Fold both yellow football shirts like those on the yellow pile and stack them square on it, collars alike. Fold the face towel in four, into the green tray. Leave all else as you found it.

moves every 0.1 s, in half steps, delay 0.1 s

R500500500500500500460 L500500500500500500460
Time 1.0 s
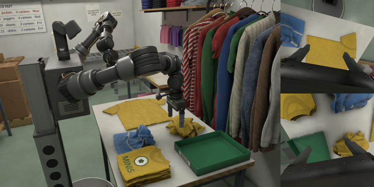C521 R536634487500600500469500595110e501545440 L451617567500600500469500595110e444515620

R500500504500498500460 L504502504500498500460
R501500510500496500460 L511504509500496500460
R502500520500492500460 L520508518500494500460
R501500528500488500460 L529510527500492500460
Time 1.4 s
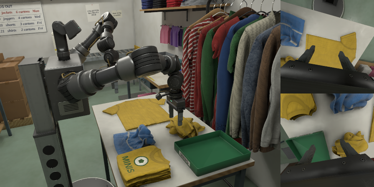C521 R536634489500600500466500594067e502545442 L453618568500600500466500594064e444516621

R502500538500484500465 L540514537500488500468
R503500547500480500500 L550518542500486500500
R504500557500476500500 L559522551500482500500
R505502565500472500500 L568528560500478500500e506530537
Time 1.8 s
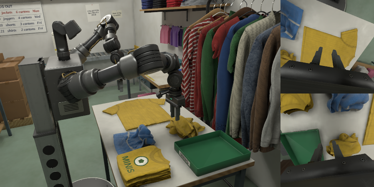C521 R536634498500600500453500588032e504544450 L463622576500600500457500590032e446521628

R504504571500468500500 L575530565500476498500
R504506573500464500500 L577532567500474498500
R504506571500464500500e506496569 L575532567500474498500
R504506569500466500500e504496569 L573532564500474500500
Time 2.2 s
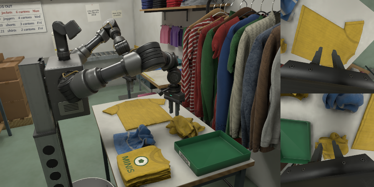C521 R537636513500600500433500575032e507544464 L478628590500600500442500581032e448528636

R505508565500466500500e503500567 L574532560500474500500
R503510563500466500500 L570530558500474498500
R503510561500464498500 L566532556502472498500
R504510559502464498500 L563532553502474498500
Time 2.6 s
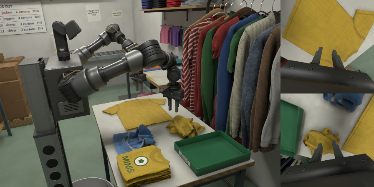C521 R538637526500600500417500556032e507545477 L493635602500600500427500569032e451536639

R504512557502464500500 L561532551500474498500
R504512553500466500500 L561532549500474498500
R502512551500466500500e498518552 L557532547500474500500
R501514548500466500500e499520548 L551532544500474500500
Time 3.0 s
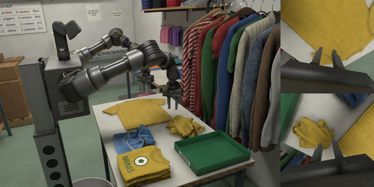C521 R539640537500600500406500533032e507548489 L505642613499600500416500554032e455544638

R501516544500464500500 L550530542500474498500
R501514544500464498500 L548532540500474498500
R502516540500466500500 L544532537502474498500
R500516538500466500500e496526538 L540532537502472500500
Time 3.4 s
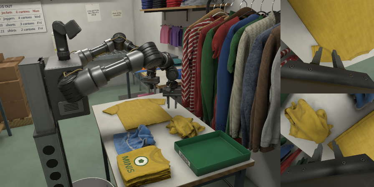C521 R539643545500600500401500512032e506550496 L514647620500600499408500539032e458550637

R500518534500466500500 L539532532500474500500
R501520530500466500500 L537532530500476498500
R501522530500472500500 L533532528500480498500
R499526530502480500500 L531532526500488498500
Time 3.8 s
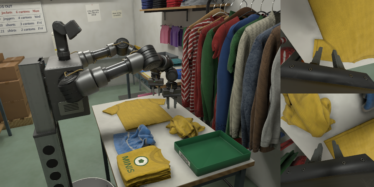C521 R540647553499600499401499485032e504555506 L522655627500600500402500520032e463561632

R499534526502488498500e500536522 L529532525500494500500
R499542524500490498500e500546522 L528532521500494500500
R500550520500490500500e495542530 L526532519502494500500
R498552520500488500500e495544526 L522532519502494498500
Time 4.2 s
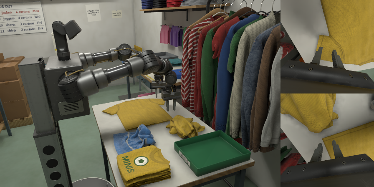C521 R539656558500600500403500477032e503564511 L528662632499600500401500516032e467571625

R498548516500490500500e496544522 L518528516500496498500
R498544514500492500500e496544520 L515524514500496500500
R499536510500494500500 L511520507
R499530506500494498500 L508516505500498500500
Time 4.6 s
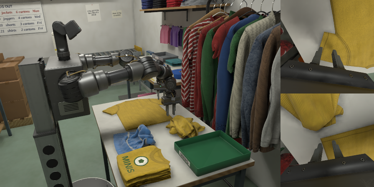C521 R539665561499600500404499471032e502572516 L531667635499600500401499513032e469580620

R500522504 L506510505500498498500e504528486
R500516504500498500500 L504508504e502532482
R498510502500498500500 Le502524484
hold
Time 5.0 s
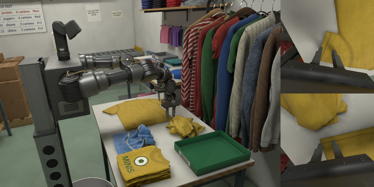C521 R539669562500600500405500469032e502575517 L532669636500600500401500512032e469586617

hold
hold
L498500500
L498500500500498500500
L500500500
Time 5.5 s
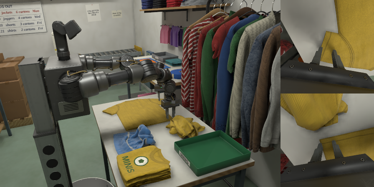C521 R539669562500600500405500468032e502575517 L532669636500600500401500512032e469586617

hold
hold
R500500500 L498502500
R500506500 L496506500
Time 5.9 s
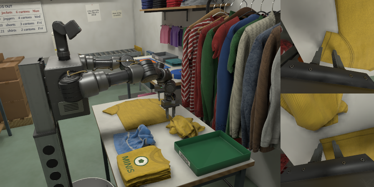C521 R539669562500600500405500469032e502575517 L532669636500600500401500511032e469586617

R498512500 L494512501
R496514500 L492516501502502500500
R498514500 L492516501
R498512498 L496512500
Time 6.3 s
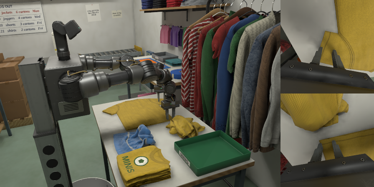C521 R539671562500600500405500469032e502576517 L531671636500600500401500512032e469586618

R500508498 L498508500
R500508500 L498508500500500502500
R500508500
hold
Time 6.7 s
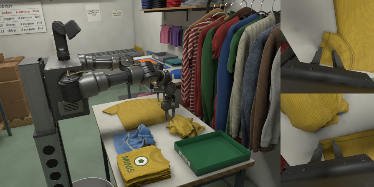C521 R539672562500600500405500469032e502577517 L531671636500600501401500512032e469587618

hold
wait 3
R500506500500500502490 L498508500500500502490
R500506500500500502490 L498508500500500502490
R500508500500500500490 L498508500500500502490
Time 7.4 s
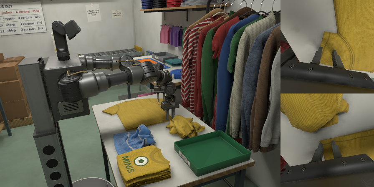C521 R538672562499600500405499469022e502577517 L531671636500600500401500512024e469587618

R502508500500500500490 L498506500500500500490
R502506500500500500490 L500508500500500500490
R502506500500500500494 L500508500500500502490
R502508500500500500495 L500508500500500502494
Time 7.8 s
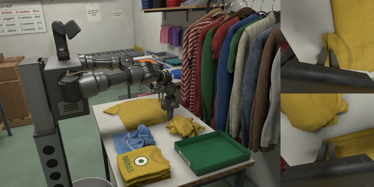C521 R538672562499600500405500469005e502577517 L531671636501600500401500512012e469586618

L500508500500500502494
hold
R502506500
R502506500500500500490
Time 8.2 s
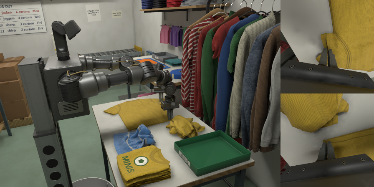C521 R538672562499600500405500469004e502577517 L531671636500600500401500512005e469587617

R502508500
hold
L500506500
hold
L500508500
hold
R502506500
hold
R502508500
hold
hold
hold
hold
hold
hold
R502506500
hold
R502508500
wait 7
R502506500
hold
R502508500
hold
hold
hold
hold
L500510500
hold
L500508500
hold
hold
hold
hold
hold
R502506500
hold
R502508500
hold
L500506500
hold
L500508500
hold
hold
hold
R502506500500500498500 L500504500500498500500
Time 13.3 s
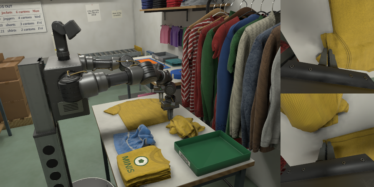C521 R538672562499600500405500469003e502577517 L531671636500600500401500512005e469587617

R500504500 L500498500500496498500e496480520
R500502500502500496500e508502485 L498490500500494496500e494464538
R500498500503500494500e512504479 L496480500503490494500
R498494498503500490500e513496471 L492468497503488492500
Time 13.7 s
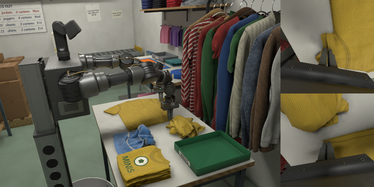C521 R538671562502600501405502469003e503577515 L530670636502600501400502508005e468581624

R494488497503500488500 L487458494503486488500
R492484497504500486500 L477452491504482486500
R488482497504500486500 L471450489504480486500
R486482496506500487500 L463454486504480486500
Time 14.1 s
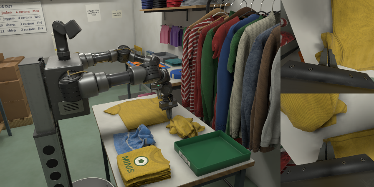C521 R537669561511599503406511469003e506574508 L526661634511599505401511496005e461570639

R487484494506500487500 L458458483504480486500
R485486492506500487500 L450464480504482486500
R481488492506500487500 L446468480505482489500
R479488494506500487500 L442474479505480489500
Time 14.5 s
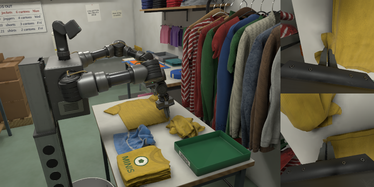C521 R534666560519598506407520470003e508571503 L518653631519598510403520485005e455564649

R479490494504500486500 L440480477503480488500
R479492492504500486500 L438488477504480486500
R477494491504498486500 L436494477504480486500
R479496492504500486500 L436500477504480486500
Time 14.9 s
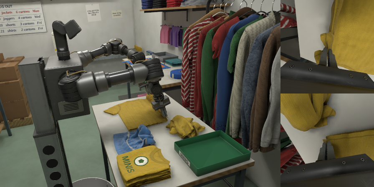C521 R529664558530595510410531470003e509568498 L504649626528595517410532471005e448560656

R479498492506500487500e501492494 L438506475504480486500e501482492
R479502492506500487500 L440512477505480489500e513476477
R481504492506500487500 L444518480505480489500e522484468
R483504492504500486500 L448526480506480487500e531488457
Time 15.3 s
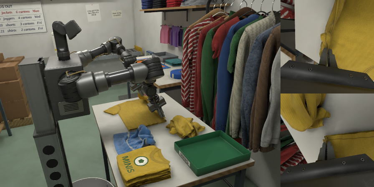C521 R525664557539591513413541471003e509567497 L492651622534591524418541460005e450557653

R485508494504500486500 L454532483504480486500e536496450
R487510494504500486500 L459536485504480486500e541510442
R489512495506500487500 L465540486503480488500e546518431
R490512497506500487500 L475540489505480489500e547518425
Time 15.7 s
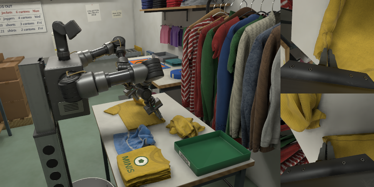C521 R522666556547587516418550473003e509569499 L483659619539587531429550451005e458558641

R492510497503500488500 L483538492503482488500e540526432
R494510497503500490500 L488536497503486490500
R498508502503500492500 L492528499503488492500
R500506502501500494500 L496520500503492494500e515518470
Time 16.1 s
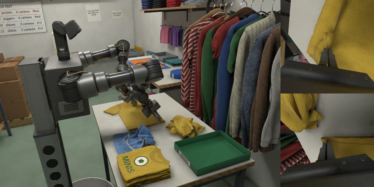C521 R521668555553583518421556474003e508572501 L481666618541583538438556445005e464564630

R500504500501500494500 L498512498502494496500e513504469
L500506500e506498485
Le503498494
hold
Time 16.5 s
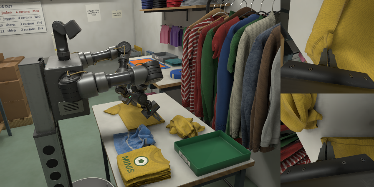C521 R521668555555581518423558474003e508572502 L481668618541582540441557444005e466565626

hold
hold
hold
R500496500500500500519 L498496500500500500517
R498492498 L496494498
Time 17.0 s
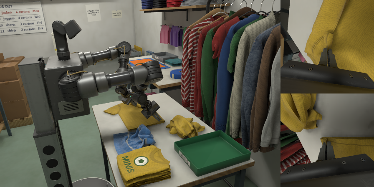C521 R521668555555582518423558474003e508572502 L481668618541582540440557444005e466564626

R492490497 L494494495
R487494494 L489494489
R481496494 L484494484e507494471
R475496491 L480496482e511488457
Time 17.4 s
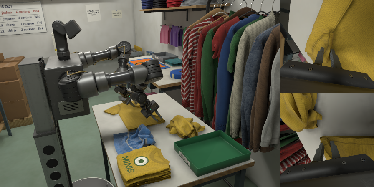C521 R519667555555582518423558474022e508571503 L479666616541582539440557444022e467563623

R469494491 L478494479e512482443
R467488488 L474488477e511484439
R465480488 L473480475e508478447
R467472488e487462523 L474472477e502468442
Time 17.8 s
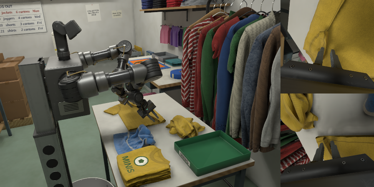C521 R513665552555582518423558474022e507569506 L474665612542582540440557444022e469560612

R479478494e488466519 L483478486e500472460
Re495484508
hold
hold
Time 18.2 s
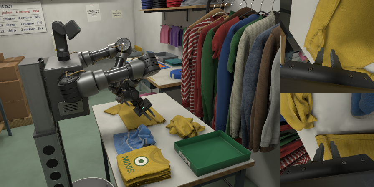C521 R509661551555581518423558474022e505565508 L471661609542582540441558444022e469556606

hold
R500494500 L498496498
R498482500e500482498 L498484498e500484500
R500466500e500466498 L500466500e500466502
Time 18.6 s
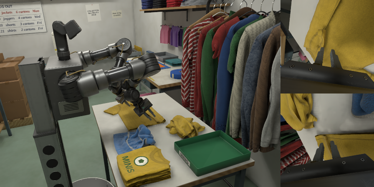C521 R509661551555582518423558474022e505565508 L471661609541582540440557444022e469556606

R500452500e500452498 L502452500e498450502
R500450500e500450498 L500448500e498448502
R498454500e500452498 L500452500e498452502
R500458500e500456498 L500456500e500456502
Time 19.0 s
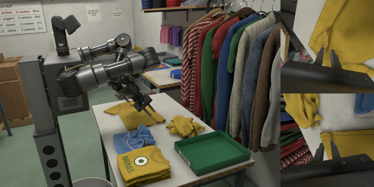C521 R509652551555582518423558474022e505554508 L471651609541582540440557444022e469545607

R500462500e500460500 L500462500e500462500
R500462500e500460498 L500462500e500462500
R498466500e500466500 L500468500e502468500
R498478500e502476500 L500478500e504480498
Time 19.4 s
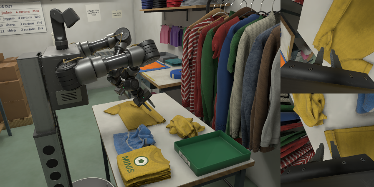C521 R509643551555582518423558474022e505546508 L471643609541582540440557444022e469537607

hold
L500500500
R502500500
hold
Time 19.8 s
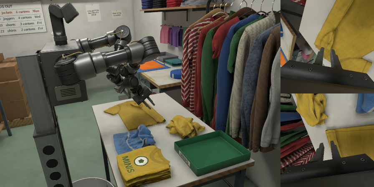C521 R509642551555582518423558474022e505545508 L471641609541582540440557444022e469537607

hold
R487500494499500506505 L484500496496500504505
R471504489497500512500 L466506494491498507500
R446512480494500521500 L441514489484496514500
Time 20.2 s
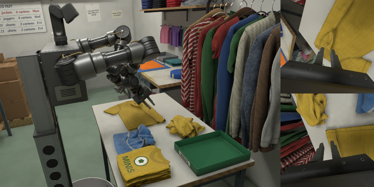C521 R508642551553583518421556474027e505545507 L469642609540583538440555443027e469536608

R428520474489500529500 L419522485477494522500
R428526474489500531500 L419526483475494523500
R436528477491500529500e508514485 L427528484475494521500e490500537
R440532477491500531500e510520483 L435532487478494520500e493482511
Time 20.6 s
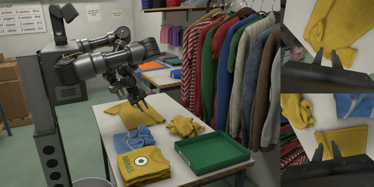C521 R496645546539591513413541471027e506546506 L456645606529592528436540434027e468539616

R440538477490500533500e510530479 L437536483475494521500e487506549
R442544477490500533500e510540479 L438542481473494523500e474552610
R444548482489500531500 L439550483475494523500e463592635
R449554486491500527500 L447556490480494520500e457610620
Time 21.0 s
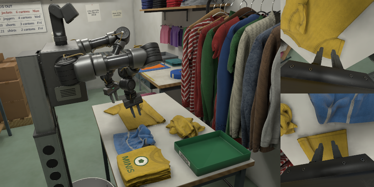C521 R482654541515599506406516469027e508554501 L442654602511599511435515426027e463547634

R455564487494500521500 L455566489484496514500e453622593
R464562484496500514500 L463562486489496511500e456610568
R475546487497500508500 L475546487493498505500e463588546
R487528494497500506500 L487528494e472560531
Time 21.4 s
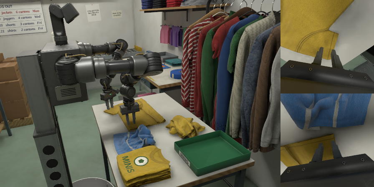C521 R475665539502600501405502469027e509563500 L434665601502600501436502423027e457565647

R494512499 L494512499498500502500
hold
hold
hold
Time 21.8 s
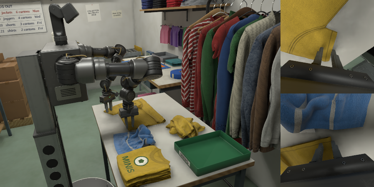C521 R473669538499600500405499469027e508567500 L432669600500600499436500423027e453572651

R500500500
hold
R500504500 L498506500
R500510498 L498510498
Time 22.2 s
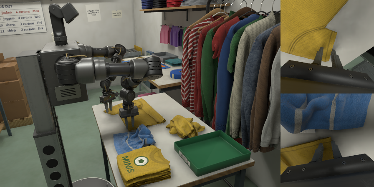C521 R473669538499600500405499469027e508567500 L432669600500600500436500423027e453573651

R500514498 L498512498
R500514498 L498512498
R502510498 L498510498
R500506498 L498506498
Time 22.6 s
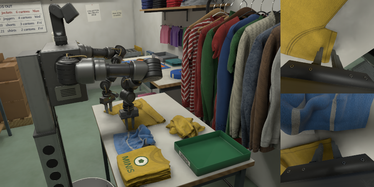C521 R473671538499600500405499469027e508569500 L432671599500600500436500423027e452575651

R500506498 L500506498
hold
L500504500
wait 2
R500504498
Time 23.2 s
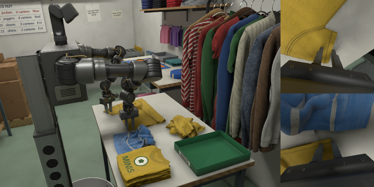C521 R473672538500600500405500469027e508569500 L431672599500600500436500423027e452575651

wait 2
R500504500500500500490 L500504500500500500490
R500504500500500500490 L500502500500500500490
R500504498500500500490 L500504500500500500490
R500504498500500502490 L500504500500500500492
R500504498500500502491 L500504500500500500492
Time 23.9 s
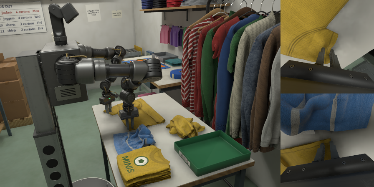C521 R473672538500600501405500469015e508569500 L431671599500600500436500423017e452575651

R500504500498500502492 L500504500500500500492
L502504500500500500495
R498506500500500500495
hold
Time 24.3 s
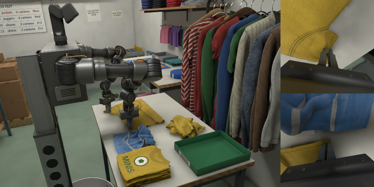C521 R473672538500600500405500469002e508569500 L431672599500600500436500423003e452575651

R500504498
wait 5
R500506500
hold
hold
R500504500 L500500500500502500500
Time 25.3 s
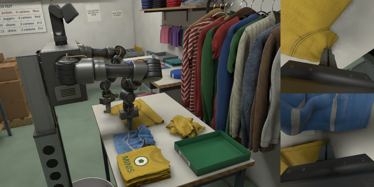C521 R473672538500600500405500469002e508569500 L431672599500600500436500423003e452575651

R500502500500500502500 L500494500500504502500e493506509
R500500500498500504500 L502486500500506504490e490502515
R500496500497500506500 L504480502497508506500e486492517
R502492500497498508500 L508472503497512506500
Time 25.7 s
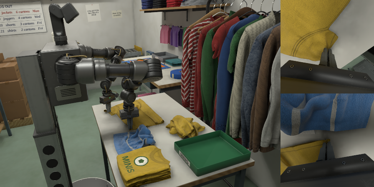C521 R473671538498600499405497469002e508569500 L432669599498600499433498426002e451575653

R504488500497500510500 L512464503497516508500
R508484501497500512500 L520458504497518512500
R510484503497500512500 L525456507494520513500
R512484503497500512500 L533456510495520511500
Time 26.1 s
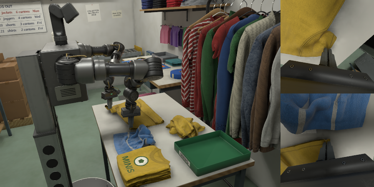C521 R475668538490599497406490469002e509567497 L435661600490599497425491434002e449566657

R513484506494500513500 L537458514495520511500
R517484506494500513500 L543460515495520511500
R517486506494500513500 L549464515495520511500
R520488504497500512500 L555470516495522511500
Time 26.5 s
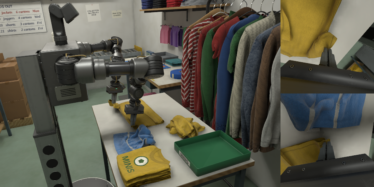C521 R478665539481598493407480469002e510564496 L444653603482598495418482446002e448556659

R521490506497500512500 L556474518497522512500
R523490507497500512500 L558478519497520512500
R523492509494500513500 L560484519497520512500e519476478
R521494506494500513500 L560492519495522511500e524480468
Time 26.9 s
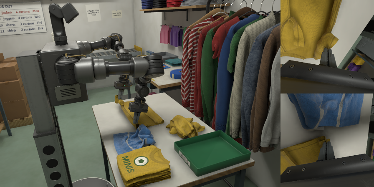C521 R482663541473596491409471470002e510563496 L456648607472596496413473459002e450551657

R521496506494500513500 L562496519495522511500e528480463
R521498506497500512500 L560502519495520511500e531486457
R521500506497500512500 L558508519497520512500
R521504506497500512500 L554514518497522512500
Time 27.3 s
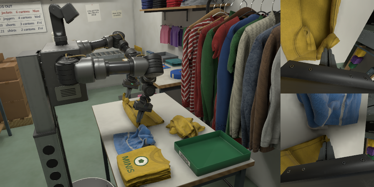C521 R487663542464593488412462471002e509564499 L468648611463593497411464474002e456548648

R519506506495500511500 L551518516495522511500
R517508506494498513500 L545524515495522511500
R513508506494500513500 L541530515497520512500
R512510503497500512500 L535536512497520512500
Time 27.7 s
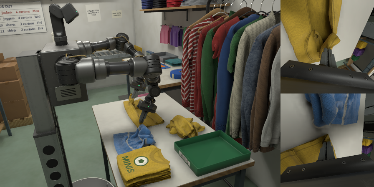C521 R490664543457589485416454472002e508565503 L477652614456590499411456487002e462551639

R512512501497500512500 L529538509495522511500
R508512501497500512500 L521536506495520509500
R504510502495500509500 L515534506497518508500
R502508502497500508500 L508530505497514506500
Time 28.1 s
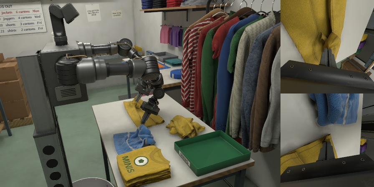C521 R492666544449584483420446473002e504569510 L483660616449586503414449502002e469561621

R502508502497500506500 L504524502497512506500
L502516500500508504500
R500504500500500504500 L500512498500506504500
hold
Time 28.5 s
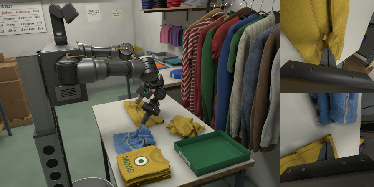C521 R493667544446582482422443474002e503571513 L483664616446584506416446507002e470566615

L500502500
hold
hold
hold
R500498500500500500520 L496500500500500500520
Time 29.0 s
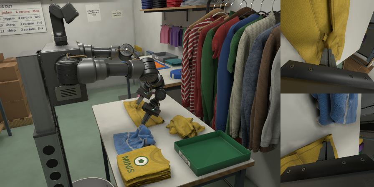C521 R493668544445582482422442474002e503571513 L483664616446584506417446508002e470566614

R502494500 L494500501
R506494501 L498500502
R510496503 L506500501
R517498506 L520500498
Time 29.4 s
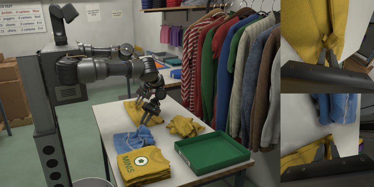C521 R493667544445582482422443474022e502571514 L483665616446584506416446508022e470566614

R525496509 L528500497e498558449
R529494509 L523500496e496560449
R529492509 Le498538468
R517494508 L500498500
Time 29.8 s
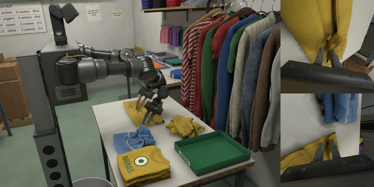C521 R499666546445582482423442474022e499571520 L488665615446584505416446508022e470576606

hold
R500500500
hold
hold
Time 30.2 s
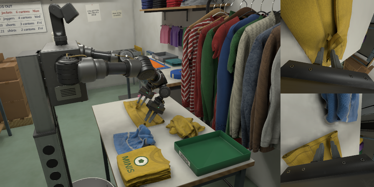C521 R500665547445582482422442474022e499571521 L487664615446584506417446508022e470576606

hold
R500496500500500498500 L498496502500498498500
R498494500501500494500 L496492500500498496500
R496488500501500490500 L494482499501496492500e492454570
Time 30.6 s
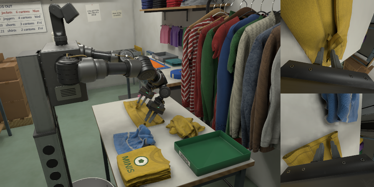C521 R500665546446582482422443474022e500570519 L487664616446584505416446507022e470574609

R496482500504500486500 L494476497500494486500e487436595
R494476499506500483500 L491468495500492482500e481432602
R492478499508500481500 L485470492500490480500e475440596
R488484497508500479500 L481478490500488480500e471450583
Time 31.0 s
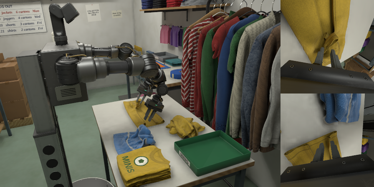C521 R499662546453587484417451473022e504566512 L486660615453588504412453504022e468565623

R487490494506500479500 L477488487498488480500
R483496494506500479500 L470496485500484478500
R479500494509500477500 L464500482501480476500
R473500493509500475500 L458500479501480476500
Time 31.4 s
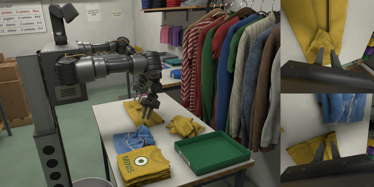C521 R496660545469595489410468470022e509561500 L481657612469595501405469494022e459557644

R473500491509500475500 L454498477503480476500
R473502489509500475500 L456500477503480476500
R477504491509500477500 L462502480503480476500
R479514494506500483500 L470512485500484480500
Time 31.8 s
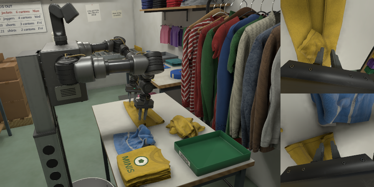C521 R491660544487599495406486469022e510560496 L472657608487599499403487480022e452558654

R481522494506500487500 L475520487502488486500
R485528494503500488500 L481528490501490488500
R489528495503500488500 L487528492501490490500
R498520498503500492500 L498520498501492492500
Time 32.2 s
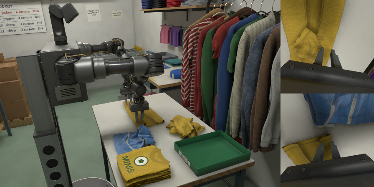C521 R487665543497600499405497469022e510564496 L467661605498600499404498471022e451563656

R506510503 L512510503
R517504506 L525506509
R523504507 L537504512
R529502509 L543502515
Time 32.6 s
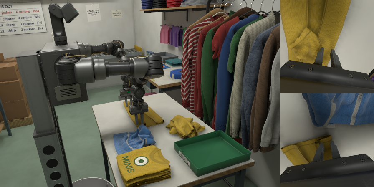C521 R489667543500600500405500469022e510565496 L470664607500600500405500468022e451564655

R529502509e500492504 L545500515
R529500509 L545500515
R527502509 L543502515
R529502511 L541502515
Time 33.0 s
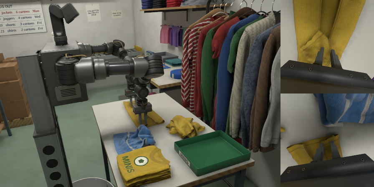C521 R495667545500600500405500469022e510564497 L479664610500600500405500468022e452564654

R529502509 L541502515
R527500509 L539500514
R523500509 L537500514
R515498506500498498500 L533498512502498498500
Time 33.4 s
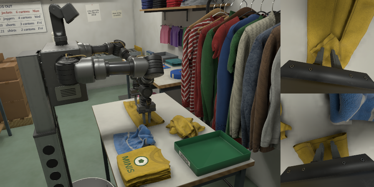C521 R501668547500600500405500469022e509564498 L488664613500600500405500468022e454564652

R512494503500496498500 L527494509502496498500e509486487
R510480499500492500500 L524480505500494500500e507480491
R508464497500492500500 L522468502500492500500
R504454496500492500500 L518460502500490500500
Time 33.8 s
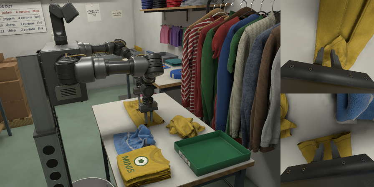C521 R503665547500600500406500465022e510561497 L493662614500600500406500466022e455561650

R502452498500492500500 L514456500500492500500
R502464498500494500500 L510466499500494500500
R500478496500496500500 L504478496
R500490498
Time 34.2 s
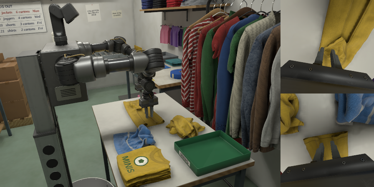C521 R504657547500600500408500461022e510556496 L496655614500600500408500461022e455557649

L502496500
hold
R500500500
hold
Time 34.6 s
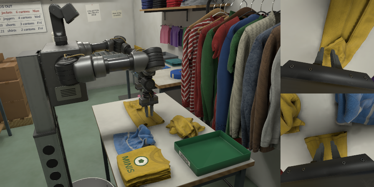C521 R504656547500600500408500460022e510555495 L496653614500600500408500461022e455556649

R502500500500498500512 L498500496500498500512
R504500500500496500500 L497500494500496498500
R506500503500492500500 L493500489498490498500
R510500503500486502500 L490500485498486498500
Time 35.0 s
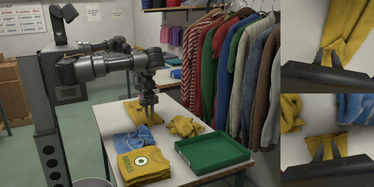C521 R505656547500600500409500458034e510555495 L496653613501600500409501458034e455556650

R513498506500480502500 L487500476498482496500
R517498506500476502500e497488510 L483500468499476494500
R519500508502470500500 L482500462497470494500
R521500508502466502500 L481500456497466494500
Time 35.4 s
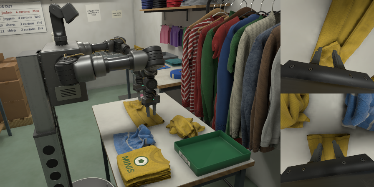C521 R508656548499600500418499443034e510553497 L493653607505600499418503443034e455558650

R523500509502464502500 L481500452497464492500
R523500509500462502500 L481500450497462492500
R521502508500462502500 L483500450497462492500
R519500508502462502500 L484500448497462492500
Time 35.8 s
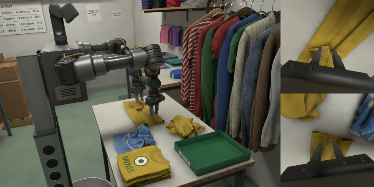C521 R513656550497600500436498423034e509552500 L489654597511599499436506423034e457561647

R517500508502462502500 L488498448497462492500
R517500506502464502500 L488500446497462494500e525498458
R517502506500462502500 L490500447497462494500e528490449
R515500506502462502500e497502510 L492500447497464492500e528488445
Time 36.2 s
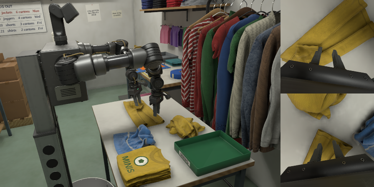C521 R516656552495600500459498409034e508551502 L486654586517599500459507409034e461561639

R513500506502462500500e497506508 L494500447497462492500e529488441
R512502503502464500500 L494500447497462492500e528484433
R510504503500464502500 L496500445497462492500e528484429
R510502503500462502500e497508510 L498498445497462492500e526486426
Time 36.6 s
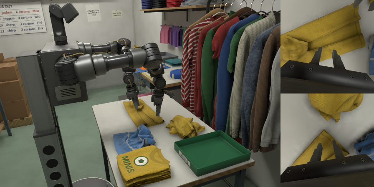C521 R519657552494600499484498401034e507552504 L485654575522597503485507401034e467558626

R508500505502462502500e497510506 L500498446497462492500e525484418
R506502503502462502500e497504508 L500500448499462494500e517490419
R504504502500466502500 L502502446497466494500e516498425
R502506502500472500500e500514504 L504506444497472494500
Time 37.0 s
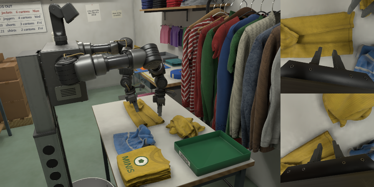C521 R520657553493600498511499401034e507553506 L485654564526596508511505401034e471556610

R502510502502480500500 L506514444497480494500
R502518500502484500500 L506524442496484496500
R502522500500486500500 L508532443496486496500
R500526502500488500500 L510534449498488496500
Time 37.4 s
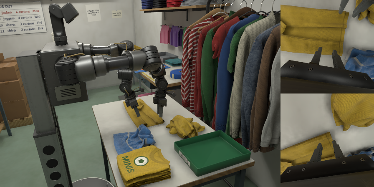C521 R521661553493600498524499403034e507556507 L487658552528596509524502403034e472561598

R500522502502488500500 L509532457498490496500
R500518502502490500500 L508526463496492498500
R500512500500494500500e502518502 L505518472498494498500
R498510500500496500500e502518498 L504514480498496498500
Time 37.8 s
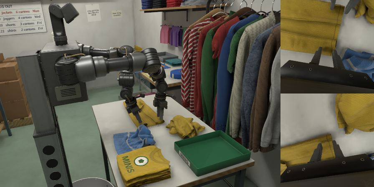C521 R521664554493600498530500405034e506560507 L489664545529595510530501405034e472567589

R498506500e503516494 L501508488
L500504496500498500500
L500500500
hold
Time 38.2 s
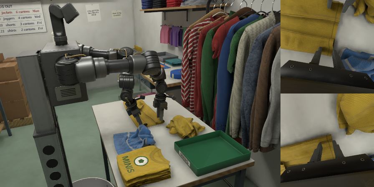C521 R521665554493600498531500405034e507562507 L489665543529595510532500405034e471568588

R500500500
R500502500 L500500500
R500510500 L500508498
R500520502 L502518498
R498526502 L502524498
R498526504 L504524498
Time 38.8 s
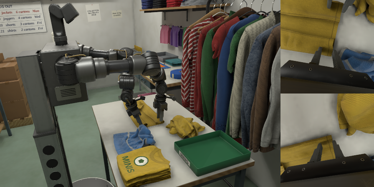C521 R521667554493600498531500405034e506563507 L489667543529595510532500405034e471570587

R500518502 L502516498
R500510500 L500508498
R498506500 L500504500
hold
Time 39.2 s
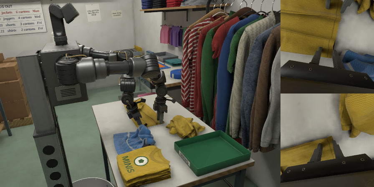C521 R521671554493600498531500405034e506566508 L490670543529595510532500405034e471572587

R500504500 L502504500
L502504500
hold
R500506498
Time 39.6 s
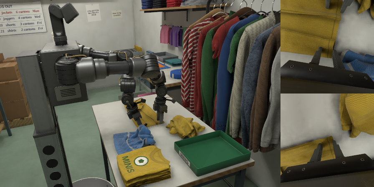C521 R521671554494600498531500405034e506566508 L490670543529595510532500405034e471572587

L502504500
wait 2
R500506500500500502490 L502504500500500500490
R500506500500500502490 L502504500500500500490
R498506500500500500490 L502506500498500500490
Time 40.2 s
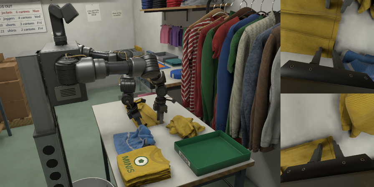C521 R521671554493600498531500405034e506566508 L490670543530595510532500405026e471573587

R498504500500500500490 L500504500498500500490
R500504498498500500490 L500504502500500500490
R500506498498500502490 L502506502500500500490
R500506498500500500490 L502506500500500500493
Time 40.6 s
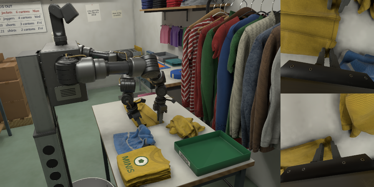C521 R520671554493600498531500405015e505566509 L490670543530595510532500405014e471573587

R500506498500500500493 L500504500500500500493
R500504498500500500493
L502506500
R502506498
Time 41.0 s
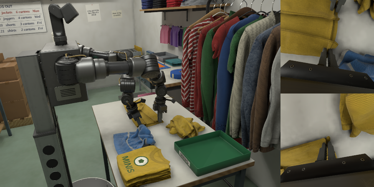C521 R520671554494600498531500405006e506566508 L490670543530595510532500405007e471573587

hold
L500504500
hold
L502506500
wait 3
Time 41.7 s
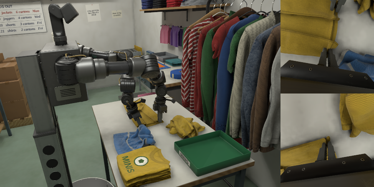C521 R520671554494600498531500405006e506566508 L490670543530595510532500405007e471573587

hold
hold
hold
hold
L500504500
hold
L502506500
hold
hold
hold
hold
hold
hold
hold
hold
hold
L500504500
hold
L502506500
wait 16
L500504500
hold
L502506500
hold
hold
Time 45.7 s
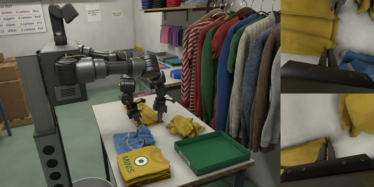C521 R520671554494600498531500405006e506566508 L490670543530595510532500405007e471573587

hold
R500500502 L500500504
R499492506 L499492508
R496476514 L496478516500500502500
R492462521 L493462523
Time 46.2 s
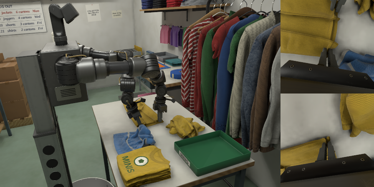C521 R520669555494600498531500405006e505565509 L490669544530595510532500405007e471571589

R487450529 L489450529
R486444533500498502500 L486446535
R486446535 L486446537e506444537
R488450539 L486450539
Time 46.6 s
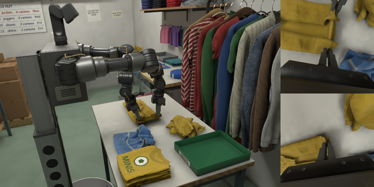C521 R518658562493600498532500405006e504558513 L487658551530595510532500405007e472562596

R485452541500500498500 L485452541e499434528
R483454542500500496500 L485454545500500498500e497436528
R481456542500500496500 L483456546e493430523
R483456546500500496500 L483458548502500498500e491434525
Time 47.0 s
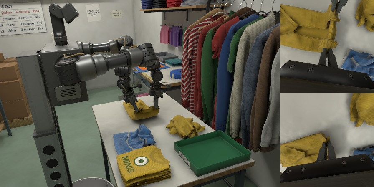C521 R515649570495600498532500405006e501552519 L484648560531595510532499405007e472549602

R483458548500500496500 L482460550502500496500
R482460550 L482460550
R480462552502500496500 L480462552500500496500
R480464552 L480464554
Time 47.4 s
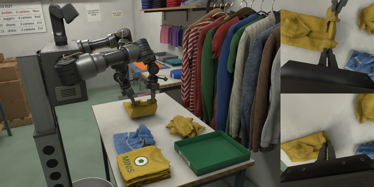C521 R511641579497600498532500405006e497549524 L481641569533594510532500405007e470541607

R481468548500500496500 L482470552502500498500
R483474542 L485476545502500498500
R489482531502500498500 L488484533502500498500
R496490520502500498500 L492490521
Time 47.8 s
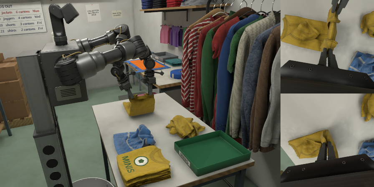C521 R507635589499600499532500405006e489545534 L477635579535593511531500405007e466534618

R499496508
hold
hold
R500500500 L500500500
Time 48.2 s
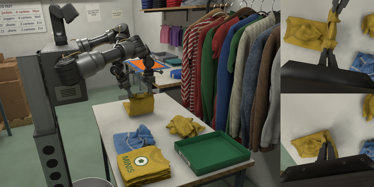C521 R507634591500600500532500405006e489545534 L477634581535593511531500405007e466534619

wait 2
R500500498 L500500498 B500500501
R500500496 L502500496 B500500503
R503500494 L502500496500502500500 B500500505
R503500494500502500500 L502500496 B500500507
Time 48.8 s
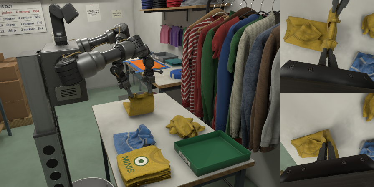C521 R507634591500600500532500405006e489545535 L477634581535593512532500405007e465534619

R503500494 L503500494500502500500 B500500509
R503500490500502500500 L503500492500502500500 B500500510
R506500487500504500500 L505498489500504500500 B500500511
R508498481500504500500 L506498487500504500500 B500500512
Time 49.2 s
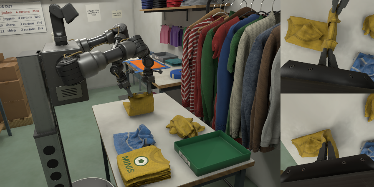C521 R506634593500600500533500406006e491545536 L476634582534593512533500406007e463534621

R510498479500504500500 L508500483500504498500 B500500514
R513500477500504500500 L510500483500504498500 B500500515
R513500475500506500500 L510500481500506500500 B500500517
R513500473500506500500 L510500479500508500500 B500500518
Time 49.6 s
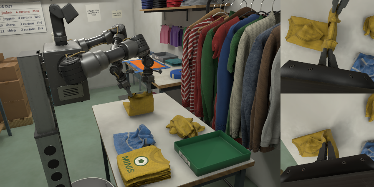C521 R506634594500600500534500406006e494544536 L475634583535593513534500406007e460534622

R515500472500508500500 L513500477500508500500 B500500519
R515500470500508500500 L515500477500506500500 B500500519
R516500466500508500500 L515500475500506500500e506496483 B500500520
R518500464500508500500 L515500473500508500500 B500500521
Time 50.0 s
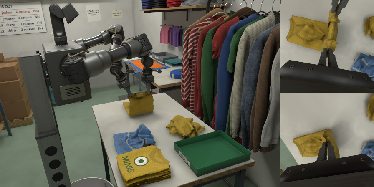C521 R505634595500600500535500406006e498544537 L475634584535593513535500406007e455535623

R518500462500508500500 L515498472500510500500 B500500523
R518500462498508500500 L515500472500510500500 B500500523
R520498462498508500500 L515500470500508500500 B500500523
R521498458500510500500e526490463 L518500468498510500500 B500500524
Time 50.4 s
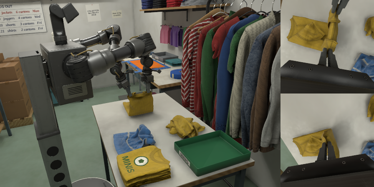C521 R505634596500600499536499407006e503543539 L474634584534593513535500406007e450535624

R523500456500510500500 L520498468498510500500 B500500525
R523500456500510500500 L520498468500510498500 B500500525
R523500456500510502500 L518500466500510500500 B500500524
R523500454500510502500 L518500466500510500500 B500500524
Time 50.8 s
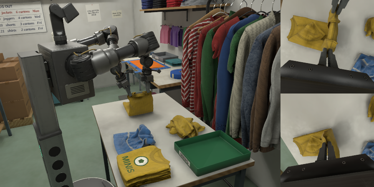C521 R504634596500600500536500407006e508542540 L474634585535593513535500406007e445536625

R523500454500510500500 L520500466500510500500 B500500524
R523500456500510500500 L520500466500510500500 B500500525
R523498456500510500500 L518500466500510500500 B500500524
R523498456500510500500 L518500468500510498500 B500500523
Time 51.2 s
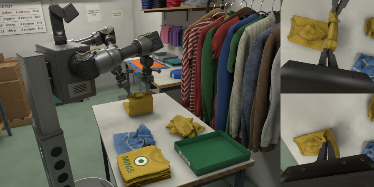C521 R504634596499600500536500407006e514542540 L474634585534593513535500407007e440537625

R523500456500510500500 L518500468500510498500 B500500523
R523500456500510500500 L520498466500510500500 B500500523
R521500458498510500500 L518498468500510500500 B500500521
R521500458498510500500 L517500470500510500500 B500500520
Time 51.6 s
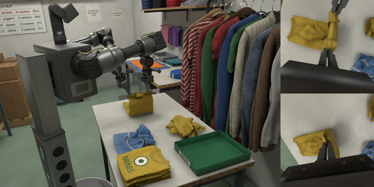C521 R505634596500600500536500407006e518542541 L474634584535593513535500406007e435538624

R521500460500510500500 L517500470500510500500 B500500520
R520498462500508500500 L517500472500508500500e509498477 B500500519
R518498464500508500500e518492466 L515500472500508500500e509496477 B500500518
R518500466500508500500 L515498473500508500500 B500500517
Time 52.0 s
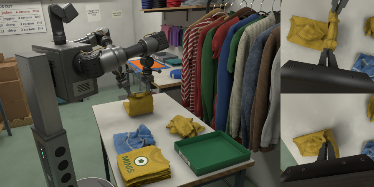C521 R505634595500600499535500406006e521542542 L475634584534593513535500406007e432538623

R518500468500508500500 L513498475498508500500 B500500516
R515500470500506500500 L513500477498506500500 B500500514
R515500470500506500500 L512500479500506500500 B500500512
R513500473500506500500 L512500479500506500500 B500500511
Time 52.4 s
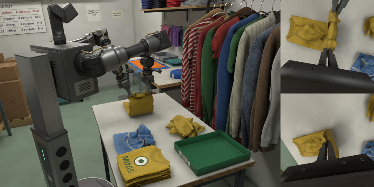C521 R506634594500600500535500406006e524541541 L475634583534593512534500406007e429539622

R513500475500506500500 L510500481500506498500 B500500510
R510500479500504500500 L508500485500506498500 B500500508
R508500483500504500500 L508500487 B500500506
R506500485500504500500 L505500489500504500500 B500500505
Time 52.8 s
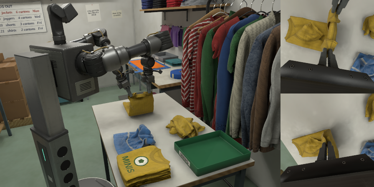C521 R506634593500600500534500406006e526541541 L476634582535593512533500406007e428539621

R506498487 L505500491 B500500504
R505498491500502500500 L503498492
R503500492 L503498492500502500500
R503500492500502500500
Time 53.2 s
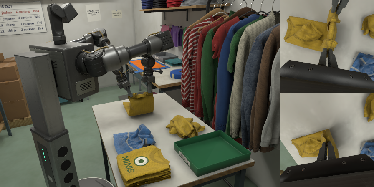C521 R507634592500600500533500406006e527541540 L476634581535593512532500405007e428539620

R503500494 L502500496
hold
hold
hold
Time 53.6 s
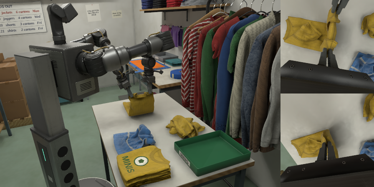C521 R507634591500600500532500405006e528541539 L477634581535593511532500405007e428539619

R497498506 L497498506
R495496511 L495496511
R491494523 L491494525
R486492537500502500500 L486494537
R480494550 L481494548500502500500
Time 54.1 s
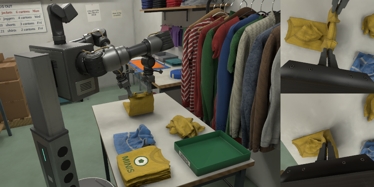C521 R506633594500600500532500405006e526541543 L475633584535593512532500405007e426538624

R477496558500502498500 L477496558
R479500558 L477500560
R479506558500502500500 L477506558
R480516556 L479516558
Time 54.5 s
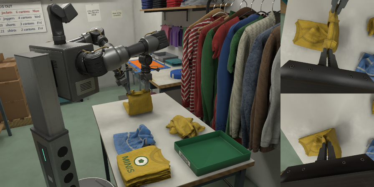C521 R502633605500600500531500405006e520542553 L471633595535593511531500405007e420538634

R480524556 L482524556
R482534554 L480532556
R482538554 L480536556
R482542552 L480540554
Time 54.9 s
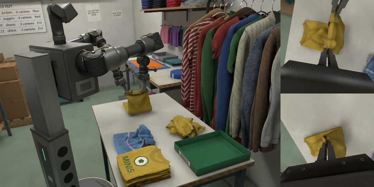C521 R498639617500600500530500405006e512547564 L467638607535593511531500405007e413543644

R482542550 L480542550e472528537
R483542546 L483542548e472526533
R483542546 L483542546
R483544542 L483542544
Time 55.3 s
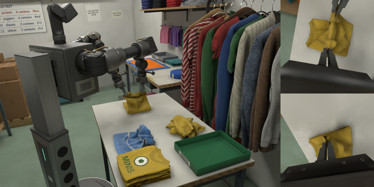C521 R494648627500600500530500405006e503555573 L463647618535593511531500405007e408549651

R485546543 L483544544500500498500
R485548541 L485548541
R484550538 L486550539
R487544531 L486544533
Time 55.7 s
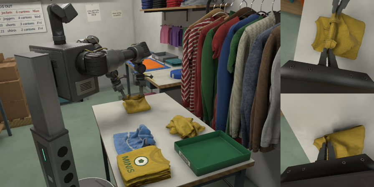C521 R492657636500600500530500405006e492563581 L460657626536593511531500405007e402557657

R491536523 L489536527
R494526515 L492526517
R497516510 L497514510
R497508506 L498506504
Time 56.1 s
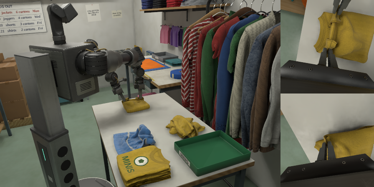C521 R489664640500600500530500405006e485569584 L458663631536593511531499405007e399561659

L500502500
hold
hold
hold
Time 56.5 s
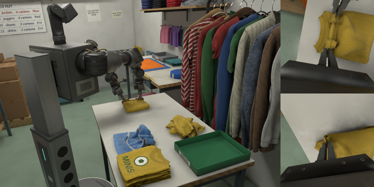C521 R489665641500600500530500405006e485569585 L458664631536593511531500405007e399562659

hold
R500502500500500500516 L500502500500500500515
R500504500 L500504500
R498504502 L498504504
R497504508 L497504510
R492504517 L494504519
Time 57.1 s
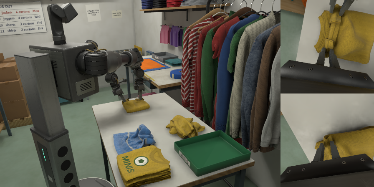C521 R489665641500600500530500405022e483570585 L458665632536593511531499405022e398562660

R487504527 L489502527
R486502533e429524522 L488500533e483492512
R486498535e429522520 L488498533
R489490529e450510515 L491490529
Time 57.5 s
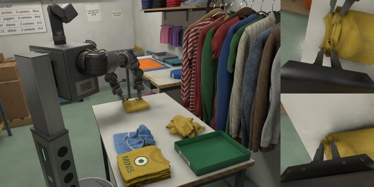C521 R487666647500600500530500405022e470575589 L456665638536593511531500405022e394561662

R492476521e477490510 L494478521
R499456506 L499456506
R503444494 L503442492
R505456492 L503458490
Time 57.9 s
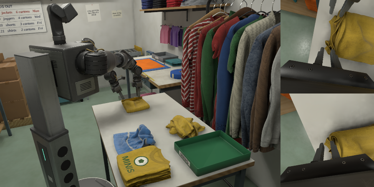C521 R485662650500600500530500405022e468572591 L455661641536593511531499405022e392557664

R501482494
L500498500
hold
hold
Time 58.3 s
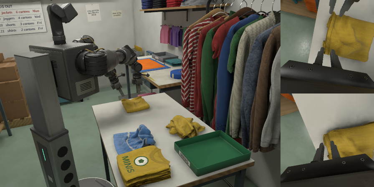C521 R486656649500600500530500405022e473566590 L455655640536593511531500405022e392553664

hold
hold
hold
hold
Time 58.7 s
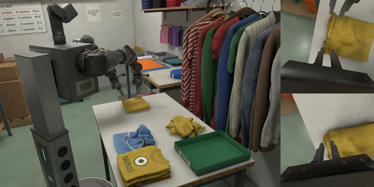C521 R486656649500600500530500405022e473566590 L456655640536593511531500405022e392553664

B500500497
B500500487
B500500470
R504498496 B500500454
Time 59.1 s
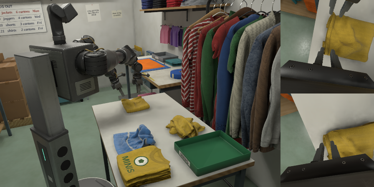C521 R489656647500600500528500404022e475566586 L458655638536593510528499404022e397553663

L504500496 B500500442
R506500497 L504500496 B500500434
B500500432
L500500498502502500500 B500500433
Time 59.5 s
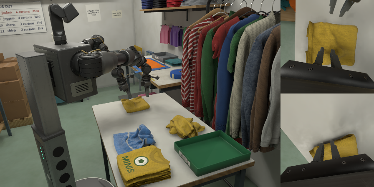C521 R509656625500600500510500401022e485566567 L477655622537593503510499401022e423553658

L498500500 B500500439
L498498500500500500500 B500500448
L498498502 B500500460
R498498502 B500500476
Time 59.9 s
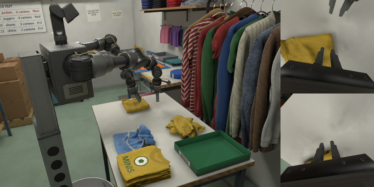C521 R523656603500600500494500400022e489566553 L491655606537593498494500400022e440553650

R496498504 L498500504
R495498506
L498500504
hold
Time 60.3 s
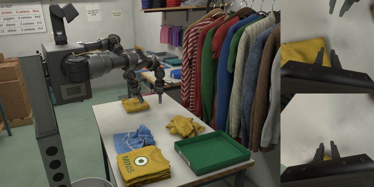C521 R525656597500600500490500401022e490566548 L494655601537593496490500401022e445553648

hold
R502500486500500500516 L500500502500500500516
R501498474500498500500 L497498508500498502500
R503496454500496498500 L494496513500496504500
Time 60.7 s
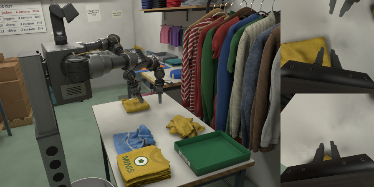C521 R525656596500600500490500400029e493564545 L494655602537593496490500401033e445553649

R503496436500496498500 L494496517501494506500
R501492416500494496500 L493496523501492506500
R495492403500492496500 L491494527501490508500
R485490402500492496500 L491494529501488510500
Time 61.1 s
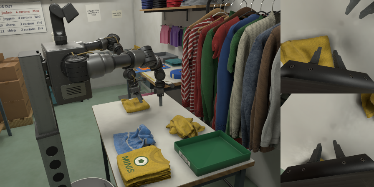C521 R526655582503600500494500400038e508557527 L492655606534594498495500400038e443552650

R474494411498492496500 L491494525501488510500
R466494428498490496500 L494496521501488510500
R456498445500490496500 L496496516501488512500
R443498466503488494500 L501498508500488516500
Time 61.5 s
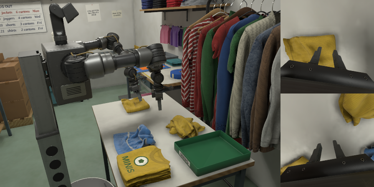C521 R520653565506600501500501400038e515553511 L491654611526596501503500400038e443550650

R428500480505486492500e503488488 L508500503500488520500
R412500492505486491500 L516500502502488522500
R401500501507486491500 L522500502504486523500
R400500511507484491500 L526500503504486523500
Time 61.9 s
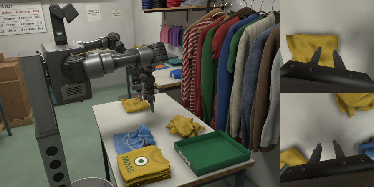C521 R505653562512599505509504401038e515552511 L493653612512599503512502401038e448550643

R402502517507484491500 L526502501501486524500
R417500527507486491500 L522500498501486524500
R436500535507486491500 L517500496502488520500
R453502545507488493500 L513502491504490515500
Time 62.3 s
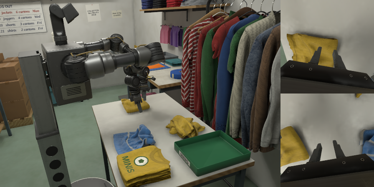C521 R487653566518598512520508402038e510553523 L498653612495600505521506402038e455553631

R462508550507492495500 L509508487505492511500
R468512557506494497500 L508512483505492509500
R467518563506494499500e466514549 L508516481505492507500
R470520567506494499500e467518547 L508520481506494505500
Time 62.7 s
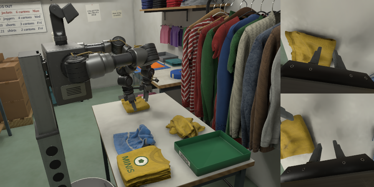C521 R479655577521596518527512404038e504557534 L500655609487599507527511404038e458557621

R473520565506496499500e467520543 L508522481506494505500
R475518560504496498500 L506518483504496504500
R481516546504496498500 L506516485504496504500
R488510533 L505510491
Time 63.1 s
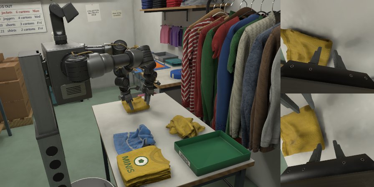C521 R474659589521595521530514406038e497561542 L501659605483598510530514406038e460562611

R492506521 L503508490
R495502511
hold
hold
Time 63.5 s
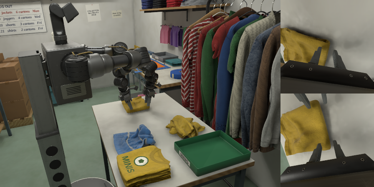C521 R472661593521595522530515406038e495562543 L502661604482598510531515406038e461563609

hold
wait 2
R502508502 L498508502
R502524504 L496524504
R501538506 L495538506
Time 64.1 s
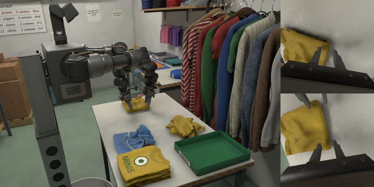C521 R472661594521595523530516406038e496562543 L502661604482598510531515406038e461563609

R501542506 L495542506
R501532506 L496534504
R500518504 L498520502
R502506502 L500508500
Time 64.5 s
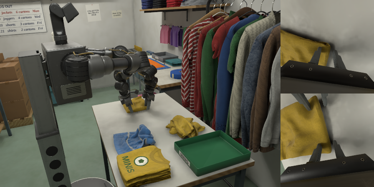C521 R473669595521595522530515406038e494569544 L501669605482598510531515406038e460570608

R500506500 L498506500
R502506500
R502506502
R502504502 L500504502
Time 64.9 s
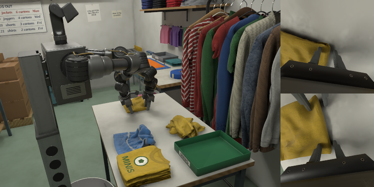C521 R473670595521595523530516406038e494570544 L501670605482598511530516406038e460570608

hold
R502504500
L498506500
hold
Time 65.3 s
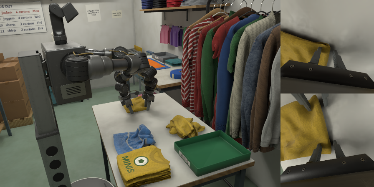C521 R473670595521595523531516406038e494570543 L501670605482598511530516406038e460570608

L500504502500498502500
hold
L500504500
hold
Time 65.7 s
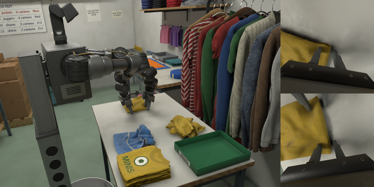C521 R473670595521595523531516406038e494570543 L501670605482598511531516406038e460571607

R502504502500500498462 L500502502500500500462
L500502502
hold
hold
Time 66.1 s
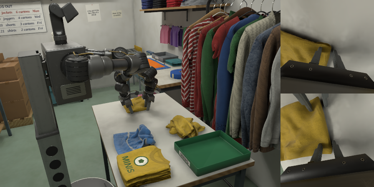C521 R473670596522595524531516406025e494570544 L501670605482598511531516406028e460571607

hold
hold
hold
R500506498
hold
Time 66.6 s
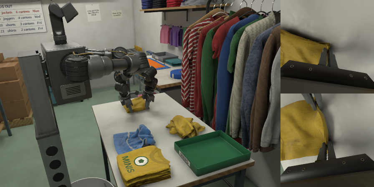C521 R473670596522595524531516406006e494570544 L500670605481598511531516407006e460571607

hold
L502506498
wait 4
R502500498 L502500498
R502492498 L502494498
R500484500 L500486500
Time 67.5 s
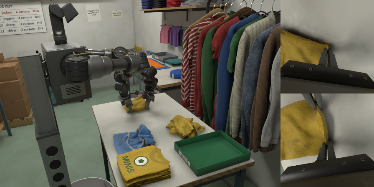C521 R473669595522595523531516406006e494569544 L501669605482598511531516406006e460570607

R500476500 L500478500
R500466500 L500466502
R500458500 L500458502
R500450502 L500450502
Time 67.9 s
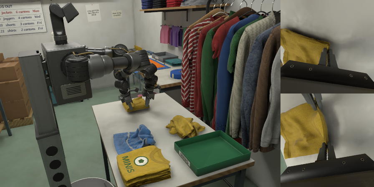C521 R473664595522595523531516406006e495566544 L501664605482598511531516406006e460566609

R502442504 L502442502
R504436504 L502434504
R504428504 L502428504
R503422506 L502422504
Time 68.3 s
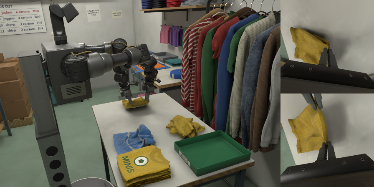C521 R474650596522595523531516406006e496554543 L501650606482598511531516406006e460554614

R505420507e499434494 L503422506
R505422507 L503422508
R505422509 L503422508e492442499
R505428511 L505426509e489434495
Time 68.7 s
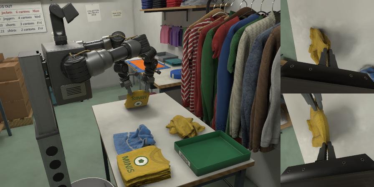C521 R475636598522595523531516406006e496545542 L502636607482598510531516406006e459546615

R507430509 L505430509e491446491
R507434509500498500500 L505434509500500500500e491456493
R507436509 L507438511498498500500e491460495
R507442507496494500500e487444491 L504442515496494500500e488458501
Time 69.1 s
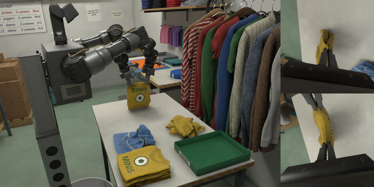C521 R476620600522595523532516406006e495532539 L503620610482598510532515406006e457532614

R508446505492490499500e479436494 L502444514494490499500e483460508
R508450503490484497500e477444493 L500450518492484497500e483466522
R508452501489480495500 L500454518489482495500
R510460499489476495500 L500460518487478494500
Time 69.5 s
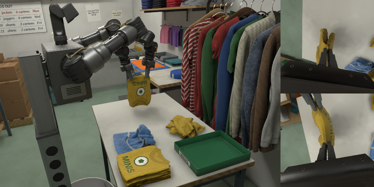C521 R478609600521596519541509409006e491521538 L503609613484599502541509409006e453525618

R510466497487476494500 L500464518487478494500
R510472497489478495500 L498472516489478493500e473476547
R508476497489480493500 L496478514489480493500e475478546
R506482497491482493500 L497480510491482495500
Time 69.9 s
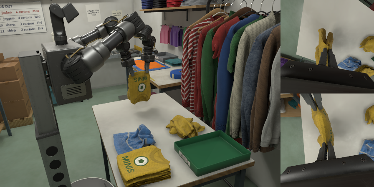C521 R480603600522596515555500417006e488515537 L503603616489599492555499416006e448521627

R504486496492486495500 L497486508492486495500
R504494496496490498500 L499492506494490495500
R504496498498494498500 L500496504496494498500
R502498498498496498500 L500498500498496500500
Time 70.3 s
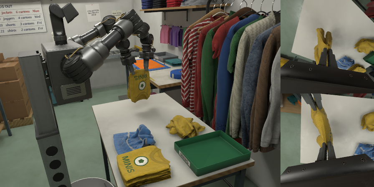C521 R481601599524596513561496421006e486514537 L503601618492599487560495420006e446520632

L500498500
R500498498498498500500
R500498500
hold
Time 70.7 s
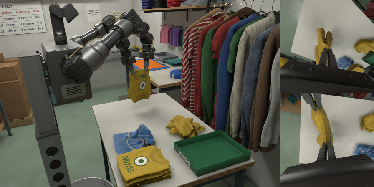C521 R481601599524596512562494422006e486513538 L503601618492599487561494421006e446520632

hold
hold
hold
hold
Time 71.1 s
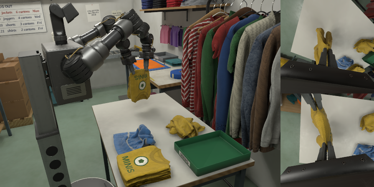C521 R481601599524596512562494422006e486513538 L503601618492599487561494421006e446520632

hold
hold
hold
hold
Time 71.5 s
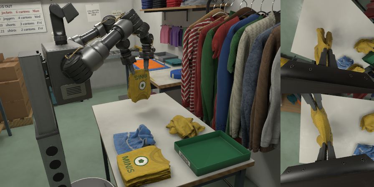C521 R481601599524596512562494422006e486513538 L503601618492599487561494421006e446520632

hold
hold
hold
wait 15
R500498500500498500500 L498498500500498498500
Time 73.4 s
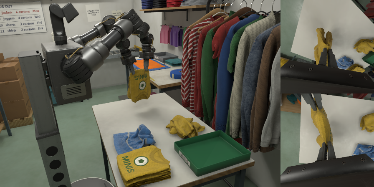C521 R481601599524596512562494422006e486513538 L503601618492599487561494421006e446520632

R502496498500496500500 L498496502500496498500
R502496498500494498500 L500496504498494498500
R502496498498492498500 L500496504498492500500
R504496498498488498500 L498496504498488500500
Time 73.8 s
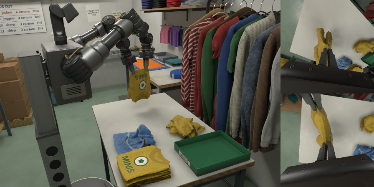C521 R481600599524596513565494424006e486513537 L503600618494599486564493423006e445520634

R506496499498486498500 L497496506498486498500
R508496497496484498500 L497496510496484498500
R508496497496482498500 L497496510496482498500
R510496499496480496500 L497496512496480496500
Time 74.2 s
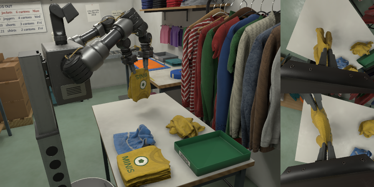C521 R483599599524596513571492430006e486512536 L502599620496599484570491430005e443520638

R512496499496478496500 L495496511496478496500
R514496498496476496500 L494496513496476496500
R514496498496476496500 L495496511496474496500
R516496498497474494500 L495496511496474496500
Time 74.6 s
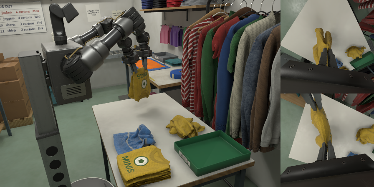C521 R485599598525596515581488442006e487511535 L501599622502598482580488442005e439521644

R518496500499470494500 L492496513497472494500
R518496500499468494500 L491496513497470494500
R520496500497468494500 L491496513497468494500
R520496502497468494500 L491496511497466494500
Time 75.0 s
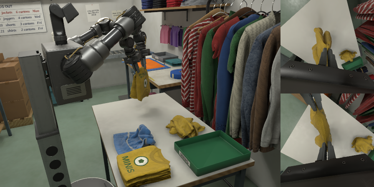C521 R490598598526595519591483463006e489510531 L500598625511598481591482462005e432524654

R522496502497466492500e504490484 L491496511497466492500
R524496503499464492500e506490483 L491496511497464492500
R524496505499464492500 L489496511497464492500
R523496507499464492500 L489496509499464492500
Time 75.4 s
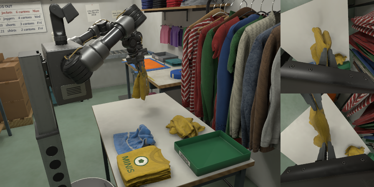C521 R494597599526594524596477486005e491508528 L498597628521596483596476486005e426526662

R525496507501464492500 L489498509499462492500
R525496507501462492500 L489498507499462492500
R525496509501462490500 L487498507501462492500
R527496511501462490500 L487496505501462492500e485494508
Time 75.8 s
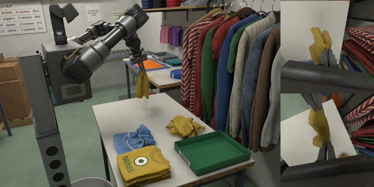C521 R500597601525592530595471512005e494508524 L495597629531595490595470511005e421527666

R523498511503464492500 L490496503501464492500
R515498508502474496500 L494498501500476496500
L498500502500490498500
L500500500
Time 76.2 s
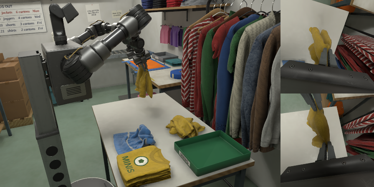C521 R503596603522591536590467527005e496509521 L494597630535593496591467527005e420526667

hold
hold
hold
hold
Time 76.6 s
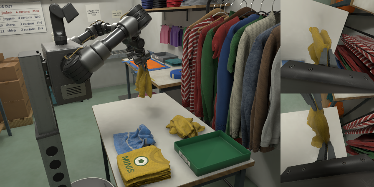C521 R503596603522591536591467527005e496509521 L494597630536593496590467527005e420527667

R498500498 L500500498
R498500498
hold
hold
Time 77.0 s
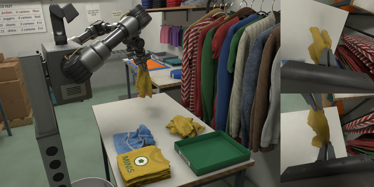C521 R503596602522591536591467527005e496509521 L494597630536593496590467527005e420527667

R509498505499484494500 L496496502502484498500
R521496512501470492500 L492496501503468494500e501480490
R526496517503462490500 L490496501503460492500e502468484
R524496517505462492500 L492496499505462492500e506468481
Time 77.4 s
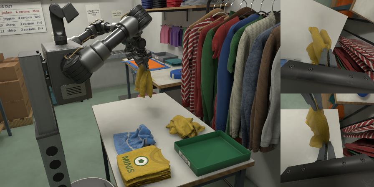C521 R506596605520590539583463541005e497510520 L493596630539592503583464541005e420523665

R522496517505462492500 L492496497505462492500e513468473
R522498519505462492500 L492498497505462492500e518462464
R522498521505462492500 L492496495505462494500e521456456
R520498520505462494500 L492496495507462495500e524456450
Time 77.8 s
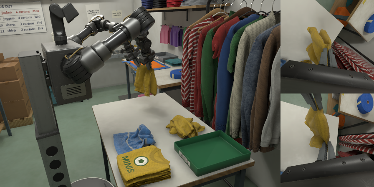C521 R511596609513588547568458561005e500513517 L491596630540590517568458560005e423516659

R518498518507464495500 L494498495507464495500e526464451
R516496518507466495500 L497498494507466495500e528468447
R516496520507466495500 L497498494507466495500e527464441
R514498522506468497500 L497498494506468497500e525462434
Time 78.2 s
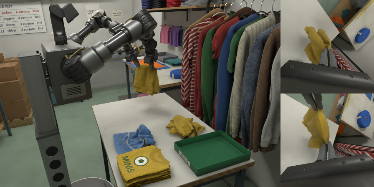C521 R514595613504585552549453573005e502516517 L490595629538587531550452573005e428508647

R512498519506468497500 L497496494506468497500e525466434
R512498517506470497500 L499498494506470497500
R510498517506472497500 L499498494506472497500e526490451
R510500519506474497500 L499500494504472498500e522488446
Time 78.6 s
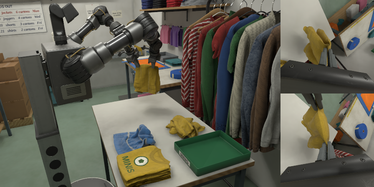C521 R517595616494583556532449580005e504519518 L490595627532585542533448579005e434504635

R508498519506476499500 L501498494504474498500e519482442
R506498515504478498500 L501498494504476498500
R505498513504478498500 L501498494504480498500
R505498513504480498500 L501500494504482498500
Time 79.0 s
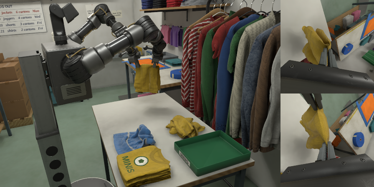C521 R518595620485581557518446582005e504523521 L490595626525583550519446582005e437502626

R505500513504484498500 L500500496504484498500e514498465
R503500510504486498500 L502500496504484498500
R501500506504488498500 L500498496504488498500e506494466
R501498506502490500500 L500498496502490500500
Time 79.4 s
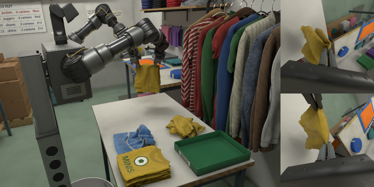C521 R519595622480580557510444582005e504525522 L491595625521582554510443582005e440502621

R500498504500492500500 Le500494480
R502498504 L500498500500496500500
hold
hold
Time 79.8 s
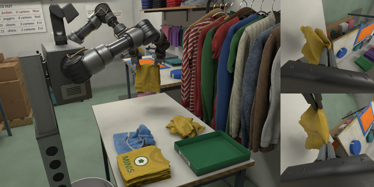C521 R520595623478579557507443582005e503527524 L491595625518581555507443582005e440501616

hold
hold
B500500495
B500500488
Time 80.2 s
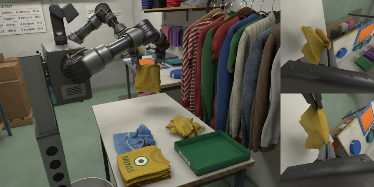C521 R520595622478579557508443582005e503527524 L491595625519581555508443582005e440501616

B500500478
R500500496 L502500496 B500500470
B500500461
B500500454
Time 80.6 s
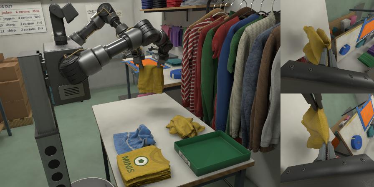C521 R527595610483579558515443581005e503527513 L499595615523581553515443581005e448501611

R500498496 B500500447
B500500440
L500498496 B500500435
R500500498502500500500 B500500430
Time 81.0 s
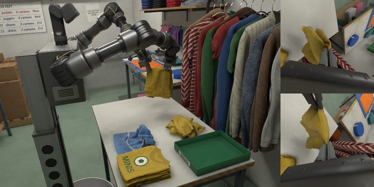C521 R540595582494580560529443577005e498526491 L513595592532581548529443577005e461501597

B500500426
R500498498 B500500422
B500500419
R498498498 B500500418
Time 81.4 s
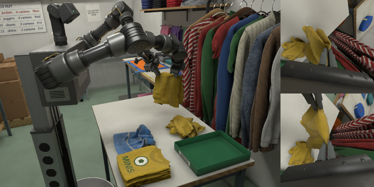C521 R548595544508579561546443568005e486527465 L524595560543581539546443568005e475501576

B500500419
B500500418
L498500502500502500500 B500500419
R498498502500502500500 B500500422
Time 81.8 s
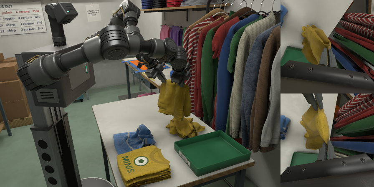C521 R547595502523579557561443555005e468527441 L527595524551581528561443555005e484501552

B500500426
R500498502 B500500430
B500500436
B500500442
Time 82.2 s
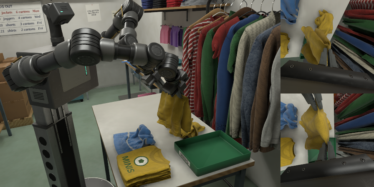C521 R537594468535579551571443541005e447526425 L523595493556581516571443541005e487501530

B500500448
R500500502 B500500456
B500500464
R502500504 L502498504 B500500472
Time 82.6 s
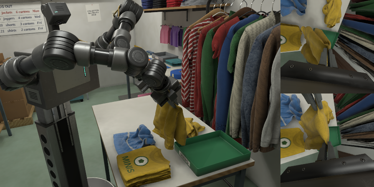C521 R527595447541579545576443530005e432526416 L517595473558581508576443530005e486501515

B500500480
B500500489
R502500504 L502500504
hold
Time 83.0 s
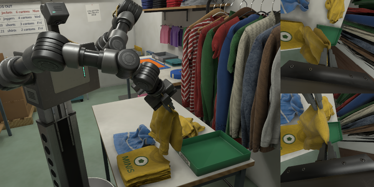C521 R524595441543579544577443527005e428527415 L515594469558581506577443527005e486501511

hold
hold
hold
hold
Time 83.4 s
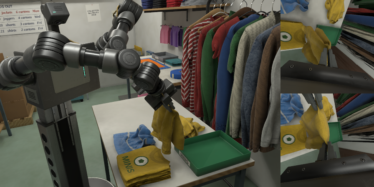C521 R525595442543579544577443527005e428527415 L515594469558581506577443527005e486501512

hold
hold
hold
hold
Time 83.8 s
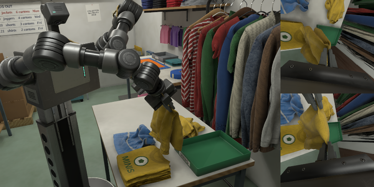C521 R525595442543579544577443527005e428527415 L515594469558581506577443527005e486501512

hold
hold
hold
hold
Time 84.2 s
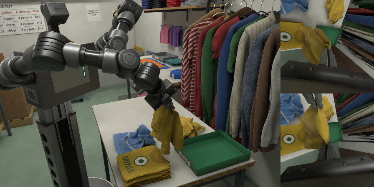C521 R525595442543579544577443527005e428527415 L515594469558581506577443527005e486501512

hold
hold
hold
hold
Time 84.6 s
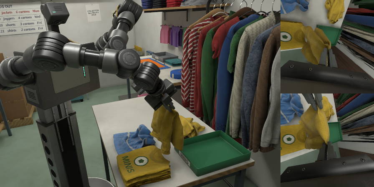C521 R525595442543579544577443527005e428527415 L515594469558581506577443527005e486501512

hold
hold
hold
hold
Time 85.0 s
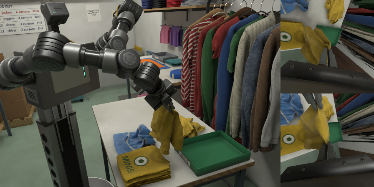C521 R525595442543579544577443527005e428527415 L515595469558581506577443527005e486501512

R502502500 L502502500
R506504503 L506504503
R510508503 L510506503
R514510504 L514510504
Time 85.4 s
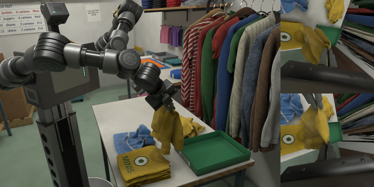C521 R525595442543579544577443527005e428527415 L516595469558581506577443527005e486502512

R517514506 L520514504
R521518506502500498500 L521518506500502498500
R523522507 L521522506
R521526506 L521526506
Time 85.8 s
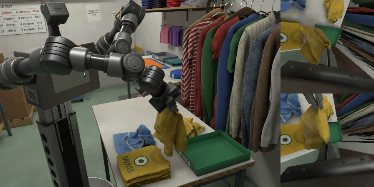C521 R530599443543579544577442527005e433532419 L520599470559581506577442527005e490504512

R518526504500502498500 L518528504500500498500
R514530504 L514530504
R510532501 L510532503
R506536501502500498500 L506534503
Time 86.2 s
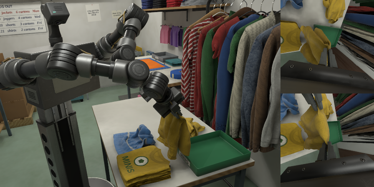C521 R533604444544578544577442527005e435536421 L523604471559580506577442527005e492508511

R504536502 L504536502
R502536502 L504536502e504522486
R502528500 L502530500
R496522500500502502500 L496522500
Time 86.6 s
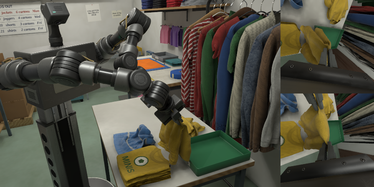C521 R534613444544578545576441527005e437543421 L524612471559580506576441527005e494514508

R486514496 L484516496500502502500
R475508491498500504500 L475510493
R465504486500500504500 L465506488500500504500
R459504485500500504500 L459504485500500504500
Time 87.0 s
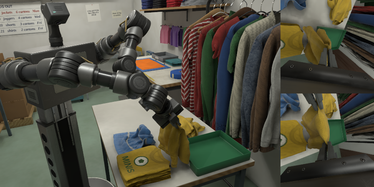C521 R529615443543579544577443527005e434542418 L520615470558581505577443527005e493515506

R459508485500500504500 L461506486500500504500
R465508488500500504500 L463508488500500504500
R469510489499502506500 L467510490499500506500
R469510491 L471510491
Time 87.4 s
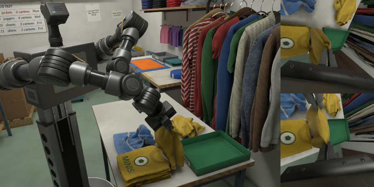C521 R523616440541580544579445527005e431539413 L513616468556583505579445528005e491516504

R471510491498500504500 L471510491498502504500
R473508491498500504500 L473510491498502504500
R477506491500500504500 L477508491500500504500
R483506494500500504500 L483506494
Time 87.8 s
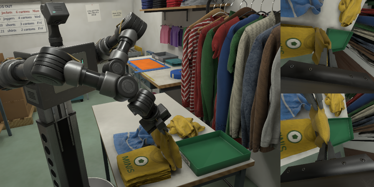C521 R516619438539582542580447528005e427537409 L507619466554584504580448528005e489518501

R488506497 L488504497500500502500
L492504497e494496497
R496500500
hold
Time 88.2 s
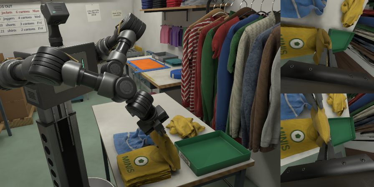C521 R515619438538582542581448529005e427536409 L505620465553585504581448528005e488518500

hold
hold
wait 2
L500498502
R500500500
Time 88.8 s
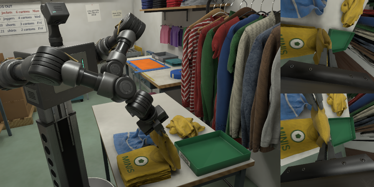C521 R515619438538582542581448529005e427536408 L505620465553585504581448528005e488518500

hold
hold
hold
L500500500
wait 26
R496500500 L496502500
R492502497500502502500 L492504499500500502500
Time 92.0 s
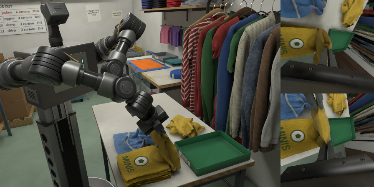C521 R515620438538582542581448529005e427536408 L505619465553585504581448528005e488518500

R487506494 L486506496
R481510494500500504500 L481510494498500504500
R473516491500500504500 L473516491498502504500
R467520488499500506500 L467520488499502506500
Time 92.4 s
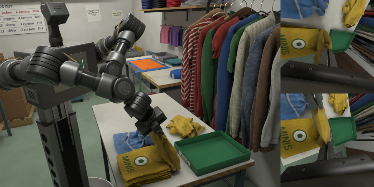C521 R512621437536583542582450529005e425536407 L502621464551586503582450529005e487519499

R463524488499502506500 L463522488499500506500
R463524486497502506500 L463524486497500506500
R463524488497500506500 L463524486497500506500
R465524488497500508500 L463526488497502506500
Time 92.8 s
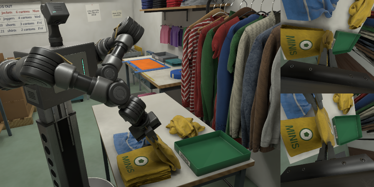C521 R504626434534585541583453529005e422536403 L495626461548587502583453529005e485523495

R465528488 L463528490497502506500
R465530488499500506500 L465528490499500506500e504540486
R465530490499500506500 L467530488499500506500
R467530488497500508500 L467532488497500508500
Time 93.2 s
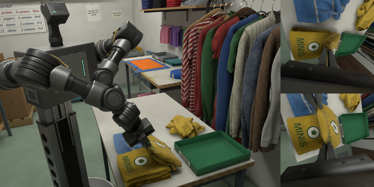C521 R497632432530587540585457529005e420537401 L487631459545589501585457530005e485530492

R467530488497500508500 L467532488
R467530488497500506500 L467532488497500506500
R467530490497500506500 L467530488497500506500
R467532488497500506500 L467530488497500508500
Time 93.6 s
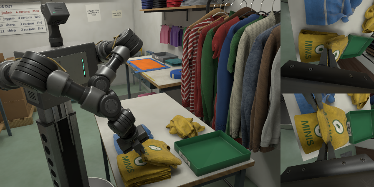C521 R490638429527588538587461530005e418539399 L481638457541591500587461530005e483536489

R467532488497502508500e488518485 L465530488497502508500e497534490
R467530488499502508500e484524480 L467530490497502508500e501544490
R467530490499500508500 L467530490497500506500e495538489
R467530488497500506500 L467530488497500506500e491534489
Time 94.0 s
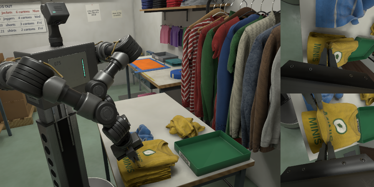C521 R484644427523590537589465530005e416543395 L474644454537593498589465531005e482543487

R467530488497500506500 L467528488497500506500
R469524491497500506500 L469526491497500506500
R475522493497500506500 L475522491497500506500
R481518494497500506500 L481518494499500506500
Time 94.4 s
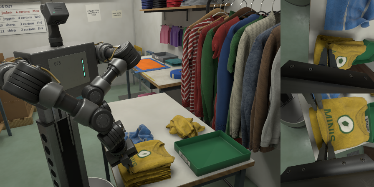C521 R477650425519591536590469531005e414545394 L468650452534594497590469531005e480548485

R487514494 L486512496
R490508497 L490510497e504518500
hold
hold
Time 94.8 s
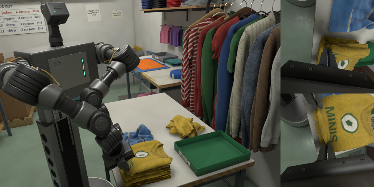C521 R475652424518592535590470531005e414546393 L466652451532595497590470531005e480551485

R498504500
hold
hold
hold
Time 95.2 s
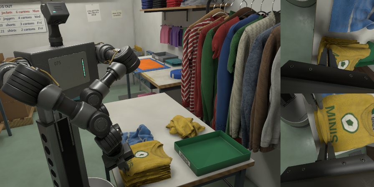C521 R475652424518592535590470531005e414546393 L466652451533595497590470531005e480551485

R498496500500500502517 L498498500500500502517
R498492500 L498492500
R498492500 L496492498498502504500
R496492498500502504500 L496492498498504504500
R490492497497506508500 L490492497497506506500
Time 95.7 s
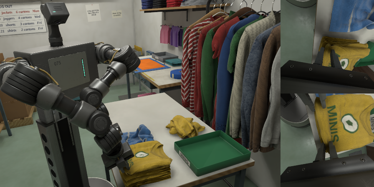C521 R474651424517592535591471531022e414545393 L465651451531595496591472531022e481550485

R483494494497508512500e496496498 L483494494497506510500
R475496493497508512500e491500493 L475496493497508512500
R473494491497508512500e487496491 L473494491497508512500
R477482491497508512500 L475484491497510512500
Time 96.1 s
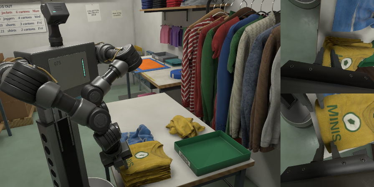C521 R470650422512594532594478527022e412544392 L461650450524597492594478527022e483550487

R483468492497508512500 L483468494497508512500
R492446497 L494446499497506508500
R502432502 L504432502
R504450504 L504452502
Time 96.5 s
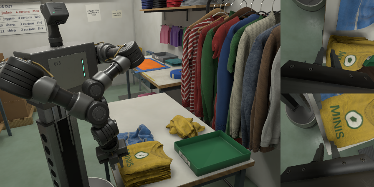C521 R468642421508595530596485523022e410536393 L458642449518598489596485522022e486543490

R502480502 L500480502
hold
hold
hold
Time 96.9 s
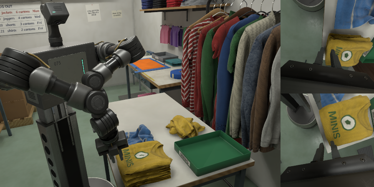C521 R468638422508595530596485523022e410534393 L458638449518598489596485522022e487541490

hold
R500496500500504500528 L502498502500502500528
R500492498500508502500 L506496505502506498500e500488502
R502488496500514502500 L511494509504514496500
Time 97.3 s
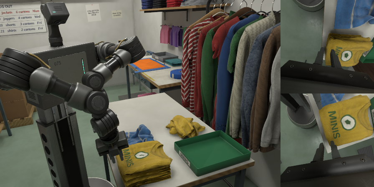C521 R468637421508595530597485521022e410534393 L459638449518598489597485521029e487540491

R504482498500520502500e487500491 L512494515504520496500
R504474496500526502500e481504486 L518492522507528495500
R505468494500532504500 L523488525509534493500
R507468493502536504500 L525486525509536491500
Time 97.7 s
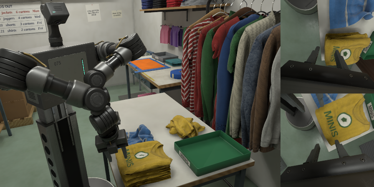C521 R469634421511595529599486509050e407534391 L461636452519598490598482508050e488538492

R509470493502536504500 L525488527509536491500
R509474491500536504500 L525488527509536491500
R509478491500534504500 L525488527509536493500
R511482491500536504500 L525486525509536493500
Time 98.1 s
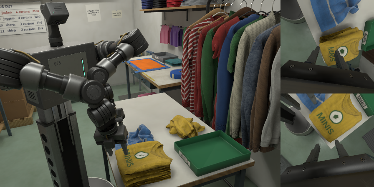C521 R470628419515595526598489484050e405532390 L467634457523597491595476481050e490534495

R511486491500536504500 L525486525509536491500e510474517
R513492491502536502500 L525486527509536491500e504474515
R511494491502534500500 L523488527509536491500
R511496489502534498500 L523488525509536493500
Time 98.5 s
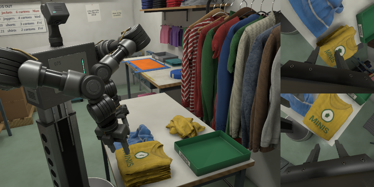C521 R473625417519596522590492456050e403532389 L473631463526596491584472453050e493528500

R513496489502536498500 L523488525509536493500
R515496490502536498500 L525486525509536491500
R517496492502536500500 L525486527509536491500
R517496490502536500500 L525488527509536491500
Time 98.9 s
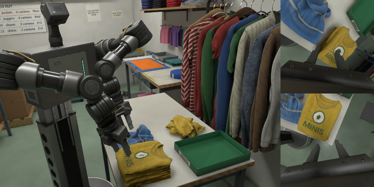C521 R476624415525595518576492435050e403533388 L477628468529595489567472431050e496524504

R517496490502536498500 L525488527509536493500
R517496488502536498500 L525488525509536493500e511480523
R519496488502536498500 L525486525509536491500
R519498488502536498500 L525486527509536491500
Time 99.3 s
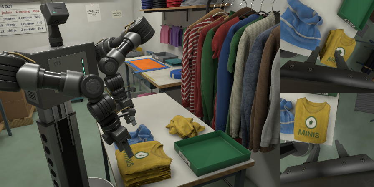C521 R479623413529595513559493420050e403534388 L482626473531594488549473417050e499522508

R519498488502534498500 L525486527509536491500
R521498488502534500500 L525488527509536493500
R523498489502536500500 L525488527509536493500
R523498489502536500500 L525488525509536493500
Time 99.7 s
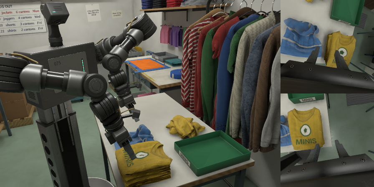C521 R484623410532594506534494406050e406536390 L488623479533593485520477405050e503518515

R523498489502536498500 L525486525509536491500
R524496487502536498500 L523486525509536491500
R524498487502536498500 L523488527509536491500
R526498485502536498500 L525488527509536491500
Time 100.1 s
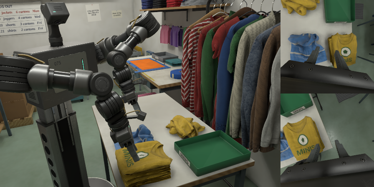C521 R489622407534594500509496400050e410537392 L493620484534592482494483402050e507516523

R528500485502536500500 L527488525509536491500e519488544
R528498487502534500500e528500523 L525488525509536493500e519488546
R528498487502534498500e529500525 L523486525509536493500e521492551
R530498485502536498500 L523486527509536493500
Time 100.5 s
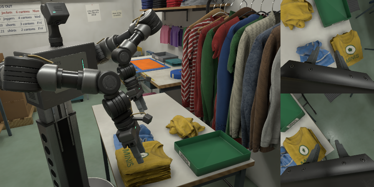C521 R494622404533594493484498401050e415538396 L498618489535591479468490406050e512515532

R528500485502536500500 L523488527509534491500
R526500487500530500500 L522490523507530493500
R521500488500524498500 L518492518507526495500
R513500491500516498500 L513494511504518496500
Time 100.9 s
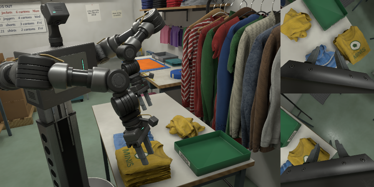C521 R500622401531594486461499408050e421540401 L503615494534591476446498416050e516515542

R508498497500510500500 L505494507502510496500
L502496502
R500500498500502500500
hold
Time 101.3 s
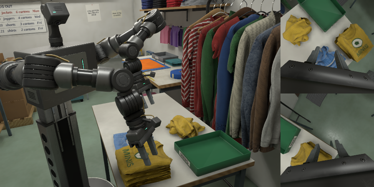C521 R502622400530594485455500411050e422540403 L504614495534591475441500419050e516515545

hold
hold
B500500502
B500500510
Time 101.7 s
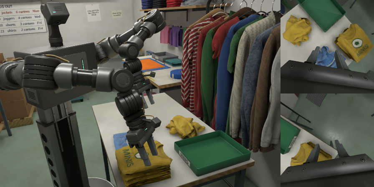C521 R502622400530594485455500411050e422540402 L504615495534591475441500419050e516515545

B500500522
R504500504 B500500535
L501502506 B500500545
B500500554
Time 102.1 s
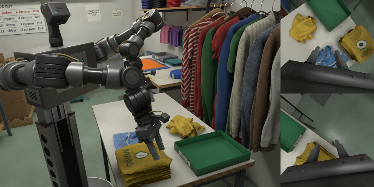C521 R514622412532594488464500407050e434540407 L507615507537591479449500414050e514515557

L500500504 B500500562
R500498502 B500500568
L500498502 B500500572
B500500576
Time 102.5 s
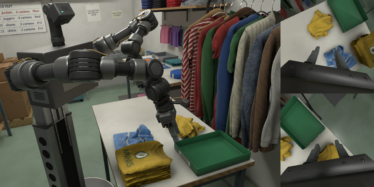C521 R534622442533594494484500401050e458540421 L508615533540591486467500405050e506515584

L500500502 B500500578
B500500579
B500500576
B500500572
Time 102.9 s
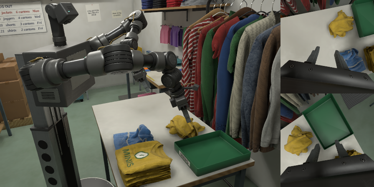C521 R550622480534594502507500400050e481540442 L504615563542591496490500400050e489515611

B500500567
B500500559
B500500550
B500500540
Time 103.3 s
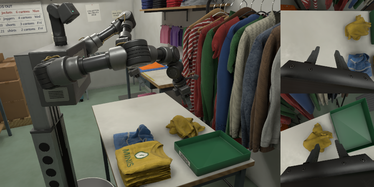C521 R556622512533594508525499403050e495540461 L495615585542591504509500400050e472515630

R500500496 L500498496 B500500530
B500500519
R501500494
L500500496
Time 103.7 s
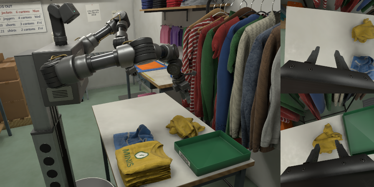C521 R557622523532594510531499405050e499540468 L492615592542591506515500401050e466515635

R498500496
hold
hold
L500500502
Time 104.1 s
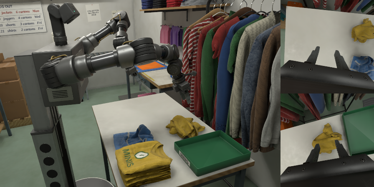C521 R557622522532594510531500405050e499540468 L492615591542591506515500401050e466515635

hold
hold
hold
R498498498500502502520 L502500498500502500480
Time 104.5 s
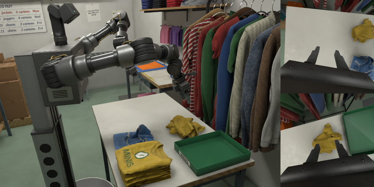C521 R557622522532594510531500405050e499540468 L492615591542591506515500401050e466515635

R494496495502504504500 L506500499500504500500
R493494493503508506500 L510500497500508500500
R489492491503510508500 L513500493500510500500
R487490487505514513500 L517500492500512500500
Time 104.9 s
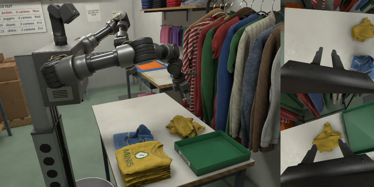C521 R555621521529595510526502404070e499540467 L494615591542591504510500400030e466516636

R484488484504516515500 L521502490500516500500
R482486482506520519500 L527504489500520500500
R478482481508524521500 L532506485500522500500
R476482481508526523500 L534508484500524500500
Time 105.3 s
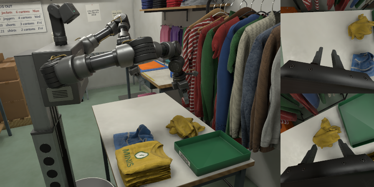C521 R552619518520597511514508401070e499539465 L498615589542591500499500400030e466519639

R474482479507528525500e497488492 L534510482498526498500
R474482479509528525500e497482492 L532514481498528498500
R474482479509528527500e495480489 L532516479500528500500
R474482481509528527500e495484487 L532516479500528500500
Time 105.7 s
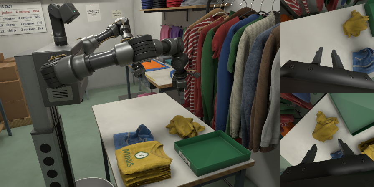C521 R546615513503599515490516402070e498536462 L506618584541591491478500402030e467526643

R476484483509528525500e497490488 L533518477500528500500
R476484483509528525500e498494484 L533520477500528500500
R476486483509528525500e498492484 L531522475500528500500
R477486485507528525500e496492483 L529522477498526500500
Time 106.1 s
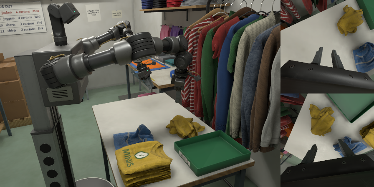C521 R542612510491597522470518406070e497534460 L512622580539591484461500408030e468530643

R477486485507528527500e496496481 L529524475498528498500
R477486487509528527500e498500480 L527526477500528498500
R477486487509528525500e497502470 L527528475500528500500
R477488487509528525500e497504470 L527528473500526500500
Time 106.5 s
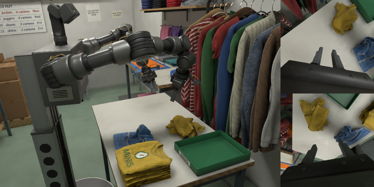C521 R537609507478592532446516417070e497533454 L518628575534591476442500419030e471537642

R479488488509528525500e497508470 L525528473500526500500
R479490490509528527500e498514466 L523528472500528500500
R479490492509528525500e496512461 L523530474500528500500
R479490492509528525500e495514457 L523530472498526500500
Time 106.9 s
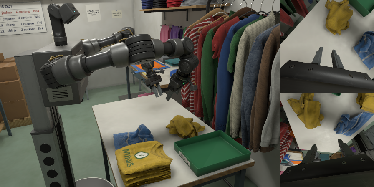C521 R533606505469585543428509431070e496535447 L524634569529591470427500432030e475542637

R479492492509526525500 L521532470498526500500
R481492492511526523500 L520530468500526498500
R481492494512524519500 L520532468500524498500
R481492494513520513500 L517536470500520500500
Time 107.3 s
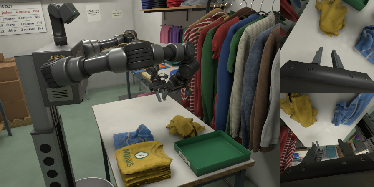C521 R529605503465576555416501446070e494541437 L528641563523591465416500446030e479548631

R482492496513516509500 L518542468500516500500
R482492498515516508500 L518546468500514500500
R482494500515516508500 L518550466500516500500
R484494500515516506500 L518552468500516500500
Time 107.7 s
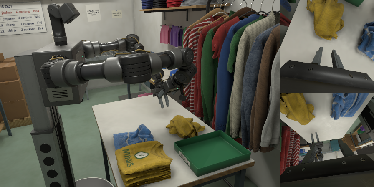C521 R525603503468568566410501456070e491549424 L532650556518591462410500456030e482555622

R486494500513514506500 L516550468500514498500
R486496500511512505500 L513546473500512498500
R488496503509510505500 L511540477500510500500
R490498503508508505500 L508532481500508500500
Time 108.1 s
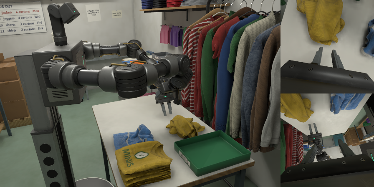C521 R522603503472562573407501464070e487554418 L534659551515591461407500464030e484561615

R494498503508506503500 L506526483500506500500
R496498502506506503500 L505520489500504500500
R496500502504504502500 L503514492500504500500
hold
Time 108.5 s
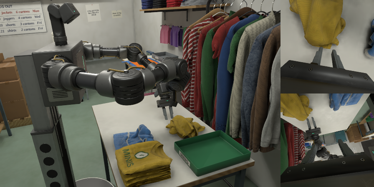C521 R521602503474558578405500468070e485559413 L536664547513591460405500468030e485567609

hold
hold
hold
hold
L500500500
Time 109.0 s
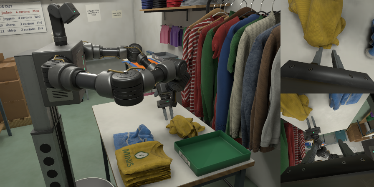C521 R521602503474557578405500468070e485559413 L536664547513591460405500469030e485567609

L500510496
L501520490498500498500
L504524486
L506524483
L506520481
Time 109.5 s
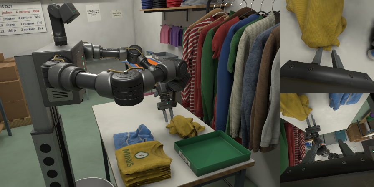C521 R521602503474557578405500468070e485559413 L536668545514590460405500469030e485571606

L506520481
L506512487
L503508492
hold
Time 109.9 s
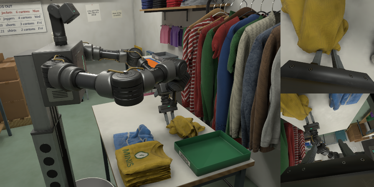C521 R521602503474557578405500468070e485559413 L538671542514590460405501469030e485573602

L498506498500500502500
L498506500
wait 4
L498508500500500502490
L498508500500500502490
L498506500500500502490
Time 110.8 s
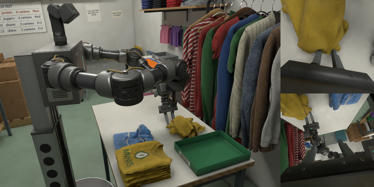C521 R521602503474557578405500468070e485559413 L538671542514590460405501468030e485573602

hold
L496506500500500502490
L496508500500500500490
L496508500500500502495
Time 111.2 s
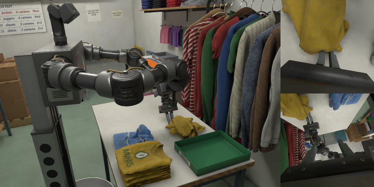C521 R521602503474557578405500468070e485559413 L538671542514590460405501468010e485573602

R500500500 L494506499500500502495
hold
L496508500
hold
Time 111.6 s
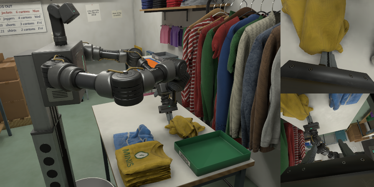C521 R521602503474557578405500468070e485559413 L538671542515590459405501468003e485573602

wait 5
L496506500
hold
L498508500
hold
hold
L498506500
hold
hold
L496508500
hold
hold
hold
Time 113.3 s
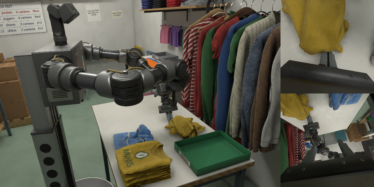C521 R521602503474557578405500468070e485559413 L538671542514590459405501468003e485573602

hold
hold
L498506500
hold
hold
L498508500
hold
hold
L496506500
hold
L498508500
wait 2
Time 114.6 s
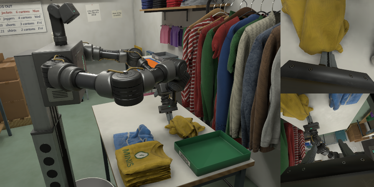C521 R521602503474557578405500468070e485559413 L538671542514590459405501468003e485573602

hold
hold
hold
L498506500
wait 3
L498508500
hold
hold
L498506500
hold
L498508500
hold
hold
L498506500
hold
hold
L493504507502502500500
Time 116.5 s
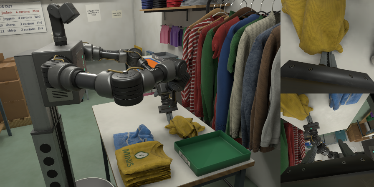C521 R521602503474557578405500468070e485559413 L538671542514590459405501468003e485573602

L490502515
L487498523504500500500
L485492530504500500500
L482484538506500499500
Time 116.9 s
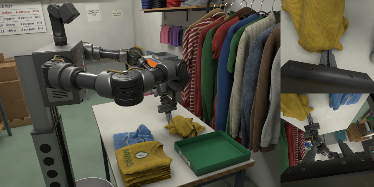C521 R521602503474557578405500468070e485559413 L536671544514591461405501468003e485572604

L477476544506500497500
L472468549508500497500
L470460553511500495500
L468450553515500492500
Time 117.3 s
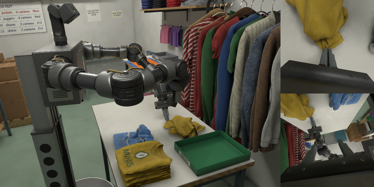C521 R521602503474557578405500468070e485559413 L532666553516592465405505469003e484566614

Re500500500 L466442551517498490500e489442547
L465434546517498488500e485444547
L465428542517498488500e486440535
L467422541519498488500e485430525
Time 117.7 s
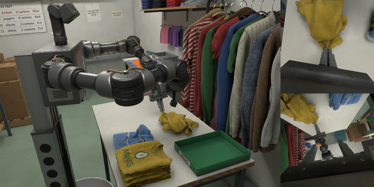C521 R521602503474557578405500468070e485559413 L524653564525594477406517469003e481551626

L470416535520498486500e484422514
L470418531520496486500e486424502
L473416527520496486500e485420492
L475418523518496486500e483420488
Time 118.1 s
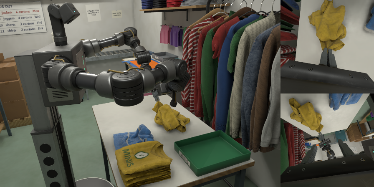C521 R521602503474557578405500468070e485559413 L518636571535593490410530470003e478535627

L477418522516496486500
L480416520516496486500
L482416518516496486500
L482414516514494483500
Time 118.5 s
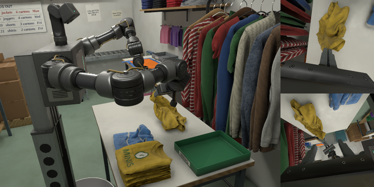C521 R521602503474557578405500468070e485559413 L514619576544590501414543472003e473520624

L482412514514494483500
L482410514516494484500e466420466
L485410512516496484500e458418457
L485412510514496483500e451416454
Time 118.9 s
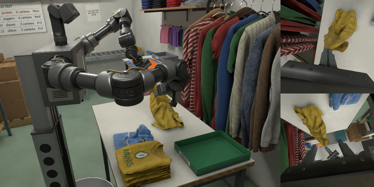C521 R521602503474557578405500468070e485559413 L510601579554583511421555474003e466504618

L487410509514496483500e449422456
L489412507512496483500e449432466
L491412507510496483500e448442476
L491412507508498485500e439444483
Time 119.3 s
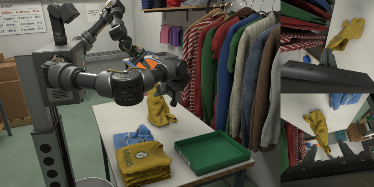C521 R521602503474557578405500468070e485559413 L508582580564574520429567477003e455489611

L491410505508500485500e433444487
L491412505506500485500e436450493
L492412503506500485500e440458497
L496414504506500485500e444464500
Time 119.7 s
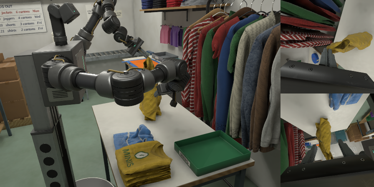C521 R521602503474557578405500468070e485559413 L506564582571566523437575480003e442479610

L496420504506500485500
L498430502504500486500
L498440502503500488500
L498452500503500492500
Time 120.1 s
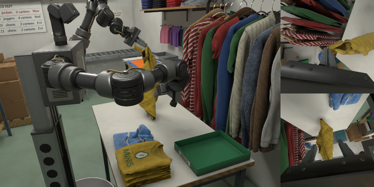C521 R521602503474557578405500468070e485559413 L505550582577559525444581482003e435475610

L498462500503500492500
L500472500
L500478500502500496500
hold
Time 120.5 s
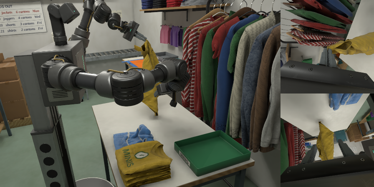C521 R521602503474557578405500468070e485559413 L505542582580554526448584484003e430473611

L500496500500500498500
hold
hold
hold
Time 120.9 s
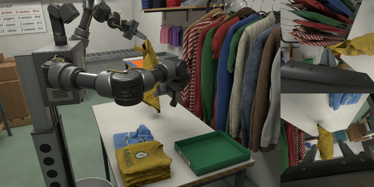C521 R521602503474557578405500468070e485559413 L505540582580553526449585484003e429472611

hold
hold
hold
hold
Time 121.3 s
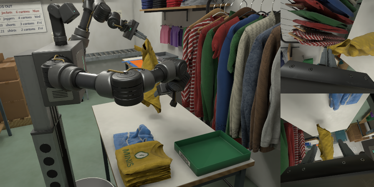C521 R521602503474557578405500468070e485559413 L505540582580553526449585484003e429472611

hold
hold
hold
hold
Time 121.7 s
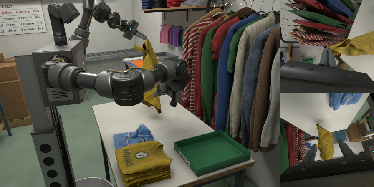C521 R521602503474557578405500468070e485559413 L505540582580553526449585484003e429472611

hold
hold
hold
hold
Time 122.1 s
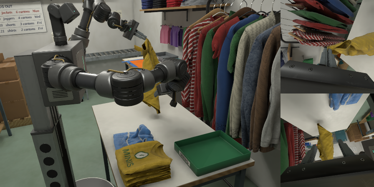C521 R521602503474557578405500468070e485559413 L505540582580553526449585484003e429472611

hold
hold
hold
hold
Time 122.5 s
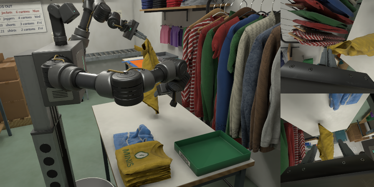C521 R521602503474557578405500468070e485559413 L505540582580553526449585484003e429472611

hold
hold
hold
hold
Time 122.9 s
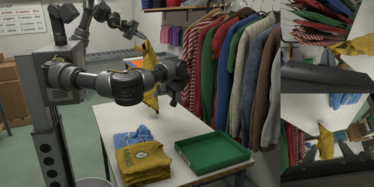C521 R521602503474557578405500468070e485559413 L505540582580553526449585484003e429472611

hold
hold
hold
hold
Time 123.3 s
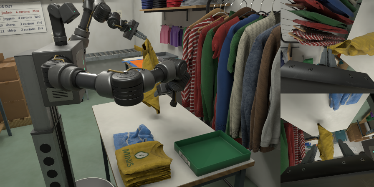C521 R521602503474557578405500468070e485559413 L505540582580553526449585484003e429472611

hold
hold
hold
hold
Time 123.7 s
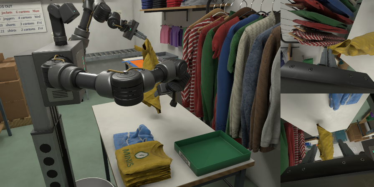C521 R521602503474557578405500468070e485559413 L505540582580553526449585484003e429472611

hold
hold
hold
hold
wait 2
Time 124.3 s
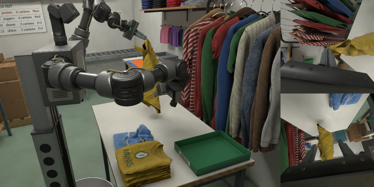C521 R521602503474557578405500468070e485559413 L505540582580553526449585484003e429472611

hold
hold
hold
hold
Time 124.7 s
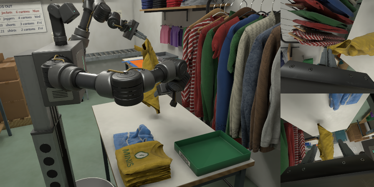C521 R521602503474557578405500468070e485559413 L505540582580553526449585484003e429472611

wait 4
R500500500500500500490
L498500500498498498500
R500500502502500500500 L498498500494496497500
R500502504 L498498498488492497500
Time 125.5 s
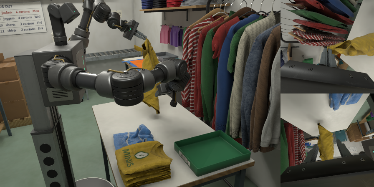C521 R521602504474557578405500468060e485559413 L505540582580553526450585482003e429472611

R500504504502502500500 L496498496485490494500
R501506506504502500500 L497498494479486492500
R501506508506500501500 L495498493473482491500e491496491
R501506510506500503500 L495496491469480491500
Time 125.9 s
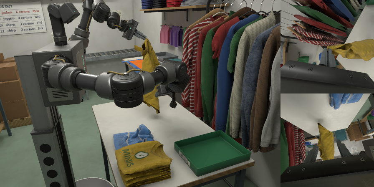C521 R521603504474555579405500469060e484560413 L504540581581553526455584468003e429472610

R501506510506502503500 L495496491469478489500
R501506510506502501500 L495496493467478488500
R501506508506500501500 L495496491467478488500
R501506508506500503500 L495496491467478490500
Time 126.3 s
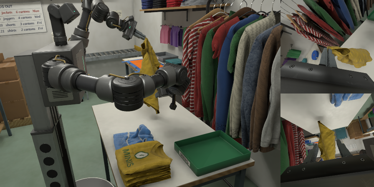C521 R522605507474551582405501470060e485564413 L503539579581553526470575441003e428471608

R501508510506502503500 L495498491469478491500
R501508510506502501500 L495498493469480489500
R499506508506500501500 L495496491469480489500
R499506508506500501500 L493496491467478488500e491494491
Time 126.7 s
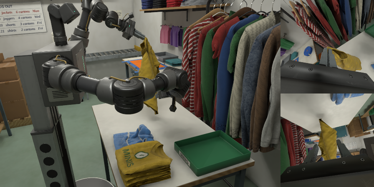C521 R522606508474548584405500470060e485566414 L502539578581553526484563424003e428471607

R501506510506502503500 L493498491467478490500e491494489
R501506510506502503500 L495498491467478490500
R501508510506502503500 L495496491467478488500
R501508510506500501500 L495496493469478489500
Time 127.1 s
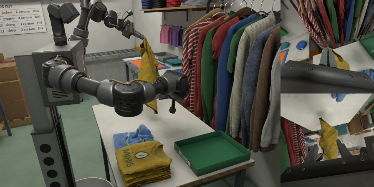C521 R522608511474544586404500471060e485570414 L501538575580553526503541409003e426470605

R501506508506500501500 L495496493469478489500
R501506508506500501500 L495496491467478488500
R501506510506502503500 L495496491467478488500
R501506510506502503500 L495498491467480490500
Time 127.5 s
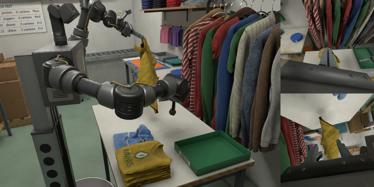C521 R522609512474540588404501471060e485572415 L500538574580553527518521404003e426470604

R501508510506502501500 L495498491469480491500
R501508510506500501500 L495498493467478488500
R501506510506500501500 L493496493469478489500e491496489
R501506508506502503500 L493496491469478489500e489496489
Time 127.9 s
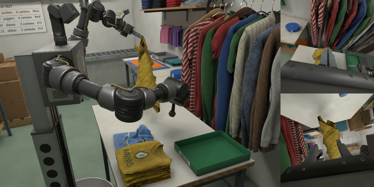C521 R523611514474536590404501472060e485575416 L499537572580553526535494406003e425470602

R501508508506502503500 L495496491467478490500e493496491
R501506508506502501500 L495496491467478490500
R501506510506500501500 L495498493467478488500
R501508510506500503500 L495498493469478489500
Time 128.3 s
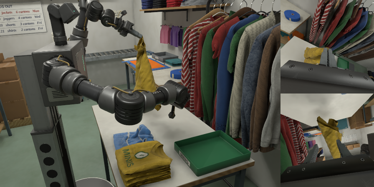C521 R523612516475532591404501473060e484578417 L498537570580553527547470417003e424469600

R501506510506502503500 L495498491469480489500
R501506510506502501500 L495496491467480490500
R501508510506502501500 L493496491467478490500
R501508510506500503500 L495496491467478488500e485496486
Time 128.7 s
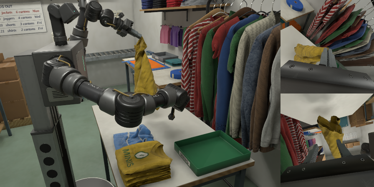C521 R523614518475528593403501474060e484582418 L497536569580554526556449435003e424469600

R501506508506500503500 L495498491469478489500e470490479
R501506508506502501500 L495496491469478489500e472490481
R499506508506502501500 L493496491467478490500e485494488
R499508510506500503500 L493498491467480490500
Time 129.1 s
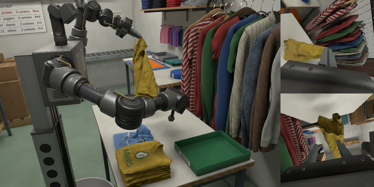C521 R523615520475524594403501474060e484584419 L496536567580553527559434454003e420467596

R503508510506500503500 L495498493467480488500
R503508512506502501500 L497498494469478489500
R501506508506502501500 L497496494471480491500
R499504506 L495496491475484493500
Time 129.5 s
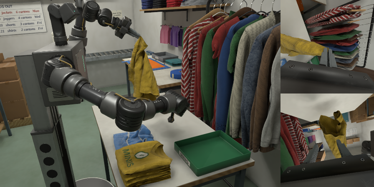C521 R524617522476519595403501475060e484587421 L495535566580553527558421483003e419467595

R500502504504500500500 L495498493481488494500
R499502506 L498500498487490494500
L500500500492494497500
R502500502
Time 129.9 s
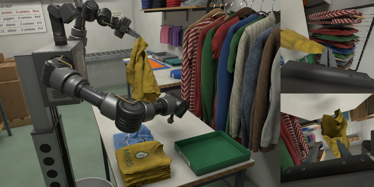C521 R524617523476518595403501475060e484589421 L494535565580553527556417495003e419467594

L498498500498500500500
hold
hold
hold
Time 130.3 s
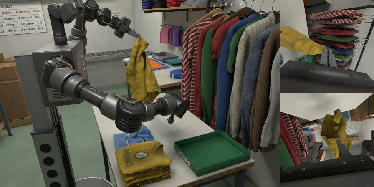C521 R524617523476518595403501475060e484589422 L494535565580554526556417496003e419467595

L500500500
hold
hold
hold
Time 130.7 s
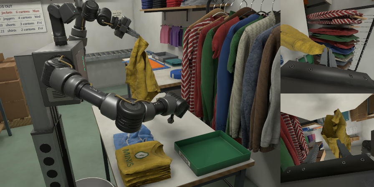C521 R524617523476518595403501475060e484589422 L494535565580554526556417496003e419467595

hold
hold
hold
hold
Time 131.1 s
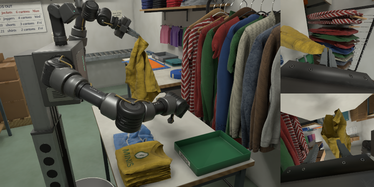C521 R524617523476518595403501475060e484589422 L494535565580554526556417496003e419467595

hold
hold
hold
hold
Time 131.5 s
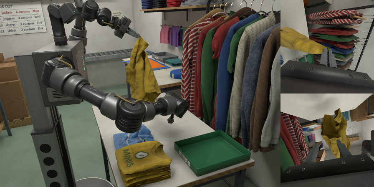C521 R524617523476518595403501475060e484589422 L494535565580554526556417496003e419467595

hold
hold
hold
hold
R496500500500504502480 L500500500498498498500
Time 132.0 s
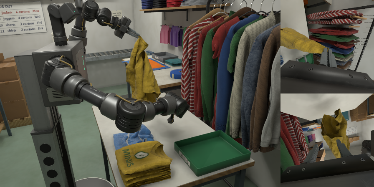C521 R524617523476518595403501475060e484589422 L494535565580554526556417496003e419467595

R492498497500506502500 L500500500496496498500
R483498494500512500500 L498500500494494497500
R477498493500516500500 L498498500490494497500
R470498495502522500500 L498498500487492494500
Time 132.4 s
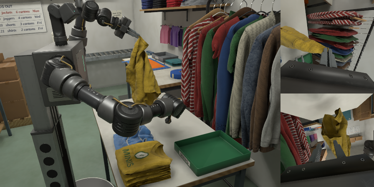C521 R521617522483518597402500483040e479592416 L494535565580553527555416502003e419467594

R466496496502526500500 L498498500483490494500
R464496498502528500500 L500500500483488494500
R466494500502530500500 L500500500483488494500e496498498
R468494502502530500500 L500500500483488494500
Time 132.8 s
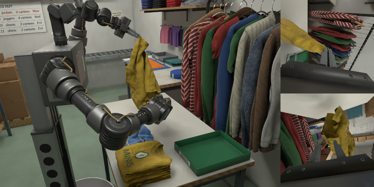C521 R514616522502517599400500502040e468598407 L494535564580553526551415516003e419467594

R469494505502528500500 L500500500481488494500
R471494507502528500500 L500500500481488494500
R473494509500528500500 L500500502483488494500
R475494511500528500500 L500498502483488494500
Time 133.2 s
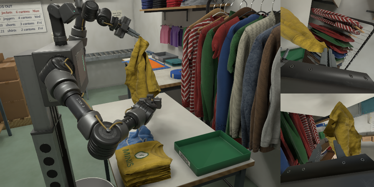C521 R509615523520516597402500520040e462602403 L494535564581553526546416529003e419467595

R476494513502528500500 L498498500483488494500
R476494519502528500500 L498500500483488494500
R475492527502528498500 L500500500483488494500
R474492535502528498500 L500500502483488494500
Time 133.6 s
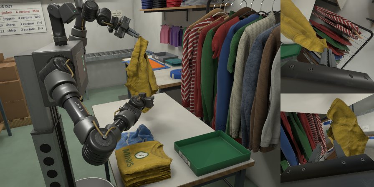C521 R503614527541515590409500541040e456610404 L494535564580553526539419545003e420467594

R474494537502528498500 L500500502483488494500
R478494536500526500500 L500500502485490494500
R483494530500522500500 L500500500486492496500
R487496523500514500500 L500500500490494497500
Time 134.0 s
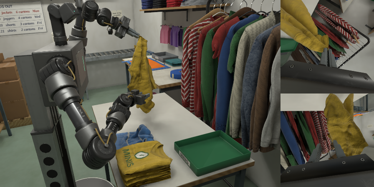C521 R499612533555514582417500555040e453620412 L494535565580553526533423555003e420467595

R492498515500508500500 L500500500494496497500
R497498506500504500500
hold
hold
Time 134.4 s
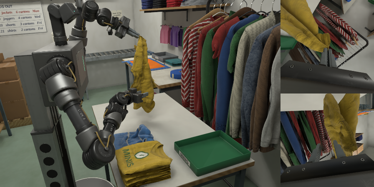C521 R498612536559514579420500560040e450628420 L494535565580553526530425559003e420467595

hold
hold
hold
R500500502
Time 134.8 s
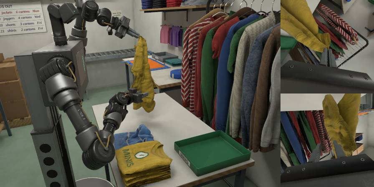C521 R498612536559514579420500560040e450628420 L494535565580553526530425559003e420467595

hold
R500500502
hold
hold
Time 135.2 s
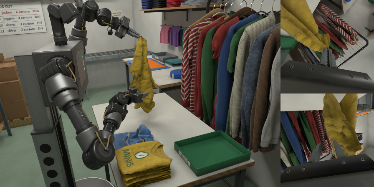C521 R498612536559514579420500560040e450628420 L494535565580553526530425559003e420467595

hold
hold
hold
hold
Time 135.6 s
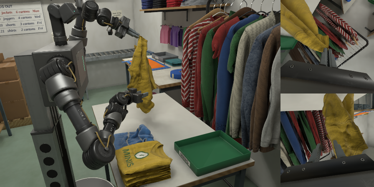C521 R498612536559514579420500560040e450628420 L494535565580553526530425559003e420467595

hold
hold
hold
hold
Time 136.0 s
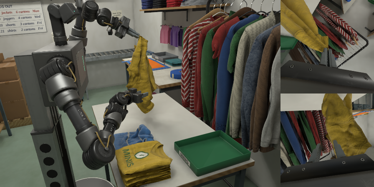C521 R498612536559514579420500560040e450628420 L494535565580553526530425559003e420467595

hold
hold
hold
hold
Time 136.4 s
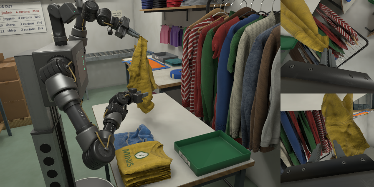C521 R498612536559514579420500560040e450628420 L494535565580553526530425559003e420467595

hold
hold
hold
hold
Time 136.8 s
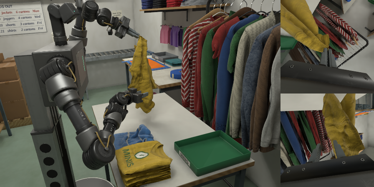C521 R498612536559514579420500560040e450628420 L494535565580553526530425559003e420467595

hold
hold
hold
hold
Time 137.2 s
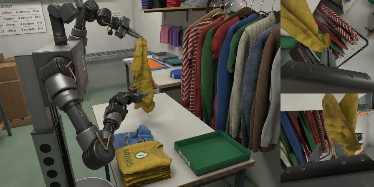C521 R498612536559514579420500560040e450628420 L494535565580553526530425559003e420467595

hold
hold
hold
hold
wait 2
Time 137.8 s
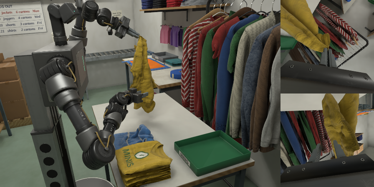C521 R498612536559514579420500560040e450628420 L494535565580553526530425559003e420467595

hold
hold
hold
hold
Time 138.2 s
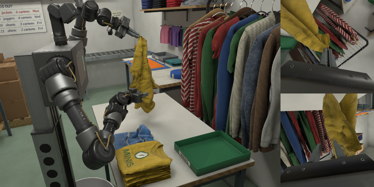C521 R498612536559514579420500560040e450628420 L494535565580553526530425559003e420467595

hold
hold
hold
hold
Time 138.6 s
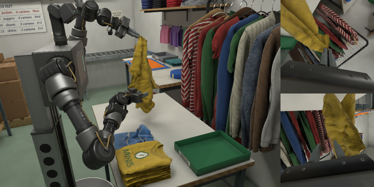C521 R498612536559514579420500560040e450628420 L494535565580553526530425559003e420467595

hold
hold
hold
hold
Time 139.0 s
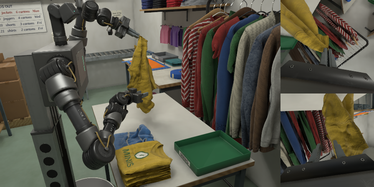C521 R498612536559514579420500560040e450628420 L494535565580553526530425559003e420467595

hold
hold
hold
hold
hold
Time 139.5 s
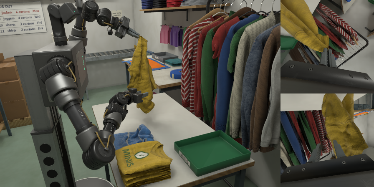C521 R498612536559514579420500560040e450628420 L494535565580553526530425559003e420467595

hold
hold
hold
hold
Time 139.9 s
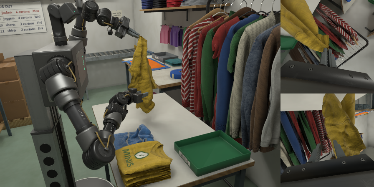C521 R498612536559514579420500560040e450628420 L494535565580553526530425559003e420467595

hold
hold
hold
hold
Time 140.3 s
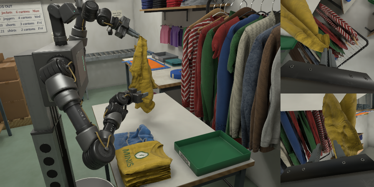C521 R498612536559514579420500560040e450628420 L494535565580553526530425559003e420467595

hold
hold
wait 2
R504500500500498500500
R508500499500494500500
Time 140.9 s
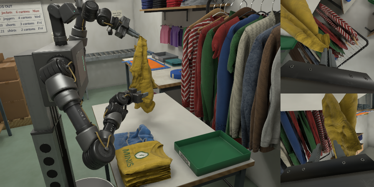C521 R498612536559514580420500559040e451628420 L494535565580553526530425559003e420467595

R515500496500488500500
R521500492500482500500
R527500493500474500500
R529500495500470500500
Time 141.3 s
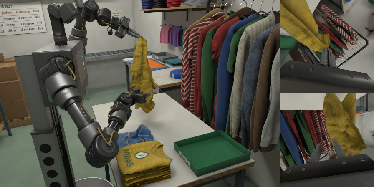C521 R502612535549514586413500549040e457618413 L494535565581553526530425559003e420467595

R528500497500468500500
R528500501500468500500
R528500503500468500500
R526500505500468500500
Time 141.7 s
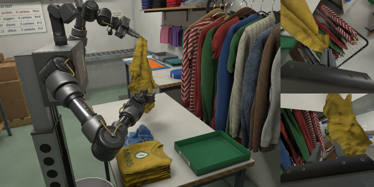C521 R507612535531514594405500531040e463610411 L494535565581553526530425559003e420467595

R523500507500468500500e541466515
R523500511500468500500
R523498515500468500500
R520498516500468500500
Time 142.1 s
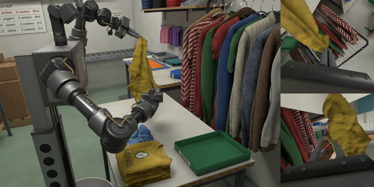C521 R513612537506513599400500506040e473603415 L494535564581553526530425559003e420467595

R518498520500468500500
R515500524500468500500
R515500530500468500500
R513498530498470500500
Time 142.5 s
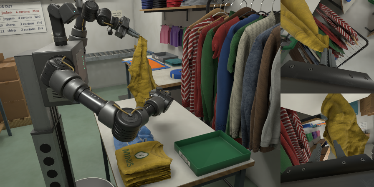C521 R516612542483513598401500483040e483597426 L494535564580553526530425559003e420467595

R511496529498474498500
R509496525500478498500
R504498519500484500500
R503500510500490500500
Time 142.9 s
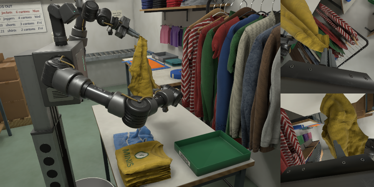C521 R518612547468513594405500468040e490591437 L494535565580553526530425559003e420467595

R502500504
R500500502
hold
hold
hold
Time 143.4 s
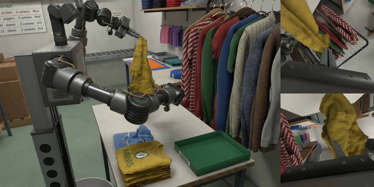C521 R519612547466513593406501466040e491590439 L494535565580553526530425559003e420467595

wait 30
R499500506500500500497
R501502512
R504504523502502502500
R504504533
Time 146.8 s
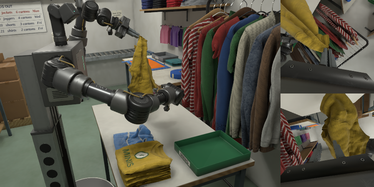C521 R519612550467513593406500466037e491591441 L494535565580553526530425559003e420467595

R500504536504502502500
R494504536
R490504535502502500500
R488500535
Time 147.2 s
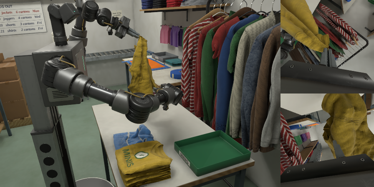C521 R518613557468511594405500467037e492593446 L494535565580553526530425559003e420467595

R486502535500502500500
R486502535
R491500527
R494500515
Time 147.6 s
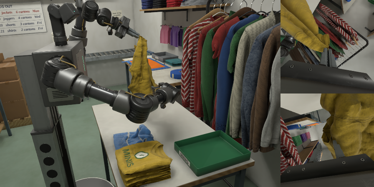C521 R516613564468511594405500468037e492595450 L494535565580553526530425559003e420467595

R497500508
R498500502
hold
hold
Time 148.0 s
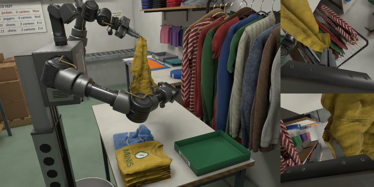C521 R515613565468511594405500468037e492596451 L494535565580553526530425559003e420467595

hold
hold
hold
hold
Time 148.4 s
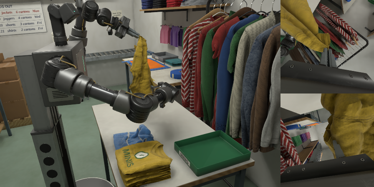C521 R515613565468511594405500468037e492596451 L494535565580553526530425559003e420467595

hold
hold
hold
hold
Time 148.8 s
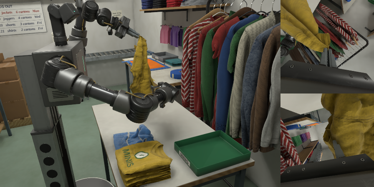C521 R515613565468511594405500468037e492596451 L494535565580553526530425559003e420467595

hold
hold
hold
hold
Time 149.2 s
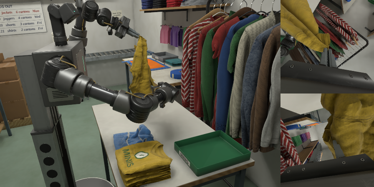C521 R515613565468511594405500468037e492596451 L494535565580553526530425559003e420467595

hold
hold
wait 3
R500500500
R504502504
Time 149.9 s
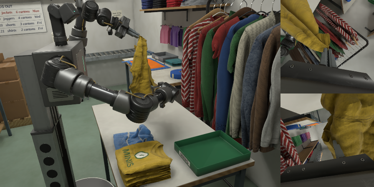C521 R515613565468511594405500468037e492596451 L494535565580553526530425559003e420467595

R507504509
R504506515
R500504518
R496502514
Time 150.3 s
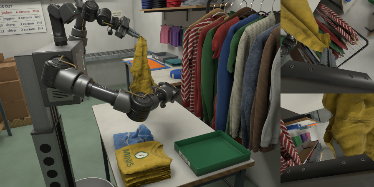C521 R516614567468511594405500468037e492595454 L494535565580553526530425559003e420467595

hold
hold
hold
hold
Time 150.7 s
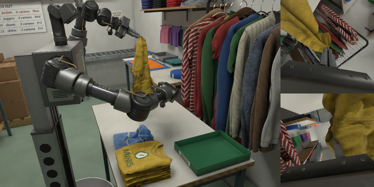C521 R516614568468511594405500468037e492596455 L494535565580553526530425559003e420467595

hold
R500500500
hold
hold
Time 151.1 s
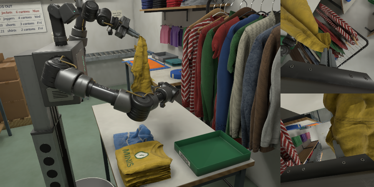C521 R516614568468511594405500468037e492596455 L494535565580553526530425559003e420467595

hold
hold
hold
hold
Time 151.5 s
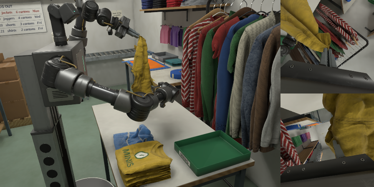C521 R516614568468511594405500468037e492596455 L494535565580553526530425559003e420467595

hold
hold
hold
hold
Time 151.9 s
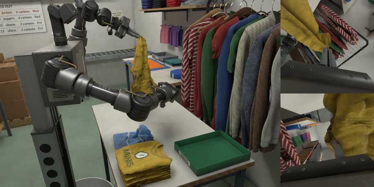C521 R516614568468511594405500468037e492596455 L494535565580553526530425559003e420467595

hold
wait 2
R500500500500496500503
R500500500502490500500
R500500502502484500500
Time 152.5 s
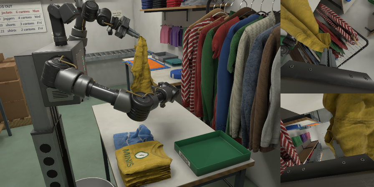C521 R516614568467511594406500466040e493594456 L494535564580553526530425559003e420467595

R500500502500478500500
R502498502500476500500
R502498502500476500500
R500500502500476500500
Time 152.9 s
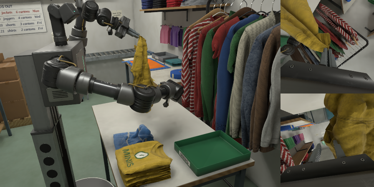C521 R516614568453510588412500453040e496586467 L494535565580553526530425559003e420467595

R500498500500476498500
R500498500500480498500
R502498500500486500500
R500500500
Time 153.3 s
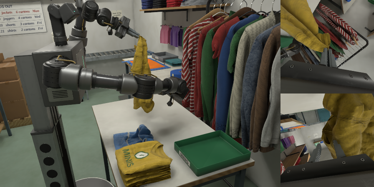C521 R517614568441510580419501441040e497580478 L494535565580553526530425559003e420467595

hold
hold
hold
hold
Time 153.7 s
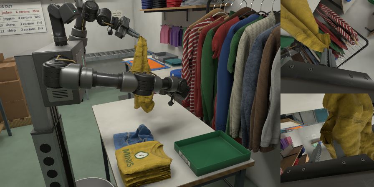C521 R517614568439510579421500439040e497579481 L494535564580553526530425559003e420467595

hold
hold
hold
hold
hold
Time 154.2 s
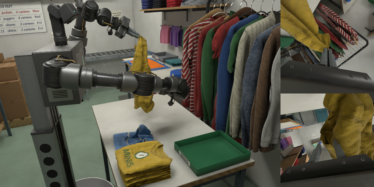C521 R517614568439510579421500439040e497579481 L494535565580553526530425559003e420467595

hold
hold
hold
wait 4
R494500503500500500460
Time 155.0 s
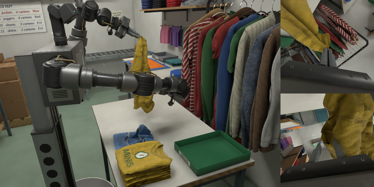C521 R517614568439510579421500439040e497579481 L494535565580553526530425559003e420467595

R487500505
R487500505
R492500501
hold
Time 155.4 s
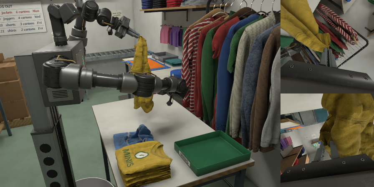C521 R514614569439510578421500438004e497580479 L494535565580553526530425559003e420467595

hold
hold
hold
hold
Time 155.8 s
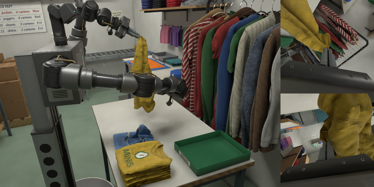C521 R514614569439510579421500439002e497580479 L494535565580553526530425559003e420467595

hold
hold
hold
hold
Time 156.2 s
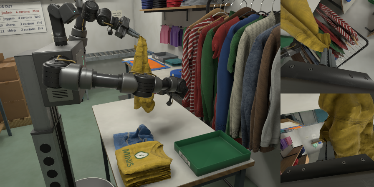C521 R514614569439510579421500439002e497580479 L494535565580553526530425559003e420467595

hold
hold
hold
hold
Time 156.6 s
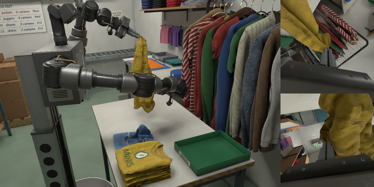C521 R514614569439510579421500439002e497580479 L494535565580553526530425559003e420467595

hold
B500500506
B500500521
R498500504 B500500539
L497498506 B500500553
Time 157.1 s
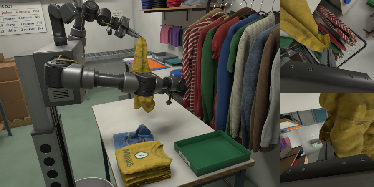C521 R512614576435510575425500434002e500580486 L492535570579553531527425560003e416467597

R497500508498498500500 B500500557
B500500551
B500500536
R501500494 L501500494 B500500516
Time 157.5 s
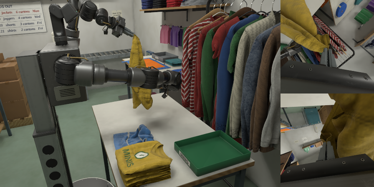C521 R503614597424510564436500423002e504580505 L484535588573553542518425564003e405467602

R503500490 L503500490e497498494
Le497498494
hold
hold
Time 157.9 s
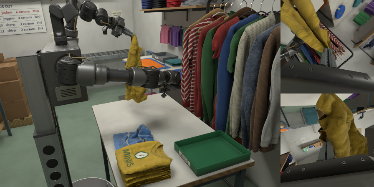C521 R503614596423510564436500423002e505580505 L484535587573553543517425564003e404467601

hold
hold
hold
hold
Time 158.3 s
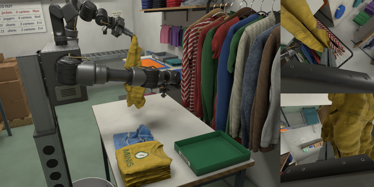C521 R503614596423510563436500423002e505580505 L484535587573553543517425564003e405467601

hold
hold
hold
hold
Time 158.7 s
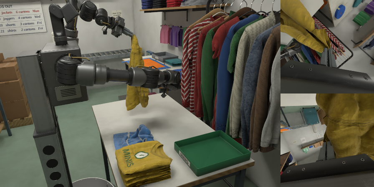C521 R503614596423510564436500423002e505580505 L484535588573553543517425564003e405467601

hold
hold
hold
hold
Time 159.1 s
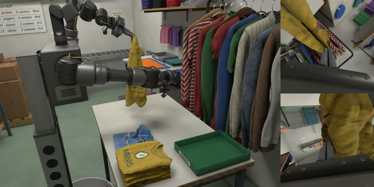C521 R503614596423510564436500423002e505580505 L484535587573553543517425564003e405467601

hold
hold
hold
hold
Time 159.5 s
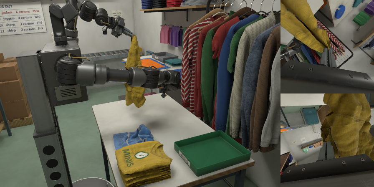C521 R503614596423510563436500423002e505580505 L484535587573553543517425564003e405467601

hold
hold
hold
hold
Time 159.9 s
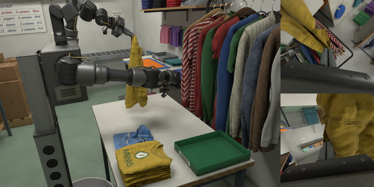C521 R503614596423510563436500423002e505580505 L484535587573553543517425564003e405467601

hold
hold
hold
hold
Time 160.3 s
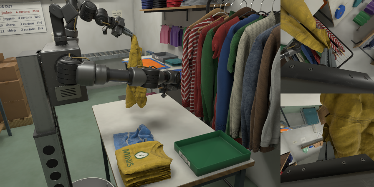C521 R503614596423510563436500423002e505580505 L484535587573553543517425564003e405467601

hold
L500500500504502502500
L500500500507506507500
L498500500514512516500
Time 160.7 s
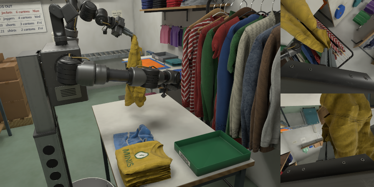C521 R503614596423510563436500423002e505580505 L484535587573554543520424561003e405467601

R498500498498500498500 L498500502520518522500
R498500496496502498500 L498500504523522525500
R499500494496502498500 L496500504525522525500
R497500492494502495500 L494500503525522525500
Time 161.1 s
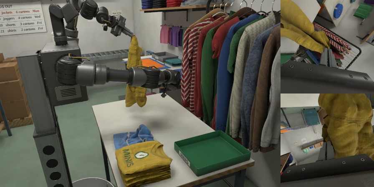C521 R503614595424512564435499424002e506579503 L484535588569559542541420545003e405467604

R497498490494502495500 L493500505523522525500
R497498488492502495500 L493500507521524525500
R497500488491502493500 L493502507521524525500
R498500486491504493500 L491502509522524523500e489498507
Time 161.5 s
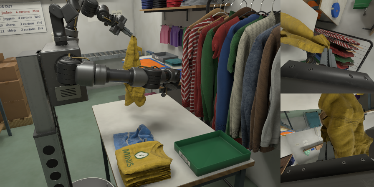C521 R502614593426519565434498425002e508578498 L482535589565564540560424524003e404468607

R496498483491504493500 L491502509522524523500
R496496479489504493500 L489500509521524525500
R496496477487504491500 L489502509521524525500
R496496477487506491500 L489502513521526525500
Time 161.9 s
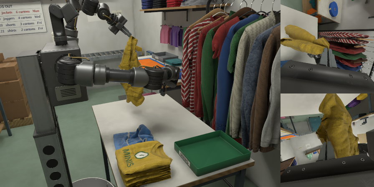C521 R502614589430528565431496428002e510576490 L480536591561569540574433501002e402467609

R495496475487506491500 L489502513521526525500
R495494473487506489500 L487502513520526522500
R495492469485506488500 L487502513520528522500
R496490467485506488500 L484502514519528524500
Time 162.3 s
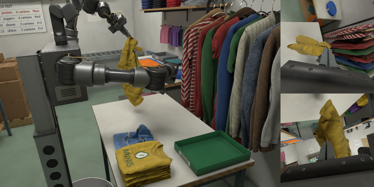C521 R501613585435538566428495431002e511574484 L478536594557572539582446480002e401467611

R496488467485506488500 L484502514517528524500
R496486465483506488500 L486502515517528524500
R494486463483506488500 L486504515518528522500e487500511
R492484461483506488500 L484504516518528522500
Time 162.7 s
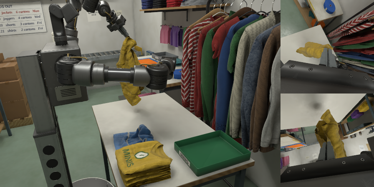C521 R500610577442552563424494436002e513568474 L475537597552577537583466455002e399468616

R492480459483506488500 L482502516517528524500
R492476459481508488500 L482502516515530524500
R492476459481508486500 L484502516516530522500
R490474461481508486500 L484504518516530522500
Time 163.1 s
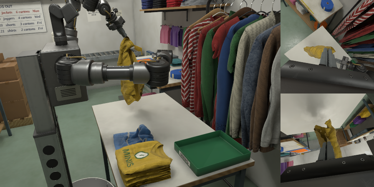C521 R498606568451564559420493441002e513561467 L472538600547581536575486435002e397468619

R490472463483506488500 L484504516514528522500
R495480475489504493500 L491502509508518515500
R499492488 L498500504
R500500498
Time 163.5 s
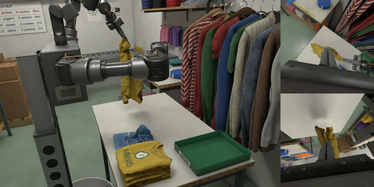C521 R497602563457572555417494444002e513556463 L470538603543583536566498425003e396469621

hold
hold
R493486487492504495500 L491500507507514507500
R489472473485506490500 L484502516512526515500
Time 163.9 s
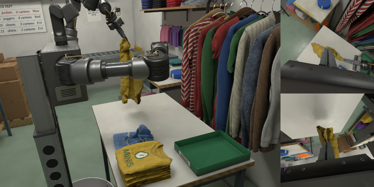C521 R497602562458573554417493445002e513555463 L470538603542583536564500423003e396469621

R486462464481508486500 L480502520514532522500e484500514
R484460464481508486500 L480504518511532523500e487500511
R486460464481508486500 L482504516512532521500
R488460466481506488500 L486504517512532521500
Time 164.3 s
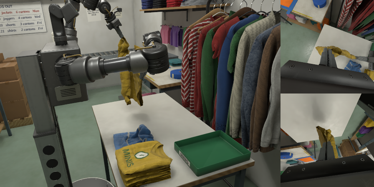C521 R494594556467582547414495450002e512547462 L466539606538586534547514413003e394469623

R487460468481506488500 L486502517512532521500
R483458472481508486500e483426504 L484502516512532521500
R483458476483508486500e475412503 L484502516512532521500
R482460478483508488500e471412505 L482502516510532521500
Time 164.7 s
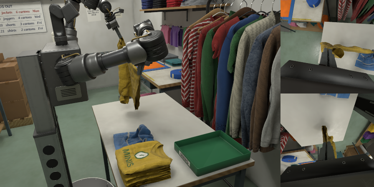C521 R491585549479591537410497456002e508529462 L463540610532589534519529406003e392469626

R482460478483506488500e469416509 L484502514510534521500
R484462480483506488500e464418512 L486504515508534523500
R486464484485506488500e462422514 L488504515508534521500
R483464486485508490500e464432518 L488504515508534521500
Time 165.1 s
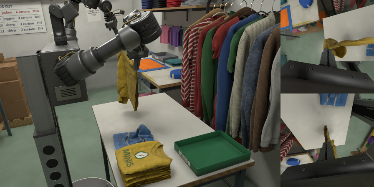C521 R488577545489596527408500460002e501512464 L460541613526591532492535407003e391470628

R483466488485506490500e464436518 L487502513508534521500
R485468490485506490500e460436520 L487502511508534521500
R485470490487506491500e460444520 L489502511506534521500
R487472492489506491500e460448520 L489502513506534521500
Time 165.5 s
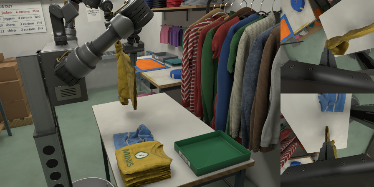C521 R484571543496598517407503464002e493500468 L458541616520593531464536414003e391470629

R487474494489506491500e460452520 L489502511504534521500
R489476495489504493500e462456520 L491502509504536521500
R489480495491504493500 L491502509504536521500
R490482497491504493500 L491500509504536521500
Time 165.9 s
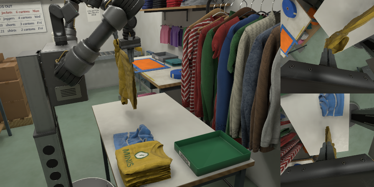C521 R482566542502599511406505466002e487493471 L456542618514594530442532425003e390470629

R490484497493504493500e472474519 L493500507504536521500
R492484497492504495500e468472515 L495502506502536520500
R492488497494502495500e471474511 L495502506502534520500
R494490499494502495500e473478509 L496500504502534520500
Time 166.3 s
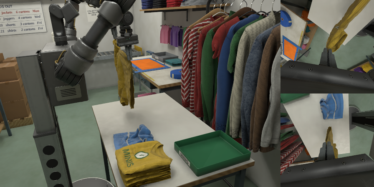C521 R480563541506600505405508468002e480486475 L454542619507596529419522446003e392470628

R496492500e481484508 L496500504500536520500
R498494500498502498500 L498500502500534518500
L500500500500526514500
L500500500499516510500
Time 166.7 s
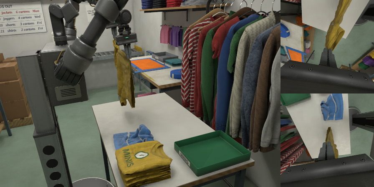C521 R480562541508600503405509469002e477484476 L454542620501596528407511466003e394469625

L500500500499508506500
hold
hold
hold
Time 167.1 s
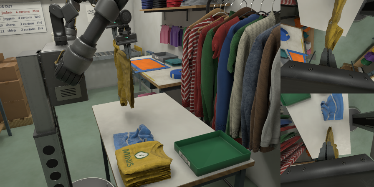C521 R480562541508600503405509469002e477484476 L454542620500596528405509469003e394469625

hold
hold
hold
hold
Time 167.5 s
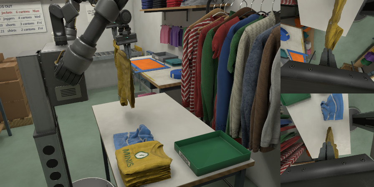C521 R480562541508600503405509469002e477484476 L454542620500596528405509469003e394469625

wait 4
R496498500498500502500 L494500501
R490494501498500504500 L490502503498500504500
R479488506495500506500 L479504508493500507500
R471484509495500509500 L471506511491500511500
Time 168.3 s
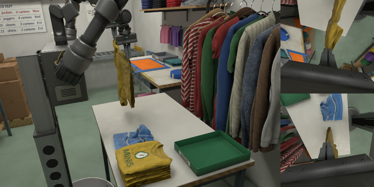C521 R478561541506600502405507469002e477483477 L452542620498596526405507469003e393469626

R460480512492500513500 L460508516488500515500e482504518
R454476515490500517500 L452512519486500519500e481506522
R450474515488500517500 L448512518484498520500e483508526
R448474514488500517500 L448512518484498520500e485510527
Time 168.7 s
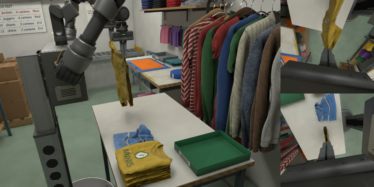C521 R470557544497600496405496468002e473481483 L444545623488598518405494469003e390471631

R448474514490500517500 L447512520484498518500e485508525
R450472515490500519500 L448512518486498519500
R450472515490500519500e472488531 L448510516486498521500
R450474513490500519500e465484526 L450510517486500521500
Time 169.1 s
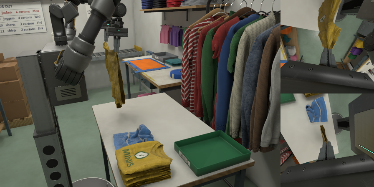C521 R460551547485598489407482469002e469479489 L433547628475597507408478469003e387472636

R456478511490500515500 L456510517486500517500
R465482510492500513500 L464508514489498513500
R477488508495500509500 L475506509493498511500
R488492503 L487504505
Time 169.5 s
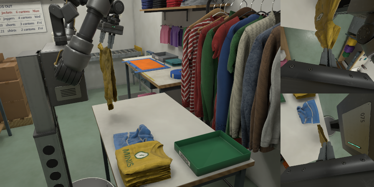C521 R451547550475595483409471470002e464478493 L425549631465593497411465471003e386474638

R494496499 L496502500500500504500
R498498498500500502500
hold
hold
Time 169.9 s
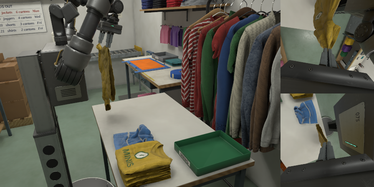C521 R450546550474595482410469470002e464478494 L424549631462592497412463471003e386474638

L500500502
hold
hold
hold
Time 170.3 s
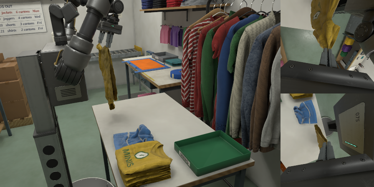C521 R450546550473595482410469471002e464478494 L424549631462592497412463471003e386474638

hold
hold
hold
hold
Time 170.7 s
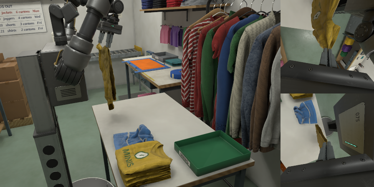C521 R450546550473595482410469471002e464478494 L424549631462592497412463471003e386474638

hold
hold
hold
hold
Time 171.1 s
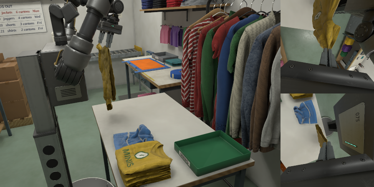C521 R450546550473595482410469471002e464478494 L424549631462592497412463471003e386474638

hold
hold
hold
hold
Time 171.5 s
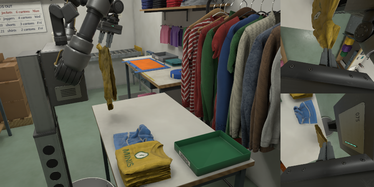C521 R450546550473595482410469471002e464478494 L424549631462592497412463471003e386474638

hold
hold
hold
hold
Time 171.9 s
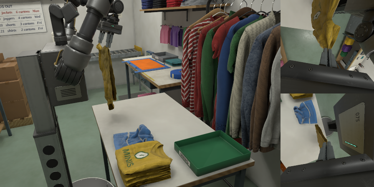C521 R450546550473595482410469471002e464478494 L424549631462592497412463471003e386474638

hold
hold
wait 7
R502506500 L502504500
R504512500 L504510500
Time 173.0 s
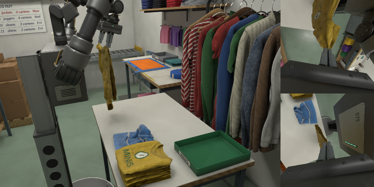C521 R450546550473595482410469471002e464478494 L424550631462593497412463471003e386474639

R510524501502500502500 L510520501502502498500
R516534504502502504500 L516530504506502499500
R524546505503502506500 L524538505506504499500
R533552508 L534542506506504497500
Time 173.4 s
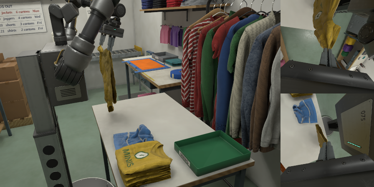C521 R452552551472594483410468471002e469481494 L426554632463593500411464471003e388475641

R541554509504500500500 L543542509507502495500
R545550511502500496500 L549538511505500492500
R549548511503500492500 L551532514503500492500
R551548512503500492500 L553530512503500490500
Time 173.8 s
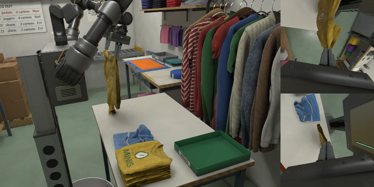C521 R462564553472595485410469470002e478488496 L436563634467594504409469471003e398480645

R551548512503500492500 L553532512503500490500
R551548512503500492500e512516515 L551536510503500492500
R551550510503500492500e512518515 L549540509503500492500
R547552509503500492500e517522514 L547540509501500492500
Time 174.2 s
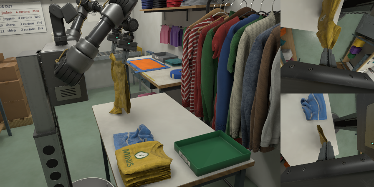C521 R472573555477596487408474470002e481491499 L446570636471596505408474470003e405483647

R545552511503500492500 L547540511501500492500e540534523
R545552511503500492500 L547540509503500492500e542536521
R547554511503500492500 L547544509503500492500e541532515
R545554509503500492500 L545544509503500492500
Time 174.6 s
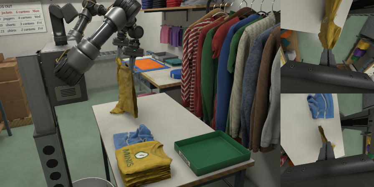C521 R481584557482598488407479469002e484496502 L456578638476597506407479470003e413489650

R545552509503500492500 L545542509503500492500
R546552507 L546542507503500492500
R545554509501500494500 L546542507503500492500
R543554509503502492500 L546542507503500494500e539540512
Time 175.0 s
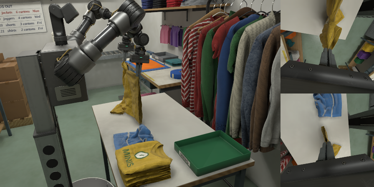C521 R491595559486598490406483469002e488503505 L465587640481598508406484469003e421495651

R545554509503500492500 L546542507503500494500
R545554509503500492500 L546544507501500492500
R543554509503500492500 L546542505501502492500
R544554507503500492500 L546542505503500492500
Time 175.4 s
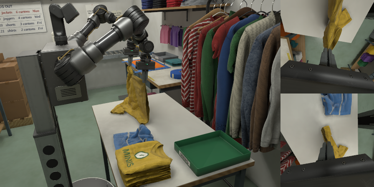C521 R500606561490599491406488469002e492510509 L475596641485598509406489469003e429502652

R546554507503500494500 L548542505503500492500e536542502
R547554507503500492500 L548542505503500494500e534548506
R545554509503500492500 L546542507503500494500
R545552511503500492500 L546542507503500492500
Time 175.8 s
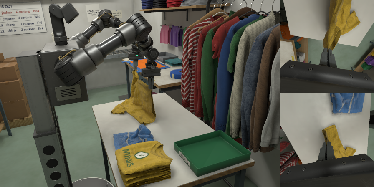C521 R511619563495600493405493468002e496521513 L485606643490599511405493469003e438512652

R546552507503500492500e515550514 L546542507503500490500
R547552507503500490500e517556510 L546542505503500490500e528546503
R547552507503500490500e517560508 L548542505503500490500e528548503
R547552509503500490500e513556508 L547542507503500490500
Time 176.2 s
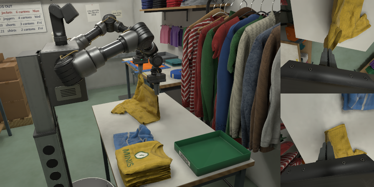C521 R520630564501600495405499468002e499532515 L495615644496599513405500469003e444521652

R547552509503500490500e511558509 L547540507503500490500
R547550507503500490500e507558511 L548540505503502490500e525546495
R549548507503502490500e505560511 L548538505503502490500e525548495
R551550508503502488500e503562512 L549540507503500492500e525546489
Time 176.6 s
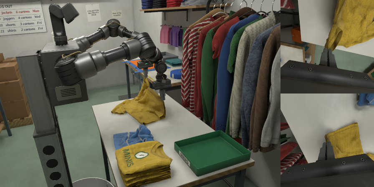C521 R530640566507600497405505469002e501544518 L505623645502599515405506470003e450530650

R551548510503500490500e498562514 L551536508503500492500e526542485
R549546509503498490500e494560517 L548536505503500492500e524546487
R541536509503500492500e492552517 L540530504503500492500e517538490
R531526507503500492500e492542513 L530522505503500492500
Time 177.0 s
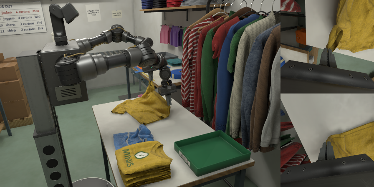C521 R539649568512599498406511469002e500554520 L514630646506598516405511469003e454537647

R522518504e495530511 L522514504
R514512504500500496500 L512508501
L506504501
hold
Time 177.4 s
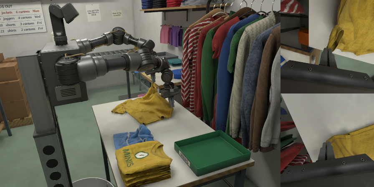C521 R544652569515599499406514469002e498561523 L518633647509598517406514470003e456541645

hold
L498500500500500498500
hold
hold
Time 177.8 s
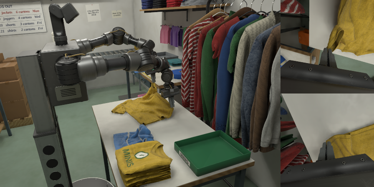C521 R543652569515599499406514469002e498561523 L518633647509598517406514470003e456541646

hold
R504502500500500498500 L506502501500500498500
R510504501503500494500 L512508501503500494500
R516506502503500488500 L523518507505498489500
R524508503506500485500 L533524510508498483500
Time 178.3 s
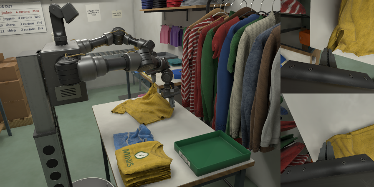C521 R545653569517598500406517469002e499561522 L520634648512598518406517470003e456542646

R528510505508500481500 L541528511510498479500
R526510505508500481500 L541526511511500477500e501532506
R526508505506500481500 L541526511511500477500e501542508
R526508505506500481500 L541524513511498477500
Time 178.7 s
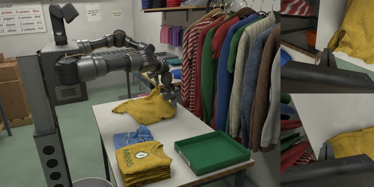C521 R550655570530595505409530470002e501562519 L528640650525593525410532471003e457549646

R524508505506500481500e508514481 L543524511511498477500
R524506503506500481500e509516475 L543520509511500477500
R524506499506500479500e508510479 L543518509511500477500
R522506500508500479500e508506483 L541518509511498477500
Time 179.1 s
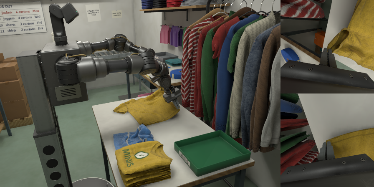C521 R555656571542590508414543472002e503565515 L537644652539586532417548473003e458555645

R520506502506500481500e506510487 L541516509511498477500
R518504500506500483500e505510491 L538516506508498479500
R514504502506500487500e503508492 L530510503508500485500e502534498
R508502499503500490500 L520504502505500491500e498526502
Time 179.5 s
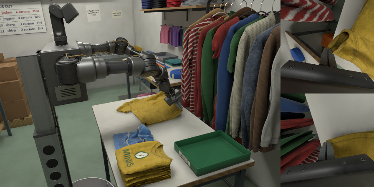C521 R559658571554584512421555474002e504567513 L545648654551577538425561475003e459561643

R502502498 L508504503
L502498502500500496500
R500498500 L498500500
hold
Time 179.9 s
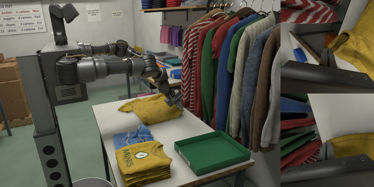C521 R560658571556582513422557474002e504567513 L546648654553575539427564476003e459563644

hold
hold
hold
R498500500 L494496497
R496500498 L489494495
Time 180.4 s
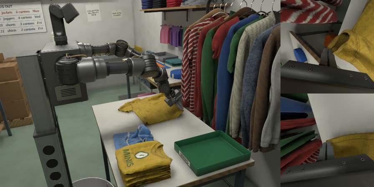C521 R560658571556582513422557474002e504567513 L546648654553575539427564476003e459563644

R492500495 L477490491498500502500
R487498494 L465488486496502502500
R483498492 L454488483496504502500
R481498490 L444494480496504502500
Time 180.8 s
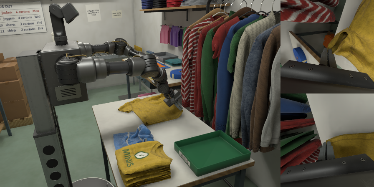C521 R557658570556582513422557474002e504566511 L540646651553576537426563476003e455559649

R479500490 L440496477494504501500
R477502491 L438500475494504501500
R477506489 L440504475494504501500
R477506489 L440506477494504501500
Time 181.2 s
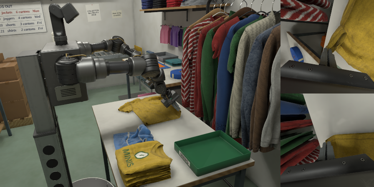C521 R553658568556582513422557474002e506565509 L527646646554578532425562475003e450557657

R477508489 L442512477494504501500
R479508492 L442518477494504501500
R479510492 L444526478492504501500
R479512492 L446530478492504501500
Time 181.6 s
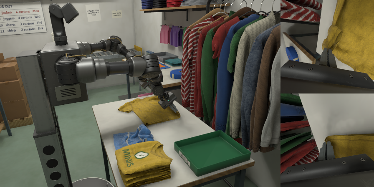C521 R548660566556582513422557474002e506566507 L515650642554580527424560475003e444558663

R479512492 L448532480494504501500
R481512490 L448534480494504501500
R481514490 L450536480494504501500
R481516492e500504500 L452538483496504502500
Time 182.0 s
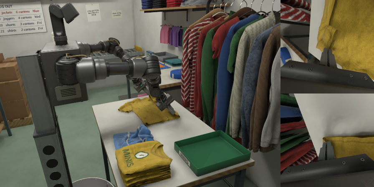C521 R544663564556582513422557474002e507568506 L505656638554581522423558474003e440562667

R481516494 L457538485496504502500
R485512494 L465532488
R491510495 L475524491498502500500
R494506495 L487514492498502500500
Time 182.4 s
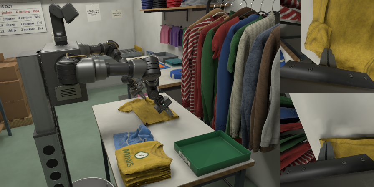C521 R541665563556582513422557474002e506569506 L498663635554582519422558475003e437567669

L494506497
L498502500
hold
hold
hold
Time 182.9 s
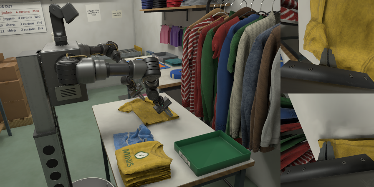C521 R541666562556582513422557474002e507569505 L497664635554582518422557475003e436568669

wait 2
R498500500 L490502497
R496502500 L481504492
R494504499 L475508491
R494504499502502498500 L475508491498500500500
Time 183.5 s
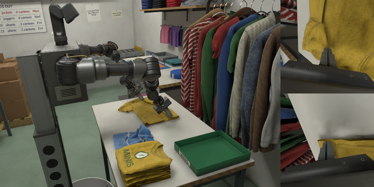C521 R541666562556582513422557474002e506569505 L494665634554582518422557475003e436568670

hold
R500500498500500500500
L498500498
hold
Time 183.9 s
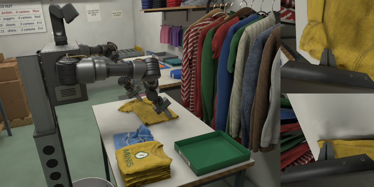C521 R540666562556582513422557475002e507569505 L492666633554582517422557474003e434569670

hold
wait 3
R500500500500500500526 L500500500500500500525
hold
hold
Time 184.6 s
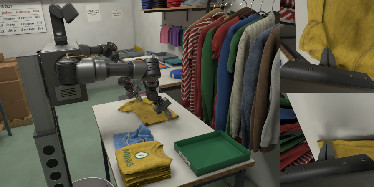C521 R540667562556582513422557475002e507569505 L492666633554582517422557474003e434569670

hold
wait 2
R500498500
L500498500
hold
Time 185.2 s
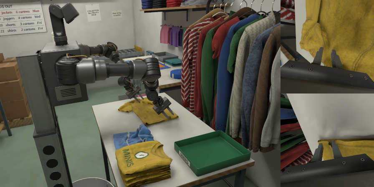C521 R540666562556582513422557475028e507569505 L492666633554582517422557474028e434569671

R498498500
R498496500 L498498500502500500500
R498496500
R496498498
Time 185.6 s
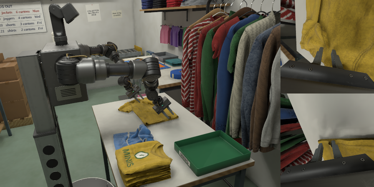C521 R540666562556582513422557475028e507569505 L491665633554582518422557475028e435569670

R492498497 L494498497500498500500
R486498496500500502500 L489498495500498502500
R479498494500498504500 L479498490500496504500
R471498489499498506500 L470498485497496506500
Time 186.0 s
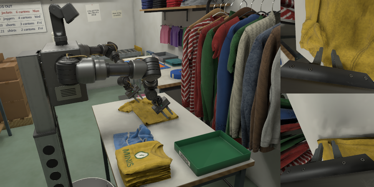C521 R537666562555583513421556474028e507569504 L489665632553583519422556473028e435569670

R465498486499500506500 L466498480497496506500
R461498486499500508500 L464496480497494508500
R459490487496498514500e505482492 L462488476495488511500
R461476488496498518500e507466491 L465474472492480517500
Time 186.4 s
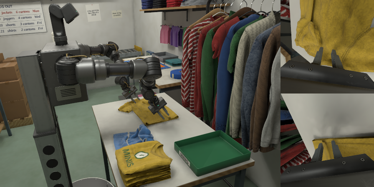C521 R530665559550586513418551473028e508567502 L482664628547586518420551468028e439568667

R459464487496498522500 L467464470492476519500
R457462485494498521500 L465460468492476519500
R455470485494496521500 L463468468490474521500
R455482487494496521500 L465482468488474521500
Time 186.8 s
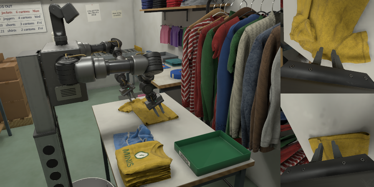C521 R521658556536593510412538470028e509560500 L475657622532593519421537451028e447560660

R455494487493498523500 L467494468486472519500
R457500487491498523500 L468500466484470518500
R455502487491498523500 L466504464482470518500
R453504487493498523500 L466506464482470518500
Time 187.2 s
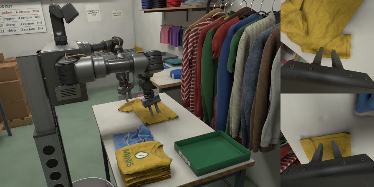C521 R512657554521598506408522467028e510559498 L468656615517598513429521433028e449559657

R453506487493498523500 L468508466482472516500
R457508487494498521500 L473510469484474514500
R465510488494498517500e500504502 L477510473487478513500
R471510491494498513500 L480510478489482511500
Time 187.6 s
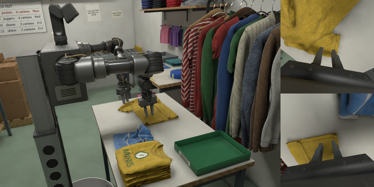C521 R503659551506600502407506465028e510560497 L462658608504600504442506419028e449561658

R479508494497498510500 L486508484493488507500
R484504496499500508500 L491506489495492506500
R492502497500500504500 L497504494
L498502498498498500500
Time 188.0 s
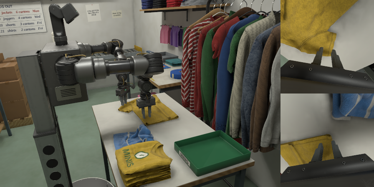C521 R500660550501600500407501464028e510561497 L460660606500600501447501415028e449563658

hold
hold
hold
R500516498500502502500 L496516496500498500500
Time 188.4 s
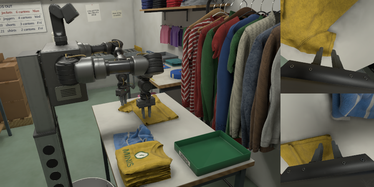C521 R500660550501600500407501464028e510561498 L460660606500600500448500415028e448563658

R500532496500504502500 L491534493
R499542494 L489542493500496502500
R498538496500504500500 L489538493
R500524498 L492524495500498500500
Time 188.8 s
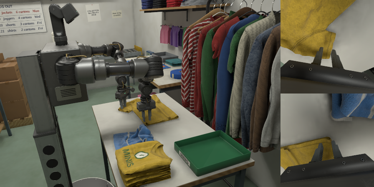C521 R500666549500600500406500466028e509565497 L458666605500600500449500414028e448568658

hold
hold
L500500500
hold
R500504500 L500504500
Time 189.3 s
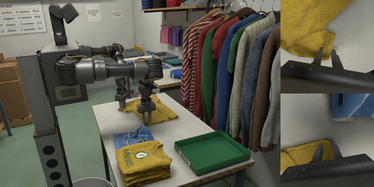C521 R500668549500600500406500467028e509568498 L457668604500600500450500414028e448571657

R500512500 L500510500
R498518498 L500516502
R500520498 L500518502
R500518500 L498516500
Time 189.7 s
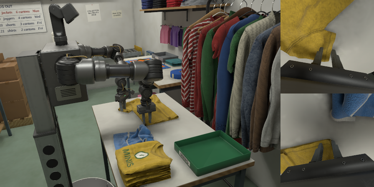C521 R500671549500600500406500467028e509570498 L457671604500600500450500414028e448573657

R498512500 L498510500
R498510500
R500508500
L500506502
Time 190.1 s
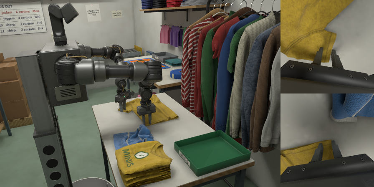C521 R500672549501600500406501467028e509571498 L457672604500600500450500414028e448573657

R500506500
L500504500
R500504500
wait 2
R500504500500500502490 L500504502500500500490
R500504500500500502490 L500504502500500500490
R500506500500500500490 L500504500500500500490
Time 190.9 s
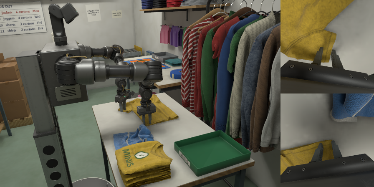C521 R500672549500600500406500467020e509571498 L457671604500600500450500414019e448573657

R498506500500500500491 L500504500500500500491
R498504500500500502491 L500504500500500500491
R498506500500500502495 L500504502500500500494
hold
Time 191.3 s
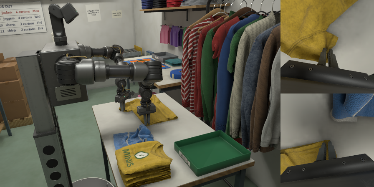C521 R500672549500600500406500467003e509571498 L457671604500600500450500414004e448573657

hold
R498504500 L500506500
hold
R500506500 L500504500
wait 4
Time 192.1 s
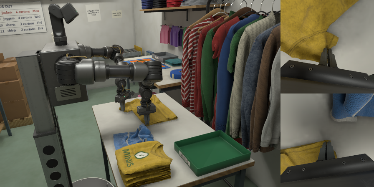C521 R500672549500600500406500467003e509571498 L457671604500600500450500414004e448573657

hold
hold
R500504500
hold
R500506500
hold
hold
hold
hold
R500504500
hold
R500506500
hold
hold
hold
L500506502
hold
R500504500 L500504500
hold
R500506500
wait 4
L500506502
hold
R500504500 L500504500
hold
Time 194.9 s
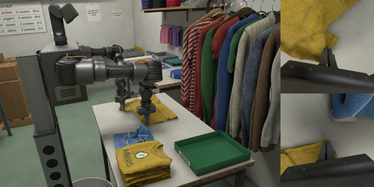C521 R500672549500600500406500467003e509571498 L457672604500600500450500414004e448573657

R500506500
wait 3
L500506502
hold
hold
R500504500 L500504500
hold
R500506500
hold
hold
L500506502
hold
hold
R500504500 L500504500
R498500500 L498502500
R496498498 L496496500500498502500
R492494497 L492492499
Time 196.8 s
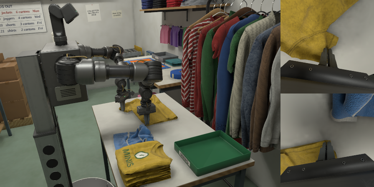C521 R500671549500600500406500467003e509571498 L457671604500600500450500413004e448573657

R488492497 L486492498500500500500
R483492494500502500500 L480492496
R477496491 L475494493500502500500
R471498491 L471496491
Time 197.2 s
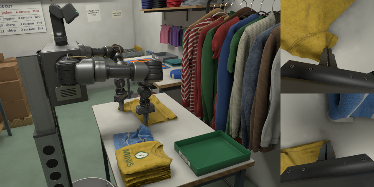C521 R497670548500600500405500468003e509570497 L454670604500600500450500413004e448573657

R465500488 L465498488500504500500
R463498488 L461498488
R461498488 L461500488500504500500
R463500488 L463500488
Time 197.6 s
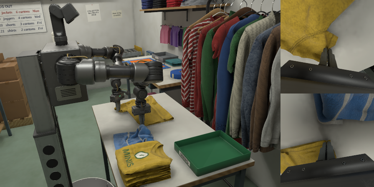C521 R490670546500600500405500468003e509571496 L447669602500600500448500414004e448575656

R463500488498502500500 L463500490500502502500
R463500488 L461500490500504502500
R463500488 L461500490
R463500488500500502500e497504506 L463500488500502500500
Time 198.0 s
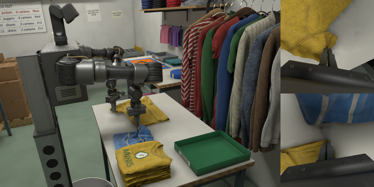C521 R482670543500600499405500469003e509573497 L439669599499600500446500416004e449577654

R465500488e497500508 L465500488500502500500
R469500491 L469500491
R479500492 L477500493500502500500
R487500494 L486500496
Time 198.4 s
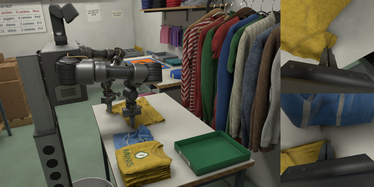C521 R476670541499600500405499469003e508573498 L432669597500600500445500416004e451579651

R492500497 L494500497
hold
hold
hold
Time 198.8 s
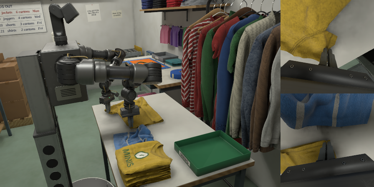C521 R474670541499600499405499469003e508573499 L431669597500600500445500417004e451580651

hold
L500496500500502502500
R502498500500500502500 L500490500500506502500
R502494500500500504500 L502482500498510504500
R502492500497502508500 L504474500497514506500e503466510
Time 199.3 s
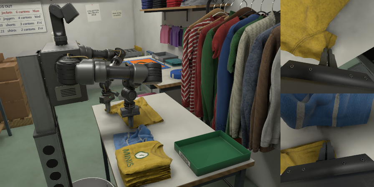C521 R474669541498600499405498469003e508573498 L431668597499600500443499418004e452579651

R504488500497500510500 L512464503495518509500
R506486503497500512500 L519456506495522511500
R510484503496500514500 L529452511494526513500
R511486505494500513500 L537452514494528513500
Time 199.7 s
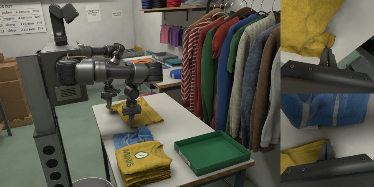C521 R476667541490599497405489469003e509571496 L435659598490599497430491429004e450567656

R515486506494500513500 L547456515494528513500
R517486506494500513500 L554460518494528513500
R521488506496500516500 L562466521492528513500
R523490507496500516500 L566470521492528513500
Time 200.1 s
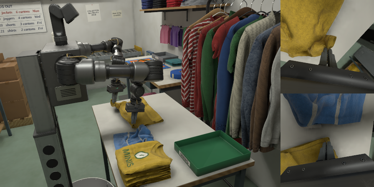C521 R479664542480598493407479470003e510569495 L446651602480598496419481444004e448558659

R523492507496500514500 L568478524494528513500
R523494507494500513500 L572484526494528513500e521468474
R523496507494500513500 L572492524494528513500e530462461
R525498509494500513500 L572500526495528511500e536466450
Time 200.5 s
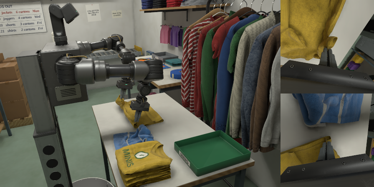C521 R484662544470595490410469471003e509568497 L460647607470595496412470462004e452551654

R523502507496500514500 L572508526495528511500
R521504506496500514500 L570514524495528511500
R519506506494500513500 L562524521495528511500
R519506508494500515500 L558528521495530511500
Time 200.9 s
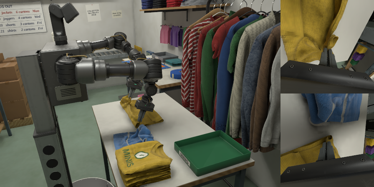C521 R488663545462592488413460472003e508569500 L473649611462592499410462479004e458550645

R517510506494500515500 L548534519494530513500
R514510504496500514500 L542540517494528513500
R510512503497500512500 L533544512495526511500
R508512503497500512500 L525542509495526509500
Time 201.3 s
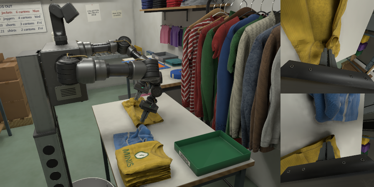C521 R492665546452586484418449473003e505571508 L483658615452588504412452501004e468558625

R506510503497500510500 L515538506495522509500
R502508500497500508500 L508532503497518508500
R500506500497500506500 L504522500500512504500
R500504500498500504500 L502512500500508502500
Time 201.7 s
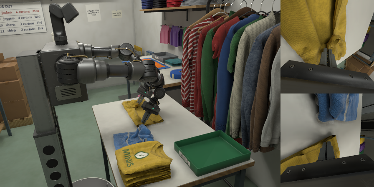C521 R493667547447583483421444474003e502574513 L485664616448585507416447513004e470566615

L500506500
hold
hold
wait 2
R500500498
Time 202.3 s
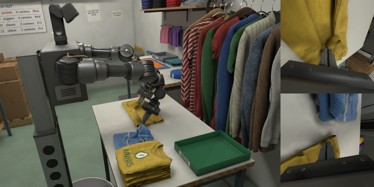C521 R493667547446582482422443475003e501574515 L485665616448585509416447514004e470567612

hold
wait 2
R506500501503500492500 L504500502499500492500
R512500503506500483500 L508500503496500485500
R515498508509500475500 L509500505496500481500
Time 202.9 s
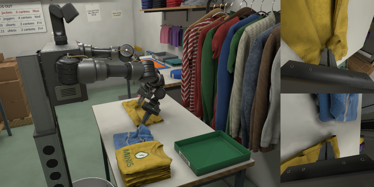C521 R494667546449584483420446474003e503573512 L486665616451587508415450515004e469565617

R513498508509500477500 L508500503496500481500
R509498505506500485500 L506498501497500488500
hold
hold
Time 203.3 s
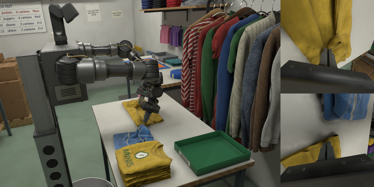C521 R496667548460591487414458472003e506571507 L487665617459591506410459516004e468562624

hold
R500498498500500498519 L500500500500500498518
R500498500502500496500 L500500500498500496500
R500500500503500492500 L500500502499500492500
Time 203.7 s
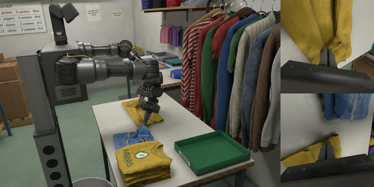C521 R496667548462591487413460472003e506571506 L488665616460592506410460516004e467562625

R502500500503500488500 L502500502499500488500
R506500503506500487500 L504500500498500486500
R508498503506500485500 L506498501498500484500e485494543
R510500503506500479500 L512498499498496478500e478502554
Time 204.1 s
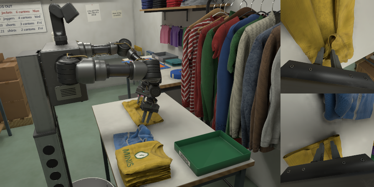C521 R497667548469595490410468470022e507570502 L488665617468595505407468516022e465560632

R513502506509500475500 L518500500497492473500
R519502508509500473500 L526500501497492472500
R523502509509500473500 L532498502497490472500
R527500509509500477500e503486492 L536496502497486475500
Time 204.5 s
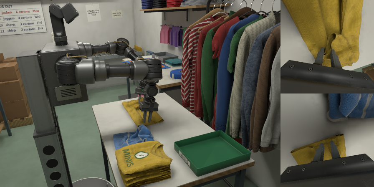C521 R499667549484599495406483469022e509569499 L492665617483599503402483513022e461560640

R531498507506500481500 L536496502498482480500
R529492507504496486500 L530492499500480486500
R528488505503490490500 L523486494499478490500
R524474501502484496500 L515472490499476494500
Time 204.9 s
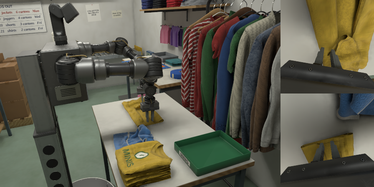C521 R506666551499600499406499467022e509566499 L499664617499600500400499500022e458559645

R523460494502480498500 L512460485500476498500
R519450490500480500500 L508454485500478500500
R513450487500482500500 L508452483500480500500
R509460489500486500500 L505462489500486500500
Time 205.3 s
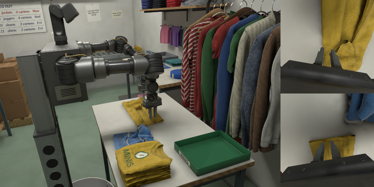C521 R510658550500600500411500455022e510558496 L501656614500600500401500483022e458554645

R505472492500492500500 L503476492500492500500
R502486498 L500488496500496500500
hold
R500500500
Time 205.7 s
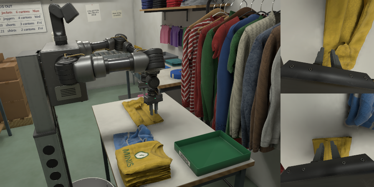C521 R511653548500600501413500450022e511556494 L502651613501600500403501477022e458552644

hold
hold
R502500500500496500512 L496500498500498500512
R504500502500494500500 L492500495500494500500
R504500502500490500500 L487500491500490498500
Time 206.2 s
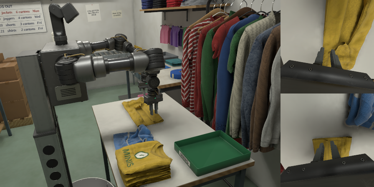C521 R512653548500600500414500450022e511556494 L502651613501600500403501477022e458552644

R506500505500488500500 L483498488500486496500
R508500505500484502500 L478498483498482496500
R509500505500480502500 L474500481498478496500
R511500507500476502500 L471500475498472496500
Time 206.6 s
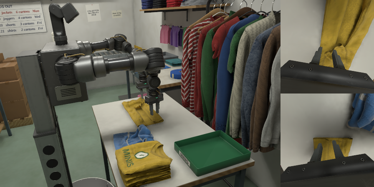C521 R513654549499600500419499441034e510555496 L498651610503600500406503466034e457553647

R513498508500472500500e494488515 L467500470501468494500
R513498508500470500500e494484517 L466500466501466494500
R513500508500468502500e496490514 L466500464499466494500
R513500509500468502500 L470498464499464492500
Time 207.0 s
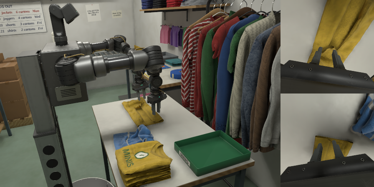C521 R516653551498600500433499426034e509553499 L491651604507600501416507446034e456555648

R511502507500468502500 L472500465499462492500
R509500509500468502500 L476498463499462494500
R509500507500468502500 L478500463499464494500
R507500507500468502500 L482500462499464494500
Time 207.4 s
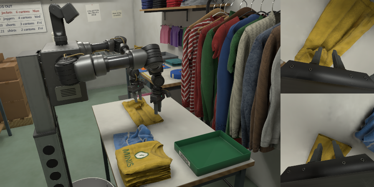C521 R518654552497600499449498414034e508552501 L486651597512599502431510428034e458556646

R507500507500470500500e499498508 L484500462499464492500e520492464
R505502507502470502500e495494511 L486502462497466492500e525484458
R505502507502472502500 L488502462495466491500e521488460
R503504506502472502500 L490504459495466491500
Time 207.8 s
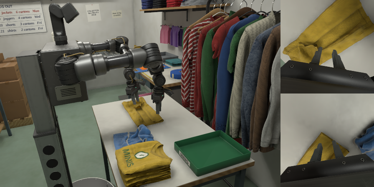C521 R519654554496600499472498404034e507551505 L483651589517598505455512412034e463555637

R503504508500474502500 L490504459495468491500
R503506506500474502500 L493506457495468493500
R503508506502474502500 L495508455495468493500e522502446
R503508506502474500500e500516504 L497508453495466491500e521488436
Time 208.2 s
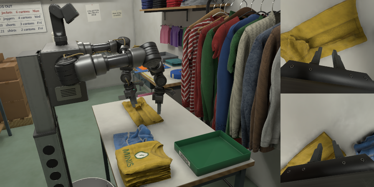C521 R520655555494600498491497400034e506552508 L481652580521598506477510403034e467557628

R501508506502474500500 L499508454495466491500e521492434
R500510504502472502500 L503510454495466491500e519506438
R502510504500472502500 L507510454495468491500e515500435
R499510506500478502500 L511512455495472493500e513492433
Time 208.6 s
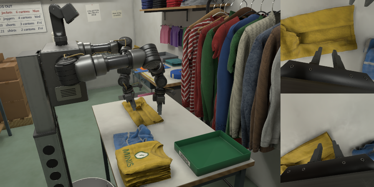C521 R521657556494600498508499400034e506554508 L481654572525596508499508400034e469556618

R498510504500482500500e497512506 L513512455495476493500
R498512502502486500500e498520498 L513516453496482496500
R500514502502490500500e502520498 L515518451496484498500
R500514502500492500500 L517518452496486498500
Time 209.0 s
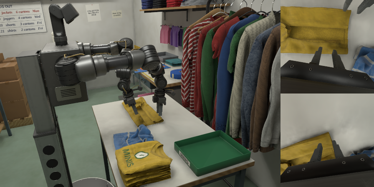C521 R520659557493600498523499403034e505557510 L484657561528596509518504402034e472558603

R498518502500490500500 L515522453496486498500
R500516504500490500500 L513522459496488498500
R500512502500492500500 L512518463496490498500e499530472
R500510502 L511514471498494498500e498526478
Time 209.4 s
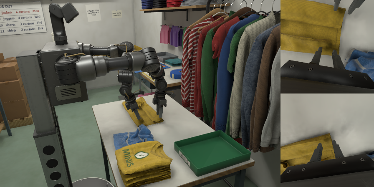C521 R520663558493600497529499404034e505559512 L487662552528595509527501404034e472563595

R500508500502496500500 L507512475498494498500
R500506500 L506508483
R498504500500498500500 L503506488
L503504494500498500500
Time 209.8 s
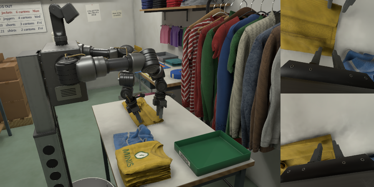C521 R520664558493600498531500405034e505560511 L489664547529595510530500405034e472566592

R500500500 L500502498
hold
hold
hold
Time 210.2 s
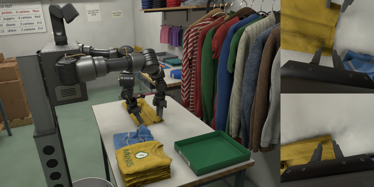C521 R520664558493600497531500405034e505560512 L489664547529595510531500405034e472567591

R500506502 L500504500
R498512504 L500510500
R498516504e498524500 L500514498
R500516502e498526496 L502514498498502498500
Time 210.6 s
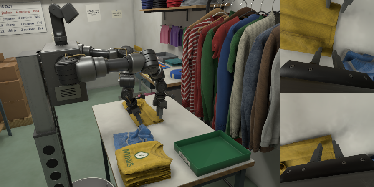C521 R520666558493600498531500405034e504561512 L489665547529595510531500405034e472567591

hold
L500504500500500500500
hold
hold
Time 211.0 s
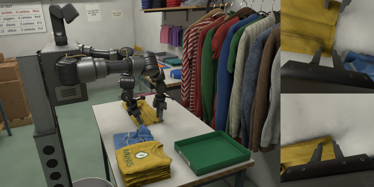C521 R520668558493600498531500405034e504565512 L489667546529595509531500405034e471569591

hold
R500504500 L500502500
R500512500 L502510500
R500518500 L502516500
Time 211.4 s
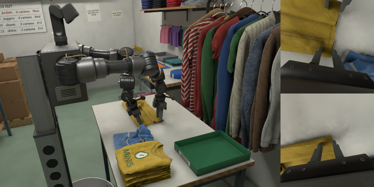C521 R520668558493600498531500405034e504565512 L489667546529595509531500405034e471569591

R500520500 L502518500
R500516500 L500514500
R498512500 L500510500
L500508498
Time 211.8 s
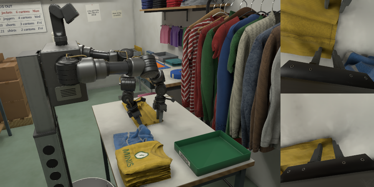C521 R520671559493600498531500405034e504567513 L490670547529595509531500405034e471571591

R498506500 L500506498
hold
hold
hold
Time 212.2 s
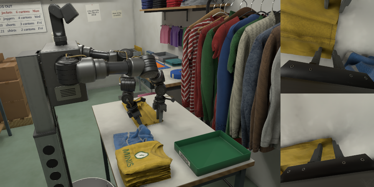C521 R520671559494600498531500405033e504567513 L490671546530595510531500405034e471572590

L500504500
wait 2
R500506500500500500490 L500504498500500500490
R500506500500500500490 L500506498500500500490
R500504498500500502490 L500506500500500500490
R500506496500500502490 L500504500498500500490
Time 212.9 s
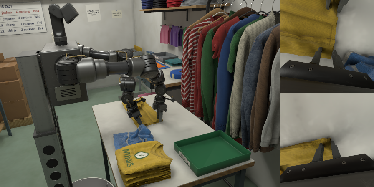C521 R520671559494600498531500405024e504567512 L490670546530595510531500405030e471572590

R500506498500500500490 L500504500498500502490
R500506498498500500490 L500506500500500502490
R500506498498500500493 L502506500500500500493
R500506498500500500495 L500504500500500500495
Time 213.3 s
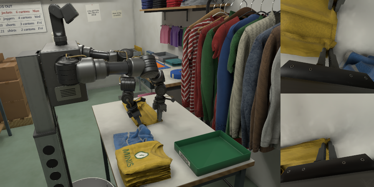C521 R520671559494600498531500405006e504567513 L489670546530595509531500405007e471572591

hold
L502506498
hold
L500504500500500500490
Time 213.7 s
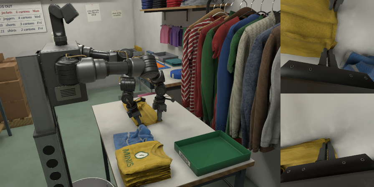C521 R520671559494600499531501405004e504567512 L489670546530595509531500405006e471572590

R500506496498500502490
hold
L502506500
hold
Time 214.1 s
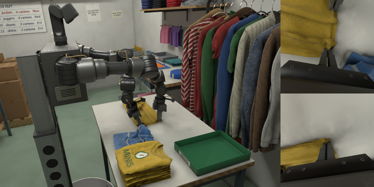C521 R520671559493600499531501405004e504567512 L489670546530595510530500405005e471572590

hold
hold
L500504500
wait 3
R500498500 L500496502
R498484504 L499482506
R494460513 L496458514500498498500
R492438521 L491440523
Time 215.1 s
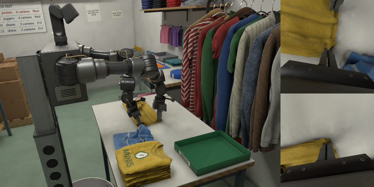C521 R520669559493600498531500405004e504565513 L489668547530595509530500405005e472569592

R487430529498500498500 L487432529500498498500
R486432533 L486434535500500498500
R486438539 L486440539500500498500e500418520
R485442543 L485444545502498498500
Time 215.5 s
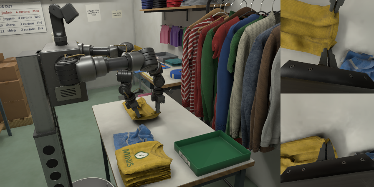C521 R518657564494600498531500405004e503558515 L487656552532594510531499405005e472561597

R483446546 L483446548502498498500e493430525
R480448552 L480448552e490430535
R477452560 L479452560500500498500e487434543
R477454564 L477456566e485446549
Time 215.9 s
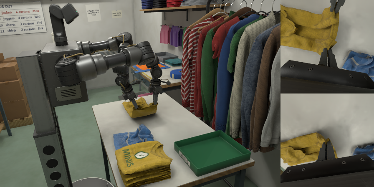C521 R514644575494600497531500405004e497550525 L483643563534594511532500405005e470541605

R477462566 L475464566500500498500
R477466564 L477466564
R482476550 L482476550
R488486533 L488486533
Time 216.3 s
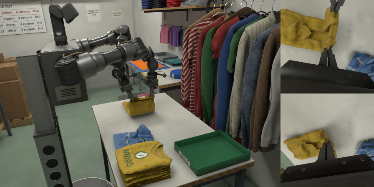C521 R509636588494600497531499405004e487548537 L479636577535593511531499405005e467534617

R494494515 L494496513502500500500
hold
hold
hold
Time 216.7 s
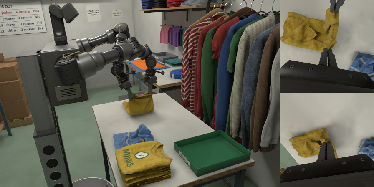C521 R508635592494600497531499405004e485548539 L478635580535593511531500405005e466533618

hold
hold
hold
hold
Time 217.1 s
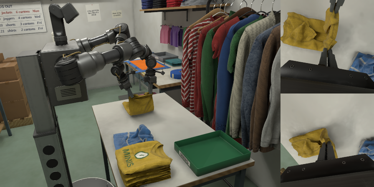C521 R508635592494600497531499405004e485548539 L478635580535593511531500405005e466533618

hold
R500502500
hold
R500500500
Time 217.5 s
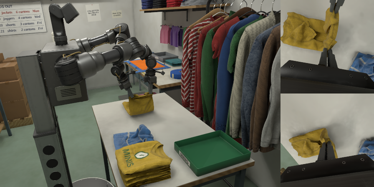C521 R508635592494600497531499405004e485549539 L478635580535593511531500405005e466533618

R502498496500502500500 L500500498 B500500501
B500500503
R502500496 L502498496 B500500505
R500500496 L502498496 B500500507
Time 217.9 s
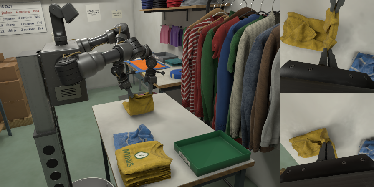C521 R508635591494600497531500405004e485548539 L478635580535593512531500405005e466533618

R503500492500502500500 L503500494500502500500 B500500509
R505500489 L503500492 B500500510
R508500485500504500500 L505500489498502500500 B500500511
R508500481500504500500 L508500487498504500500 B500500512
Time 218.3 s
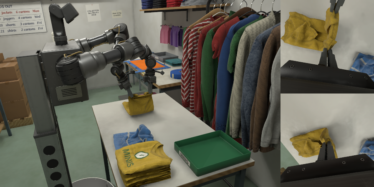C521 R507635593494600497533500405004e487548540 L477635581535593512533500406005e463534620

R510500479500504500500 L508500485500504500500 B500500514
R511500477498504500500 L508500483500506500500 B500500515
R513498475498506500500 L510500481500506498500 B500500516
R513498473500506500500 L510500479500506498500 B500500517
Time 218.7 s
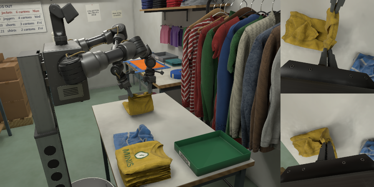C521 R507635594494600497533499406004e491547541 L476635582535593512533500406005e460534621

R515500470500508500500 L513500477500506500500 B500500519
R516500468500508500500 L513500475500506500500 B500500520
R516500468500508500500 L515500475500506500500 B500500521
R518500466500508500500 L515498473500508500500 B500500522
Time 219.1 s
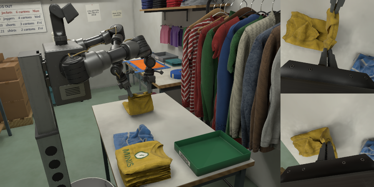C521 R506635596494600497534499406004e496546541 L476635583535593513535500406005e455535623

R520500462500508500500 L515498472498508500500 B500500522
R521500460500508502500 L515500470498508500500e506500479 B500500522
R521498458500508500500 L518500468500510500500 B500500523
R521500456500510500500 L518498468500510500500 B500500524
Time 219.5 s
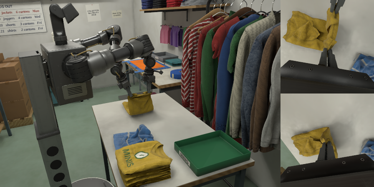C521 R506635596493600497535500406004e502545541 L476635583535593513535499406005e450535624

R521500456500510500500 L518500468500510500500 B500500525
R521500458498510500500 L518500468500510500500 B500500525
R523500458498510500500 L518500468500510500500 B500500524
R525500454500510500500 L518500466500510500500 B500500524
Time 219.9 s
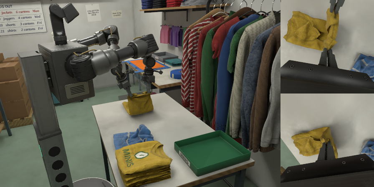C521 R505635597494600497535499406004e508545542 L475635584534593513535500406005e445536624

R525500453500510500500 L520500464500510498500 B500500524
R523498454500510500500e527492459 L520498464500508498500 B500500524
R523498456500510500500e525490460 L518498466498508500500 B500500524
R523498456500510500500 L518500468498510500500 B500500524
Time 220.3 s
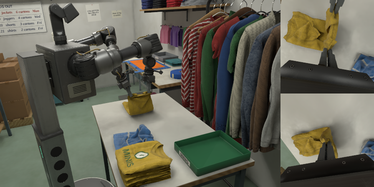C521 R505635597494600497535499406004e512544542 L475635584535593513536500407005e441537624

R523500456498510500500 L518500468500510500500 B500500523
R523500456498510500500 L518500468500510500500 B500500522
R523500456500510500500 L518500468500510500500 B500500521
R521500458500508500500 L518500468500510500500 B500500521
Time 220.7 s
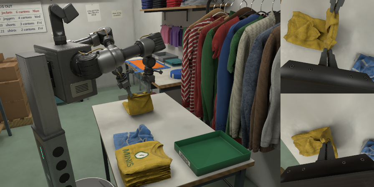C521 R506635597494600497535499406004e518543542 L475635584535593513535500406005e435538624

R521500460500508500500 L517500470500508500500 B500500520
R518500464500508500500 L515498472500508500500 B500500519
R518500464500508500500 L515500472500508500500 B500500517
R518500464500508500500 L515500472500508500500e509496477 B500500517
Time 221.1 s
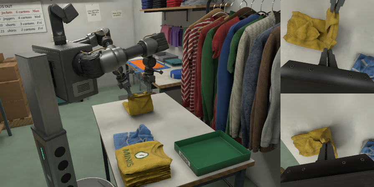C521 R506635596494600497535499406004e522544542 L476635583534593513535500406005e432539622

R518498466500508500500 L513500473498506500500 B500500515
R515498470500508500500 L513498477500506498500 B500500514
R513500471498506500500 L512498479500506498500 B500500512
R513500473498506500500 L510500481500506500500 B500500511
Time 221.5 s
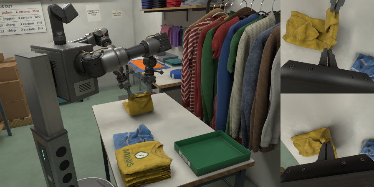C521 R506635595494600497533500406004e525544542 L476635582535593513534500406005e430538620

R513500475500506500500 L510500483498506500500 B500500510
R512500479 L508500483 B500500508
R510500483500504500500 L508500485500504500500 B500500506
R508500485 L506500487 B500500505
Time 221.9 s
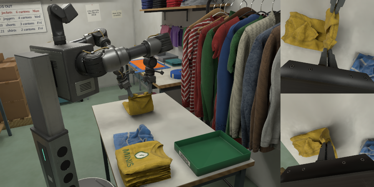C521 R507635594494600497533500406004e527544541 L477635581535593512533499406005e428539619

R506498487500504500500 L505500491500502500500 B500500504
R503498490 L503498494500502500500
R503500492 L503500494
R503500492
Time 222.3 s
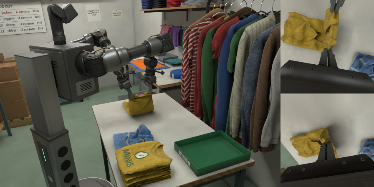C521 R508635593494600497532500405004e528544540 L477635581535593512532500405005e428539618

R503500494500502500500 L500500496
hold
hold
hold
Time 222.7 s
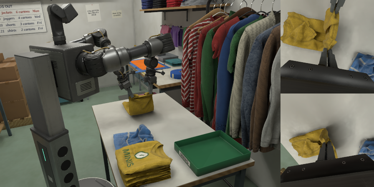C521 R508635592494600498531500405004e528544539 L478635580535593512532500405005e429539618

R497498506 L497498508
R494494513502500500500 L494496515502500500500
R491492529506500501500 L489494529506500501500
R485490543510500501500 L485492543508502503500
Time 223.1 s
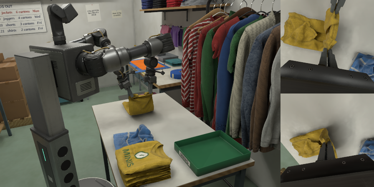C521 R508635593493600499531501405004e527544540 L477634582535593512532501405005e428538619

R482492552512502501500 L482494554510502503500
R479496562512502501500 L479496564512502503500
R479504564512500503500 L477504566512502503500
R479510564512500503500 L477510566512500503500
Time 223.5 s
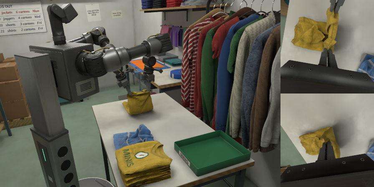C521 R504633605492600506530508405004e525545546 L473633593533592519530508405005e424536625

R479520562512500503500 L479522564512500503500
R479532560510500501500 L481532562510500503500
R481540558510500501500 L481540560510500503500
R479544558510500503500 L479544558510500503500e488546535
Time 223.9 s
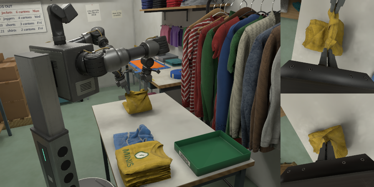C521 R500639617490599513530515406004e521551553 L469638606531592525530516406005e422539631

R480546554512500503500 L480546556510498503500e488548533
R482546552512500503500 L480546554510498503500e491544525
R482546550510500503500 L482546552510500503500
R483546548510500503500 L482546550510500503500e485544527
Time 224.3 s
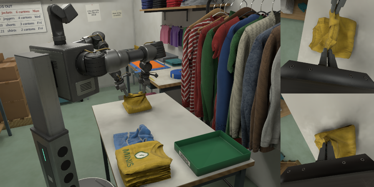C521 R496648629488597520530523407004e517559560 L465648618529590531530522407005e420548637

R483550546508502501500 L482550550510500503500e481560530
R485550545508502501500e473538527 L483552546508500501500e483556526
R485546541508500503500e473534525 L485548541508500501500
R489538531508500501500 L488538533506500501500
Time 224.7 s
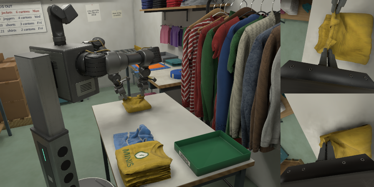C521 R493657637487596524529527408004e512566564 L462657627528589536529528408005e417557642

R492530517506500501500 L490530521504500502500
R495518511 L495516511
L497508506502500500500
R500502502502500500500
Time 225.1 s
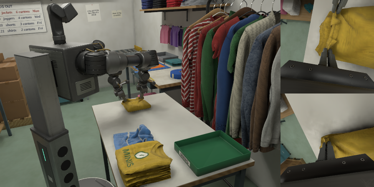C521 R491664642486595527529530409004e508571567 L460664632527588538529530409005e415562644

hold
L500498498
hold
hold
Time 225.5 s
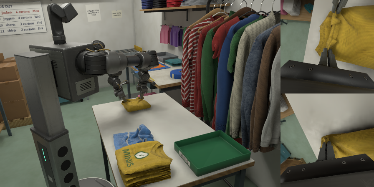C521 R491664642486595528529531409004e509571567 L460664632527588538529531409005e415562643

hold
R500500500498500500518 L500500500500500500517
hold
R498500502498500500500 L500500500498500500500
R498500500498500500500 L498500502
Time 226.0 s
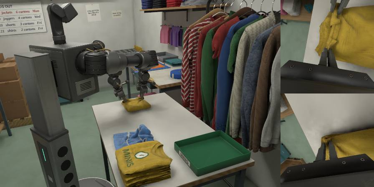C521 R491664642486595527529530409019e508571567 L460664632528588538529530409009e415562644

R498500500496500500500 L498500502496500500500
R500500502496500498500 L500500502496500500500
R500500504494500497500 L500500502494500497500
R500500504492500497500 L498500504492498497500
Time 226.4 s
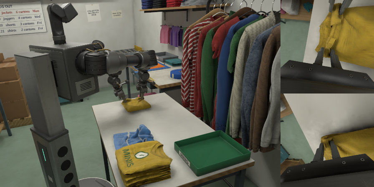C521 R491664642487596525529528408022e506570570 L460664632528589536529528408022e413562646

R497502508488498497500 L495502508488498497500
R495504511486500496500 L494502513486500496500
R490504519486500496500 L493504523483500494500
R489506525485500494500 L491504529483500494500
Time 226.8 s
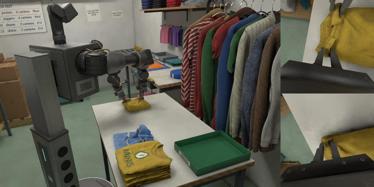C521 R491664643488598518530521407022e500570575 L459664634529591530530521407022e409562650

R487504529487500494500 L489504529485500494500
R485502528490500497500 L491502527489500495500
R490500519494500497500 L491500527490500497500
R493494509496500498500 L491494523492498499500
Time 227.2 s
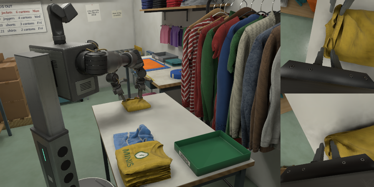C521 R488665649491599508530511405022e478574587 L457665640533592519531509405022e397562660

R500480496496498498500 L491480523494496501500
R504462482498498498500 L492466521496494502500
R509446471500496498500 L490452521498494502500
R512438463502496498500 L490448517500494504500
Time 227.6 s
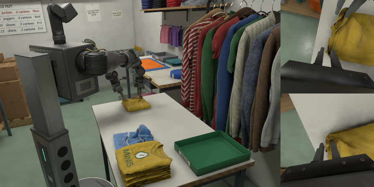C521 R488660648493600506531508405022e485568585 L455660645532593516533505406022e392557664

R511448457502494496500 L492452515499492506500
R507460453502494496500 L494462515499490508500
R502472442505490494500 L494470517499486510500
R497478433507488493500 L496474516498486514500
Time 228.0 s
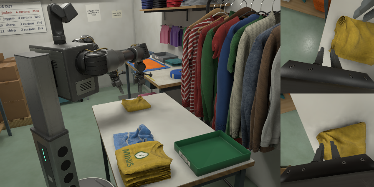C521 R490650639495600508535509407022e501559575 L454651648527595518539506408022e392551664

R488482422507488493500 L496478514498484516500
R483484420507486493500 L499480512496484516500
R476488427505486492500 L499486510496484514500
R469494438505486492500 L501490508496486514500
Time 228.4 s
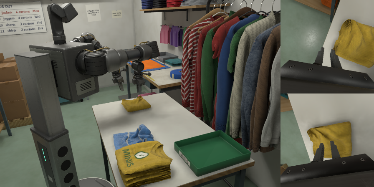C521 R488646624500599514545512411022e514556563 L453647651515597518548509413022e396547661

R463498452507488493500 L504496504496486516500
R460500461507486493500 L504498502494486517500
R457502467507486493500 L508500501492486517500
R453502469507486495500 L508502503492486517500
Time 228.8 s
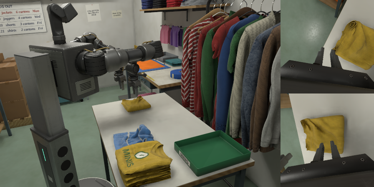C521 R480646614504598519553513417022e516556561 L454646652502599515556511418022e402547656

R449502470507488495500 L508502503492486517500
R451502472507490495500 L508502503492486515500
R454504477505490494500 L510504501494488513500
R458504481504490496500e479496524 L510504501495490511500
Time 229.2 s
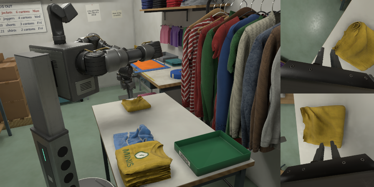C521 R470646608507597524561515422022e513557564 L456646653490599509562514423022e410550650

R465502486502492498500e481496522 L508502501497494510500
R471502489502494498500 L506502501497494508500
R479502494502496498500 L504502500497496506500
R485502494e486492515 L502502500498496504500
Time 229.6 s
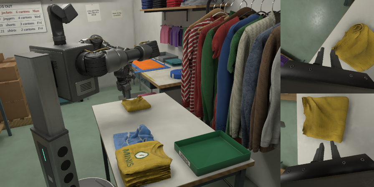C521 R463647606507596527565516426022e510557567 L457647653483598506565516426022e414553645

R492500497e489486513
hold
hold
hold
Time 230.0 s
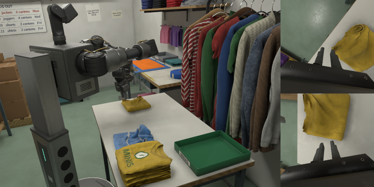C521 R462647605508596527565516426022e508555569 L457647653482598505566516426022e415553644

hold
B500500491
B500500476
R500500498 L502498498 B500500459
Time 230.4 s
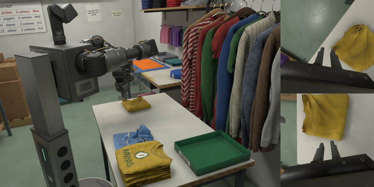C521 R464647603509596526563515424022e510555565 L461647651482598505564516424022e418553643

R505500494 L505498494 B500500447
L505500494 B500500437
L502500496 B500500432
B500500432
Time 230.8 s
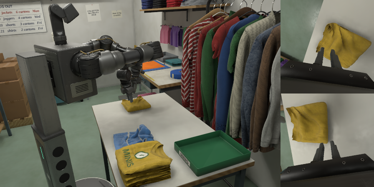C521 R475647589512596525551516415022e513555548 L480647636483598508551516416022e433553637

L498498500500502500500 B500500436
B500500445
B500500457
B500500473
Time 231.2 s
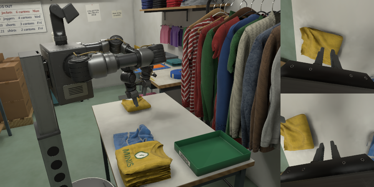C521 R485647569517596522533516407022e514555518 L499647615485598511533516407022e456553622

R498500504 L498500504 B500500489
L497500508500498500500
L497500506
hold
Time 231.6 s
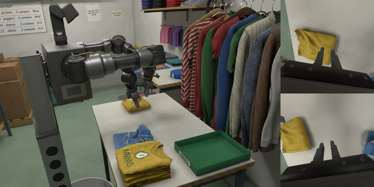C521 R485647567517596522531516406022e514555515 L500647613485598512531516406022e458553621

hold
hold
R495500511500500500516 L500504498500500500516
R487500529500500498500 L502508496500500502500
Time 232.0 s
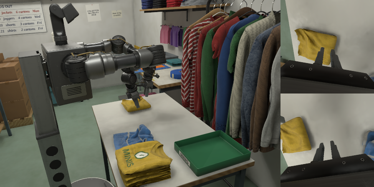C521 R485647568517596522531516406022e514555516 L500647613485598512532516407022e458553621

R479504548 L505516492
R475506562500502496500 L507520489498500502500
R475510566502502496500 L505524489498502504500
R475514566502502496500 L503524488
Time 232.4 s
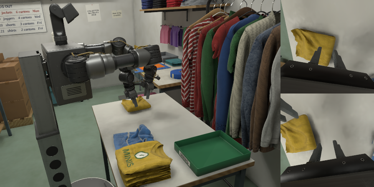C521 R481648579520596522531516406038e508557528 L501651611483598511531516406038e459557616

R477518560 L503524490
R477522558500500496500 L503524488
R480532554 L503526490
R481542548 L503526492
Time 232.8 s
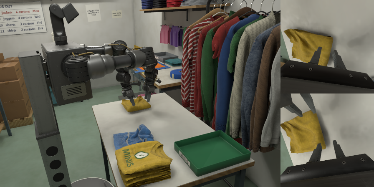C521 R476653592522595522531515406038e500562538 L502656609482598511530516406038e460562612

R486538537 L501522494
R491528523 L501514494
R497514512502500500500
L500502498
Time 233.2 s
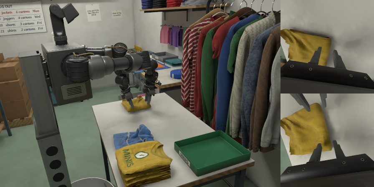C521 R474660597522595523531515406038e497567542 L502660608482598511530516406038e460564611

hold
hold
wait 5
R498510500 L498510502
R498522502e493510505 L496522504
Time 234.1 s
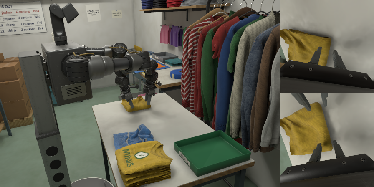C521 R474660597522595523531516406038e497567542 L502660608482598511530516406038e460565611

R496528504 L496530504
R496526504 L496528504
R496518502 L498518502
L498506500
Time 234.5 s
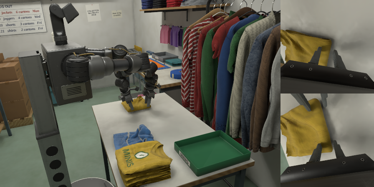C521 R473665598522595523531516406038e495570543 L501665609482598511530516406038e460569610

hold
hold
hold
R502504500 L500504500
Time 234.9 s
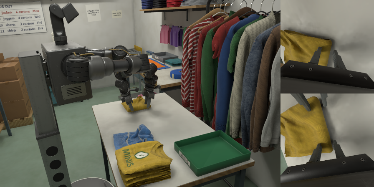C521 R473665598522595523531516406038e495570543 L501666609482598511530516406038e460569610

R502512500 L500514500
R502518500 L500520500498500502500
R500520502 L500522500
R500518502 L498518500500500500500
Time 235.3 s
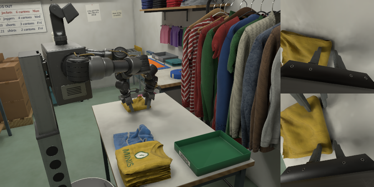C521 R474668598522595523531516406038e495572543 L501668609482598510530515406038e460571609

R500512500 L498512502
R502506500 L498508502
R502504500 L498508502
R502504502
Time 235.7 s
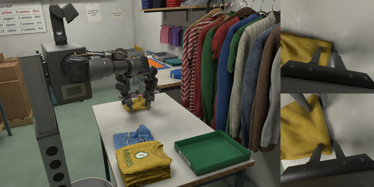C521 R474670598522595523531516406038e495574543 L501671609482598510530515406038e459573608

hold
hold
R502504502
hold
R500504500
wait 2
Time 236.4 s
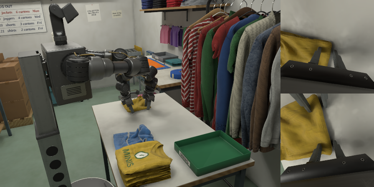C521 R474670598522595523531516406038e495574543 L501671609482598510530516406038e459573608

R502504500498502500462 L500506500500500500462
hold
hold
hold
hold
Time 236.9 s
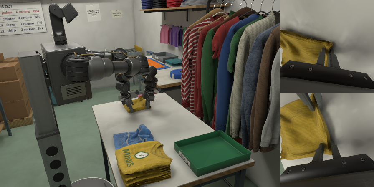C521 R474670599522595523530516406010e494574543 L501670609482598511531516406007e459573608

L498508500
hold
R500508498
R500506498 L500506500
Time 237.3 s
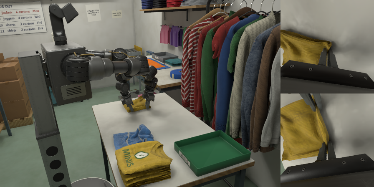C521 R474670599522595523530516406006e494574543 L501670609482598511531516406007e459573608

hold
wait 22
R500504500498498502500 L498502502498500502500
R500498500 L498496502
R500494500 L500494502
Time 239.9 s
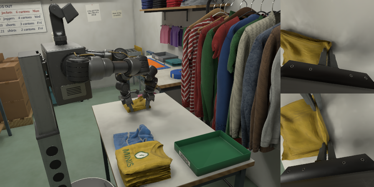C521 R474669599522595523531515406006e494574543 L501670609482598510530516406006e459572609

R500492502 L500492502
R500488502 L498488502
R498484502 L498484504
R498480502 L500480504
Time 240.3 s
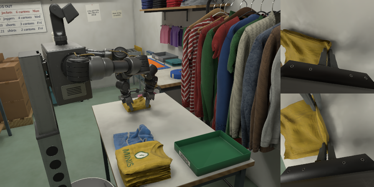C521 R474667599521595522531515406006e495572543 L501667609481598510531515406006e459570610

R498478504 L500478504
R500474504 L500472504
R500470504 L498470504498500500500
R498466504 L498466504
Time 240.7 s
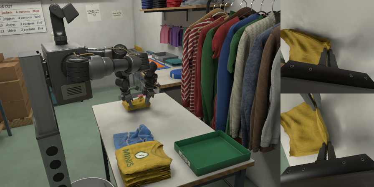C521 R474662600521595522531515406006e495568544 L501662610482598510530515406006e459566613

R495464506 L498464504
R497460506498500500500 L497460506
R498456504 L497454506
R498452504 L498452504498500500500
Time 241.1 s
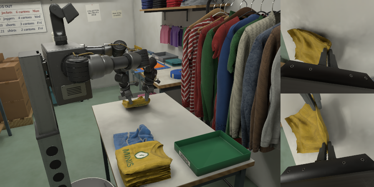C521 R473654601521595522531514406006e495562545 L500654611482598509531514406006e459559617

R498448504498500500500e495454508 L497446506
R497440506e487432513 L498442504496500500500
R498434504496500500500e485424510 L495436506496498500500e490442521
R496430504494500497500 L493430505494498497500e485434527
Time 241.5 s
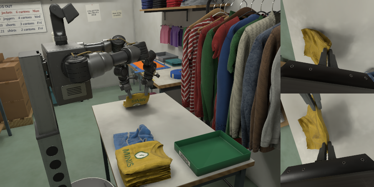C521 R473643602522595521531513406006e494554546 L500644612482598507531512406006e458553621

R496428504492498497500e479430508 L493426505494498497500e483438526
R496428502492498497500e473422505 L495426506492498497500e483438522
R496430502492496499500e473426503 L495430506492496499500e480440518
R496434502492496499500e472430501 L495434506492496499500
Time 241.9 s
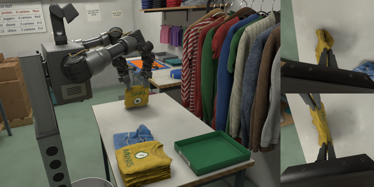C521 R472629602523596516533508406006e490539547 L499629613484599503532508406006e454540626

R498440500492496497500e470434501 L496440504492496497500
R500448498492496497500e474446499 L498448504492496497500
R500456498492494497500 L498456504492494497500
R502464498494490497500 L500464504494490499500e485476512
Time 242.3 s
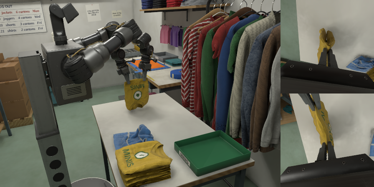C521 R472616602524596511536502407006e483524547 L498616614486599496536501407006e449529631

R505470494494486497500 L499468506494486499500e483472512
R509472491494480497500 L499472510494480497500e484478518
R511472491494476497500 L499472512494474497500
R513474491496470498500 L498476514494470497500
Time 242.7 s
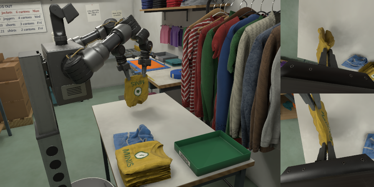C521 R473610601525596511548498412006e483519544 L498610616488599491548498412006e446525635

R515478490496466498500 L498478516496466498500
R519480488496464498500 L498480518496464498500
R521480488496462498500 L496480516496462498500e474488533
R521482488496462496500 L494480513496462496500e472484533
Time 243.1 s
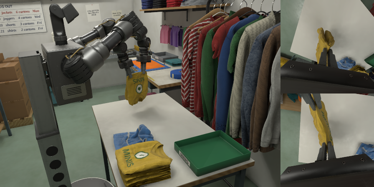C521 R477606599523596515568495427006e486515539 L498606619493599485568494427006e442524641

R521482490496462496500 L494482513496462496500e472490535
R521484492496462496500 L494484513496462496500
R523486494496464496500 L494486513496464496500
R523488494496466496500 L495488511496466496500
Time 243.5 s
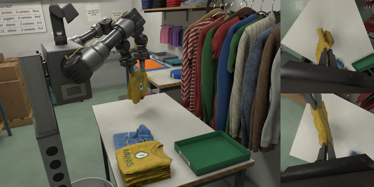C521 R481602597522596518585491448006e490512533 L496602622501598483584490447006e436522649

R523488496497468494500 L495488509496468496500
R523488496497468494500 L493488509497468494500
R520488498499468494500 L493488509497468494500
R522488500499470492500 L493488509497468494500
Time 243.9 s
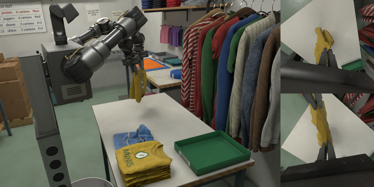C521 R486600596522595521594486468006e492510529 L495600624509598481594485468006e430524656

R522488500499472492500 L493490509499470494500
R514492500498480496500 L495492506498480496500
hold
R500500500
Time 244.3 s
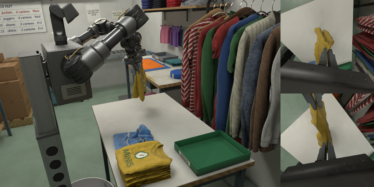C521 R489598596522595523597482481006e493509526 L494598626514597482597482481006e427524660

hold
hold
R506492501498488496500e495488493 L496492502502488496500
R514486502499476492500 L494486501503476490500
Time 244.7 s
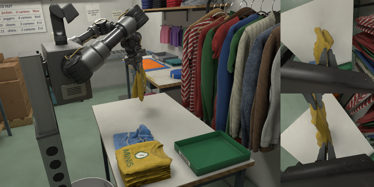C521 R490598597522595524597482484006e492508526 L494598626515597483597482484006e426524660

R518484502501470490500 L492484503501470490500
R520488504501470490500 L491488505499470492500
R523490507501470492500 L493490507499470492500
R525492509501470492500 L493492507501470492500
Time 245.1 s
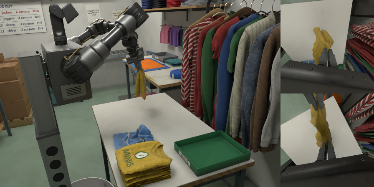C521 R494595598523593529597475504006e493507523 L493595627525596488597475504006e421524664

R525492511501468492500 L493492505501470492500
R523492509501468490500 L494492503501470492500e485490506
R521492508501470490500 L494492503501470490500
R521492510503470492500 L494492503503470492500
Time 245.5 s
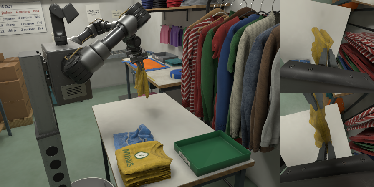C521 R498594599522592533593470522006e495507521 L492594628532595494593470522006e419524665

R521494512503470494500 L494494503503470492500
R523494513503470492500 L496494502503470492500e499480492
R523494513503472492500 L496496502503472492500e498470486
R521494514505472492500 L494494501503472494500
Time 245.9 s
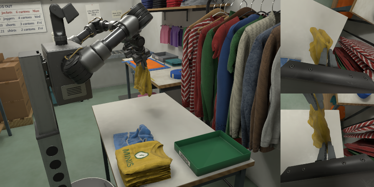C521 R503593602519590540584464542006e498508517 L490593629538592504584464541006e418519664

R519494514505470494500 L494494499503472494500
R520494516505470494500 L496494500505470494500e511474477
R520496516505472494500 L498496500505470494500e511462469
R518496516505472494500 L496496500505472494500
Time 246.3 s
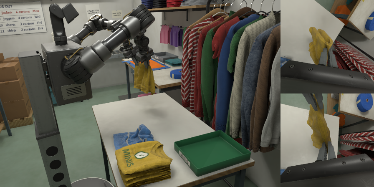C521 R507592606514588546572460556006e500510515 L489592629540590514572459556006e420514659

R516494516505472494500 L496494498505472494500e514468465
R516496518505472494500 L496494498505472494500e515464457
R518496520505472494500 L498494500505472494500
R518496520505472494500 L500496498505472494500e519468454
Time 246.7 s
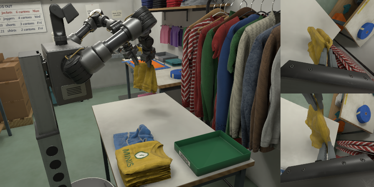C521 R511591609507586551558455568006e502512514 L489591628540588525558454567006e423508652

R516496520505472494500 L500498498504472496500e520466448
R514496520506472497500 L500496498506472497500
R514496520506472497500 L498496498506472497500
R514496522506472497500 L500496498506472497500e520478450
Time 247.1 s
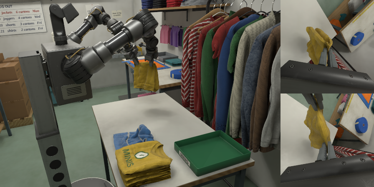C521 R514590613499584555543451576006e504515515 L489590628536586536543450575006e428503642

R512498521504474496500 L500496498504474496500e516474445
R510496519504476496500 L502496498504476496500
R508496519504478496500 L502496498504478498500
R508498519504480498500 L500498498504480498500e517490458
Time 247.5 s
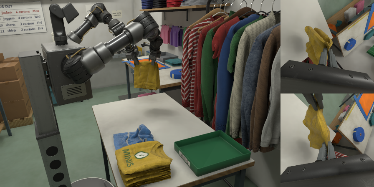C521 R516590617492582556530448580006e504518517 L489590628532584544530447579006e430500634

R508500517504480498500 L502500498504480498500e513486453
R508498515504482498500 L502498498504482498500
R507498513504484498500 L502498498504484498500e512496467
R505498513504486498500 L500498500504486498500
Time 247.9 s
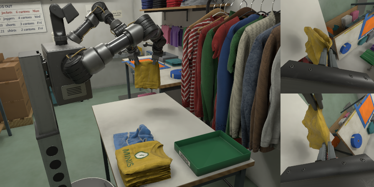C521 R518589621485581557518445582006e504521521 L490589627526582550518445581006e434498624

R503500512504488498500 L502500500502488498500
R503498510502488500500 L502500498502488498500
R503498508502490500500 L502500500502490500500
R503498506502492498500 L500498500502490500500
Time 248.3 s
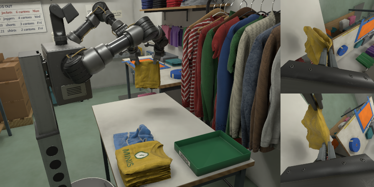C521 R519589623480579557511444582006e503524523 L490590627522581554512443581006e436499621

R501500506502494498500 L500498500502492498500
R499500506500494500500 L500500498502494498500
R502500504500494500500 L500500500502494500500e504498486
R502500504502494500500 L502498500500494500500e500494484
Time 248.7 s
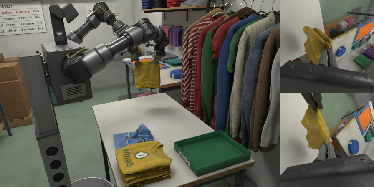C521 R519589624478579557508443582006e503525525 L490590627519581556508442581006e437499618

Le499494488
L500500498
R500498500500498498500
hold
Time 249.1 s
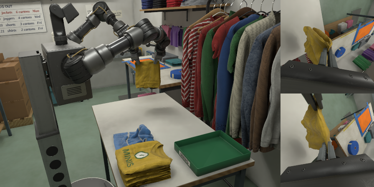C521 R520589625477579557507442581006e503525525 L491589627519581556507442581006e437498617

hold
hold
hold
hold
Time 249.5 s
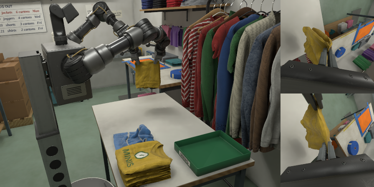C521 R520589625477579557506442582006e503525525 L491589627519581556507442581006e437498617

hold
hold
hold
hold
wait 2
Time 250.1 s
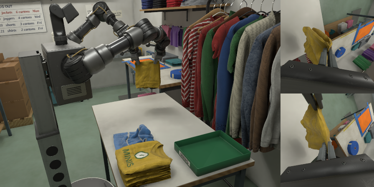C521 R520589625477579557506442582006e503525525 L491589627519581556507442581006e437498617

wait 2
B500500498
B500500492
B500500483
B500500474
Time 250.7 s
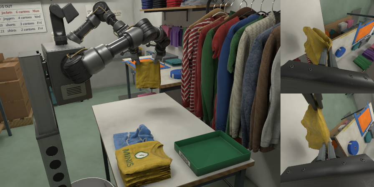C521 R521589623478579558508443582006e503525523 L492590626520581555508442581006e439498616

R501498494500500500500 L502498496 B500500465
B500500457
R500498496 L500498496 B500500450
R500500498 B500500444
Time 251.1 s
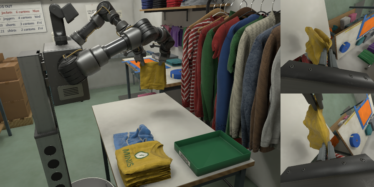C521 R531589606485579560517443580006e501525507 L503589612526581553517442580006e450498608

R500500498 B500500438
L500500498 B500500433
B500500427
R500498496 B500500424
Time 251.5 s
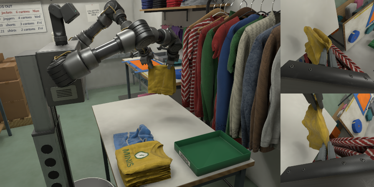C521 R542590580495579561530443576006e497525490 L515589591534581548530443576006e461498597

L498498498 B500500420
L498498498502502500500 B500500419
R498498500500502500500 B500500419
B500500419
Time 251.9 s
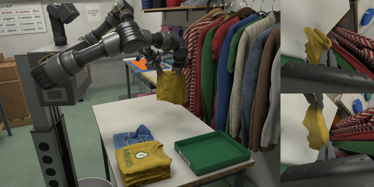C521 R550589540510579561547443567006e484525463 L526589557545581538547442567006e475499576

B500500418
B500500421
B500500424
B500500427
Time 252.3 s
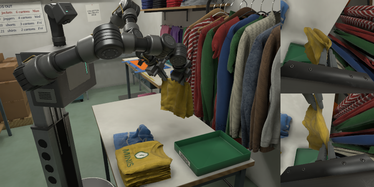C521 R546589494526579556564443552006e460525436 L528589517554581525564442551006e484499545

B500500433
B500500438
B500500444
R500500504 L500500504 B500500451
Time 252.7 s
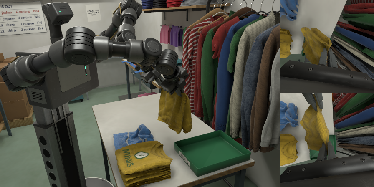C521 R536589462536579549573443538006e441525422 L523589488558581514572442537006e486499525

B500500459
B500500468
B500500476
R504498504 L502500504 B500500484
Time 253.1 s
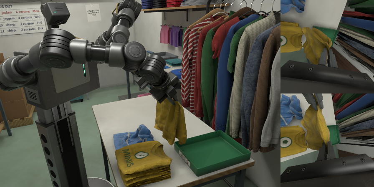C521 R528589445542579545576443530006e431525417 L518589473559581508576442529006e485499516

B500500492
hold
hold
R500500502
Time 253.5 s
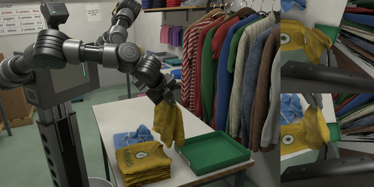C521 R526589441543579544577443527006e428525416 L516589469559581506577442527006e485499513

R500500500502500500500
L500498500
hold
hold
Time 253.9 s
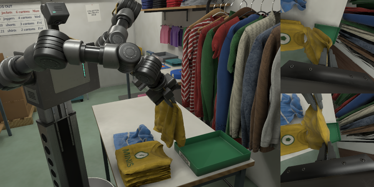C521 R526589442543579544577443527006e428525416 L516589469559581506577442527006e485498514

hold
hold
hold
hold
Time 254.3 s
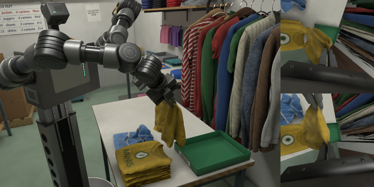C521 R526589442543579544577443527006e428525416 L516589469559581506577442527006e485498514

hold
hold
hold
hold
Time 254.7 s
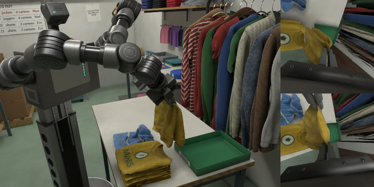C521 R526589442543579544577443527006e428525416 L516589469559581506577442527006e485498514

hold
hold
hold
hold
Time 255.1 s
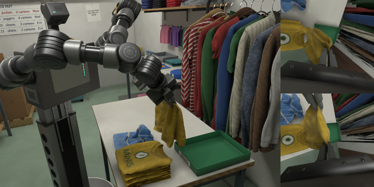C521 R526589442543579544577443527006e428525416 L516589469559581506577442527006e485498514

hold
hold
R502502500 L502502500
R506504503 L506504503
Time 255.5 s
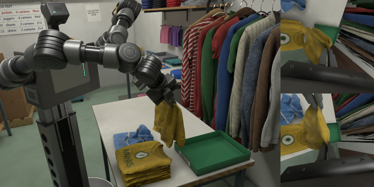C521 R526589442543579544577443527006e429526416 L516589469559581506577442527006e485499513

R512508503 L512508503
R515510506 L515512506
R519518506500502498500 L519516506
R521522506 L521520506
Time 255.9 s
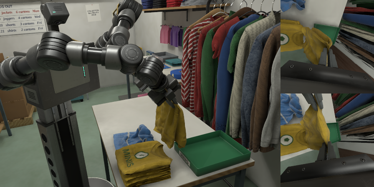C521 R528591442543579544577443527006e431528419 L519591470559581506577442527006e487500514

R519526506502502498500 L519524506
R514528504502502498500 L513528506500500498500
R510534503 L510534503
R506536501 L504538500
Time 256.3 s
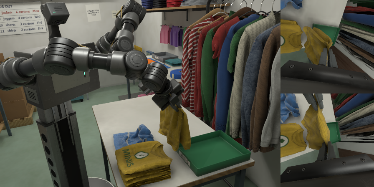C521 R532597443544578545577441526006e434534420 L523597471559580506576441527006e491504513

R504536500 L502536500
R500532500 L502532502
R494524499 L494524499500502502500
R485516494500500502500 L484516496
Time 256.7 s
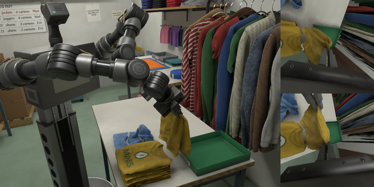C521 R533603444544578545577441526006e435537420 L523603471560580506576441527006e492508511

R473510491498500504500 L473512491500502504500e487502487
R463510488 L465510488500500504500
R461508486500500504500 L461508488500500504500
R463510488499500506500 L461510488500500504500
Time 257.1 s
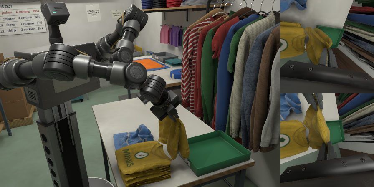C521 R528606442543579544577443527006e432536417 L519606470558581505578443527006e491509509

R467512488 L467512488500500504500
R469512491500502504500 L469512489499502506500
R469510489499502506500 L471512491497502506500
R471510491 L469510491
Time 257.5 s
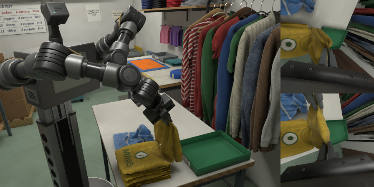C521 R520609439540581543579446527006e427533411 L511609467555583504580446527006e488511506

R475510491500500504500 L473510491500500504500
R479508494500500504500 L479508494
R487506494 L487506494
R492504497 L492504497500500502500
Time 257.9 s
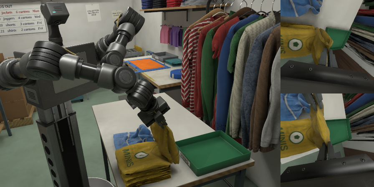C521 R515611438538582543581448528006e425532409 L506611465553585504581448528006e487512503

hold
hold
hold
hold
hold
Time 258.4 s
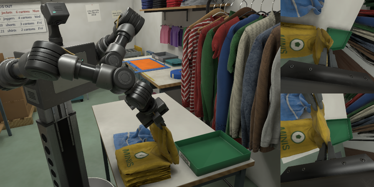C521 R515611437538582543581448528006e425532408 L505611465553585504581448528006e487512503

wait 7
R496500500 L496500500
R492502497500500502500 L492502499
R487506494 L486506496500502502500
R481510492498500504500 L481510494498502504500
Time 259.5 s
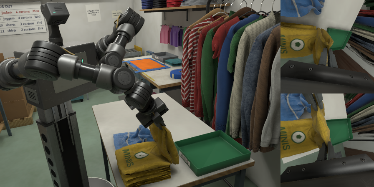C521 R514612437537583542581449528006e424532408 L504612465553585504581449528006e487513503

R475512491 L473514491
R469516491497500506500 L469516491500500504500
R465518488499502506500 L465520488499500506500
R465520486499502506500 L463522488497502508500e488510485
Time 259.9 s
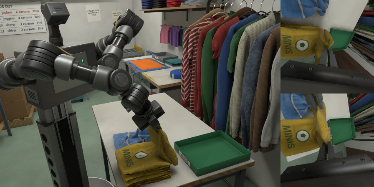C521 R508615435535584541582451529006e422531405 L499615463551586503582451529005e485515500

R465524486497500506500 L463524488497502506500e488510485
R465524488497500508500 L465522488497502506500
R465524488497500508500 L465524488497500506500
R467526488 L467526488497500508500
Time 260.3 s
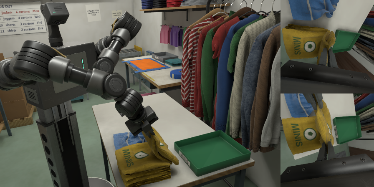C521 R501619433532586540584455530006e419531402 L492619460547588501584455529005e483518497

R467528488499500506500 L467530488
R467530488499500506500 L469528489499500506500
R469528489497500508500 L469530489499500506500
R469530491 L469528491497502508500e501530488
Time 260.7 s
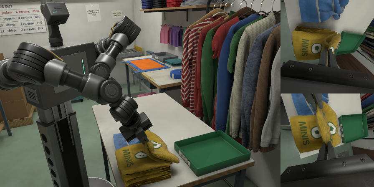C521 R495625430528588539586459530006e417533400 L485625458543590500586458530005e481523493

R469530491497502506500 L467530490497502508500e506540487
R467530488497502508500 L469528491497500506500e507538489
R467528488497500508500 L467530488497500506500e498532486
R467528488497500508500 L467528488497500508500
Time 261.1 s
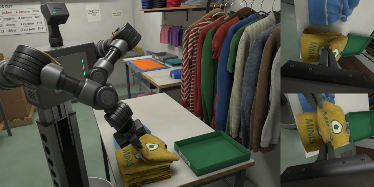C521 R488631428525589537588463531006e416534398 L479631456540592499588462530005e482530491

R467528488497500508500 L467528490497500508500
R467528488497500508500 L467528490497500508500
R469526491 L469528489497500506500
R471524491499500506500e489516487 L471526489497500506500e497532490
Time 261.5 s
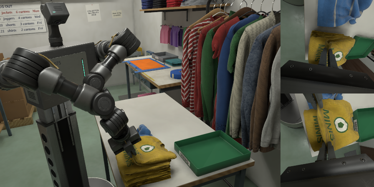C521 R482637426520591536589468531006e414536396 L472637453535593497589467531005e480535488

R475522491499500506500e489520487 L475520491497502506500e507532495
R481518492497500506500e491518489 L481516494e508530497
R488510497e495508493 L488510497500500504500
R492506499e498502498 L490508499
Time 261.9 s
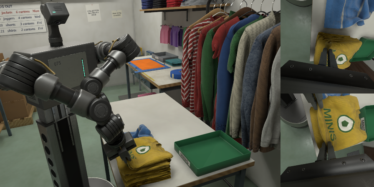C521 R477641424518592535590471532006e412539393 L467641452533594496590470531005e481541487

hold
hold
hold
hold
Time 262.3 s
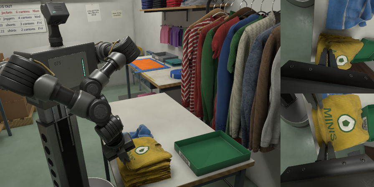C521 R476642424517592535590471532006e412539393 L467642451532595496590471531005e480541487

R500500500
hold
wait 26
R500500500500502502516 L500500500500500500517
L500500500500502502500
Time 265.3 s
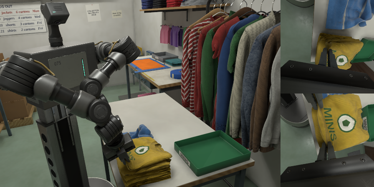C521 R476642424517592535590471532006e412539393 L467642451532595496590471531005e480541487

R498498500
R498498500500502504500 L498498500498502504500
R496498500 L496498500498504504500
R496498500499502506500 L496498500497504506500
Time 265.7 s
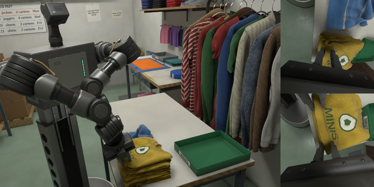C521 R476642423516593534591473531022e413539394 L466642451530595495592473530022e482541488

R488500497497504508500 L490498497497506508500
R483500494497506510500 L483500494497508512500
R475500493497506512500 L475500491497510512500
R475498491497506510500 L475498491497510510500
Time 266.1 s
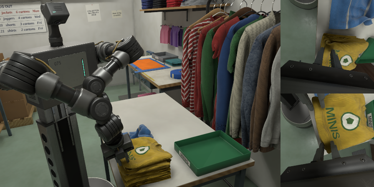C521 R473642422511594532594480528022e413538394 L463642450523597491595480525022e485541489

R477496493497506508500 L477496491499510508500
R481494494497508508500e492496495 L481494494499510506500
R491488495495506506500e494494497 L488488499499514506500
R496480496493506505500e496492500 L496480504499518506500
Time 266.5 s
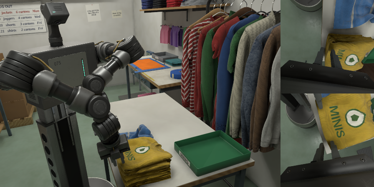C521 R469641421508595530596485524022e411536394 L459640449517598489597485517022e486540490

R502470496494506503500 L499470508499520506500
R506462497494506503500 L500462514499520506500
R509456495494504503500 L500458516500516504500
R507458495494504503500 L500460514500514504500
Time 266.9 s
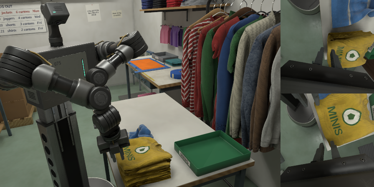C521 R470633420506597525597488520022e411531395 L459633451512598487599488504022e490535495

R507468495 L501468510500512502500
R504480496498502502500 L501480508500508502500
R502490498 L500490504
hold
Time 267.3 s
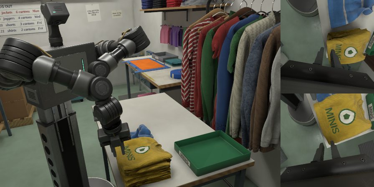C521 R471628419506597523598490519022e411528397 L459629453510598485599490498022e493531498

hold
R500500500 L500500500
hold
B500500503
B500500511
B500500523
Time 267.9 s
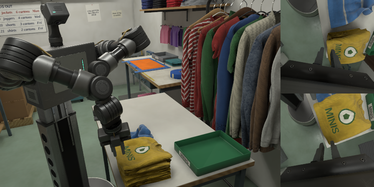C521 R471628420506597523598490520022e413528397 L459628453510598486599490499022e493531499

R502500502 L502500502 B500500536
R504500504 B500500547
L504500504 B500500556
B500500564
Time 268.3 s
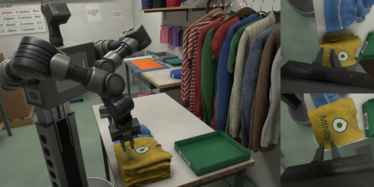C521 R481629429503597523595490529022e425528400 L466629461511598487599490509022e495531509

R500498502 B500500571
B500500574
B500500576
R500500502 B500500577
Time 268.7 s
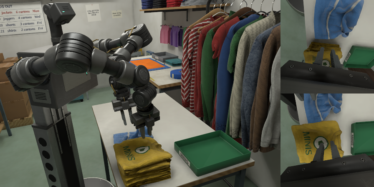C521 R502628455498597523586490550022e457528417 L480629483514598490594490532022e496531540

B500500576
B500500572
B500500565
B500500559
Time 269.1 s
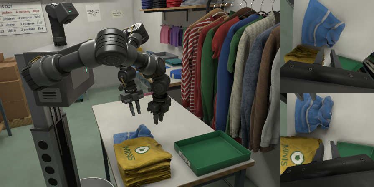C521 R515629485492597522572490568022e480528436 L488629507516598493585490552022e491531565

B500500549
B500500538
R498500496 B500500527
B500500515
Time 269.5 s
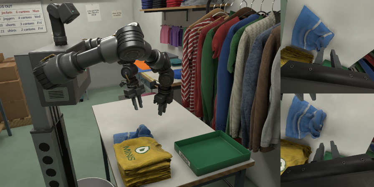C521 R520628504489597521562490578022e490528449 L490629522517598495577490563022e486531578

R499500494 L498500496
hold
hold
hold
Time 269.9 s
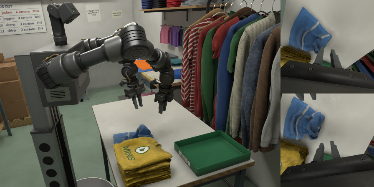C521 R520629505489597521561490579022e491528449 L490629523517598496576490564022e485531579

hold
R494502499498502498506 L496502502500502500506
R485504494494504497500 L488504501500504502500
R471508487491508495500 L478510502498506502500
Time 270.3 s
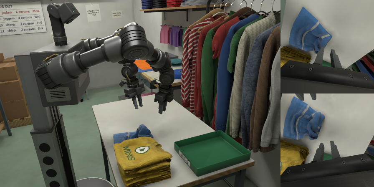C521 R520629505490597520562490578022e491528449 L489629523517598496576490564026e485532579

R460510481487510492500e498500486 L469514505498510502500
R446516476483514488500e498504484 L459520506498514504500
R435522471477518485500e500500498 L453524505497518506500
R430526464475520485500e500492516 L449528504497520506500
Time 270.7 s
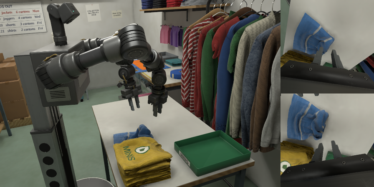C521 R510632501498599510568494573028e490527447 L482632524514599493581493558028e486535580

R430526464473520485500e505498531 L449530504497520506500
R434528464473522485500e512520536 L451530503497520506500
R435528465473522485500e515526546 L454530499497520506500
R438530463477520487500 L456530495495518506500
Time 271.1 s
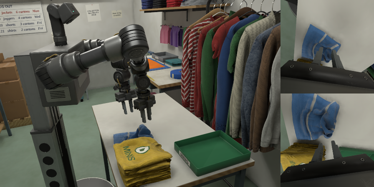C521 R496637493509599492578498563028e492530454 L472638524509599489589497545028e488540580

R440530461479518490500 L456532493497518506500
R440532459485516492500 L459532491498516502500
R438532457489514495500 L459534491500514500500
R439536453492514497500 L459534489500512500500
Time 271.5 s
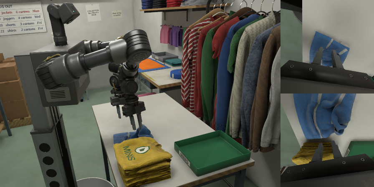C521 R486643487514597479584500554028e494534461 L464644523505599487594500535028e488545578

R445536454494512497500 L461534488500512500500
R451538456494512497500 L465534490500512500500
R456536461492512497500 L471534493500512500500
R465536468492512497500 L479534494500512500500e496530477
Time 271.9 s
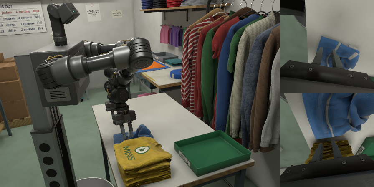C521 R473651476514595472589500545028e496546466 L456652521504599486597500526028e487554570

R473536473494508497500 L486536496500510500500
R481536476498506498500e503542506 L490534497500506500500e502544500
R486536480 L492534497500504500500e501556508
R491530487500502500500 L494528497500504500500e501546508
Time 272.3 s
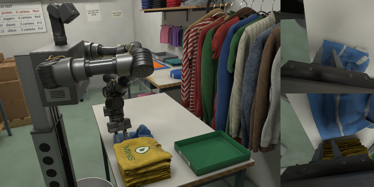C521 R468659470514594469592500540028e497555468 L453659520503599486598500520028e487563569

R495524491 L496524500e500532504
R499514494 L500516500500502500500e500514502
R498508496 L500510500
hold
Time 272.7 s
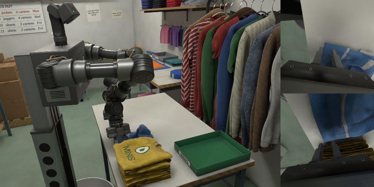C521 R467663469514594468592500540028e497559467 L452664520503599486598500518028e487567570

R500502500
hold
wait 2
R500506500500502500500 L504506498
R502514498 L508514497
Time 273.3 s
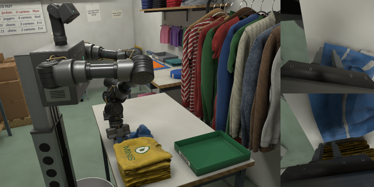C521 R467664468514594468592500540028e497559467 L452664520502599486598500518028e487568570

R502518498 L510518497500498500500
R504518498 L508518497
L504512498500498500500
R500504500
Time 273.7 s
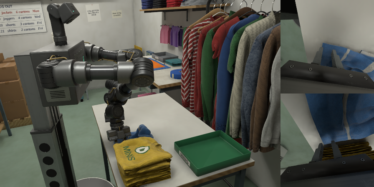C521 R467667468513594468592500539028e497562466 L454668519502599486598500519028e486570570

hold
hold
hold
R500504500 L500504500
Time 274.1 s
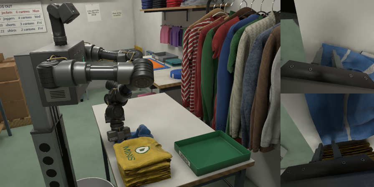C521 R467667468513594468592500539028e497563466 L454668519503599486598500519028e486570570

R500510500 L500510500
R500516498 L500516500
R502518498 L500518498
R502516498 L500516498
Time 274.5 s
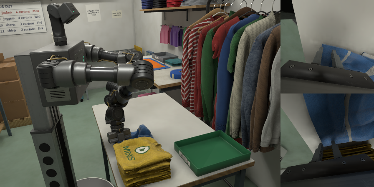C521 R467670468513594468592500539028e497565465 L454671519503599486598500519028e486573570

R500510498 L500512498
R500508498
R500506500 L500506500
L500504500
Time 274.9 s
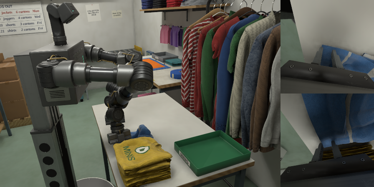C521 R467671468514594468592500539028e496566465 L454671519503599486598500519028e486573570

hold
hold
R500504500
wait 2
R500504500500500500490 L500504500500500500490
R500504500500500500490 L500504500500500500490
R500504500502500502490 L500504500500500500490
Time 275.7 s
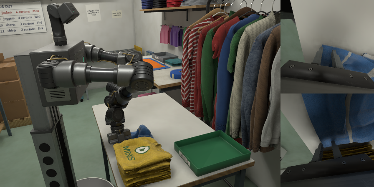C521 R467671468514594468592500539028e496566465 L454671519503599486598500519028e486573570

R500504500502500502491 L500504500500500502490
R498504498500500500491 L500506500500500502490
R498504498500500500492 L500504500500500500492
R500504500500500502495 L500504500500500500495
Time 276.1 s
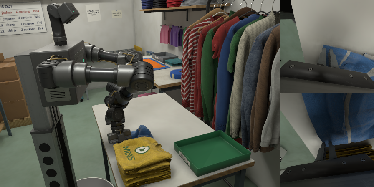C521 R467671468514594469592499539006e496566465 L454671519503599486598500519005e486573570

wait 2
R500506500
hold
R500504500
hold
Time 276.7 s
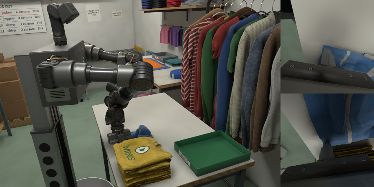C521 R467671468513594468592500539000e496566464 L454671519503599486598500519000e486573570

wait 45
R502496500502500500540 L502496500500500500540
R502488500502500500540 L504488500502500500540e500504504
R506484503504500500540 L506484501504500500540e501504506
R508482505506502501540e500486464 L510484503506498501540e502498502
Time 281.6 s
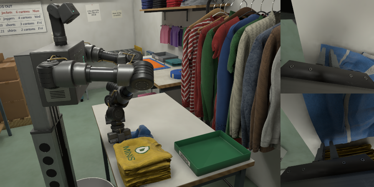C521 R468669468513594470592500539030e497563463 L455669519502599488598500519027e486574571

R511488507508502503500e498494447 L514488504508498501529e500492496
R513494506508502503500e498498445 L516494504510500501500
R514502504508502503500 L514500502
R510506503 L512504501504500500500
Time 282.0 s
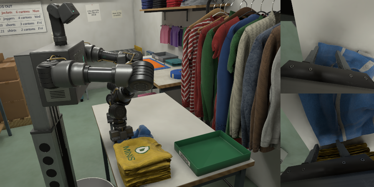C521 R470667469511596474593499538056e496562455 L457667520502600493598500520056e486572570

R508506503502500502500 L508508503504500500500
R504506502 L504508502
R500504500502500500500
hold
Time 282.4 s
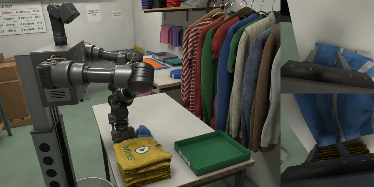C521 R472668470510596476593500538056e496563451 L459669520501600495598500520056e486573570

hold
R500500502
hold
hold
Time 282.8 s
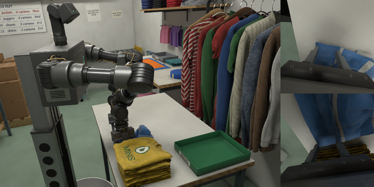C521 R472668470510597476593500538056e496563451 L459669520501600495598500520056e486573570

R500502500 L500502500
R500508500 L500508500
R500514500 L498514500
R500518498 L498518500
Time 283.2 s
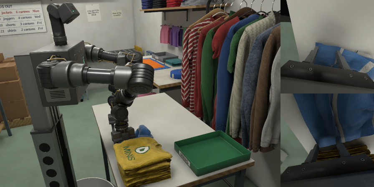C521 R472670470510597476593500538056e496564451 L459670520501600495598500520056e486574570

R500516498 L500518500
R500512498 L500514500
R500512498
R500510498 L500510500
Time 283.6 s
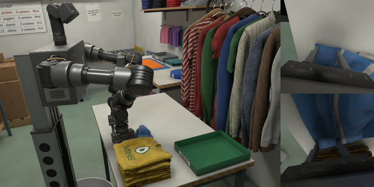C521 R472671470510597476593499538056e495566450 L459671520502600495598499519056e485575570

R500508500 L500508500
hold
R500506500 L500506500
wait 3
R500506500500500500490 L500506500500500502490
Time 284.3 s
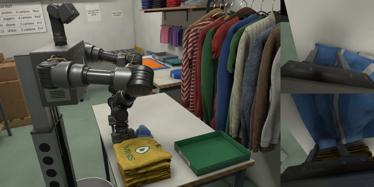C521 R472671470510597476593499538056e495566450 L459671520502600495598499519056e486575569

R500506500500500500490 L500506500500500502490
R500506500500500500490 L500506500500500500490
R500506500500500502490 L500506500500500500490
R498506500500500502490 L500506500500500500490
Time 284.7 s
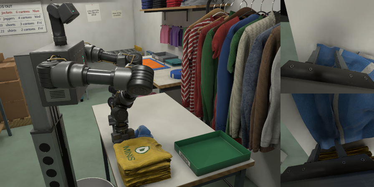C521 R472671470510597476593500538036e496566451 L459671520502600495598499519046e486575569

R500506498500500500490 L500506500500500502490
R500506498500500500490 L500506502500500502490
R500506498500500500490 L500506502500500500490
R500506500500500500490 L498506500500500500490
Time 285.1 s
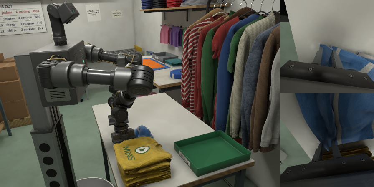C521 R472671470510597476593499538020e496566451 L459671520501600495598500519027e486575570

R498506500500500500491 L498508500500500500490
R498506498500500502491 L500506500500500502490
L500506500500500502491
R500506498500500500495 L500508502502500500494
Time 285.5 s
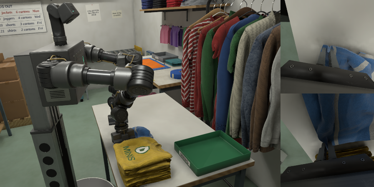C521 R471671470510597476593500538008e496566451 L459671519501600494598500519011e486575570

R500506498500500500500 L502508502502500500494
hold
L502506502500498500500
hold
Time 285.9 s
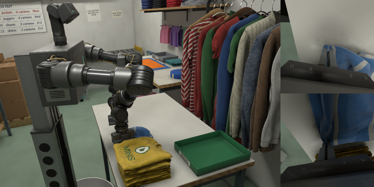C521 R471671470510597476593499538005e496566451 L458671519501600495598500519005e486575570

L502508502500500500490
hold
hold
L502506502
hold
hold
R500508498
L502508502
R500506498
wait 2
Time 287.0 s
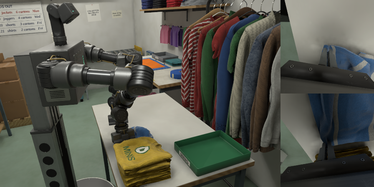C521 R471671470510597476593499538005e495566451 L459671519501600494598500519005e486575570

R500500500 L502500502
R502490500 L502492504502498500500
R504476502500502500500 L503478506
R506458505 L503460508500496500500
R505442509500502502500 L503442510500494500500
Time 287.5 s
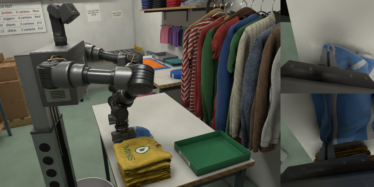C521 R472669470510597476593500537005e496563451 L459669520501600495598500520005e486573570

R509430513500502502500 L504430515
R512424517500502500500 L508424517500496498500
R514424520502502498500 L510424521500496498500
R518424522504502498500e487418505 L511424523500496498500e502418520
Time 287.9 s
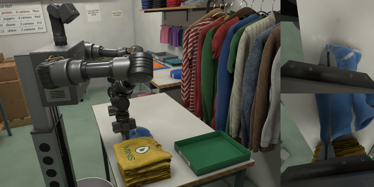C521 R474653473509597477593500536005e495546451 L460654523502600495597499523005e488560575

R519424524504504498500 L513424526500496496500e498398516
R519426526504502498500 L515424528502496496500e496404522
R519426528504502496500 L517424530500496496500e493420531
R521428530504502496500 L517426532500496498500
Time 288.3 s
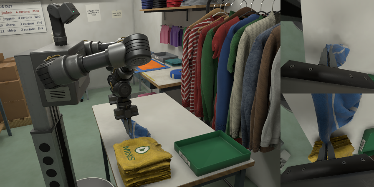C521 R478638478510597480594497534005e492530451 L463638528505600495597497526005e488541580

R523428533504502498500 L518428534500496496500
R522430535504502498500 L518430534500496496500
R522430535504502496500 L518430534502496496500
R522432535503502494500 L518432536502496496500
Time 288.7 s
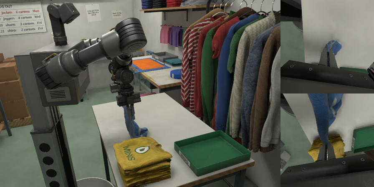C521 R482623485511598483594495533005e487517450 L467623535507600495596494528005e486528590

R522432539503502494500 L518432538503498494500
R522434541503502494500 L517434542503498494500e471432547
R521436543505502494500 L519434544503498494500e458418548
R521436545 L519436544503496494500e456424551
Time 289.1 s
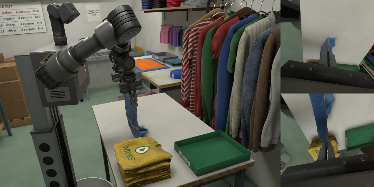C521 R487609493514598485594491532005e481507453 L471609543511599496595490529005e480514600

R521440543502500496500 L517438544e460444554
R520450538503500494500 L516448538502498496500
R517462532 L515460532502498496500
R510474521 L510474521
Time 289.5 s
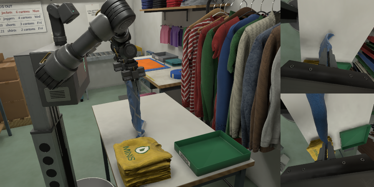C521 R491597501517598487594488531005e477501456 L474597552514599497594487531005e473505610

R507482513502502498500 L507484513
R504492504 L503492506
L502496502500500498500
L500500500
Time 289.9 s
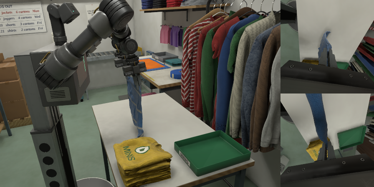C521 R492594504517598488594487530005e477500457 L475594554514599498594487531005e471504613

hold
hold
hold
hold
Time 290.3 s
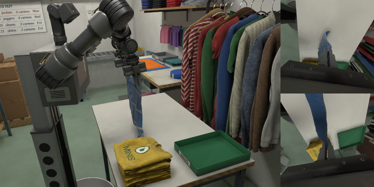C521 R492594504517598488594487530005e477500457 L475594554515599498594486531005e471504613

hold
hold
hold
hold
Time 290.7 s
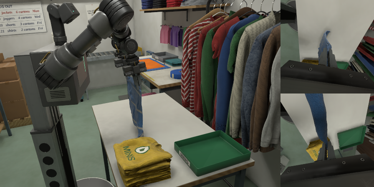C521 R492594504517598488594487531005e477500457 L475594554515599498594486531005e471504613

hold
R494480499500500498500e484480498 L494478497
R486460498 L489458495
R476448495500498498500 L479448492500498498500
R469450493 L471450491
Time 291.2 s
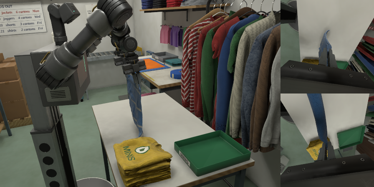C521 R491589504518598488594487531005e472495456 L474589553515599498594486531005e468499613

R465458490500500498500 L467458488
R465468488 L467470488
R477482491 L477484491
hold
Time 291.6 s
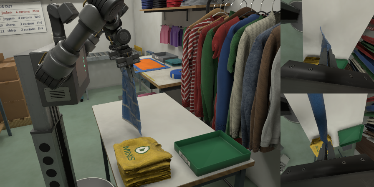C521 R484581502519597488594485531005e467490452 L468581551516599498594486532005e464494611

hold
hold
hold
hold
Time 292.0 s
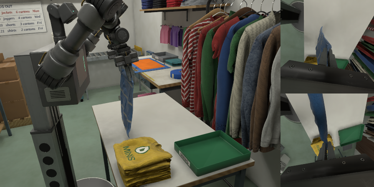C521 R483581502519597488594486531005e467490452 L467581551515599498594486531005e464494611

hold
L498498498
hold
hold
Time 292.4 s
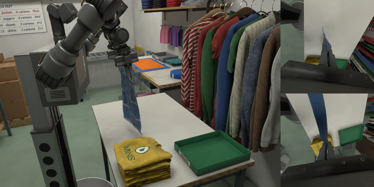C521 R483581502519597488594486531005e467490452 L467581551516599498594486531005e464494611

hold
hold
hold
hold
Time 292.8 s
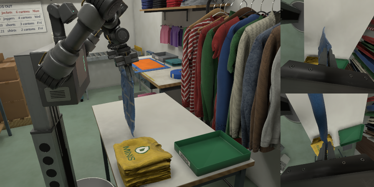C521 R483581502519597488594486531005e467490452 L467581551515599498594486531005e463494611

hold
hold
hold
hold
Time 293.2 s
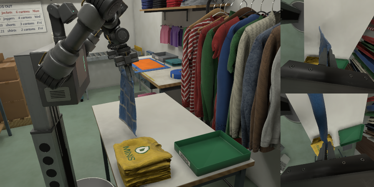C521 R483581502519597488594486531005e467490452 L467581551515599498594486531005e463494611

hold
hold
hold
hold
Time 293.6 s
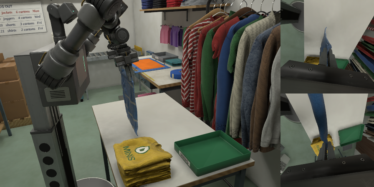C521 R483581502519597488594486531005e467490452 L467581551515599498594486531005e464494611

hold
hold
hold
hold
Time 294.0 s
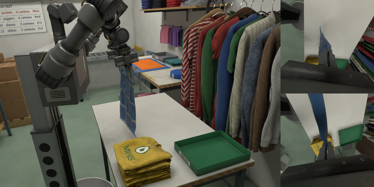C521 R483581502519597488594486531005e467490452 L467581551515599498594486531005e464494611

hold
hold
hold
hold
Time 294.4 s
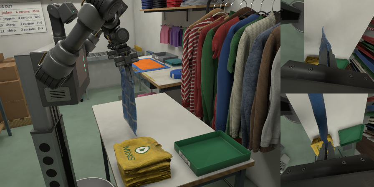C521 R483581502519597488594486531005e467490452 L467581551515599498594486531005e464494611

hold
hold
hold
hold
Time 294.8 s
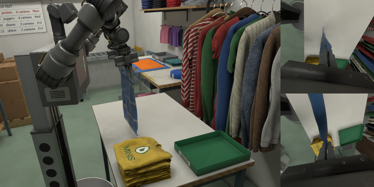C521 R483581502519597488594486531005e467490452 L467581551515599498594486531005e463494611

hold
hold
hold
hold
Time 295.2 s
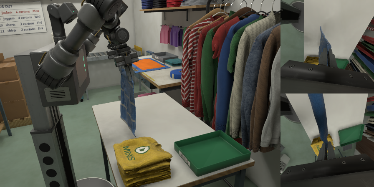C521 R483581502519597488594486531005e467490452 L467581551515599498594486531005e464494611

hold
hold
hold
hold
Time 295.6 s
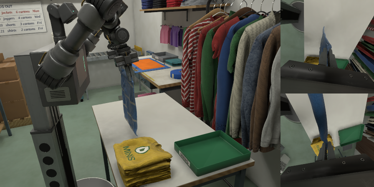C521 R483581502519597488594486531005e467490452 L467581551515599498594486531005e464494611

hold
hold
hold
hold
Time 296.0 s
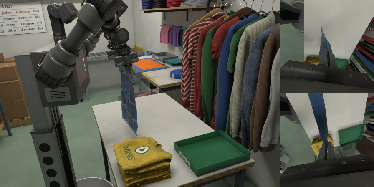C521 R483581502519597488594486531005e467490452 L467581551515599498594486531005e464494611

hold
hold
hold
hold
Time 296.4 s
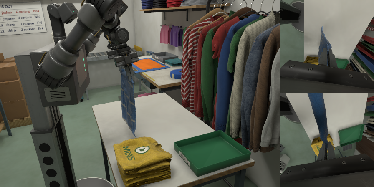C521 R483581502519597488594486531005e467490452 L467581551515599498594486531005e464494611

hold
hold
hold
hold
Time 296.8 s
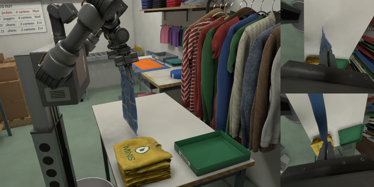C521 R483581502519597488594486531005e467490452 L467581551515599498594486531005e464494611

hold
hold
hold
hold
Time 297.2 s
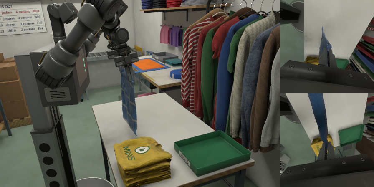C521 R483581502519597488594486531005e467490452 L467581551515599498594486531005e464494611

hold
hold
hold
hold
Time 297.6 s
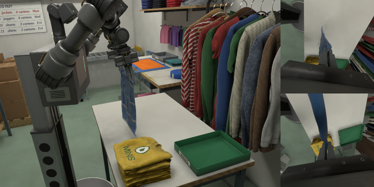C521 R483581502519597488594486531005e467490452 L467581551515599498594486531005e464494611

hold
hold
R500504498 L500504500
R500510498 L500510498
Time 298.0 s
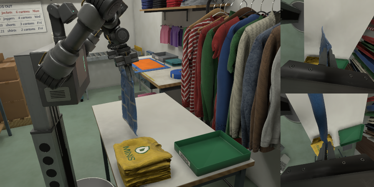C521 R483581502519597488594486531005e467490452 L467581551516599498594486531005e464494611

R502516498 L502516498500500500500
R502520496500500502500 L502518496500500502500
R505524494 L504524496
R505528494500500502500 L504530496500500502500
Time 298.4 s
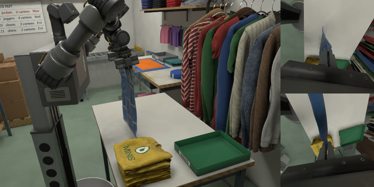C521 R484585501518598488594487531005e470492453 L467585550514599498594487531005e466497610

R506532497500500502500 L508532497500500502500e519520494
R508534497500500504500 L510534497498500504500e519524496
R514534498502502504500 L512534497498500504500
R516530500502502504500 L516530502498500504500
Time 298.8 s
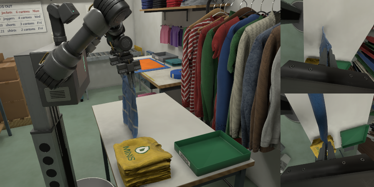C521 R486592500515598488594490531005e474497453 L469592549512599497595490531005e471502609

R524522505500500504500 L524522505500500504500
R531516509498500504500e512514517 L531516509500500504500
R541512515498500504500e512512519 L539512514498500504500
R546510517500500504500e514516522 L546510519498498504500
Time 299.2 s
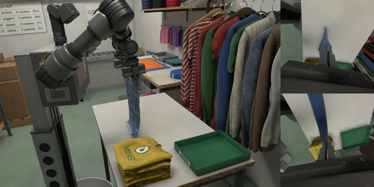C521 R492596502511598487595493531005e478501455 L475596551509600496595493531005e473507612

R550510518500500504500e514516522 L550510518498498504500
R549512515500500504500 L549514515500500504500
R543516513 L545516513500500504500
R539518512498500502500 L539518512
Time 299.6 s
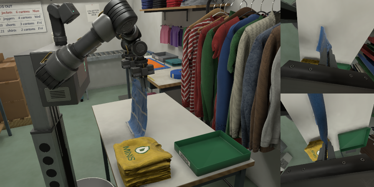C521 R502599505508599487595496531005e480505460 L485599554506600495595496531005e475512616

R535524512 L535524512
R533528512500500502500 L535528512500500502500
R533532512 L535530512
R535532510500500502500 L533532510498500502500
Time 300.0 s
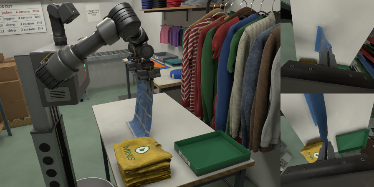C521 R509604507507599486595498531005e484510464 L493604557504600495595498531005e478517618

R533532510 L531534509498500502500
R533532512 L533534512e510522503
R531532513 L533532514
R533532512 L533530512
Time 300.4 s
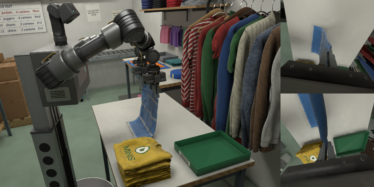C521 R515610509506599486595499531005e486514468 L499610559503600494595499531005e479521619

R533532510500500496500 L533530510502500496500
R533532510 L533532510503500494500
R531532509503500494500 L531532509503498494500
R531532511503500494500 L531532511501498494500
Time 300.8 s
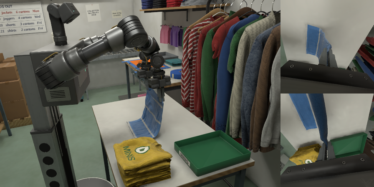C521 R523618512509599486595496531005e489522473 L506618561506600495595496531005e482527618

R533530512503500492500 L533532512501500494500
R533530512 L533532512501500494500
R533532510503502494500 L531532509503500494500
R533532510503500492500 L531532509503500492500
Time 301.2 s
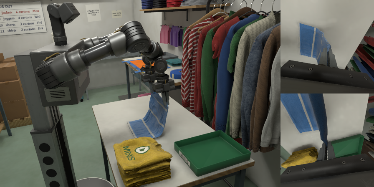C521 R529624514512598488595492531005e491528476 L513624563510599496595492531005e484532618

R531532509503500490500 L533532510503500490500
R531530509503500488500 L533530512503498490500
R529530511503500488500 L529528511503498490500
R527526511503500490500 L525526509503500490500e505512492
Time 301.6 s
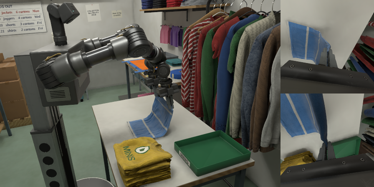C521 R536631516519598490594485531005e493533478 L520631566516599498594486531005e485536617

R523522509503500492500 L523522507503500492500
R520516504503500492500 L519518506503500492500
R516514504 L515514506
R514512504500500496500 L511510505501500494500
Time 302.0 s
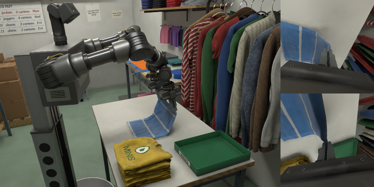C521 R540635517523597491593481531005e493537480 L524635567520598500593481531005e486539615

R510508503500500496500 L510508503
R506506503 L506506503
R502504502 L504504500502500498500
R502502500500500498500
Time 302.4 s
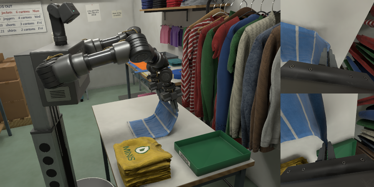C521 R542637518524597491593480531005e493539481 L525637567522598500593479530005e486540615

R500500500
hold
hold
hold
hold
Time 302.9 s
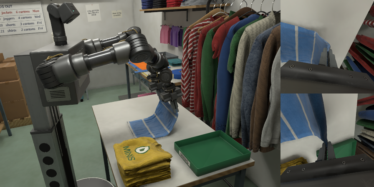C521 R542637518525597491593479531005e493539481 L526637567522598500593479530005e486540615

L500500502
hold
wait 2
R496500500 L496500500
R490502497 L490502497500500498500
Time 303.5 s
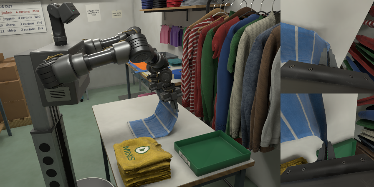C521 R542637518525597491593479531005e493539481 L525637568522598500593479530005e486540615

R478504496502502498500 L480504496
R469508493502502496500 L471508493500502496500
R459512491502502496500 L461512492500502496500
R453516491502502496500 L455518489501502494500
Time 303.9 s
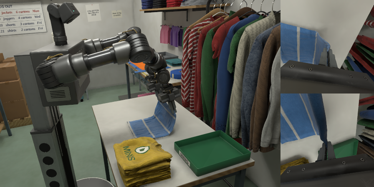C521 R538638517526596492593478530005e494538478 L522638567523597500593478530005e486540616

R449520488500504496500 L453522489502502496500
R449524488e507520475 L451524489e504508486
R451526489500502498500 L453524491502502498500e504506482
R453528489502502498500 L455528491502502498500e506514483
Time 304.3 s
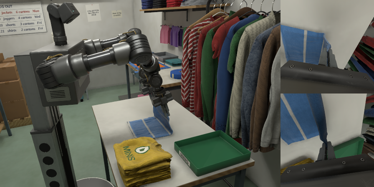C521 R526642515528596492593476528005e495541472 L511643565525597501593475528005e487543614

R453530489 L457530489502502498500
R453532491500502498500 L457532491
R455534491 L459534491502500500500
R457534491500502502500 L461536492500500502500
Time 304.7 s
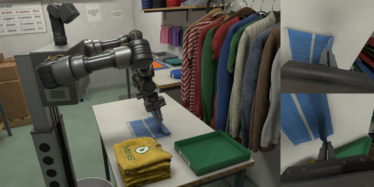C521 R517649513529595492593474527005e496545471 L502649563526596502593474527005e488548610

R461538490500500504500 L463538492500500504500
R463538490498500504500 L463538492499500506500
R461540492497500506500 L465538492499500506500
R461540492 L463540492497502506500
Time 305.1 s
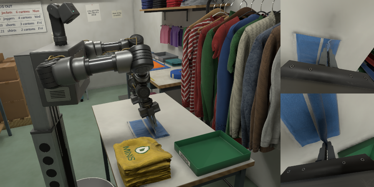C521 R509656511526596491593477527005e496550472 L495657561523597501594478527005e489555608

R461542490499500508500 L463540490497502506500
R463538490497500508500 L465538490497500508500e501532492
R467534492497502508500 L471534491499500508500e503526492
R473526493497500508500 L477526493499500508500e500524498
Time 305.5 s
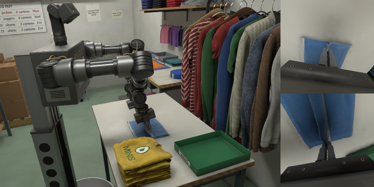C521 R501665509521597490595482527005e496557472 L487665559518598500595482527005e489562607

R480518496499500506500 L482518496e502514500
R488510497500500504500 L488510499498500504500
R494506497 L494504497
hold
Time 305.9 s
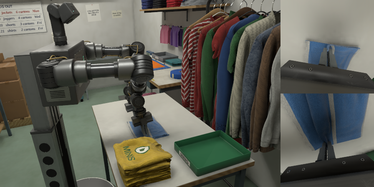C521 R497668508518598489595486528005e496559472 L484668558515599499595486527005e489564607

R500500500
hold
hold
R498500500500500502540 L498500500500500502540
R496500498498500504540 L498500500499500506540
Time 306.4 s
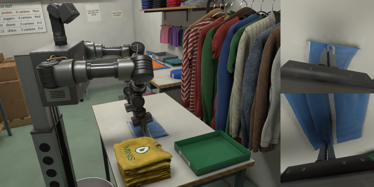C521 R497668508517598489595486528005e496559472 L484668558515599499595486527005e489564607

R492498497497500508540 L494500499499500508540
R488498497497500510540 L492500497497500510539
R485500494497500512500 L486498496497500512500
R481500494497500512500e501510488 L485498494496500514500
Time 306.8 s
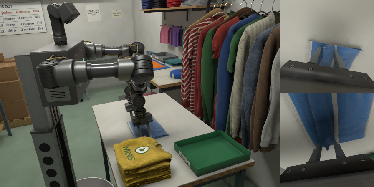C521 R495668507511598487596493528050e497559472 L483668558508600497596493528050e489564609

R481500494497500512500e499518488 L483500494497500512500
R483502494497500510500e501518488 L484502496497500510500
hold
hold
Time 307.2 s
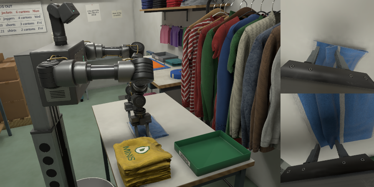C521 R492669506505599485596500528050e497563470 L480669557501600495596500528050e489566610

hold
R498500500500500502500 L498500500
hold
hold
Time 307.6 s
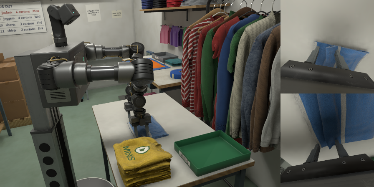C521 R492668506504599485596500528050e497562470 L480668557502600495596500528050e489565610

hold
R500492500500500500494 L500492500500500500494
R502484500 L500484500
R506470501 L504470500
R508462503502500500500 L508464501
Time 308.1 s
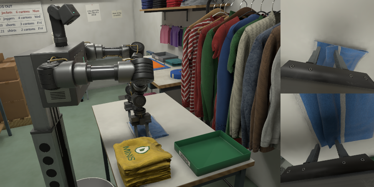C521 R492666506504599485596500528044e497560469 L480666557501600495596500528044e489563611

R517468508504500502500 L518468504500498502500
R529478511504500504500 L527478507500498504500
R550488518503500506500 L547486513499498506500
R568490526505498507500 L564492517501498506500
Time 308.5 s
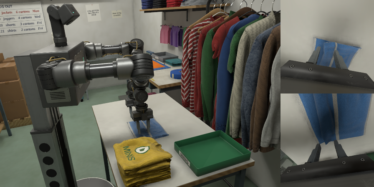C521 R496660508502599487596502528044e497556468 L484660558500600495596502529044e488558613

R575494528505498507500 L570496518501498506500
R573498528503498506500 L568498518499498506500e500488504
R566506525503500506500 L563506517
R562514525504500504500 L557514516500498504500
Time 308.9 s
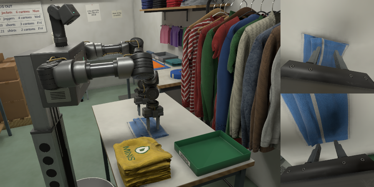C521 R511659514497599490595506529044e496557474 L498660561495600495595506530044e488557614

R556524522504500504500 L549524515500498504500
R552528518 L545528513
R539524514502500502500 L533524510498498502500
R523516509 L520516504
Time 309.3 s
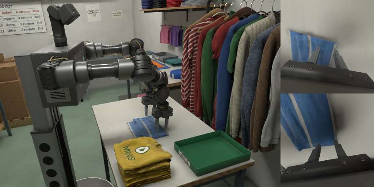C521 R522663517494599492595508529044e495561480 L507664564493600495595508531044e488560613

R509506505 L508506501500500500500
R502502500 L502502500
L500500500
hold
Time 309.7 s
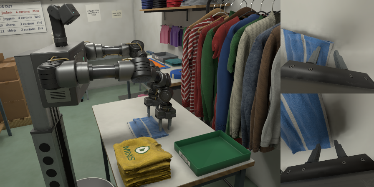C521 R525666519493599492595509529044e495564484 L510666565492600494595509531044e489562612

hold
R500504500500500498500 L500504500500500498500
R500508500502500496500 L500508500500500496500
R500512500502500496500 L498510500502500496500
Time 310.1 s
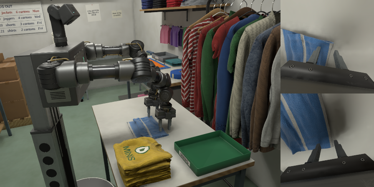C521 R525666519494600492595508529044e495564483 L510666565493600494595508531044e489562612

R500510500502500496500 L498508500502500496500
R500506500500500496500 L500506500500500496500
R500502500
L500500500
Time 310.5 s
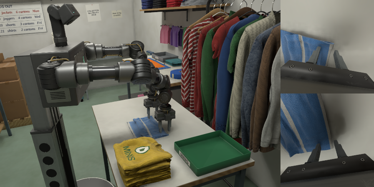C521 R525668519497600494595505529044e495565482 L510668565496600495595505531044e489563612

hold
hold
hold
L500500500
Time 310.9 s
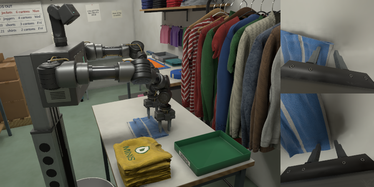C521 R525668519497600493595505529044e495565482 L510668565496600495595505531044e489563612

R500508500 L500508500
R498516498 L498516500
R498520498 L498520500
R500518498 L500518500
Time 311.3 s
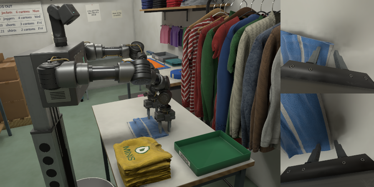C521 R525670519497600493595505529044e495567482 L510670565496600495595505531044e488565612

R500514500 L500516500
hold
L500510500
R500508500 L500508500
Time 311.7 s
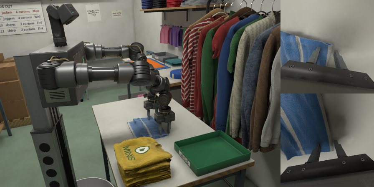C521 R524671518497600493596505529044e495568483 L510671565496600495595506531044e488566612

hold
hold
R500506500 L500506500
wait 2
R500506500500500500460 L500506500500500500460
R500506500500500500460 L500506500500500500460
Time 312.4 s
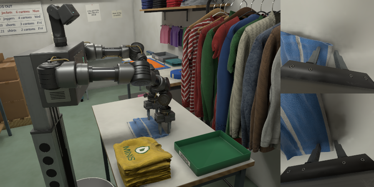C521 R524671518496600493595505529044e495568483 L510671565496600495595506531044e488566612

R500506500500500500460 L500506500500498498460
R502508500500500498490 L500506500500498498460
R504508500500500498493 L504508502502500500490
R504508500 L504508502502500500492
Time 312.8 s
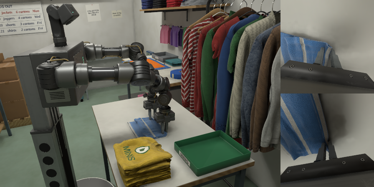C521 R524671518496600493596505529009e494568483 L509671564496600494595505532010e489566612

R502508500500500500492 L502508504502500500495
R502506500500500500494
R502506500500500500495 L502508502500500500500
R502506500500500500495
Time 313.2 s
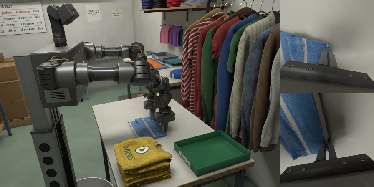C521 R524671518496600493596505529009e494568483 L509671564496600495595505531005e489566611

L502508504
R502508500
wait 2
R502502500 L502502504
R502496498500498498500 L500494502502500498500
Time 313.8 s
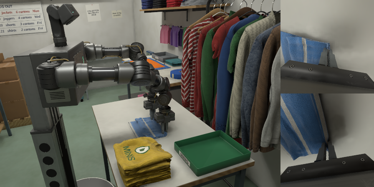C521 R524671518496600493596506529009e495568483 L509671564496600495595505531005e489566612

R500484498502498496500 L496482502502500496500
R496472498503498494500 L492468499502500496500
R491458495503498494500 L488454497503500494500
R487448494501496492500 L483442494503500494500
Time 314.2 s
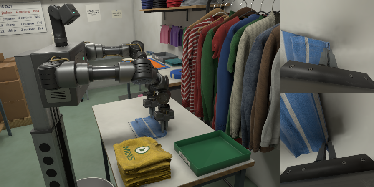C521 R524667518499600495595502530008e495564480 L509666564499600496595502531005e488563613

R485442492501496494500 L479438494503500492500
R483442492503496494500 L475436493505498494500
R479440492503498494500 L471434491505496494500e496446496
R475442489503498494500 L465436486503496494500e496446496
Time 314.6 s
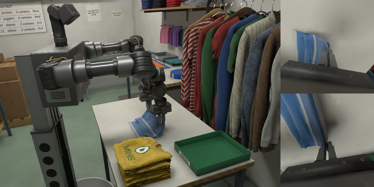C521 R520655517504600496595498532008e496555473 L504653563504600498595497532005e488554615

R473442487501498494500 L461438486503498494500e495446491
R471444487501496494500 L459442485503498494500e496450485
R467448486501496494500 L455448485502496496500e496460485
R467448486503496494500 L456448483502492498500e496458485
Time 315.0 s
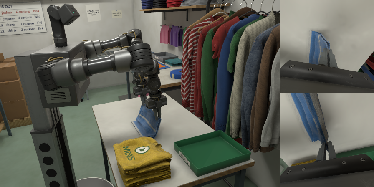C521 R514642515509600498594493534008e495543464 L495639559509600499594492534005e487541613

R465450486500494498500 L450450482500492502500
R461450486498492502500 L448450482500492504500
R459448485498492502500 L444454482500492504500
R456452483498492502500 L440460481500490504500
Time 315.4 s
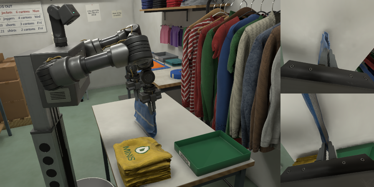C521 R506632512509600498592492538008e494535459 L485629555508600500592493539005e485533610

R452458483498490504500 L438468479500490504500
R452464481498490504500 L438476477499490506500
R450474480497488506500 L436484477497490508500
R448482480495488508500 L434488477495488509500
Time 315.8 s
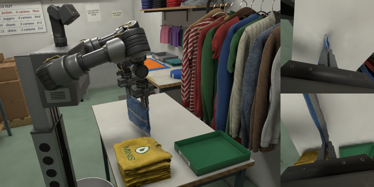C521 R496624508507600498589494544008e491529455 L472624551505600499589496546005e485529604

R446488482493486509500 L436490477495488509500e499490474
R448488482493486511500 L438494477497488510500e500488468
R454492483495488509500 L446496480497490508500
R461496486495490508500 L456498481497492508500
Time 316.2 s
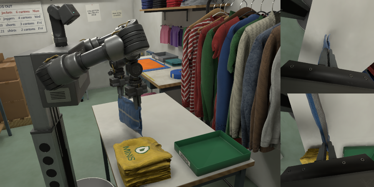C521 R486622505502600495585501552008e490526454 L460622546500600496585502552005e485527598

R473500489495492506500 L469500487
R483500494 L481500492498496504500
R490500497 L490500497
hold
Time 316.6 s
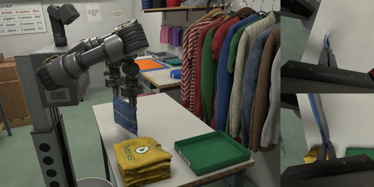C521 R482622504500600494584504554008e490526454 L456622544498600494584505555005e485527596

hold
hold
hold
hold
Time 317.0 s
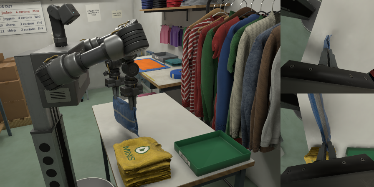C521 R482622504499600493584504554008e490526454 L456622544498600494584505555005e485527596

hold
hold
hold
hold
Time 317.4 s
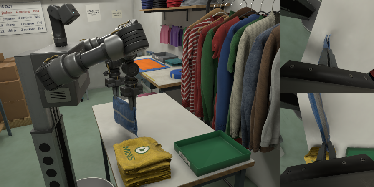C521 R482622504499600493584504554008e490526454 L456622544498600494584505555005e485527596

hold
hold
hold
hold
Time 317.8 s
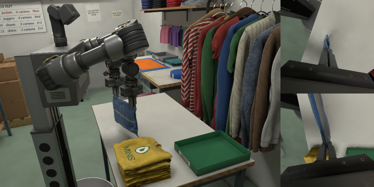C521 R482622504499600493584504554008e490526454 L456622544498600494584505555005e485527596

hold
hold
hold
hold
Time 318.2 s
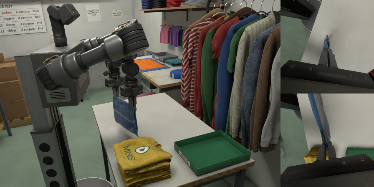C521 R482622504499600493584504554008e490526454 L456622544498600494584505555005e485527596

hold
hold
R500504500500498502500 L498504500
R500510500 L500510502
R502516500 L500516502500500502500
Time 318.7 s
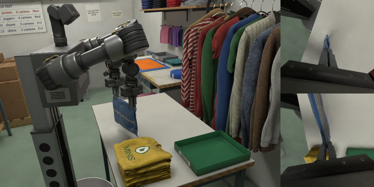C521 R482623504499600494584505555008e491527454 L456623544498600494584505554005e485528596

R502520502500500504500e506514505 L502520502
R504526504502500504500e506516503 L504526502
R507530507502498504500 L508530505500498502500
R509530509503498506500 L509532507
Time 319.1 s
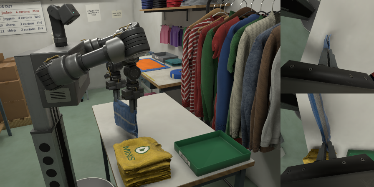C521 R483628505496600494584506555008e492530455 L456628545497600494584506554005e487533596

R515530512 L515530510498498504500
R521524514502500504500 L521524512498500504500
R528518519500500504500 L528516517498500504500
R534512524498500504500 L534512524
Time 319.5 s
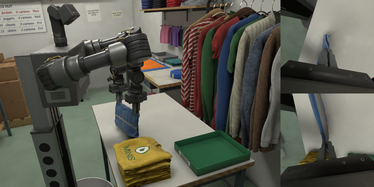C521 R486633507493600496583508555008e493535456 L460633547495600493583508554005e488538600

R537512526498498504500 L539512528498500504500
R537512526 L537514526
R538516524498500502500 L538516524
R534520522498500502500 L534520522498498502500
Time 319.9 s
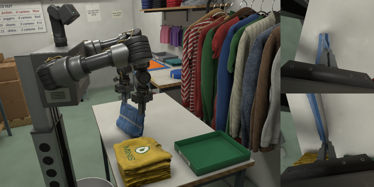C521 R495636513491599494583511555008e494538463 L468636553493599492584510554005e487543612

R530524519498500504500 L530524521
R528526519 L528526519498500504500
R530530519 L528528519
R528532519498498502500 L528532519
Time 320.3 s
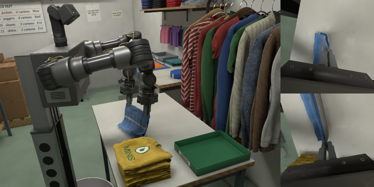C521 R501642517489599493583513554008e495543469 L475641557491599490583513554005e486548619

R526532517 L526534519500498502500e498520520
R524532517498500502500 L526534517
R524532517 L524532517
R525534515 L524532517
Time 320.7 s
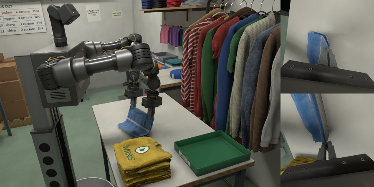C521 R506648520488599492583515554008e495548476 L480648560490599490583514555005e486552622

R523536515 L522534517
R523536515 L523536515
R521536514 L521536514
R523534515 L521536514
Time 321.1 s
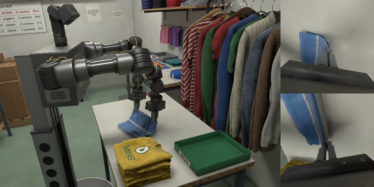C521 R511656524488599492583515554008e495555482 L485656563490599490583514554005e486558623

R521536514 L523534515498500500500
R521534514 L523534515
R521536514 L521534514
R519530512 L517532512
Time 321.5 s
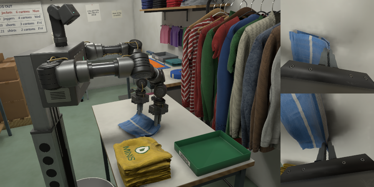C521 R515663527488599492583515554008e494561489 L489663566490599489583514554005e485563625

R515526510 L515528512e500512498
R513520508e492528519 L513520509
R509518505e492528515 L509516505
R506512503e495520509 L506512505
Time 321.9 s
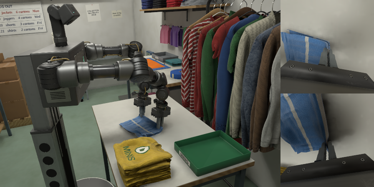C521 R518668528488599492583514554008e492566492 L492667568490599489583514554005e485565625

R504508504 L504508502
R502504502 L502504502
hold
hold
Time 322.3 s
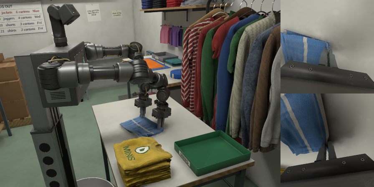C521 R519669529488599492583514554008e492569494 L493669569490599489583514554005e485566625

hold
R500500498500500500536 L500500500502500500539
hold
L500498500
R500498500502498498500 L500498500500500498500
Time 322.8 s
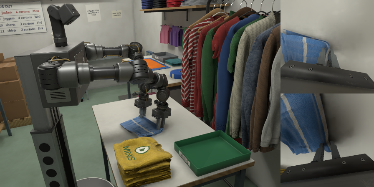C521 R519669529488599492583514554036e492569494 L493669569490599490583514554027e485566624

R500498502 L502498500
R502498502502500496500 L502498500502500496500
R504498502502500496500 L504498500502500496500
R508496503505500494500 L506498501503500494500
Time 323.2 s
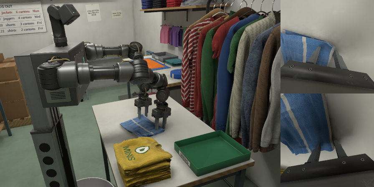C521 R519669529490599494583511555044e492568492 L493669569492599491583511554044e485566624

R513496506505500494500 L511498505505500494500
R517498508505502492500 L517498508505500492500
R521498514505500491500 L521498512505500491500
R522498517507502491500 L522496517507500491500
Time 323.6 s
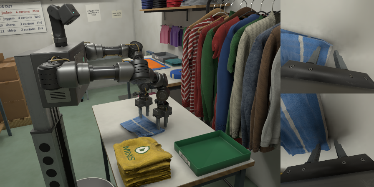C521 R522668530495600497583506555044e493567491 L496668570497600494584506555044e486565623

R517492512507506493500 L518492516505506492500
R508484501504514496500 L511486513503514494500
R499472494504520498500 L505474511500522496500
R493460489502526500500 L501464510500524498500
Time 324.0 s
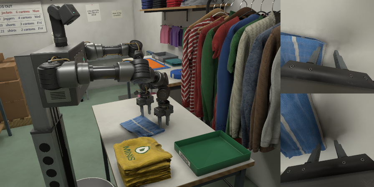C521 R525665532499600501588500548044e494565487 L499665573502600497588500547044e485562625

R489454487502528500500 L499460510498526500500
R487456487504526500500 L499460508498528500500
R481466488504528502500 L497470508498530500500e495470509
R475476489504532502500 L498480504500532502500e497476506
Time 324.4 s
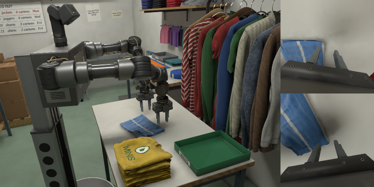C521 R522657529499600504596500530044e496560479 L499658575502600495596500529044e484555628

R463484488506536503500 L496488504500534502500e498484504
R451488485506536503500 L494492501498536502500e498488502
R438488481506538503500 L492492501498538502500e498486502
R430490480506538503500 L490492501500538502500e500490498
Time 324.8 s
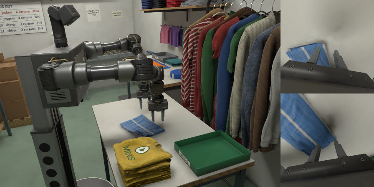C521 R513654526499600508600501504044e497561467 L498656576499600494600501504044e484552628

R426492480506538503500 L486494500500538502500e500490498
R426494482508538503500 L486496498500538504500e503488492
R430498482508538503500 L488498499500536504500
R435496487506538503500 L491498495498536502500
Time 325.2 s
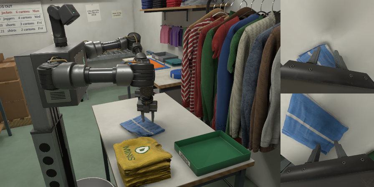C521 R498652523501599513597502477044e496563457 L495655576495600495597504477044e484550627

R438500495504536502500 L489500495500536502500
R441502508504534500500 L491500495500536502500
R441504524504534500500 L491502493500534500500
R438504537504534500500e502502555 L491506491500532500500
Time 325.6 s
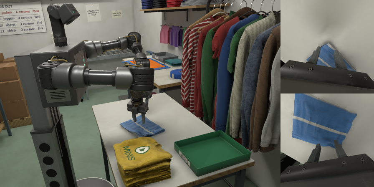C521 R486653524504599515589504454044e496566457 L493655574493600496588504453044e485549625

R434508549504534498500e504490577 L489508489500534500500
R436508555504534498500e498494590 L491508487500534502500
R439510560504534498500e493500598 L491508487500532502500
R445512560504534498500e489490603 L493510487502532500500
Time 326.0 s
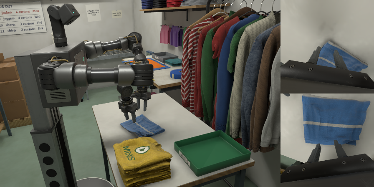C521 R472654535509598517575505434044e496565475 L492656572491600498575505434044e486550620

R454516551502532498500e485494595 L493512489502530500500
R463514546502528500500e481506578 L493512489500528500500
R472520537502520500500e481520558 L495516491500520500500
R481522530502512500500 L497518494500514500500
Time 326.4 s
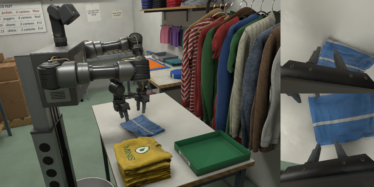C521 R465658544513598516561505421044e493566491 L490659570491600500561506421044e487551616

R485526523500508500500 L497520494500508500500
R488526519500508500500 L496520496500506500500e502524500
R492522515 L498518498500506500500e502524504
R495516511500504500500 L498514498e501524506
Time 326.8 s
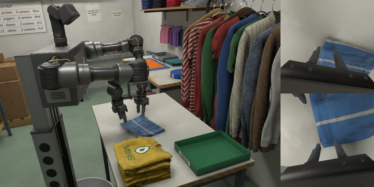C521 R462662548514598516557505418044e491570496 L490663569491600501557506418044e488554615

R495512508500504500500 L500510498500502500500
R497510506 L500508498500502500500
hold
R500502500
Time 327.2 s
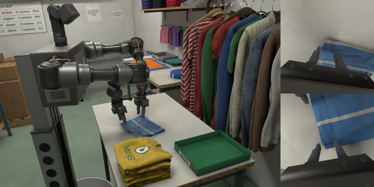C521 R462665550514598516555505417044e489573498 L490665569491600501555506417044e488557615

hold
hold
R503494494500498500486
R506488487500494500500
R511480475498488500500
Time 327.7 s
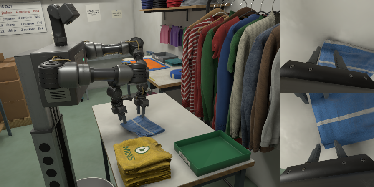C521 R462664549514598516557505418036e490572497 L490665569491600501555506417044e488558615

R516474466496484502500
R519470460496480502500
R521474458496474502500
R523482456496468502500
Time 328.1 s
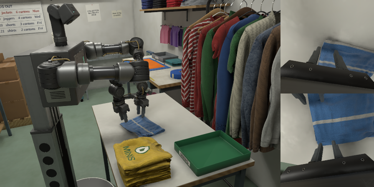C521 R466658541511598515568504427030e494566488 L490665569491600501555506417044e488558615

R525492458496466502500
R524496462494464501500
R522498466494464499500
R520498468496464500500
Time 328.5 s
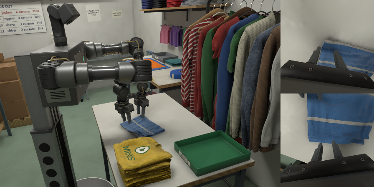C521 R471657533507599514584502446030e496564477 L490665569491600501555506417044e488558615

R519498470496462500500
R521498474496462502500
R521500478496464502500
R521500478496464500500
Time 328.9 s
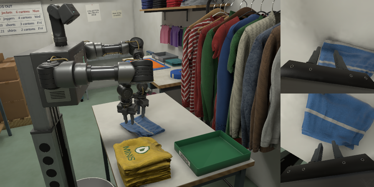C521 R475657528503599512595501470030e497562470 L490665569491600501555506417044e488558615

R518498480494464499500
R518498480494464499500
R518500482496462500500
R518502484496462500500e501486490
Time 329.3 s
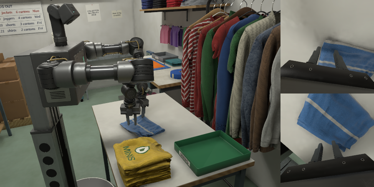C521 R479657524501600509600500495030e497560466 L490665569491600501555506417044e488558615

R518502484496464500500e501482494
R518504484496464498500e500488496
R518506486496464498500
R517508488496464500500
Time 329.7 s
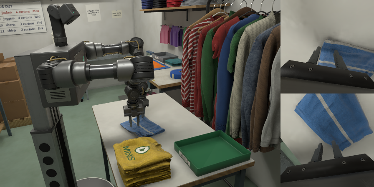C521 R482658521500600506598499521030e497558465 L490665569491600501555506417044e488557615

R518510486494464499500
R517510488494464497500
R517512490496464498500 L500500500
R515512492496466498500
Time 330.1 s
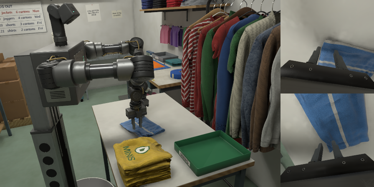C521 R486660518499600503589499546030e497557466 L490665569491600501555506417044e488557615

R513510491496470500500
R511508495498476500500
R508506499498482500500
R506506499498486498500
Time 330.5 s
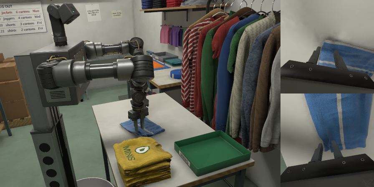C521 R488662517499600501580500560030e497558467 L490665569491600501555506417044e488558615

R504504498498490498500
hold
hold
hold
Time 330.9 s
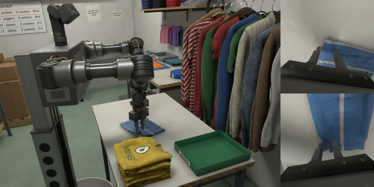C521 R489662517500600500576500565030e497558468 L490665569491600501555506417044e488558615

R504510504500498500500
R505520507
R507526507502496502500
R508524505502496502500
R506516503500496500500
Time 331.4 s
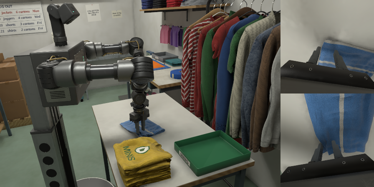C521 R490666518499600500575500566030e497561469 L490665569491600501555506417044e488558615

hold
hold
hold
R498502500
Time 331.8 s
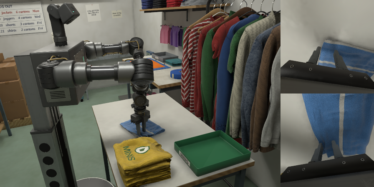C521 R491668518500600500574500567030e497562469 L490665569491600501555506417044e488558615

R498508500
R498514500
R500516500
R500514500
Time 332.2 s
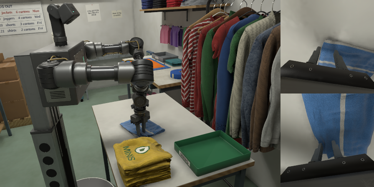C521 R490669518500600500574500567030e497563469 L490665569491600501555506417044e488558615

hold
R500504500
R500502500
hold
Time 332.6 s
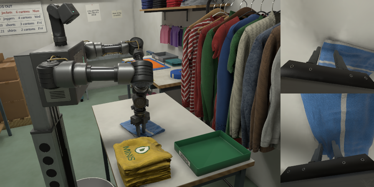C521 R490670518500600500574500567030e497564470 L490665569491600501555506417044e488558615

R500502500
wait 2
R498502498500500500532
R493502493
R487502489
R483502486500500498500
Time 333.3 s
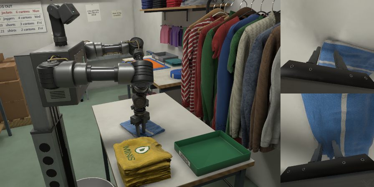C521 R490670517500600500574500567045e497564469 L490665569491600501555506417044e488558615

R485502486
hold
hold
hold
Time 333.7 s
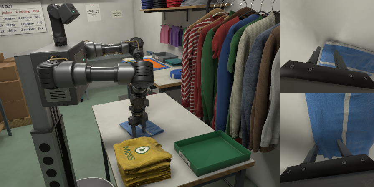C521 R487670516501600500574499567062e497564467 L490665569491600501555506417044e488558615

R498498498
R498492498500502500500
R500484498
R500478498500502502500
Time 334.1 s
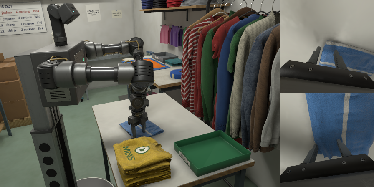C521 R487669515501600500575499566062e497563467 L490665569491600501555506417044e488558615

R500474500500504502500
R500472500
R500480500498502500500
hold
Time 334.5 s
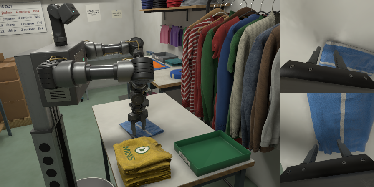C521 R488664515500600500576500565062e497559466 L490665569491600501555506417044e488557615

hold
hold
hold
R498492502502512500482
R495484506504524500500
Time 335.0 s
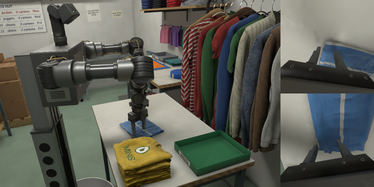C521 R487663515500600499576501564062e497559466 L490665569491600501555506417044e488558615

R491480509506532501500
R485482510506536501500
R481484512504538502500
R476486515504538502500
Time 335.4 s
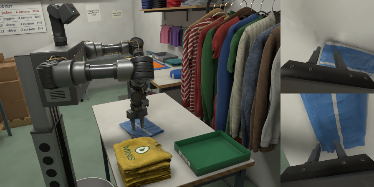C521 R485660517500600503589499545044e497558464 L490665569491600501555506417044e488558615

R472488521504538502500
R470492521504538502500
R471494523504540500500
R474494521504538500500
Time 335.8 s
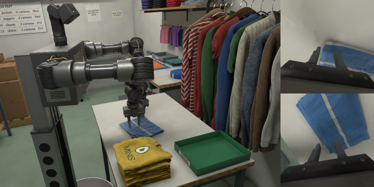C521 R480658521499600506597499522044e497559466 L490665569491600501555506417044e488558615

R477496524506538501500
R479498524506536503500
R481500522506536501500
R481500522504536500500e500504522
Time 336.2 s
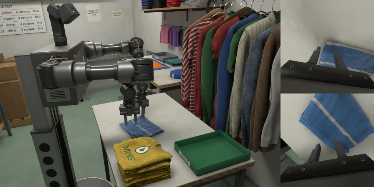C521 R475657526501600510600500493044e497562470 L490665569491600501555506417044e488558615

R483500522504534500500
R483500524504534498500
R483500524506534499500
R483502524506534501500
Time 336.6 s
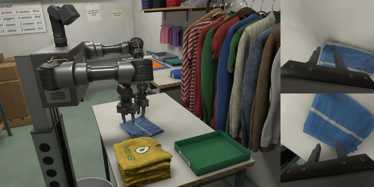C521 R472657531504599512595500468044e496563475 L490665569491600501555506417044e488558615

R485500525506534501500
R485500527504534498500
R483502526504534498500
R483502528504534500500
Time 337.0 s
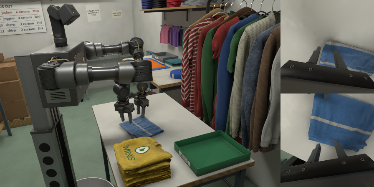C521 R469657536508599515584502446044e495565481 L490665569491600501555506417044e488558615

R485504528506534501500
R487504531506534499500
R485508530504530498500
R485514530502524500500
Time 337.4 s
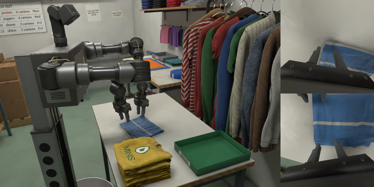C521 R465658542511598516569504428044e493567489 L490665569491600501555506417044e488558615

R487520527502518500500
R487522523502516500500
R492518517502514498500
R492516515502510498500
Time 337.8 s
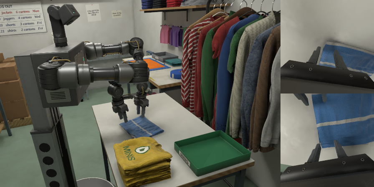C521 R463662547513598516559505419044e491571495 L490665569491600501555506417044e488558615

R495512511502506500500
R497508508500504500500
R498504504
R500500502500502500500
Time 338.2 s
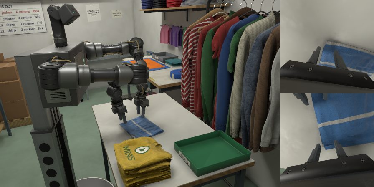C521 R462664550515598516555505417044e490573498 L490665569491600501555506417044e488558615

R500500500
hold
hold
R502506504502502500500 L500506498502504500500
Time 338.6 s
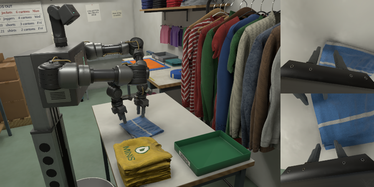C521 R462664550515598516554506416044e490573498 L490665569491600501555506417044e488558615

R503512508502506502500 L503510494502508500500
R505514509504508502500 L503514492504508500500
R505512509504508502500 L505512492504508500500
R501508506 L502508496
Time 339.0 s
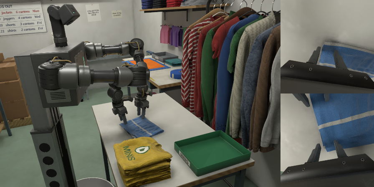C521 R463667551514598517550508414044e490576497 L490668567490599504550508414044e489559611

hold
L500500500
R500500500
hold
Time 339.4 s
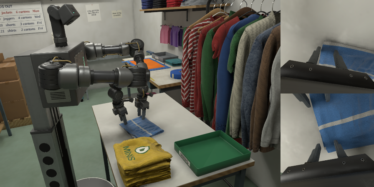C521 R463667552514598517550508414044e489577497 L491668567491599504550508413044e489560611

hold
hold
R500508500 L500508500
R500516500 L500516500
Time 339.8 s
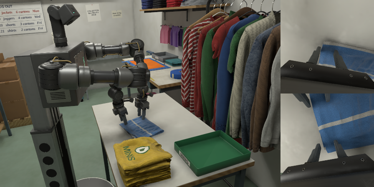C521 R463668552514597517550508414044e489577497 L491668567491599504550508413044e489560611

R500522500 L498520500
R502520500 L498518500
R502514502 L498514500
R502512500 L498510500
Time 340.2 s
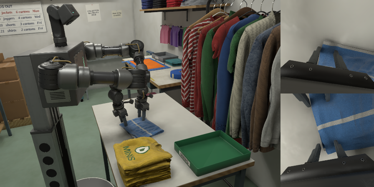C521 R463670552515597517550507413044e489579497 L491670567492600504550507414043e489562611

R500508500 L500508500
R500506500
L500506500
hold
R500506500 L500506500
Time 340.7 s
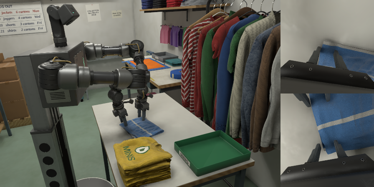C521 R463670552515598517550507414044e489579497 L491670567491600503550507413043e489562611

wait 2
R500504500502500500460 L500504500500500502490
R500504500502500500460 L500506500500500502490
R500506500502500502460 L500506500502500502490
R500504500502500502490 L498504502502500502490
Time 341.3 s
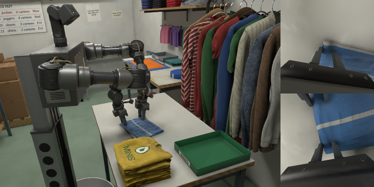C521 R463670551515597517550508414016e489579497 L491670567491600503549507413033e489562611

R498504502502500502492 L498506502502500502490
L498506502500500502490
R500506500500500500490 L498504504502500500490
R500506500500500500495 L498506504502500500490
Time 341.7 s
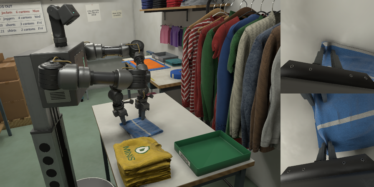C521 R463670552514597518550508414006e489579496 L491670567491600503549507413014e489562611

L498506504502500502493
L498506504500500502493
hold
hold
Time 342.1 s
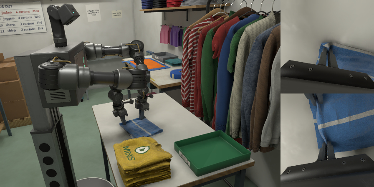C521 R463670552515597517550508414004e489579497 L491670567490599503549507413007e489562611

hold
hold
R500506502 L500506502
hold
hold
hold
hold
hold
hold
hold
hold
hold
hold
L500508502
hold
L500506502
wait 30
R498504504500500500540 L500504504500500500540
R495504508498500500540 L497504508498500500540
R495504509494500499540 L495504511496500498540
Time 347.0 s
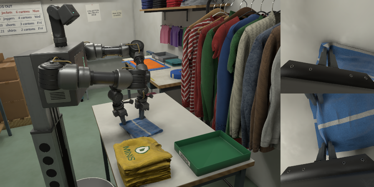C521 R462670552515597517550508414023e488579498 L490670567491600502549507413008e489562612

R495502509494500497527 L492502513496500498540
R497504506494500497500 L495502509496498498528
R500504502
hold
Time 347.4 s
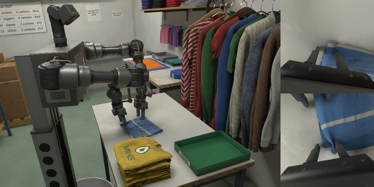C521 R461670554516598513550503413050e487578503 L489670569492600500550504413050e488562616

hold
hold
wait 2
R500500500502500500520 L502498500500500502520
R500494500 L502494500
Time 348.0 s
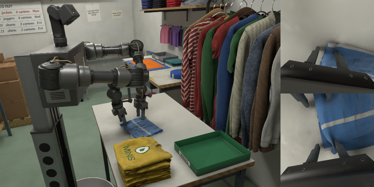C521 R461670554516598513550503413050e487578503 L489670569492600500550504413050e488562616

R500484500500502500500 L502486500500502500500
R502476498 L500478500
R500468500 L498470500
R500466500e501458510 L498468498498500500500
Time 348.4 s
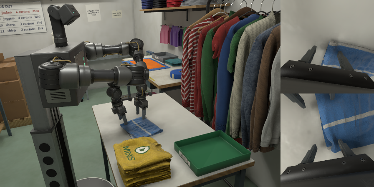C521 R462666554516598513549503413070e487576503 L489667570492600500549504413070e488560617

R500472498498500498500e498452518 L500472498
R502480496e496464514 L502480498498502500500
R505490489498502500500e504480496 L509490489498502500500
R513494475 L517494474
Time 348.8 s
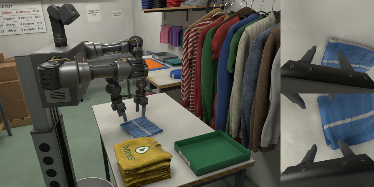C521 R462661553517598512549502413070e487568505 L490662569492600498548502413070e487556618

R521498460 L525496458498502500500
R528498451 L532496449
R530498449498502498500 L534498445
R528498449 L534498447
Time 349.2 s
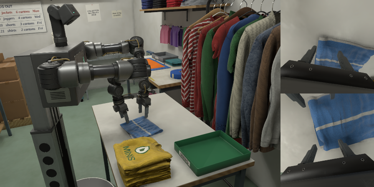C521 R467660544518598511548501412070e491566496 L496661559493600497548501412070e489556609

R523500456 L527500455498502498500
R520502464 L522502464
R517506472 L515506470
R513512475 L515512473
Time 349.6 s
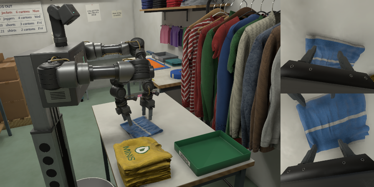C521 R472661536518598511547501412070e494566487 L501661551493600497547500412070e490557602

R511518477 L513518477
R510522479 L510522481e503510472
R508522485 L508522485e503512476
R505518491 L505518491
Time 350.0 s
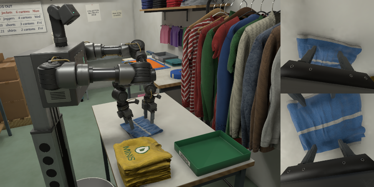C521 R474665532518598511547501412070e495569482 L503665547493600497547500412070e490560596

R503512494 L501512494
R502508498 L500508498
hold
R500502500
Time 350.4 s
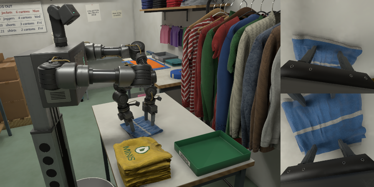C521 R474667531518598511547501412070e495571481 L503667546493600497547500412070e490562595

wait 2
L500500500
R500504500 L500506500
R500514498 L500514498
R502520498 L498522498
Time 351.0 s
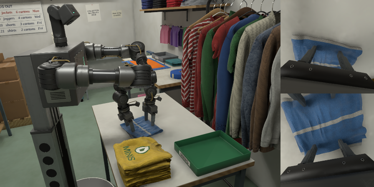C521 R474668531518598511547501412070e494572481 L503668546493600497547500412070e490563595

R502522498 L498524498
R502520500 L498522500
R502514500 L498516500
L500514500
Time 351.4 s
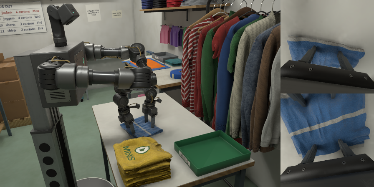C521 R474670531519598511547500412070e494574481 L503671546494600497547500412070e490564594

R502508498 L500510500
hold
hold
L500508500
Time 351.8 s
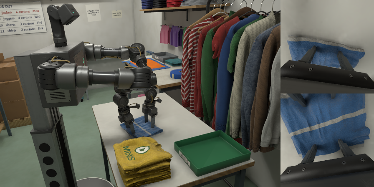C521 R474670531519598511547501412070e494574481 L503670546494600497547500412070e490564594

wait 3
R500506498500502502490 L500508500500500502490
R500508498500502502490 L500508500500500502490
R502508498500500500490 L500508500500500500490
R502506500500500500490 L500508502500500500490
R500508500500500500490 L500508502500500500490
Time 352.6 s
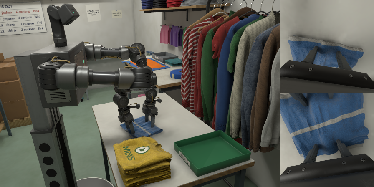C521 R474670531519598510547501412061e494574481 L503670546494600497547500412056e490564594

R500508500500500500490 L500508502500500502490
R500506500500500500490 L500508502500500502490
R502508500500500502490 L500508502500500500490
R502508500500500502490 L500508502502500500490
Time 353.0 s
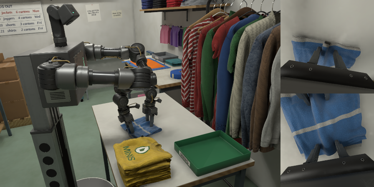C521 R474670531519598510547500412050e494574481 L503670546493600496547500412041e490564594

R502506500500500500490 L500508502502500500490
R502506500500500500490 L500508502500500502490
R500508500500500500490 L500508502500500502490
R500508500500500500490 L500508502500500500490
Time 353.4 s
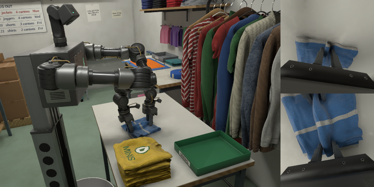C521 R474670531519598510547500412024e494574481 L503670546493600497547500412016e490564594

R500508498500500500490 L502508502500500500493
R500508498500500502490 L502508502500500500493
R500506500500500502492 L502508502500500500494
R500508500500500502493 L502508502502498500494
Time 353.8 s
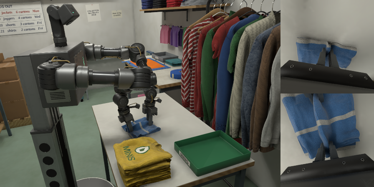C521 R474670531519598510547500412012e494574480 L503670546494600496547500412010e490564594

R500508500500500500494 L502508502502500502495
R500508500500500500494 L500508502500500502495
R500508500500500500494 L500510502500500500495
hold
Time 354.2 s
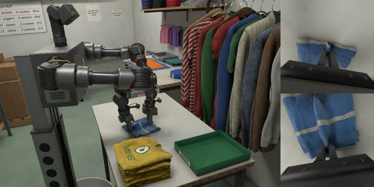C521 R474670531519598511547500412011e494574480 L503670546493600496547500412010e490565594

L502508502
R500508500500500502500
hold
hold
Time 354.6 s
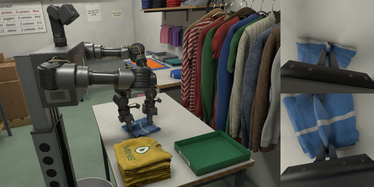C521 R474670531518598511547501412011e494574480 L503670546494600497547500412010e490565594

hold
R500496500 L500498504
R500484502 L500486504
R500466504 L500468504
R495450506498500500500 L499450506
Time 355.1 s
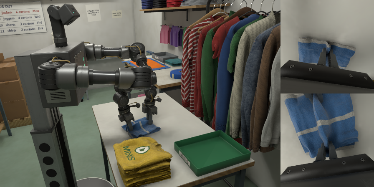C521 R475667531518598511547501412011e495571481 L503667546493600497547500412009e490562595

R493442507 L495440508
R493442511 L493440511
R492444515e495434528 L492444515
R490446519e490422539 L492446521
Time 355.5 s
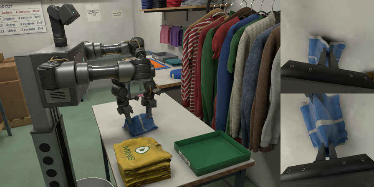C521 R473655533518598510547500412011e495560485 L502655548494600497547500412009e490553600

R487450525496500500500e485432545 L489450527498500500500e494456538
R483456528e483452546 L485456530496500498500
R485468528496500498500e483468544 L487466529496500498500
R487482523496500498500 L488482521
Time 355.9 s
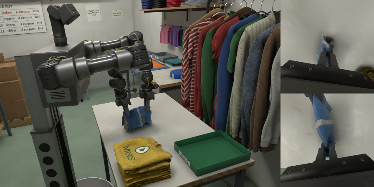C521 R470646539519598508547498412011e492549493 L499646554495600495547498412009e488546608

L495492509498500500500
L500498502
R500500498
hold
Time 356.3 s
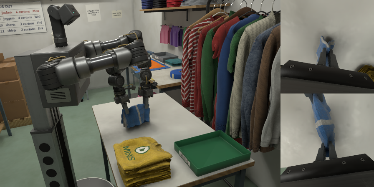C521 R470645540520598507547497412011e491548496 L499645555495600494548497412009e488545610

hold
hold
hold
R500502500
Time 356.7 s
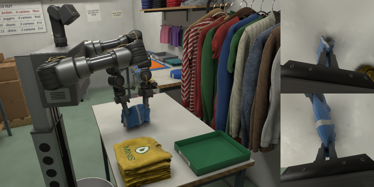C521 R470645540520598507547497412011e491548496 L499645555495600494548497412009e488545610

hold
R498500502
hold
hold
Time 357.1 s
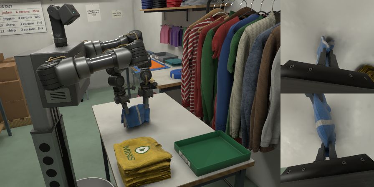C521 R470645541520598507547497412011e491548496 L499645555495600494548497412009e488545610

hold
hold
hold
hold
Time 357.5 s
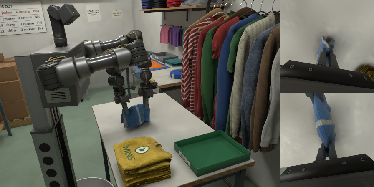C521 R470645541520598507547497412011e491548496 L499645555495600494548497412009e488545610

hold
hold
hold
hold
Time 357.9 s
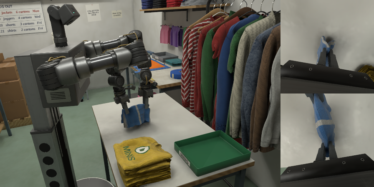C521 R470645541520598507547497412011e491548496 L499645555495600494548497412009e488545610

hold
hold
hold
hold
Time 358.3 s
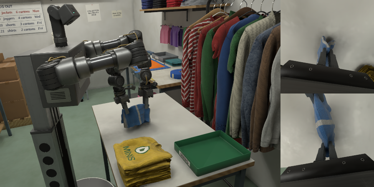C521 R470645541520598507547497412011e491548496 L499645555495600494548497412009e488545610

hold
hold
hold
hold
hold
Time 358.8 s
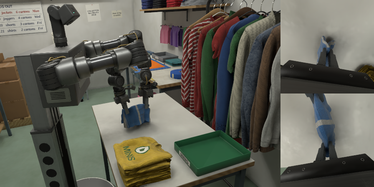C521 R470645541520598507547497412011e491548496 L499645555495600494548497412009e488545610

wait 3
R500500498498500500500 L500500500498502498500
R500502498496500498500 L500500500496502498500
R500504498492500495500 L500502498494500495500
R500504496491500495500 L502504496491500495500
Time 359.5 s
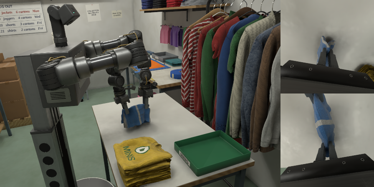C521 R470646540520598506547495412011e490548498 L499645555496600493547495412009e488545612

R503506492489502495500 L503508494489500493500
R505510489487502492500e482486538 L505510491487500492500
R508516483485500492500e477480544 L508514485487500492500
R511518477485500492500e482490534 L510518479485502492500
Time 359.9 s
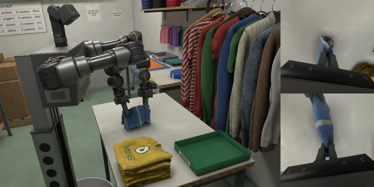C521 R471647538525597498546486413011e487546505 L500647553500599485547487413009e487549616

R513516471487500492500e490502521 L513518473487500492500
R516514468487500492500 L517514470487500492500
R516510466489500495500 L518510466487500492500
R516508466489500495500 L516508466489500493500
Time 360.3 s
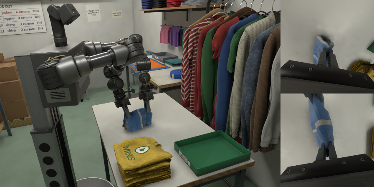C521 R473651533529595489546476414011e486546507 L502651548505597476546477414009e487554617

R518506464489500493500 L518506464489500493500
R518504464489500493500 L520504462489500493500
R518502464491500495500 L518502462489500495500
R516502466491500495500 L518502466491500495500
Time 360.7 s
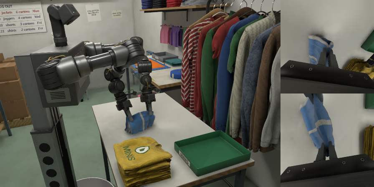C521 R477652526533593483545469416011e486547506 L506652540509595469544469416008e488557615

R513500471492500495500 L513500473
R508500483494500497500 L508500483496500498500
L503500492496500498500
R500500498
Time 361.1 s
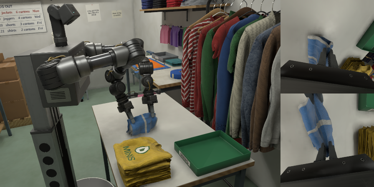C521 R480652521535591479544464418010e487547505 L508652536510593466544465417008e489559613

hold
hold
hold
hold
R503504494 L503504494
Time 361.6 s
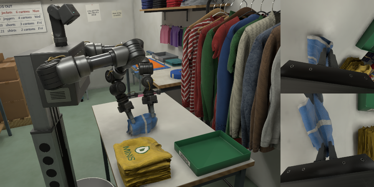C521 R480652521535591479544464418010e487547505 L508652536511593465544464417008e488559613

R505510489496500498500 L505508489498500498500
R510518479 L510518479496500498500
R513522475494500497500 L513524473494500497500
R515528472494500497500 L513528471494500497500
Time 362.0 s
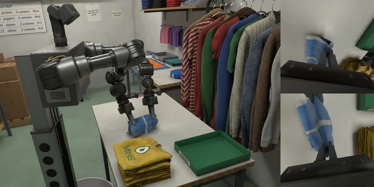C521 R481655518535591478544463418010e488550504 L510655533511593464543463418008e489562610

R515528473494500495500 L513528471
R513528473 L515528473496500498500e503522474
R511530473496500498500 L513530475496500498500e500524478
R513530471 L513530473e501524474
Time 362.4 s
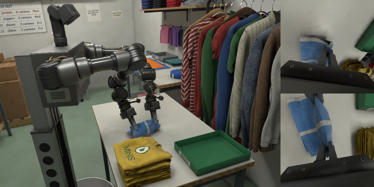C521 R484661512537590475543460419010e489556502 L513661527512592462543461419008e489568605

R515528473 L513528473
R510524479 L510524479498500498500
R508514485 L509514487
L503508494
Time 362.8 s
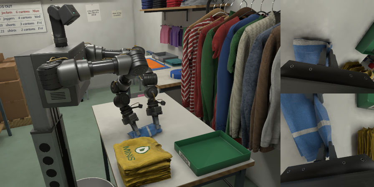C521 R487666508537589475543460419010e491560498 L515666522513591461543460419008e489571600

R500502498
hold
R500502498
hold
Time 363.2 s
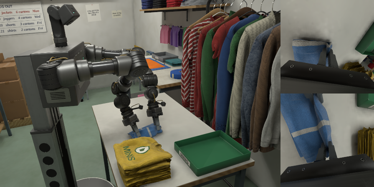C521 R487667507537589475543460419010e491560498 L515667522513591461543459419008e489572600

R500500498 L500500498
R498496498 L500498498
R498492496 L498494496
R497488494 L499488494
R497482492 L497482492
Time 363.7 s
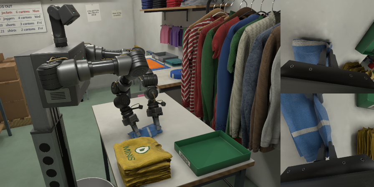C521 R487666507537589475543460419010e491559497 L515666521513591461543460419008e490571599

R495478489 L497476490498498500500
R497472488496500500500 L497472488
R498470486 L498468486
R500468484e501466494 L500468484
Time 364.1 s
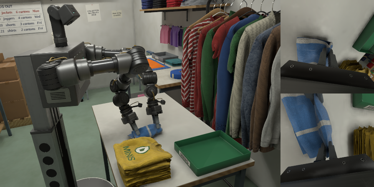C521 R486662505537589475543459420010e491555496 L514662519513591461543459420008e490569599

R502468482e501466490 L502468482
R504466482e502464486 L506466481
R508466481e502462482 L508466479
R511462477e503462474 L511464477
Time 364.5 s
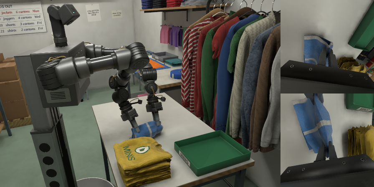C521 R486654501537589474543459420010e492546493 L515654515513591461543459420008e490563596

R511462475e503462470 L513462475
R513466475 L513464475
R513470477 L513468477
R510476481 L512476483
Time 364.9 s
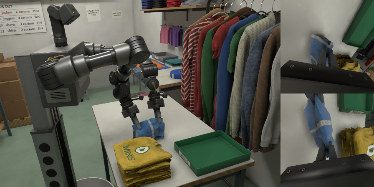C521 R489647496537589474543459420010e492539486 L517647511513591461543459420008e490559591

R507484489 L507484489
R503500494 L502502496
R500522502 L500522502
R497532506 L497532506
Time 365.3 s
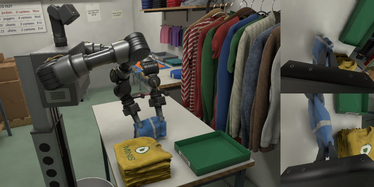C521 R490645494537589474543459420010e493539484 L519645509513591461543459420008e490559590

R495528509 L497528510
R492518513 L492518515
R488512519 L488514521500500500500
R485510525500500500500 L485510525
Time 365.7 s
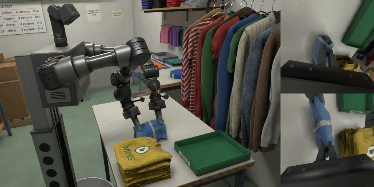C521 R489650496537589474543459420010e493543487 L518650510513591461543459420008e490562591

R485510530 L485510528
R484508532500500500500 L484508532500500500500e501496528
R482504532 L484506534
R483502530500500500500 L484502532
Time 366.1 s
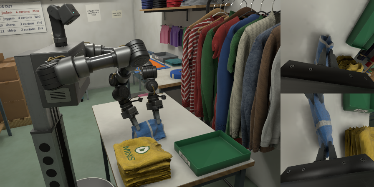C521 R486652502537589474543459420010e491546494 L514653517513591461543460419008e490562598

R485502527 L485500527
R488502521500500500500 L490500519500500500500
R492500513 L492500513
R495500508 L495500508
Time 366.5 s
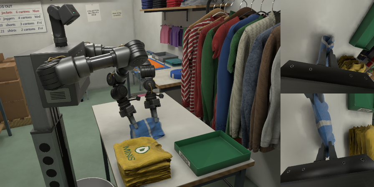C521 R483653507537590475543460419010e490547498 L512653522513591461544460419008e490562602

L498500504500500500500
hold
hold
L500500500500500500500
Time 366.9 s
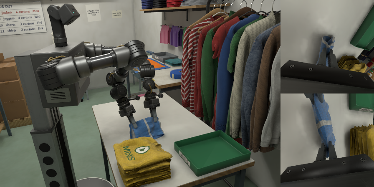C521 R483653508537590475543460419010e489547499 L511653523512592462544460419008e490562603

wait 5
R498500504500500500500 L498500504
R495504511502500500500 L495504511500500500500
R487508523502500500500 L489510523502500500500
R483514530502500500500e491510527 L483514530504500502500
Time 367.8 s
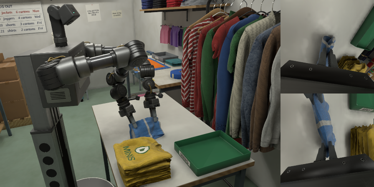C521 R482653510536590476543461419010e489548501 L511653524512592462544461419008e490562605

R482516534504500500500e489514529 L482516534
R484518534504500502500e491512523 L482516534504500502500
R482520532504500502500 L482520532
R483522530504500502500 L485522530504500502500
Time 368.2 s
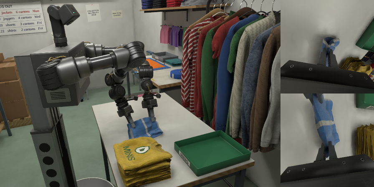C521 R479656516535591478544463418010e487550505 L507656530511593464544463418008e489563609

R485522530506500503500 L485524530504500502500
R484524532506500503500 L485524530506500503500
R485526530506500503500 L485526530506500503500
R485528527 L485526527506500503500
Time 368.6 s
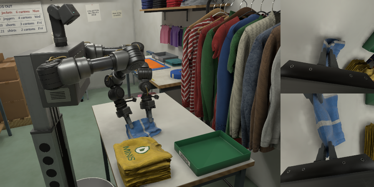C521 R476662523534592481544466417010e485556510 L504662537509594467545467417008e488566613

R488522521504500500500 L488522521
R492514513504500500500 L492516513504500500500
R495506506
R500502502 L500502502
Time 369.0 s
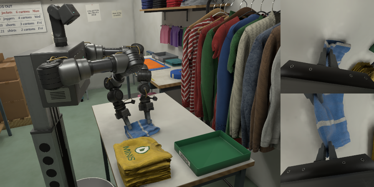C521 R473666527533593482544468416010e484560512 L502666541509595469545469416008e488568615

R500500500502500502500
hold
L500500500
R500500500502500500512 L500500500500500502514
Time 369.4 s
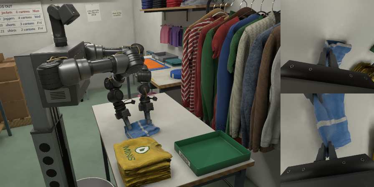C521 R473666527533593483545469416010e484560511 L502666541509595470545469416008e488568615

R500500500504500500500 L500500500502500502500
R500500500506500503500 L500500502506500503500
R498500502508500505500e517504474 L498500500508500503500
R498502504509498505500e518514466 L498500502509500505500
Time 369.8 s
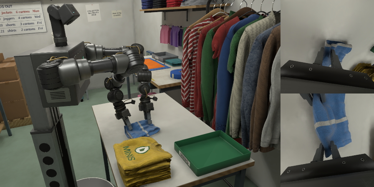C521 R473666527532594485545471415022e486560508 L502666542508596471545471416022e488567613

R495504506511498507500e521518458 L496502504511502507500
R495504509513500508500 L495502509513502508500
R492504515517500508500 L490506517517500510500
R487504523519500510500 L487506523517500510500
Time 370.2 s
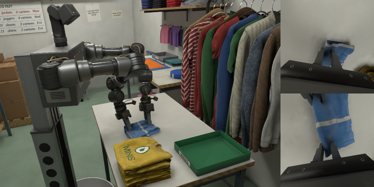C521 R473666528528596492547479414022e489562503 L501666543503598478546479414022e489566609

R485504527517500510500 L487504527517500510500
R485504530515500510500 L485502530517500508500e502484482
R482502534513500508500 L482500534515500508500e501486490
R482498534513500506500 L482500532511500505500e500488498
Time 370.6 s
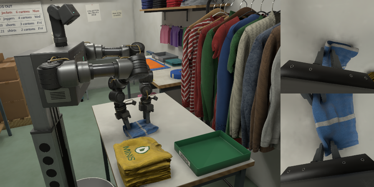C521 R470667533522598504547493412022e491564496 L499667548497599490547493412022e490564605

R483496530511500505500 L485498530509500505500
R487490523509500505500 L487490525509500505500
R490478519508500505500 L490476519508500505500
R492466513506500503500 L492466513506500503500
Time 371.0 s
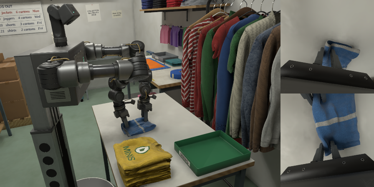C521 R467666540517598512547502412022e492564495 L495666554493600498547502412022e490560605

R495460509504500502500 L495460509504500502500
R495464506504500502500 L495464508504500502500
R498474504 L498474504
R500484500 L500486502
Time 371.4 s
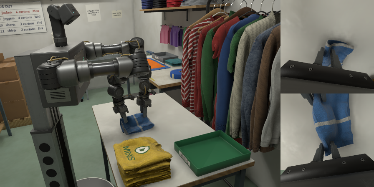C521 R466659542516598515547505412022e492560494 L494659556491600500547504412022e490556605

hold
hold
hold
hold
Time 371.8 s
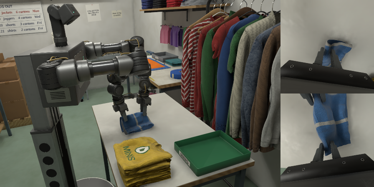C521 R466657542516598515547506412022e492558494 L494657557491600501547505412022e490554606

R495502509500500500540 L495500506502500500540
R492502519500500500540 L490500515502500500540
R487502523498500500540 L488500521500500500540
R487502523498500500529 L488502521500500500531
R492502515 L492502513
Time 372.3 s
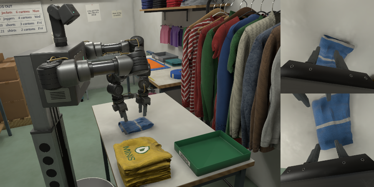C521 R464658545516598514547505412062e490559499 L492657559491600501547505412061e489554609

hold
hold
hold
hold
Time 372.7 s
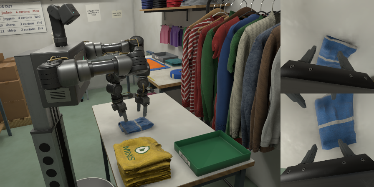C521 R463658546516598514547505412070e490559500 L492658561491600502547506412070e489554609

hold
hold
R500500498500500500460 L500500498500500498460
R500500498500500498460 L502500496498500498460
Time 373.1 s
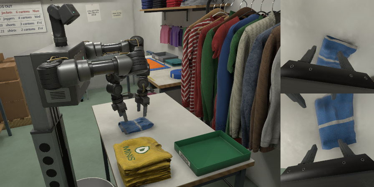C521 R463658546516598514547505412070e490559499 L492658561491600502547506412070e489554609

R502502496498500498460 L503500494498500500460
R502502496498500498460 L503502492498500500460
R503504494496500498460 L503506490496500498463
R503508492496500498466 L505510489494500497500
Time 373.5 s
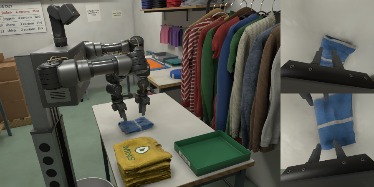C521 R464658546517598513547504412029e490559500 L492658559492600500547504412016e489555609

R503512494496500498500 L505512491494500497500
R502516496496500498500 L503516494496500498500
R500522498 L500522496
R500526500 L500528498498500498500
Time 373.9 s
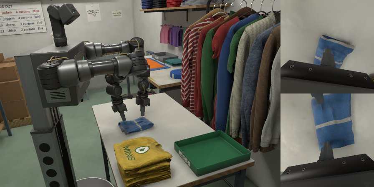C521 R464661544518598510547501412000e489562502 L493661558494600497547501412000e489558610

R500528500 L500530500
R500528502e496538498 L498528502
R497520508e498538496 L497520506
R492510513e494532503 L497510508
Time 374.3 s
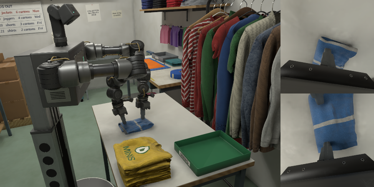C521 R464666545519598510547500412000e489566502 L493666558494600497547500412000e489562610

R490504521 L494504513
R485500528 L492500515
R485500530 L490500515
R487498527 L492498515e499490508
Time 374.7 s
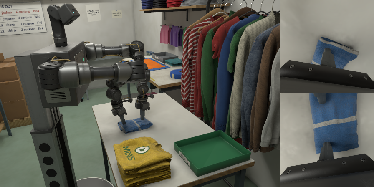C521 R462667549519598510547500412000e487571505 L492667560494600496547500412000e489563612

R492490517 L497490512e502486504
R497480508 L497480506
R498472504 L498470502
R500466502e499460508 L500466500
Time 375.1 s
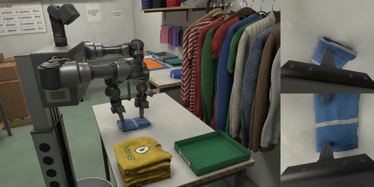C521 R461665553519598510547500412000e486568508 L491665562494600496547499412000e488559614

R500472500 L500472500
R500482500 L500482500
R500490500 L500490500
hold
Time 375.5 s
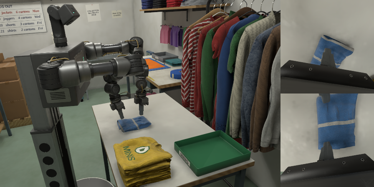C521 R460660553519598510547500412000e486563509 L491660562494600496547499412000e488556615

hold
hold
R498500504500502500540 L498500504500502500540
R497502510500504500540 L497502510500504500540
R494504515498508500540 L498502516500508500540
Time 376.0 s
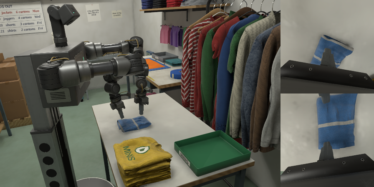C521 R460659553519598510546500411000e485563509 L491660563494600497546500411005e488556616

R494504521498510500540 L498504520500510500538
R494506521500512500532e488522517 L498506518500512500500
R496508516500512500500e493538505 L496510514502512502500
R497512506500512500500e496540500 L499512508502512502500
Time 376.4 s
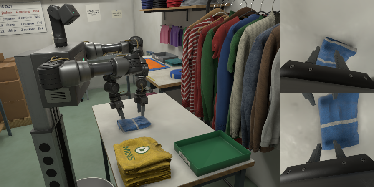C521 R459661557519598508540500408050e483567513 L490661566494600497540500408050e487556618

R500514502500512500500e496534500 L500514502500512500500
R500516500500512500500e496530500 L500516500500512500500
R498518500500512500500e494528501 L498520502500512500500
R498518500500510500500e494526501 L500518500500508500500
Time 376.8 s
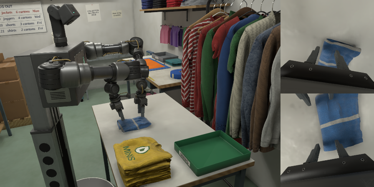C521 R459664558520598506532500405050e482574512 L490664567493600498532500405050e488558617

R500514500500506500500 L500514500500506500500
R500508500500504500500
hold
hold
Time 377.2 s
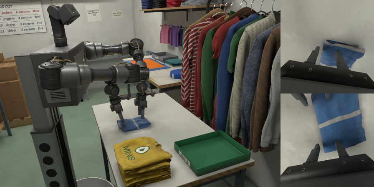C521 R459666558520598505528500404050e482576512 L490666567493600498528500404050e488560616

hold
R500502500 L500502500
R502504500 L500504498
R502506500 L500508498
R500508500 L500510500
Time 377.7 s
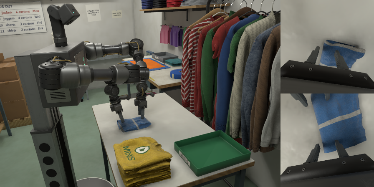C521 R459667558520598505527500404050e482577513 L490667567493600498528500404050e488560616

R500510498 L500510500
R500510498500498500500 L500510500500500498500
R502510498 L500510498
L500506498
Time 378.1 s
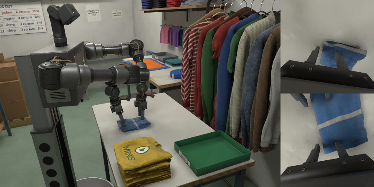C521 R459668558520598505528500404050e482578512 L490669567493600498528500404050e488562616

R502504496500498498500 L500502496498500500500
R503504494 L503502494496498500500
R506504487498496500500 L503504490496496500500
R508502481496494500500 L506504487498494500500
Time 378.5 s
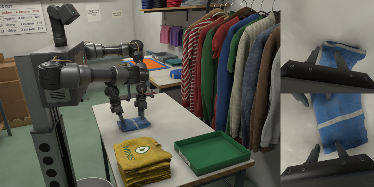C521 R460669557521598505529499404050e482578512 L491669566494600496529498404050e488562617

R509502475496494500500 L506502483498494500500
R511504471496496498500 L506502479498494500500
R511504471496496498500 L506504479496494498500
R509502473496494500500 L506504481496494498500
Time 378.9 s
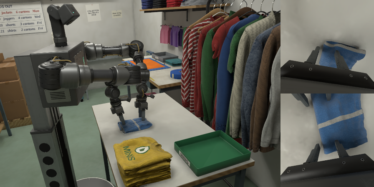C521 R461669553521598503533496406050e483577509 L492669563495600494533496406050e488563615

R509502475494494499500 L506502483494496499500
R509504475494494497500 L506502481494496499500
R511502477494496497500 L506502483492494497500
R511502475492496497500 L506502483492494495500
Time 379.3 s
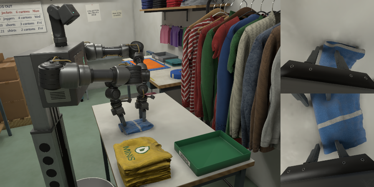C521 R463669548522597501537492407050e484577508 L493669559496599490536492407050e488565616

R509502475492494497500 L506502483492494497500
R509502477492494497500 L506502483494496497500
R508502479494496497500 L506502485494496497500
R506502483496498498500 L503502488496496498500
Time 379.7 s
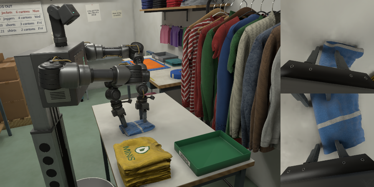C521 R464669543524597496540486409050e485576507 L494669556499599485539486409050e487566617

R503502488496498498500 L503502492
L503502494498498500500
R502502496
hold
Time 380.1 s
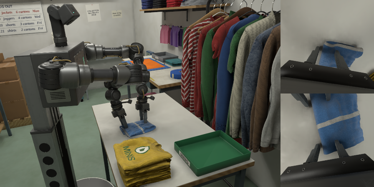C521 R465669541526596495541484410050e485576508 L494670555500599483540484410050e487567617

hold
L500502498
R500502500
L500502500
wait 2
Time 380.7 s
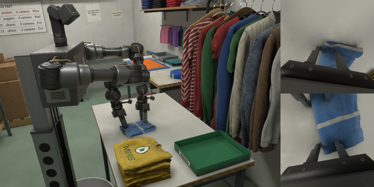C521 R465669541526596494540484410050e485576508 L494670554500598483540484410050e487567617

hold
R500504500 L500504500
hold
L500504500
R502504498 L500504498
hold
L500504500
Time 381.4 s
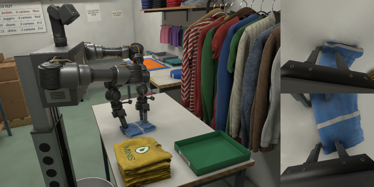C521 R465670541526596494540484410050e485576507 L494670554501598483541484410050e487567617

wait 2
R500502500500500500460 L500504500500500500460
R500502500500500500460 L500504500500500500460
R502504500502500500460 L500504500502500500460
R500504500502500502460 L500504502502500502490
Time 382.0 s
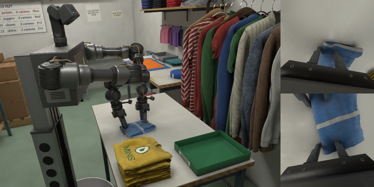C521 R465670541526596494540483410034e485576508 L495670554501598482541483410028e487567617

L500506502502500502490
L500508502502500500493
L500508502502500500491
L500506502502500500491
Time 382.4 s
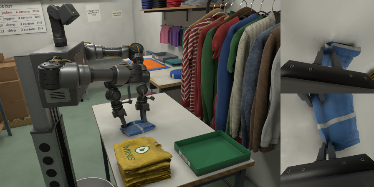C521 R465669541526596494540484410008e485576507 L494670554501598482540484410014e487567617

L500506504500500500493
R498506502 L500506504500500500493
L500508502500500502493
L500508502502500502494
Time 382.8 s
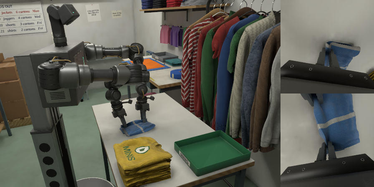C521 R465669541526596494540484410008e485576507 L494670554501598482540483410012e487567617

L500506502502500500493
L500506502502500500494
hold
hold
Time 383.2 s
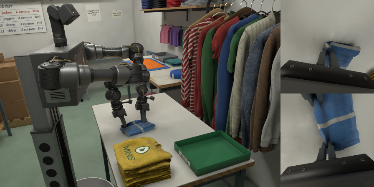C521 R465669541526596494540484410008e485576507 L494670554501598483540484410013e487567617

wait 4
R498494504e502488502 L500494504
R497478506504500502500e504470502 L500480504504500502500
R497458508506500503500e508434505 L499458508506500503500
R495440509508500505500e506414505 L497440508508500505500
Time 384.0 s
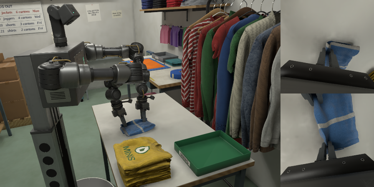C521 R465666541525597496540486410007e486569508 L494667555500599484540486410012e488563617

R493430511508500505500 L495430511509500505500
R490430515509500507500e500408498 L490428515511500505500
R490434519513500508500e501414490 L490432519513500506500
R489434525515498508500 L489432523513500508500
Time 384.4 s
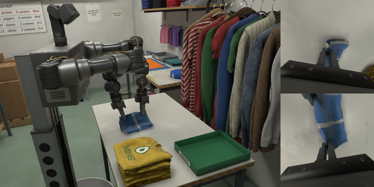C521 R464653544522598502541493409007e486551507 L493653557497600491541493409012e488551616

R487434527513500508500 L489434529513500508500
R487438529513500506500 L489438529513500506500
R489452525510500503500 L489452525511500505500
R492468517506500503500 L492468517
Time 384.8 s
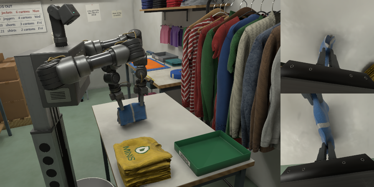C521 R461640550518598511541503409007e486542504 L491640563492600500541503409012e486541616

R495484509504500502500 L495484509
L500494504502498500500
L500500500
hold
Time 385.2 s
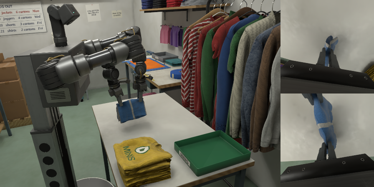C521 R461637551517598513541505409007e486541504 L490637565491600502541506409012e486539616

hold
R500500500
hold
hold
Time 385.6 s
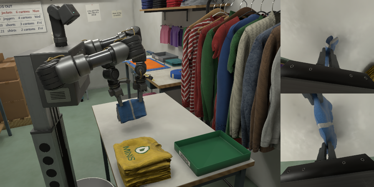C521 R461637551517598513541505409007e486541504 L490637565491600502541506409012e486539616

hold
hold
hold
hold
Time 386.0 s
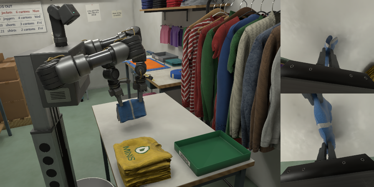C521 R461637551517598513541505409007e486541504 L490637565491600502541506409012e486539616

hold
hold
hold
hold
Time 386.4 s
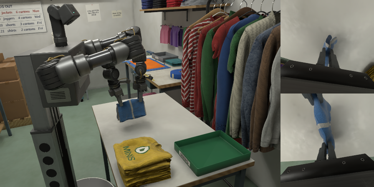C521 R461637551517598513541505409007e486541504 L490637565491600502541506409012e486539616

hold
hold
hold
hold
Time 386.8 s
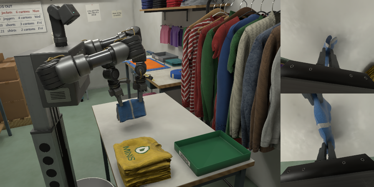C521 R461637551517598513541505409007e486541504 L490637565491600502541506409012e486539616

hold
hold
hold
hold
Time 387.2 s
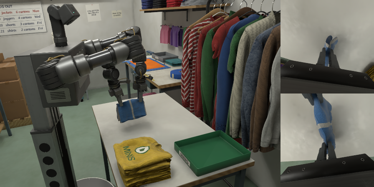C521 R461637551517598513541505409007e486541504 L490637565491600502541506409012e486539616

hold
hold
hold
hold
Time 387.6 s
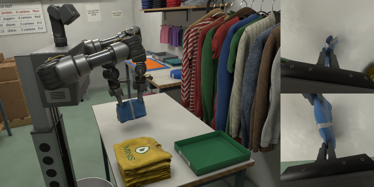C521 R461637551517598513541505409007e486541504 L490637565491600502541506409012e486539616

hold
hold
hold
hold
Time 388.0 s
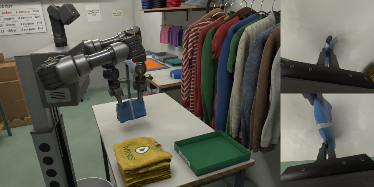C521 R461637551517598513541505409007e486541504 L490637565491600502541506409012e486539616

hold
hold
R500504500504500502500 L500504500
R500510500506500503500 L500512498502500502500
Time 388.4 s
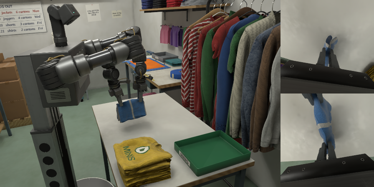C521 R461637551517598513541505409007e487542503 L490637565491600502541506409012e486539616

R500520496510500503500 L500522496508500503500
R503528494512500503500 L501530492511500505500
R506532487511502505500 L506532485511500505500
R508532479511502505500 L509532477510500503500
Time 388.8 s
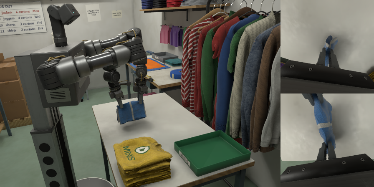C521 R461641551514597519541512409007e490548498 L490642564488599508541512409012e488543608

R511528473509500505500 L513526473508500503495
R513522469509500505500 L513520469508500503495e507512440
R516516466508500503500 L516514466e504508444
R514514463506500503500 L516512464504500500500
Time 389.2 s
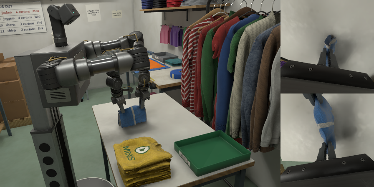C521 R464647545511596525540519410007e494555486 L493647558486598513540518410009e489546597

R516512464506500503500 L514512463504500500500
R516514466 L514512465504500500500
R516514464504500500500 L516514466504500502500
R514512467 L516512468504500502500
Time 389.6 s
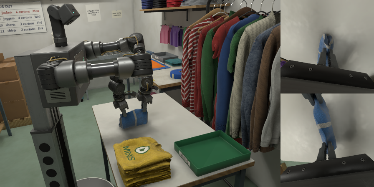C521 R467650537510595528540522411007e496559474 L496649550485598516540520411009e490549587

R511510475502500502500 L511508475
R506506485 L506506485
hold
R500500500
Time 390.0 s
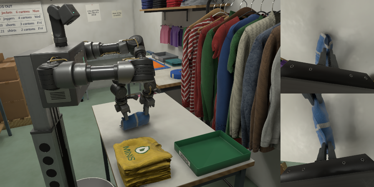C521 R469651533510595529540523411007e497561468 L498651546484597517540522411009e489551582

hold
L500498500502500500500
R500500500502500500500
hold
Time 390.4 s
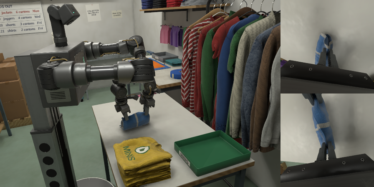C521 R469651533510595529540523411007e497561468 L498651546485597517540522411009e489551582

hold
hold
R500502496 L502504496
R503506490502500500500 L505508491502500502500
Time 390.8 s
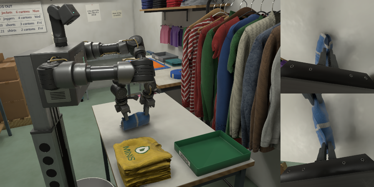C521 R469651533510595529540523411007e497561467 L498651546485597517540522411009e489551581

R508512479504500500500 L508514481504500502500
R511518471506500503500e498518445 L511520473506500503500
R514522467506500503500e494520441 L513524471506498501500
R513524469e494526445 L513524471506500501500
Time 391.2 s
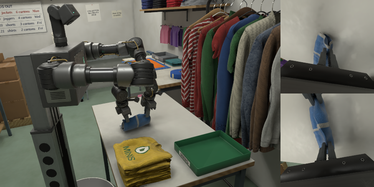C521 R471654528509595531539525412007e497564458 L500655542483597520539525412009e488555573

R513524471504500500500 L513522471
R511524473504500502500 L511524471502500500500
R511524471 L511524471
R511524471 L513524471
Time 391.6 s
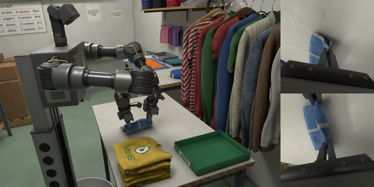C521 R474659522508594533539527412007e495570448 L502660536482596522539527412009e485561563

R513526471500500500500 L513526473
R513524473498500498500 L513524473498500498500
R508518481 L510518479
R505512489 L506512487e489526487
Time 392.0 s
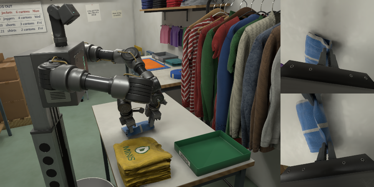C521 R476664517509594532540526412007e493574442 L505665530483596521539526412009e482566556

R503506494
hold
hold
hold
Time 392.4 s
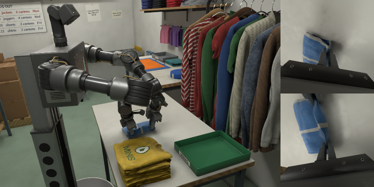C521 R477666516509594532540526412007e492575440 L505666529483596521540526412009e481568555

L500502500
hold
R500500502
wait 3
R500500500498500500540 L500500500498500500540
R500500498498500500540 L500500498498500500540
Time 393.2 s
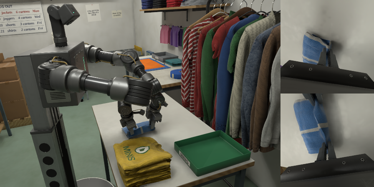C521 R477666516509594532540526412007e493574441 L505666529483596521539526412014e482568555

R502500498498500500540 L502500498498500500540
R502500496498500500540 L502500496496500500540
R502500496496500500540 L501500494496500498527
R503500494494500497531 L503498492494500497500
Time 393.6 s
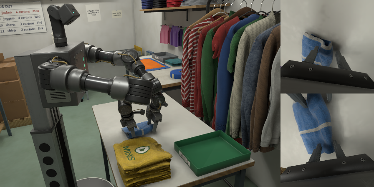C521 R477666515509595530540524411046e493574442 L506666528483597519540524411064e482568556

R503500494494500497500 L505498492494500497500
R503498490492498497500 L505498494492500497500
R505498489492500497500 L503498490492500497500
R506496487491500495500 L506496487491500495500
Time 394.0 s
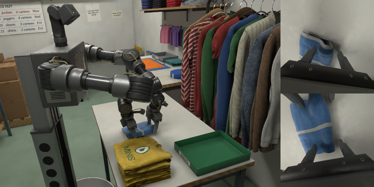C521 R478665513511596525540519410070e494572445 L507665526486598514540519410070e484567560

R506494487491500495500 L506494487491500495500
R505490489491500495500 L505490489491500495500
R503484494490500497500 L503484492490498497500
R500474498490500497500 L502476496490498497500
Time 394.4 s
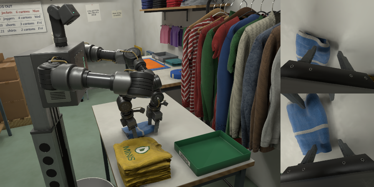C521 R479664511514597520541512410070e495569448 L508664524489599508540512409070e485566563

R500458502490500497500 L500458500490500497500
R500444502492500497500e508432539 L499442506492500495500
R500442500494496497500e503434527 L494436515494502495500
R500450496494492499500 L489440531494502495500
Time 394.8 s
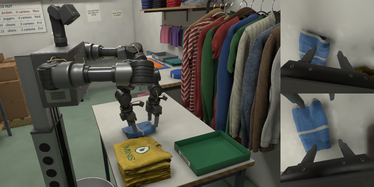C521 R479653511516598514542506409070e496556456 L508653525492600502541505409070e488557573

R505458491496490502500 L480442556496502496500
R510462485496490504500 L473444580496502496500
R514466485496488504500 L467448595496502496500
R513470487496486504500 L467454599
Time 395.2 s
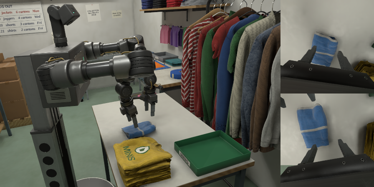C521 R481645508514598512549504413070e495548453 L503642540496600499540501408070e490548594

R515474488498480504500 L467458599498502498500e486460605
R515478490498474504500 L469464595500504498500
R519480492498470504500 L471470597502504498500
R523482494496468504500 L471472599502504498500
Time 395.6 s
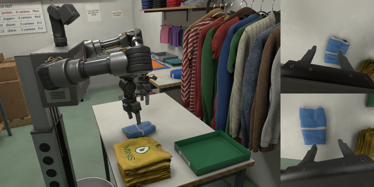C521 R484641506509599512563503422070e494544447 L496634560499600498538499407070e486541616

R526484499496468504500 L471474601502504498500
R526486501496468504500 L471478601
R524486503496468504500 L471482599502504500500e456482590
R523488507496468504500 L472484591502504500500e453482583
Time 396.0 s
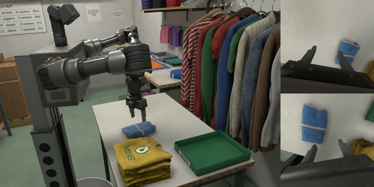C521 R489638506505599510577503436070e493542445 L491630578500600499536499407070e480538631

R525490509496468504500 L470484587500504500500e447484581
R525492509496466504500 L470486587e443492582
R525492509496468502500 L473488582500502500500
R525494509496470502500 L476492576502502500500
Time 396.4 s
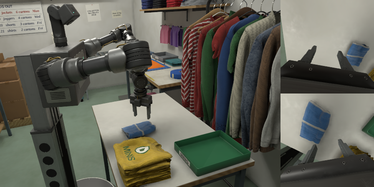C521 R495636508500600507591503459070e493540448 L485626598500600499533499406070e467535652

R523496507496474502500 L479494562e455492547
R522498504498478502500 L482494552502502500500e458480536
R518498504498482500500 L485496541500502500500e465484526
R514498504498486500500 L489498531
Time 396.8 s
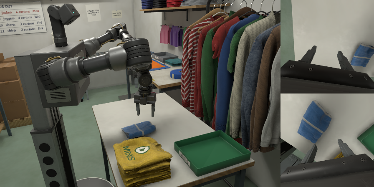C521 R499635509498600505597504474070e494539451 L481625609500600500532500405070e458533661

R510498503498490500500 L491498523
R508500503498492500500 L494498517
L497500510
hold
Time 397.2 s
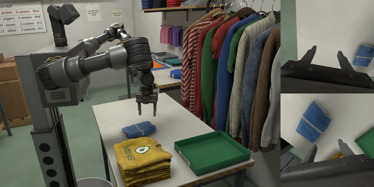C521 R501635510497600503598503480070e494538453 L479625613500600499532499405070e454533664

hold
hold
hold
R501500512500494502486 L500500500500502500500
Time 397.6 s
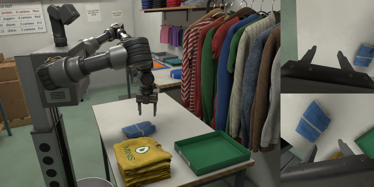C521 R501635510498600504598503480070e494538453 L479625613500600499532499405070e454533664

R501502524500488504500
R504512541499478506500
R506522551497472506500
R508532557497468508500e504514577
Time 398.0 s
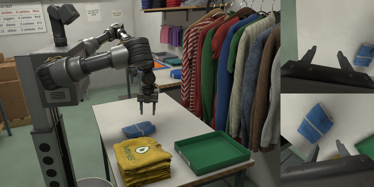C521 R501637517493600502600507493056e495540462 L479625613500600499531499405070e454533664

R508540557497466508500
R508546553499466508500
R506552551499466508500
R507566549499468508500
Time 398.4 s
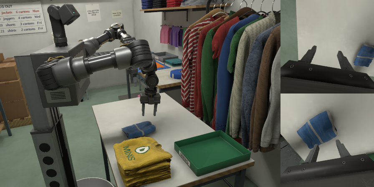C521 R503646528487599498598513517056e495546479 L479625613500600499531499405070e454533664

R507574545497470508500
R506568537497476506500
R503550525500484504500
R501526510
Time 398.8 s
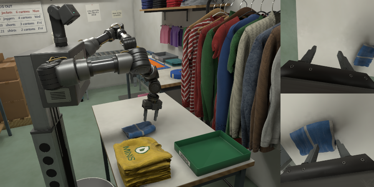C521 R504660536483598494592518534056e492557493 L480625614500600499531499405070e454533664

R500508502500498500500e500516504
Re502510498
hold
hold
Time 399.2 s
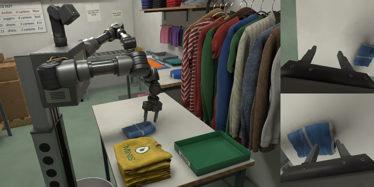C521 R504661536483598494592518535056e492559494 L480625613500600499531499405070e454533664

hold
hold
R500506498
R500518498
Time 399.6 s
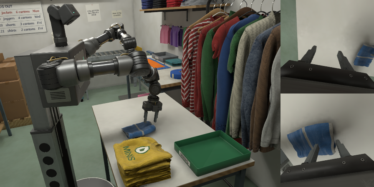C521 R504661536483598494592518534056e492559494 L480625613500600499531499405070e454533664

R500530498
R500536498
R498536498
R498534498
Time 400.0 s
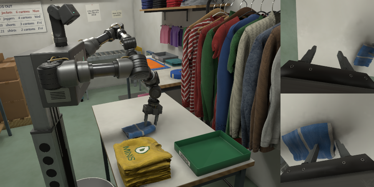C521 R504668536483598494592518534056e492564495 L480625613500600499531499405070e454533664

R498528498
R498516498
hold
R500508498 L502500500
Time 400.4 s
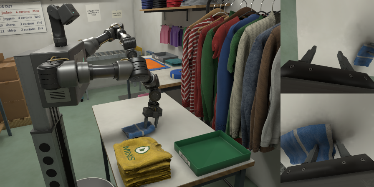C521 R504670536483598494592518534056e491566495 L479625613500600499531499405070e454533664

hold
R500506498
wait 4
R498504498498500502492
R496504498498498504500
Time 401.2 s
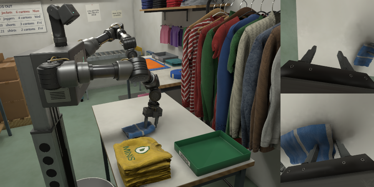C521 R504670536483598494592518534056e491566495 L479625613500600499531499405070e454533664

R496504498497498506500
hold
hold
hold
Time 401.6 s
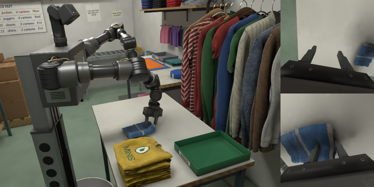C521 R504670536480598492591522535048e491567497 L479625613500600499531499405070e454533664

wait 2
R498506498500500502490
R496506498498500504490
R496506498498500504490
hold
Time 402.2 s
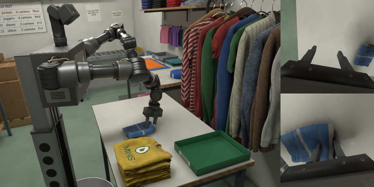C521 R503670535478597491591524535038e490567498 L479625613500600499531499405070e454533664

R500504500500500500503
hold
R500506500
hold
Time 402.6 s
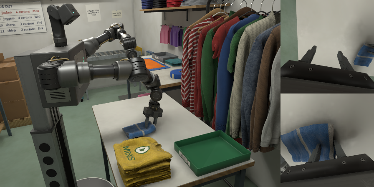C521 R503670535478597491591524535042e490567498 L479625613500600499531499405070e454533664

hold
R498504500500502504490
R496504498497502508490
R496506498497500508490
R498504500498500504500
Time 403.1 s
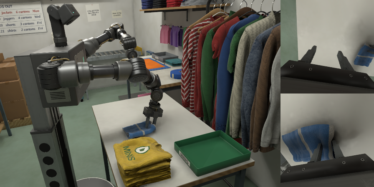C521 R503670535474596490590527534031e489568500 L479625613500600499531499405070e454533664

R500504500500500502503
R500504500500500500500
hold
hold
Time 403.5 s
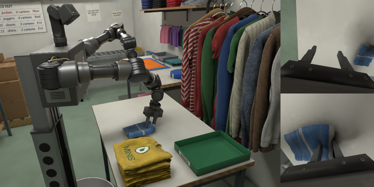C521 R503670535473596490590529533034e489568500 L479625613500600499531499405070e454533664

hold
R500506500500500502491
R498506498497500506500
R496506498497498508500
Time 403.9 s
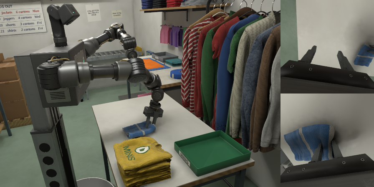C521 R502670535471595489589531533025e489569502 L479625613500600499531499405070e454533664

R498504500498498504503
hold
hold
hold
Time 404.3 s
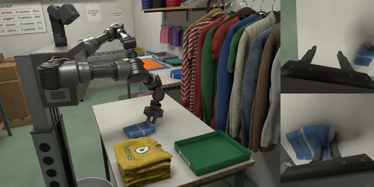C521 R502670535469594488588533534028e488569503 L479625613500600499531499405070e454533664

hold
hold
R498506500500500504490
R496506498497502510490
R496506498497502512490
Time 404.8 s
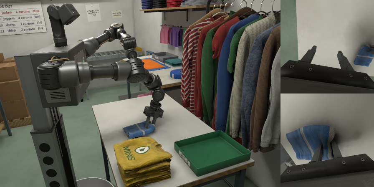C521 R502670535468594488588535533028e487570505 L479625613500600499531499405070e454533664

hold
R498504500500500502503
hold
hold
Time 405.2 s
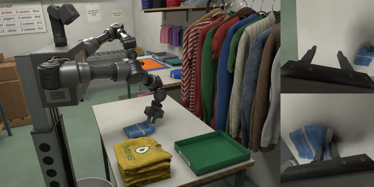C521 R501670535463592487586539532022e486572507 L479625613500600499531499405070e454533664

hold
hold
R500506500500500502490
R498506500497498506490
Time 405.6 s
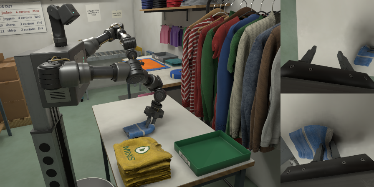C521 R501670535463592487586540532022e485572508 L479625613500600499531499405070e454533664

R496506498497498508490
hold
R498504498500500502500
hold
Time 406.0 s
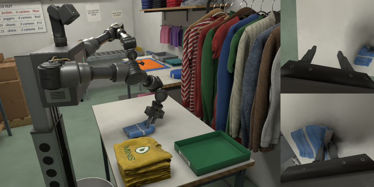C521 R501670535460590485584543532015e484574510 L479625613500600499531499405070e454533664

hold
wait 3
R498506498500500500493
R498504498500500500493
R498504498500500500493
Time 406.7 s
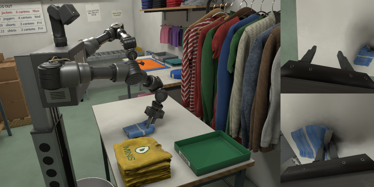C521 R501670535459590485584543532013e484574510 L479625613500600499531499405070e454533664

R498506498500500500494
R500506498500500500494
R500506498498500500495
R500506498498500500495
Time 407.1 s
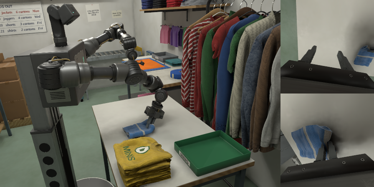C521 R501670534459590485584543532010e484574510 L479625613500600499531499405070e454533664

R500506498500500500495
hold
hold
R500492500500500496500e513474487
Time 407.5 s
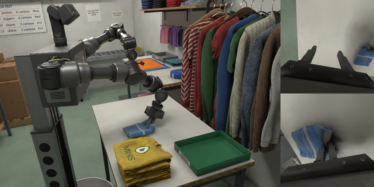C521 R501670534459590485584544532010e483574511 L479625613500600499531499405070e454533664

R498480500501500494500e519460476
R496462498503500492500e526454461
R494446495503500490500e528454449
R496434498503500488500e528448445
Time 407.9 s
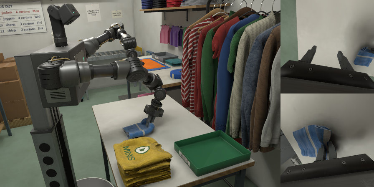C521 R501665534463592486586539532010e488565503 L480625613500600499531499405070e454533664

R494434497506500487500e524444444
R492436497506500485500
R492438495506500485500
R492454495505500489500
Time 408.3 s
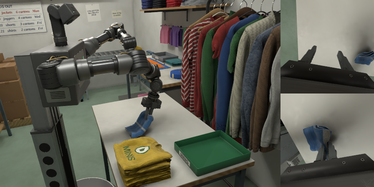C521 R499652534473596489589529534010e493554492 L480625613500600499531499405070e455533664

R496462498503500492500
R496482500502500496500
R498492500
hold
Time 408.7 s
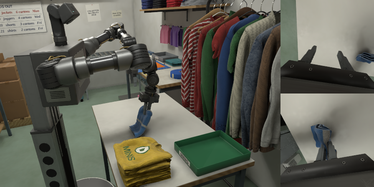C521 R498645533477597491591524534010e493549488 L480625613500600499531499405070e455533664

hold
R500502500500500498500
hold
R500500500
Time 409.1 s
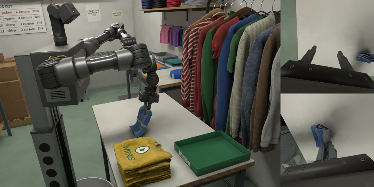C521 R498645533478597491591524534010e493549488 L480625613500600499531499405070e455533664

hold
hold
R498486498500500498500
R496468498500500496500
R497442494503502492500
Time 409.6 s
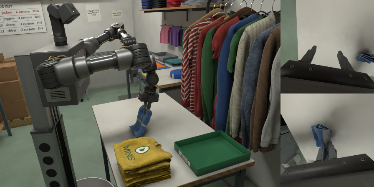C521 R498643533479597491591523535010e493547487 L480625613500600499531499405070e455533664

R499418488503504490500
R509402477503512488500e493418451
R520398468503524488500e488412444
R531412459503532490500e489430438
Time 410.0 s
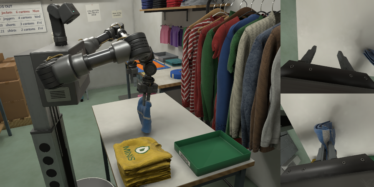C521 R500624529486599495595515527010e492532477 L480625613500600499531499405070e455533664

R537434454503538494500e492456441
R539460456500540496500
R538476462500540498500
R538484466500540500500e495486471
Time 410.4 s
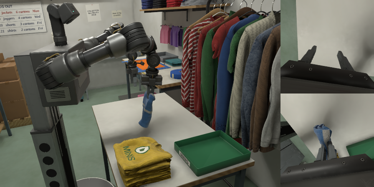C521 R507614520488599500599512501010e491526466 L480625613500600499531499405070e455533664

R536486468500542500500e493482473
R536488470500542498500
R535490472500542498500
R535492472500542500500
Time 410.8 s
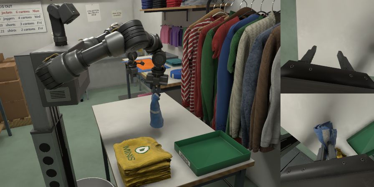C521 R515612514489599503596511473010e490524461 L479625613500600499531499405070e455533664

R537492472500542500500
R537492472498542500500
R535494474498540500500
R535496474500540500500
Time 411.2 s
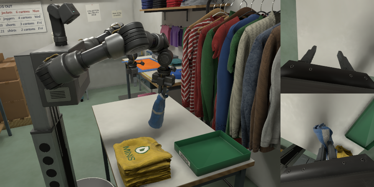C521 R522610508490599506584512447009e491525457 L480625613500600499531499405070e455533664

R537496472500540500500
R537496472502542500500e497496488
R537496472502542500500e496494485
R537496472502540498500e500502484
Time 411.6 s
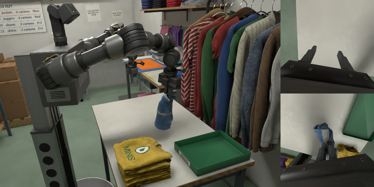C521 R530610502492599510565513425009e491526454 L480625613500600499531499405070e455533664

R538496470504540500500e502510480
R540498470506542501500
R540498470506540501500
R542498470506540501500
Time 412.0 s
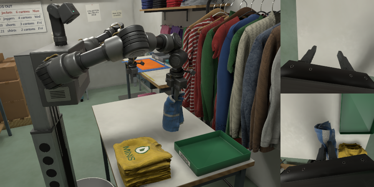C521 R538609497495599515542516411009e491528450 L480625613500600499531499405070e455533664

R542496470506542501500
R539496472504542500500
R539498474504540500500
R541498472506540501500
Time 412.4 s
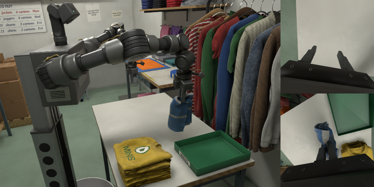C521 R546609491499598520515520403009e492531448 L480625613500600499531499405070e455533664

R541498472506540501500
R541498472506540501500
R541498472506540501500
R541498472504540500500
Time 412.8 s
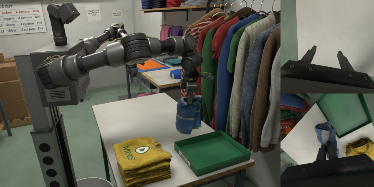C521 R555608485504597524488524404009e492534448 L480625613500600499531499405070e455533664

R541500474504542500500
R541500474506542497500
R543500475509540495500
R543500473511540493500
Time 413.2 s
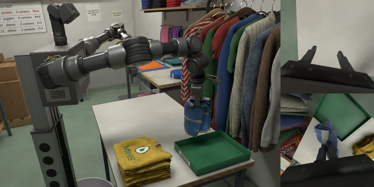C521 R563608480512596525462528412009e493538448 L480625613500600499531499405070e455533664

R541504472511540493500
R541504472509540493500
R543504475509538493500
R541504476509536495500
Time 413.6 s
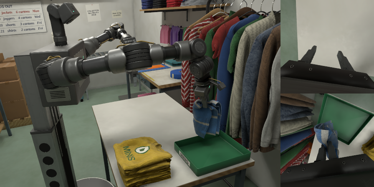C521 R571609475523594527444535425009e493541446 L480625613500600499531499405070e455533664

R536502480509532495500
R526502485504524496500
R515502490502516496500
R508500497502508498500
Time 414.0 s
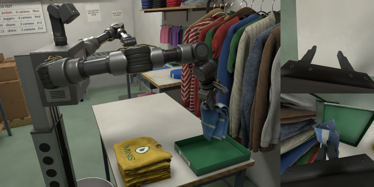C521 R577610471531592525431540440009e494544446 L480625613500600499531499405070e455533664

hold
R500498500
hold
hold
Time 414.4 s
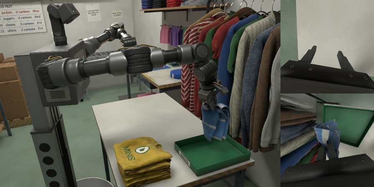C521 R578610471531591526431541440009e494544446 L480625613500600499531499405070e455533664

R500500500502502500500
hold
hold
hold
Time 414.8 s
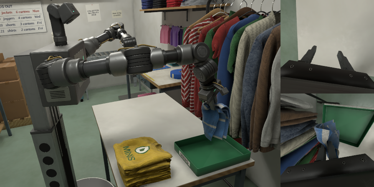C521 R578610471531591526430541441009e494544446 L480625613500600499531499405070e455533664

hold
hold
hold
hold
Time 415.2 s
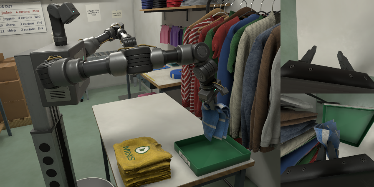C521 R578610471531591526430541441009e494544446 L480625613500600499531499405070e455533664

hold
hold
hold
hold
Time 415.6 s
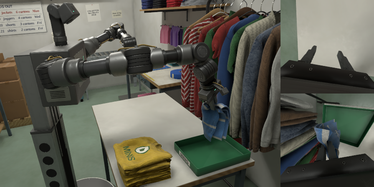C521 R578610471531591526430541441009e494544446 L480625613500600499531499405070e455533664

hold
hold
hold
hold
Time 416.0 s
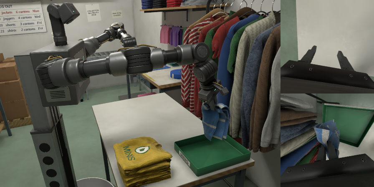C521 R578610471531591526430541441009e494544446 L480625613500600499531499405070e455533664

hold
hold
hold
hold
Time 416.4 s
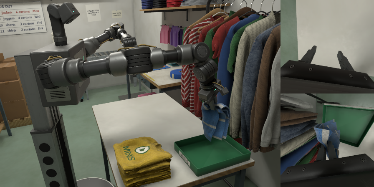C521 R578610471531591526430541441009e494544446 L480625613500600499531499405070e455533664

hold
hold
R502498498502504498500
R506500499502508496500
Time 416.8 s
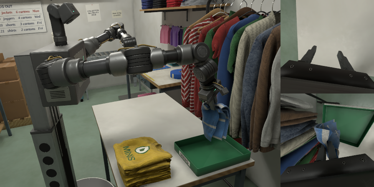C521 R578610471531591526430541441009e494544446 L480625613500600499531499405070e455533664

R514502498507514491500
R520506498509518487500
R523508496512522485500
R522510498512522485500
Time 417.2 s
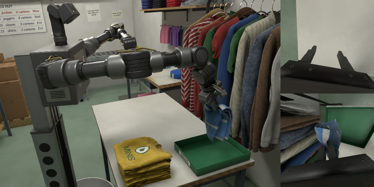C521 R582611470541587527428549452009e493548438 L480625613500600499531499405070e455533664

R522512498512522485500
R522512500512520485500
R522516502510520483500
R522518504508518481500
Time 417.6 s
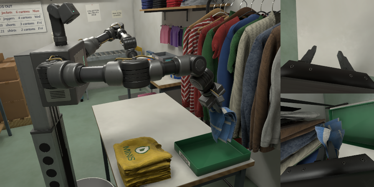C521 R586614470554580526427560466009e491554431 L480625613500600499531499405070e455533664

R522522504508518479500
R520524504508516481500
R514520504508514485500
R508514503505508489500
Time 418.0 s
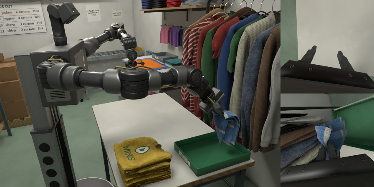C521 R590619471566572523432570477009e489561427 L480625613500600499531499405070e455533664

R504508502
R502502500502502496500
R500498500
hold
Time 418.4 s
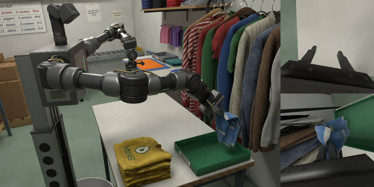C521 R591620471568569522434572479009e489563426 L480625613500600499531499405070e455533664

hold
hold
hold
hold
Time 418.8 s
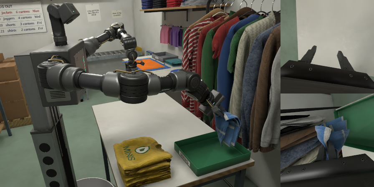C521 R591620471568569522434572479009e489563426 L480625613500600499531499405070e455533664

hold
hold
hold
hold
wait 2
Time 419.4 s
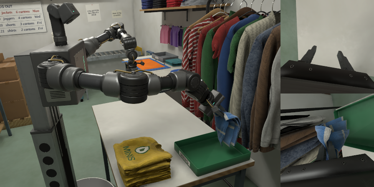C521 R591620471568569522434572479009e489563426 L480625613500600499531499405070e455533664

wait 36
R496496500500498502500
R490490499497494506500
R484480498493486511500
R476472497490480517500
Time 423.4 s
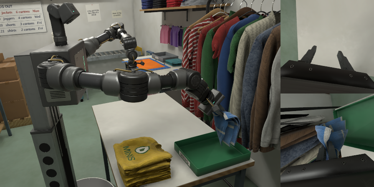C521 R589618471564573524432569474009e489560427 L480625613500600499531499405070e455533664

R468468500489476523500
R464468502487472527500
R461472504485472527500
R461478506485470527500
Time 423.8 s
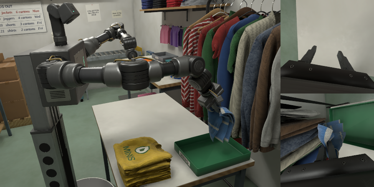C521 R582612471547584528428554456009e491551433 L480625613500600499531499405070e455533664

R461484508486468521500
R461488510486464515500
R458492513487462509500
R458492517487460507500
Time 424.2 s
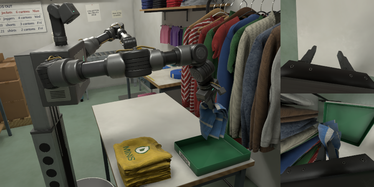C521 R574609473530591529436542435009e493544440 L480625613500600499531499405070e455533664

R455494521487460509500
R457494525489460509500
R457496529489460509500
R457496529489460507500
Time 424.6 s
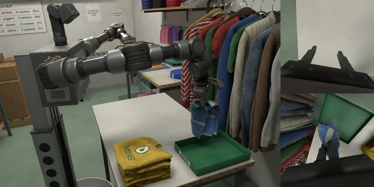C521 R565608478517594528455533417009e493540445 L480625613500600499531499405070e455533664

R457496527487460507500
R457498525487460507500
R458498530489460505500
R460500530492458501500e496474514
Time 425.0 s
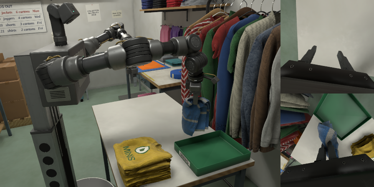C521 R557608484506597524479524405009e493536450 L480625613500600499531499405070e455533664

R460500530492458499500e495476508
R461498528492460497500
R461498528492460497500
R460500530492458497500
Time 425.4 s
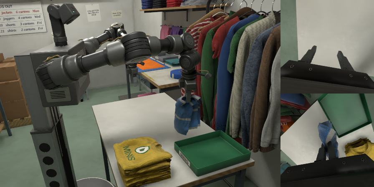C521 R550608490502598520503519402009e492533450 L480625613500600499531499405070e455533664

R460502532492458499500
R462500534492458499500
R464498532492460499500
R462498534490458497500
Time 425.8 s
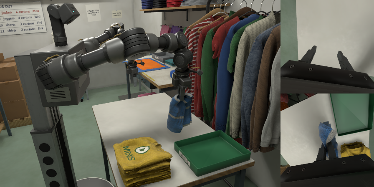C521 R541608497498599513535513407009e491529454 L480625613500600499531499405070e455533664

R462498534490458497500
R464498534492458499500
R466500534492460499500
R468500535492458499500
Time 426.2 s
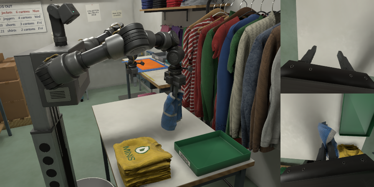C521 R534608504496600506560507420009e491525459 L480625613500600499531499405070e455533664

R468500535494458497500
R468500535498458498500
R468500535500458498500
R468502535500458498500
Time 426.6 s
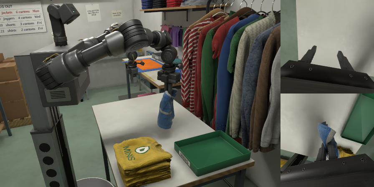C521 R528608511497600503581504441009e490523464 L480625613500600499531499405070e455533664

R468502535498458498500
R470502535498458498500
R470502537500458498500
R470504537500458498500
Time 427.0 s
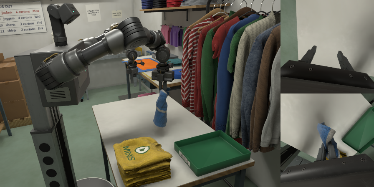C521 R521608519498600501594502467009e489521468 L480625613500600499531499405070e455533664

R470504537500458498500
R472504537500458498500
R474502535500460498500
R479502530498466498500
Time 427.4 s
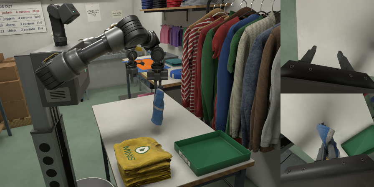C521 R516609526499600500600501495009e488519474 L480625613500600499531499405070e455533664

R485502523498474498500
R490502515500484498500
R495500506500492500500
hold
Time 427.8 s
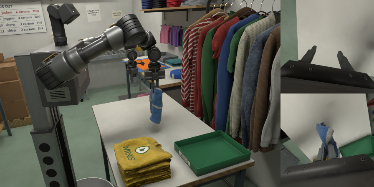C521 R513610530500600500600500507009e487519477 L480625613500600499531499405070e455533664

hold
hold
hold
hold
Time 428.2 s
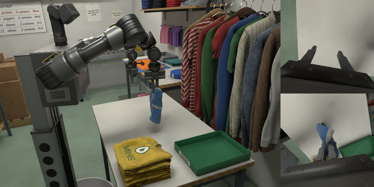C521 R513610530500600500600500507009e487519477 L480625613500600499531499405070e455533664

hold
hold
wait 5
B500500501
R498500496 L498500502 B500500503
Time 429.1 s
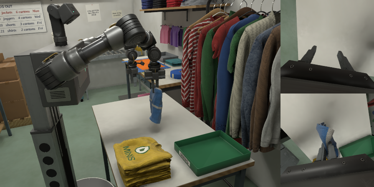C521 R514610529500600500600500507009e487519477 L480625613500600499531499405070e455533664

R499500494 L495500506500498500500 B500500507
R499498492500500500500 L491500509 B500500510
R499498490500502500500 L491500511500496500500 B500500513
R500498484 L491500509 B500500515
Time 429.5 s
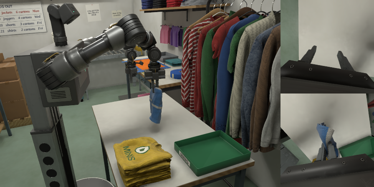C521 R513610531500600500600500509009e489519478 L477625617500600499534499406070e449533667

R500500478500504500500 L491500507500498500500 B500500517
R501500472500506500500e501492476 L491500505500498500500 B500500519
R500500468500506500500 L493498505 B500500520
R500500466500506500500 L493498505500498500500 B500500522
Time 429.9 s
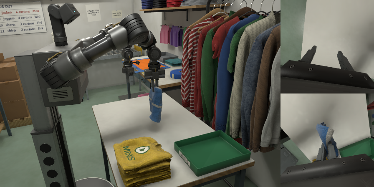C521 R513610533500600500599500510009e492517479 L470625623500600499541499409070e440534672

R500500462500506500500 L495500506 B500500523
R500500462500506500500 L496500504 B500500523
R501498458500508500500 B500500522
R501498456500508500500 L500500498 B500500521
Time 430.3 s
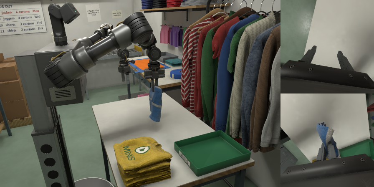C521 R513610535500600500599500512009e496517479 L462625630500600499548499412070e428534677

R501498456500508500500 B500500520
R501500458498508500500 L502500496 B500500520
R502500462498508500500 L504498496 B500500518
R502500466500506500500 L506500497 B500500515
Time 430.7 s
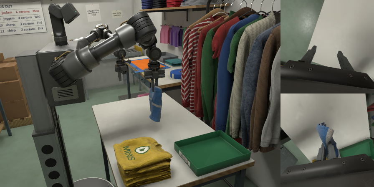C521 R513610534500600500599500511009e500517478 L456625634500600499553499415070e420534679

R502500468500506500500 L507500495500502500500 B500500512
R502500468 L509500493 B500500509
R501500474500504500500 L509498493500502500500 B500500506
R500498480 L509500493500504500500 B500500504
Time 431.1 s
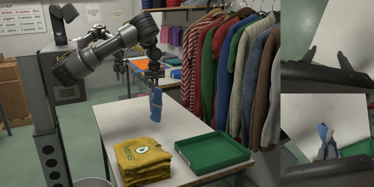C521 R513610533500600499599500510009e502517477 L454625636500600499555499416070e418534679

R500498486500502500500 L509500493
R499500488500502500500 L509500493
R499500490 L509500495500502500500
hold
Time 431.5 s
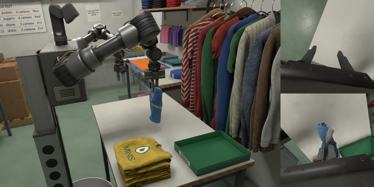C521 R513610530500600500600500508009e502517473 L455625635500600499554499416070e419533678

L502498498
R500500498
hold
hold
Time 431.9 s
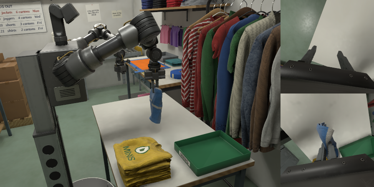C521 R514610529500600500600500508009e502517473 L456625635500600499553499415070e420533678

hold
R503498494500504500500
R507498491500510500500
R514496481500520502500
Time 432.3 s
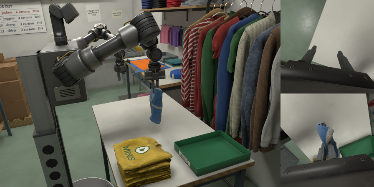C521 R514610529500600500600500506009e502517472 L456625635500600499553499415070e420533678

R521496472502528502500
R528496467502536502500
R530496463502540502500
R530496465500542502500
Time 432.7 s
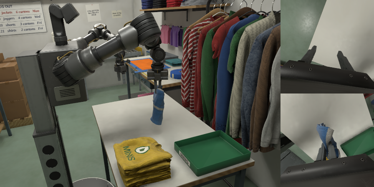C521 R518609523498600501599502485009e503519466 L456625635500600499553499415070e420533678

R530496465500544502500
R532496465502542502500
R534494464502542502500
R534496464502542502500
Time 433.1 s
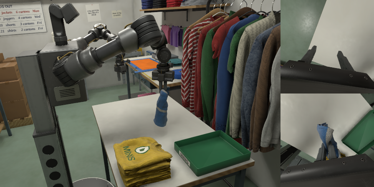C521 R524608517497600502592504460009e503520461 L456625635500600499553499415070e420533678

R532498463500542502500
R534498466500542502500
R534498466502542502500
R534500466504542502500
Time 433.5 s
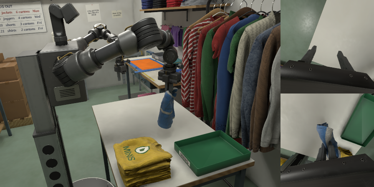C521 R532608509496600504574506433009e503523454 L456625635500600499553499415070e420533678

R536500464504542502500
R536498466506540503500e497506475
R538498466506540501500
R540500466506542501500
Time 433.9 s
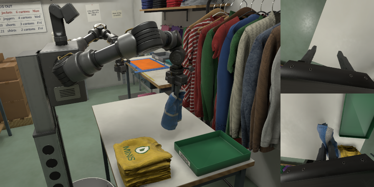C521 R539608501496599509552510415009e503525449 L456625635500600499553499415070e420533678

R538500466506542501500
R540500464506542501500
R540500464504540500500
R540500466504540502500
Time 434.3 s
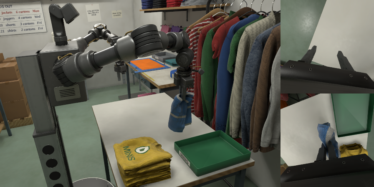C521 R548608494498599514525514404009e503528444 L456625635500600499553499415070e420533678

R542498468506542501500
R542498468506542501500
R542500468506542501500
R542500468506540501500
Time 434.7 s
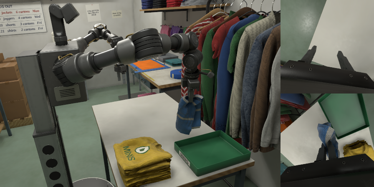C521 R556608488502598518497518402009e503531442 L456625635500600499553499415070e420533678

R543500471506540501500
R545500473506542499500
R545500473506542497500
R545500473507542495500
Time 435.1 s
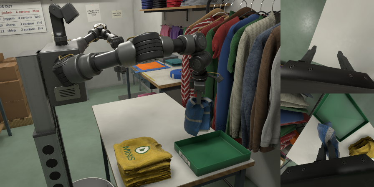C521 R565608482507598521469522407009e504534442 L456625635500600499553499415070e420533678

R543502471507540493500
R545504471507540493500
R547504475509540495500
R549506477509540495500
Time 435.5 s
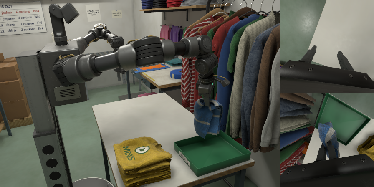C521 R573608476516596522449527419009e504536440 L456625635500600499553499415070e420533678

R549508479507540495500
R551508479507540495500
R550512481507542495500
R552518484507542491500
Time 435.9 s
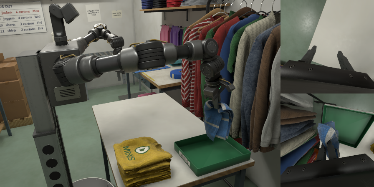C521 R583610472525594521429533437009e506540443 L456625635500600499553499415070e420533678

R554528488505540489500
R551536490505538489500
R547542491505534491500
R537536494505526492500
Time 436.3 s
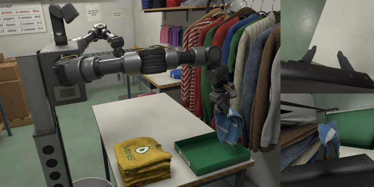C521 R595617469538591516416541463009e508549448 L456625635500600499553499415070e420533678

R524524499503516494500
hold
R502502500
hold
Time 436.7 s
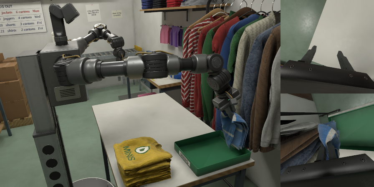C521 R599621468542590513415544472009e509552451 L456625635500600499553499415070e420533678

hold
hold
R500498500502502500500
R500498500
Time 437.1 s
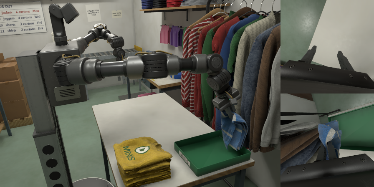C521 R599621468542590513415544472009e509552451 L456625635500600499553499415070e420533678

hold
hold
hold
hold
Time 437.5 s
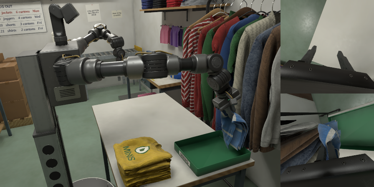C521 R599621468542590514414544472009e509552451 L456625635500600499553499415070e420533678

hold
hold
hold
hold
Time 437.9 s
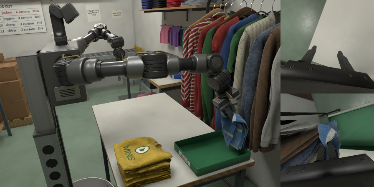C521 R599621468542590514414544472009e509552451 L456625635500600499553499415070e420533678

hold
hold
hold
hold
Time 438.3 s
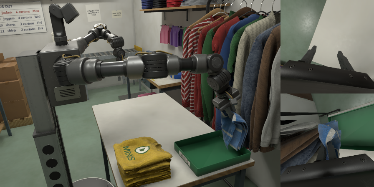C521 R599621468542590514414544472009e509552451 L456625635500600499553499415070e420533678

hold
hold
R500502498
R502506496
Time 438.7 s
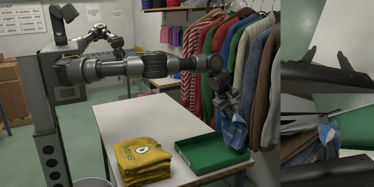C521 R599621468542590514414544472009e509552451 L456625635500600499553499415070e420533678

R503512494
R501518494
R498520496
R496522498
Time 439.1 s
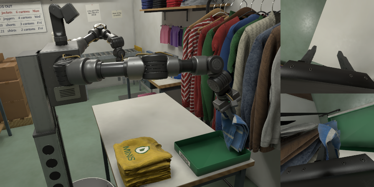C521 R600623467542590514414544472009e509553451 L456625635500600499553499415070e420533678

R488520503
R479518506
R475516507
R473514509
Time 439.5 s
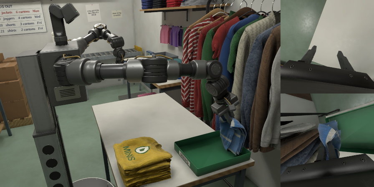C521 R597628468542590513414544472009e508556444 L456625635500600499553499415070e420533678

R473514509
R473512507e489498471 Le500500500
R473512507
R473510505
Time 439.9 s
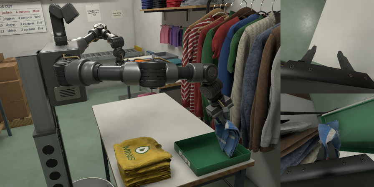C521 R592631469542590514414544472009e506556439 L456625635500600499553499415070e420533678

R471512505
R474514501
R474514501
R476514499
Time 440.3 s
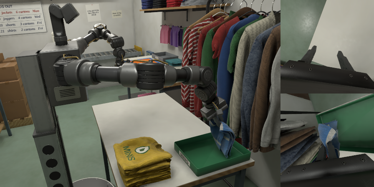C521 R586634470542590514414544473009e503557433 L456625635500600499553499415070e420533678

R478512500
R482512498
R486510498
R492506499
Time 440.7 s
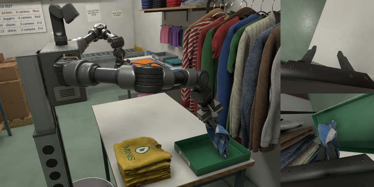C521 R582636470542590514414544473009e502558430 L456625635500600499553499415070e420533678

R496502500
hold
hold
R500498500
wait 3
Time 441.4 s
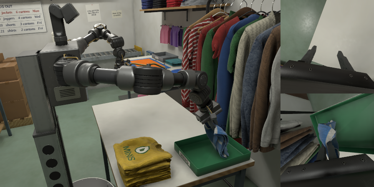C521 R581637470542590514414544472009e502558429 L456625635500600499553499415070e420533678

R496502500
R488508497
R479516492
R471522489
R465528488
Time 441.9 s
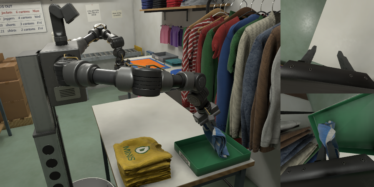C521 R577640469542590514414544472009e500560425 L456625635500600499553499415070e420533678

R463530488
R463530488
R463530488500502502500
R463532486
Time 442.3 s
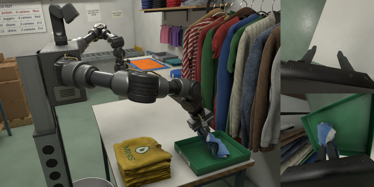C521 R571645467542590514414544472009e497562421 L456625635500600499553499415070e420533678

R465530488
R465532486500500502500
R467532486500500504500e488504483
R469532487
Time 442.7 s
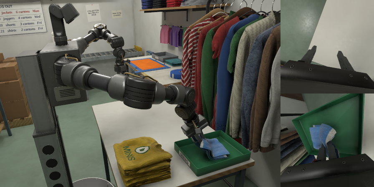C521 R564652464541590513414543472009e494565416 L456625635500600499553499415070e420533678

R469532489500502504500
R477524491
R487516494
R494506497
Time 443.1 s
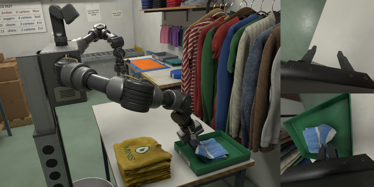C521 R558658462539591512413541472009e492567414 L456625635500600499553499415070e419534678

hold
hold
R494502495500500502500
R489504493
R485510492500500504500
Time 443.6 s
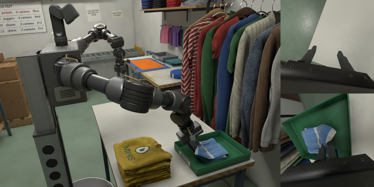C521 R557658461538592512413540472009e491567413 L456625635500600499553499415070e419534678

R488514497499500506500
R496520502497500508500
R501524506497502508500
R505524509497502508500
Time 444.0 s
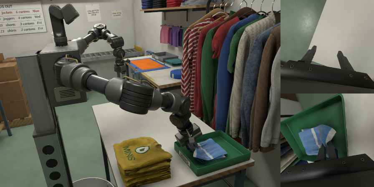C521 R556662461535593512412537471009e493569415 L456625634500600499553499415070e419534678

R505520509497500510500
R505514507497500508500
R504510502497502506500
R502508500
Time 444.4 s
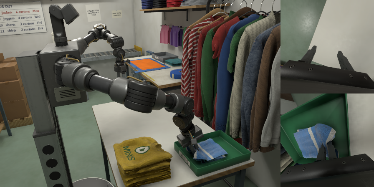C521 R557665462530595510410532471009e496570419 L456625635500600499553499415070e419534678

R502504500500500502500
hold
R500500500500500502500
hold
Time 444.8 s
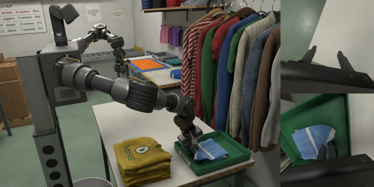C521 R557666462529595510410531471009e496570420 L456625635500600499553499415070e419534678

hold
R500500500500500500540
R498500500500500502540
R498500498498500504540
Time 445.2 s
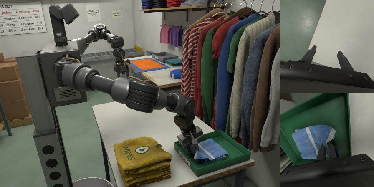C521 R557666462529595510409531471020e496570420 L456625635500600499553499415070e419534678

R498500500497500506536
R498498500497500506500
R496498500497500508500
R496498498497500508500
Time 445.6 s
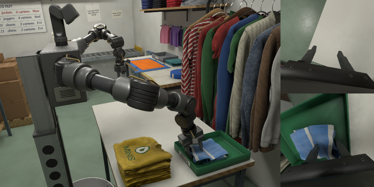C521 R556666462526596508409527470056e497570421 L456625635500600499553499415070e419534678

R494498497497500508500
R494496499497500510500
R492494499497500510500
R494488497497500510500
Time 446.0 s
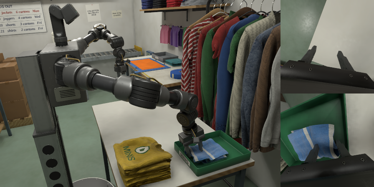C521 R555665462519598506407520470056e499569424 L456625635500600499553499415070e419534678

R496480498497500508500
R498464500497500506500
R500452498497500506500
R504440498
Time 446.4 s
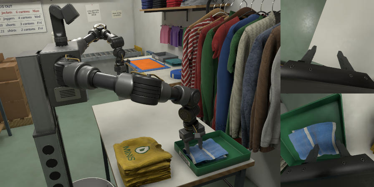C521 R555660462515599504406515469056e500566426 L456625635500600499553499415070e419534678

R510436499500500500500e500462498
R520430498502500496500e496456496
R527428497502500496500
R529436495500500496500
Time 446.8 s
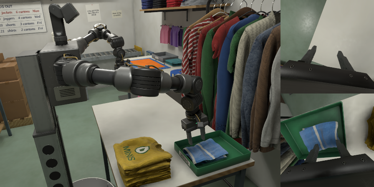C521 R558645461516599505406516469056e500557425 L456625635500600499553499415070e420533678

R530442497500500496500
R528454497500500496500
R528460497
R525470497500500498500
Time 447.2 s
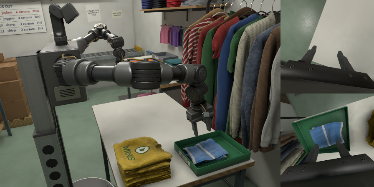C521 R564634460518598506407519469056e501552427 L456625635500600499553499415070e420533678

R520478498502500496500
R512488497
R508492499
hold
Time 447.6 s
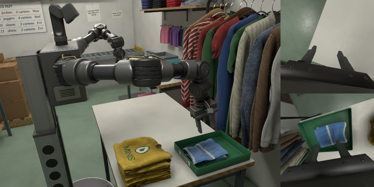C521 R567631460520598507407521470056e501551428 L456625635500600499553499415070e420533678

hold
R500500500
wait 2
R493488505498498502540
R486472515498492504540
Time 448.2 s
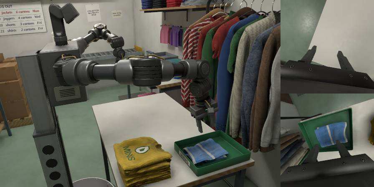C521 R567631460519598506407521470056e501550428 L456625635500600499553499415070e420533678

R474450533497484506540e500450514
R461436546495478509537e501432524
R452434555495474511500e501428530
R449446559495472511500e500438532
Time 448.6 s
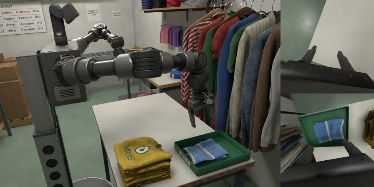C521 R562620467514599506411515458109e501539432 L456625635500600499553499415070e420533678

R447458563493470509500e500450532
R447464565493470507500e500452534
R442468568495468508500e500452538
R440472574495468509500e501460542
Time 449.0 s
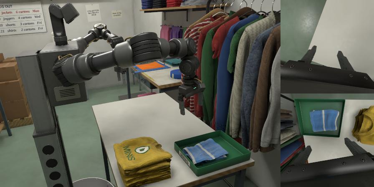C521 R551612480507600503421508440110e501528439 L456625635500600499553499415070e420533678

R435478577495468509500e505470547
R437482578495470508500e502468551
R451490561495476506500e499468546
R467496541498484504500e500478534
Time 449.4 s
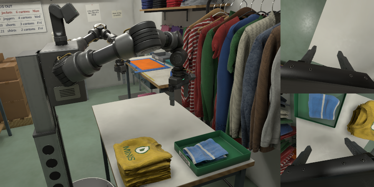C521 R538608495502600501436501424110e501522449 L456625635500600499553499415070e420533678

R484500520
hold
hold
R500500498
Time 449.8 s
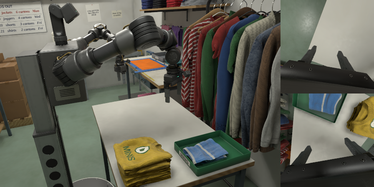C521 R535607499500600500439500420110e502520451 L456625635500600499553499415070e420533678

hold
hold
hold
hold
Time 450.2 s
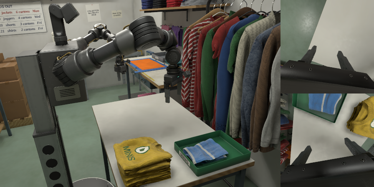C521 R535607499500600500439500421110e502520450 L456625635500600499553499415070e420533678

hold
hold
hold
hold
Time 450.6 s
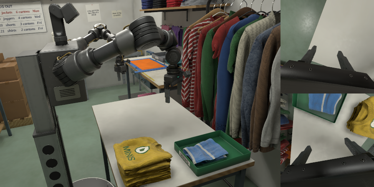C521 R535607499500600500439500421110e502520450 L456625635500600499553499415070e420533678

hold
hold
hold
hold
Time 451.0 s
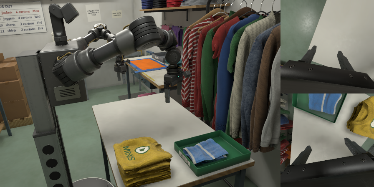C521 R535607499500600500439500421110e502520450 L456625635500600499553499415070e420533678

done
